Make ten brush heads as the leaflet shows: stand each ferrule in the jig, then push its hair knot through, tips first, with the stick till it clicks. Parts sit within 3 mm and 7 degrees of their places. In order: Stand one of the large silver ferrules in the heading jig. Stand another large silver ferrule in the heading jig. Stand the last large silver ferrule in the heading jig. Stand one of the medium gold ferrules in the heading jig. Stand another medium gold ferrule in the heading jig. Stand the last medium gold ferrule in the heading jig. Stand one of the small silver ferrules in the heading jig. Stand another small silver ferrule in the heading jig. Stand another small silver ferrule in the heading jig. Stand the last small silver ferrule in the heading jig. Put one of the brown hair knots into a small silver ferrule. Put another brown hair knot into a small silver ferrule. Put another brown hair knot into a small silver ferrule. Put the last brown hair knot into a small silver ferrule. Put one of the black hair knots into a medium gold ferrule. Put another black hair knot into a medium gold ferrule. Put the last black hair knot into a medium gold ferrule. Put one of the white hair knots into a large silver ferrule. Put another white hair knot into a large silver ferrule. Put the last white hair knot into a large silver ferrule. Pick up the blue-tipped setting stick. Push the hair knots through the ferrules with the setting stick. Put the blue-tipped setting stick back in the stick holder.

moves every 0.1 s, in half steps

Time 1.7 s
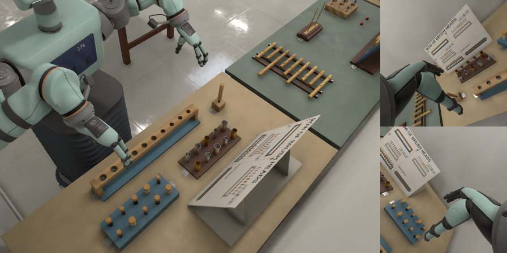C554 R461655340500600500584500445081t513490603i518589604m503590605e381639319 L506669440500600500416500555081t513510603i518411604m503410605e502642524

R497498501 L497498501
B498504497
B492515488
L498496506 B486528477
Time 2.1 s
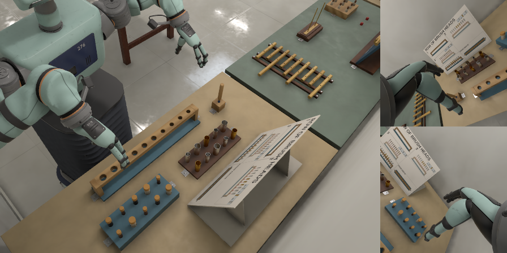C554 R458656341500600501582501443081t513490603i518589604m503590605e379639322 L506669440500600501418499557081t513510603i518411604m503410605e503642526

R500490519 B480539468
B477546462
B476549460
B477546462
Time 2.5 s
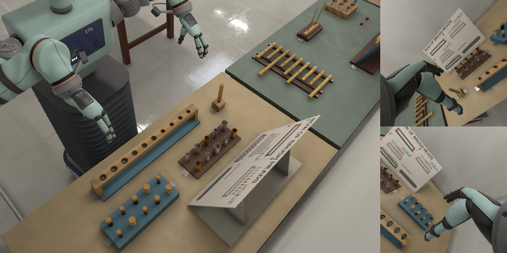C554 R449655360500600500575500434081t513490603i518589604m503590605e368639345 L508668452500600500425500566081t513510603i518411604m503410605e513642534

B481538468
B487526478
B493513490
hold
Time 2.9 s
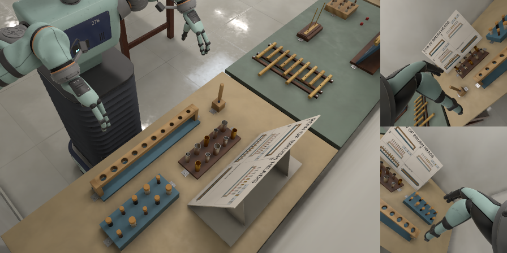C554 R446655367500600500571500430081t513490603i518589604m503590605e362640360 L510669456499600500428500570081t513510603i518411604m503410605e521642538

hold
hold
hold
hold
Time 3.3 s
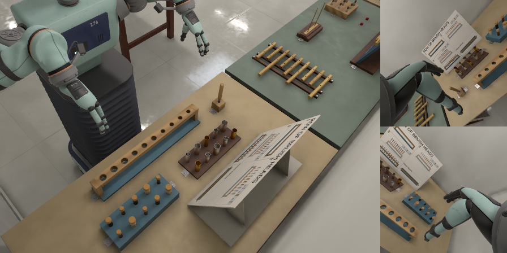C554 R445655366500600500571500430081t513490603i518589604m503590605e362639360 L509669455500600500428499570081t513510603i518411604m503410605e521642539

hold
hold
hold
hold
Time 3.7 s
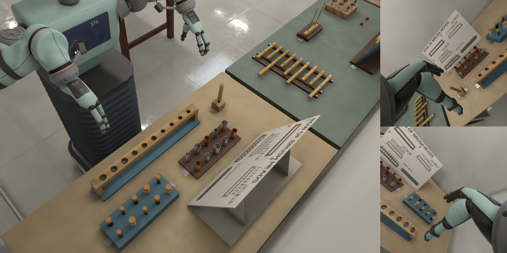C554 R445655366500600500571500430081t513490603i518589604m503590605e362639360 L509669455500600500428499570081t513510603i518411604m503410605e521642539

hold
R499498502500498500500
R502506494501490503500
R503518481502480504500e505538489
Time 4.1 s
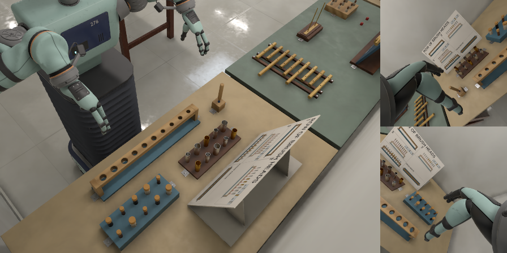C554 R445657365498600501575502434081t513490603i518589604m503590605e362640360 L509669455500600500428500570081t513510603i518411604m503410605e521642539

R503530466503470502500e503560488
R501542451503464502500e502578487
R493552438503462502500e492590490
R481564427501462498500e481596497
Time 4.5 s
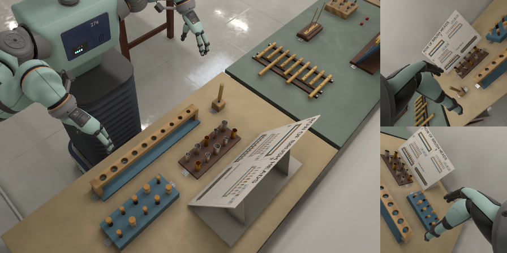C554 R445667353496600503590505457081t513490603i518589604m503590605e362656357 L509669455500600500428499570081t513510603i518411604m503410605e521642539

R468570422498466496500e476596504
R458572422498474496500e475590510
R456566433496480495500e472572513
R461552450495488497500e475552512
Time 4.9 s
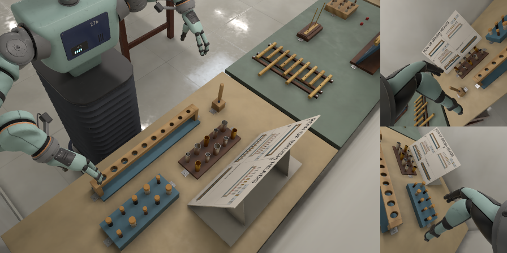C554 R436683336500600501597500475081t513490603i518589604m503590605e355675359 L509669455500600500428500570081t513510603i518411604m503410605e521642539

R474530471496494499500
R488512490
R497500501
hold
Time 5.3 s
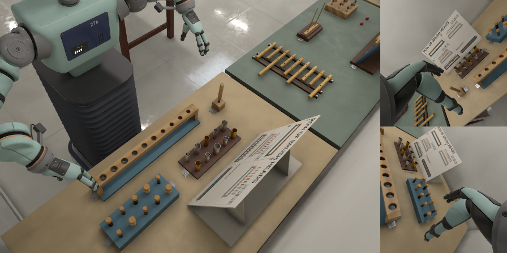C554 R434686334500600500597500476081t513490603i518589604m503590605e353679360 L509669455500600500428500570081t513510603i518411604m503410605e521642539

hold
hold
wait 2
R498494503
hold
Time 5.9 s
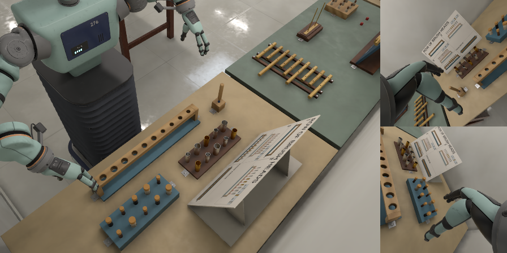C554 R434686334500600500597500476081t513490603i518589604m503590605e353679360 L509669455500600500428499570081t513510603i518411604m503410605e521642539

hold
R499496504
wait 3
Li501500500m501500500
Li502500500
Lm502500500
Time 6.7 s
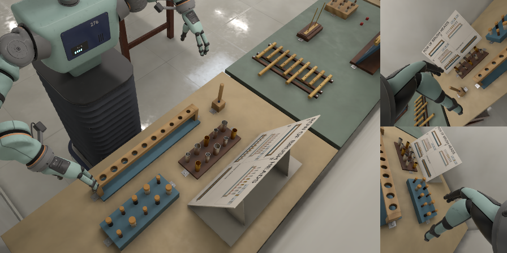C554 R434685334500600500597500476081t513490603i518589604m503590605e352678360 L509669455500600500428499570081t513510603i519411604m505410605e521642539

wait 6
Ri501500500m501500500
Ri502500500
Rm502500500
hold
hold
hold
hold
L500514486500504500500t500496501i500507501m500504500
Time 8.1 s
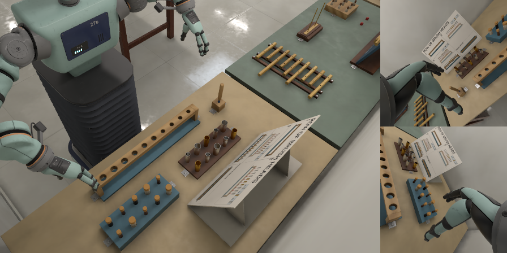C554 R434685334500600500597500476081t513490603i520589604m506590605e352678360 L509669455500600500428499570081t513510603i520411604m506410605e521642539

L504532464500510500500t500491501i500513501m500510500
L507550445500514500500t500489501i500514501m500512500
L508562433498516499500t500487500i500511500m500512500
L507566428498518499500t500489500i500511500m500512500
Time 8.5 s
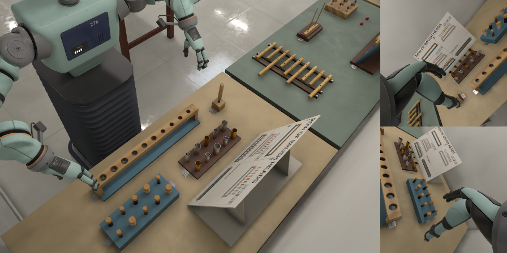C554 R434685334500600500597500476081t513490603i520589604m506590605e353678360 L510677446499600501434499575066t513501605i520425606m505421605e525651529

L506566430498520499500t500489500i500510500m500512500
L506566430498520499500t500494500i500504500m500507500
L508566429498518499500t500495500i500503500m500505500
L508566429498518499500t500496500m500503500
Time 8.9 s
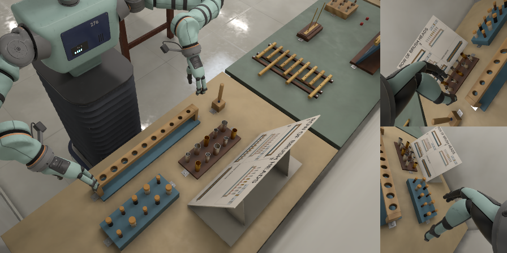C554 R434685334500600500597500476081t513490603i520589604m506590605e352678360 L512694427499600501447499585043t513489605i520434606m505433605e526665515

L507568428498520499500t500496500
L507568428497520498500t500494499i500504499m500503499
L508566429497518498500t500499500i500501500m500501500
L508566429498518499500
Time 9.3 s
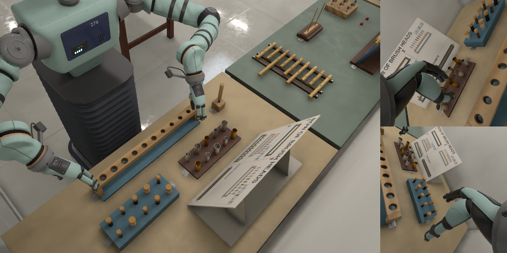C554 R434685334500600500597500476081t513490603i520589604m506590605e352678360 L514710411500600501459499591035t513484604i520437605m505436605e523678503

L508566429497518501500
L508562436496516499500
L507552445497514498500
L504536462
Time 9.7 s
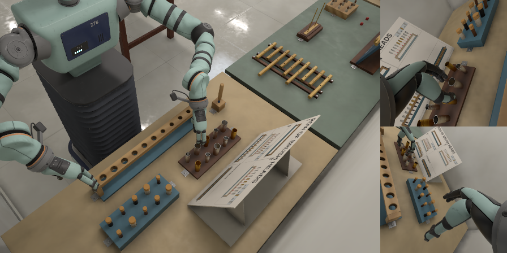C554 R434685334500600500597500476081t513490603i520589604m506590605e352678360 L516723397499600501471499596037t513486605i520436606m505436605e518686492

L501520477
L501508491
hold
hold
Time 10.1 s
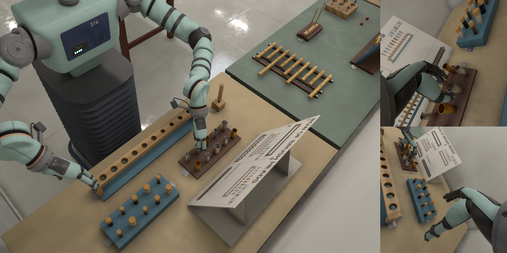C554 R434685334500600500597500476081t513490603i520589604m506590605e352678360 L516727393500600500472500596037t513486605i520436606m505436605e516688489

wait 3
L499494504
L499492504
hold
hold
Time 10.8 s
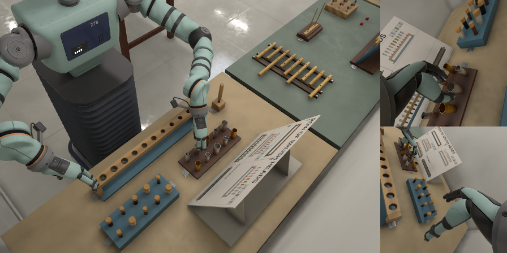C554 R434685334500600500597500476081t513490603i520589604m506590605e352678360 L516726393500600500472500596037t513486605i520436606m505436605e516688490

hold
L499514502t500495500i500506500m500505500
L499530502
L501530503t500495500i500506500m500505500
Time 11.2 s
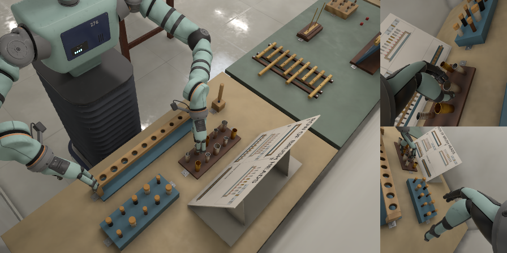C554 R434685334500600500597500476081t513490603i520589604m506590605e352678360 L516731393500600500472500596029t513482605i520441606m505440605e516690490

L501524503t500495500i500506500m500505500
L499512502t500496500i500506500m500505500
Lt500495500i500506500m500505500
Lt500495500i500506500m500505500
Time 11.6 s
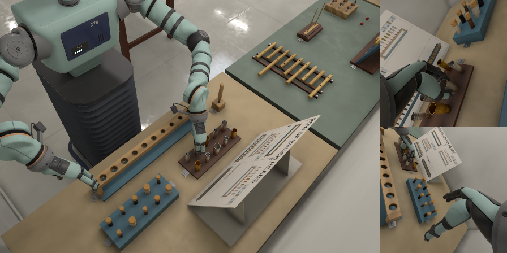C554 R434685334500600500597500476081t513490603i520589604m506590605e352678360 L516733393500600500472500596020t513478605i520447606m505446605e515691490

Lt500500499i500501500m500505500
Lt500497499i500503499m500501499
Lt500494499i500504499m500501499
hold
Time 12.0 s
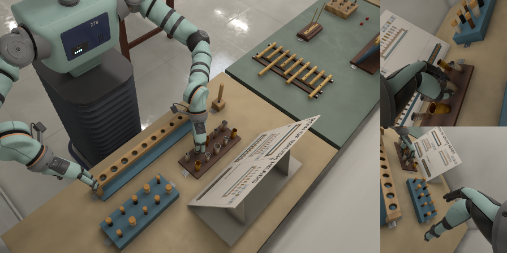C554 R434685334500600500597500476081t513490603i520589604m506590605e352678360 L516733393500600500472500596019t512478605i521448606m505447605e515691490

L499492504
L499470504t501495499
L499442502
L493422500
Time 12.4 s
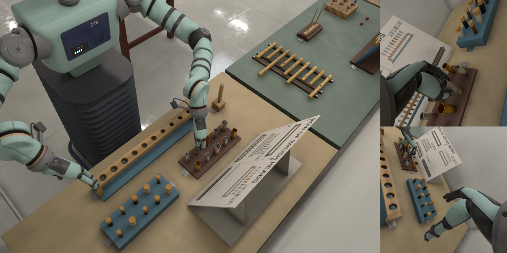C554 R434685334500600500597500476081t513490603i520589604m506590605e352678360 L516725393500600500472500596018t513478605i521448606m505446605e516688489

L483416496
L456438483
L425468468
L408486459
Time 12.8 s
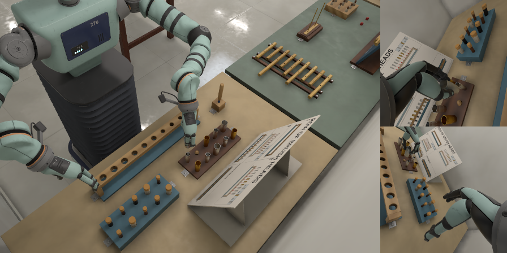C554 R434685334500600500597500476081t513490603i520589604m506590605e352678360 L504714387500600500472500596018t513478605i521448606m505446605e515682483

L403492458
L401494457
L400496459
L400496459
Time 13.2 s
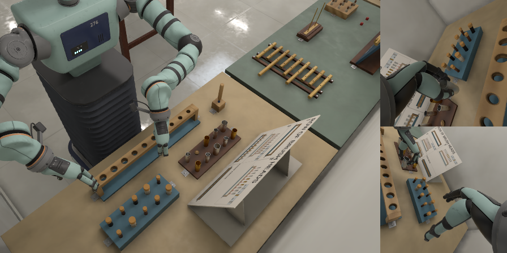C554 R434685334500600500597500476081t513490603i520589604m506590605e352678360 L483714377500600500472500596018t513478605i521448606m505446605e506681470

L400496459
L402496460
L403494458
L401494457
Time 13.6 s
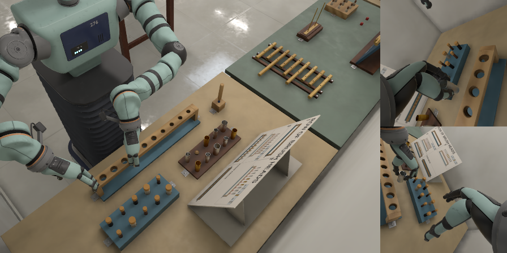C554 R434685334500600500597500476081t513490603i520589604m506590605e352678360 L461714367500600501472499596018t513478605i521448606m505446605e492680456

L402496460
L407496463e421474456
L418496468t502495499i499504498e431454462
L443494477e448454473
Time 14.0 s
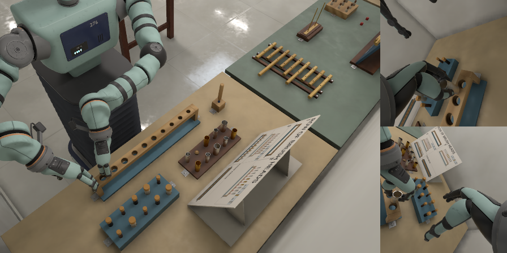C554 R434685334500600500597500476081t513490603i520589604m506590605e352678360 L442714359501600501472500596018t513478605i521448606m505446605e475673446

R501496503 L467494488e465468484
L486494496e483484493
hold
hold
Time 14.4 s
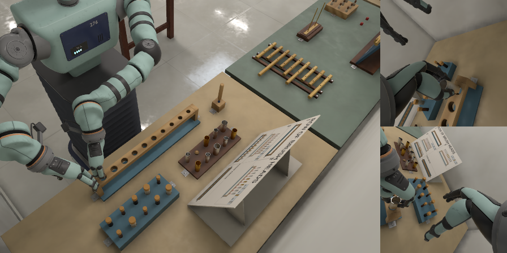C554 R434685334500600500597500476081t513490603i520589604m506590605e353678360 L439714357500600500472500596018t514478605i521448605m505446605e471669444

hold
L499500504
L499504504e497494498
L501506503e497492498
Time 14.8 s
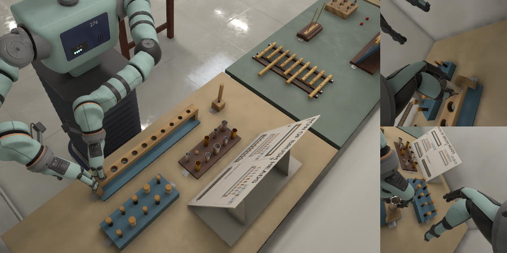C554 R434685334500600500597500476081t513490603i520589604m506590605e353678360 L439715357500600500472500596018t514478605i521448605m505447605e471668444

L501508503e496494499
L501510503e496496499
L499510504e496498499
L499510504e496498499
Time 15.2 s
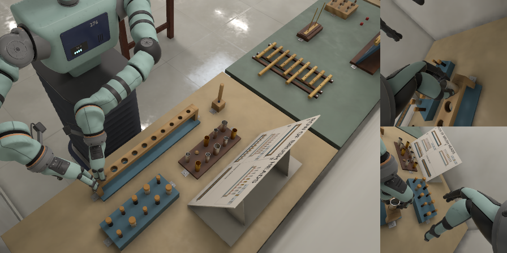C554 R434685334500600500597500476081t513490603i520589604m506590605e353678360 L439718357500600500472500596018t514478605i521448605m505447605e471667444

L499506504e494496498
L499502504e496498499
L501498503
hold
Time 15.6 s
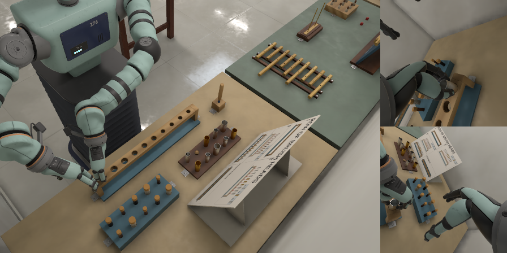C554 R434685334500600500597500476081t513490603i520589604m506590605e353678360 L439719357500600500472500596018t514478605i521448605m505447605e471666444

hold
L499498504t500496499i499503499
L499500504t500499500i500501500m500501500e497494501
Lt500501500i500499500m500499500
Lt500501500i500499500m500498500
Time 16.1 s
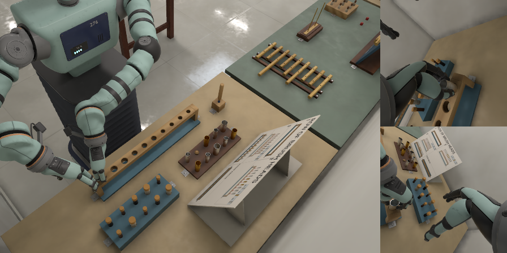C554 R434685334500600500597500476081t513490603i520589604m506590605e353678360 L439719357500600500472500596020t513479605i521447606m505446605e471665444

Lt500502500i500498500m500497500
Lt500502500i500497500m500497500
L499492504t500505500i500493500m500494500
L499486504t500506500i500490500m500492500e497486498
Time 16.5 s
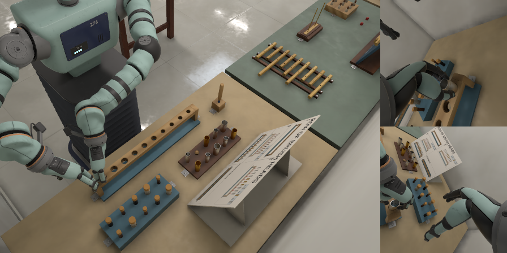C554 R434685334500600500597500476081t513490603i520589604m506590605e353678360 L439719357500600500472500596028t513482605i521442606m506441605e471665444

L501466503e497468498
L504448505i499496500e503462499
L515446514t500501500
L532458524
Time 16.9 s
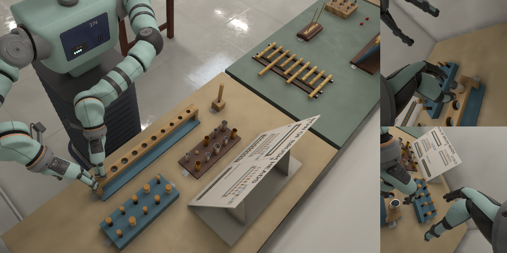C554 R434685334500600500597500476081t513490603i520589604m506590605e353678360 L440710358500600500472500596038t513486605i520436606m506436605e473657444

L559480538
L579502551
L590514556
L591516557
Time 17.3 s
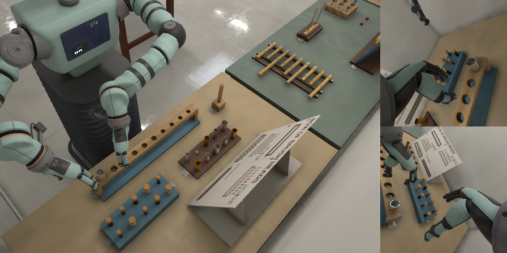C554 R434685334500600500597500476081t513490603i520589604m506590605e353678360 L459710369500600499472501596038t513486605i520436606m506436605e491656452

L589514558
L589514558e569506559
L590516559e564506563
L591516557e559510567
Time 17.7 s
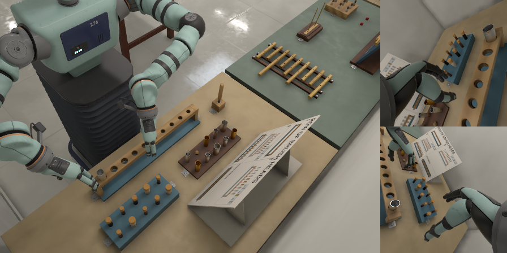C554 R434685334500600500597500476081t513490603i520589604m506590605e352678360 L478714381500600499472501596038t513486605i520436606m506436605e507657466

L591516557e552512567
L590514556
L589514558
L589516558
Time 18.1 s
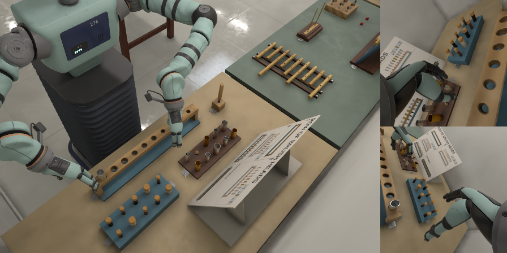C554 R434685334500600500597500476081t513490603i520589604m506590605e352678360 L498718393500600499472501596038t513486605i520436606m506436605e518660482

L588514555
L588514555
L590514556
L589514558
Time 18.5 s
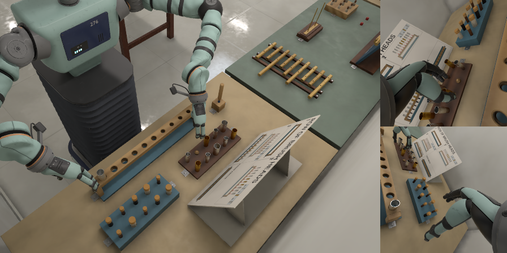C554 R434685334500600500597500476081t513490603i520589604m506590605e352678360 L518722405500600500472500596038t513486605i520436606m506436605e524662498

L587514557
L588514555
L581512551e505500539
L570510546
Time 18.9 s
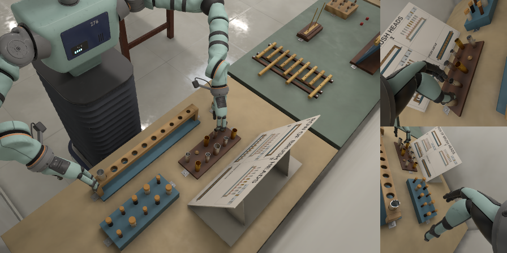C554 R434685334500600500597500476081t513490603i520589604m506590605e352678360 L537725417500600500472500596038t513486605i520436606m506436605e526662510

L550508533
L532504521
L512498510
L502498504
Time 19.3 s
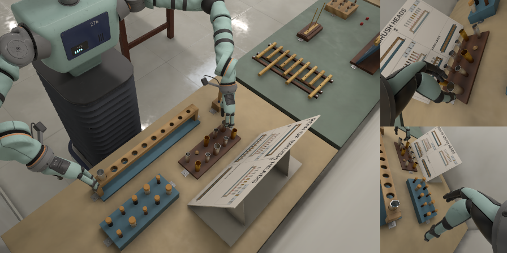C554 R434685334500600500597500476081t513490603i520589604m506590605e352678360 L543726420500600500472500596038t513486605i520436606m506436605e526663513

hold
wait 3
L496496502
hold
hold
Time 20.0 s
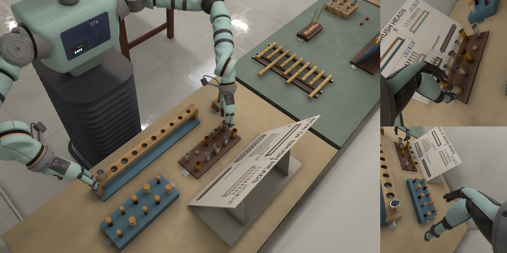C554 R434685334500600500597500476081t513490603i520589604m506590605e352678360 L542726420500600500472500596038t513486605i520436606m506436605e526663513

hold
L500514500t500493500i500506500m500505500
L500530500
L499530502i500506500m500505500
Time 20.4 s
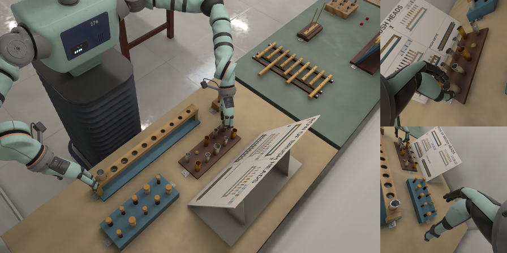C554 R434685334500600500597500476081t513490603i520589604m506590605e352678360 L542731420500600500472500596028t513481605i520441606m506440605e526665513

L499522502t499494500i500506500m500505500
L499512502t499494500i500506500m500505500
Li500506500m500505500
Lt500499500i500502500m500506500
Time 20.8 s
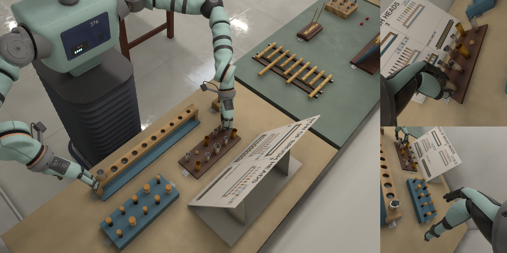C554 R434685334500600500597500476081t513490603i520589604m506590605e352678360 L542733420500600500472500596019t512477605i520446606m506445606e526667512

Lt501496499i500503499m500501499
Lt501492498i500504499m500501499
hold
Lt500493498m500502499
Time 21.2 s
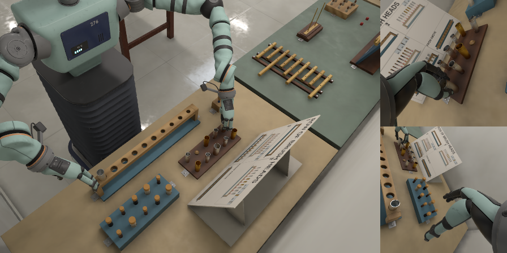C554 R434685334500600500597500476081t513490603i520589604m506590605e352678360 L542733420500600500472500596018t512476605i521446606m506445605e526667512

L498492503
L498470503
L497444501
L491420496
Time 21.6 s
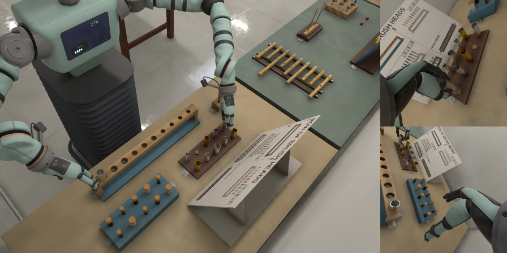C554 R434685334500600500597500476081t513490603i520589604m506590605e352678360 L542725420500600500472500596018t512476605i521446606m506445605e526664513

L476410489
L450434474
L422464458e496476459
L410484451t502494499
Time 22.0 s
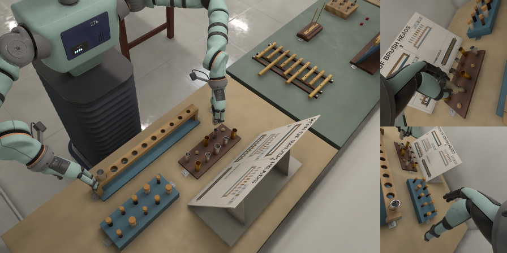C554 R434685334500600500597500476081t513490603i520589604m506590605e352678360 L529714413500600500472500596018t512476605i521446606m506445605e526656509

L405492448
L405496448
L404496449
L404498449
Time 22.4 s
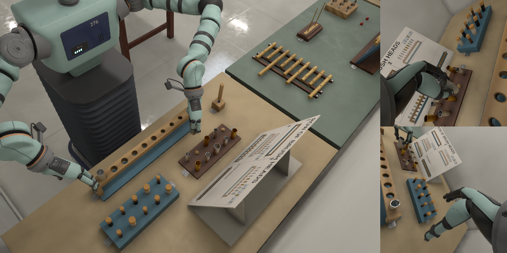C554 R434685334500600500597500476081t513490603i520589604m506590605e352678360 L509713401500600500472500596018t513476605i521446606m506445605e523656496

L404498449
L406498450
L407496449
L407496449e455498423
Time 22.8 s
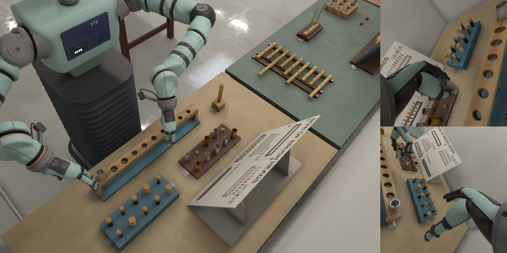C554 R434685334500600500597500476081t513490603i520589604m506590605e352678360 L491714390500600500471500596018t513476605i521446606m506445605e516656479

L406496450e448496423
L406496450e443502427
L406496450e436504430
L406498450
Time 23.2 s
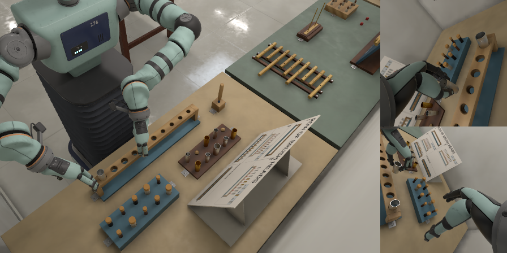C554 R434685334500600500597500476081t513490603i520589604m506590605e352678360 L467714377500600501472499596018t513476605i521446606m506445605e503656462

L408498451
L414498456
L425496461
L445496471
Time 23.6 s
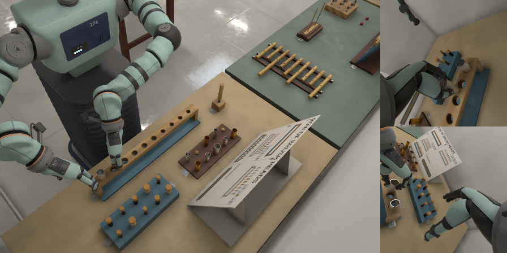C554 R434685334500600500597500476081t513490603i520589604m506590605e353678360 L449714367500600501472499596018t513476605i521446606m506445605e487657450

L467496485
L486496496
L497496501
hold
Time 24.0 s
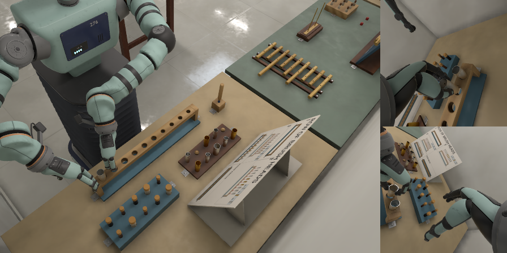C554 R434685334500600500597500476081t513490603i520589604m506590605e353678360 L446714365500600500472500596018t513476605i521446606m506445605e483658448

hold
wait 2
L501496506
hold
L502496504
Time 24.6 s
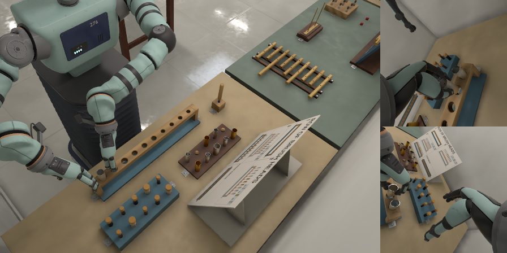C554 R434685334500600500597500476081t513490603i520589604m506590605e353678360 L446714365500600500472500596018t513476605i521446606m506445605e483658448

hold
hold
hold
L498500503
L498504503
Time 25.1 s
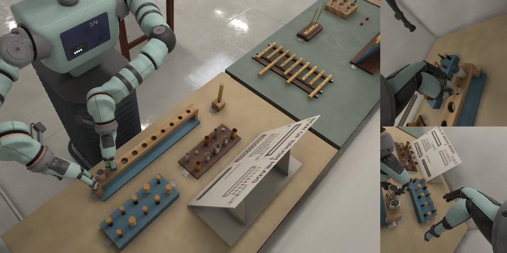C554 R434685334500600500597500476081t513490603i520589604m506590605e353678360 L446714365500600500472500596018t513476605i521446606m506445605e483658448

L498506503
L498508503
L499510504
L501512503
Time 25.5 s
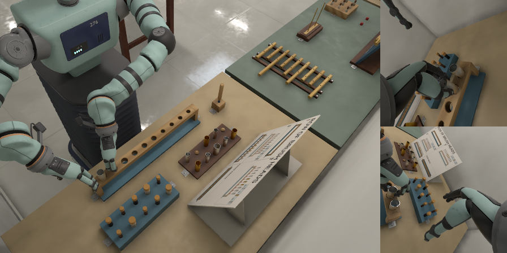C554 R434685334500600500597500476081t513490603i520589604m506590605e353678360 L446717365500600500472500596018t513476605i521446606m506445605e483659448

L501510503
L499508504
hold
L501498503
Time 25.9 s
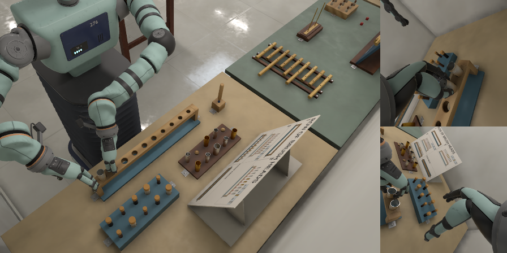C554 R434685334500600500597500476081t513490603i520589604m506590605e353678360 L446719365500600500472500596018t513476605i521446606m506445605e483661448

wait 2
L501498503t500496499m500501500
Lt500499500i500501500
L499498504t500501500i500499500m500499500
Lt500501500i500498500m500499500
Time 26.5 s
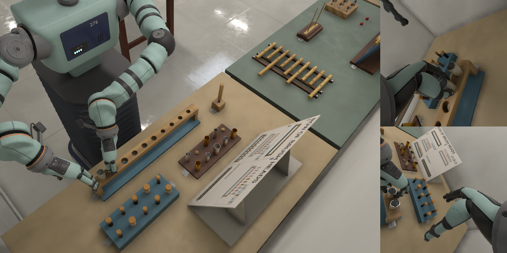C554 R434685334500600500597500476081t513490603i520589604m506590605e353678360 L446719365500600500472500596020t513477605i521446606m506445605e483661448

Lt500502500i500498500m500498500
Lt500502500i500497500m500497500
L501494503t500505500i500493500m500494500
L501486503t500508500i499491500m500492500
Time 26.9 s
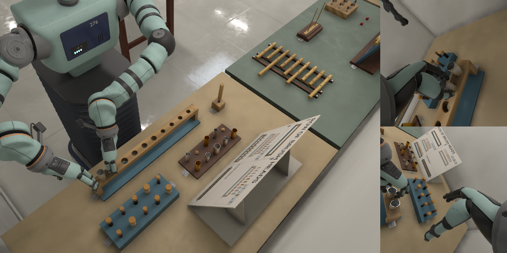C554 R434685334500600500597500476081t513490603i520589604m506590605e353678360 L446719365500600500472500596026t513480605i521442606m506441605e483661448

L501468503t500506500i499493499m500495500
L502448504i499497499
L515438510e513462509
L535440516
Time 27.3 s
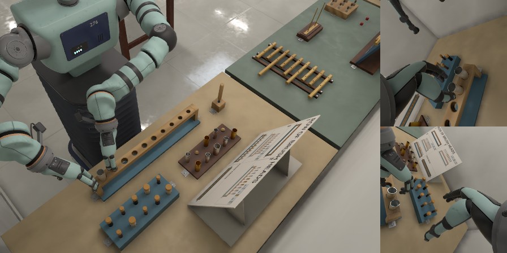C554 R434685334500600500597500476081t513490603i520589604m506590605e353678360 L448710365500600500472500596037t512485605i520436605m506436605e485655449

L561468523
L586498530
L595516534
L593522532
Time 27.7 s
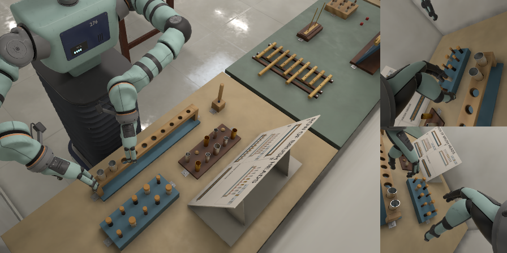C554 R434685334500600500597500476081t513490603i520589604m506590605e353678360 L465708371500600499472501596037t512485605i520436605m506436605e497654457

L593522532
L592522534
L592522534
L593522532
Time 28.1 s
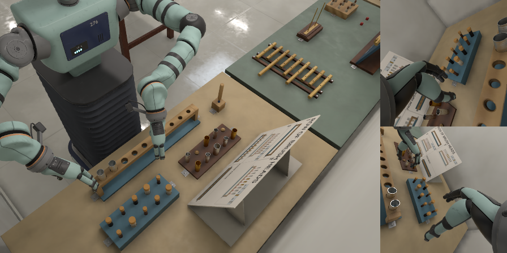C554 R434685334500600500597500476081t513490603i520589604m506590605e352678360 L485713378500600500472500596037t512485605i520436605m506436605e509659468

L593522532e534514544
L593522532
L595522534
L593520532
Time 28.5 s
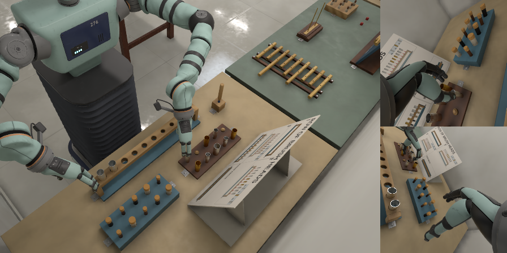C554 R434685334500600500597500476081t513490603i520589604m506590605e352678360 L506719384500600500472500596037t512485605i520436605m506436605e516662479

L592522534
L591522533
L586518530
L573516527
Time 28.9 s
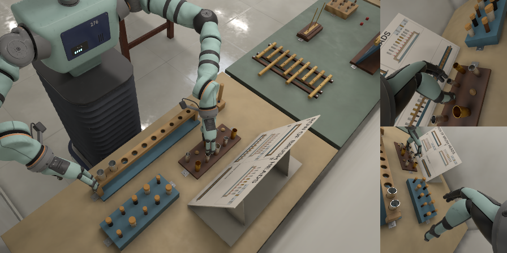C554 R434685334500600500597500476081t513490603i520589604m506590605e352678360 L526724391500600500472500596037t512485605i520436605m506436605e520666486

L552512520
L530506513
L514500507
hold
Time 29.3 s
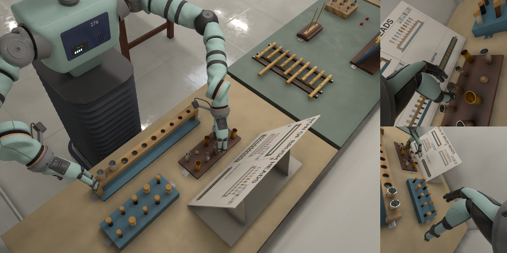C554 R434685334500600500597500476081t513490603i520589604m506590605e352678360 L534726393500600500472500596037t512485605i520436605m506436605e520669488

hold
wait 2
L498496503
L496496502
hold
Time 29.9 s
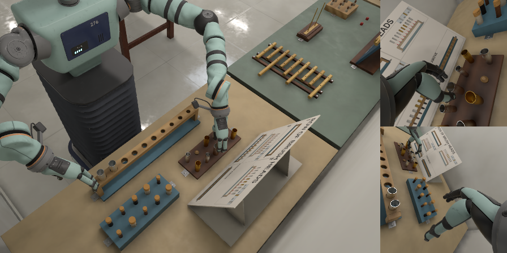C554 R434685334500600500597500476081t513490603i520589604m506590605e352678360 L534726393500600500472500596037t512485605i520436605m506436605e520668488

hold
hold
L499514502t500492500i500505500m500506500
L499528502
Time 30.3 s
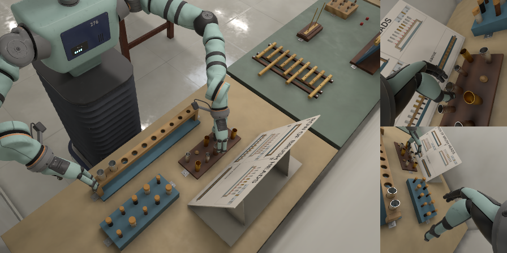C554 R434685334500600500597500476081t513490603i520589604m506590605e352678360 L534728393500600500472500596035t513484605i520436605m506437606e520669488

L498530503i500505500m500506500
L499524504t500494500i500505500m500506500
L499512504t500495500i500505500m500506500
Lt500494500i500505500m500506500
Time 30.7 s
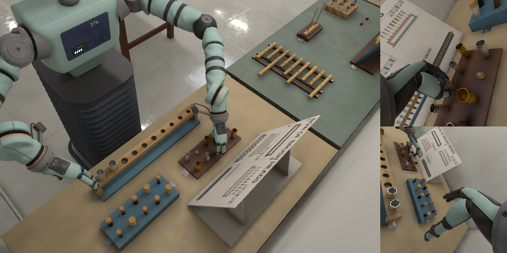C554 R434685334500600500597500476081t513490603i520589604m506590605e352678360 L534733393500600500472500596020t513476605i520444605m506445606e519672488

Lt500499499i500505500m500501499
Lt500496499i500501500m499502499
Lt500492498i500501499m499504498
hold
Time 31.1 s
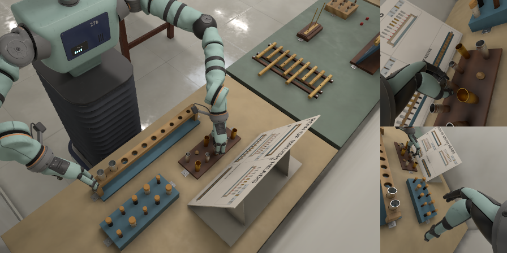C554 R434685334500600500597500476081t513490603i520589604m506590605e352678360 L534733393500600500472500596018t512476605i520445605m505445606e519673488

Li500502499
L499492502t501494498
L499470502
L498446503e504468501
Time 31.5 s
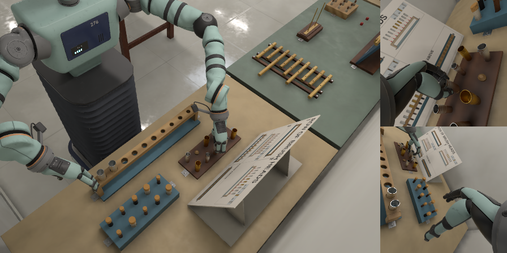C554 R434685334500600500597500476081t513490603i520589604m506590605e352678360 L534729393500600500472500596018t513475605i520444605m505446605e520671488

L495424504
L484414499
L455436492
L426466482
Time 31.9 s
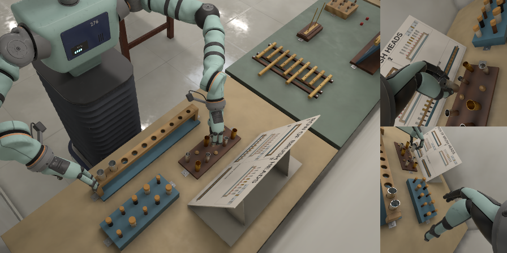C554 R434685334500600500597500476081t513490603i520589604m506590605e352678360 L529716392500600500472500596018t513475605i520444605m505446605e521662488

L407484477
L398492476
L397496478
L396496477e474490452
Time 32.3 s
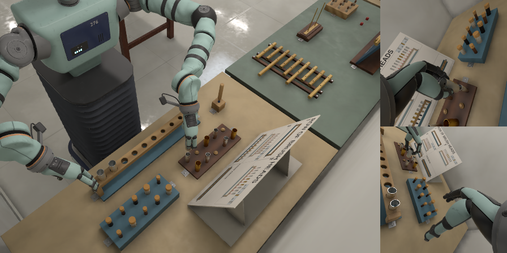C554 R434685334500600500597500476081t513490603i520589604m506590605e352678360 L505714386500600500472500596018t513475605i521444605m505446605e518659481

L396496477e471490450
L397496478e466494449
L397496478
L397496478t499494499i499503499
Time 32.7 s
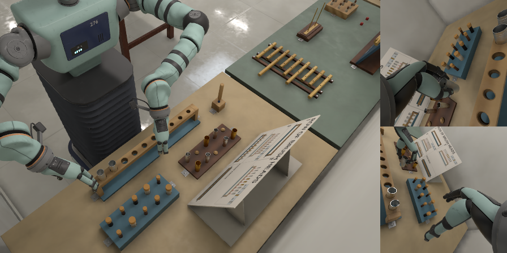C554 R434685334500600500597500476081t513490603i520589604m506590605e352678360 L482714380500600500472500596018t513475605i521444605m505446605e510657470

L397496478
L400494478
L406494479499502502500
L417496481
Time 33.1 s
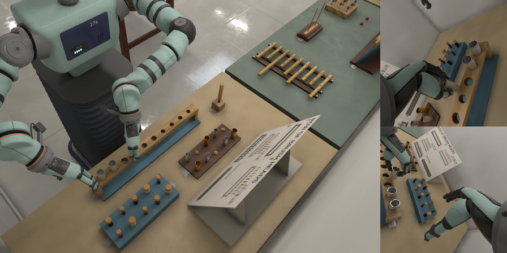C554 R434685334500600500597500476081t513490603i520589604m506590605e352678360 L461714375500600500472500596018t512475605i520445605m505446605e499657459

L441496488
L464496496
L483496501
hold
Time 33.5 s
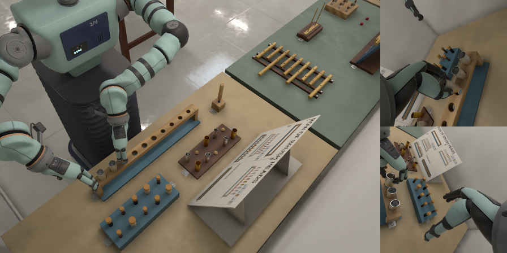C554 R434685334500600500597500476081t513490603i520589604m506590605e353678360 L454714373500600500472500596018t512475605i520445605m505446605e493657454

hold
hold
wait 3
L502496504
hold
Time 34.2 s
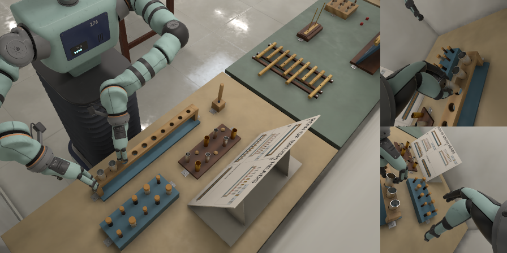C554 R434685334500600500597500476081t513490603i520589604m506590605e352678360 L454714373500600500472500596018t512475605i520445605m505446605e493657454

hold
hold
L501500506
L503504507
L501508506
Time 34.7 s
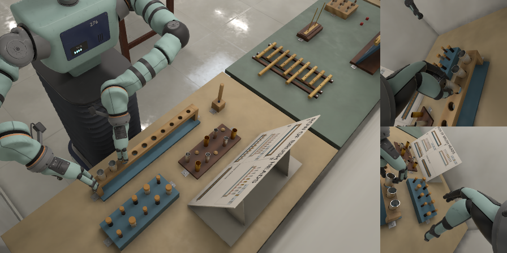C554 R434685334500600500597500476081t513490603i520589604m506590605e352678360 L455715373500600500472500596018t512475605i520445605m505446605e494657455

L499510504
L501510503
L501510503
L499510504t501494499i499502500
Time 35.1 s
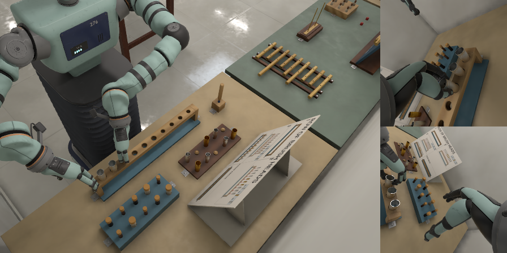C554 R434685334500600500597500476081t513490603i520589604m506590605e352678360 L455718373500600500472500596018t512476605i520445605m505446605e494659454

L498508503
L499504502
hold
hold
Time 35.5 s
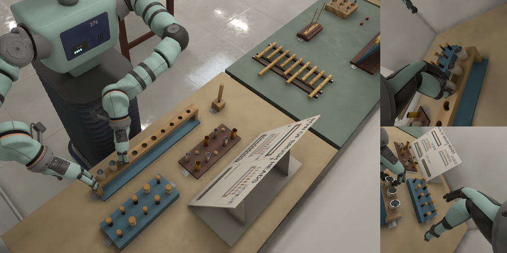C554 R434685334500600500597500476081t513490603i520589604m506590605e352678360 L455719373500600500472500596018t512475605i519444605m505446605e494660454

hold
Lt500497500i500501500m500502500
L499498504t499500500i500501500m500501500
Lt500501500i500499500m500499500
L501498503t500502500i500498500m500498500
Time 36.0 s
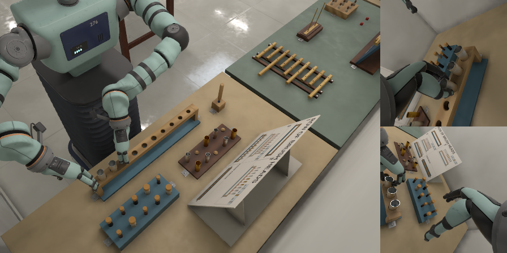C554 R434685334500600500597500476081t513490603i520589604m506590605e352678360 L454719373500600500472500596020t512477605i520444605m505445606e494660454

Lt500502500i500497500m500497500
Lt500503500i500497500m500497500
L499494504t500508499i500492500m500492499
L499486504
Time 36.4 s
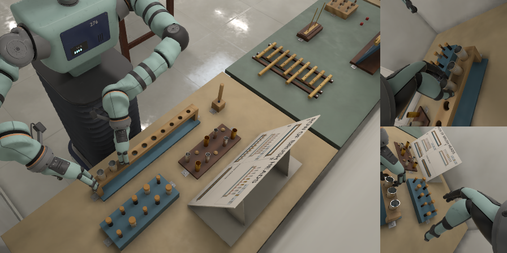C554 R434685334500600500597500476081t513490603i520589604m506590605e352678360 L455719373500600500472500596028t512480605i520440606m505441606e494660454

L501466503i500496500e498472499
L502446504t501502500e500464500
L515446510
L532462516
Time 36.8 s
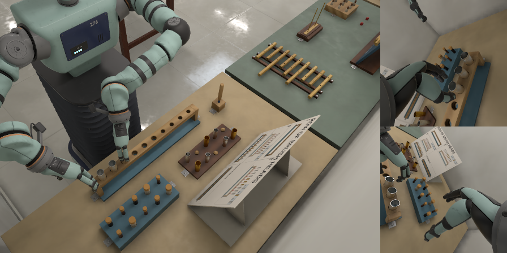C554 R434685334500600500597500476081t513490603i520589604m506590605e352678360 L456710374500600500472500596038t513486605i520435606m505436605e495654456

L561488528
L586512537
L599524543
L600526544
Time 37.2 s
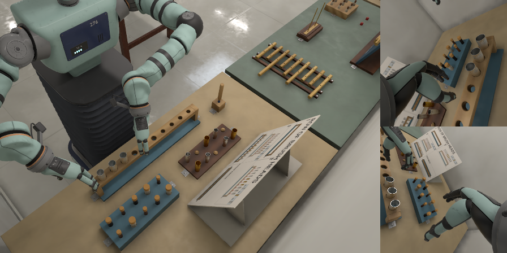C554 R434685334500600500597500476081t513490603i520589604m506590605e353678360 L473712381500600499472500596037t513485605i520436606m505436605e507656466

L599526543
L597524542
L597524542
L599524543
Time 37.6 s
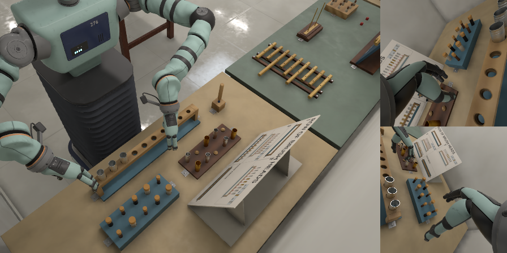C554 R434685334500600500597500476081t513490603i520589604m506590605e352678360 L495718390500600500473500596037t513485605i520436606m505436605e517660480

L600524544501498498500e528510556
L597524542e520508549
L592524539
L582520535500500500500
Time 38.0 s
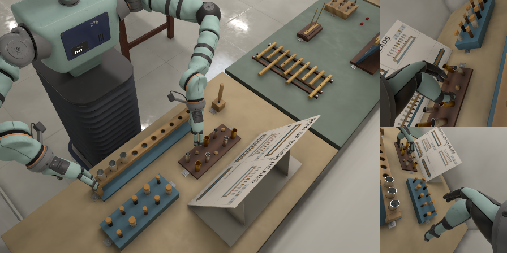C554 R434685334500600500597500476081t513490603i520589604m506590605e352678360 L516724398500600500472500596037t513485605i520436606m505436605e522663492

L559514527
L536506519
L515502510
hold
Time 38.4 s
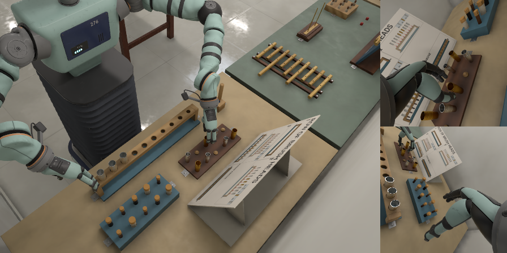C554 R434685334500600500597500476081t513490603i520589604m506590605e352678360 L525726402500600500472500596037t513485605i520436606m505436605e524664497

hold
L499496502
hold
L499506502t500494500i500505500m500504501
L497522501
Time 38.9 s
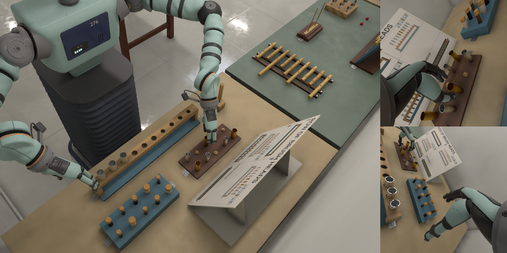C554 R434685334500600500597500476081t513490603i520589604m506590605e352678360 L525727402500600500472500596036t513485605i520436606m505436605e523665496

L497528501t500494500i500506500m500505500
L499526502t500495500i500506500m500506500
L501518503t500495500i500506500m500506500
Lt500495500i500506500m500505500
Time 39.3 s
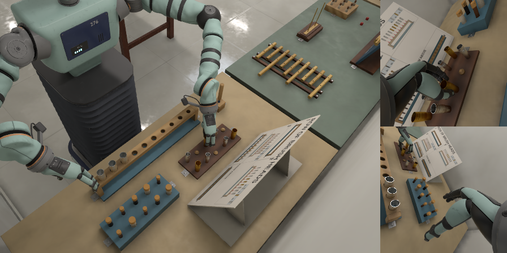C554 R434685334500600500597500476081t513490603i520589604m506590605e352678360 L525733402500600500472500596021t513477605i520444606m505443606e523668496

L498498503t500495500i500506500m500506500
Lt500495500i500506500m500506500
Lt500500499i500501499m500506499
Lt500496499i500503499m500501499
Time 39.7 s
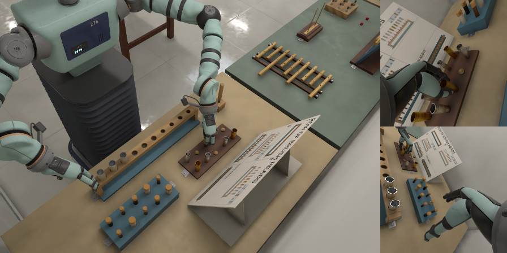C554 R434685334500600500597500476081t513490603i520589604m506590605e352678360 L525733402500600500472500596015t513476605i520448606m505449606e523668496

Lt500492498i500504499m500501499
hold
L499484502t501493498
L499462502i499504499m500502499
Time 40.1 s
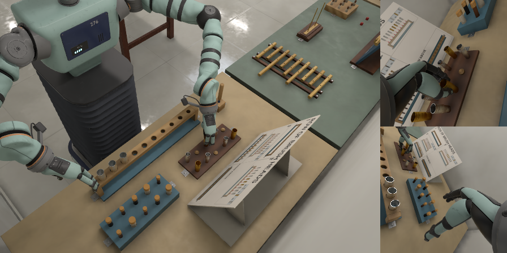C554 R434685334500600500597500476081t513490603i520589604m506590605e352678360 L525732402500600500472500596014t512474605i521448606m505448606e523668496

L496438502
L490416501
L471418493
L442444483e492464476
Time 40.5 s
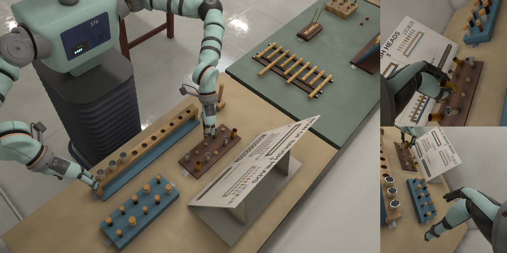C554 R434685334500600500597500476081t513490603i520589604m506590605e352678360 L522717401500600500472500596014t513474605i521448606m505448605e523660496

L418468475e487476461
L409486471e483488453
L404496471
L404498471
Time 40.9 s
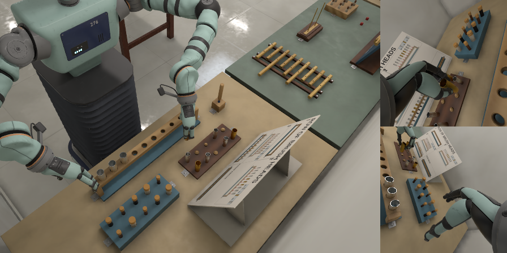C554 R434685334500600500597500476081t513490603i520589604m506590605e352678360 L503713394500600500472500596014t513474604i521448606m505448605e520656487

L403498473
L405496474
L403498473
L404498471
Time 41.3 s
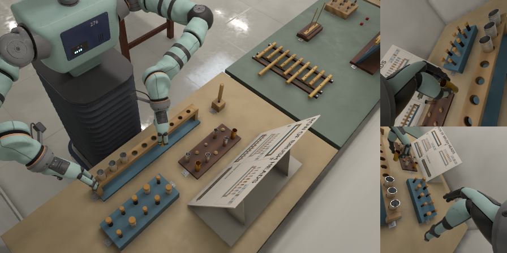C554 R434685334500600500597500476081t513490603i520589604m506590605e352678360 L482714388500600500472500596014t513474604i521448606m505448605e513655474

L410498472
L420498476
L436496484
L458496491
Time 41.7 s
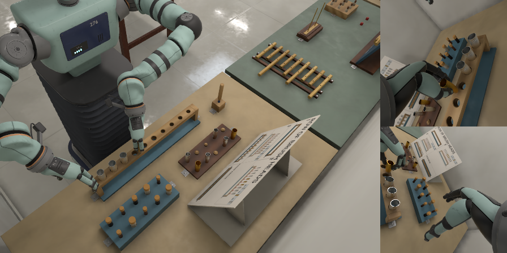C554 R434685334500600500597500476081t513490603i520589604m506590605e352678360 L465714382500600501472500596014t513474604i521448606m505448605e503655463

L478496497
L493498500
Lt502495499i499505498
hold
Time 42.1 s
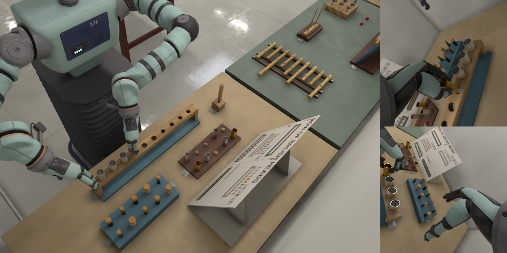C554 R434685334500600500597500476081t513490603i520589604m506590605e353678360 L462714381500600500472500596014t513474605i521448606m505448605e502656461

hold
L498498503
L498502503
L501506503
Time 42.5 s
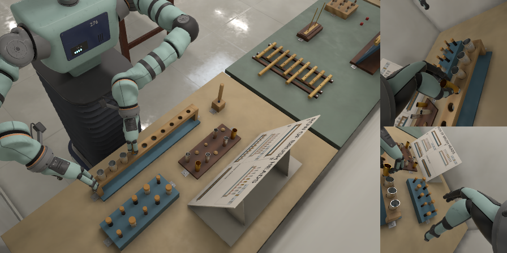C554 R434685334500600500597500476081t513490603i520589604m506590605e352678360 L461714381500600500472500596014t514475605i521448606m505449605e501656461

L501510503
L501512503
L501512503
L498510503
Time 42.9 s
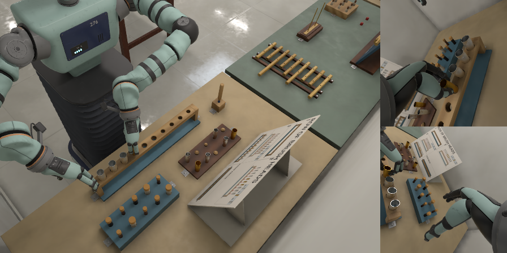C554 R434685334500600500597500476081t513490603i520589604m506590605e352678360 L462717381500600500472500596014t514475605i521448606m505449605e501658461

L498508503
hold
hold
hold
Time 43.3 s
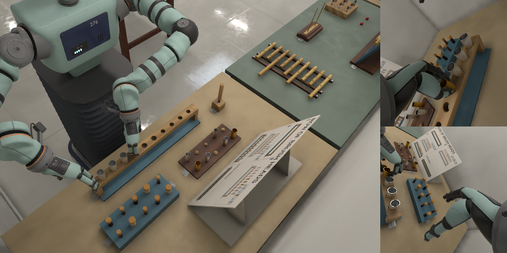C554 R434685334500600500597500476081t513490603i520589604m506590605e352678360 L462719381500600500472500596014t514475605i521448606m505449605e501659460

L501498503t500497500i499502500m500501500
L501500503t500499500i500501500m500501500
Lt500501500i500499500m500499500
Lt500502500i500498500m500498500
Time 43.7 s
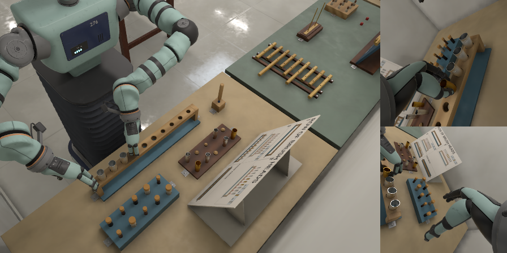C554 R434685334500600500597500476081t513490603i520589604m506590605e352678360 L462719381500600500472500596016t513476605i521448606m505449605e501659460

Lt500502500i500497500m500497500
Lt500503500i500497500m500496500
L498494503t500507500i500491500m500491500
L499486504
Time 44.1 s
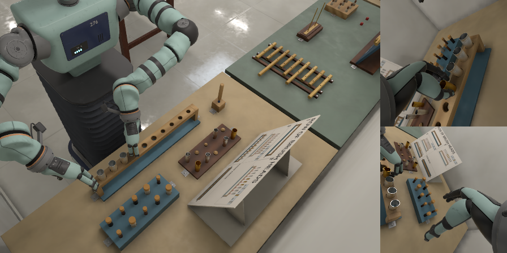C554 R434685334500600500597500476081t513490603i520589604m506590605e352678360 L462719381500600500472500596024t513480605i521443606m505444605e501659460

L501466503t500504499e500476500
L501448503e501464503
L511440502
L526446500i499500499
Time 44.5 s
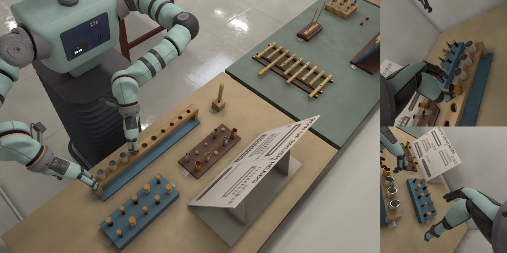C554 R434685334500600500597500476081t513490603i520589604m506590605e352678360 L462710381500600500472500596033t513484604i521437606m505438605e502652461

L552478498
L577510495
L590530494
L595534493
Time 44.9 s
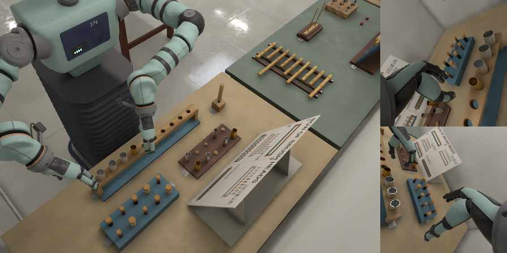C554 R434685334500600500597500476081t513490603i520589604m506590605e353678360 L477711379500600500472500596033t513483604i520438605m505438605e507655466

L595534493
L594534495
L595534493
L593534494
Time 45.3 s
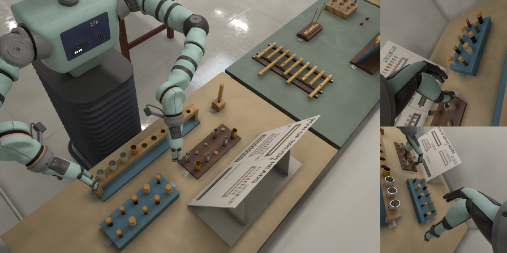C554 R434685334500600500597500476081t513490603i520589604m506590605e352678360 L499719377500600501472499596033t513483604i520438605m505438605e511663471

L587532495
L577528495
L554520497
L531510501
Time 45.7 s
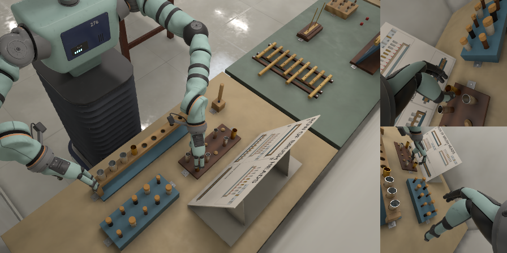C554 R434685334500600500597500476081t513490603i520589604m506590605e352678360 L514725375499600501472499596033t513483604i520438605m505438605e510669471

L513502502
hold
L498496503
hold
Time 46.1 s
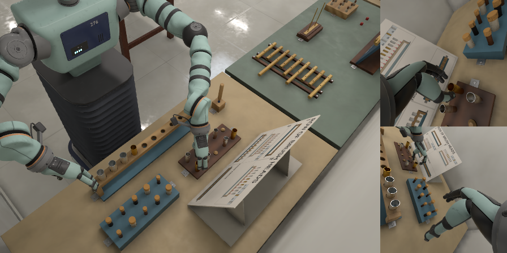C554 R434685334500600500597500476081t513490603i520589604m506590605e352678360 L517726375500600500472500596033t513483604i520438605m505438605e510669471

L498500503t500498500i500502500m500503500
L498512503t500496500i500504500m500505500
L498526503m500505500
L498528503t499496500i500504500m500505500
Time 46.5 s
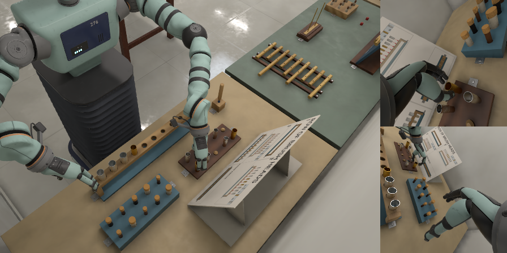C554 R434685334500600500597500476081t513490603i520589604m506590605e352678360 L517730375500600500472500596027t513481604i520441605m505442605e510671471

L498524503t499497500i500504500m500505500
Lt500497500i500504500m500505500
L499500504t500497500i500504500m500505499
Lt500496500i500504500m500505499
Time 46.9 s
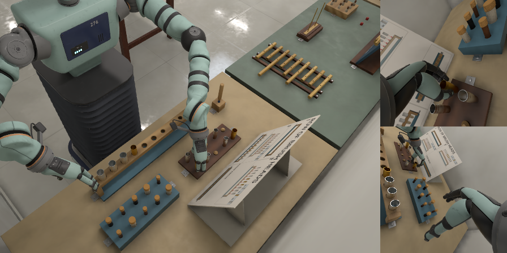C554 R434685334500600500597500476081t513490603i520589604m506590605e352678360 L517733375500600500472500596019t513477604i520445605m505448605e509673470

Li500504500m500505500
Lt500501500i500504500m501500500
Li500504500
Li500504500m500499499
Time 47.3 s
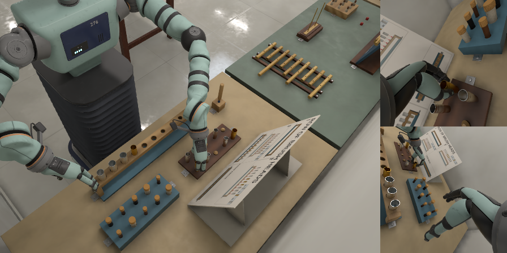C554 R434685334500600500597500476081t513490603i520589604m506590605e352678360 L517733375500600500472500596017t513478605i520449605m506449605e509673470

L499494502t500494499i500500499m500503499
L499470502t501493499m500504499e501482496
L498442503i500499500e507464500
L490418508i500501500
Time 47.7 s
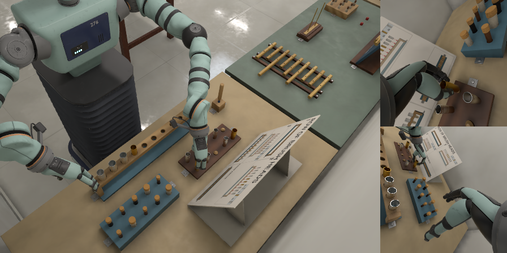C554 R434686334500600500597500476081t513490603i520589604m506590605e352678360 L517727375500600500472500596015t513476604i520448605m506449605e510669471

L478406512t500496499
L449422519
L421448525
L405470529
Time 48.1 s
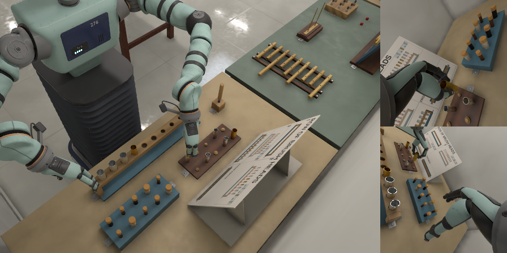C554 R434685334500600500597500476081t513490603i520589604m506590605e352678360 L506712378501600500472500596015t513476604i520449605m506449605e513659474

L397486533
L396498535
L397504533e487484484
L404508530
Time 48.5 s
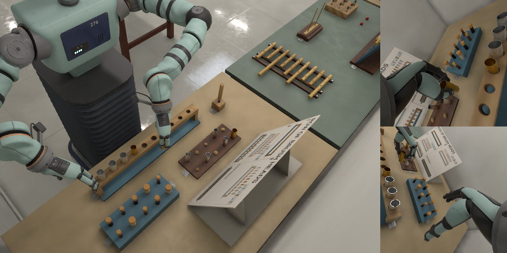C554 R434685334500600500597500476081t513490603i520589604m506590605e352678360 L484711385501600500472501596015t513476604i520449605m506449605e512654473

L415512528
L439510520
L462506514
L483502508
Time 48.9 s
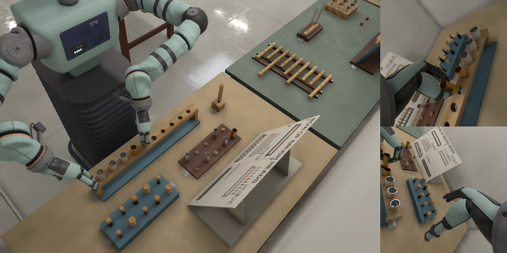C554 R434685334500600500597500476081t513490603i520589604m506590605e352678360 L470714389500600500472500596015t513476604i520449605m506449605e509654469

hold
hold
hold
L501500503
L501504503
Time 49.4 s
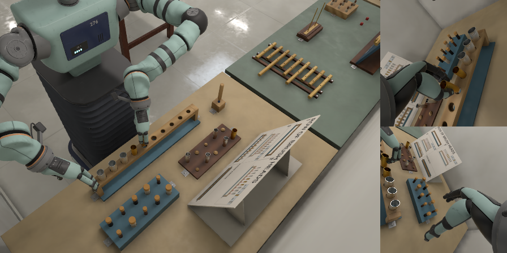C554 R434685334500600500597500476081t513490603i520589604m506590605e352678360 L469714389500600500472500596015t513476604i520449605m506449605e509654469

L501506503
L501508503
L499512504
L499512504
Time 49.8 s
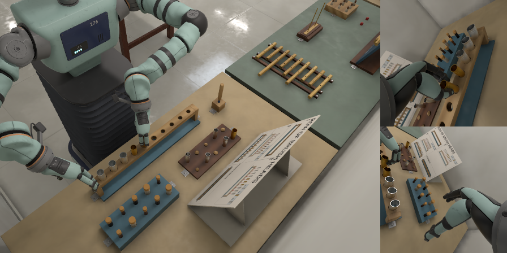C554 R434685334500600500597500476081t513490603i520589604m506590605e352678360 L470717389500600500472500596015t513476604i520449605m506449605e509656469

L501510503
L501508503
hold
hold
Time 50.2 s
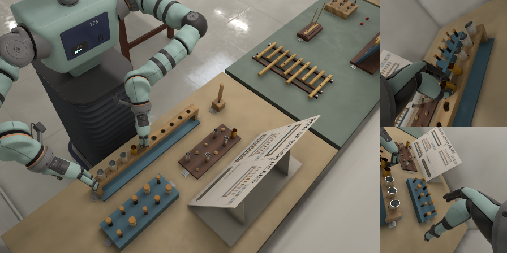C554 R434685334500600500597500476081t513490603i520589604m506590605e352678360 L470719389500600500472500596015t513476604i520449605m506449605e509658468

hold
L501498503t499498500i500501500m500502500
L499500502t499500500i500501500m500501500
Lt500501500i500499500m500499500
Lt500501500i500498500m500498500
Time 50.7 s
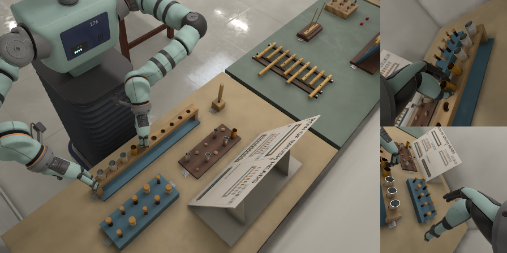C554 R434685334500600500597500476081t513490603i520589604m506590605e352678360 L469719389500600500472500596016t513478605i520449605m506449606e509658468

Lt500502500i500497500m500497500
Lt500503500i500496500m500497500
L501494503t500507500i500491500m500490500
L501486503t500505500
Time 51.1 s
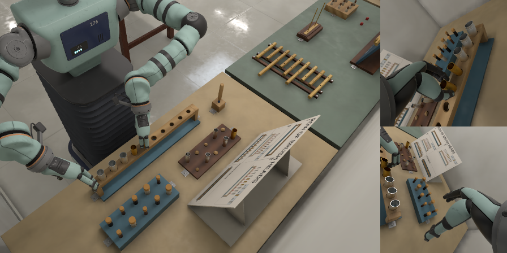C554 R434685334500600500597500476081t513490603i520589604m506590605e352678360 L469719389500600500472500596024t513481605i520444605m506444606e509658468

L499464504t500503500
L501444506
L513430506
L531430511
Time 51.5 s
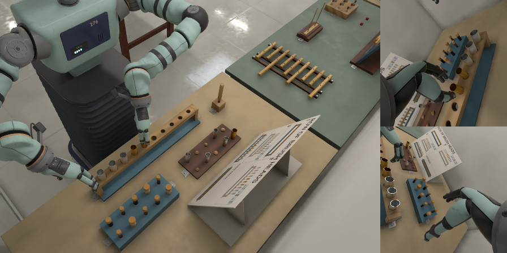C554 R434685334500600500597500476081t513490603i520589604m506590605e352678360 L471709389500600500472500596034t513484605i520438605m506437606e510651470

L561460521
L585498527
L597520530
L600526530
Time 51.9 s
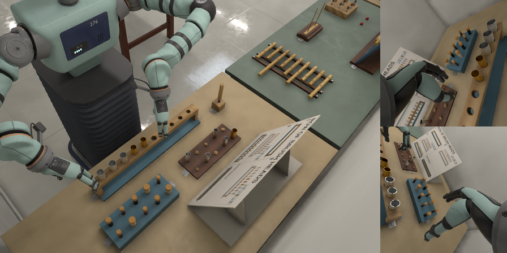C554 R434685334500600500597500476081t513490603i520589604m506590605e352678360 L488706394500600500472500596034t513484605i520438605m506437606e517651481

L600528530
L600528530
L597528530e518516545
L599530531
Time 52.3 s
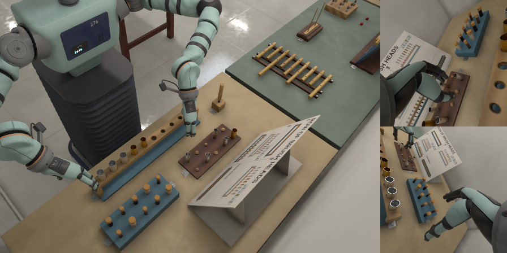C554 R434685334500600500597500476081t513490603i520589604m506590605e352678360 L510713400500600500472500596034t513484605i520438605m506437606e523656493

L600528530
L600528530
L600528530
L597528530
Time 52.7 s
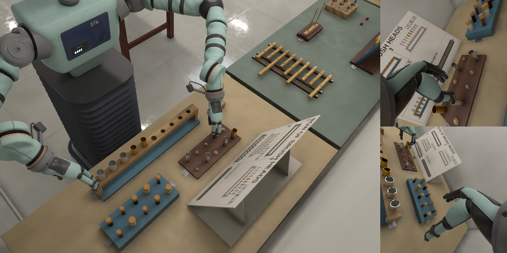C554 R434685334500600500597500476081t513490603i520589604m506590605e352678360 L532720406500600500472500596034t513484605i520438605m506437606e525661501

L591526529
L580522524
L557516518
L536508511
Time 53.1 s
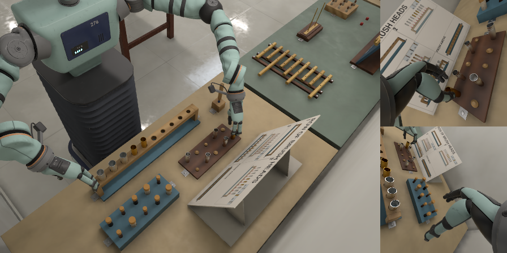C554 R434685334500600500597500476081t513490603i520589604m506590605e352678360 L549726411499600500472500596034t513484605i520438605m506437606e525666503

L516502505
L502498504
hold
hold
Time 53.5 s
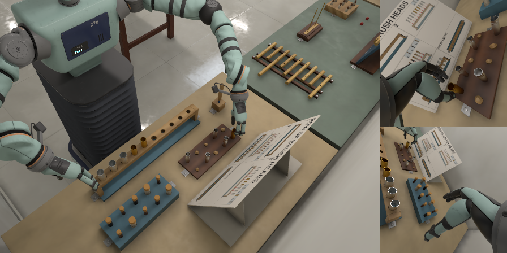C554 R434685334500600500597500476081t513490603i520589604m506590605e352678360 L552726411500600500472500596034t513484605i520438605m506437606e525667503

hold
hold
L497496501
hold
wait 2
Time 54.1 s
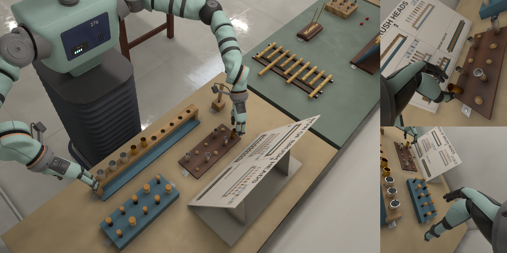C554 R434685334500600500597500476081t513490603i520589604m506590605e352678360 L551726411500600500472500596034t513484605i520438605m506437606e525667503

L498514503t500494500i500505500m499506500
L497530501
L499530502t500494500i500505500m499506499
L499522502t500495500i500505500m500506499
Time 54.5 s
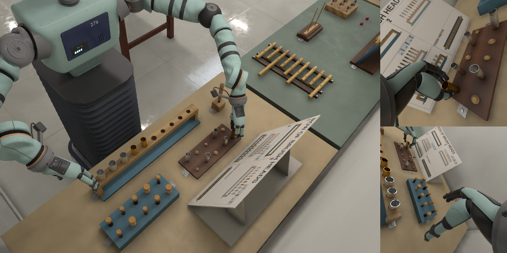C554 R434685334500600500597500476081t513490603i520589604m506590605e352678360 L551732411500600500472500596022t513478605i520443605m505444605e524670502

L498512503t500495500i500505500m500506500
Lt500496500i500505500
Lt500495500i500505500m500505500
Lt500500499m500500499
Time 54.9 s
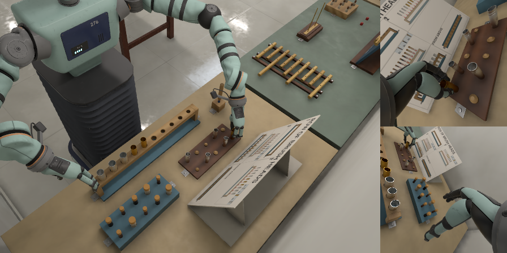C554 R434685334500600500597500476081t513490603i520589604m506590605e352678360 L551733411500600500472500596015t513475605i521448606m505448606e524671502

Lt500495498i499502499m500503498
Lt500494498m500502499
hold
L499492502
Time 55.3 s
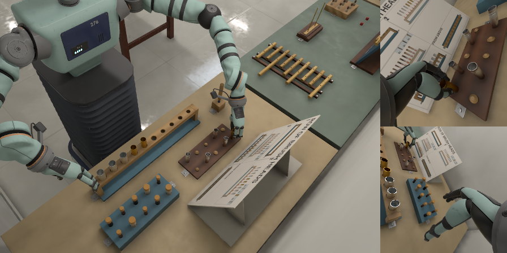C554 R434685334500600500597500476081t513490603i520589604m506590605e352678360 L551733411500600500472500596015t513475604i520448605m505448606e524671502

L499470502i500503499m500503499
L496442502
L487420501e504454505
L472410499
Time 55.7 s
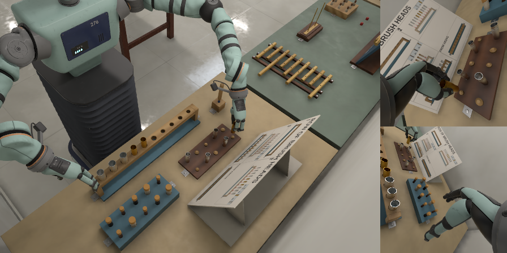C554 R434685334500600500597500476081t513490603i520589604m506590605e352678360 L550720411500600500472500596014t513475604i521448605m505448605e525665503

L439432491
L412464485
L398486481
L393496480
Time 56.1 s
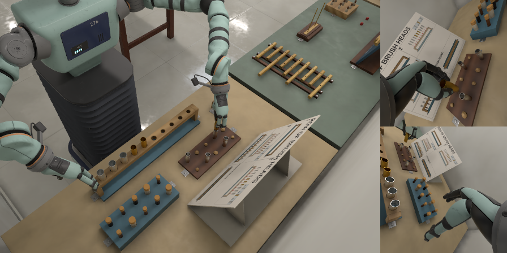C554 R434685334500600500597500476081t513490603i520589604m506590605e352678360 L531714407501600500472500596014t513475604i521448605m505448605e525657503

L391498481
L389498483
L392498482
L392498482
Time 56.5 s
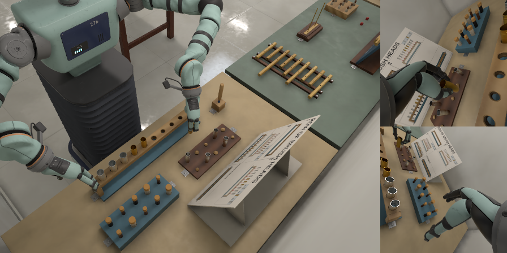C554 R434685334500600500597500476081t513490603i520589604m506590605e352678360 L507714403501600500472500596014t513475604i521448605m505448605e523656496

L392498482
L394496483e478492442
L398498484
L412498485
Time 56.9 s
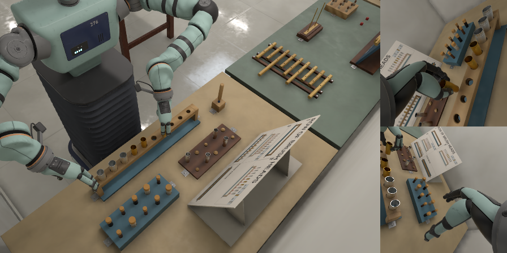C554 R434685334500600500597500476081t513490603i520589604m506590605e352678360 L484714398500600500472500596014t513475604i521448605m505448605e519655484

L437496490
L462498496
L481498500
hold
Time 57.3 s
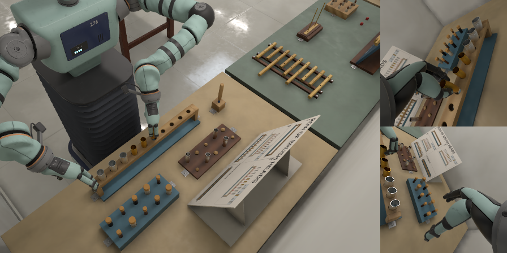C554 R434685334500600500597500476081t513490603i520589604m506590605e352678360 L477714396500600500472500596014t513475604i521448605m505448605e515655477

hold
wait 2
Lt502495499
hold
L501496506
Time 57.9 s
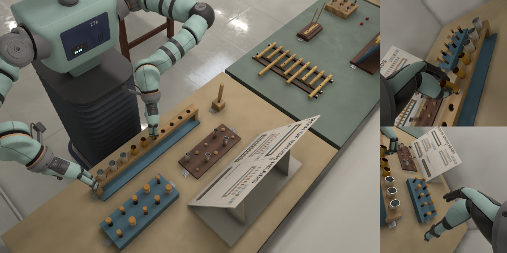C554 R434685334500600500597500476081t513490603i520589604m506590605e352678360 L477714397500600500472500596014t514475604i521448605m505448605e515655477

hold
hold
L501498503
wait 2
L501502503t499495499
L501506503
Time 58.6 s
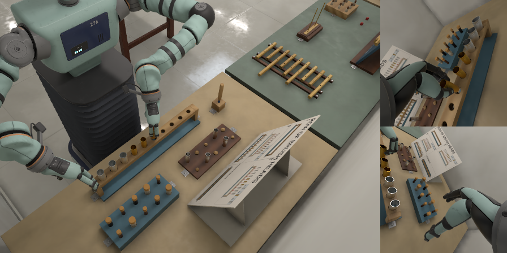C554 R434685334500600500597500476081t513490603i520589604m506590605e352678360 L477714397500600500472500596014t514475604i521448605m505449605e515655478

L501508503
L501510503
L498512503
L498512503
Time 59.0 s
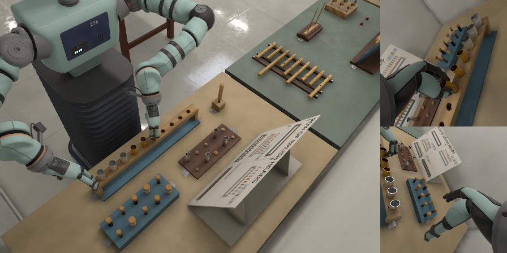C554 R434685334500600500597500476081t513490603i520589604m506590605e352678360 L477717397500600500472500596014t513475605i521448605m505449605e515657477

L501510503
L501504503
hold
hold
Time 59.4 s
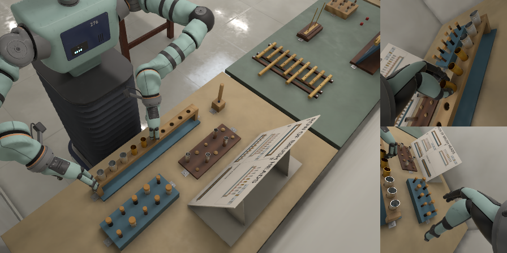C554 R434685334500600500597500476081t513490603i520589604m506590605e352678360 L477719397500600500472500596014t513475605i521448605m505449605e515658477

L499500502t500497500i500501500m500501500
Lt500499500i500501500m500501500
Lt500501500i500499500m500499500
Lt500502500i500498500m500498500
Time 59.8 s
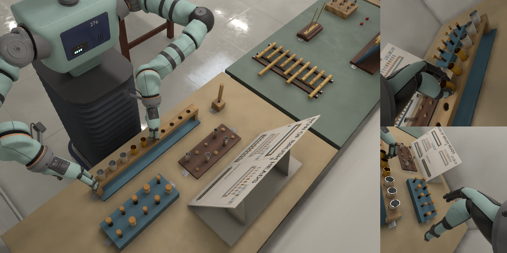C554 R434685334500600500597500476081t513490603i520589604m506590605e352678360 L477719397500600500472500596016t513476605i521448605m505448606e515658477

Lt500502500i500497500m500497500
Lt500503500i500497500m500497500
L499494504t500507500i500492500m500491500
L499488504
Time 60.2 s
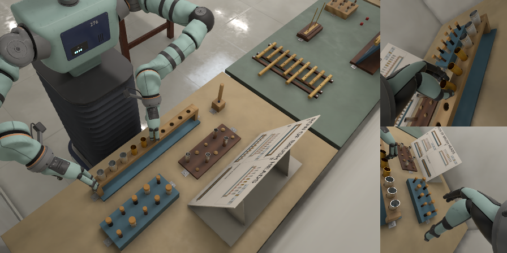C554 R434685334500600500597500476081t513490603i520589604m506590605e352678360 L477719397500600500472500596024t513480605i521443605m505443606e515658477

L501468503t500504500
L502448501i499498500
L510450499
L520464494
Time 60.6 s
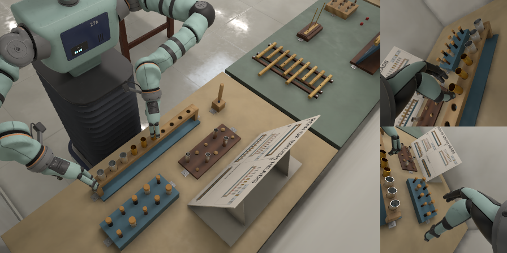C554 R434685334500600500597500476081t513490603i520589604m506590605e352678360 L478711396500600500472500596033t513484605i520438605m505438606e515653478

L544498484
L567530474
L582548470
L586552468
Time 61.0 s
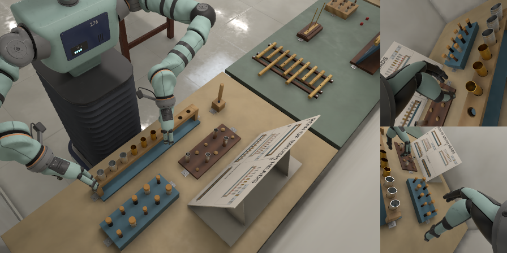C554 R434685334500600500597500476081t513490603i520589604m506590605e353678360 L491716391500600501472499596034t513484605i520438605m505437606e517658480

L579548470
L570542474e493532488
L550530482
L530518491
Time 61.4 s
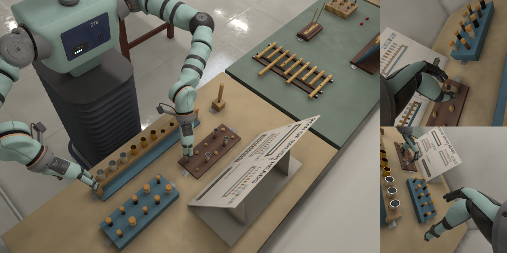C554 R434686334500600500597500476081t513490603i520589604m506590605e352678360 L506725385500600501472499596034t513484605i520438605m505437606e516665478

L514506497
L503500502
hold
hold
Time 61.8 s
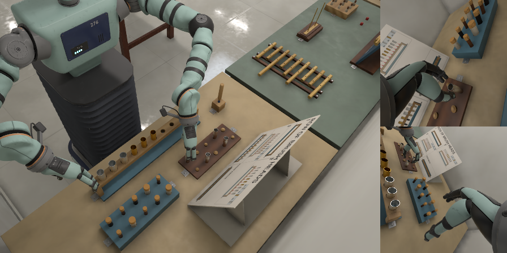C554 R434685334500600500597500476081t513490603i520589604m506590605e352678360 L508726384500600500472500596034t513484605i520438605m505437606e515666478

L499514502t500495500i500503500m500504500
L499528502t500493500i500505500m500506500
L501530503t500493500m500506500
L501522503t500494499i500505500m500506499
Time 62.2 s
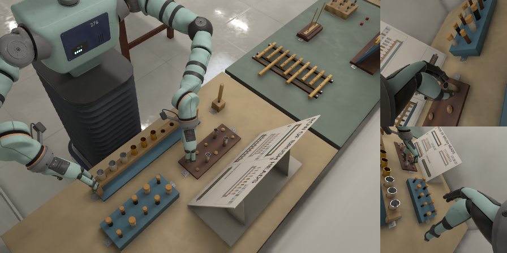C554 R434685334500600500597500476081t513490603i520589604m506590605e352678360 L508732384500600500472500596023t513478605i520442605m505443606e515669477

L498512503t500495499i500505500m500506499
Lt500495500i500505500m500506500
Li500505500m500505500
Lt500496500i500505500m500505500
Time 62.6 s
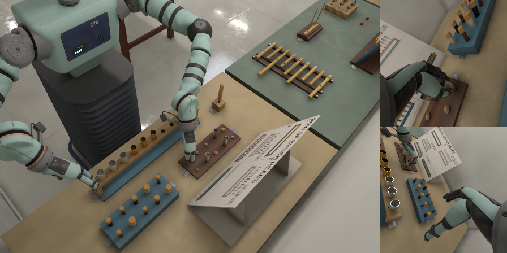C554 R434685334500600500597500476081t513490603i520589604m506590605e352678360 L508734384500600500472500596013t513473605i520448606m505449606e515670477

L501496503t500501500i500506500m500501500
Lt500495498i500502499m500502499
Lt500494498
L499494504t501491498i499501499m500503499
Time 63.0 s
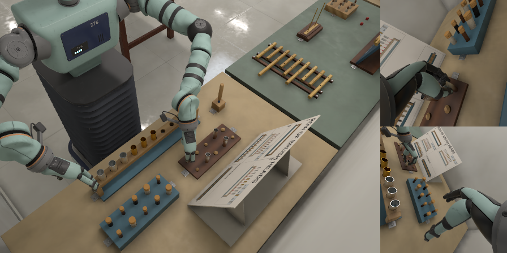C554 R434685334500600500597500476081t513490603i520589604m506590605e352678360 L508733384500600500472500596011t512473605i520449605m505450605e515670477

L499474504
L498450503t501494499i499503499
L496430507
L490422512
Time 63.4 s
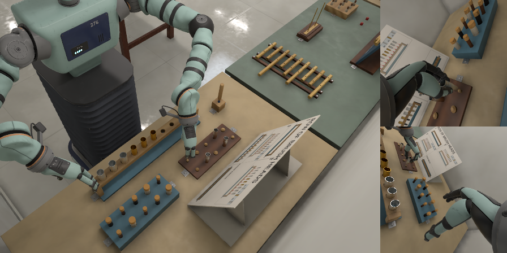C554 R434685334500600500597500476081t513490603i520589604m506590605e352678360 L507724384500600500472500596011t513472605i520449605m506450606e516665478

L472438527
L453462546e512466522
L440478559
L431484565
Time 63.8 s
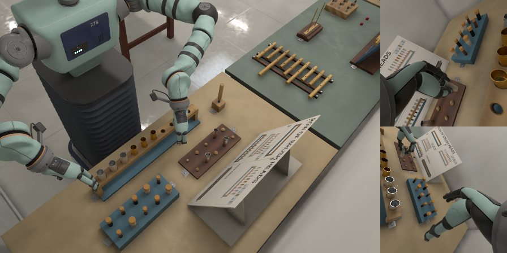C554 R434685334500600500597500476081t513490603i520589604m506590605e352678360 L498715392501600500472501596011t513473605i520449605m506450606e519657484

L433490562
L443496554
L459498540
L475498524
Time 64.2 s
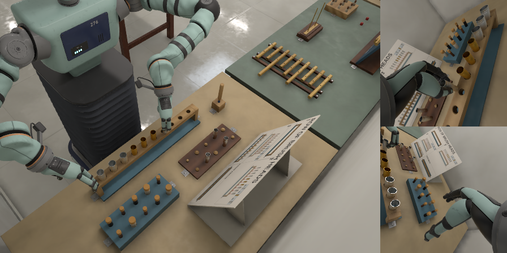C554 R434685334500600500597500476081t513490603i520589604m506590605e352678360 L486714403501600500472501596011t513473605i520449605m506450606e520655487

L487498513
hold
hold
hold
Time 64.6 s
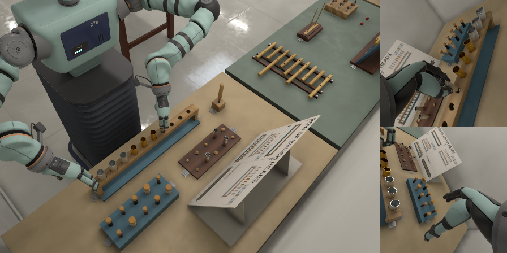C554 R434685334500600500597500476081t513490603i520589604m506590605e352678360 L485714405500600500472500596011t513473605i520449605m506450606e520654487

L501500503
L501504503
L501508503
L501510503
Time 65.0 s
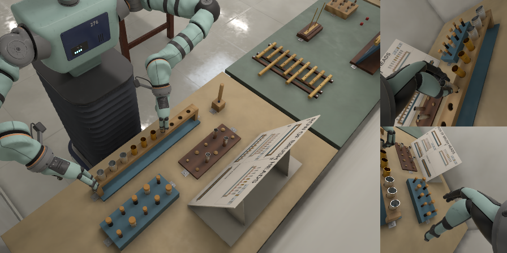C554 R434685334500600500597500476081t513490603i520589604m506590605e352678360 L485716405500600500472500596011t513473605i520449605m506450606e520655487

L501512503
L499512504
L499510504
L501508503
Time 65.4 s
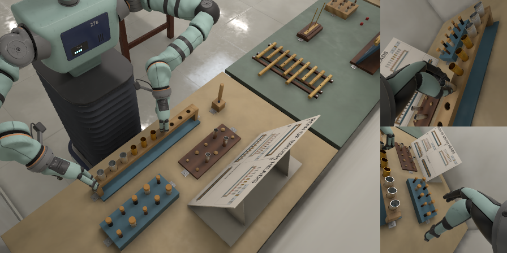C554 R434685334500600500597500476081t513490603i520589604m506590605e352678360 L485718405500600500472500596011t513473605i520449605m506450606e520658487

L501504503
hold
hold
L501498503t500495499i500502500m500502499
L501500503t500498500i500501500m500501500
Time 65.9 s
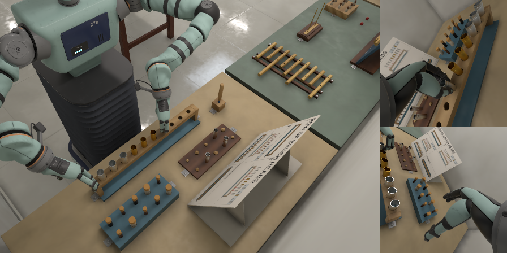C554 R434685334500600500597500476081t513490603i520589604m506590605e352678360 L485719405500600500472500596011t513473605i520449605m506450606e520658487

Lt500501500i500499500m500499500
Lt500501500m500499500
Lt500502500i500498500m500498500
Lt500502500i500497500m500497500
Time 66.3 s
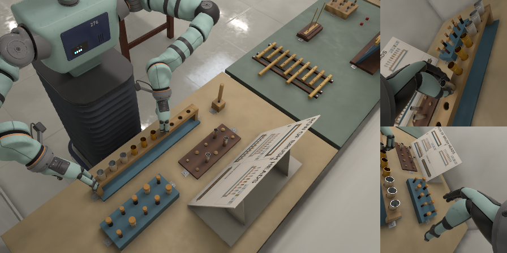C554 R434685334500600500597500476081t513490603i520589604m506590605e352678360 L485720405500600500472500596014t513474605i520448606m506449606e520658487

L499494502t500505500i500494500m500493500
L499486502t500508500i500492500m500491500
L499470504i500494500
L501452506t500504500
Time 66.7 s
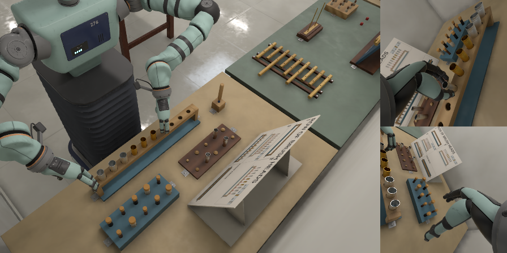C554 R434685334500600500597500476081t513490603i520589604m506590605e352678360 L485717405500600500472500596028t513481605i520440606m506441606e520657487

L507442504t500501499
L517444504
L541472507
L563504510
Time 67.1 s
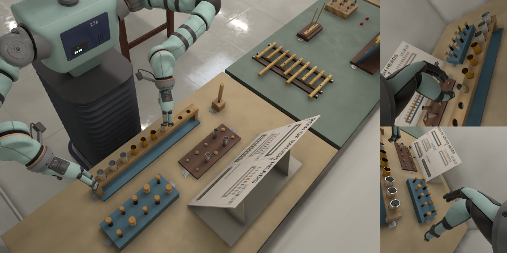C554 R434685334500600500597500476081t513490603i520589604m506590605e352678360 L489707405500600500472500596030t513482604i520439606m506439606e521651491

L581526512e514518538
L587536514
L588538515
L587538514
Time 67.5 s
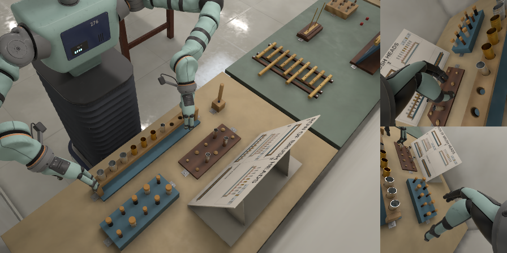C554 R434685334500600500597500476081t513490603i520589604m506590605e352678360 L508715408500600500472500596031t513482604i520439606m506439606e524655500

L587536514
L587536514
L578532513
L564528511
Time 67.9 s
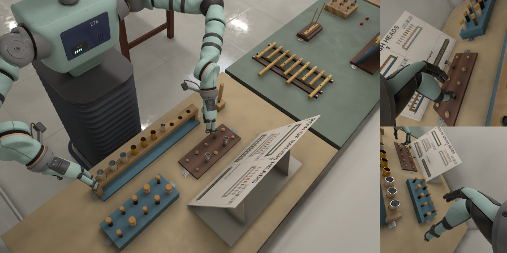C554 R434685334500600500597500476081t513490603i520589604m506590605e352678360 L525722410500600500472499596031t513482604i520439606m506439606e525661504

L547518509
L527508506
L512502503
hold
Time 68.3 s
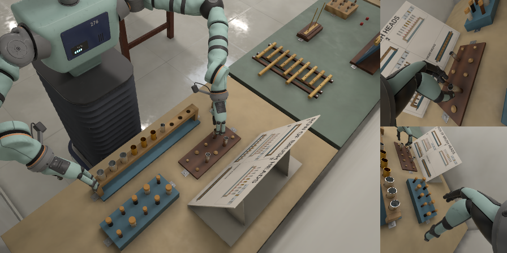C554 R434685334500600500597500476081t513490603i520589604m506590605e352678360 L534726411500600500472500596031t513482604i520439606m506439606e525663505

hold
hold
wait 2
L496498502
hold
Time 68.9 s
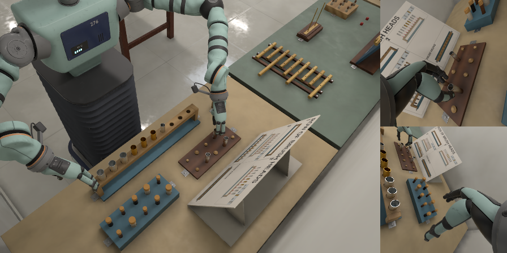C554 R434685334500600500597500476081t513490603i520589604m506590605e352678360 L534726411500600500472500596031t513482604i520439606m506439606e525663505

hold
L499496502
hold
L499500502t500497500i500504499m500504499
L499514502t500495500i500506499m500506499
L499526502i500505500
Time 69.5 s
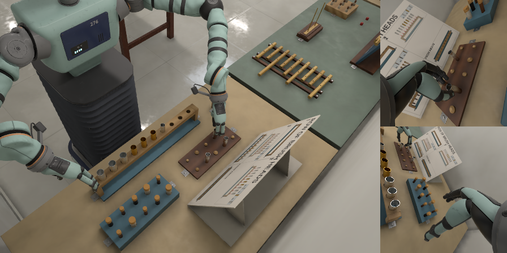C554 R434685334500600500597500476081t513490603i520589604m506590605e352678360 L534729411500600500472500596023t513479604i520443605m506443605e525664505

L499528502t500496500i500504500m500505500
L499524504t500496500i500504500m500504500
L498512503i500504500m500504500
Lt500496500i500504500m500505500
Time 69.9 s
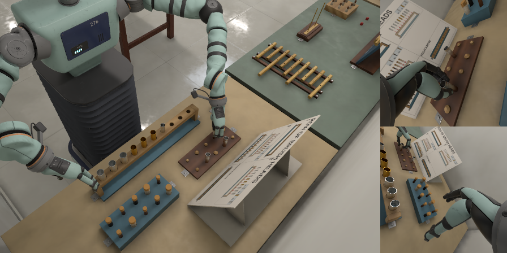C554 R434685334500600500597500476081t513490603i520589604m506590605e352678360 L534733411500600500472500596015t513475604i520448605m506448605e525667504

Lt500496500i500504500m500505500
Lt500498500i500504500m500503500
Lt500501500i500505500m500499500
Lt500496499i499501500m500502499
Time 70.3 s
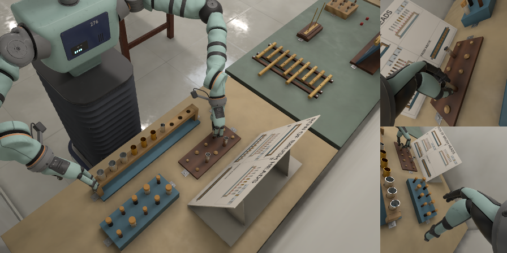C554 R434685334500600500597500476081t513490603i520589604m506590605e352678360 L534733411500600500472500596013t513475605i520451606m506450606e525667504

Lt500494499
L501494503t501493498m500504499
L501476503i500501499
L499452502t500495499i500502499
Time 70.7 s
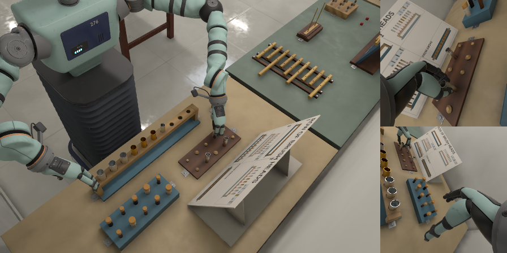C554 R434685334500600500597500476081t513490603i520589604m506590605e352678360 L534730411500600500472500596011t513473604i520450606m506450606e525666504

L493428503i500503499
L483416503e501450506
L459428504
L435452505
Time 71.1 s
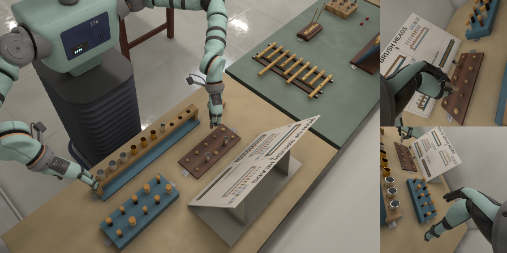C554 R434685334500600500597500476081t513490603i520589604m506590605e352678360 L527715411500600500472500596011t513474605i520450605m506451606e525657506

L417476506
L407492506
L403498506
L403500506
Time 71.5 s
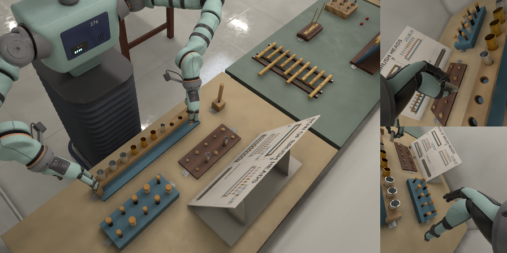C554 R434685334500600500597500476081t513490603i520589604m506590605e352678360 L507714412500600500472500596011t513474605i520450605m506451606e525654504

L413500505
L427498505
L446498505
L468498505
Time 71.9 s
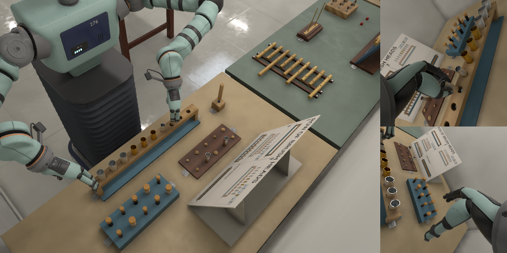C554 R434685334500600500597500476081t513490603i520589604m506590605e352678360 L493714412500600500472500596011t513474605i520450605m506451606e524654499

L486498503
L496496502
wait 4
L501498503
hold
hold
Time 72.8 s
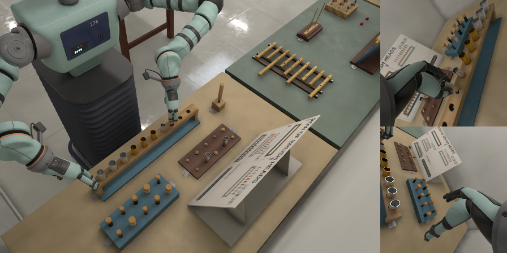C554 R434685334500600500597500476081t513490603i520589604m506590605e352678360 L492714412500600500472500596011t513474605i520450605m506451606e524654498

L502500504
L502504504
L501508503
L501510503
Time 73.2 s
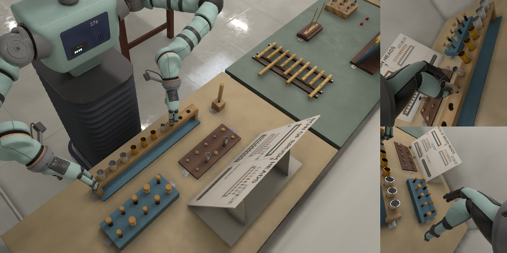C554 R434685334500600500597500476081t513490603i520589604m506590605e352678360 L493715413500600500472500596011t513474605i520450605m506451606e524655498

L501512503
L499512502
L498510503
L499508504
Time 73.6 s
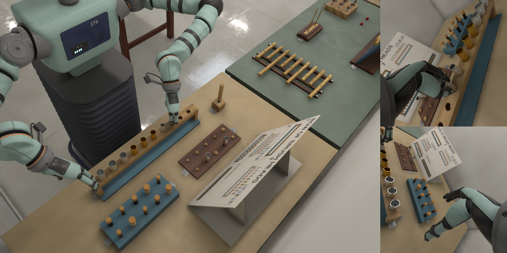C554 R434685334500600500597500476081t513490603i520589604m506590605e352678360 L493718413500600500472500596011t513474605i520450605m506451606e524657498

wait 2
L499498502
hold
Lt501496499i500501499m499502499
L501498503t500499500i500501500m500501500
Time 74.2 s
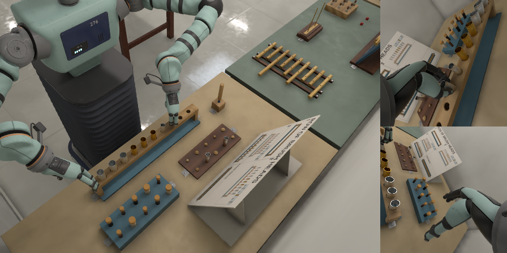C554 R434685334500600500597500476081t513490603i520589604m506590605e352678360 L493719412500600500472500596011t513474605i520450605m506451606e524658498

Lt500501500i500499500m500499500
Lt500502500i500499500
Lt500502500i500498500m500498500
Lt500502500i500497500m500497500
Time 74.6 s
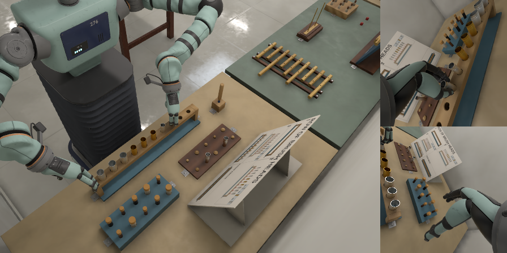C554 R434685334500600500597500476081t513490603i520589604m506590605e352678360 L493719413500600500472500596014t513476605i520449605m506450606e524658498

Lt500505500i500494500m500493500
L499496502t500507500i500491500m500490500
L499488502t500505500m500492500
L499466504
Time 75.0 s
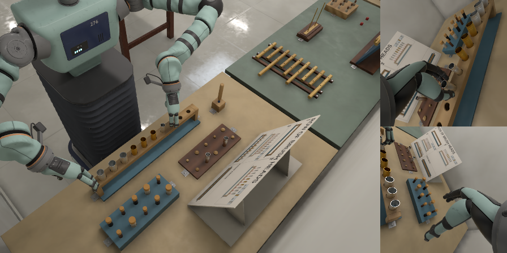C554 R434685334500600500597500476081t513490603i520589604m506590605e352678360 L493719412500600500472500596029t513482605i520441605m506440606e524657498

L501448503
L505442496
L516448487
L536482471e496490488
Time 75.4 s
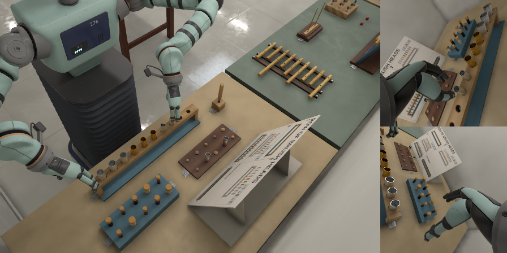C554 R434685334500600500597500476081t513490603i520589604m506590605e352678360 L494708411500600500472500596031t513482605i520439605m506439606e523651498

L556518455
L567536446
L572544442m500501499
L572548442
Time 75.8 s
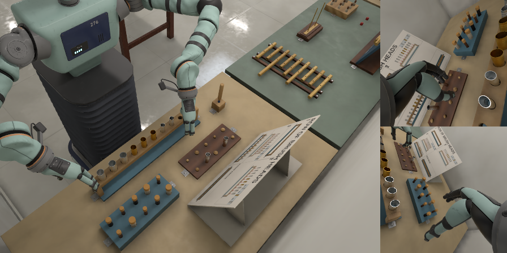C554 R434685334500600500597500476081t513490603i520589604m506590605e352678360 L508714399499600501472499596031t513482605i520439605m506439606e522656492

L568546444
L563542448
L558536455
L542526468
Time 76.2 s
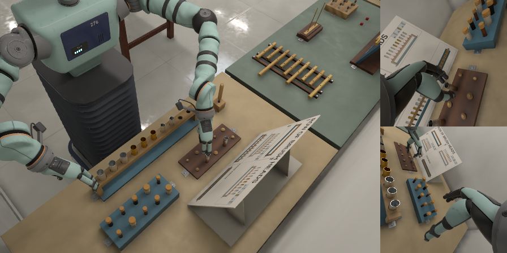C554 R434685334500600500597500476081t513490603i520589604m506590605e352678360 L521723388499600501472499596031t513483605i520439605m506440605e518665482

L524516482
L512506493
hold
hold
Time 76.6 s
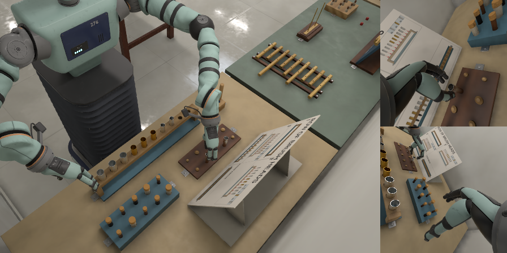C554 R434685334500600500597500476081t513490603i520589604m506590605e352678360 L526726384500600500472500596031t513483605i520439605m506440605e516668479

hold
L498514503t500495499i500503500m500502500
L498530503t500493499i500505500m500504500
L498530503t500494500
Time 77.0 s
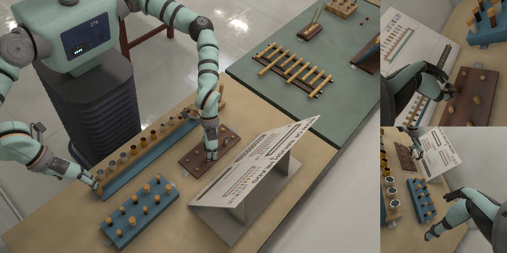C554 R434685334500600500597500476081t513490603i520589604m506590605e352678360 L526730384500600500472500596025t513479604i520441605m506441605e516670479

L498522503t500496500i500505500m500504500
L499512504t500497500i500505500m500504500
Lt500496500i500505500m500504500
Lt500496500i500505500m500504500
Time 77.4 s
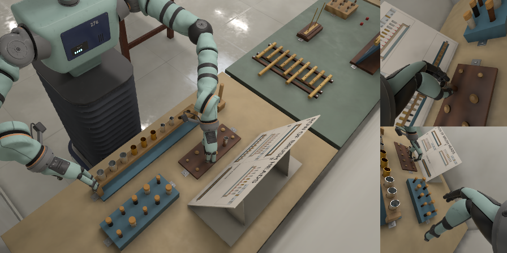C554 R434685334500600500597500476081t513490603i520589604m506590605e352678360 L526734384500600500472500596015t513475604i520447605m506446605e515672479

Lt500496500i500505500m500504500
Lt500501500m500504500
Lt500498499i499502499m499500500
Lt500494498i499502499m500500499
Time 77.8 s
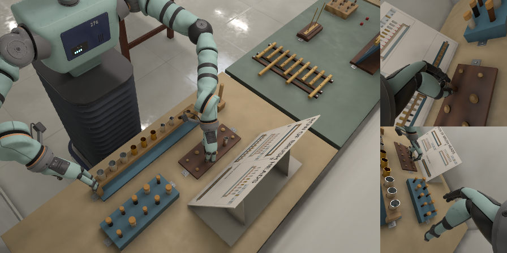C554 R434685334500600500597500476081t513490603i520589604m506590605e352678360 L526733384500600500472500596012t513475605i521451606m506449605e515672479

L498492503
L498472503t501494499m500501500
L499450504e504470501
L496430509t501496499i499503499m500503499
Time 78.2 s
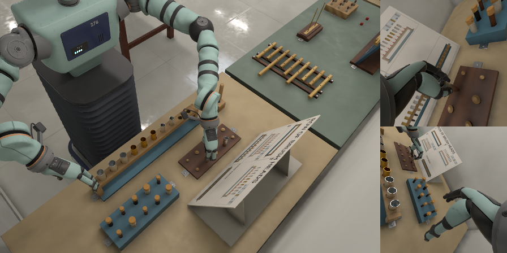C554 R434685334500600500597500476081t513490603i520589604m506590605e352678360 L526728384500600500472500596011t513472604i520450606m505448605e516668479

L488422518m500503499
L472440539
L457464562
L449480579
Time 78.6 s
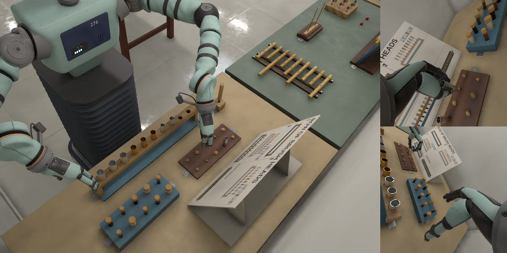C554 R434685334500600500597500476081t513490603i520589604m506590605e352678360 L520716392501600500472501596011t513473604i520450605m506449605e521659488

L445486584
L442490584
L441494583
L447496578
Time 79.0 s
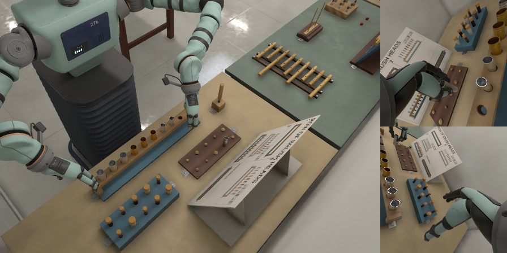C554 R434685334500600500597500476081t513490603i520589604m506590605e352678360 L508714410501600499472501596011t513473604i520450605m506449605e525655502

L455498566e505486537
L467498547
L479498532
L489500517
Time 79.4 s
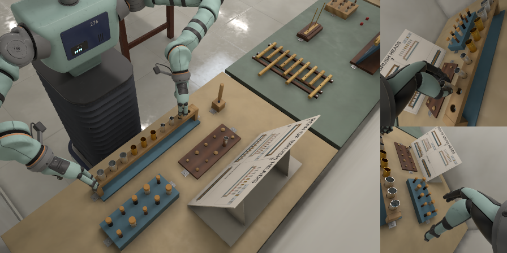C554 R434685334500600500597500476081t513490603i520589604m506590605e352678360 L500714420500600500472501596011t513473604i520450605m506449605e525653509

hold
hold
hold
L499498502
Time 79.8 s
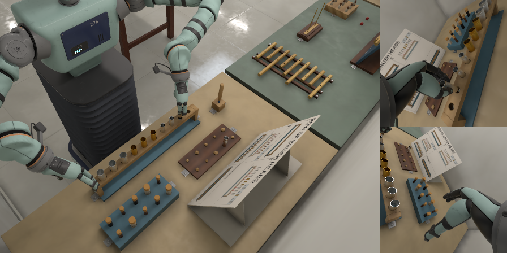C554 R434685334500600500597500476081t513490603i520589604m506590605e352678360 L500714421500600500472500596011t513473604i520450605m506449605e525653509

L499502502
L499506502
L499510502
L499512502
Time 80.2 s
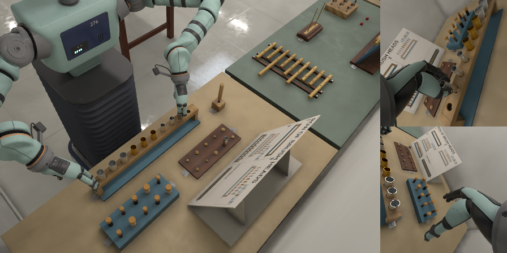C554 R434685334500600500597500476081t513490603i520589604m506590605e352678360 L500716420500600500472500596011t513473604i520450605m506449605e526654508

L499512502
L501510503
L501508503t499496499
hold
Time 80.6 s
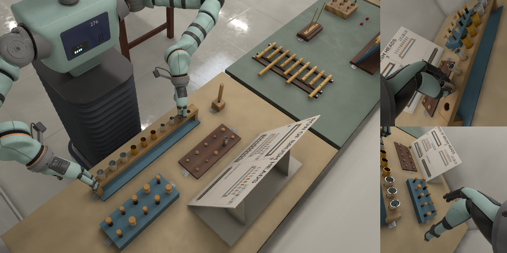C554 R434685334500600500597500476081t513490603i520589604m506590605e352678360 L500719420500600500472500596011t512473604i520450605m506449605e526656508

hold
L499498502
hold
R502500504t500502501i500495501m500497500 Lt500497499i500501499
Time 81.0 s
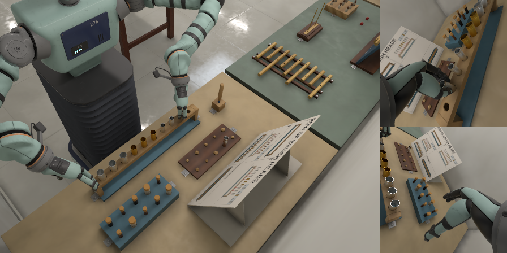C554 R434685334500600500597500476081t513490603i520589604m506590605e352678360 L500719420500600500472500596011t512473604i520450605m506449605e526656508

R518510512t500508501i500489501m500492500 L498498503t500499500i500501500m500501500
R538522522t500512501i500486501m500488500 L498500503t500501500i500499500m500499500
R559536531t500512501i500488500m500488500 L501500503t500501500i500499500m500498500
R573546538i500489500m500488500e558540502 Lt500502500i500498500m500498500
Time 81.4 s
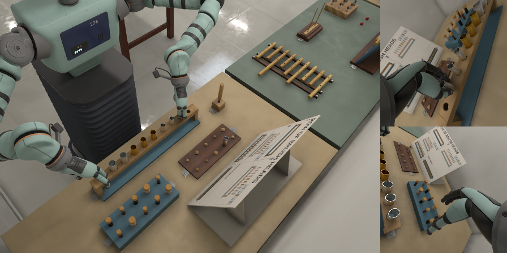C554 R444692339500600500597500476061t513502606i520573606m505577605e358682360 L500719420500600500472500596014t512475604i520449605m506447605e526657508

R580550543t500505499i500489500m500488500e565544507 Lt500502500i500497500m500497500
R580550543t500503498i500489500m500488500e566540512 Lt500506500i500493500m500494500
R577550543t500507499i500495500m500488500e567536515 L499492502t501507500i500491500m500493500
R575552542t500510500i500494500m500495500e565536518 L498488503i500493500
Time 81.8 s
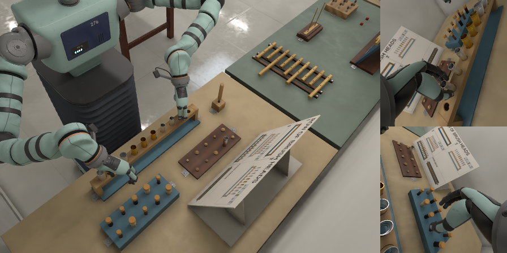C554 R462705348499600500597501476042t513508605i520563606m505562605e372690362 L500719420500600500472500596027t512480605i520442605m506441605e526656508

R578552542t500511500m500495500e567534522 L498470503t501503500
R578550542t500502500e567530525 L499450502
R571546537t501511498i500493498m500492498e562526526 L502440501
R562540533t500503500i501500500m500499500e555522526 L506442499
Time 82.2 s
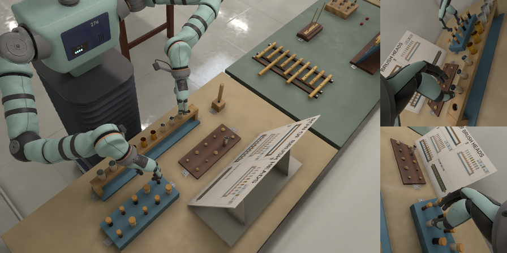C554 R478716356499600500597501476026t513518604i520556605m505557605e386696367 L500709420500600500472500596030t513482605i520439605m506439605e525651509

R543528526t500507499i500498499m500498499 L525470490
R523516515t499500501i500503501m500503501 L546502480
R510506507 L564524472
L576534468
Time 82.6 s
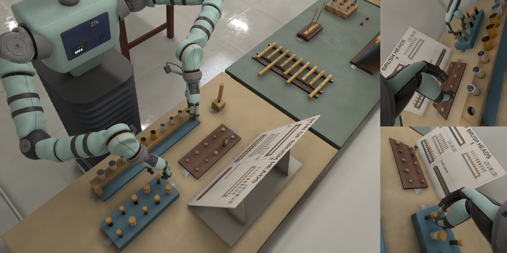C554 R483719359500600500597500476026t513520605i520558606m505559605e391698370 L512710415499600501472499596030t513482605i520439605m506439605e525651509

Ri500501500 L580540466
L581540467
L581538467
L578538468
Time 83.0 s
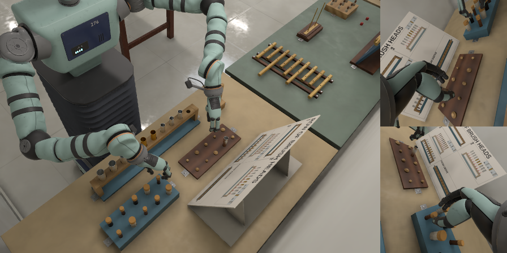C554 R483720359500600500597500476027t513519605i520559605m505559605e391699370 L530719408499600501472499596030t513482605i520439605m506439605e525659504

L572536471
L561530476
R499496502 L543522482
L525512490
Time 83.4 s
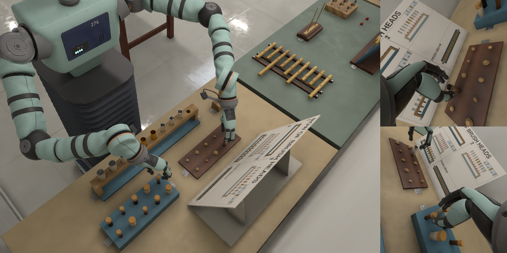C554 R484720359500600500597500476027t513519605i520559605m505559605e391699370 L542726403499600500472499596030t513482605i520439605m506439605e523666497

L511504498
hold
hold
hold
hold
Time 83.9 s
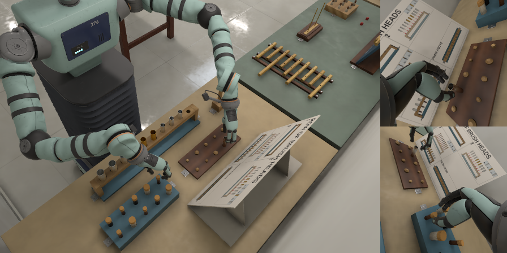C554 R484719359500600500597500476027t513519605i520559605m505559605e391699370 L543726402500600500472500596030t513482605i520439605m506439605e523666496

L497496501
L496496499
hold
hold
hold
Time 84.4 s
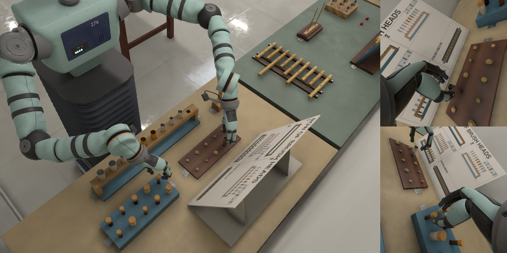C554 R484719359500600500597500476027t513519605i520559605m505559605e391699370 L543726402500600500472500596030t513482605i520439605m506439605e523666496

L498512503t500494500i500505500m500505500e498504492
L498528503
L497528501t500494500i500505500m500505500
L499522502t500495500i500505500m500505500
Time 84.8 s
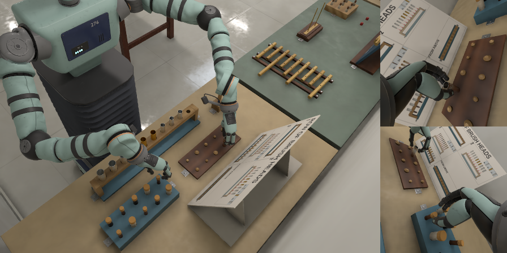C554 R484719359500600500597500476027t513519605i520559605m505559605e391699370 L543731402500600500472500596020t513477605i520444605m506444605e523668495

L497510501t500496500i500505500m500505500
L496500502t500496500i500505500m500505500
Lt500495500i500505500m500506500
Lt500500499i500506500m500506500
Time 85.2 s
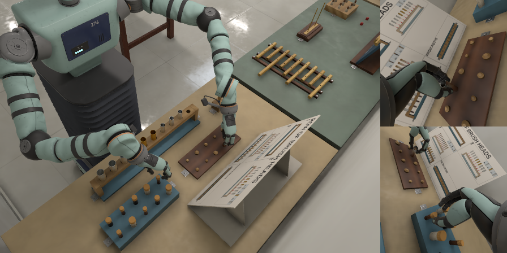C554 R484719359500600500597500476027t513519605i520559605m505559605e391699370 L543733402500600500472500596012t513473605i520449606m506449606e523669495

Lt500496499i499502499m500501499
L497498501t500494498
hold
L499492502
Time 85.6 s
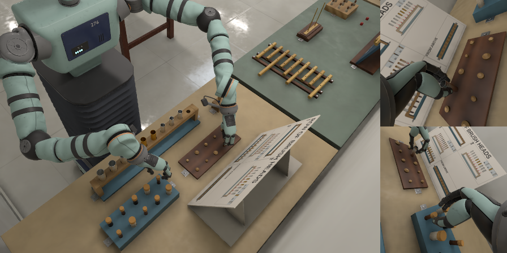C554 R484719359500600500597500476027t513519605i520559605m505559605e391699370 L543733402500600500472500596011t512473604i520449605m506449605e523669494

L499474502t501496499m500502499
L496450502
L491424506
L484414513
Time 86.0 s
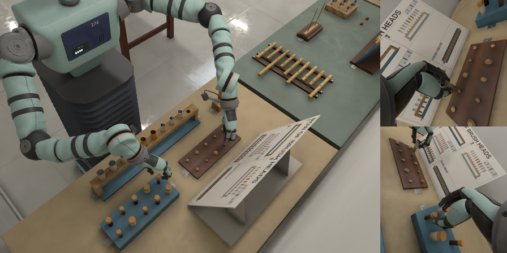C554 R484720359500600500597500476027t513519605i520559605m505559605e391699370 L542724403500600500472500596011t513473604i520449605m506449605e524664496

L463430528
L441454543
L428478556
L420492560e504474548
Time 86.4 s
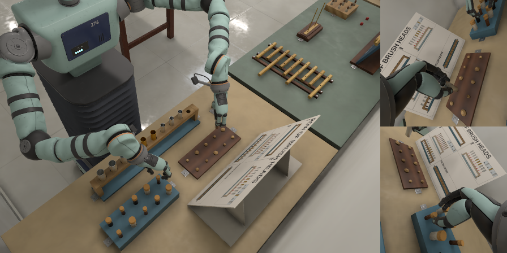C554 R483719359500600500597500476027t513519605i520559605m505559605e391699370 L531713411501600499472501596011t513473604i520449605m506449605e526656507

L419498562
L417500561
L423502555
L435500548
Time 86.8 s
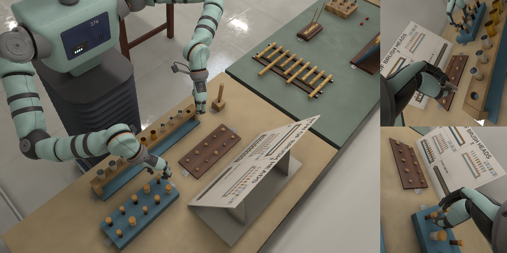C554 R483719359500600500597500476027t513519605i520559605m505559605e391698370 L514713423501600499472501596011t513473604i520449605m506449605e526653516

L453500536
L471498522
L485498509
L493498503
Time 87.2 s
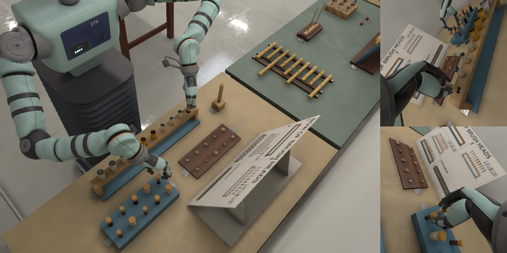C554 R484719359500600500597500476027t513519605i520559605m505559605e391698370 L508714428500600500472500596011t513473604i520449605m506449605e526652519

hold
hold
L497500501
L497504501
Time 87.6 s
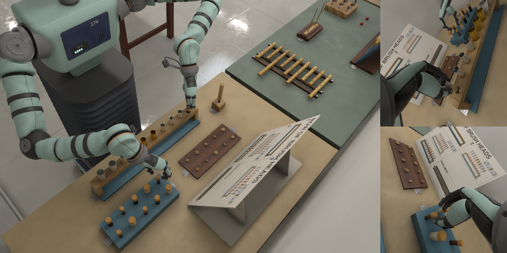C554 R484719359500600500597500476027t513519605i520559605m505559605e391698370 L507714428500600500472500596011t513473604i520449605m506449605e526652519

L497508501
L497510501
L498512503
L498512503
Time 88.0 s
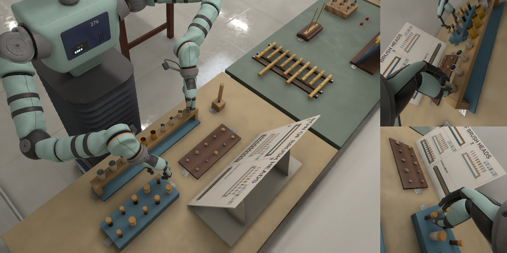C554 R484719359500600500597500476027t513519605i520559605m505559605e391698371 L507717429500600500472500596011t513473604i520449605m506449605e526654519

L497510501
L497508501
hold
hold
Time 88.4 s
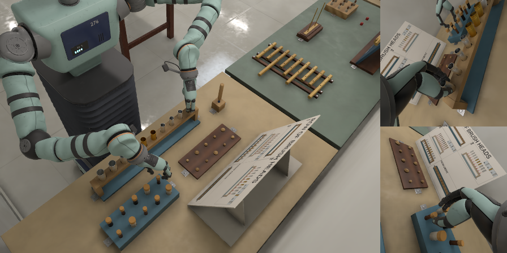C554 R484719359500600500597500476027t513519605i520559605m505559605e391698370 L507719428500600500472500596011t513473604i520449605m506449605e526655518

hold
R497510501t500507500i500495500m500495500 L499498502t500498500i500501500m500501500
R498524499 L499500502t501500500i500501500m500501500
R499526502t500507500i500495500m500495500 Lt500501500i500499500m500499500
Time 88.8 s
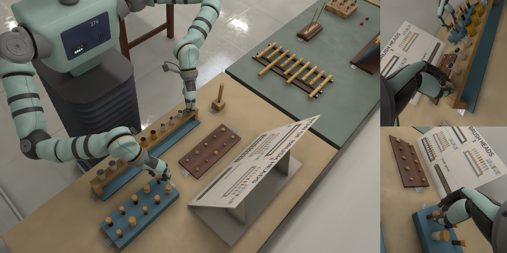C554 R484723358500600500597500476018t513525605i520555605m505555605e391700371 L507719429500600500472500596012t513474605i520449606m506449605e526656519

R499520502t500506500i500494500m500495500 Lt500502500i500498500m500498500
R497510501t500506500i500495500m500495500 Lt500502500i500497500m500497500
Rt500506500i500494500m500495500 Lt500503500i500497500m500496500
Ri500494500m500494500 L497494501t500508500i500492500m500491500
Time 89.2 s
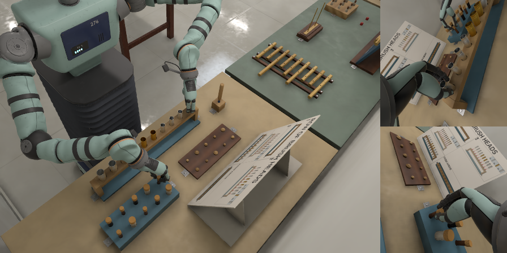C554 R483726358500600500597500476008t513529605i520550606m505550606e390701372 L507719429500600500472500596019t513476605i520445606m506445605e526656519

Rt500504498i500498499m500498499 L497486501t500509500i500490500m500490500
Rt501507498i499498499 L499468502497500501500i500492500
L499452502496498502500
Rm500498499 L498448503489490510500
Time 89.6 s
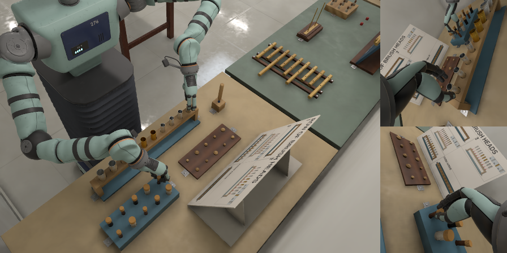C554 R484726358500600500597500476007t513530605i520550606m506551606e390701372 L507712429498600497470502595035t513484605i520436606m506437605e526652520

R499492502t500505498 L499452504480484516500
R499472502 L503458509474482519500
R498450503 L508462517474480519500
R499430504 L510468528475480520500
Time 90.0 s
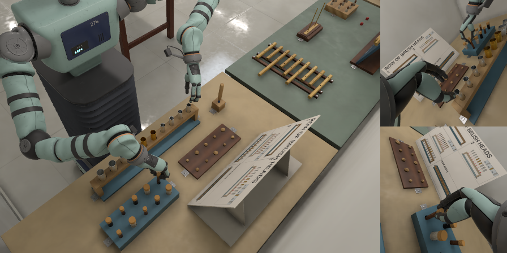C554 R484718359500600500597500476007t512530605i520550606m506551606e391699371 L509703431487597478456514588036t513484605i520436606m506436605e524651530

R501420510 L513476535474482519500
R509434534 L517482540474482519500
R519456563 L518486543475482520500
R526468581 L516488541475480520500
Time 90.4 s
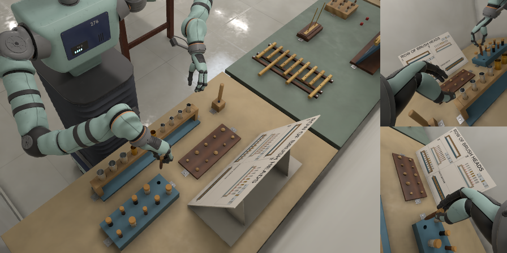C554 R487706368500600500597500476007t512530604i520550606m506551606e396692369 L512700439478587457441523577036t513484605i520436606m506436605e520651546

R528472588 L517490540474480519500
R529476591 L517488540474480519500
R530476593e555492526 L517488540474482519500
R530476593e557490530 L518490538474482519500
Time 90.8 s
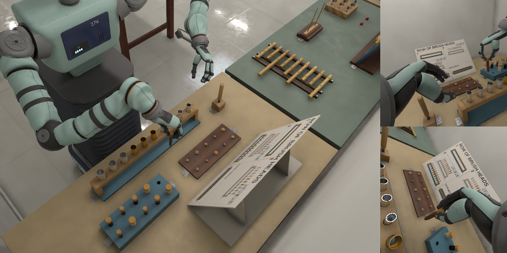C554 R494701388500600500597500476007t512530604i520550606m506551606e406690373 L516697447474573437427528562036t513484605i520436606m506436605e513650558

R528476592e554486531 L519492536476480518500
R525476583e550482530 L518494531477482516500
R521478574e544482531 L517496525478486515500
R522478572e545482534 L519498522480486516500
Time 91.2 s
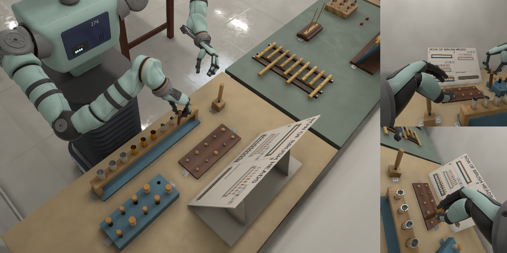C554 R500697406500600500597500476007t512530604i520550606m506551606e417686380 L521696453475559423417527548036t513484605i520436606m506436605e508649564

R524478580 L526500522477484516500
R526478584 L532506524475480517500
R524478580e542464537 L540508524474478519500e476612537
R518482567e532456524 L538510515474480519500e472620525
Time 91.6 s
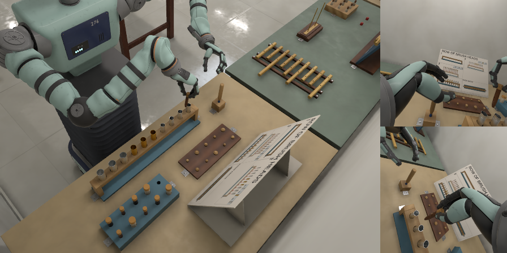C554 R506693424500600499597500476007t512530604i520550606m506551606e427680388 L529697457480540410407522531036t513484605i520436606m506436605e504666572

R512486544e522462514 L533512507474480519500e470622509
R505490522e512478508 L533516500475480520500e469618496
L533516498476480518500e465614487
R497496501 L533516498475480517500e462612475
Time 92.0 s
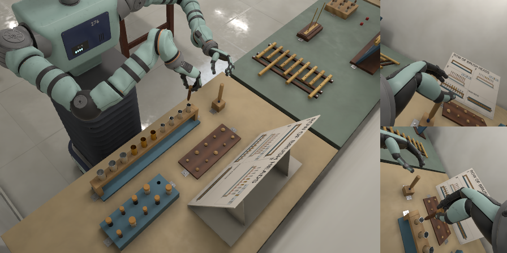C554 R508692428500600500597500476007t512530604i520550606m506551606e430674390 L538701457489519403402513513036t513484605i520436606m506436605e497692572

L533516498474480519500e458608465
L532516499476482518500e457598460
L527514499478484515500
L518508498483488511500
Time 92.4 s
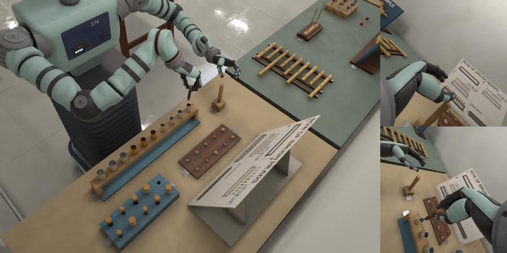C554 R508692429500600500597500476007t512530604i520550606m506551606e430674390 L545704456499503400400502501036t513484605i520436606m506436605e488712565

Rt501504499i500497499m499496498 L506502499
hold
L497496501500498500500
hold
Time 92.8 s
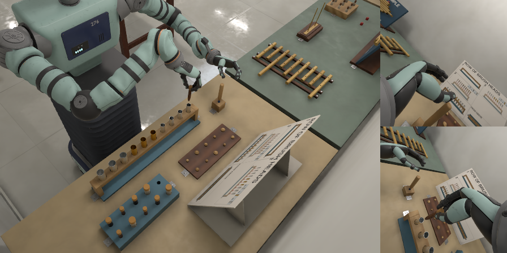C554 R508692429500600500597500476007t513530605i520549606m505550605e430674390 L546704456502500400400500498036t513484605i520436606m506436605e486715563

Rt501505499m500498499
hold
hold
R496496499 L496496499
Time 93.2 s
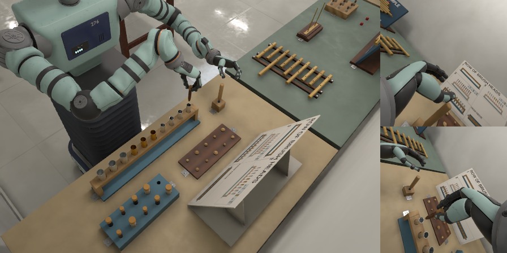C554 R508692428500600500597500476007t513530605i520549606m505550605e430674390 L546704456502500400400500498036t513484605i520436606m506436605e486715562

R494496498
hold
hold
L498496499
R497498501
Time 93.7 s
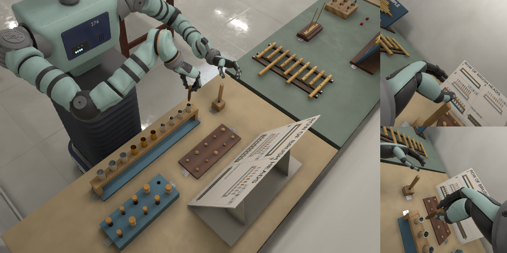C554 R507692428500600500597500476007t513530605i520549606m505550605e430674390 L546704456502500400400500498036t513484605i520436606m506436605e486715562

R494506501502500497500
R493518500504500493500
R493522500
R494522501
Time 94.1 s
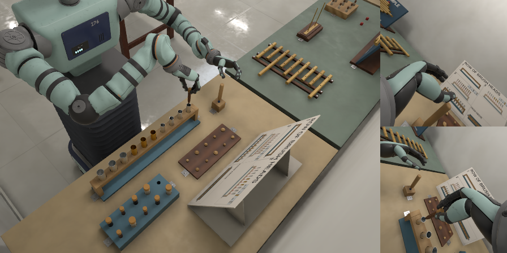C554 R507695428503600502597498476007t513530605i520549606m505550605e428678389 L546704456502500400400500498036t513484605i520436606m506436605e486715562

R496526502
R497532501
R497540501
R497546501
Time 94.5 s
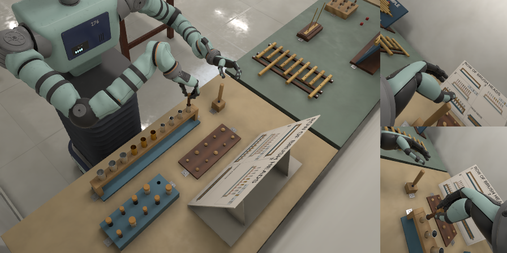C554 R507703429503600502597498476007t513530605i520549606m505550605e427683389 L546704456502500400400500498036t513484605i520436606m506436605e486715562

R496544499
R496538499
R497528501501500498500
R497518501
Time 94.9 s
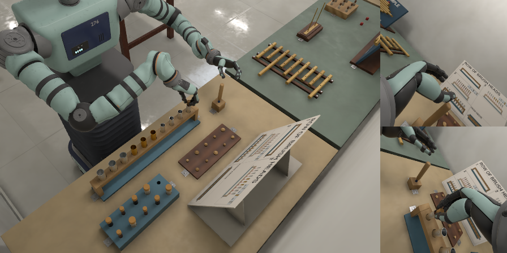C554 R507712429503600502597497476007t513530605i520549606m505550605e425688390 L546704456502500400400500498036t513484605i520436606m506436605e486715562

R497508501t500505499m500499500
hold
hold
Rt500504499
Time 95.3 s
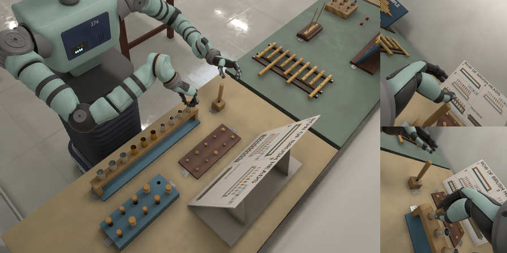C554 R507714429503600502597497476007t513530605i520549606m505550605e425689390 L546704456502500400400500498036t513484605i520436606m506436605e486715562

R498498499t500502500i500499500m500499500 L497496501
Rt500499500i500501500m500500499
Rt500499500m500501500
Rt500498500i500502500m500502500
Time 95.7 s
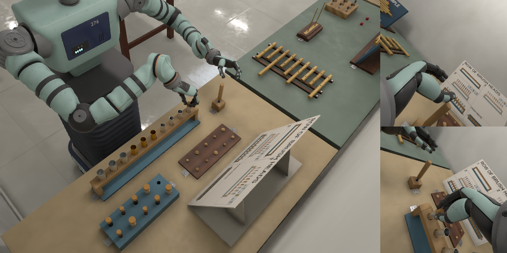C554 R507714429503600502597497476009t512529605i521550606m505550605e425689390 L546704456502500400400500498036t513484605i520436606m506436605e486715562

Rt500498500i500503500m500503501
R496494499t500495500i500505500m500506501
R496486499t500491499i500509500m500512500
R497466498i500507500m500510500
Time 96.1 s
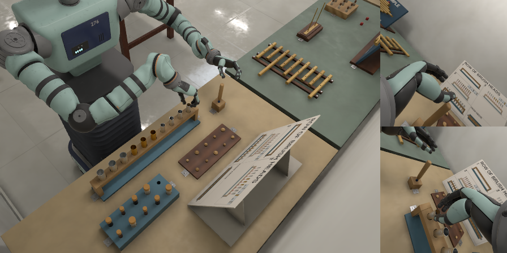C554 R507713428503600502597497476019t512524605i521555606m505556605e425689390 L546704456502500400400500498036t513484605i520436606m506436605e486715562

R494448494m500504500
R483446475t500498500m500499500
R472452451
R461476429
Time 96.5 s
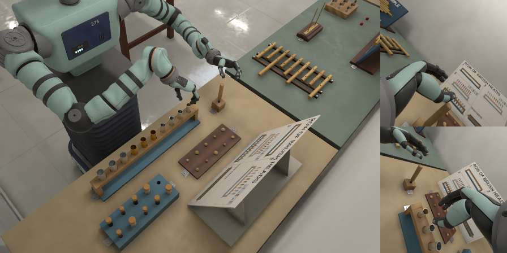C554 R504702423504600502597497476028t512519605i521560606m505560605e423684385 L546704456502500400400500498036t513484605i520436606m506436605e486715562

R453502414499500502500
R451514411
R451516411
R451516411499500502500
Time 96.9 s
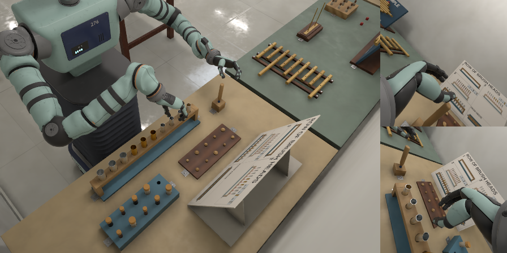C554 R494705403503600502597497476028t512519605i521560606m505560605e409687374 L546704456502500400400500498036t513484605i520436606m506436605e486715562

R453516412
R454516410
R452516409499500502500e436514477
R452516409e437512483
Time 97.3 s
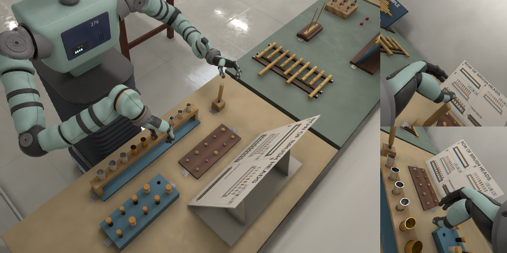C554 R484709383502600501597498476028t512519605i521560606m505560605e393690367 L546704456502500400400500498036t513484605i520436606m506436605e486715563

R451516411499500502500e441508485
R451516411e444506487
R453516412499500502500
R454516410
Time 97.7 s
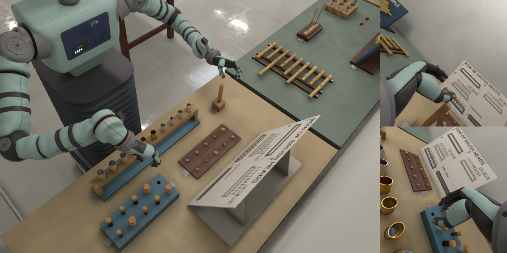C554 R474713363501600501597499477028t512519605i521560606m505560605e380691364 L546704456502500400400500498036t513484605i520436606m506436605e486715563

R452516409
R451514411499502502500
R452514413
R457514419497500501500
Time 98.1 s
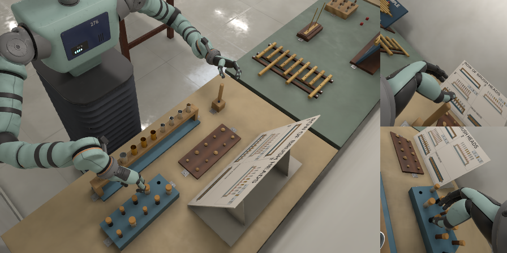C554 R464717343500600501597500476028t512519605i521560606m505560605e371690362 L546704456502500400400500498036t513484605i520436606m506436605e486715562

R462512430497500501500
R472508451
R482502469
R492500487
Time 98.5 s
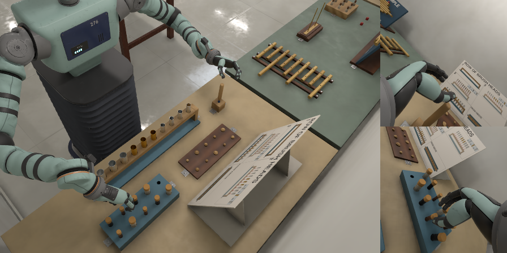C554 R458719332500600500597500476028t512519605i521560606m505560605e368690362 L546704456502500400400500498036t513484605i520436606m506436605e486715562

R497498498
hold
hold
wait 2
R501496503
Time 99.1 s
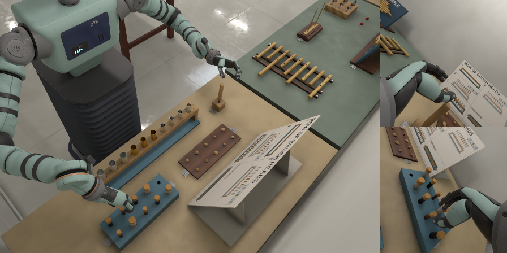C554 R457719331500600500597500476028t512519605i521560606m505560605e368690362 L546704456502500400400500498036t513484605i520436606m506436605e486715562

hold
hold
hold
R498512503t501506500i499494500m501495500
R498524503
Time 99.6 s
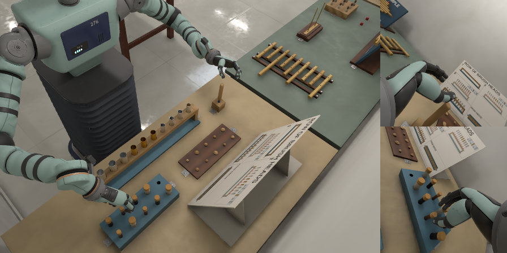C554 R458721331500600500597500476026t512520605i520559606m505559605e368691362 L546704456502500400400500498036t513484605i520436606m506436605e486715562

R498526503t500506500i500493500m500495500
R499520502t500506500i500493500m500495500
R499510502t500505500i500494500m500495500
Rt500505500i500493500m500495500
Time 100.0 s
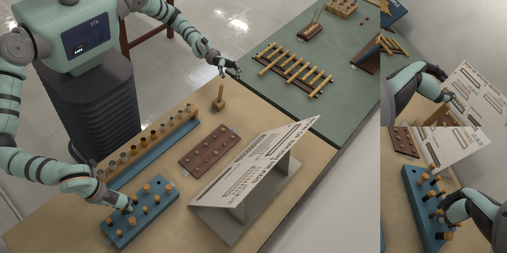C554 R458725331500600500597500476013t513527605i520551606m505553605e368693363 L546704456502500400400500498036t513484605i520436606m506436605e486715562

Rt500505500i500493500m500495500
Rt500502499m500499499
Rt500506498i499497498m500498499
Ri499499498
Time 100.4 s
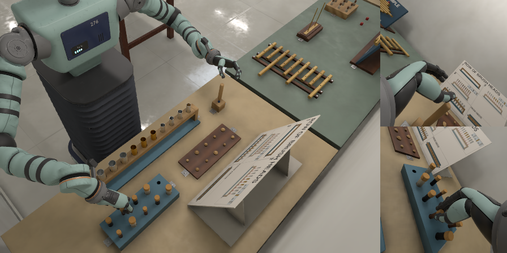C554 R458725332500600500597500476007t512528605i521545606m506550605e368693363 L546704456502500400400500498036t513484605i520436606m506436605e486715562

Rt501508498i499498498m500496499
R497492501
R497472501
R499448502
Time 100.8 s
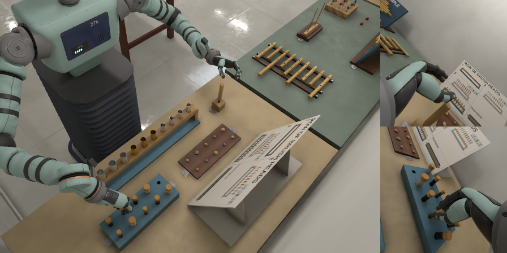C554 R458723331500600500597500476006t512530605i520546605m506550606e368692363 L546704456502500400400500498036t513484605i520436606m506436605e486715562

R499422504
R502406511
R512414532e518466490
R525432557
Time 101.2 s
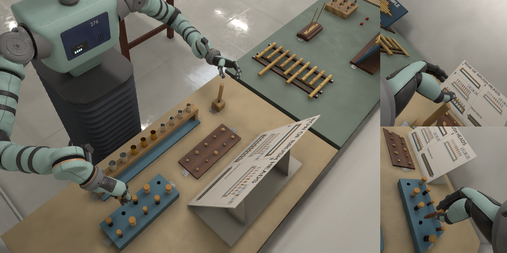C554 R459706335500600500597500476006t512530605i520546605m506550606e370684360 L546704456502500400400500498036t513484605i520436606m506436605e486715562

R536456576
R540478588
R541486591
R541486591
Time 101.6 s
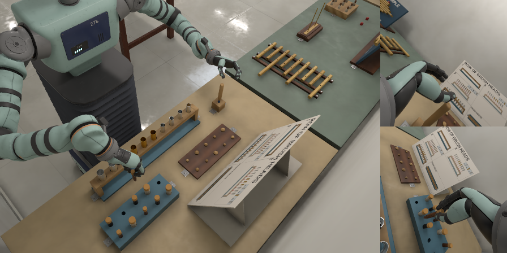C554 R468700353500600500597500476006t512530605i520546605m506550606e376681360 L546704456502500400400500498036t513484605i520436606m506436605e486715562

R542486592
R541486594
R540486593e559498512
R541486591t502506498i499496499
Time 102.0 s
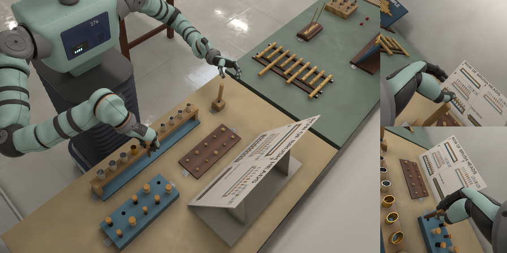C554 R477697373500600500597500476006t512530605i520546605m506550606e388680362 L546704456502500400400500498036t513484605i520436606m506436605e486715562

R542486592
R542486592
R541486591
R540486593
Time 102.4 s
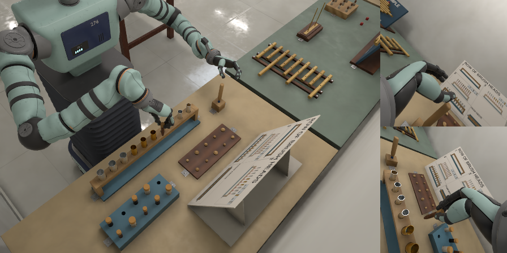C554 R487695393500600500597500476006t513529605i520546606m506550606e402676366 L546704456502500400400500498036t513484605i520436606m506436605e486715562

R540486593e570488539
R539484590e569488545
R536486581
R531488570
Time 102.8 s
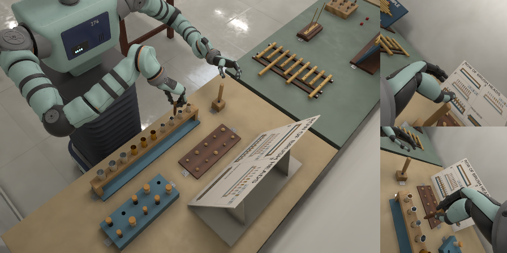C554 R497693413500600500597500476006t513529605i520546606m506550606e417672376 L546704456502500400400500498036t513484605i520436606m506436605e486715562

R521492552
R511492531
R503494514
R498496503
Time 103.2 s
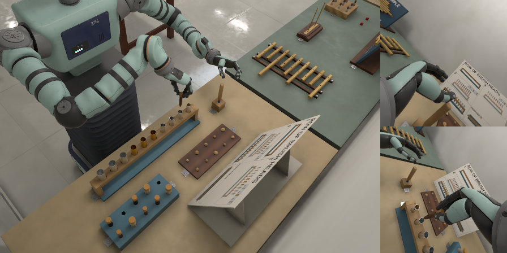C554 R500692421500600500597500476006t513529605i520546606m506550606e423670380 L546704456502500400400500498036t513484605i520436606m506436605e486715562

hold
hold
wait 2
R496496499
R494496498
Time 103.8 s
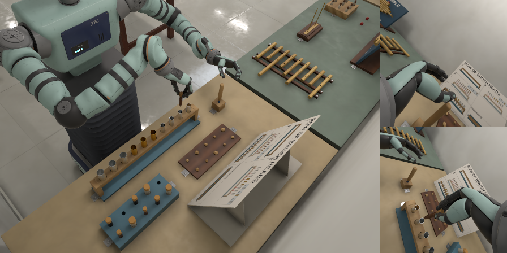C554 R500692421500600500597500476006t513529605i520546606m506550606e423670380 L546704456502500400400500498036t513484605i520436606m506436605e486715562

hold
hold
hold
R497510501495500497500
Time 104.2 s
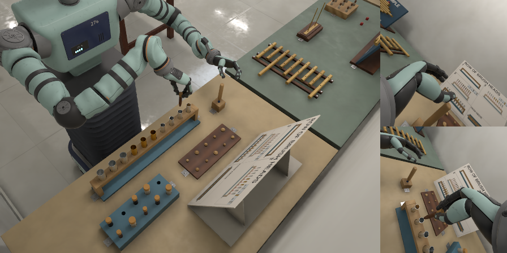C554 R500692421500600499597499476006t513529605i520546606m506550606e422670380 L546704456502500400400500498036t513484605i520436606m506436605e486715562

R494522501491500496500
R494524501
R494522501498500499500
R497526501
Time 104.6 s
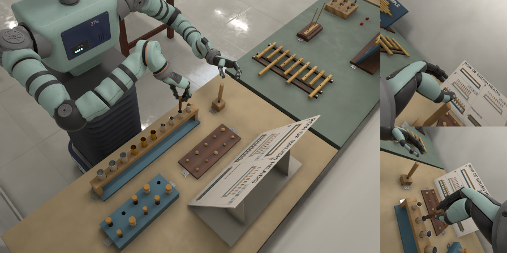C554 R500698421502600496597497476006t513529605i520546606m506550606e422674380 L546704456502500400400500498036t513484605i520436606m506436605e486715562

R497532501
R497540501
R496546499
R496544499
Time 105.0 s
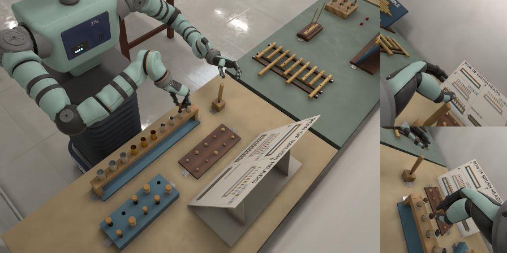C554 R500708421502600496597497476006t513529605i520546606m506550606e420680381 L546704456502500400400500498036t513484605i520436606m506436605e486715562

R496538499
R497526501
R497516501
R497506501
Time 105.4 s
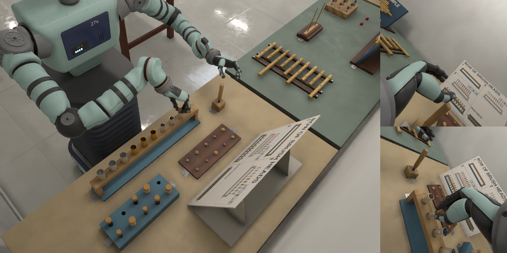C554 R500713421502600496597497476006t513529605i520546606m506550606e419684381 L546704456502500400400500498036t513484605i520436606m506436605e486715562

hold
hold
R497498501t500505499i500498499
R498500499t500502500i500499500m500499500
Rt500499500i500501500m500501500
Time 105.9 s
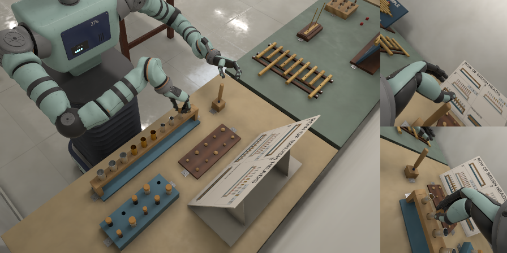C554 R500714421502600496597497476007t513529605i521546606m506549605e419684381 L546704456502500400400500498036t513484605i520436606m506436605e486715562

Rt500499500i500502500m500502500
R496498499t500498500i500502500m500503500
Ri500503500m500503500
R497492501t500495500i499507500m500505500
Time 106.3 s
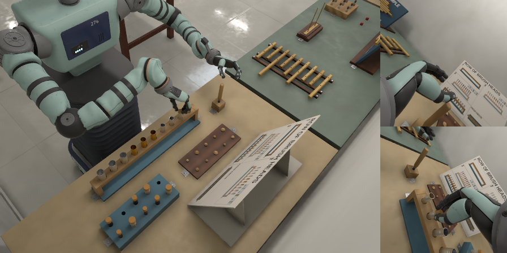C554 R500714421502600496597497476011t513526605i521549606m506552605e419684381 L546704456502500400400500498036t513484605i520436606m506436605e486715562

R497484501t500492500i499511500m500508500
R496464499t500494499m500506500
R494446491
R489446466
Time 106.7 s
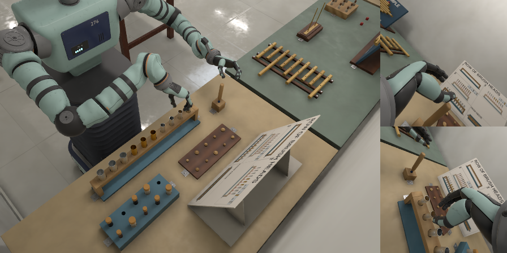C554 R499707420502600496597497476026t513520604i520559606m506559605e420680380 L546704456502500400400500498036t513484605i520436606m506436605e486715562

R482458440
R474484416
R471508402502500501500
R470518397e436526466
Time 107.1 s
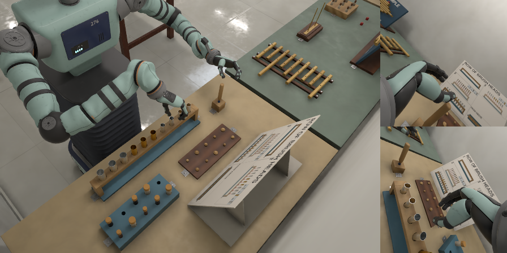C554 R495704403502600496597497476027t513520604i520560606m506559605e410679372 L546704456502500400400500498036t513484605i520436606m506436605e486715562

R469520398502500501500
R469520398
R469520398
R470520397502500501500
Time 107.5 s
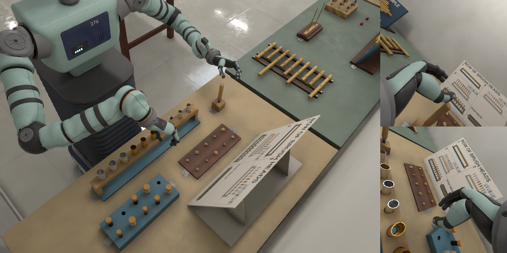C554 R488709380501600497597498477027t513520604i520560606m506559605e396683366 L546704456502500400400500498036t513484605i520436606m506436605e486715562

R470520397
R469520398
R469520398500502500500
R470520399502502501500
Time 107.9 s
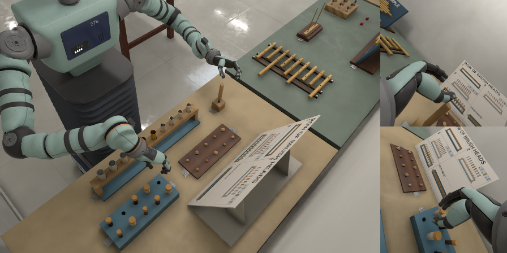C554 R482714357500600499597499476027t513520604i520560606m506559605e387685363 L546704456502500400400500498036t513484605i520436606m506436605e486715562

R472518400
R471518405500500500500
R475516417
R482510440
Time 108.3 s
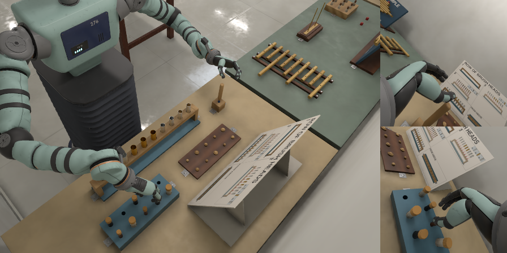C554 R477718336500600500597500477027t513520604i520560606m506559605e385685362 L546704456502500400400500498036t513484605i520436606m506436605e486715562

R489504466
R493500486
hold
hold
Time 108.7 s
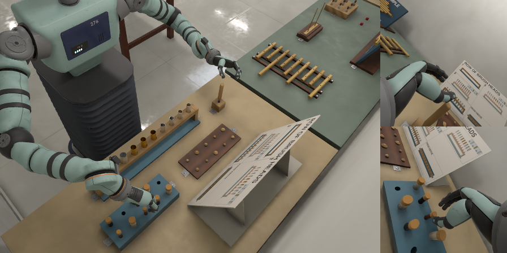C554 R475719332500600500597500476027t513520604i520560606m506559605e385685362 L546704456502500400400500498036t513484605i520436606m506436605e486715562

hold
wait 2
R501496503
hold
hold
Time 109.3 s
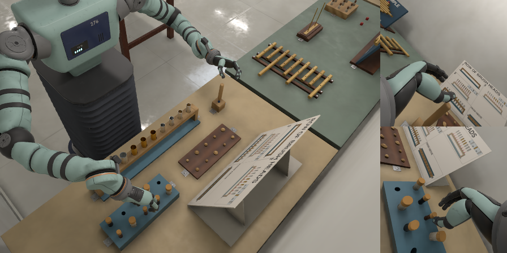C554 R475719332500600500597500476027t513520604i520560606m506559605e385684362 L546704456502500400400500498036t513484605i520436606m506436605e486715562

hold
R496512502t500504500i500493499m499495500
R496524502
R496524502i500494500m500495500
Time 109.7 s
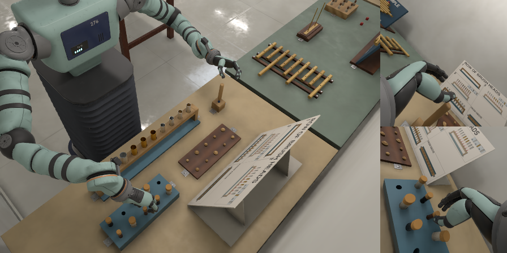C554 R475723332500600500597500476019t513523604i520554605m505555605e385686363 L546704456502500400400500498036t513484605i520436606m506436605e486715562

R497520501t500503500i500495500m500495500
R499510502t500503500i500496500m500495500
Ri500494500m500495500
Rt499503500i500495500m500495500
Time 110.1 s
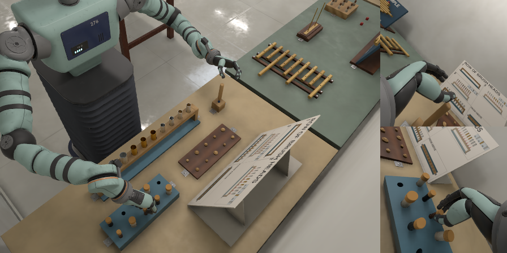C554 R475725332500600500597500476011t513526604i520549606m505550605e385687363 L546704456502500400400500498036t513484605i520436606m506436605e486715562

Rt499503500i500495500m500495500
R497498501t500502501i500494500m500494500
Rt500502499i500498499m500499499
Rt501504499
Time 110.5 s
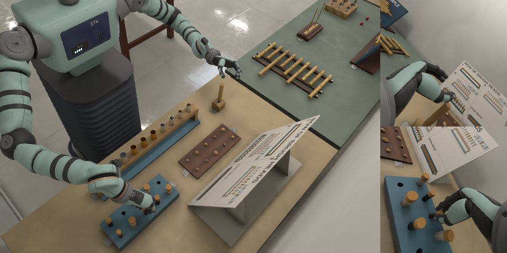C554 R475725332500600500597500476008t513525605i520544606m505547606e385687363 L546704456502500400400500498036t513484605i520436606m506436605e486715562

R497494501m500500498
R499470502t501507499i500498500m500497499
R499442502t500506499m500496499
R498420506
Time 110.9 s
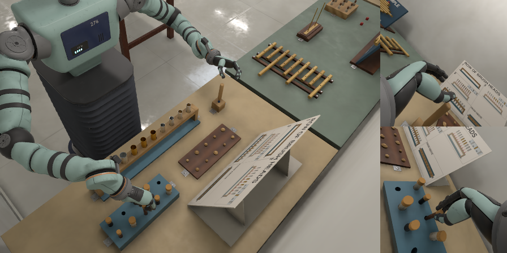C554 R475717332500600500597500476007t513527605i521545606m506548606e385685362 L546704456502500400400500498036t513484605i520436606m506436605e486715562

R501408517i499496499
R506426545
R513452575
R518470593
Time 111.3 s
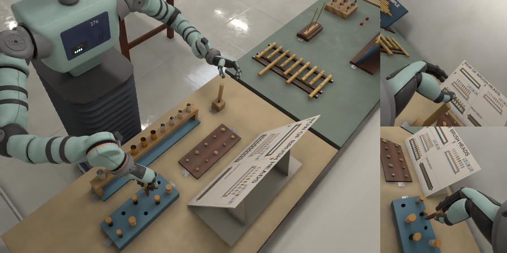C554 R478704344500600499597500476006t513527605i521544606m506547606e385678361 L546704456502500400400500498036t513484605i520436606m506436605e486715562

R520478601
R521480607
R521478607
R520480604
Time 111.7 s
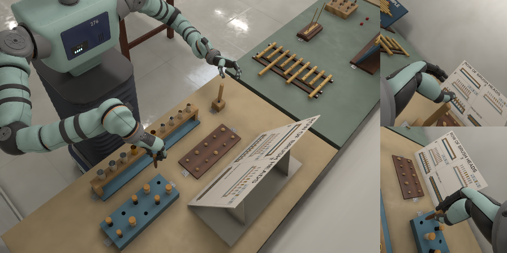C554 R483700367500600499597500476006t513527605i521544606m506547606e389676361 L546704456502500400400500498036t513484605i520436606m506436605e486715562

R520478604
R520478604t502505499i499498499
R519480603
R519480603
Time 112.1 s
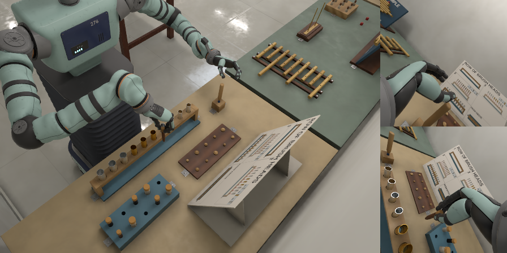C554 R488696390500600499597500476007t514527605i520545606m506547606e398673364 L546704456502500400400500498036t513484605i520436606m506436605e486715562

R519478603e561486528
R517480595
R515482584
R510486561
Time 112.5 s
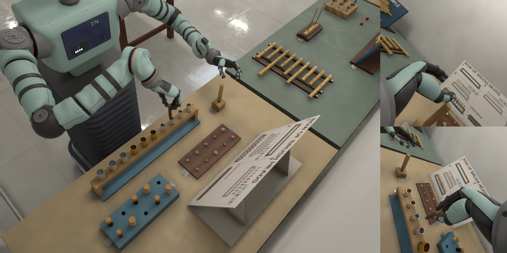C554 R492693408500600499597500476007t514527605i520545606m506547606e411668370 L546704456502500400400500498036t513484605i520436606m506436605e486715562

R505490537503500499500
R499494516
hold
hold
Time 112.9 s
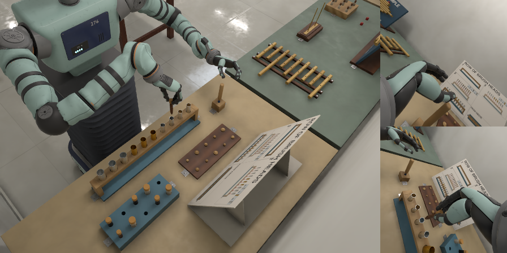C554 R492692413500600500597500476007t514527605i520545606m506547606e414667372 L546704456502500400400500498036t513484605i520436606m506436605e486715562

hold
hold
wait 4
R498510496502500504500
R499520494506500506500t500506498m500498499
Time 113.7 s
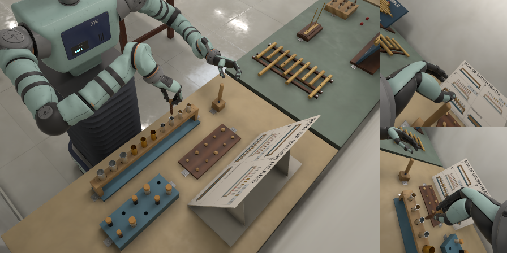C554 R492692413500600500597500476007t514527605i520545606m506547606e414668372 L546704456502500400400500498036t513484605i520436606m506436605e486715562

R499524497
R497524501
R497526501
R497532501
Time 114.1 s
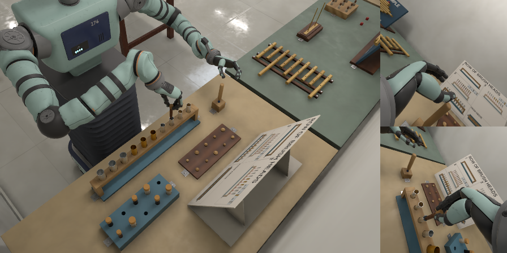C554 R493698412497600503597503476006t513527604i520545606m506547606e413672372 L546704456502500400400500498036t513484605i520436606m506436605e486715562

R497540501
R496546499
R496544499
R497538501
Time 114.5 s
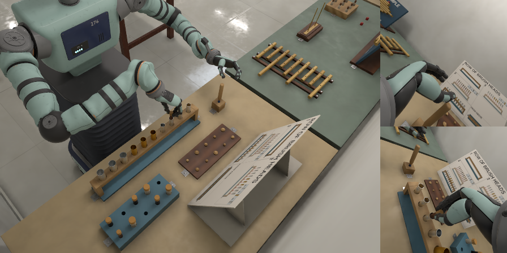C554 R493709412497600503597503476006t513527604i520545606m506547606e412678373 L546704456502500400400500498036t513484605i520436606m506436605e486715562

R497526501
R497514501
R497506501
hold
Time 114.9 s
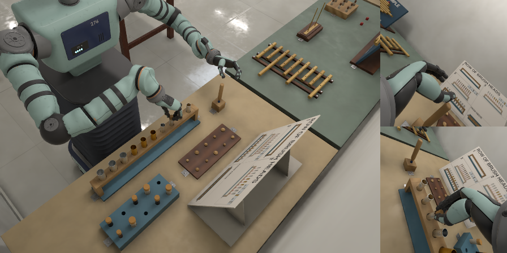C554 R493713412497600503597503476007t513527604i520545606m506547606e411681373 L546704456502500400400500498036t513484605i520436606m506436605e486715562

hold
R497500501t500503500i500499500m500498500
Rt500501500i500500501m500499500
Rt500499500i500501500m500501500
Rt500498500i500502500m500502500
Ri500505500m500503499
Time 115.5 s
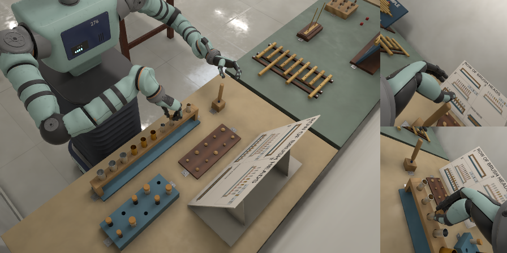C554 R493714412497600503597503476009t513526605i520546606m506548606e411681373 L546704456502500400400500498036t513484605i520436606m506436605e486715562

Rt500497500i500504500m500503500
R496492499t500492500i499511500m500510500
R496484499i500511499
R498466499t500496499
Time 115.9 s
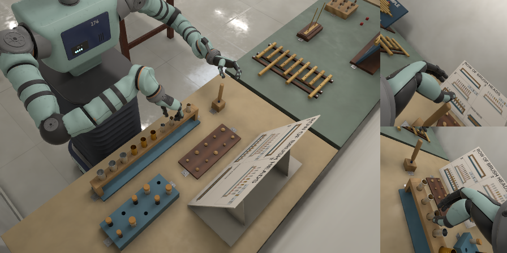C554 R492713412497600503597503476024t513519605i520556606m506557606e411681373 L546704456502500400400500498036t513484605i520436606m506436605e486715562

R496452495t500500499
R487458472t500501500i500501500
R477476444e466498475
R469494420
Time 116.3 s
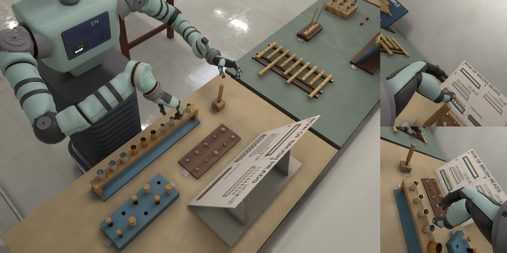C554 R490705406498600503597503476028t513519604i520560605m506559606e408677370 L546704456502500400400500498036t513484605i520436606m506436605e486715562

R463508404
R461512398498500499500
R461514398
R461514398
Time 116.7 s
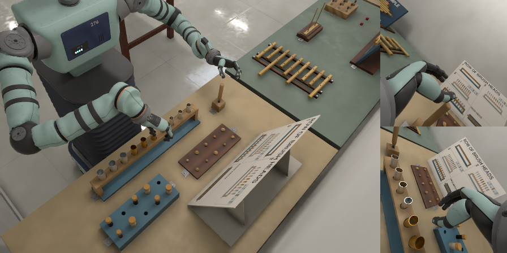C554 R483708384498600502597503476028t513519605i520559605m506559606e393680363 L546704456502500400400500498036t513484605i520436606m506436605e486715563

R461514398498500499500
R461514398
R461514398
R461514398498500499500
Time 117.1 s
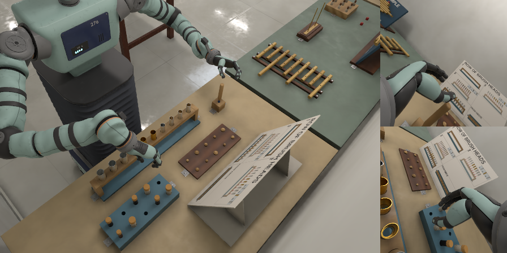C554 R476711364498600502597502477028t513519605i520559605m506559606e380681360 L546704456502500400400500498036t513484605i520436606m506436605e486715563

R460514400
R462514401498502499500
R463514399497502498500
R463512399
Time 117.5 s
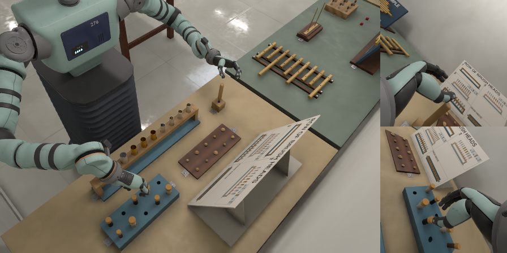C554 R467715339500600501597501476028t513519605i520559605m506559606e374682360 L546704456502500400400500498036t513484605i520436606m506436605e486715563

R462512401
R465512408
R469512420
R478508442
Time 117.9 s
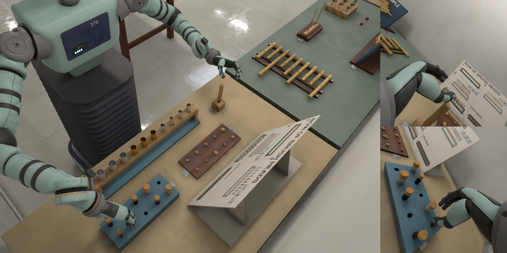C554 R459719318500600501597501476028t513519605i520559605m506559606e375682360 L546704456502500400400500498036t513484605i520436606m506436605e486715563

R487502465
R493498486
hold
R499496502
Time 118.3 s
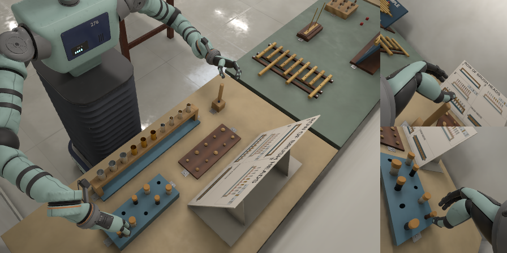C554 R457719313500600501597500476028t513519605i520559605m506559606e376681360 L546704456502500400400500498036t513484605i520436606m506436605e486715563

R501496503498500499500
hold
hold
hold
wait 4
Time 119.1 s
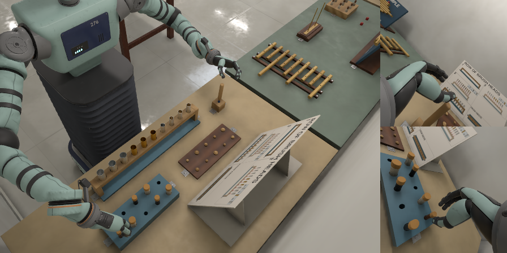C554 R458719313500600500597500476028t513519605i520559605m506559606e376682360 L546704456502500400400500498036t513484605i520436606m506436605e486715563

R499510504t500506500i500495500m499494500
R499524504
R498524503i500494500m500494500
R497520501t499505500i500494500m500494500
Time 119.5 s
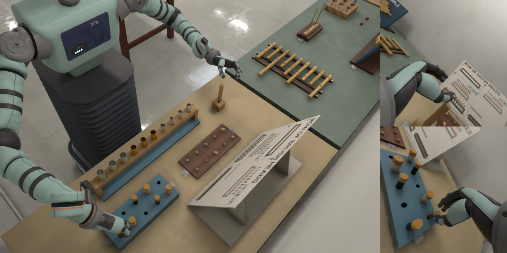C554 R458724314500600500597500476017t513524605i520555605m505554606e376684360 L546704456502500400400500498036t513484605i520436606m506436605e486715563

R499510502t499505500i500494500m500494500
Ri500494500m500494500
Rt500505500i500494500m500494499
Rt500501500i500494500m500498499
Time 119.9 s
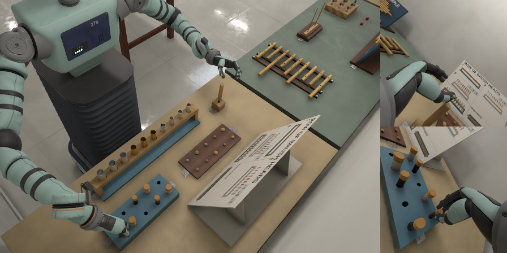C554 R458725314500600500597500476008t512527605i521548606m505548606e376684361 L546704456502500400400500498036t513484605i520436606m506436605e486715563

Rt501504499i499498499m500498499
R497498501t501506498m500498499
Rt501507498
R499492502
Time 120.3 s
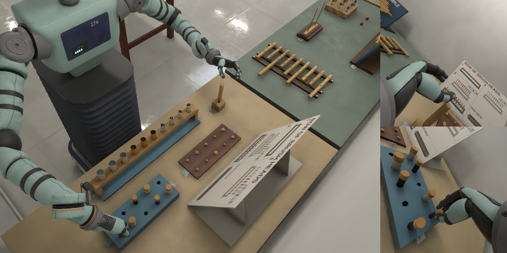C554 R458725314500600500597500476007t513528605i520548606m506547606e376685361 L546704456502500400400500498036t513484605i520436606m506436605e486715563

R499470502t500505499i499497499m500497499
R498444503
R498420506
R502408516
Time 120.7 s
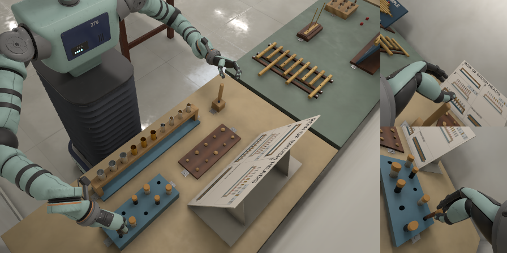C554 R458715314500600500597500476007t513528605i520548606m506547606e376680359 L546704456502500400400500498036t513484605i520436606m506436605e486715563

R511428545
R521454578
R524470595
R527478601
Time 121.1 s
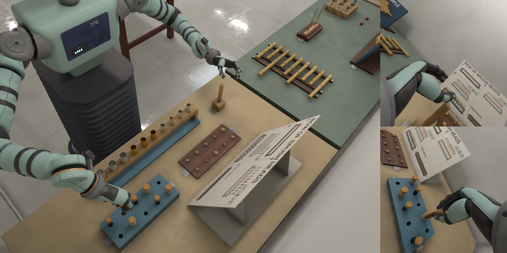C554 R462703328500600499597500476007t513528605i520548606m506547606e372675358 L546704456502500400400500498036t513484605i520436606m506436605e486715563

R530482603
R530482603
R529482605
R528482604
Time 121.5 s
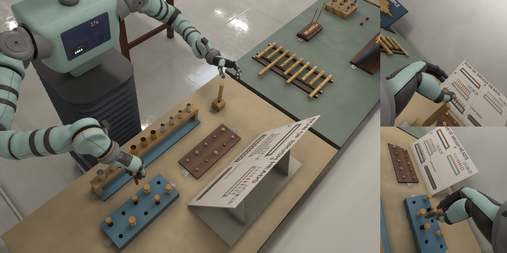C554 R469700351500600499597500476007t513528605i520548606m506547606e375674358 L546704456502500400400500498036t513484605i520436606m506436605e486715562

R529482602
R529482602
R528482604
R528482604e559492512
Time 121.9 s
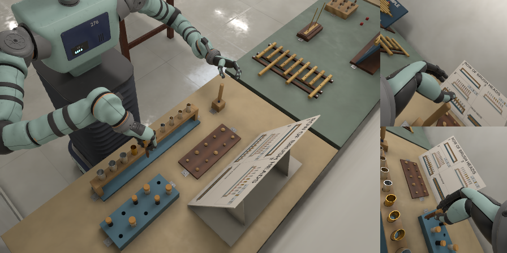C554 R476697374500600500597500476007t513528605i520548606m506547606e384671359 L546704456502500400400500498036t513484605i520436606m506436605e486715562

R529480602e566490517
R528480600
R526482596
R522484584
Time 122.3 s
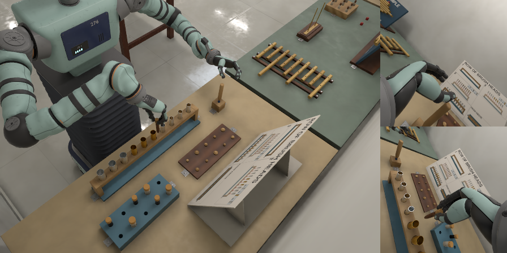C554 R482693396500600500597500476007t513528605i520548606m506547606e398668363 L546704456502500400400500498036t513484605i520436606m506436605e486715562

R514488559t499505498i500498499
R508492536
R501494517
hold
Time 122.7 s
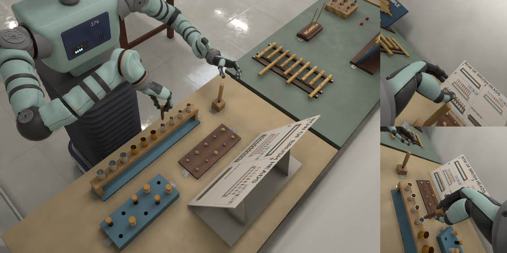C554 R485692405500600500597500476007t512528604i520548605m506547606e404665366 L546704456502500400400500498036t513484605i520436606m506436605e486715562

hold
hold
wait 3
R497498498
hold
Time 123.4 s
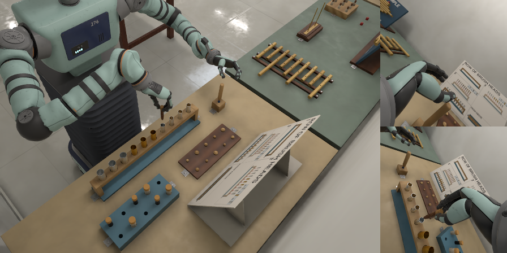C554 R485692405500600500597500476007t512528604i520548605m506547606e404665366 L546704456502500400400500498036t513484605i520436606m506436605e486715562

hold
hold
R496508499497500498500
R496520499495500497500
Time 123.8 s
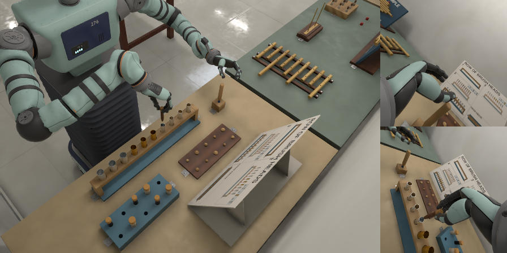C554 R485693404501600498597498476007t512528604i520548605m506547606e404666366 L546704456502500400400500498036t513484605i520436606m506436605e486715562

R496524499
R496524499
R497526501
R497532501
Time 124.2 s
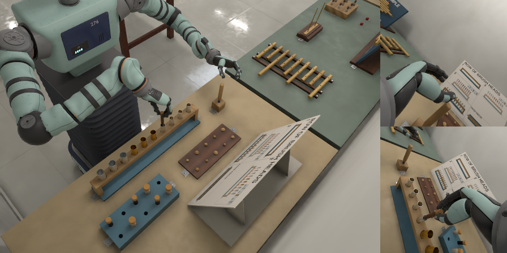C554 R485700404501600498597498476007t512528604i520548605m506547606e403670366 L546704456502500400400500498036t513484605i520436606m506436605e486715562

R497540501
R497548501
R496544499
R496536499
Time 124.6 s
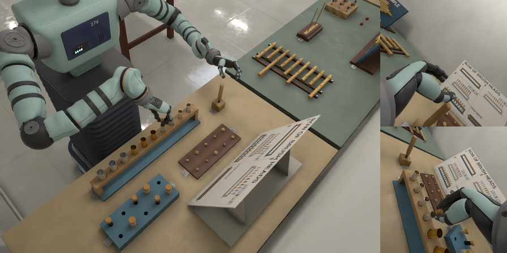C554 R485710404501600498597498476007t512528604i520548605m506547606e402677366 L546704456502500400400500498036t513484605i520436606m506436605e486715562

R497526501
R497516501
R497508501
hold
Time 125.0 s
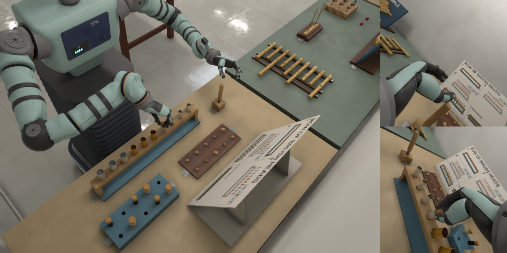C554 R485713404502600498597498476007t512528604i520548605m506547606e401680367 L546704456502500400400500498036t513484605i520436606m506436605e486715562

hold
Rt500504499i500499500m500498499
R497500501t500501500m500499500
Rt500499500i500501500m500501500
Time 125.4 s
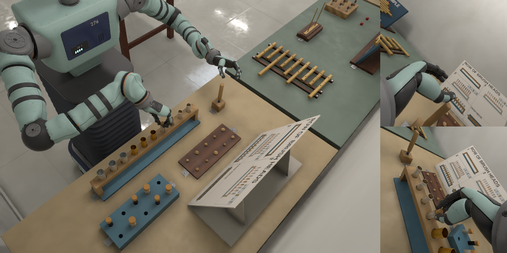C554 R485714404502600498597498476008t512527605i521548606m506547606e401680367 L546704456502500400400500498036t513484605i520436606m506436605e486715562

Rt500499500m500502500
R497498501t500498500i500503500m500503500
Rt500498500i500503500m500504501
R497494501t500495500i500506500m500508501
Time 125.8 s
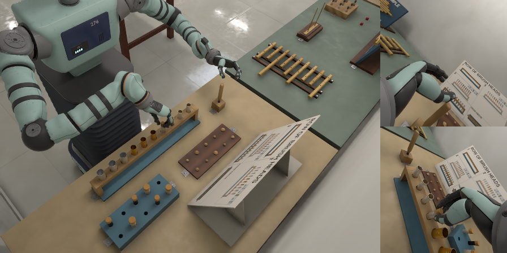C554 R485714404501600498597498476013t512525605i521551605m506549605e401680367 L546704456502500400400500498036t513484605i520436606m506436605e486715562

R497486501t500490500i500510500m500516500
R497468498t500493500m500513499
R494452491m500506499e501478496
R487462465
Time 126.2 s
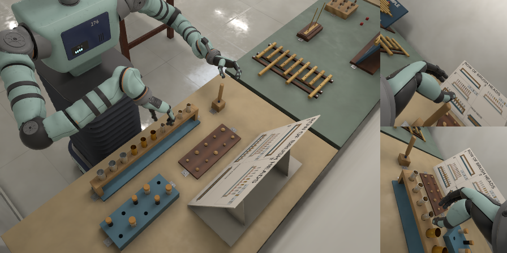C554 R484707403502600498597498476031t512518605i521560605m506563605e401677366 L546704456502500400400500498036t513484605i520436606m506436605e486715562

R480480439
R474502419m500499500
R470516407
R469520401502500501500
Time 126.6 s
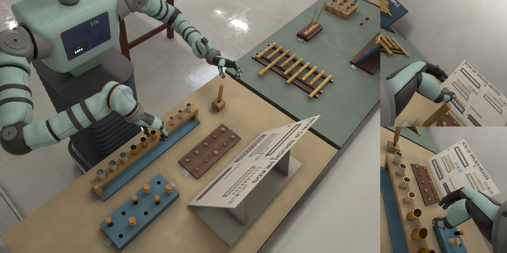C554 R479708384501600498597498476031t512517605i521561605m506561605e390677362 L546704456502500400400500498036t513484605i520436606m506436605e486715562

R468522400
R468522403
R471522402
R471522402500500500500
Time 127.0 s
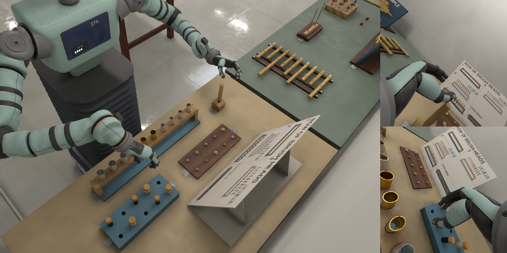C554 R473713365501600499597499476031t512517605i521561605m506561605e378679359 L546704456502500400400500498036t513484605i520436606m506436605e486715563

R470522404502500501500
R471520409
R475516421
R482510443
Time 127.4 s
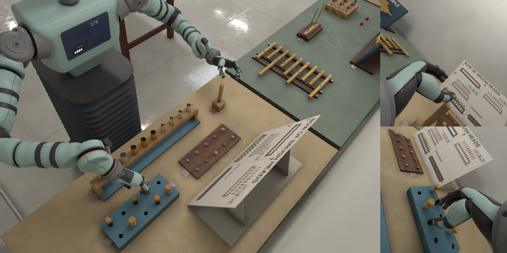C554 R467718343500600500597500477031t512517605i521561605m506561605e372680359 L546704456502500400400500498036t513484605i520436606m506436605e486715562

R489506466
R493502486
R497498498
hold
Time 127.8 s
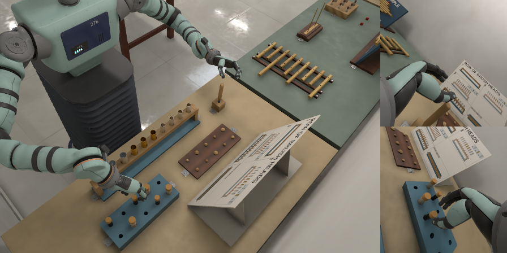C554 R466719340500600500597500477031t512517605i521561605m506561605e371681359 L546704456502500400400500498036t513484605i520436606m506436605e486715562

hold
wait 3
R499498504
hold
R499496502
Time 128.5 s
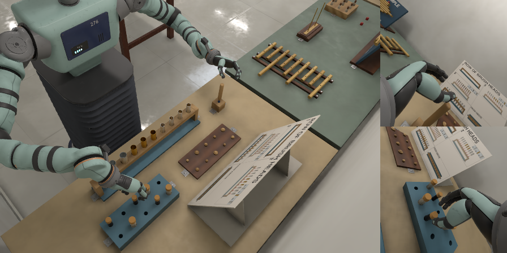C554 R466719341500600500597500476031t512517605i521561605m506561605e371681359 L546704456502500400400500498036t513484605i520436606m506436605e486715562

hold
R497500501t501504500i499497500m500498501
R497512501t501506500i499494500m500496501
R497522501m500495500
R499524502t500505500i500494500m500494500
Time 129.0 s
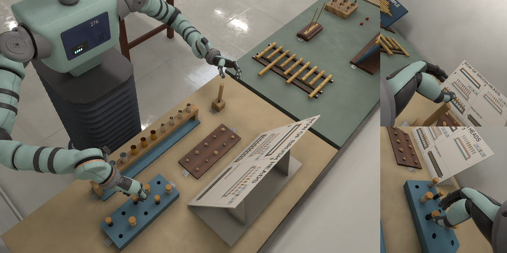C554 R466722340500600500597500476022t513522605i520556606m506558606e371682360 L546704456502500400400500498036t513484605i520436606m506436605e486715562

R499520502t500505500i500494500m500494500
R497510501i500494500m500494500
Rt500505500i500494500m500494500
Ri500494500m500494500
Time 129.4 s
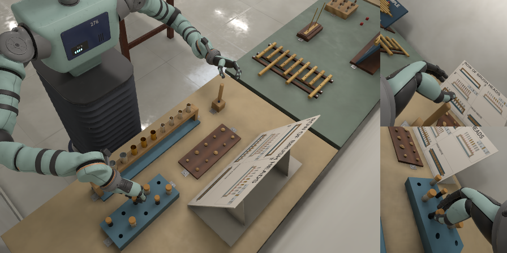C554 R466725340500600500597500477012t513526605i520550606m506552606e371684360 L546704456502500400400500498036t513484605i520436606m506436605e486715562

Rt500502499i500498499m500498499
Rt500506498i500498499m500498498
hold
hold
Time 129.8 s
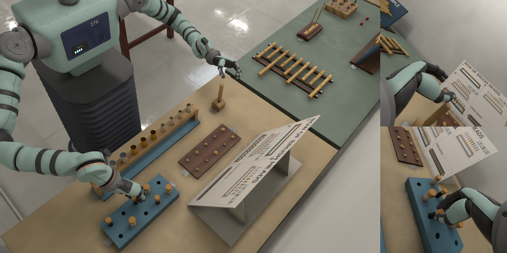C554 R466725340500600500597500476011t513526605i520548606m506551605e371684360 L546704456502500400400500498036t513484605i520436606m506436605e486715562

R499492502
R499470502
R499444502
R499418504
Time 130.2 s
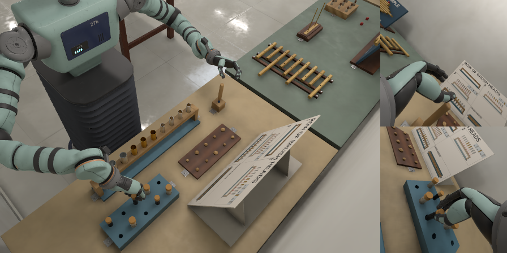C554 R466720340500600500597500476011t513527605i520548606m506551605e371681359 L546704456502500400400500498036t513484605i520436606m506436605e486715562

R500402512
R504410541
R512430570
R516452589
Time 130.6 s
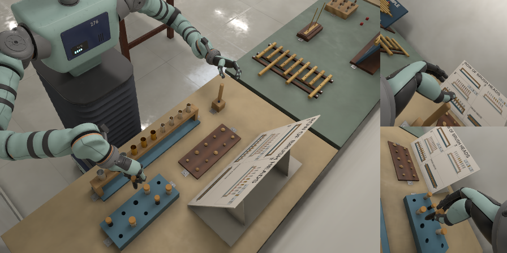C554 R468701349500600500597499476011t513527605i520548606m506551605e373671358 L546704456502500400400500498036t513484605i520436606m506436605e486715562

R518468600
R519476603502500501500
R518478605
R518476605
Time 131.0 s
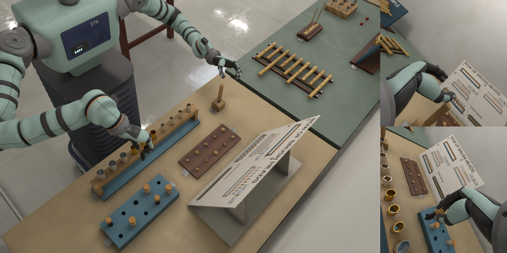C554 R472696371500600500597500476011t513527605i520548606m506551605e379667358 L546704456502500400400500498036t513484605i520436606m506436605e486715562

R519476603
R517478595
R515480584t502505499i499498499e552488512
R508484560e540494512
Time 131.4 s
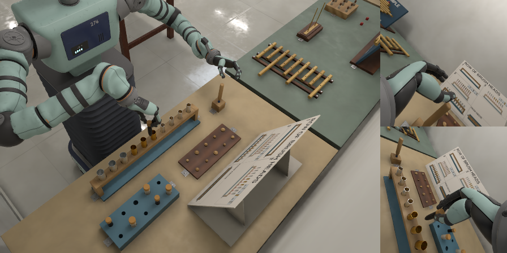C554 R476692392500600500597500476010t513527605i520548606m506551605e391663360 L546704456502500400400500498036t513484605i520436606m506436605e486715562

R503490535
R499494516
hold
hold
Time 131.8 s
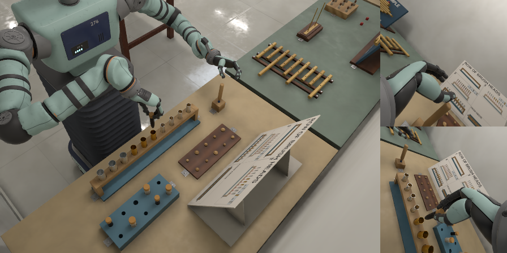C554 R477691397500600500597500476011t514527605i520549605m506551605e394662361 L546704456502500400400500498036t513484605i520436606m506436605e486715562

hold
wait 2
Rt499505498
hold
hold
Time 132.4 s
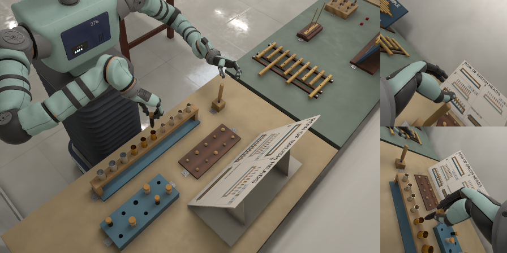C554 R477691397500600500597500476010t513527604i520549605m506551605e394662361 L546704456502500400400500498036t513484605i520436606m506436605e486715562

R496512499
R496526499502500501500
R496528499
R497524501
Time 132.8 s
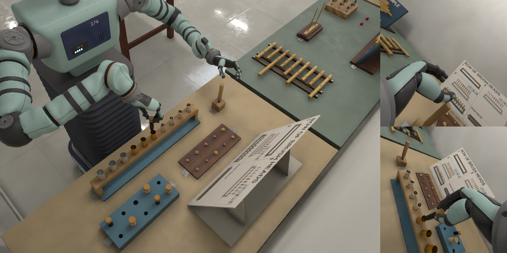C554 R477696396499600501597501476010t513527604i520549605m506551605e393665361 L546704456502500400400500498036t513484605i520436606m506436605e486715562

R497526501
R497532501
R497542501
R497548501
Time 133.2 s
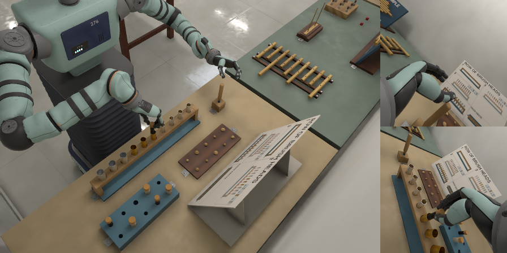C554 R477705397499600501597501476010t513527604i520549605m506551605e392671361 L546704456502500400400500498036t513484605i520436606m506436605e486715562

R497544501
R497536501
R497526501
R497516501
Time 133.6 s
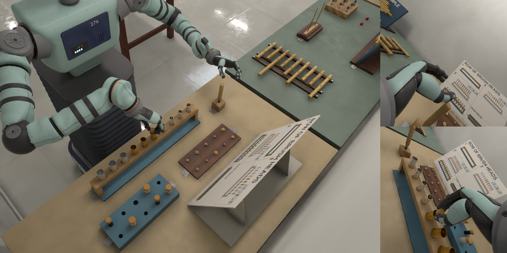C554 R477713397499600501597501476010t513527604i520549605m506551605e391676362 L546704456502500400400500498036t513484605i520436606m506436605e486715562

hold
hold
hold
R497498501t500502500i500499500m500498500
R497500501t500501500i500499500m500499500
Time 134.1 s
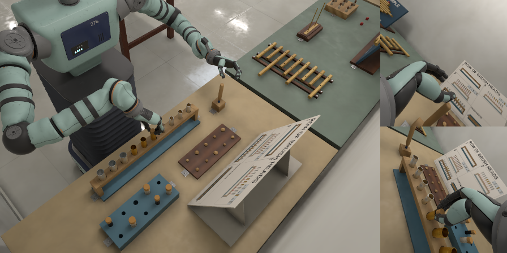C554 R477713397499600501597501476011t513527604i520549605m506551605e391677362 L546704456502500400400500498036t513484605i520436606m506436605e486715562

Rt500499500i500501500m500501500
Rt500499500i500502500m500502500
Rt500498500i500503500m500503500
R498496499t500497500i500503500m500503500
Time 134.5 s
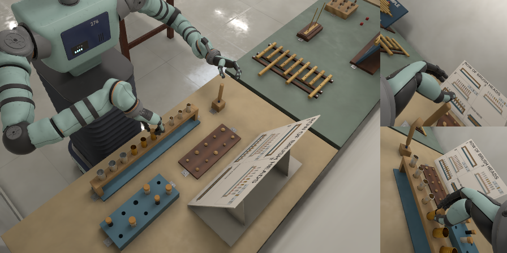C554 R477714397499600501597501476014t513525604i520550605m506553606e391677362 L546704456502500400400500498036t513484605i520436606m506436605e486715562

R498492499t500492500i500510500m500508500
R497484501t500494500
R497464498
R498446492t500498500i500503500
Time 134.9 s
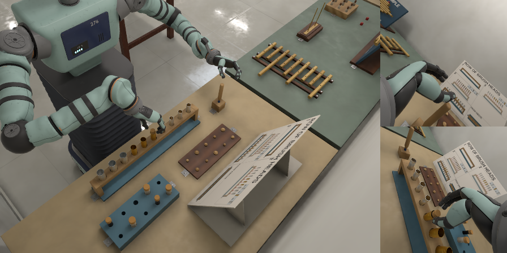C554 R477710396499600501597501476029t513519604i520560605m506561606e391675362 L546704456502500400400500498036t513484605i520436606m506436605e486715562

R502450468
R504468438
R507496416
R510522401
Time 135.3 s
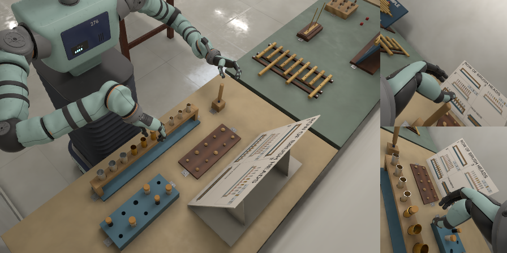C554 R479705382499600501597501476031t512518604i520561606m506561606e388671360 L546704456502500400400500498036t513484605i520436606m506436605e486715562

R510532397498500499500
R510534397
R510534397
R510534397
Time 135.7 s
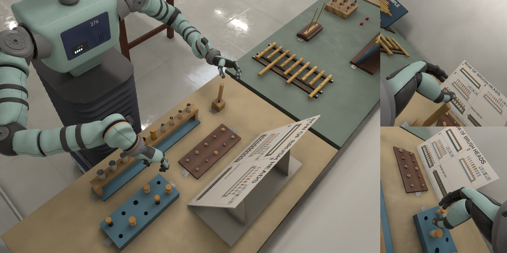C554 R481712361499600501597501477031t512518604i520561606m506561606e386676360 L546704456502500400400500498036t513484605i520436606m506436605e486715562

R509534403
R509530413497502498500
R507520438
R502512463
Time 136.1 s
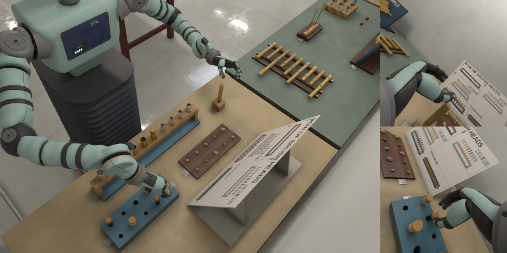C554 R484719342499600501597501476031t512518604i520561606m506561606e389679362 L546704456502500400400500498036t513484605i520436606m506436605e486715562

R500504486
R498498496498500499500
hold
hold
R499512502t500504500i500496500m499496500
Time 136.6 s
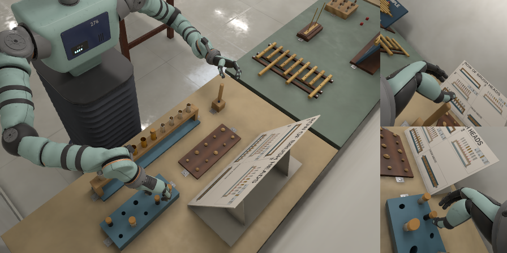C554 R484719340500600500597500476031t512518604i520561606m506561606e390679362 L546704456502500400400500498036t513484605i520436606m506436605e486715562

R498526503t500506500i500494500m499494500
R498526503i500494500m500494500
R497518501t500505500i500494500m500494500
R497508501t500504500i500494500m500494500
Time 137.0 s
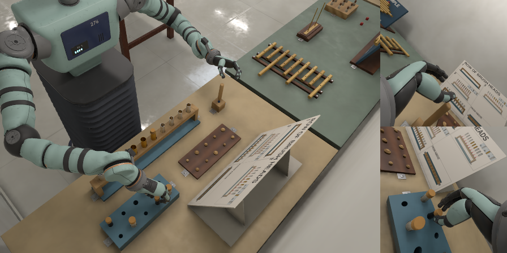C554 R484725341500600500597500476018t513524604i520554606m506555606e390682363 L546704456502500400400500498036t513484605i520436606m506436605e486715562

Rt500504500i500494500m500494500
R498498503t500504500i500494500m500494500
Rt500499500i500499500m500494500
Rt500502499i499497499m500498499
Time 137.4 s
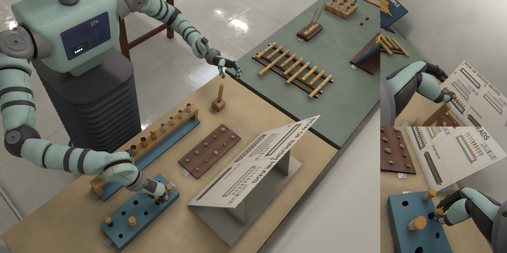C554 R484725341500600500597500476012t512525605i521550606m505549606e390682363 L546704456502500400400500498036t513484605i520436606m506436605e486715562

Rt501506498i499496498m500498498
Ri499497499
R497494501t501507499
R497474501
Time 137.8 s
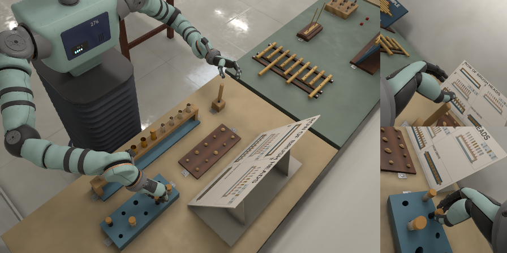C554 R484725341500600500597500476011t513525604i520549606m506548605e390682363 L546704456502500400400500498036t513484605i520436606m506436605e486715562

R497450501
R498424503
R496410509
R488422533
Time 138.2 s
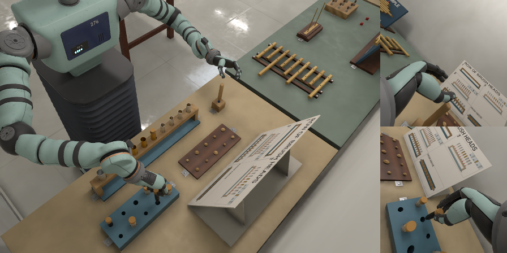C554 R484711342500600500597500476011t513526605i520550606m506549605e389675361 L546704456502500400400500498036t513484605i520436606m506436605e486715562

R480440556
R474456576
R471466588
R471470591
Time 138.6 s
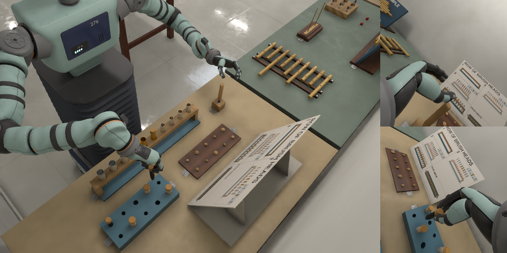C554 R479701357500600499597500476011t513526605i520550606m506549605e383670359 L546704456502500400400500498036t513484605i520436606m506436605e486715562

R471470591
R471470591
R471470591
R474472583
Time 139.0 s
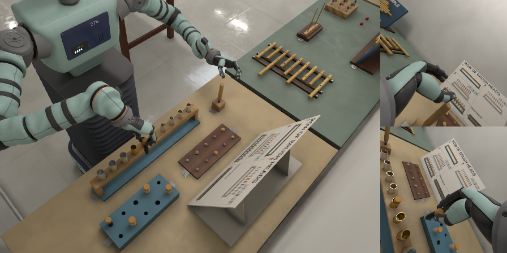C554 R473694377500600499597499476011t513526605i520550606m506549605e381665358 L546704456502500400400500498036t513484605i520436606m506436605e486715562

R477478571t499505499i500496499
R483484551
R489488531
R493492514
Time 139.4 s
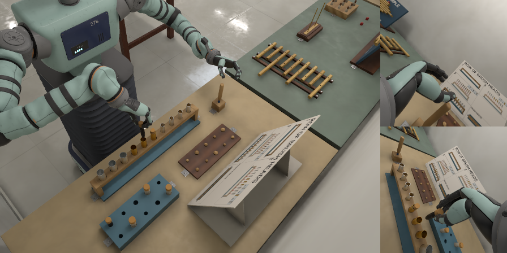C554 R470691388500600499597500476011t512526605i521549606m506549605e383661358 L546704456502500400400500498036t513484605i520436606m506436605e486715562

R497496505
hold
R497498501t501506498
R497500501502500501500
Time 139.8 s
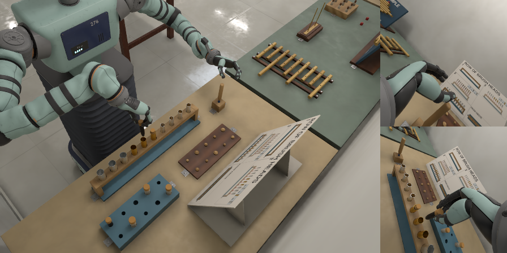C554 R470691389500600500597500476011t512526605i521549606m506549605e383661358 L546704456502500400400500498036t513484605i520436606m506436605e486715562

R498512499507500504500
R499524497511500505500
R498526499509500504500
R496524499
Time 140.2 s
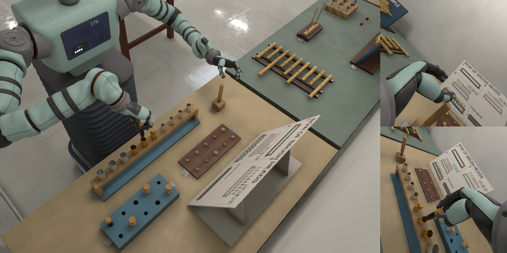C554 R470696388497600506597505476010t512526604i521549606m506549605e383664358 L546704456502500400400500498036t513484605i520436606m506436605e486715562

R497528501
R497534501
R497540501
R497546501t502506499m500498500
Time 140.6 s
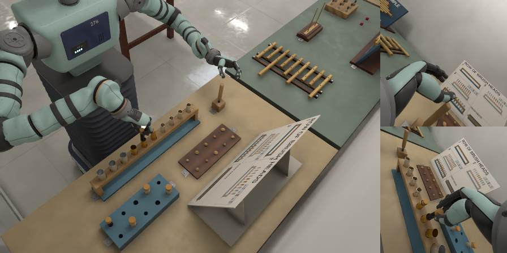C554 R469704388496600506597505476010t512526604i521549606m506549605e382669358 L546704456502500400400500498036t513484605i520436606m506436605e486715562

R497544501
R497538501
R499526502
R497516501
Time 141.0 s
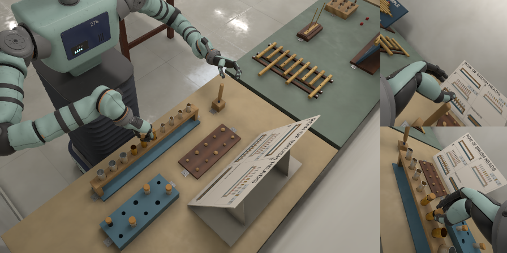C554 R469712388496600506597505476011t513526605i521549606m506549606e381674359 L546704456502500400400500498036t513484605i520436606m506436605e486715562

R497506501
hold
hold
R497498501t501505499
Rt500502500i499499500m500499500
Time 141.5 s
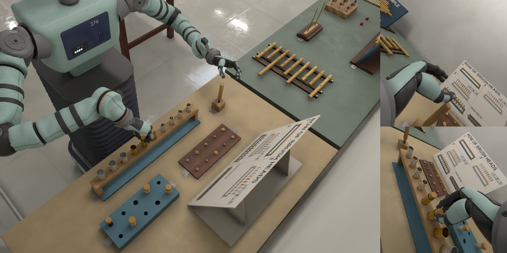C554 R469714388497600506597505476011t513526605i521549606m506549606e381675359 L546704456502500400400500498036t513484605i520436606m506436605e486715562

Rt500499500i500501500m500501500
R499498502i500501500
Rt500498500i500502500m500502500
R497496501t500498500i500502500m500503500
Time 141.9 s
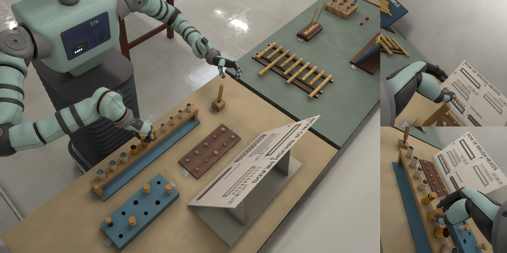C554 R470714388496600506597505476014t513524605i521551606m506550606e381675359 L546704456502500400400500498036t513484605i520436606m506436605e486715562

R497492501t500496500i500504500m500504500
R497486501t500492499i500510499m500510499
R497464498t500494499m500509499
R495446492t500497499i499506499e501474496
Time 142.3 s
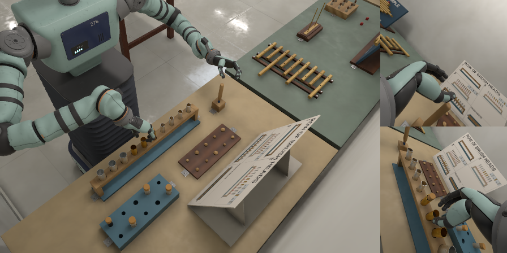C554 R469710388497600506597505476028t512518604i521559605m506558605e381673359 L546704456502500400400500498036t513484605i520436606m506436605e486715562

R488448468498500499500e484476495
R477464440e464482493
R471492416498500499500e451498494
R468516403497500498500
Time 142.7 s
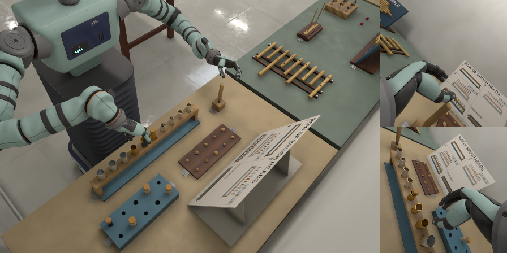C554 R466703376497600505597504476031t512517604i520561605m506561605e374670357 L546704456502500400400500498036t513484605i520436606m506436605e486715562

R466526399
R466528399496500499500
R465528400
R465528400497500498500
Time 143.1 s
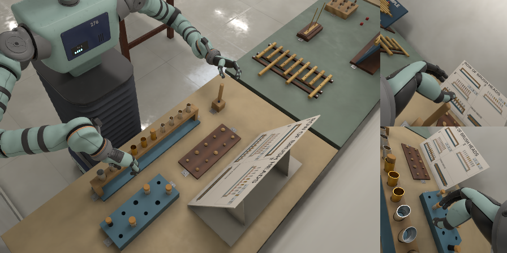C554 R459710354498600503597503476031t512517604i520561605m506561605e363672358 L546704456502500400400500498036t513484605i520436606m506436605e486715563

R466528399495500497500
R466526402
R469524408497500498500
R473522418497502498500
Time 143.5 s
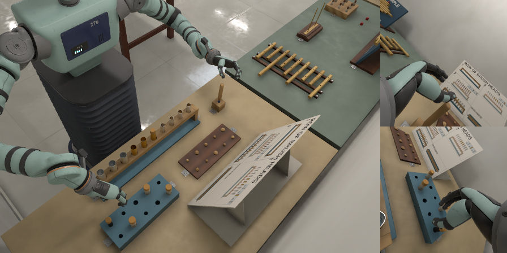C554 R452716332500600502597501477031t512517604i520561605m506561605e360676359 L546704456502500400400500498036t513484605i520436606m506436605e486715563

R480516439
R487508465
R494502487497500501500
hold
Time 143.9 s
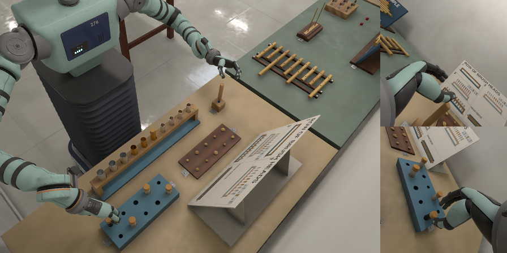C554 R449719322500600501597500476031t512517604i520561605m506561605e360677359 L546704456502500400400500498036t513484605i520436606m506436605e486715563

R499496502
hold
R499498502t500502500i500498500m500497500
R499510502t500504500i500496500m500495500
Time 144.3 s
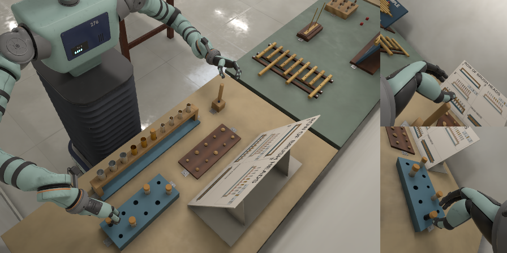C554 R449720322500600500597500476029t513518604i520560605m506560605e361677359 L546704456502500400400500498036t513484605i520436606m506436605e486715563

R501524503
R501524503t500503500i500496500m500495500
R499520502t500503500i500496500m500495500
Ri500496500m500495500
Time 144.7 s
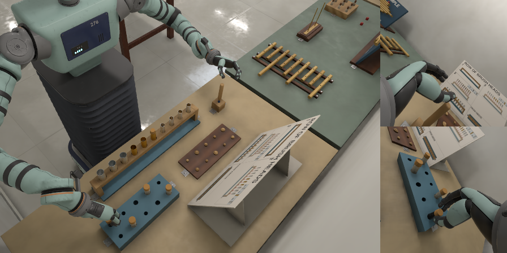C554 R449725322500600500597500476020t513522604i520555605m506554605e361680359 L546704456502500400400500498036t513484605i520436606m506436605e486715562

Rt500503500i500496500m500495500
Rt500503500i500496500m500495500
R499498502i500496500m500495500
Rt500503501i500496501m500494500
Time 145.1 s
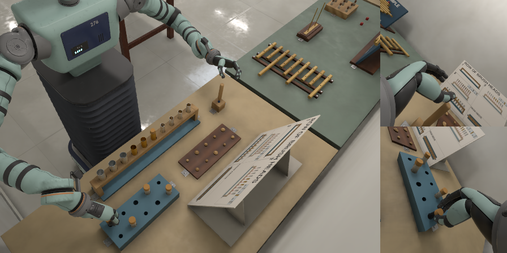C554 R449725322500600500597500476013t513524604i520550605m506549606e361680359 L546704456502500400400500498036t513484605i520436606m506436605e486715563

Rt500498500i500496500m500500499
Ri500494500
R499492502t500504499i500498499m499497499
R499470502t501508498m499495499
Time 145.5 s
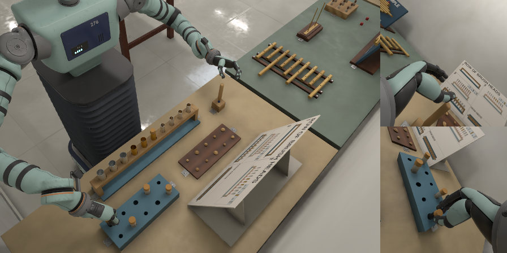C554 R449724322500600500597500476012t512523604i520548606m505547605e361680359 L546704456502500400400500498036t513484605i520436606m506436605e486715562

R498442503t501509499i499499499
R497414508t501507499m500498499
R502398516t500505499i499497499
R509412544m500498499
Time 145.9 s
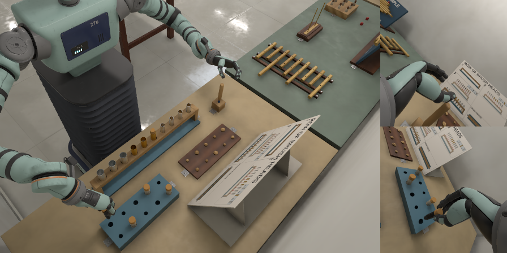C554 R449706325500600500597500476010t513525604i520549606m505546605e360672358 L546704456502500400400500498036t513484605i520436606m506436605e486715563

R516434575m500497499
R520454594
R521470602
R521476607
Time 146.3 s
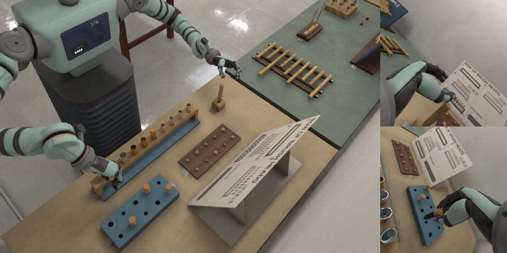C554 R454697345500600499597500476010t513525604i520549606m505546605e359666358 L546704456502500400400500498036t513484605i520436606m506436605e486715562

R523478608
R523478608
R523478608
R521478600
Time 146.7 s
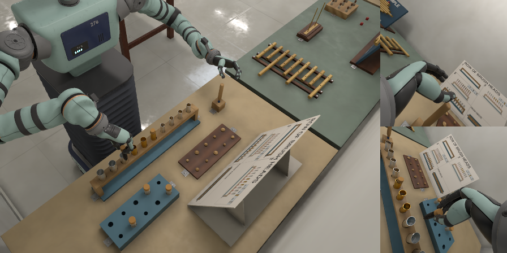C554 R459693368500600499597500476010t513525604i520549606m505546605e364663357 L546704456502500400400500498036t513484605i520436606m506436605e486715562

R518480589
R512486565
R505490539
R502494518
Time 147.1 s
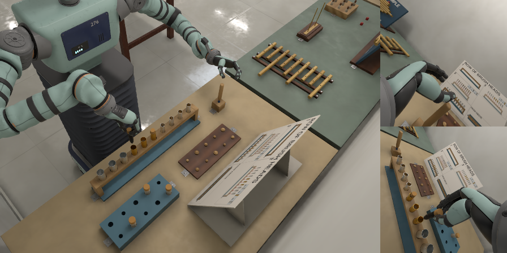C554 R462691381500600500597500476010t513524604i520549606m505546605e372660357 L546704456502500400400500498036t513484605i520436606m506436605e486715562

hold
hold
hold
R498512499
R499526494501500503500
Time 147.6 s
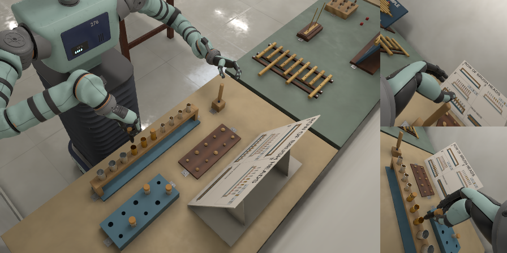C554 R462692381500600500597500476010t513524604i520549606m505546605e372661357 L546704456502500400400500498036t513484605i520436606m506436605e486715562

R499528494
R498526499
R497528501
R497532501
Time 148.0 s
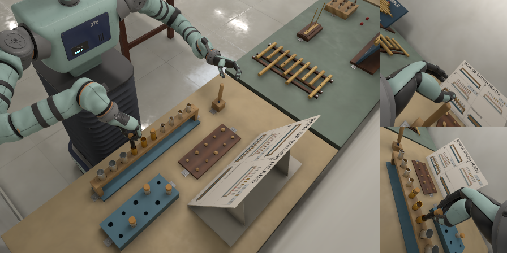C554 R462699380498600500597502476010t513524604i520549606m505546605e372665357 L546704456502500400400500498036t513484605i520436606m506436605e486715562

R499540502
R497546501
R497544501
R497536501
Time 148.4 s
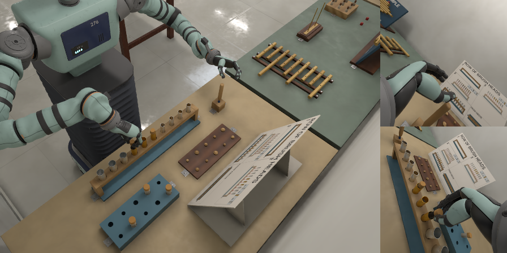C554 R462709380498600500597502476010t513524604i520549606m505546605e371671357 L546704456502500400400500498036t513484605i520436606m506436605e486715562

R499526502
R499516502
R497508501
R497500501
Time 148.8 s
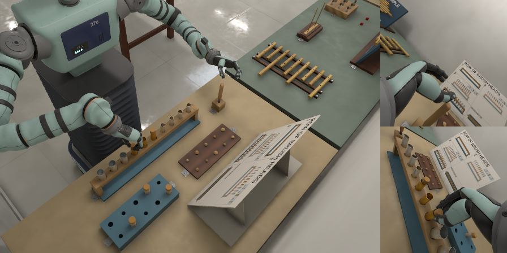C554 R462714380498600500597502476010t513524604i520549606m505546605e371674358 L546704456502500400400500498036t513484605i520436606m506436605e486715562

hold
hold
Rt500504499i500498499
R497498501t500501500i500499500m500499500
Rt500499500i500501500m500501500
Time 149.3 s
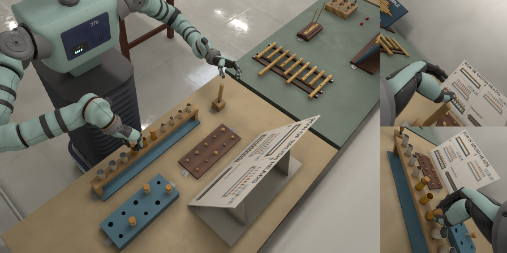C554 R462714380498600500597502476011t513524604i520549605m505546605e371674358 L546704456502500400400500498036t513484605i520436606m506436605e486715562

Rt500499500i500502500m500502500
Rt500498500i500502500m500503500
Rt500498500i500503500m500503500
R499494502t500495500i500507500m500508500
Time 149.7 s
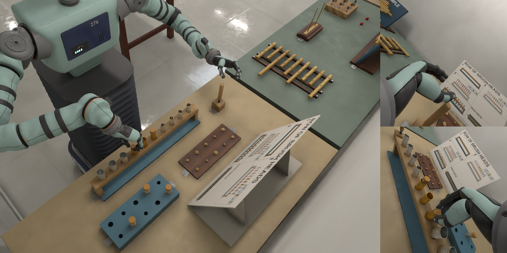C554 R462714380498600500597502476015t513522605i520551606m505548605e371674358 L546704456502500400400500498036t513484605i520436606m506436605e486715562

R499486502t500490500i500512500m500517500
R499470502t500493500m500514500
R498456499t500497500m500508500
R503462488t500501500
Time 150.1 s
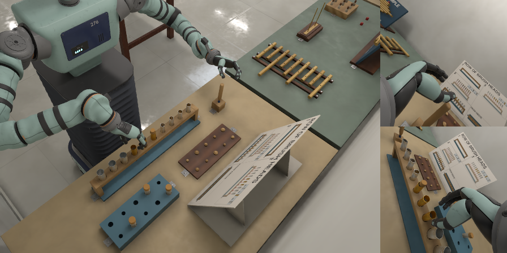C554 R462708380499600500597501476036t512514605i520563606m505563605e371670357 L546704456502500400400500498036t513484605i520436606m506436605e486715562

R509478472
R518504450
R526526431499500497500
R530538422
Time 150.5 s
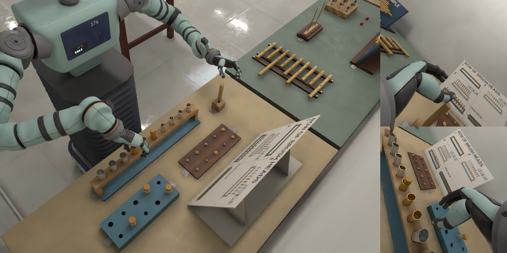C554 R466709370499600501597501476035t513516605i520563606m505563605e372671358 L546704456502500400400500498036t513484605i520436606m506436605e486715562

R532540418
R529538426
R524532437
R515522455
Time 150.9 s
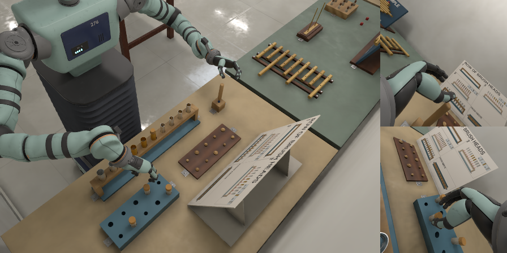C554 R473717353499600501597501476035t513516605i520563606m505563605e377677359 L546704456502500400400500498036t513484605i520436606m506436605e486715563

R509512472
R503504488
hold
hold
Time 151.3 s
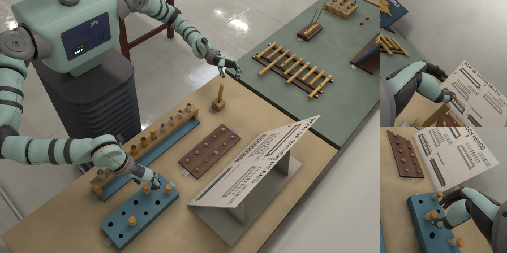C554 R475719349499600500597501476035t513516605i520563606m505563605e379678359 L546704456502500400400500498036t513484605i520436606m506436605e486715563

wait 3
R499496502
hold
hold
R499512502t500504500i500496500m500497500
R499526502t500506500i500494500m500495500
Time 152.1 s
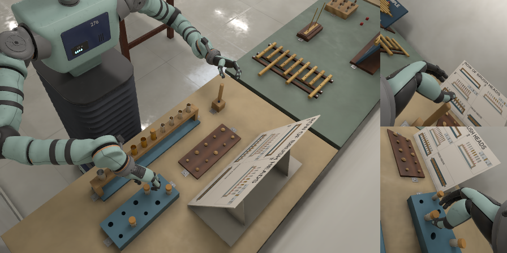C554 R475721350499600500597501476032t513517605i520561606m505562605e379679359 L546704456502500400400500498036t513484605i520436606m506436605e486715563

R499526502t500506500i500494500m500495500
R497520501t500505500i500494500m500495500
R497510501t500505500i500494500m500495500
Rt500504500i500494500m500495500
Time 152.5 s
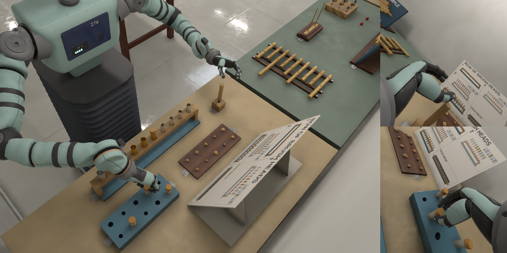C554 R475725350499600500597501476018t513524605i520554606m505555605e379681360 L546704456502500400400500498036t513484605i520436606m506436605e486715563

Rt500504500i500493500m500495500
Rt500501500i500493500m500495500
Rt500503499i499498499m500499499
Rt500506498i499499499m500499499
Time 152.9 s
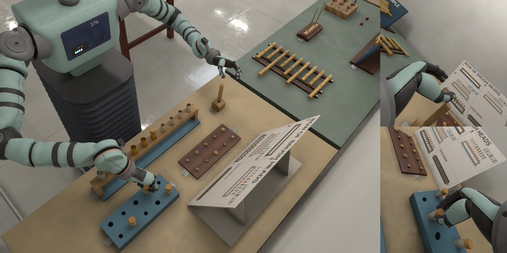C554 R475725350499600500597501476015t513524605i520550606m505553605e379681360 L546704456502500400400500498036t513484605i520436606m506436605e486715563

hold
R497492501
R499470502i500497499
R499444502
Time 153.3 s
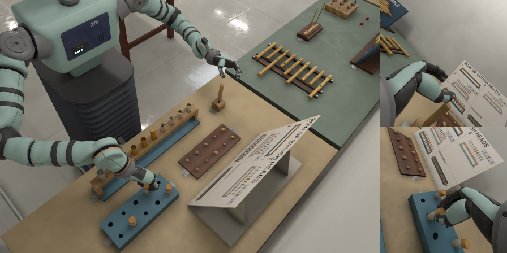C554 R475721350499600500597501476014t513526604i520551606m505554605e379680360 L546704456502500400400500498036t513484605i520436606m506436605e486715563

R496418502
R492402509
R475406527
R458420546
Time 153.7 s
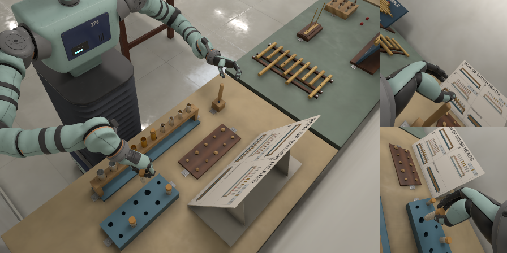C554 R472702353500600500597500476014t512525604i521550606m505554605e377670358 L546704456502500400400500498036t513484605i520436606m506436605e486715563

R443438561
R437452571
R438462569
R445468562
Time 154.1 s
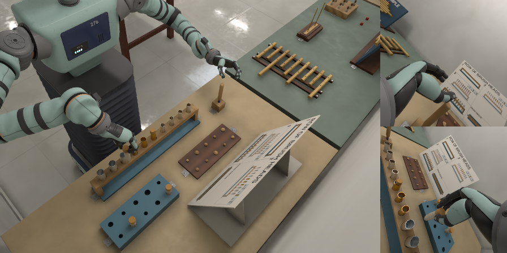C554 R459693368500600499597500476014t512525604i521550606m505554605e366662357 L546704456502500400400500498036t513484605i520436606m506436605e486715563

R459478545
R474486529
R488492514
Rt502504499i499498499m500498499
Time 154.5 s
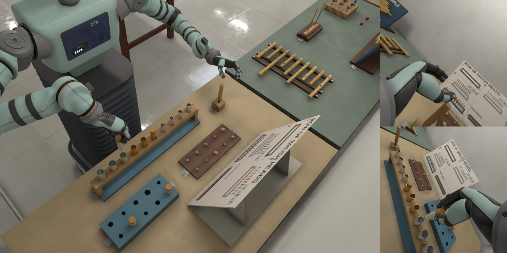C554 R454690373500600500597500476014t512525604i521550606m505554605e362658357 L546704456502500400400500498036t513484605i520436606m506436605e486715562

hold
hold
R495514504496500495500
R494530506491500492500
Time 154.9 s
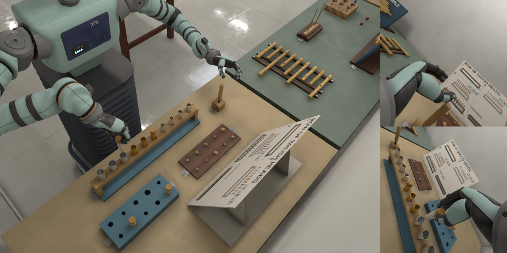C554 R454693373502600498597498476014t514525604i520551605m505553605e361659357 L546704456502500400400500498036t513484605i520436606m506436605e486715562

R495532504
R499528502497500498500
R499528502
R499532502t499504499
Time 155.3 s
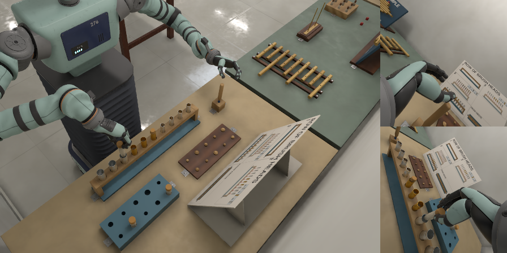C554 R454700373503600495597496476014t514525604i520551605m505553605e360664357 L546704456502500400400500498036t513484605i520436606m506436605e486715562

R499540502
R497546501
R497544501
R497538501
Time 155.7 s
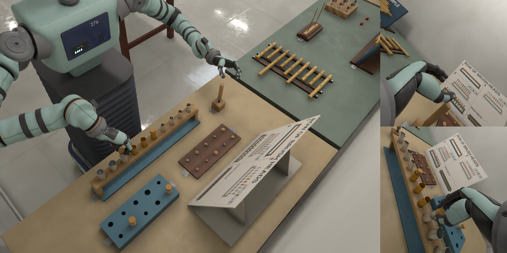C554 R454710373503600496597496476014t513525604i520551605m505554605e359669358 L546704456502500400400500498036t513484605i520436606m506436605e486715562

R499526502
R499514502
R499504502
hold
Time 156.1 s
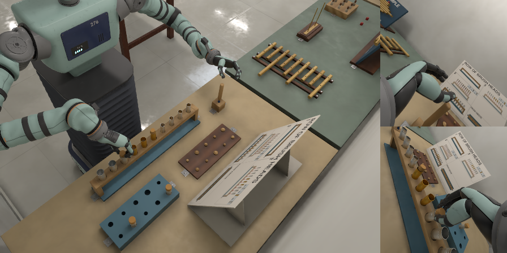C554 R454713373503600495597496476014t513525604i520551605m505554605e359672358 L546704456502500400400500498036t513484605i520436606m506436605e486715562

hold
R497498501t500503500i500498500
Rt500501500i500499500m500499500
R497498501t500499500i500501500m500501500
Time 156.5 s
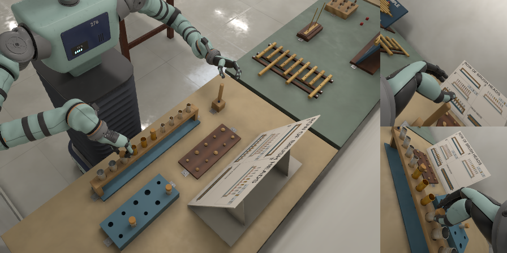C554 R454713373503600495597496476015t513524605i520551606m506554605e359672358 L546704456502500400400500498036t513484605i520436606m506436605e486715562

Ri500502500m500502500
Rt500498500i500503500m500502500
R499496502t500498500i500503500m500503500
R499492502t500494500i500507500m500506500
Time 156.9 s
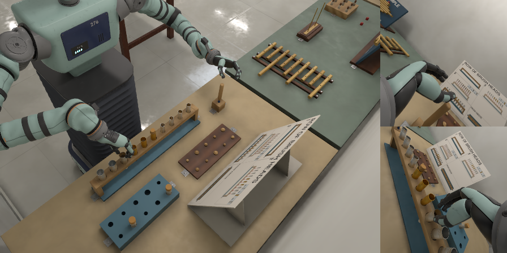C554 R454713373503600495597496476020t512522605i520554606m506557605e359672358 L546704456502500400400500498036t513484605i520436606m506436605e486715562

R499486502t500493500i500509500m500507500
R499470502
R504456498
R520456487
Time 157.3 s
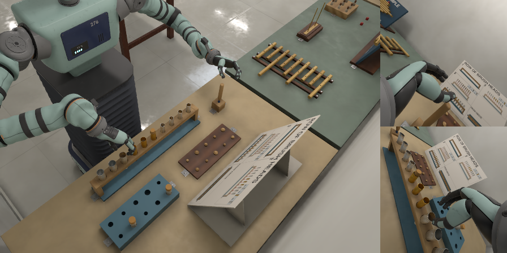C554 R455707373503600495597496476034t512516605i520562606m506563605e360669358 L546704456502500400400500498036t513484605i520436606m506436605e486715562

R540464476502500501500
R560482463503500502500
R573502454
R578518453502500501500
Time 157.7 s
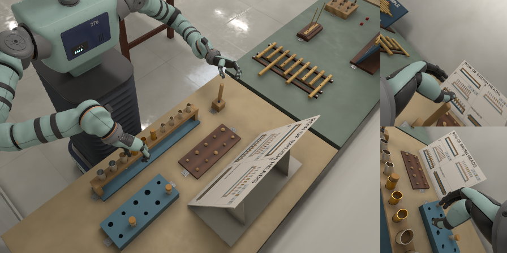C554 R469705364501600498597498476034t512516605i520563606m506563605e371669357 L546704456502500400400500498036t513484605i520436606m506436605e486715562

R577526452502500501500
R573534454
R569542457500500500500
R560542463
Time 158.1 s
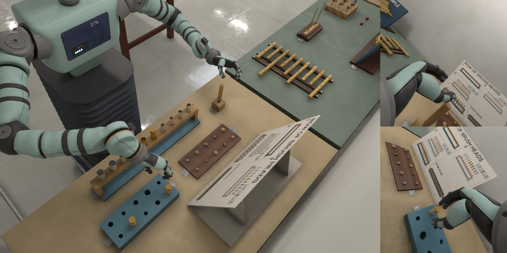C554 R486713354499600500597501477034t512516605i520563606m506563605e388675360 L546704456502500400400500498036t513484605i520436606m506436605e486715563

R549538470500502500500
R533530479
R519518486
R506506494
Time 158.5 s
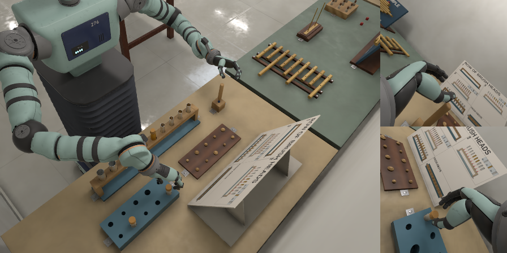C554 R492719350499600500597501476034t512516605i520563606m506563605e397678364 L546704456502500400400500498036t513484605i520436606m506436605e486715563

hold
R497498501
hold
hold
hold
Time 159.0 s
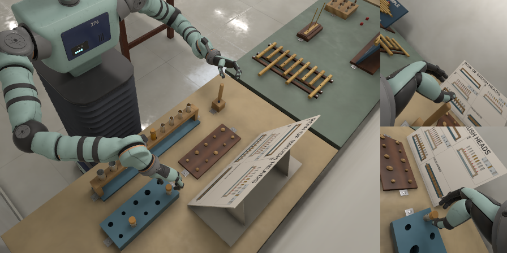C554 R493719350500600500597500476034t512516605i520563606m506563605e397678364 L546704456502500400400500498036t513484605i520436606m506436605e486715563

R497510501t500506500i500494500m500495500
R497524501
R497526501t500506500i500494500m500495500
R497520501t500505500i499494500m500495500
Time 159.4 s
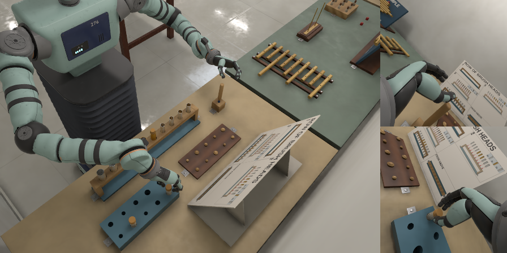C554 R493724350499600500597500476024t513521605i520557606m506558605e397680365 L546704456502500400400500498036t513484605i520436606m506436605e486715563

R497510501t500505500i500494500m500495500
R497500501t500504500i500494500m500495500
Rt500505500i500493500m500495500
Rt500502499i499498499m500499499
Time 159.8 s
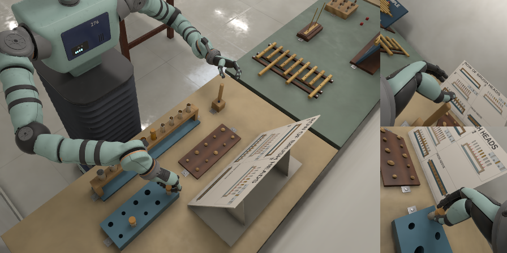C554 R493725350500600500597500476015t512524605i521551606m506553606e397681365 L546704456502500400400500498036t513484605i520436606m506436605e486715563

Rt501505498i499498499m500499499
hold
Rt501506499i500497499m500498500
R497492501
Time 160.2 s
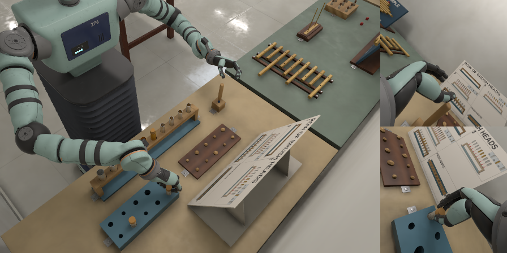C554 R493725350500600500597500476015t513525604i520551606m506554605e397681365 L546704456502500400400500498036t513484605i520436606m506436605e486715563

R497468501
R497440501
R493414503
R484400506
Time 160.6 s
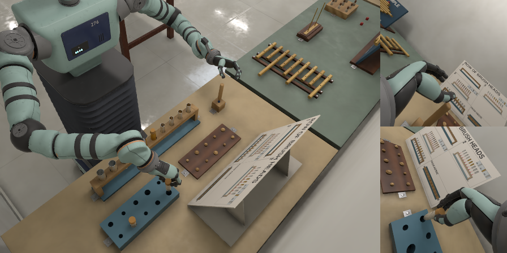C554 R492711350500600500597500476014t513525605i521551606m506554606e397676364 L546704456502500400400500498036t513484605i520436606m506436605e486715563

R454408515
R424428524
R407450530
R397466533
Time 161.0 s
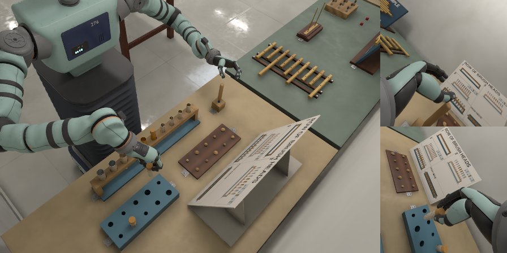C554 R479698354500600499597499476014t513525605i521551606m506554606e383668358 L546704456502500400400500498036t513484605i520436606m506436605e486715563

R394472534
R394472534m500497499
R402474534
R413476531
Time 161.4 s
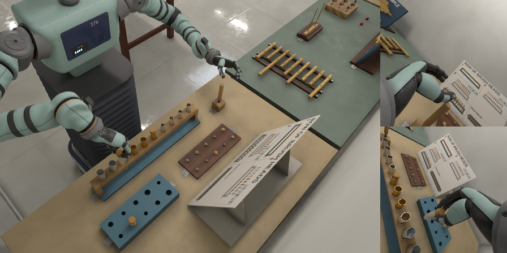C554 R456692362501600499597499476014t513525605i521551606m506553606e361662357 L546704456502500400400500498036t513484605i520436606m506436605e486715563

R435482522
R460490514
R481494507
hold
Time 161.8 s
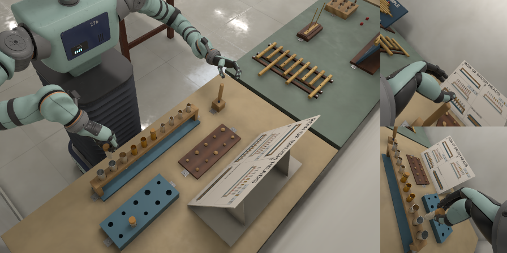C554 R447690365500600500597500476014t513525605i521551606m506553606e352658359 L546704456502500400400500498036t513484605i520436606m506436605e486715562

R497498501
hold
R498500503
R497514505494498498500
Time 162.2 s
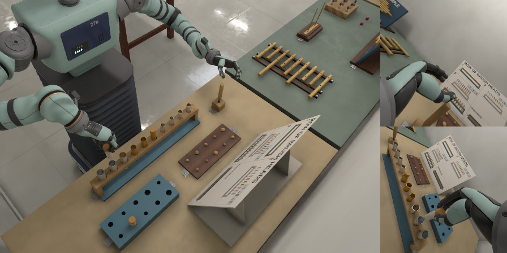C554 R447691365500600499597500476014t513525605i521551606m506553606e352658359 L546704456502500400400500498036t513484605i520436606m506436605e486715562

R497530505489498498500
R498532503494500498500
R499526502
R497528501
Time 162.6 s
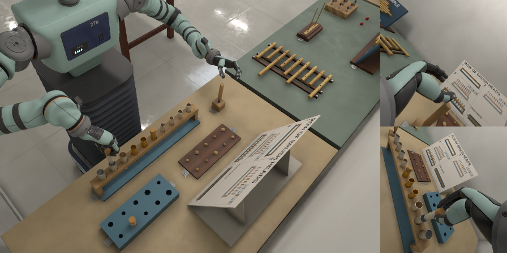C554 R447698365501600495597498476014t513525605i521551606m506553606e351661359 L546704456502500400400500498036t513484605i520436606m506436605e486715562

R497532501
R499540502
R499546502
R497544501
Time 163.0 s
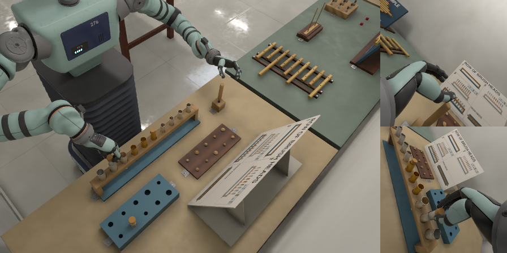C554 R447708365501600495597498476014t513525605i521551606m506553606e351666359 L546704456502500400400500498036t513484605i520436606m506436605e486715562

R497538501498500499500
R499526502
R499514502
hold
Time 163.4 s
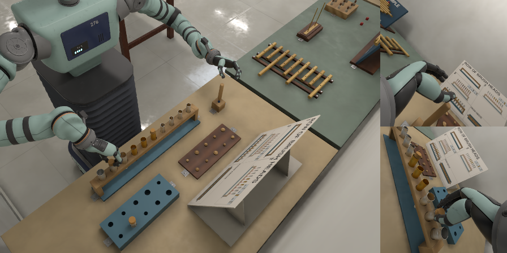C554 R446713365501600495597498476014t513525605i521551606m506553606e350669359 L546704456502500400400500498036t513484605i520436606m506436605e486715562

hold
hold
R499498502t500503499i500499499m500498499
R497500501t500501500i500499500m500499500
Rt500499500i500501500m500501500
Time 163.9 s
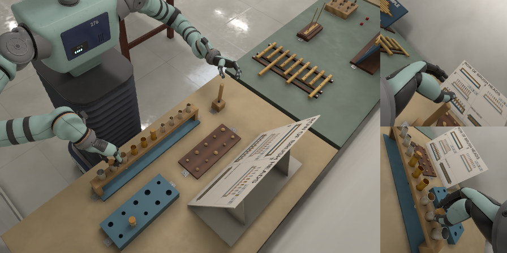C554 R446714365501600495597498476015t513525605i521551605m506553606e350670359 L546704456502500400400500498036t513484605i520436606m506436605e486715562

Rt500498500i500502500m500502500
R499496502t500498500i500503500m500503500
Rt500497500i500503500m500503500
R499492502t500493500i500509500m500508500
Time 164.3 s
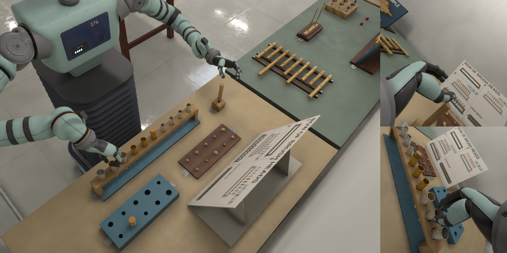C554 R446713365501600495597498476020t513522605i521554606m506556606e350670359 L546704456502500400400500498036t513484605i520436606m506436605e486715562

R499486502t500493500i499509500
R499470502
R501458496
R507464478
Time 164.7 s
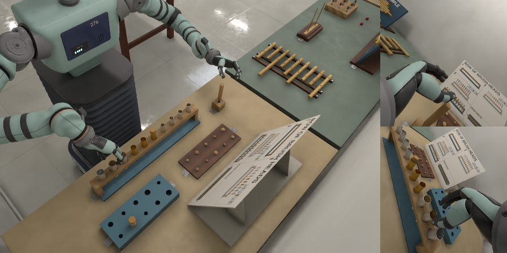C554 R447709365501600495597498477034t512516605i520562606m506563606e350667359 L546704456502500400400500498036t513484605i520436606m506436605e486715562

R517480459502500501500
R529502438
R536520423503500499500
R536528419503500499500
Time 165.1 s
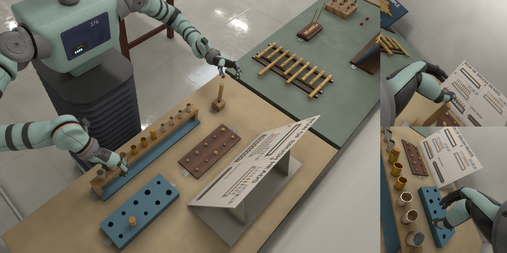C554 R453708352501600497597499477035t512515605i520563606m506563606e356669358 L546704456502500400400500498036t513484605i520436606m506436605e486715562

R538530417502502501500
R538528417501502498500
R536528419501500498500
R534526426500500500500
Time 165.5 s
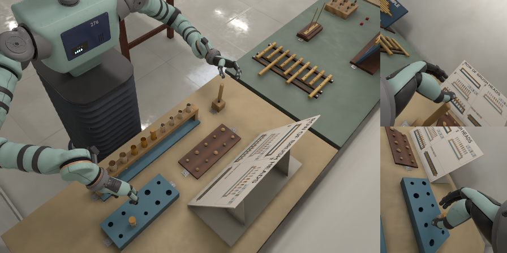C554 R461715333500600500597500477035t512515605i520563606m506563606e368675358 L546704456502500400400500498036t513484605i520436606m506436605e486715563

R529520438
R520514455498502499500
R512508474
R502502489
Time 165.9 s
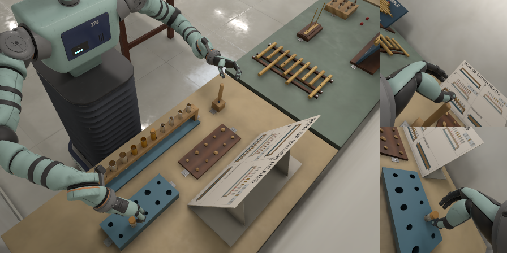C554 R466719323500600501597500476035t512515605i520563606m506563606e378677359 L546704456502500400400500498036t513484605i520436606m506436605e486715563

R498498499
hold
R499498502500500500500
hold
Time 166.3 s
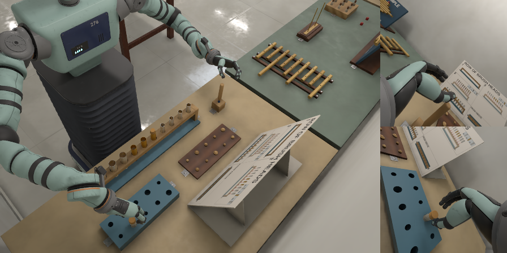C554 R466719323500600500597500476035t512515605i520563606m506563606e378678359 L546704456502500400400500498036t513484605i520436606m506436605e486715563

hold
R497510501t500505500i500497500m499496500
R497524501t500507500i500494500m499494500
R497526501t500507500m500494500
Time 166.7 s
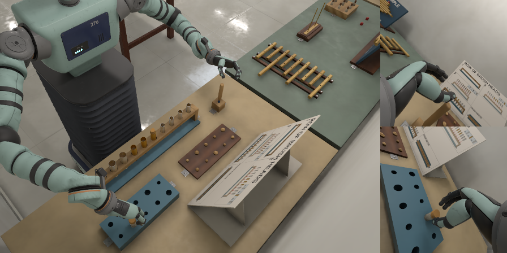C554 R466722323500600500597500476029t512519605i520560606m505560606e378679359 L546704456502500400400500498036t513484605i520436606m506436605e486715563

R499520502t500506500i500494500m500494500
R498508503t500505500i500494500m500494500
R496500502t500506500i500494500m500494500
Rt500506500i500494500m500494500
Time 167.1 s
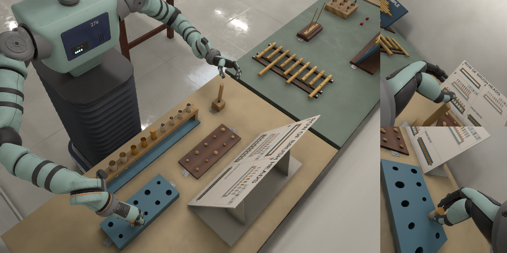C554 R466725323500600500597500476016t513524605i520554606m505553606e378680360 L546704456502500400400500498036t513484605i520436606m506436605e486715563

Rt500504499i500498499m500498499
R499498502t501506498i499498499m500498498
hold
hold
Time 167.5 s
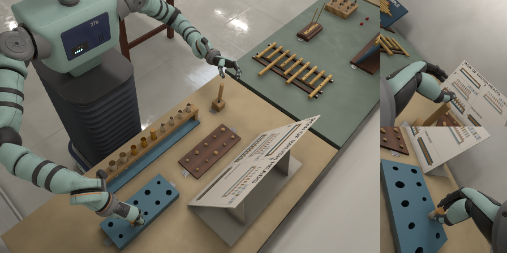C554 R466725323500600500597500476015t513525605i520553606m505553605e378681360 L546704456502500400400500498036t513484605i520436606m506436605e486715563

R499492502
R497470501
R497444501
R497418505
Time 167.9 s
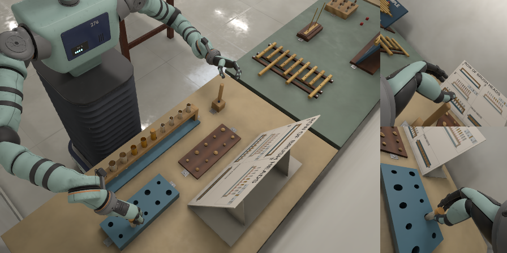C554 R466720323500600500597500476015t513525605i520553606m505553605e378678359 L546704456502500400400500498036t513484605i520436606m506436605e486715563

R492402512
R476408530
R457424551
R443446568
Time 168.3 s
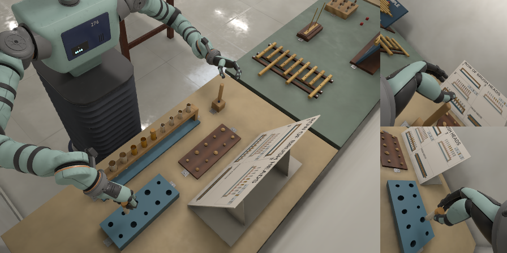C554 R462701329500600499597500476015t513525605i520553606m505553605e370669357 L546704456502500400400500498036t513484605i520436606m506436605e486715563

R435462577
R433468580
R435470582
R441474576
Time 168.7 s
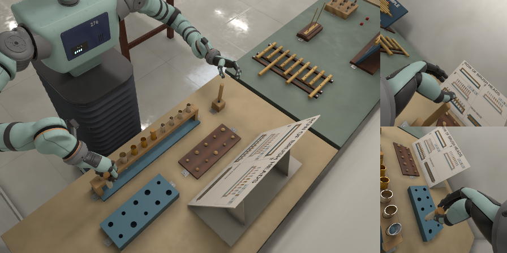C554 R448694346501600499597499476015t513525605i520553606m505553605e353662359 L546704456502500400400500498036t513484605i520436606m506436605e486715563

R447476566
R461482549
R475488531
R487494516t499505499i500497499
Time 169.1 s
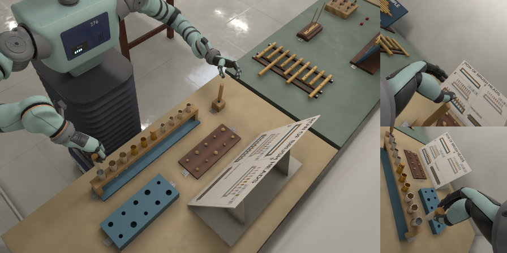C554 R439690356500600499597499476015t513525605i520553606m505553605e343656361 L546704456502500400400500498036t513484605i520436606m506436605e486715562

hold
hold
hold
hold
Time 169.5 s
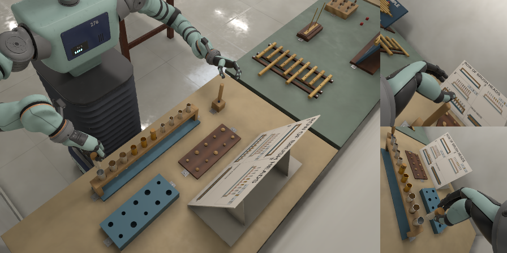C554 R439690357500600500597500476015t512525605i520553605m505553605e343656362 L546704456502500400400500498036t513484605i520436606m506436605e486715562

Lt513495500i501492500m500496501
Lt534479494i502471496m499486502
Lt543460481i502455486m499457496
Lt532447468i501457479m498443483
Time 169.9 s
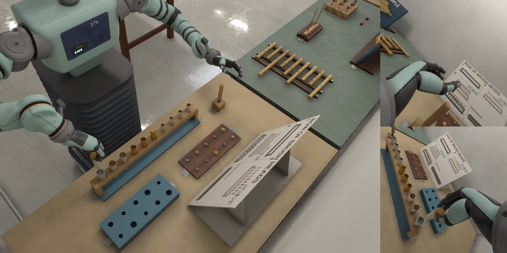C554 R439690357500600500597500476015t512525605i520553605m505553605e343656362 L546704456502500400400500498041t544468600i522410603m505419608e486715562

Lt502444461i500473483m498452478
Rt501505499m500498500 Li500488490
Lt488482487i500494494m499495495
Li500504503m500504503
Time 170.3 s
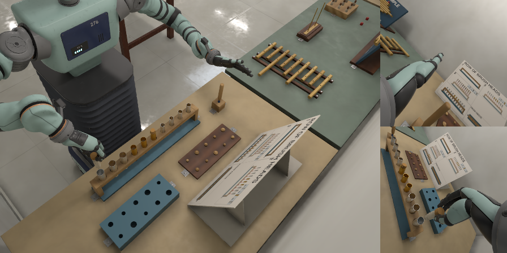C554 R439690357500600500597500476015t512525605i520553605m506553606e343656362 L546704456502500400400500498025t552415563i522383586m504373587e486715562

Lt501502501i498523510m500519512
Lt502503503i498541508m500538511
Lt504505504i498541500m501546503
Lt504504503i499527493m501536495
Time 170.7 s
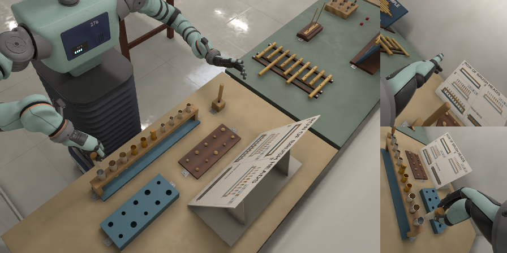C554 R439690357500600500597500476015t512525605i520553605m506553606e343656362 L546704456502500400400500498000t551417565i520420594m504410600e486715562

Lt503503502
Lm500507496
Rt502505498
R497500501 L498498499
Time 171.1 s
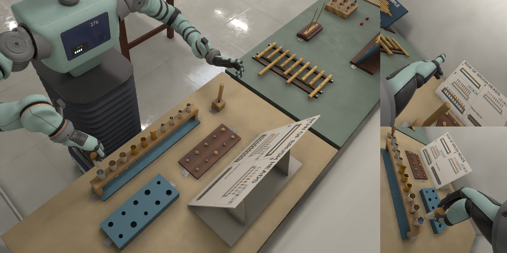C554 R439690357500600500597500476015t512525605i520553605m506553606e343656362 L546704456502500400400500498000t554419567i520432588m504429594e486715562

R497514501497500498500 L492508487
R494530501493500496500 L483522475
R494532501 L477534459
R497526501 L472540448
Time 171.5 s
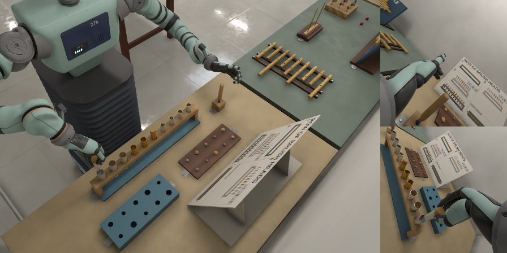C554 R438696357502600497597497476015t513525604i520553605m506553606e341657362 L543709450502500400400500498000t554420567i520432588m504429593e484721557

R499526502 L470528444
R499532502 L472514451
R499542502 L480504465
R498546503 L487500480
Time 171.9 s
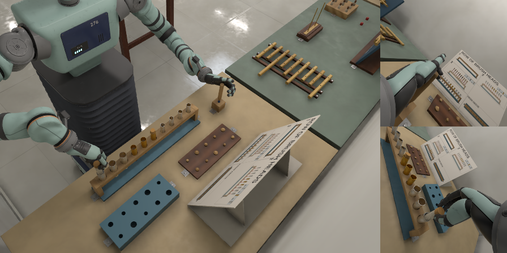C554 R438704357502600497597498476015t513525604i520553605m506553606e341661362 L537714439503500400400500497000t554420567i520432588m504429593e480728547

R498542503 L494498491
R499536502
R499526502498500499500
R499514502t499505499
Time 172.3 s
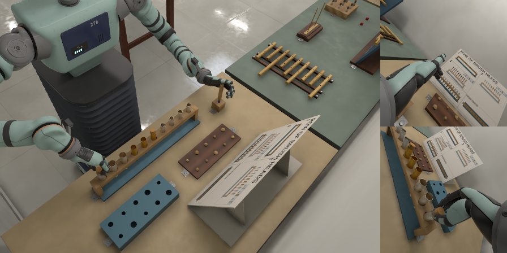C554 R438712357502600497597497476015t513525604i520553605m506553606e341665362 L537714438502500400400500498000t554420567i520432588m504429593e480729545

R499504502
R499500502
hold
hold
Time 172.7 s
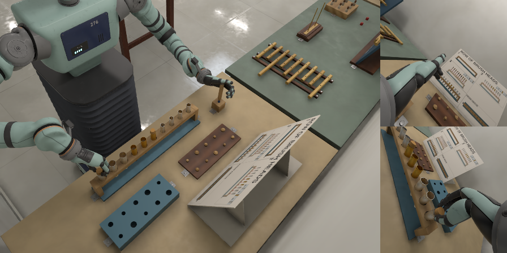C554 R438713357502600497597497476015t512525604i520553605m506553606e341666362 L537714438502500400400500498000t554420567i520432588m504429593e480729545

hold
hold
L499498504
hold
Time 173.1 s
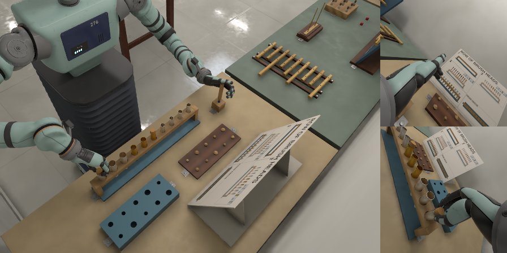C554 R438713357502600497597497476015t512525604i520553605m506553606e341666362 L537714438502500400400500498000t554420567i520432588m504429593e480729546

L501498503
hold
hold
hold
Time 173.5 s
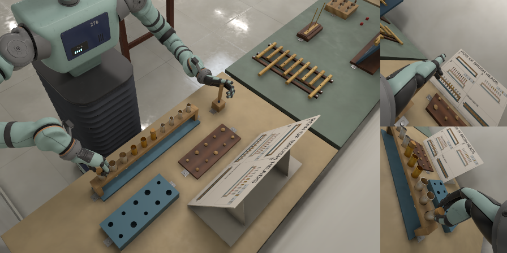C554 R438713357502600497597497476015t512525604i520553605m506553606e341666362 L537714438502500400400500498000t554420567i520432588m504429593e480729546

Rt501503500i500499500 Li499511494m500512494
R499498502t500501500i500499500m500499500
Rt500499500i500501500m500501500 Li500511494m500512493
Rt500498500i500502500m500502500 Li500509493m500510492
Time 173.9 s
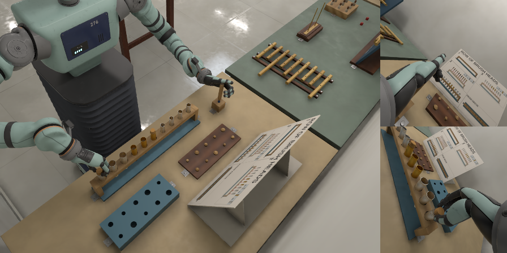C554 R438713357502600497597497476017t513524605i520554606m506553606e341666362 L537714438502500400400500498000t554420567i519443582m504441587e480729546

Rt500498500i500503500m500503500 Li500508492m500509491
Rt500497500i500503500m500503500 Li500507492m500508491
R499492502t500493500i500507500m500508500 Li500505492m500506491
R499486502t500495500 Li500505491m500505490
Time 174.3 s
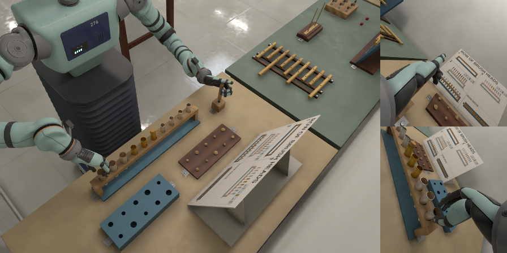C554 R438713357502600497597497476022t512522605i520557606m506556606e341666362 L537714438502500400400500498000t554420567i519451574m504450577e480729546

R499468502t500496500 Li500505491m500505490
R496452499 Li500505491m500506490
R484454485502500501500m500500499 Li500505491m500505490
R471466467 Li500499500m500500501
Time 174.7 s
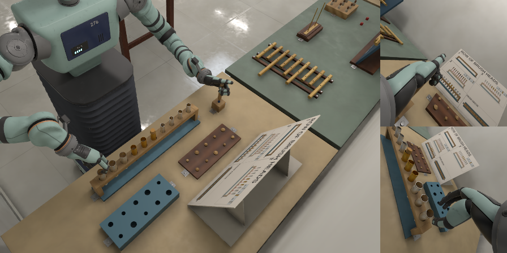C554 R437705355502600497597497476033t512517605i520562606m506562606e340661363 L537714438502500400400500498000t554420567i519458561m504458563e480729546

R455488444502500501500 Lt499500500i500500499m500500499
R443508429503500502500 Lt498499500i500500499m500500499
R443518429503500502500 Lt497499499i500500498m500500498
R450520438 Lt496498499i500500497m500500497
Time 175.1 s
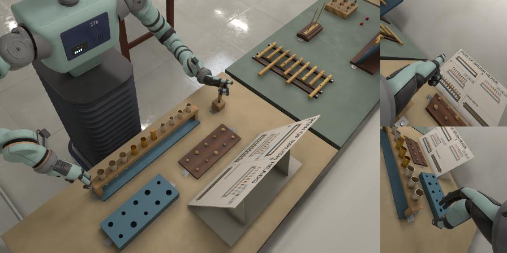C554 R426706341501600500597499476033t512517605i520562606m506562605e333657366 L537714438502500400400500498000t552419567i519458560m504458562e480729546

R464516460 Li500500497m500500497
R479508477499500502500 L501494503t496498499i500500497m500500496
R489502491 L499472504i500500497m500500496
L497446501t497499499i500500497m500500496
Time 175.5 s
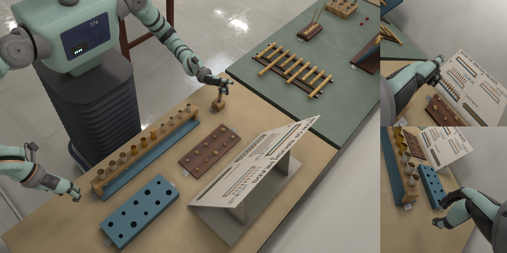C554 R421709334500600500597500476033t512517605i520562606m506562605e331657367 L537713438502500400400500498000t549417566i519458557m504458559e481728546

L485426490i500500497m500500496e543476497
L471416479t498499500i500500497e544478484
L453424462500504500500i500500497m500500497e532492461
L437436449500508500500i501500497m500499497e523504443
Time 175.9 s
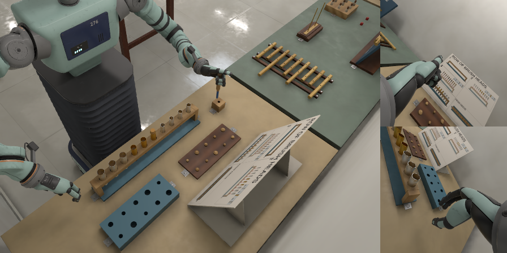C554 R421709334500600500597500476033t512517605i520562606m506562605e331657367 L533698435502500400400500498000t546416565i519459555m504458555e489725542

L432442443500510500500i501500497m500499497e521504435
L430444442500512500500m500499497e524500430
L429448441500514500500t502501500i500499497m500499497e519498427
L427456440500514500500t504502501i500499497m500499497e511500421
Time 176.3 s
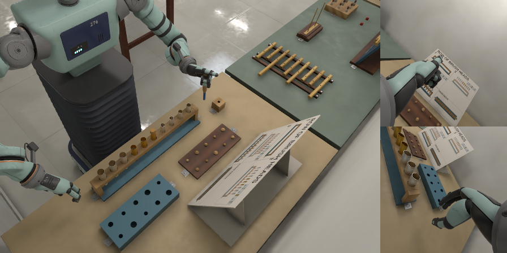C554 R421709334500600500597500476033t512517605i520562606m506562605e331657367 L515684420493500400400500507000t546416566i519460553m504459553e493725527

L425466439498514499500t506503501m500499497e500502419
L422478437498516499500i500499497m500499497e492504421
L423488435500514500500i500499497m500499497e484504425
L423494435500514500500t498499500m500499497e478502428
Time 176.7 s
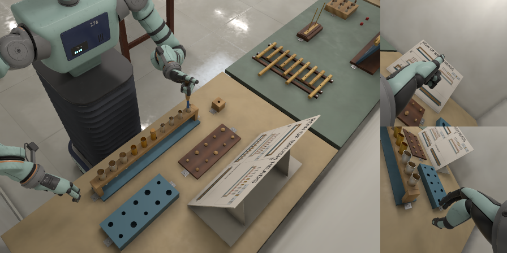C554 R421709334500600500597500476033t512517605i520562606m506562605e331657367 L498680405483500401401500517000t551419567i519461552m504460552e491726509

L421498434500514500500t496498499i500499497m500499497e476500431
L420498436500514500500m500499497e473496435
R501496503 L420498436500514500500t497499499i500499497m500499497e472492436
L423500435500514500500m500499497e471490438
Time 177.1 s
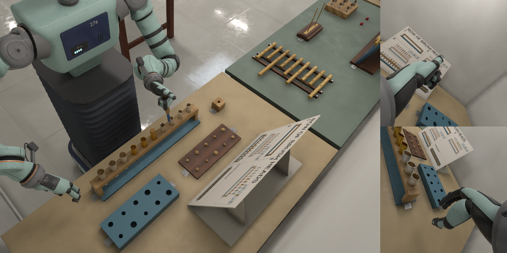C554 R421709334500600500597500476033t512517605i520562606m506562605e331657367 L480680390473500404404500527000t548417566i519462551m504461550e485726494

L423500435500514500500t498499500i500499497m500499497e471488438
L423498435500514500500m500499497e470484440
L423498435500514500500i501499497m500499497e472480441
L423500435500514500500m500499497e471476443
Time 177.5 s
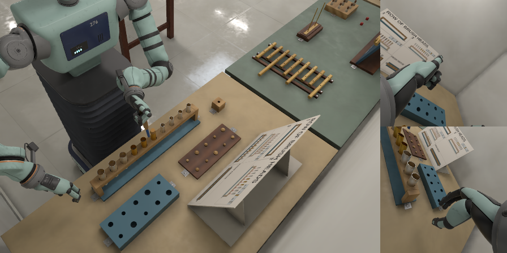C554 R421709334500600500597500476033t512517605i520562606m506562605e331657367 L462680375463500407407500537000t547416566i519462550m504462548e478723481

L423500435500514500500t502501500m500499497e481466442
L423498435500514500500t505502501e500450438
L423500435502512501500t507503501m500498497e508436433
L425502436502510501500e502428432
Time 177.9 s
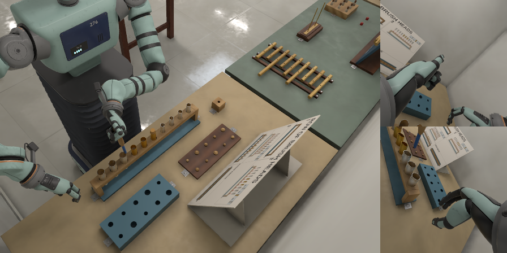C554 R421709334500600500597500476033t512517605i520562606m506562605e331657367 L444681359454500411411500546000t551418567i519463549m504462547e476713467

L429502441m500498497e491428437
L437502449500502500500e470444447
L456502464
L475500479
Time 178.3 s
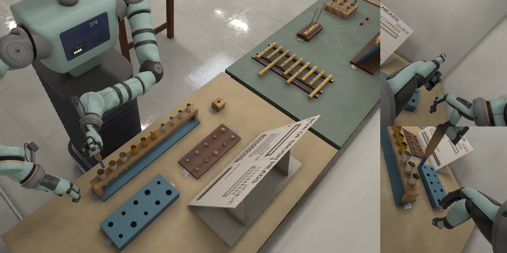C554 R421709334500600500597500476033t512517605i520562606m506562605e331657367 L430682348452500412412500548000t554419567i519463549m504463546e470701456

L492498495
L499496502
hold
hold
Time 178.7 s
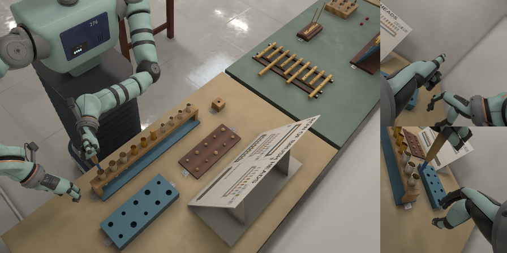C554 R421709334500600500597500476033t512517605i520562606m506562605e331657367 L429682346452500412412500548000t554419567i519463549m504463545e469701455

L501498503
hold
hold
R501496506
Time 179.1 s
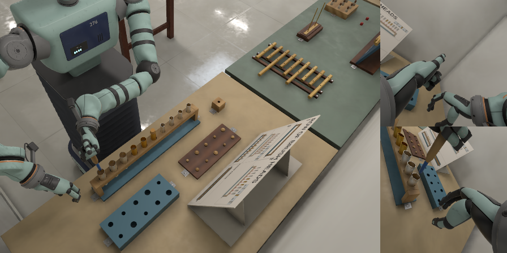C554 R421709334500600500597500476033t512517605i520562606m506562605e331657367 L429682346452500412412500548000t554419567i519463549m504463545e469701455

hold
hold
hold
L498500503
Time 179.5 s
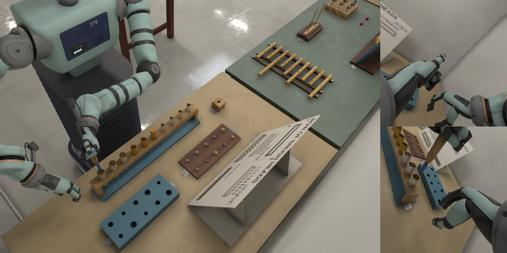C554 R421709335500600500597500476033t512517605i520562606m506562605e331657367 L429682346452500412412500548000t554419567i519463549m504463545e469701455

L497506505
L498514503
L499520504
L499522504
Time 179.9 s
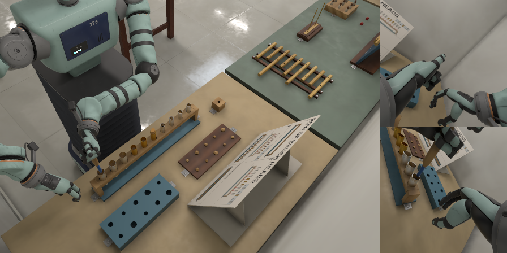C554 R421709335500600500597500476033t512517605i520562606m506562605e331657367 L429686346452500412412500548000t554420567i519463549m504463545e467703456

L501522503
L501520503
L499516504
L499510504
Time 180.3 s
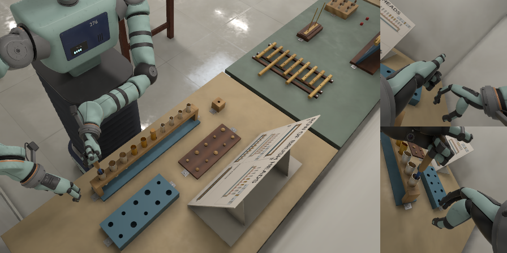C554 R421709335500600500597500476033t512517605i520562606m506562605e331657367 L429691347452500412412500548000t554420567i519463549m504463545e465706458

L501508503
L502506501
hold
hold
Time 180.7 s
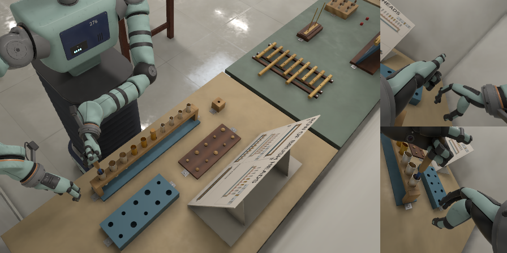C554 R421709335500600500597500476033t512517605i520562606m506562605e331657367 L429691347452502412412501548000t554420567i520463549m504463545e465706458

L503482502
L503458502e509484489
R510494514 L505446508e520476487
R520494528500500500500 L511452517e524478492
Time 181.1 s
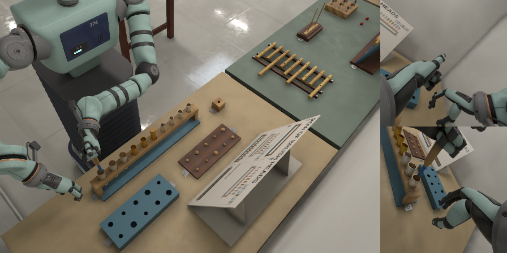C554 R422709336500600500597500476033t512517605i520562606m506562605e331657367 L430684347452501412412500548000t554420567i519463549m504463545e467704456

R527494535 L524470530497496501500e533490505
R532496535 L534486536497494501500e536504514
R525498528 L531496532499494502500e528510516
R515496517 L523500523
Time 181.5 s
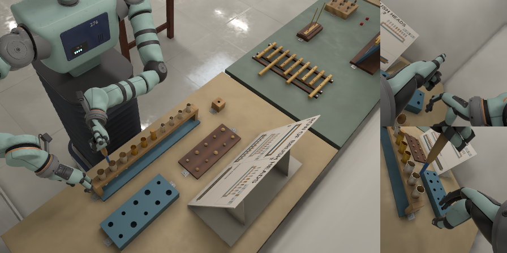C554 R428709342500600500597500476033t512517605i520562606m506562605e334659365 L436681353456499410410500544000t554420567i519463549m504463545e475704459

L510500514
R499498504
hold
hold
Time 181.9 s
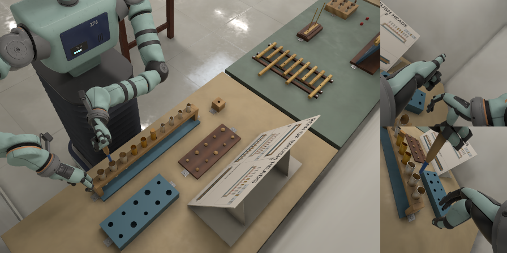C554 R428709342500600500597500476033t512517605i520562606m506562605e335659365 L437682354456499410410500544000t554420567i519463549m504463545e476705460

L499502504
L498508506501500498500
R501496503 L498514503
L498520503
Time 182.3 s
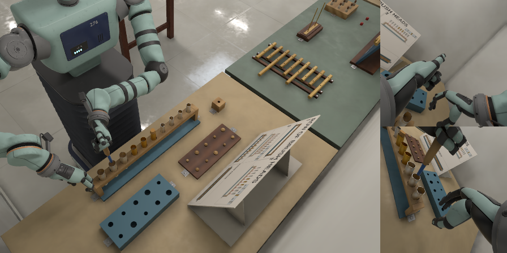C554 R428709342500600500597500476033t512517605i520562606m506562605e335659365 L437685354456500410410500544000t554420567i519463549m504463545e475706461

L499524504
L501524503
L501520503
L501516503
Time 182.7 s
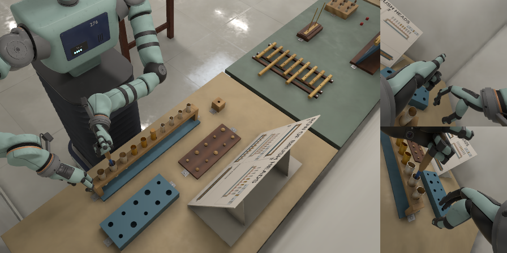C554 R428709342500600500597500476033t512517605i520562606m506562605e335659365 L437690354456500410410500544000t554420567i519463549m504463545e474709463

L501512503
L501508503
L501506503
hold
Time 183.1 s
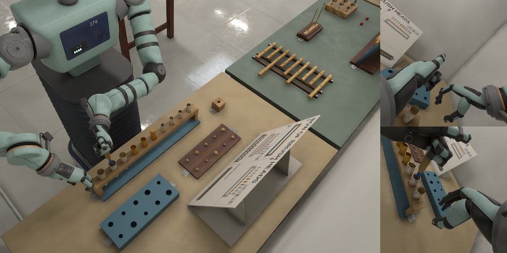C554 R428709343500600500597500476033t512517605i520562606m506562605e335660365 L436691355456501410410501544000t554420567i520463549m504463545e473710463

hold
hold
L503482502
R502496504 L504460505e507486490
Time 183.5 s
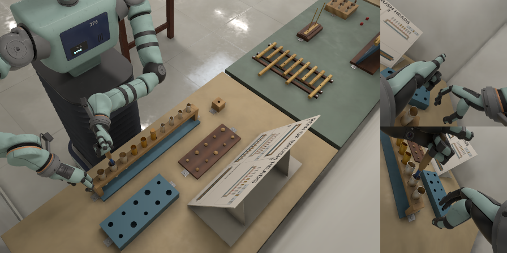C554 R428709342500600500597500476033t512517605i520562606m506562605e335660365 L437689354455502410410500545000t554420567i520463549m504463545e473710463

R512496515 L505448508e515476488
R520494528 L509452515499498502500e520478492
R527494535 L522470529499496502500e522494507
R530496534 L532486538497494501500e516518523
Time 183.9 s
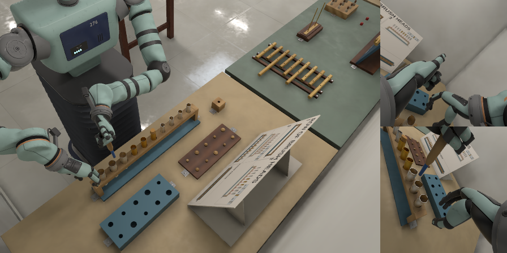C554 R433709347500600500597500476033t512517605i520562606m506562605e337661363 L440682358458501409409500542000t554420567i520463549m504463545e478707462

R525498528 L531496532e507526526
R514498519 L523500523500496500500e501524520
R506496509 L511500512
L501498506
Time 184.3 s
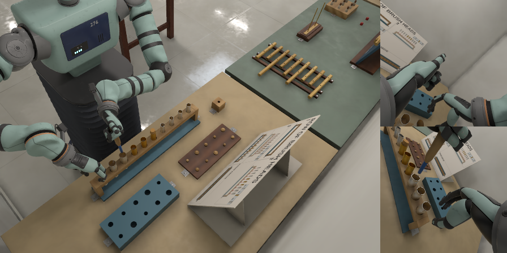C554 R436709350500600500597500476033t512517605i520562606m506562605e340663362 L445682362460500409409500540000t554420567i520463549m504463545e479711467

hold
hold
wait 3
L502496504
hold
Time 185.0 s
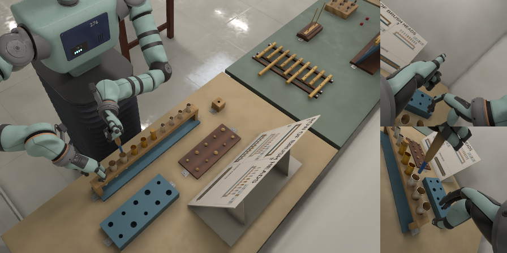C554 R436709350500600500597500476033t512517605i520562606m506562605e340663362 L445682362460500408408500540000t554420567i520463549m504463545e479711467

hold
hold
L498502503
L498510503e488512507
L498516503e483518511
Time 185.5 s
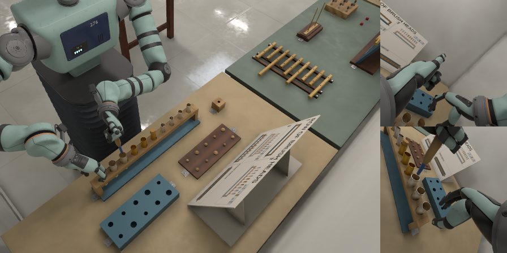C554 R436709350500600500597500476033t512517605i520562606m506562605e340663362 L444684362460500409409500540000t554420567i520463549m504463545e478713468

L499518504e485518512
L499522504
L501524503
L501520503
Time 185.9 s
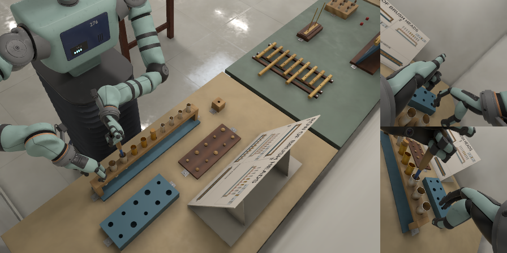C554 R436709350500600500597500476033t512517605i520562606m506562605e340663362 L445689362460500408408500540000t554420567i520463549m504463545e475716470

L501516503
L501512503
L498508503
L501506503
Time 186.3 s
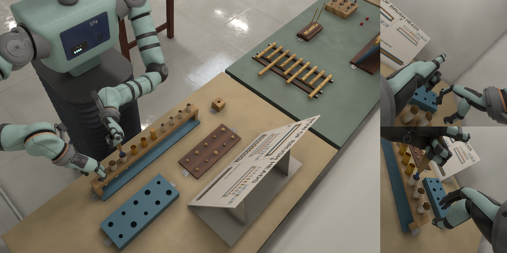C554 R436709351500600500597500476033t512517605i520562606m506562605e340663362 L444691363460501409409501540000t554420567i520463549m504463545e475717471

L502506501
hold
hold
L502482501e506494494
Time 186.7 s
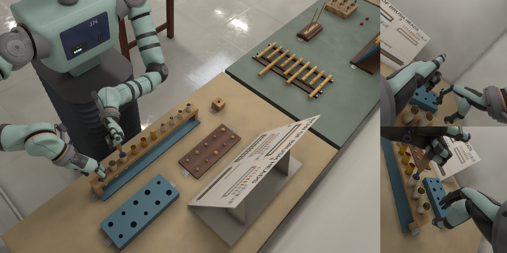C554 R436709350500600500597500476033t512517605i520562606m506562605e340663362 L444691362460502409408501540000t554420567i520463549m504463545e475717471

R502496504 L503460502e506488487
R510496514 L505448508e505488489
R519496526 L509452515e508490495
R527494535 L523470527497496501500e514500512
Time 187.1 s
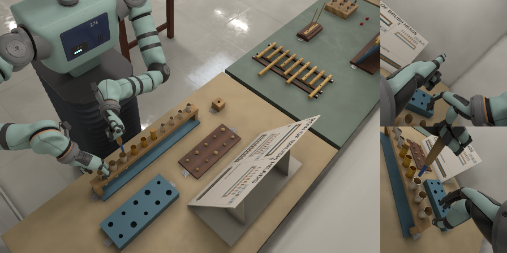C554 R439709354500600500597500476033t512517605i520562606m506562605e342664361 L446682364460501408408500540000t554420567i520463549m504463545e477715469

R529494536 L535486537497494501500e518510524
R523496527 L533496534499494502500e518512524
R515498517 L523500523e512508518
R506498509 L510500511
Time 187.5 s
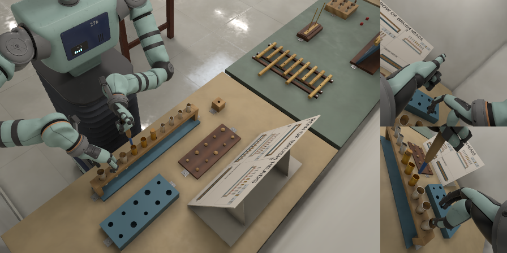C554 R444709358500600500597500476033t512517605i520562606m506562605e347666360 L453682370463500407407500537000t554420567i520463549m504463545e480717474

L501498506
hold
hold
L502502504
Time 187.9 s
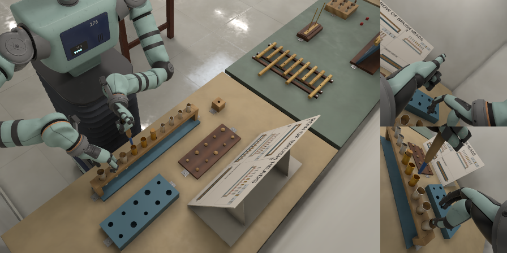C554 R444709358500600500597500476033t512517605i520562606m506562605e347666360 L452682370463500407407500537000t554420567i520463549m504463545e480717474

L503508502
L502514504
L501520503
L499524502
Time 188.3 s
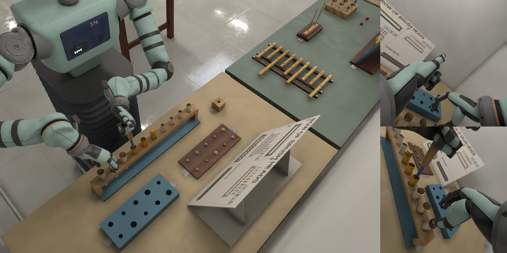C554 R444709358500600500597500476033t512517605i520562606m506562605e347666360 L453686370463500407407500537000t554420567i520463549m504463545e480718476

L499524504
L499520504
L501516503
L501510503e490510505
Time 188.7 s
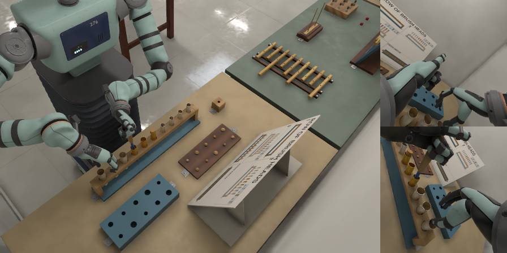C554 R444709358500600500597500476033t512517605i520562606m506562605e347666360 L453691370463500407407500537000t554420567i520463549m504463545e479720478

L501508503e485512505
L502508501
hold
hold
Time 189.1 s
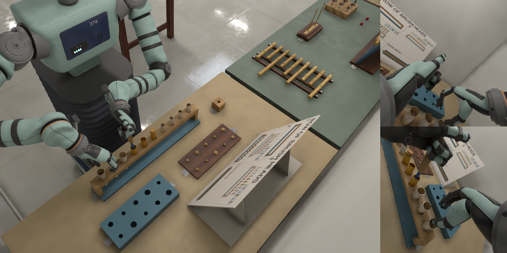C554 R443709359500600500597500476033t512517605i520562606m506562605e347666360 L452691370463501407407500537000t555420567i520463549m504463545e477721478

L503482502
R502498504 L503460502
R510496514 L505448508
R520494528 L509452515497498501500e508488491
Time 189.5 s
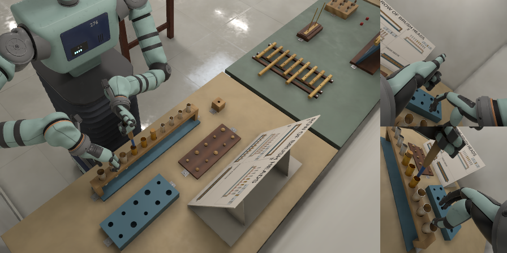C554 R445709360500600500597500476033t512517605i520562606m506562605e348666360 L454684370463501407407500537000t554420567i520463549m504463545e477720477

R527494535 L522468529497496501500e514496507
R531496537 L532486538497494501500e518506524
R523498527 L531498532498494499500
R515498517 L522500524
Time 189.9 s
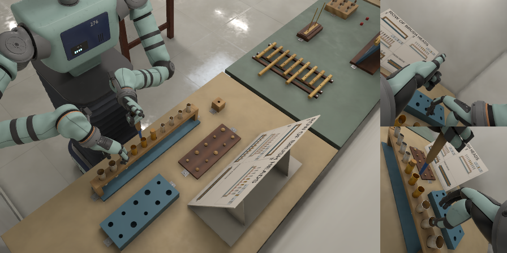C554 R451709366500600500597500476033t512517605i520562606m506562605e355669358 L460682377467500406406500533000t554420567i520463549m504463545e480721480

L510500514500498500500
hold
hold
hold
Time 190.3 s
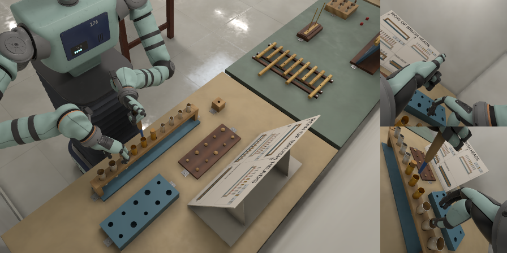C554 R451709366500600500597500476033t512517605i520562606m506562605e356669358 L461682377467500405405500533000t554420567i520463549m504463545e481722482

L502502504
L502508504
L501516503
L499520502
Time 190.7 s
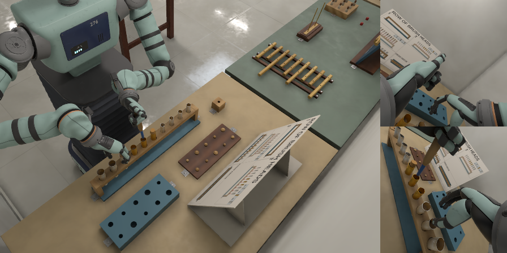C554 R451709366500600500597500476033t512517605i520562606m506562605e356669358 L461685377468500405405500532000t554420567i520463549m504463545e481723483

L501522503
L501524503e505504510
L501522503
L499516504
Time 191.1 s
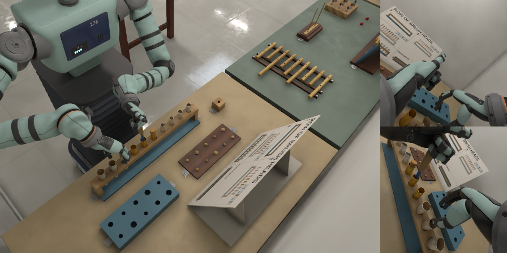C554 R451709366500600500597500476033t512517605i520562606m506562605e356669358 L461690377468500405405500532000t554420567i520463549m504463545e481724485

L499510504
L501508503
L502508501
hold
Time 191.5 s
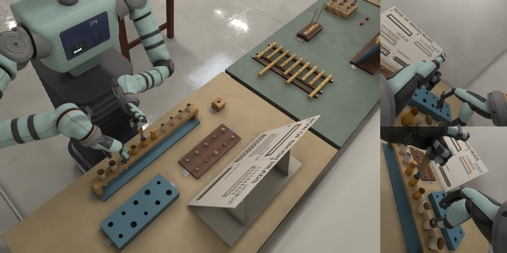C554 R451709367500600500597500476033t512517605i520562606m506562605e356669358 L461691378467501405405501533000t555420567i520463549m504463545e481724486

hold
hold
L502482501498500503500
R502496504 L502460504e503490485
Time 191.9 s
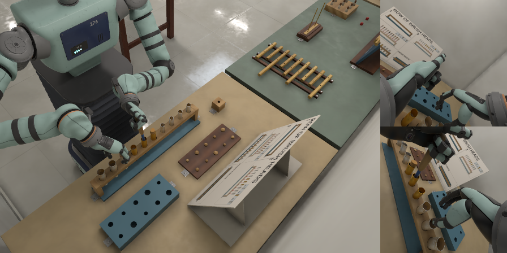C554 R451709366500600500597500476033t512517605i520562606m506562605e356669358 L461689377467502406405500533000t554420567i520463549m504463545e481724485

R512494515 L505448508e508488484
R520496528 L510454514497498501500e508490491
R527496535 L523468527497496501500e512498508
R529494536 L534486536497494501500e517504525
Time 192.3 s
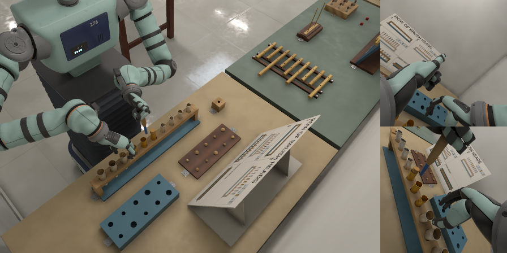C554 R456709371500600500597500476033t512517605i520562606m506562605e361670358 L465682381469500405405500531000t554420567i520463549m504463545e483722484

R523496527 L530498534
R515498517 L522500524500496500500
L511500512
L502498504
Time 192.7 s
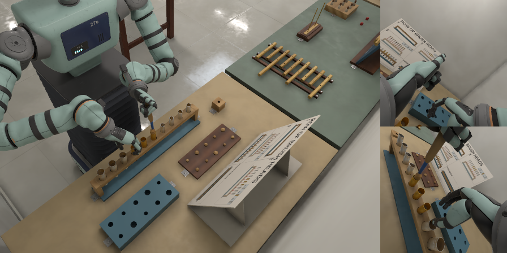C554 R459709374500600500597500476033t512517605i520562606m506562605e366671358 L469682385471500404404500529000t554420567i520463549m504463545e485724488

hold
hold
L499502504
L499508504
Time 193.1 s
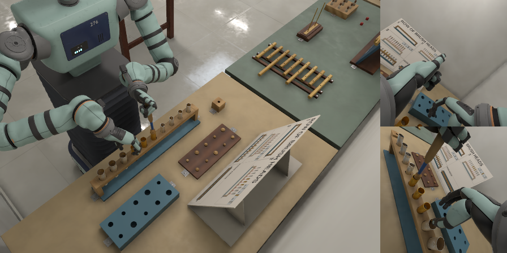C554 R459709374500600500597500476033t512517605i520562606m506562605e366671358 L469683385472500404404500528000t554420567i520463549m504463545e484724489

L499514504
L501520503
L501524503
L501524503e504504512
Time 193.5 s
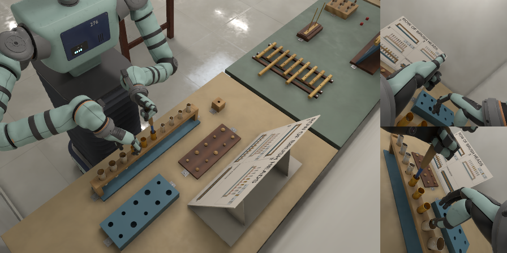C554 R459709374500600500597500476033t512517605i520562606m506562605e366671358 L469688385472500404404500528000t554420567i520463549m504463545e484726491

L501522503
L501516503
L499512504
L498510503
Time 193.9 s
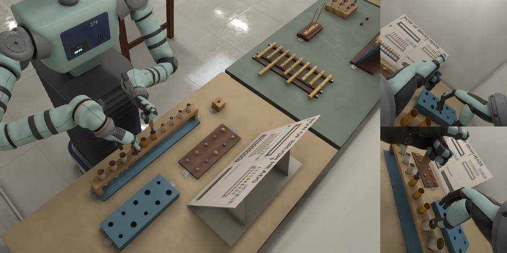C554 R459709374500600500597500476033t512517605i520562606m506562605e366671358 L469691385472500404404500528000t554420567i520463549m504463545e484727493

R501498503
hold
hold
hold
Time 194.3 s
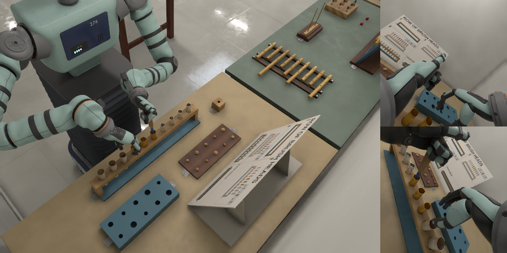C554 R459709374500600500597500476033t512517605i520562606m506562605e366671358 L469691385471502404404501529000t555420567i520463549m504463545e484726493

L502482501
R502496504 L503460502e505490484
R510496514 L506448506e511486483
R520496525 L509454515e511488490
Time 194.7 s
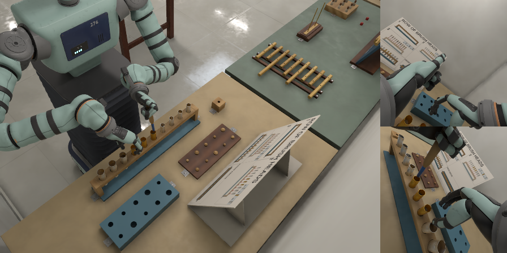C554 R461709376500600500597500476033t512517605i520562606m506562605e367672358 L470684385471501404404500529000t554420567i520463549m504463545e485725490

R527496535 L522470529497496501500e505500510
R529496536 L534486536497494501500e492516526
R523496527 L531496532e491516528
R515498517 L522500524500496500500e500508522
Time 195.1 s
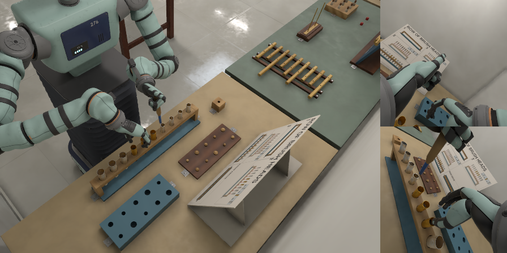C554 R466709382500600500597500476033t512517605i520562606m506562605e375673358 L476682392474500403403500526000t554420567i520463549m504463545e484727494

L510500514
hold
hold
hold
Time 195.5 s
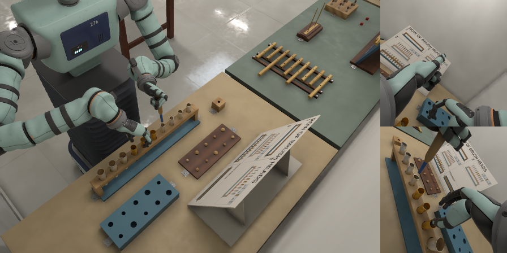C554 R467709382500600500597500476033t512517605i520562606m506562605e376673358 L477682393475500403403500525000t554420567i520463549m504463545e485727496

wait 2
L501502503
L501508503e488510507
L501516503e479514510
R499496504 L499520502e481514511
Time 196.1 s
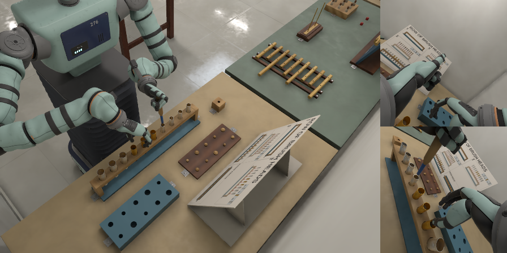C554 R467709382500600500597500476033t512517605i520562606m506562605e376673358 L477684393475500403403500525000t554420567i520463549m504463545e482729497

L499524502
L501524503
L501520503
L499516502
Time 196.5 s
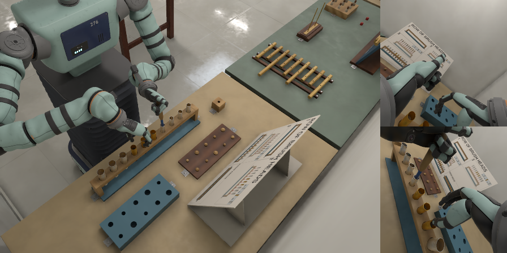C554 R467709382500600500597500476033t512517605i520562606m506562605e376673358 L477690393475500403403500525000t554420567i520463549m504463545e480731500

L499512502
L499510502
L501508503
hold
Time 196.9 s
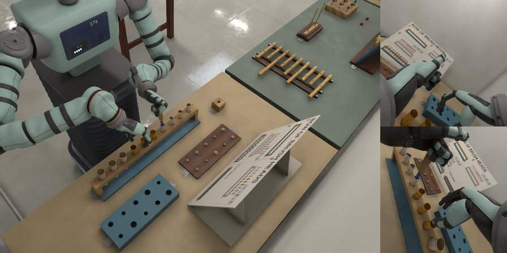C554 R466709383500600500597500476033t512517605i520562606m506562605e376673358 L477691393475501403403501525000t555420567i520463549m504463545e480731501

hold
hold
L502482501
R502498504 L502460501e508492481
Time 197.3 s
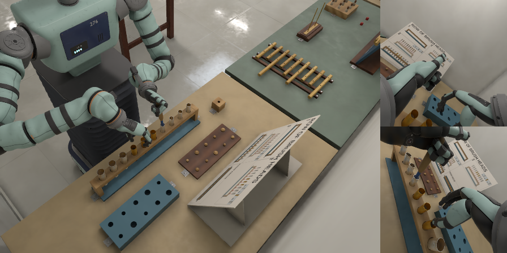C554 R467709382500600500597500476033t512517605i520562606m506562605e376673358 L477690393475502403403500525000t555420567i520463549m504463545e480731500

R511496512 L503448507
R520496525 L509454515497498501500
R526496534 L522470529497496501500
R527496535 L534486536497494501500e519498526
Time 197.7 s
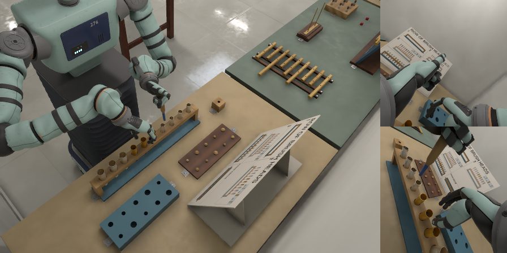C554 R471709386500600500597500476033t512517605i520562606m506562605e382674359 L480682395477500403403500523000t554420567i520463549m504463545e482729498

R522496529 L531496532
R515496517 L522500524500496500500
R506498509 L510500514
hold
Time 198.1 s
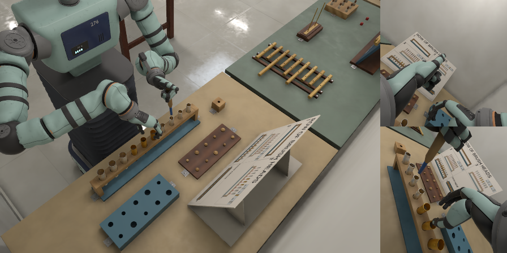C554 R475709390500600500597500476033t512517605i520562606m506562605e387674360 L485682401479500402402500521000t554420567i520463549m504463545e484729503

hold
hold
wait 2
L497498501
hold
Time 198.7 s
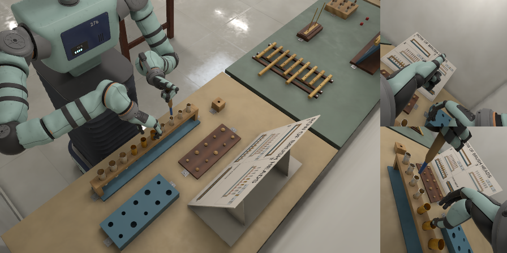C554 R474709390500600500597500476033t512517605i520562606m506562605e387674360 L485682400480500402402500520000t554420567i520463549m504463545e484729503

hold
hold
L499502502
L499508502
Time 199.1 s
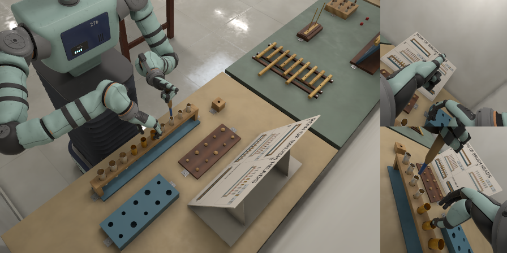C554 R474709390500600500597500476033t512517605i520562606m506562605e387674360 L485683400480500402402500520000t554420567i520463549m504463545e484730503

L499516502
L499520502
L498524503
L499524502
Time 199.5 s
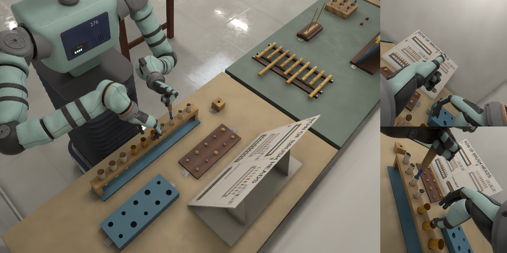C554 R474709390500600500597500476033t512517605i520562606m506562605e387674360 L485688400480500402402500520000t554420567i520463549m504463545e482731506

L501522503e503502514
L501516503
L499512502
L499510502
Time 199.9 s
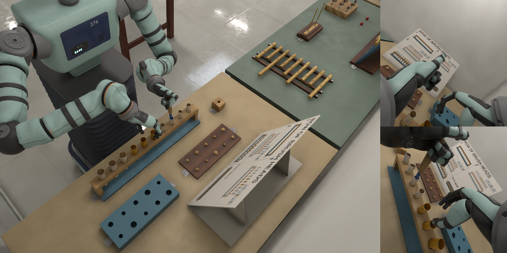C554 R474709391500600500597500476033t512517605i520562606m506562605e387674360 L485691400480500402402500520000t555420567i520463549m504463545e482732508

L500508500
hold
hold
hold
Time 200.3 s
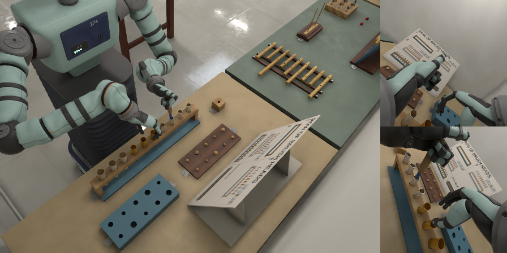C554 R474709390500600500597500476033t512517605i520562606m506562605e387674360 L485691400480502402402501520000t555420567i520463548m504463545e483731508

L502484501
R502496504 L502460504496500502500
R511496512 L505448508e513488480
R518496524 L508454513e516486487
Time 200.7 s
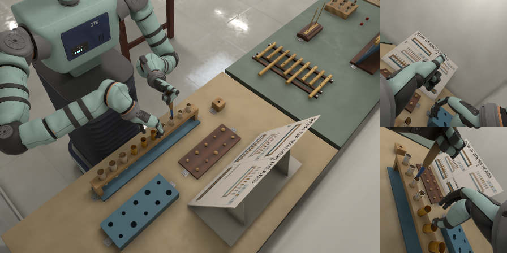C554 R476709391500600500597500476033t512517605i520562606m506562605e388674360 L486685400480501402402500520000t555420567i520463549m504463545e484730505

R524496533 L521470526497496501500e516492508
R527496535 L534486536497494501500
R523496527 L530496534499496502500
R513496516 L522500524500496500500
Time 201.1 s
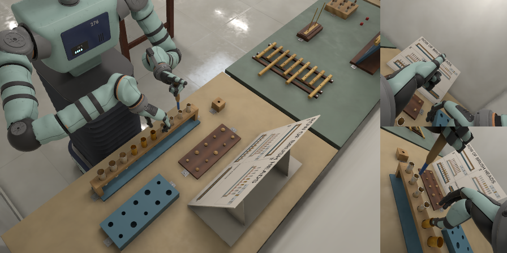C554 R481709398500600500597500476033t512517605i520562606m506562605e396674363 L492682407483500402402499517000t555420567i520463549m504463545e487729509

R506498506 L510500511
R499498502
L497498501
hold
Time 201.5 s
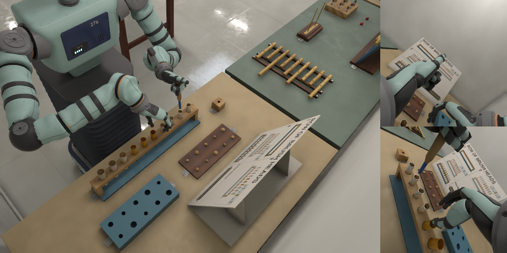C554 R482709398500600500597500476033t512517605i520562606m506562605e397674363 L493682408483500401401500517000t555420567i520463549m504463545e487729511

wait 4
R497498501
hold
hold
L499502502
L500508500
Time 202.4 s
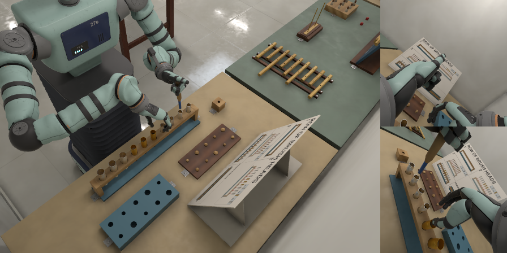C554 R482709398500600500597500476033t512517605i520562606m506562605e397674363 L493683408483500401401500517000t555420567i520463549m504463545e487730511

L499514502
L499520502e500502514
L499524502
L499524502
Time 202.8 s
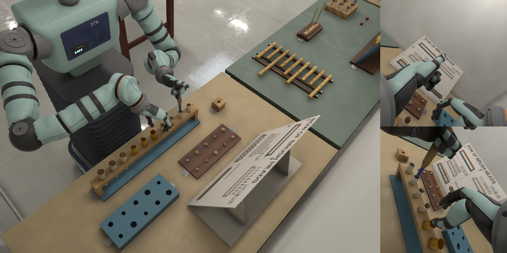C554 R482709398500600500597500476033t512517605i520562606m506562605e397674363 L493687408483500401401500517000t555420567i520463549m504463545e486730514

L497520501
L497516501
L499512502
L499510502
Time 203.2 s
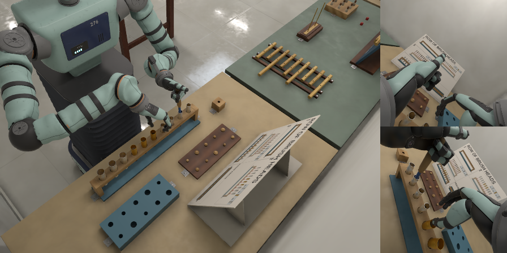C554 R482709398500600500597500476033t512517605i520562606m506562605e397674363 L493691408483500401401500517000t555420567i520463548m504463545e484731516

hold
hold
hold
L502482501
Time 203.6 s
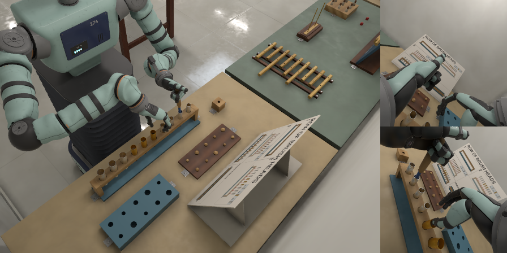C554 R482709398500600500597500476033t512517605i520562606m506562605e397674363 L493691408483502401401501517000t555420567i520463548m504463545e485731516

R502496504 L503460502e512492482
R511496512 L504448505e519486479
R518496524 L507454514497498501500e518488488
R524496533 L520470528497496501500e515490510
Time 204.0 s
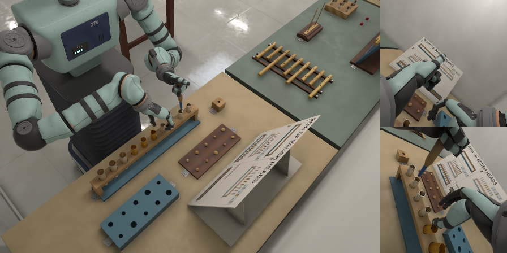C554 R484710400500600500597500476033t512517605i520562606m506562605e400674365 L495683409484500401401500516000t555420567i520463548m504463545e488729513

R527496535 L532486535498494499500e515492529
R523496527 L530496534
R513496516 L522502524500496500500
R505496508 L510500511
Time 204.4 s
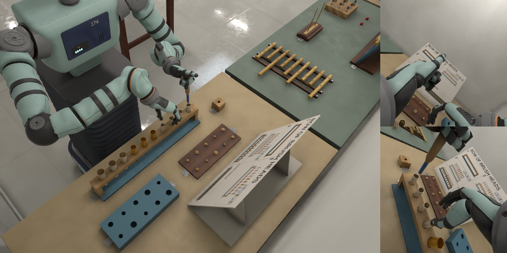C554 R489709406500600500597500476033t512517605i520562606m506562605e406674368 L501682415487500401401500513000t555420567i520463548m504463545e490728519

hold
hold
L497496501
hold
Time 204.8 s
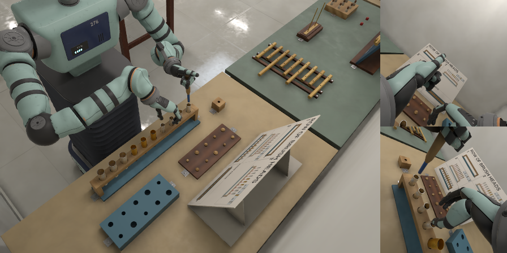C554 R489709406500600500597500476033t512517605i520562606m506562605e406674368 L501682416488500401401500512000t555420567i520463548m504463545e490728519

L499500502
L497504501
L497510501
L496518502
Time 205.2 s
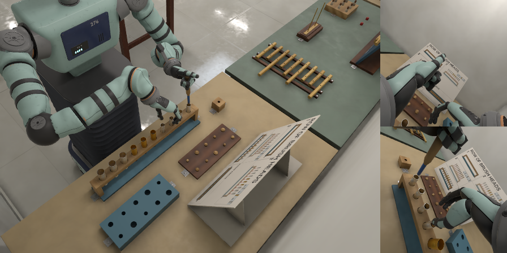C554 R489709406500600500597500476033t512517605i520562606m506562605e406674368 L501684416488500401401500512000t555420567i520463548m504463545e489729520

L496522502
L499524502
L500522500e497502512
L497520501
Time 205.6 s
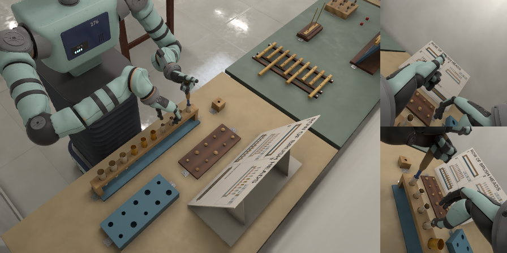C554 R489709406500600500597500476033t512517605i520562606m506562605e406674368 L501690416488500401401500512000t555420567i520463548m504463545e487730523

L497514501
L497510501
hold
L500506500
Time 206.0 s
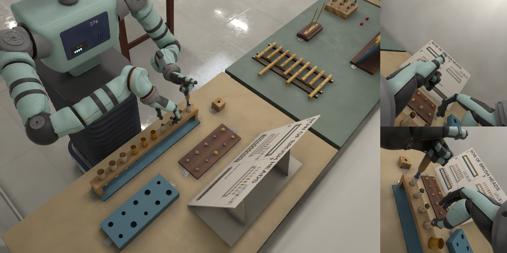C554 R489709406500600500597500476033t512517605i520562606m506562605e406674368 L501691416488501401401501512000t555420567i520463548m504463545e486730524

L503506499
hold
hold
L500482500
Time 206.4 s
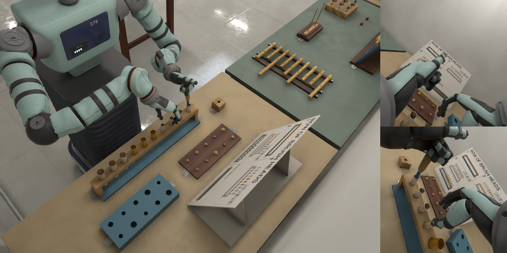C554 R489709406500600500597500476033t512517605i520562606m506562605e406674368 L501691416488502401401501512000t555420567i520463548m504463545e487730524

R503498502 L502460501
R517496514 L507446507e525484483
R529494529 L516448515497498501500
R539494535 L541472532497494501500
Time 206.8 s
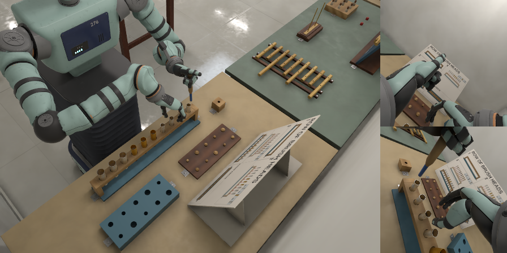C554 R493709409500600500597500476033t512517605i520562606m506562605e410674371 L504682417489500401401500511000t555420567i520463548m504463545e491727521

R544496538 L565498547498492499500e522482555
R546498540 L576520552500492500500e515480572
R547496538 L577534550500490500500e500486569
R545496537 L570548546500488500500e484494561
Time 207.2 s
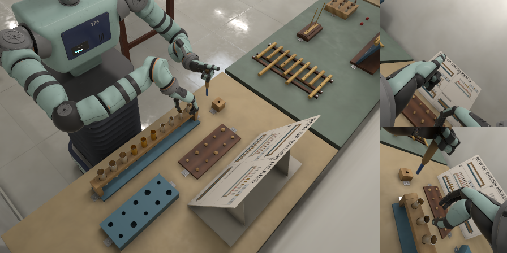C554 R504709417499600500597501476033t512517605i520562606m506562605e421673379 L520686427495500400400500505000t555420567i520463548m504463545e493724535

R545496537 L562558543500488500500
R544496538 L552560537500490500500
R545498537 L542558527500494500500
R545502537 L528544519500496500500
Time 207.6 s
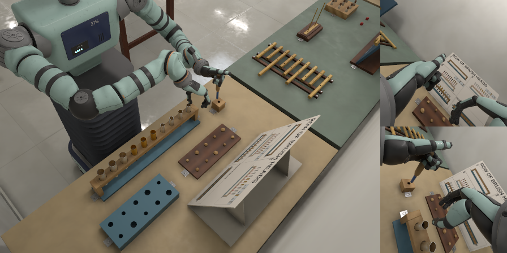C554 R516709426499600500597501476033t512517605i520562606m506562605e430672389 L533701436501500400400500499000t555420567i520463548m504463545e487725545

R542506535 L516526513
R530512524 L506510506
R515514514
R503508507
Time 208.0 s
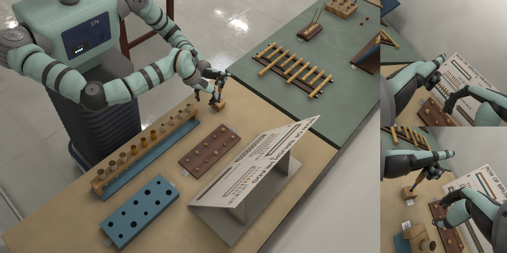C554 R522712431499600500597500476033t512517605i520562606m506562605e435673398 L535704437502500400400500498000t555420567i520463548m504463545e485725546

hold
hold
hold
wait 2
L497496498
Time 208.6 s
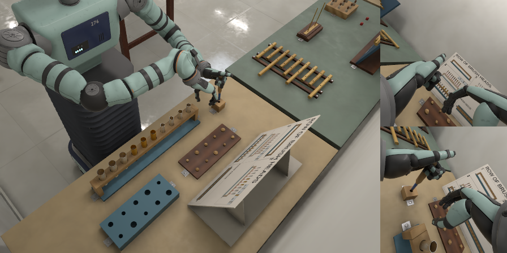C554 R522713431500600500597500476033t512517605i520562606m506562605e435673398 L535704437502500400400500498000t555420567i520463548m504463545e485726546

R497496498 L495496497
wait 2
L497496501
hold
L502498501
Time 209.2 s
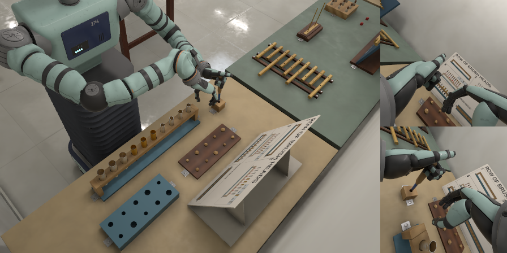C554 R522712431500600500597500476033t512517605i520562606m506562605e435673398 L535704437502500400400500498000t555420567i520463548m504463545e485726545

L510500499
L510502499
L503504499
L497506501
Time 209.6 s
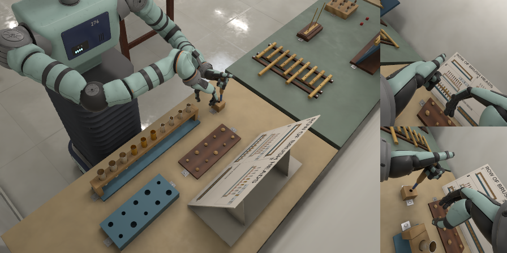C554 R522713431500600500597500476033t512517605i520562606m506562605e435673398 L537705437502500400400500498000t555420567i520463548m504463545e486725545

L497508501
L497510501
L497510501e498502499
L497508501
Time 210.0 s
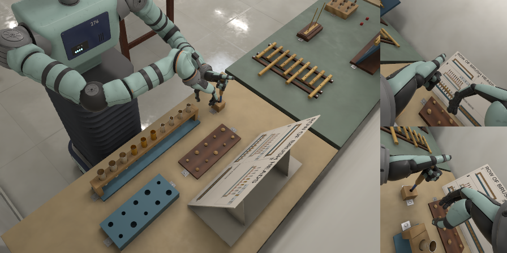C554 R522712431500600500597500476033t512517605i520562606m506562605e435673398 L537707437502500400400500498000t555420567i520463548m504463545e485726545

L498506499
hold
hold
hold
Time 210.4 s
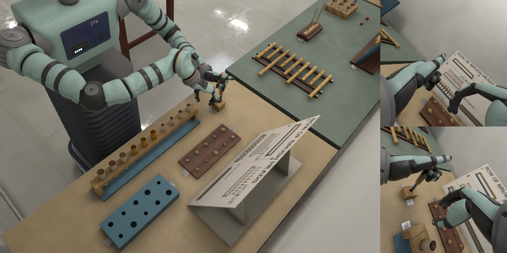C554 R522712431500600500597500476033t512517605i520562606m506562605e435673398 L537707437502501400400500498000t555420567i520463548m504463545e486726545

L500494500
L499486502
L499482502
L496482499
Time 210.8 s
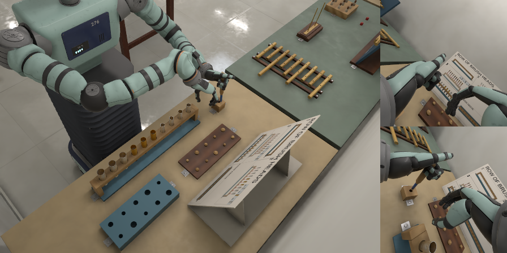C554 R522713431500600500597500476033t512517605i520562606m506562605e435673398 L537705437502500400400499498000t555420567i520463548m504463545e486725546

hold
L496494499498500499500
hold
hold
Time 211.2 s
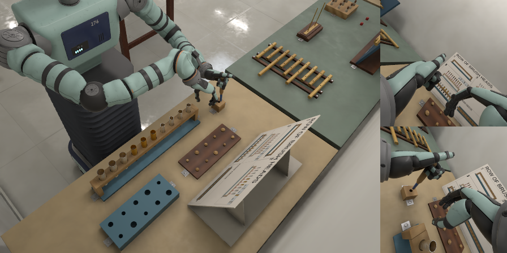C554 R522712431500600500597500476033t512517605i520562606m506562605e435673398 L537705437502500400400500498000t555420567i520463548m504463545e486726545

L501496503499500509500
L501496506497500515500
L498496503498500511500
L497498501499500504500
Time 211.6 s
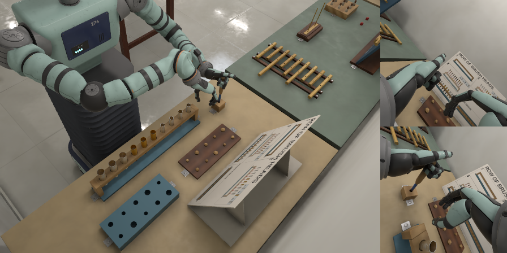C554 R522712431500600500597500476033t512517605i520562606m506562605e435673398 L537705437502498400400492498000t555420567i520463548m504463545e487725546

L497504501
L497508501
L496510499
L496510499
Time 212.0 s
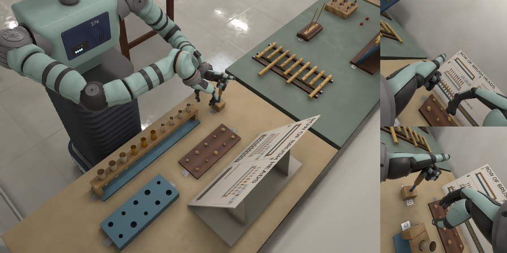C554 R522713431500600500597500476033t512517605i520562606m506562605e435673398 L537707437502498400400492498000t555420567i520463548m504463545e486726546

L497504501
hold
hold
R491472496 L498508499i500499500m500500501
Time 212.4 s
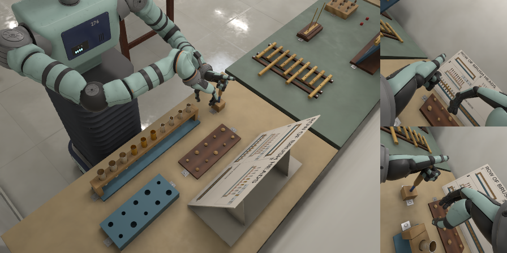C554 R522712431500600500597500476033t512517605i520562606m506562605e435673398 L537708437502498400400492498000t555420567i520463548m504463545e485726546

R481446492 L498520499i499498516m500500519e496504499
R455440480 L496522499i499482534m500485539
R429446466 L496518499i500469536m500466544
R411458456 L496510499i501470524m500465530
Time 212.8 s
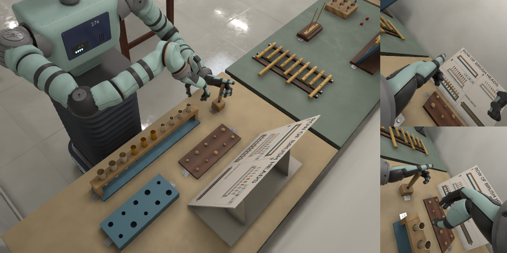C554 R511700425501600500597499476033t512517605i520562606m506562605e430668389 L537713437502498400400492498000t554420567i519445584m504445588e483727545

R404470454 L497504501i501482508m500478511
R402474453 Li501493501m500491502
R402476453 Li500498500
R404476454
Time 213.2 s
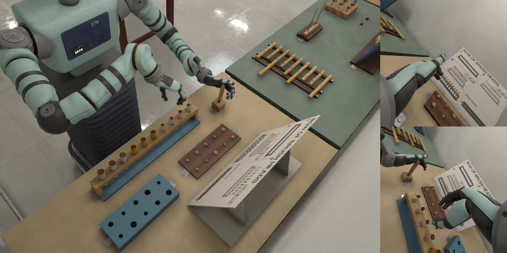C554 R490695415502600500597498476033t512517605i520562606m506562605e415666373 L537714437502498400400492498000t554419567i520433588m504430593e482728546

R402476453
R402476453
R404478454 L499496502
R410478455 L505494515
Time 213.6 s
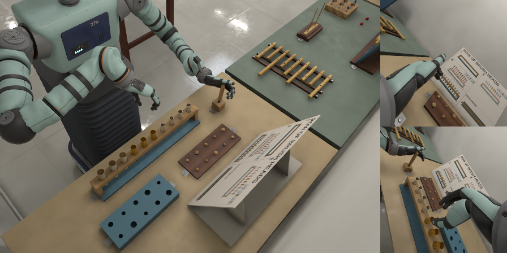C554 R470690405501600500597498476033t512517605i520562606m506562605e395662362 L538714438502498400400492498000t554419567i519433588m504430593e482727546

R420480462 L511490534
R443486474 L514476555
R465490484 L512462570
R483494493 L505454565
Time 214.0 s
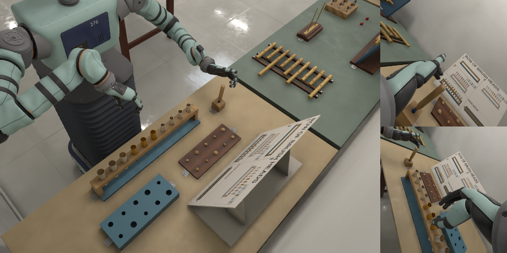C554 R459688399501600500597499476033t512517605i520562606m506562605e381659358 L540708450502499400400492498000t554419567i519433588m504430593e484722556

R494496498 L497454553
L494464534e496478531
L497476519e497490515
L496488509
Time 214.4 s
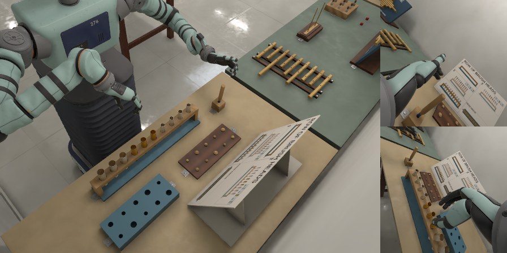C554 R459688399500600500597500476033t512517605i520562606m506562605e380659358 L540702457502499400400492498000t554419567i519433588m504430593e484716564

hold
L497496501
hold
hold
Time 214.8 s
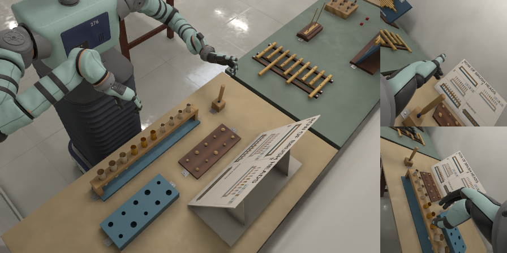C554 R459688399500600500597500476033t512517605i520562606m506562605e380659358 L540702457502499400400492498000t554419567i519433588m504430593e483716564

hold
hold
hold
hold
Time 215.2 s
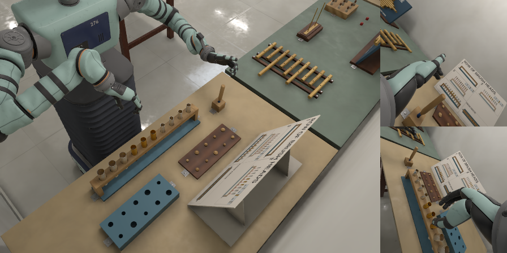C554 R459688399500600500597500476033t512517605i520562606m506562605e380659358 L540702457502498400400492498000t554419567i519433588m504430593e483716564

done
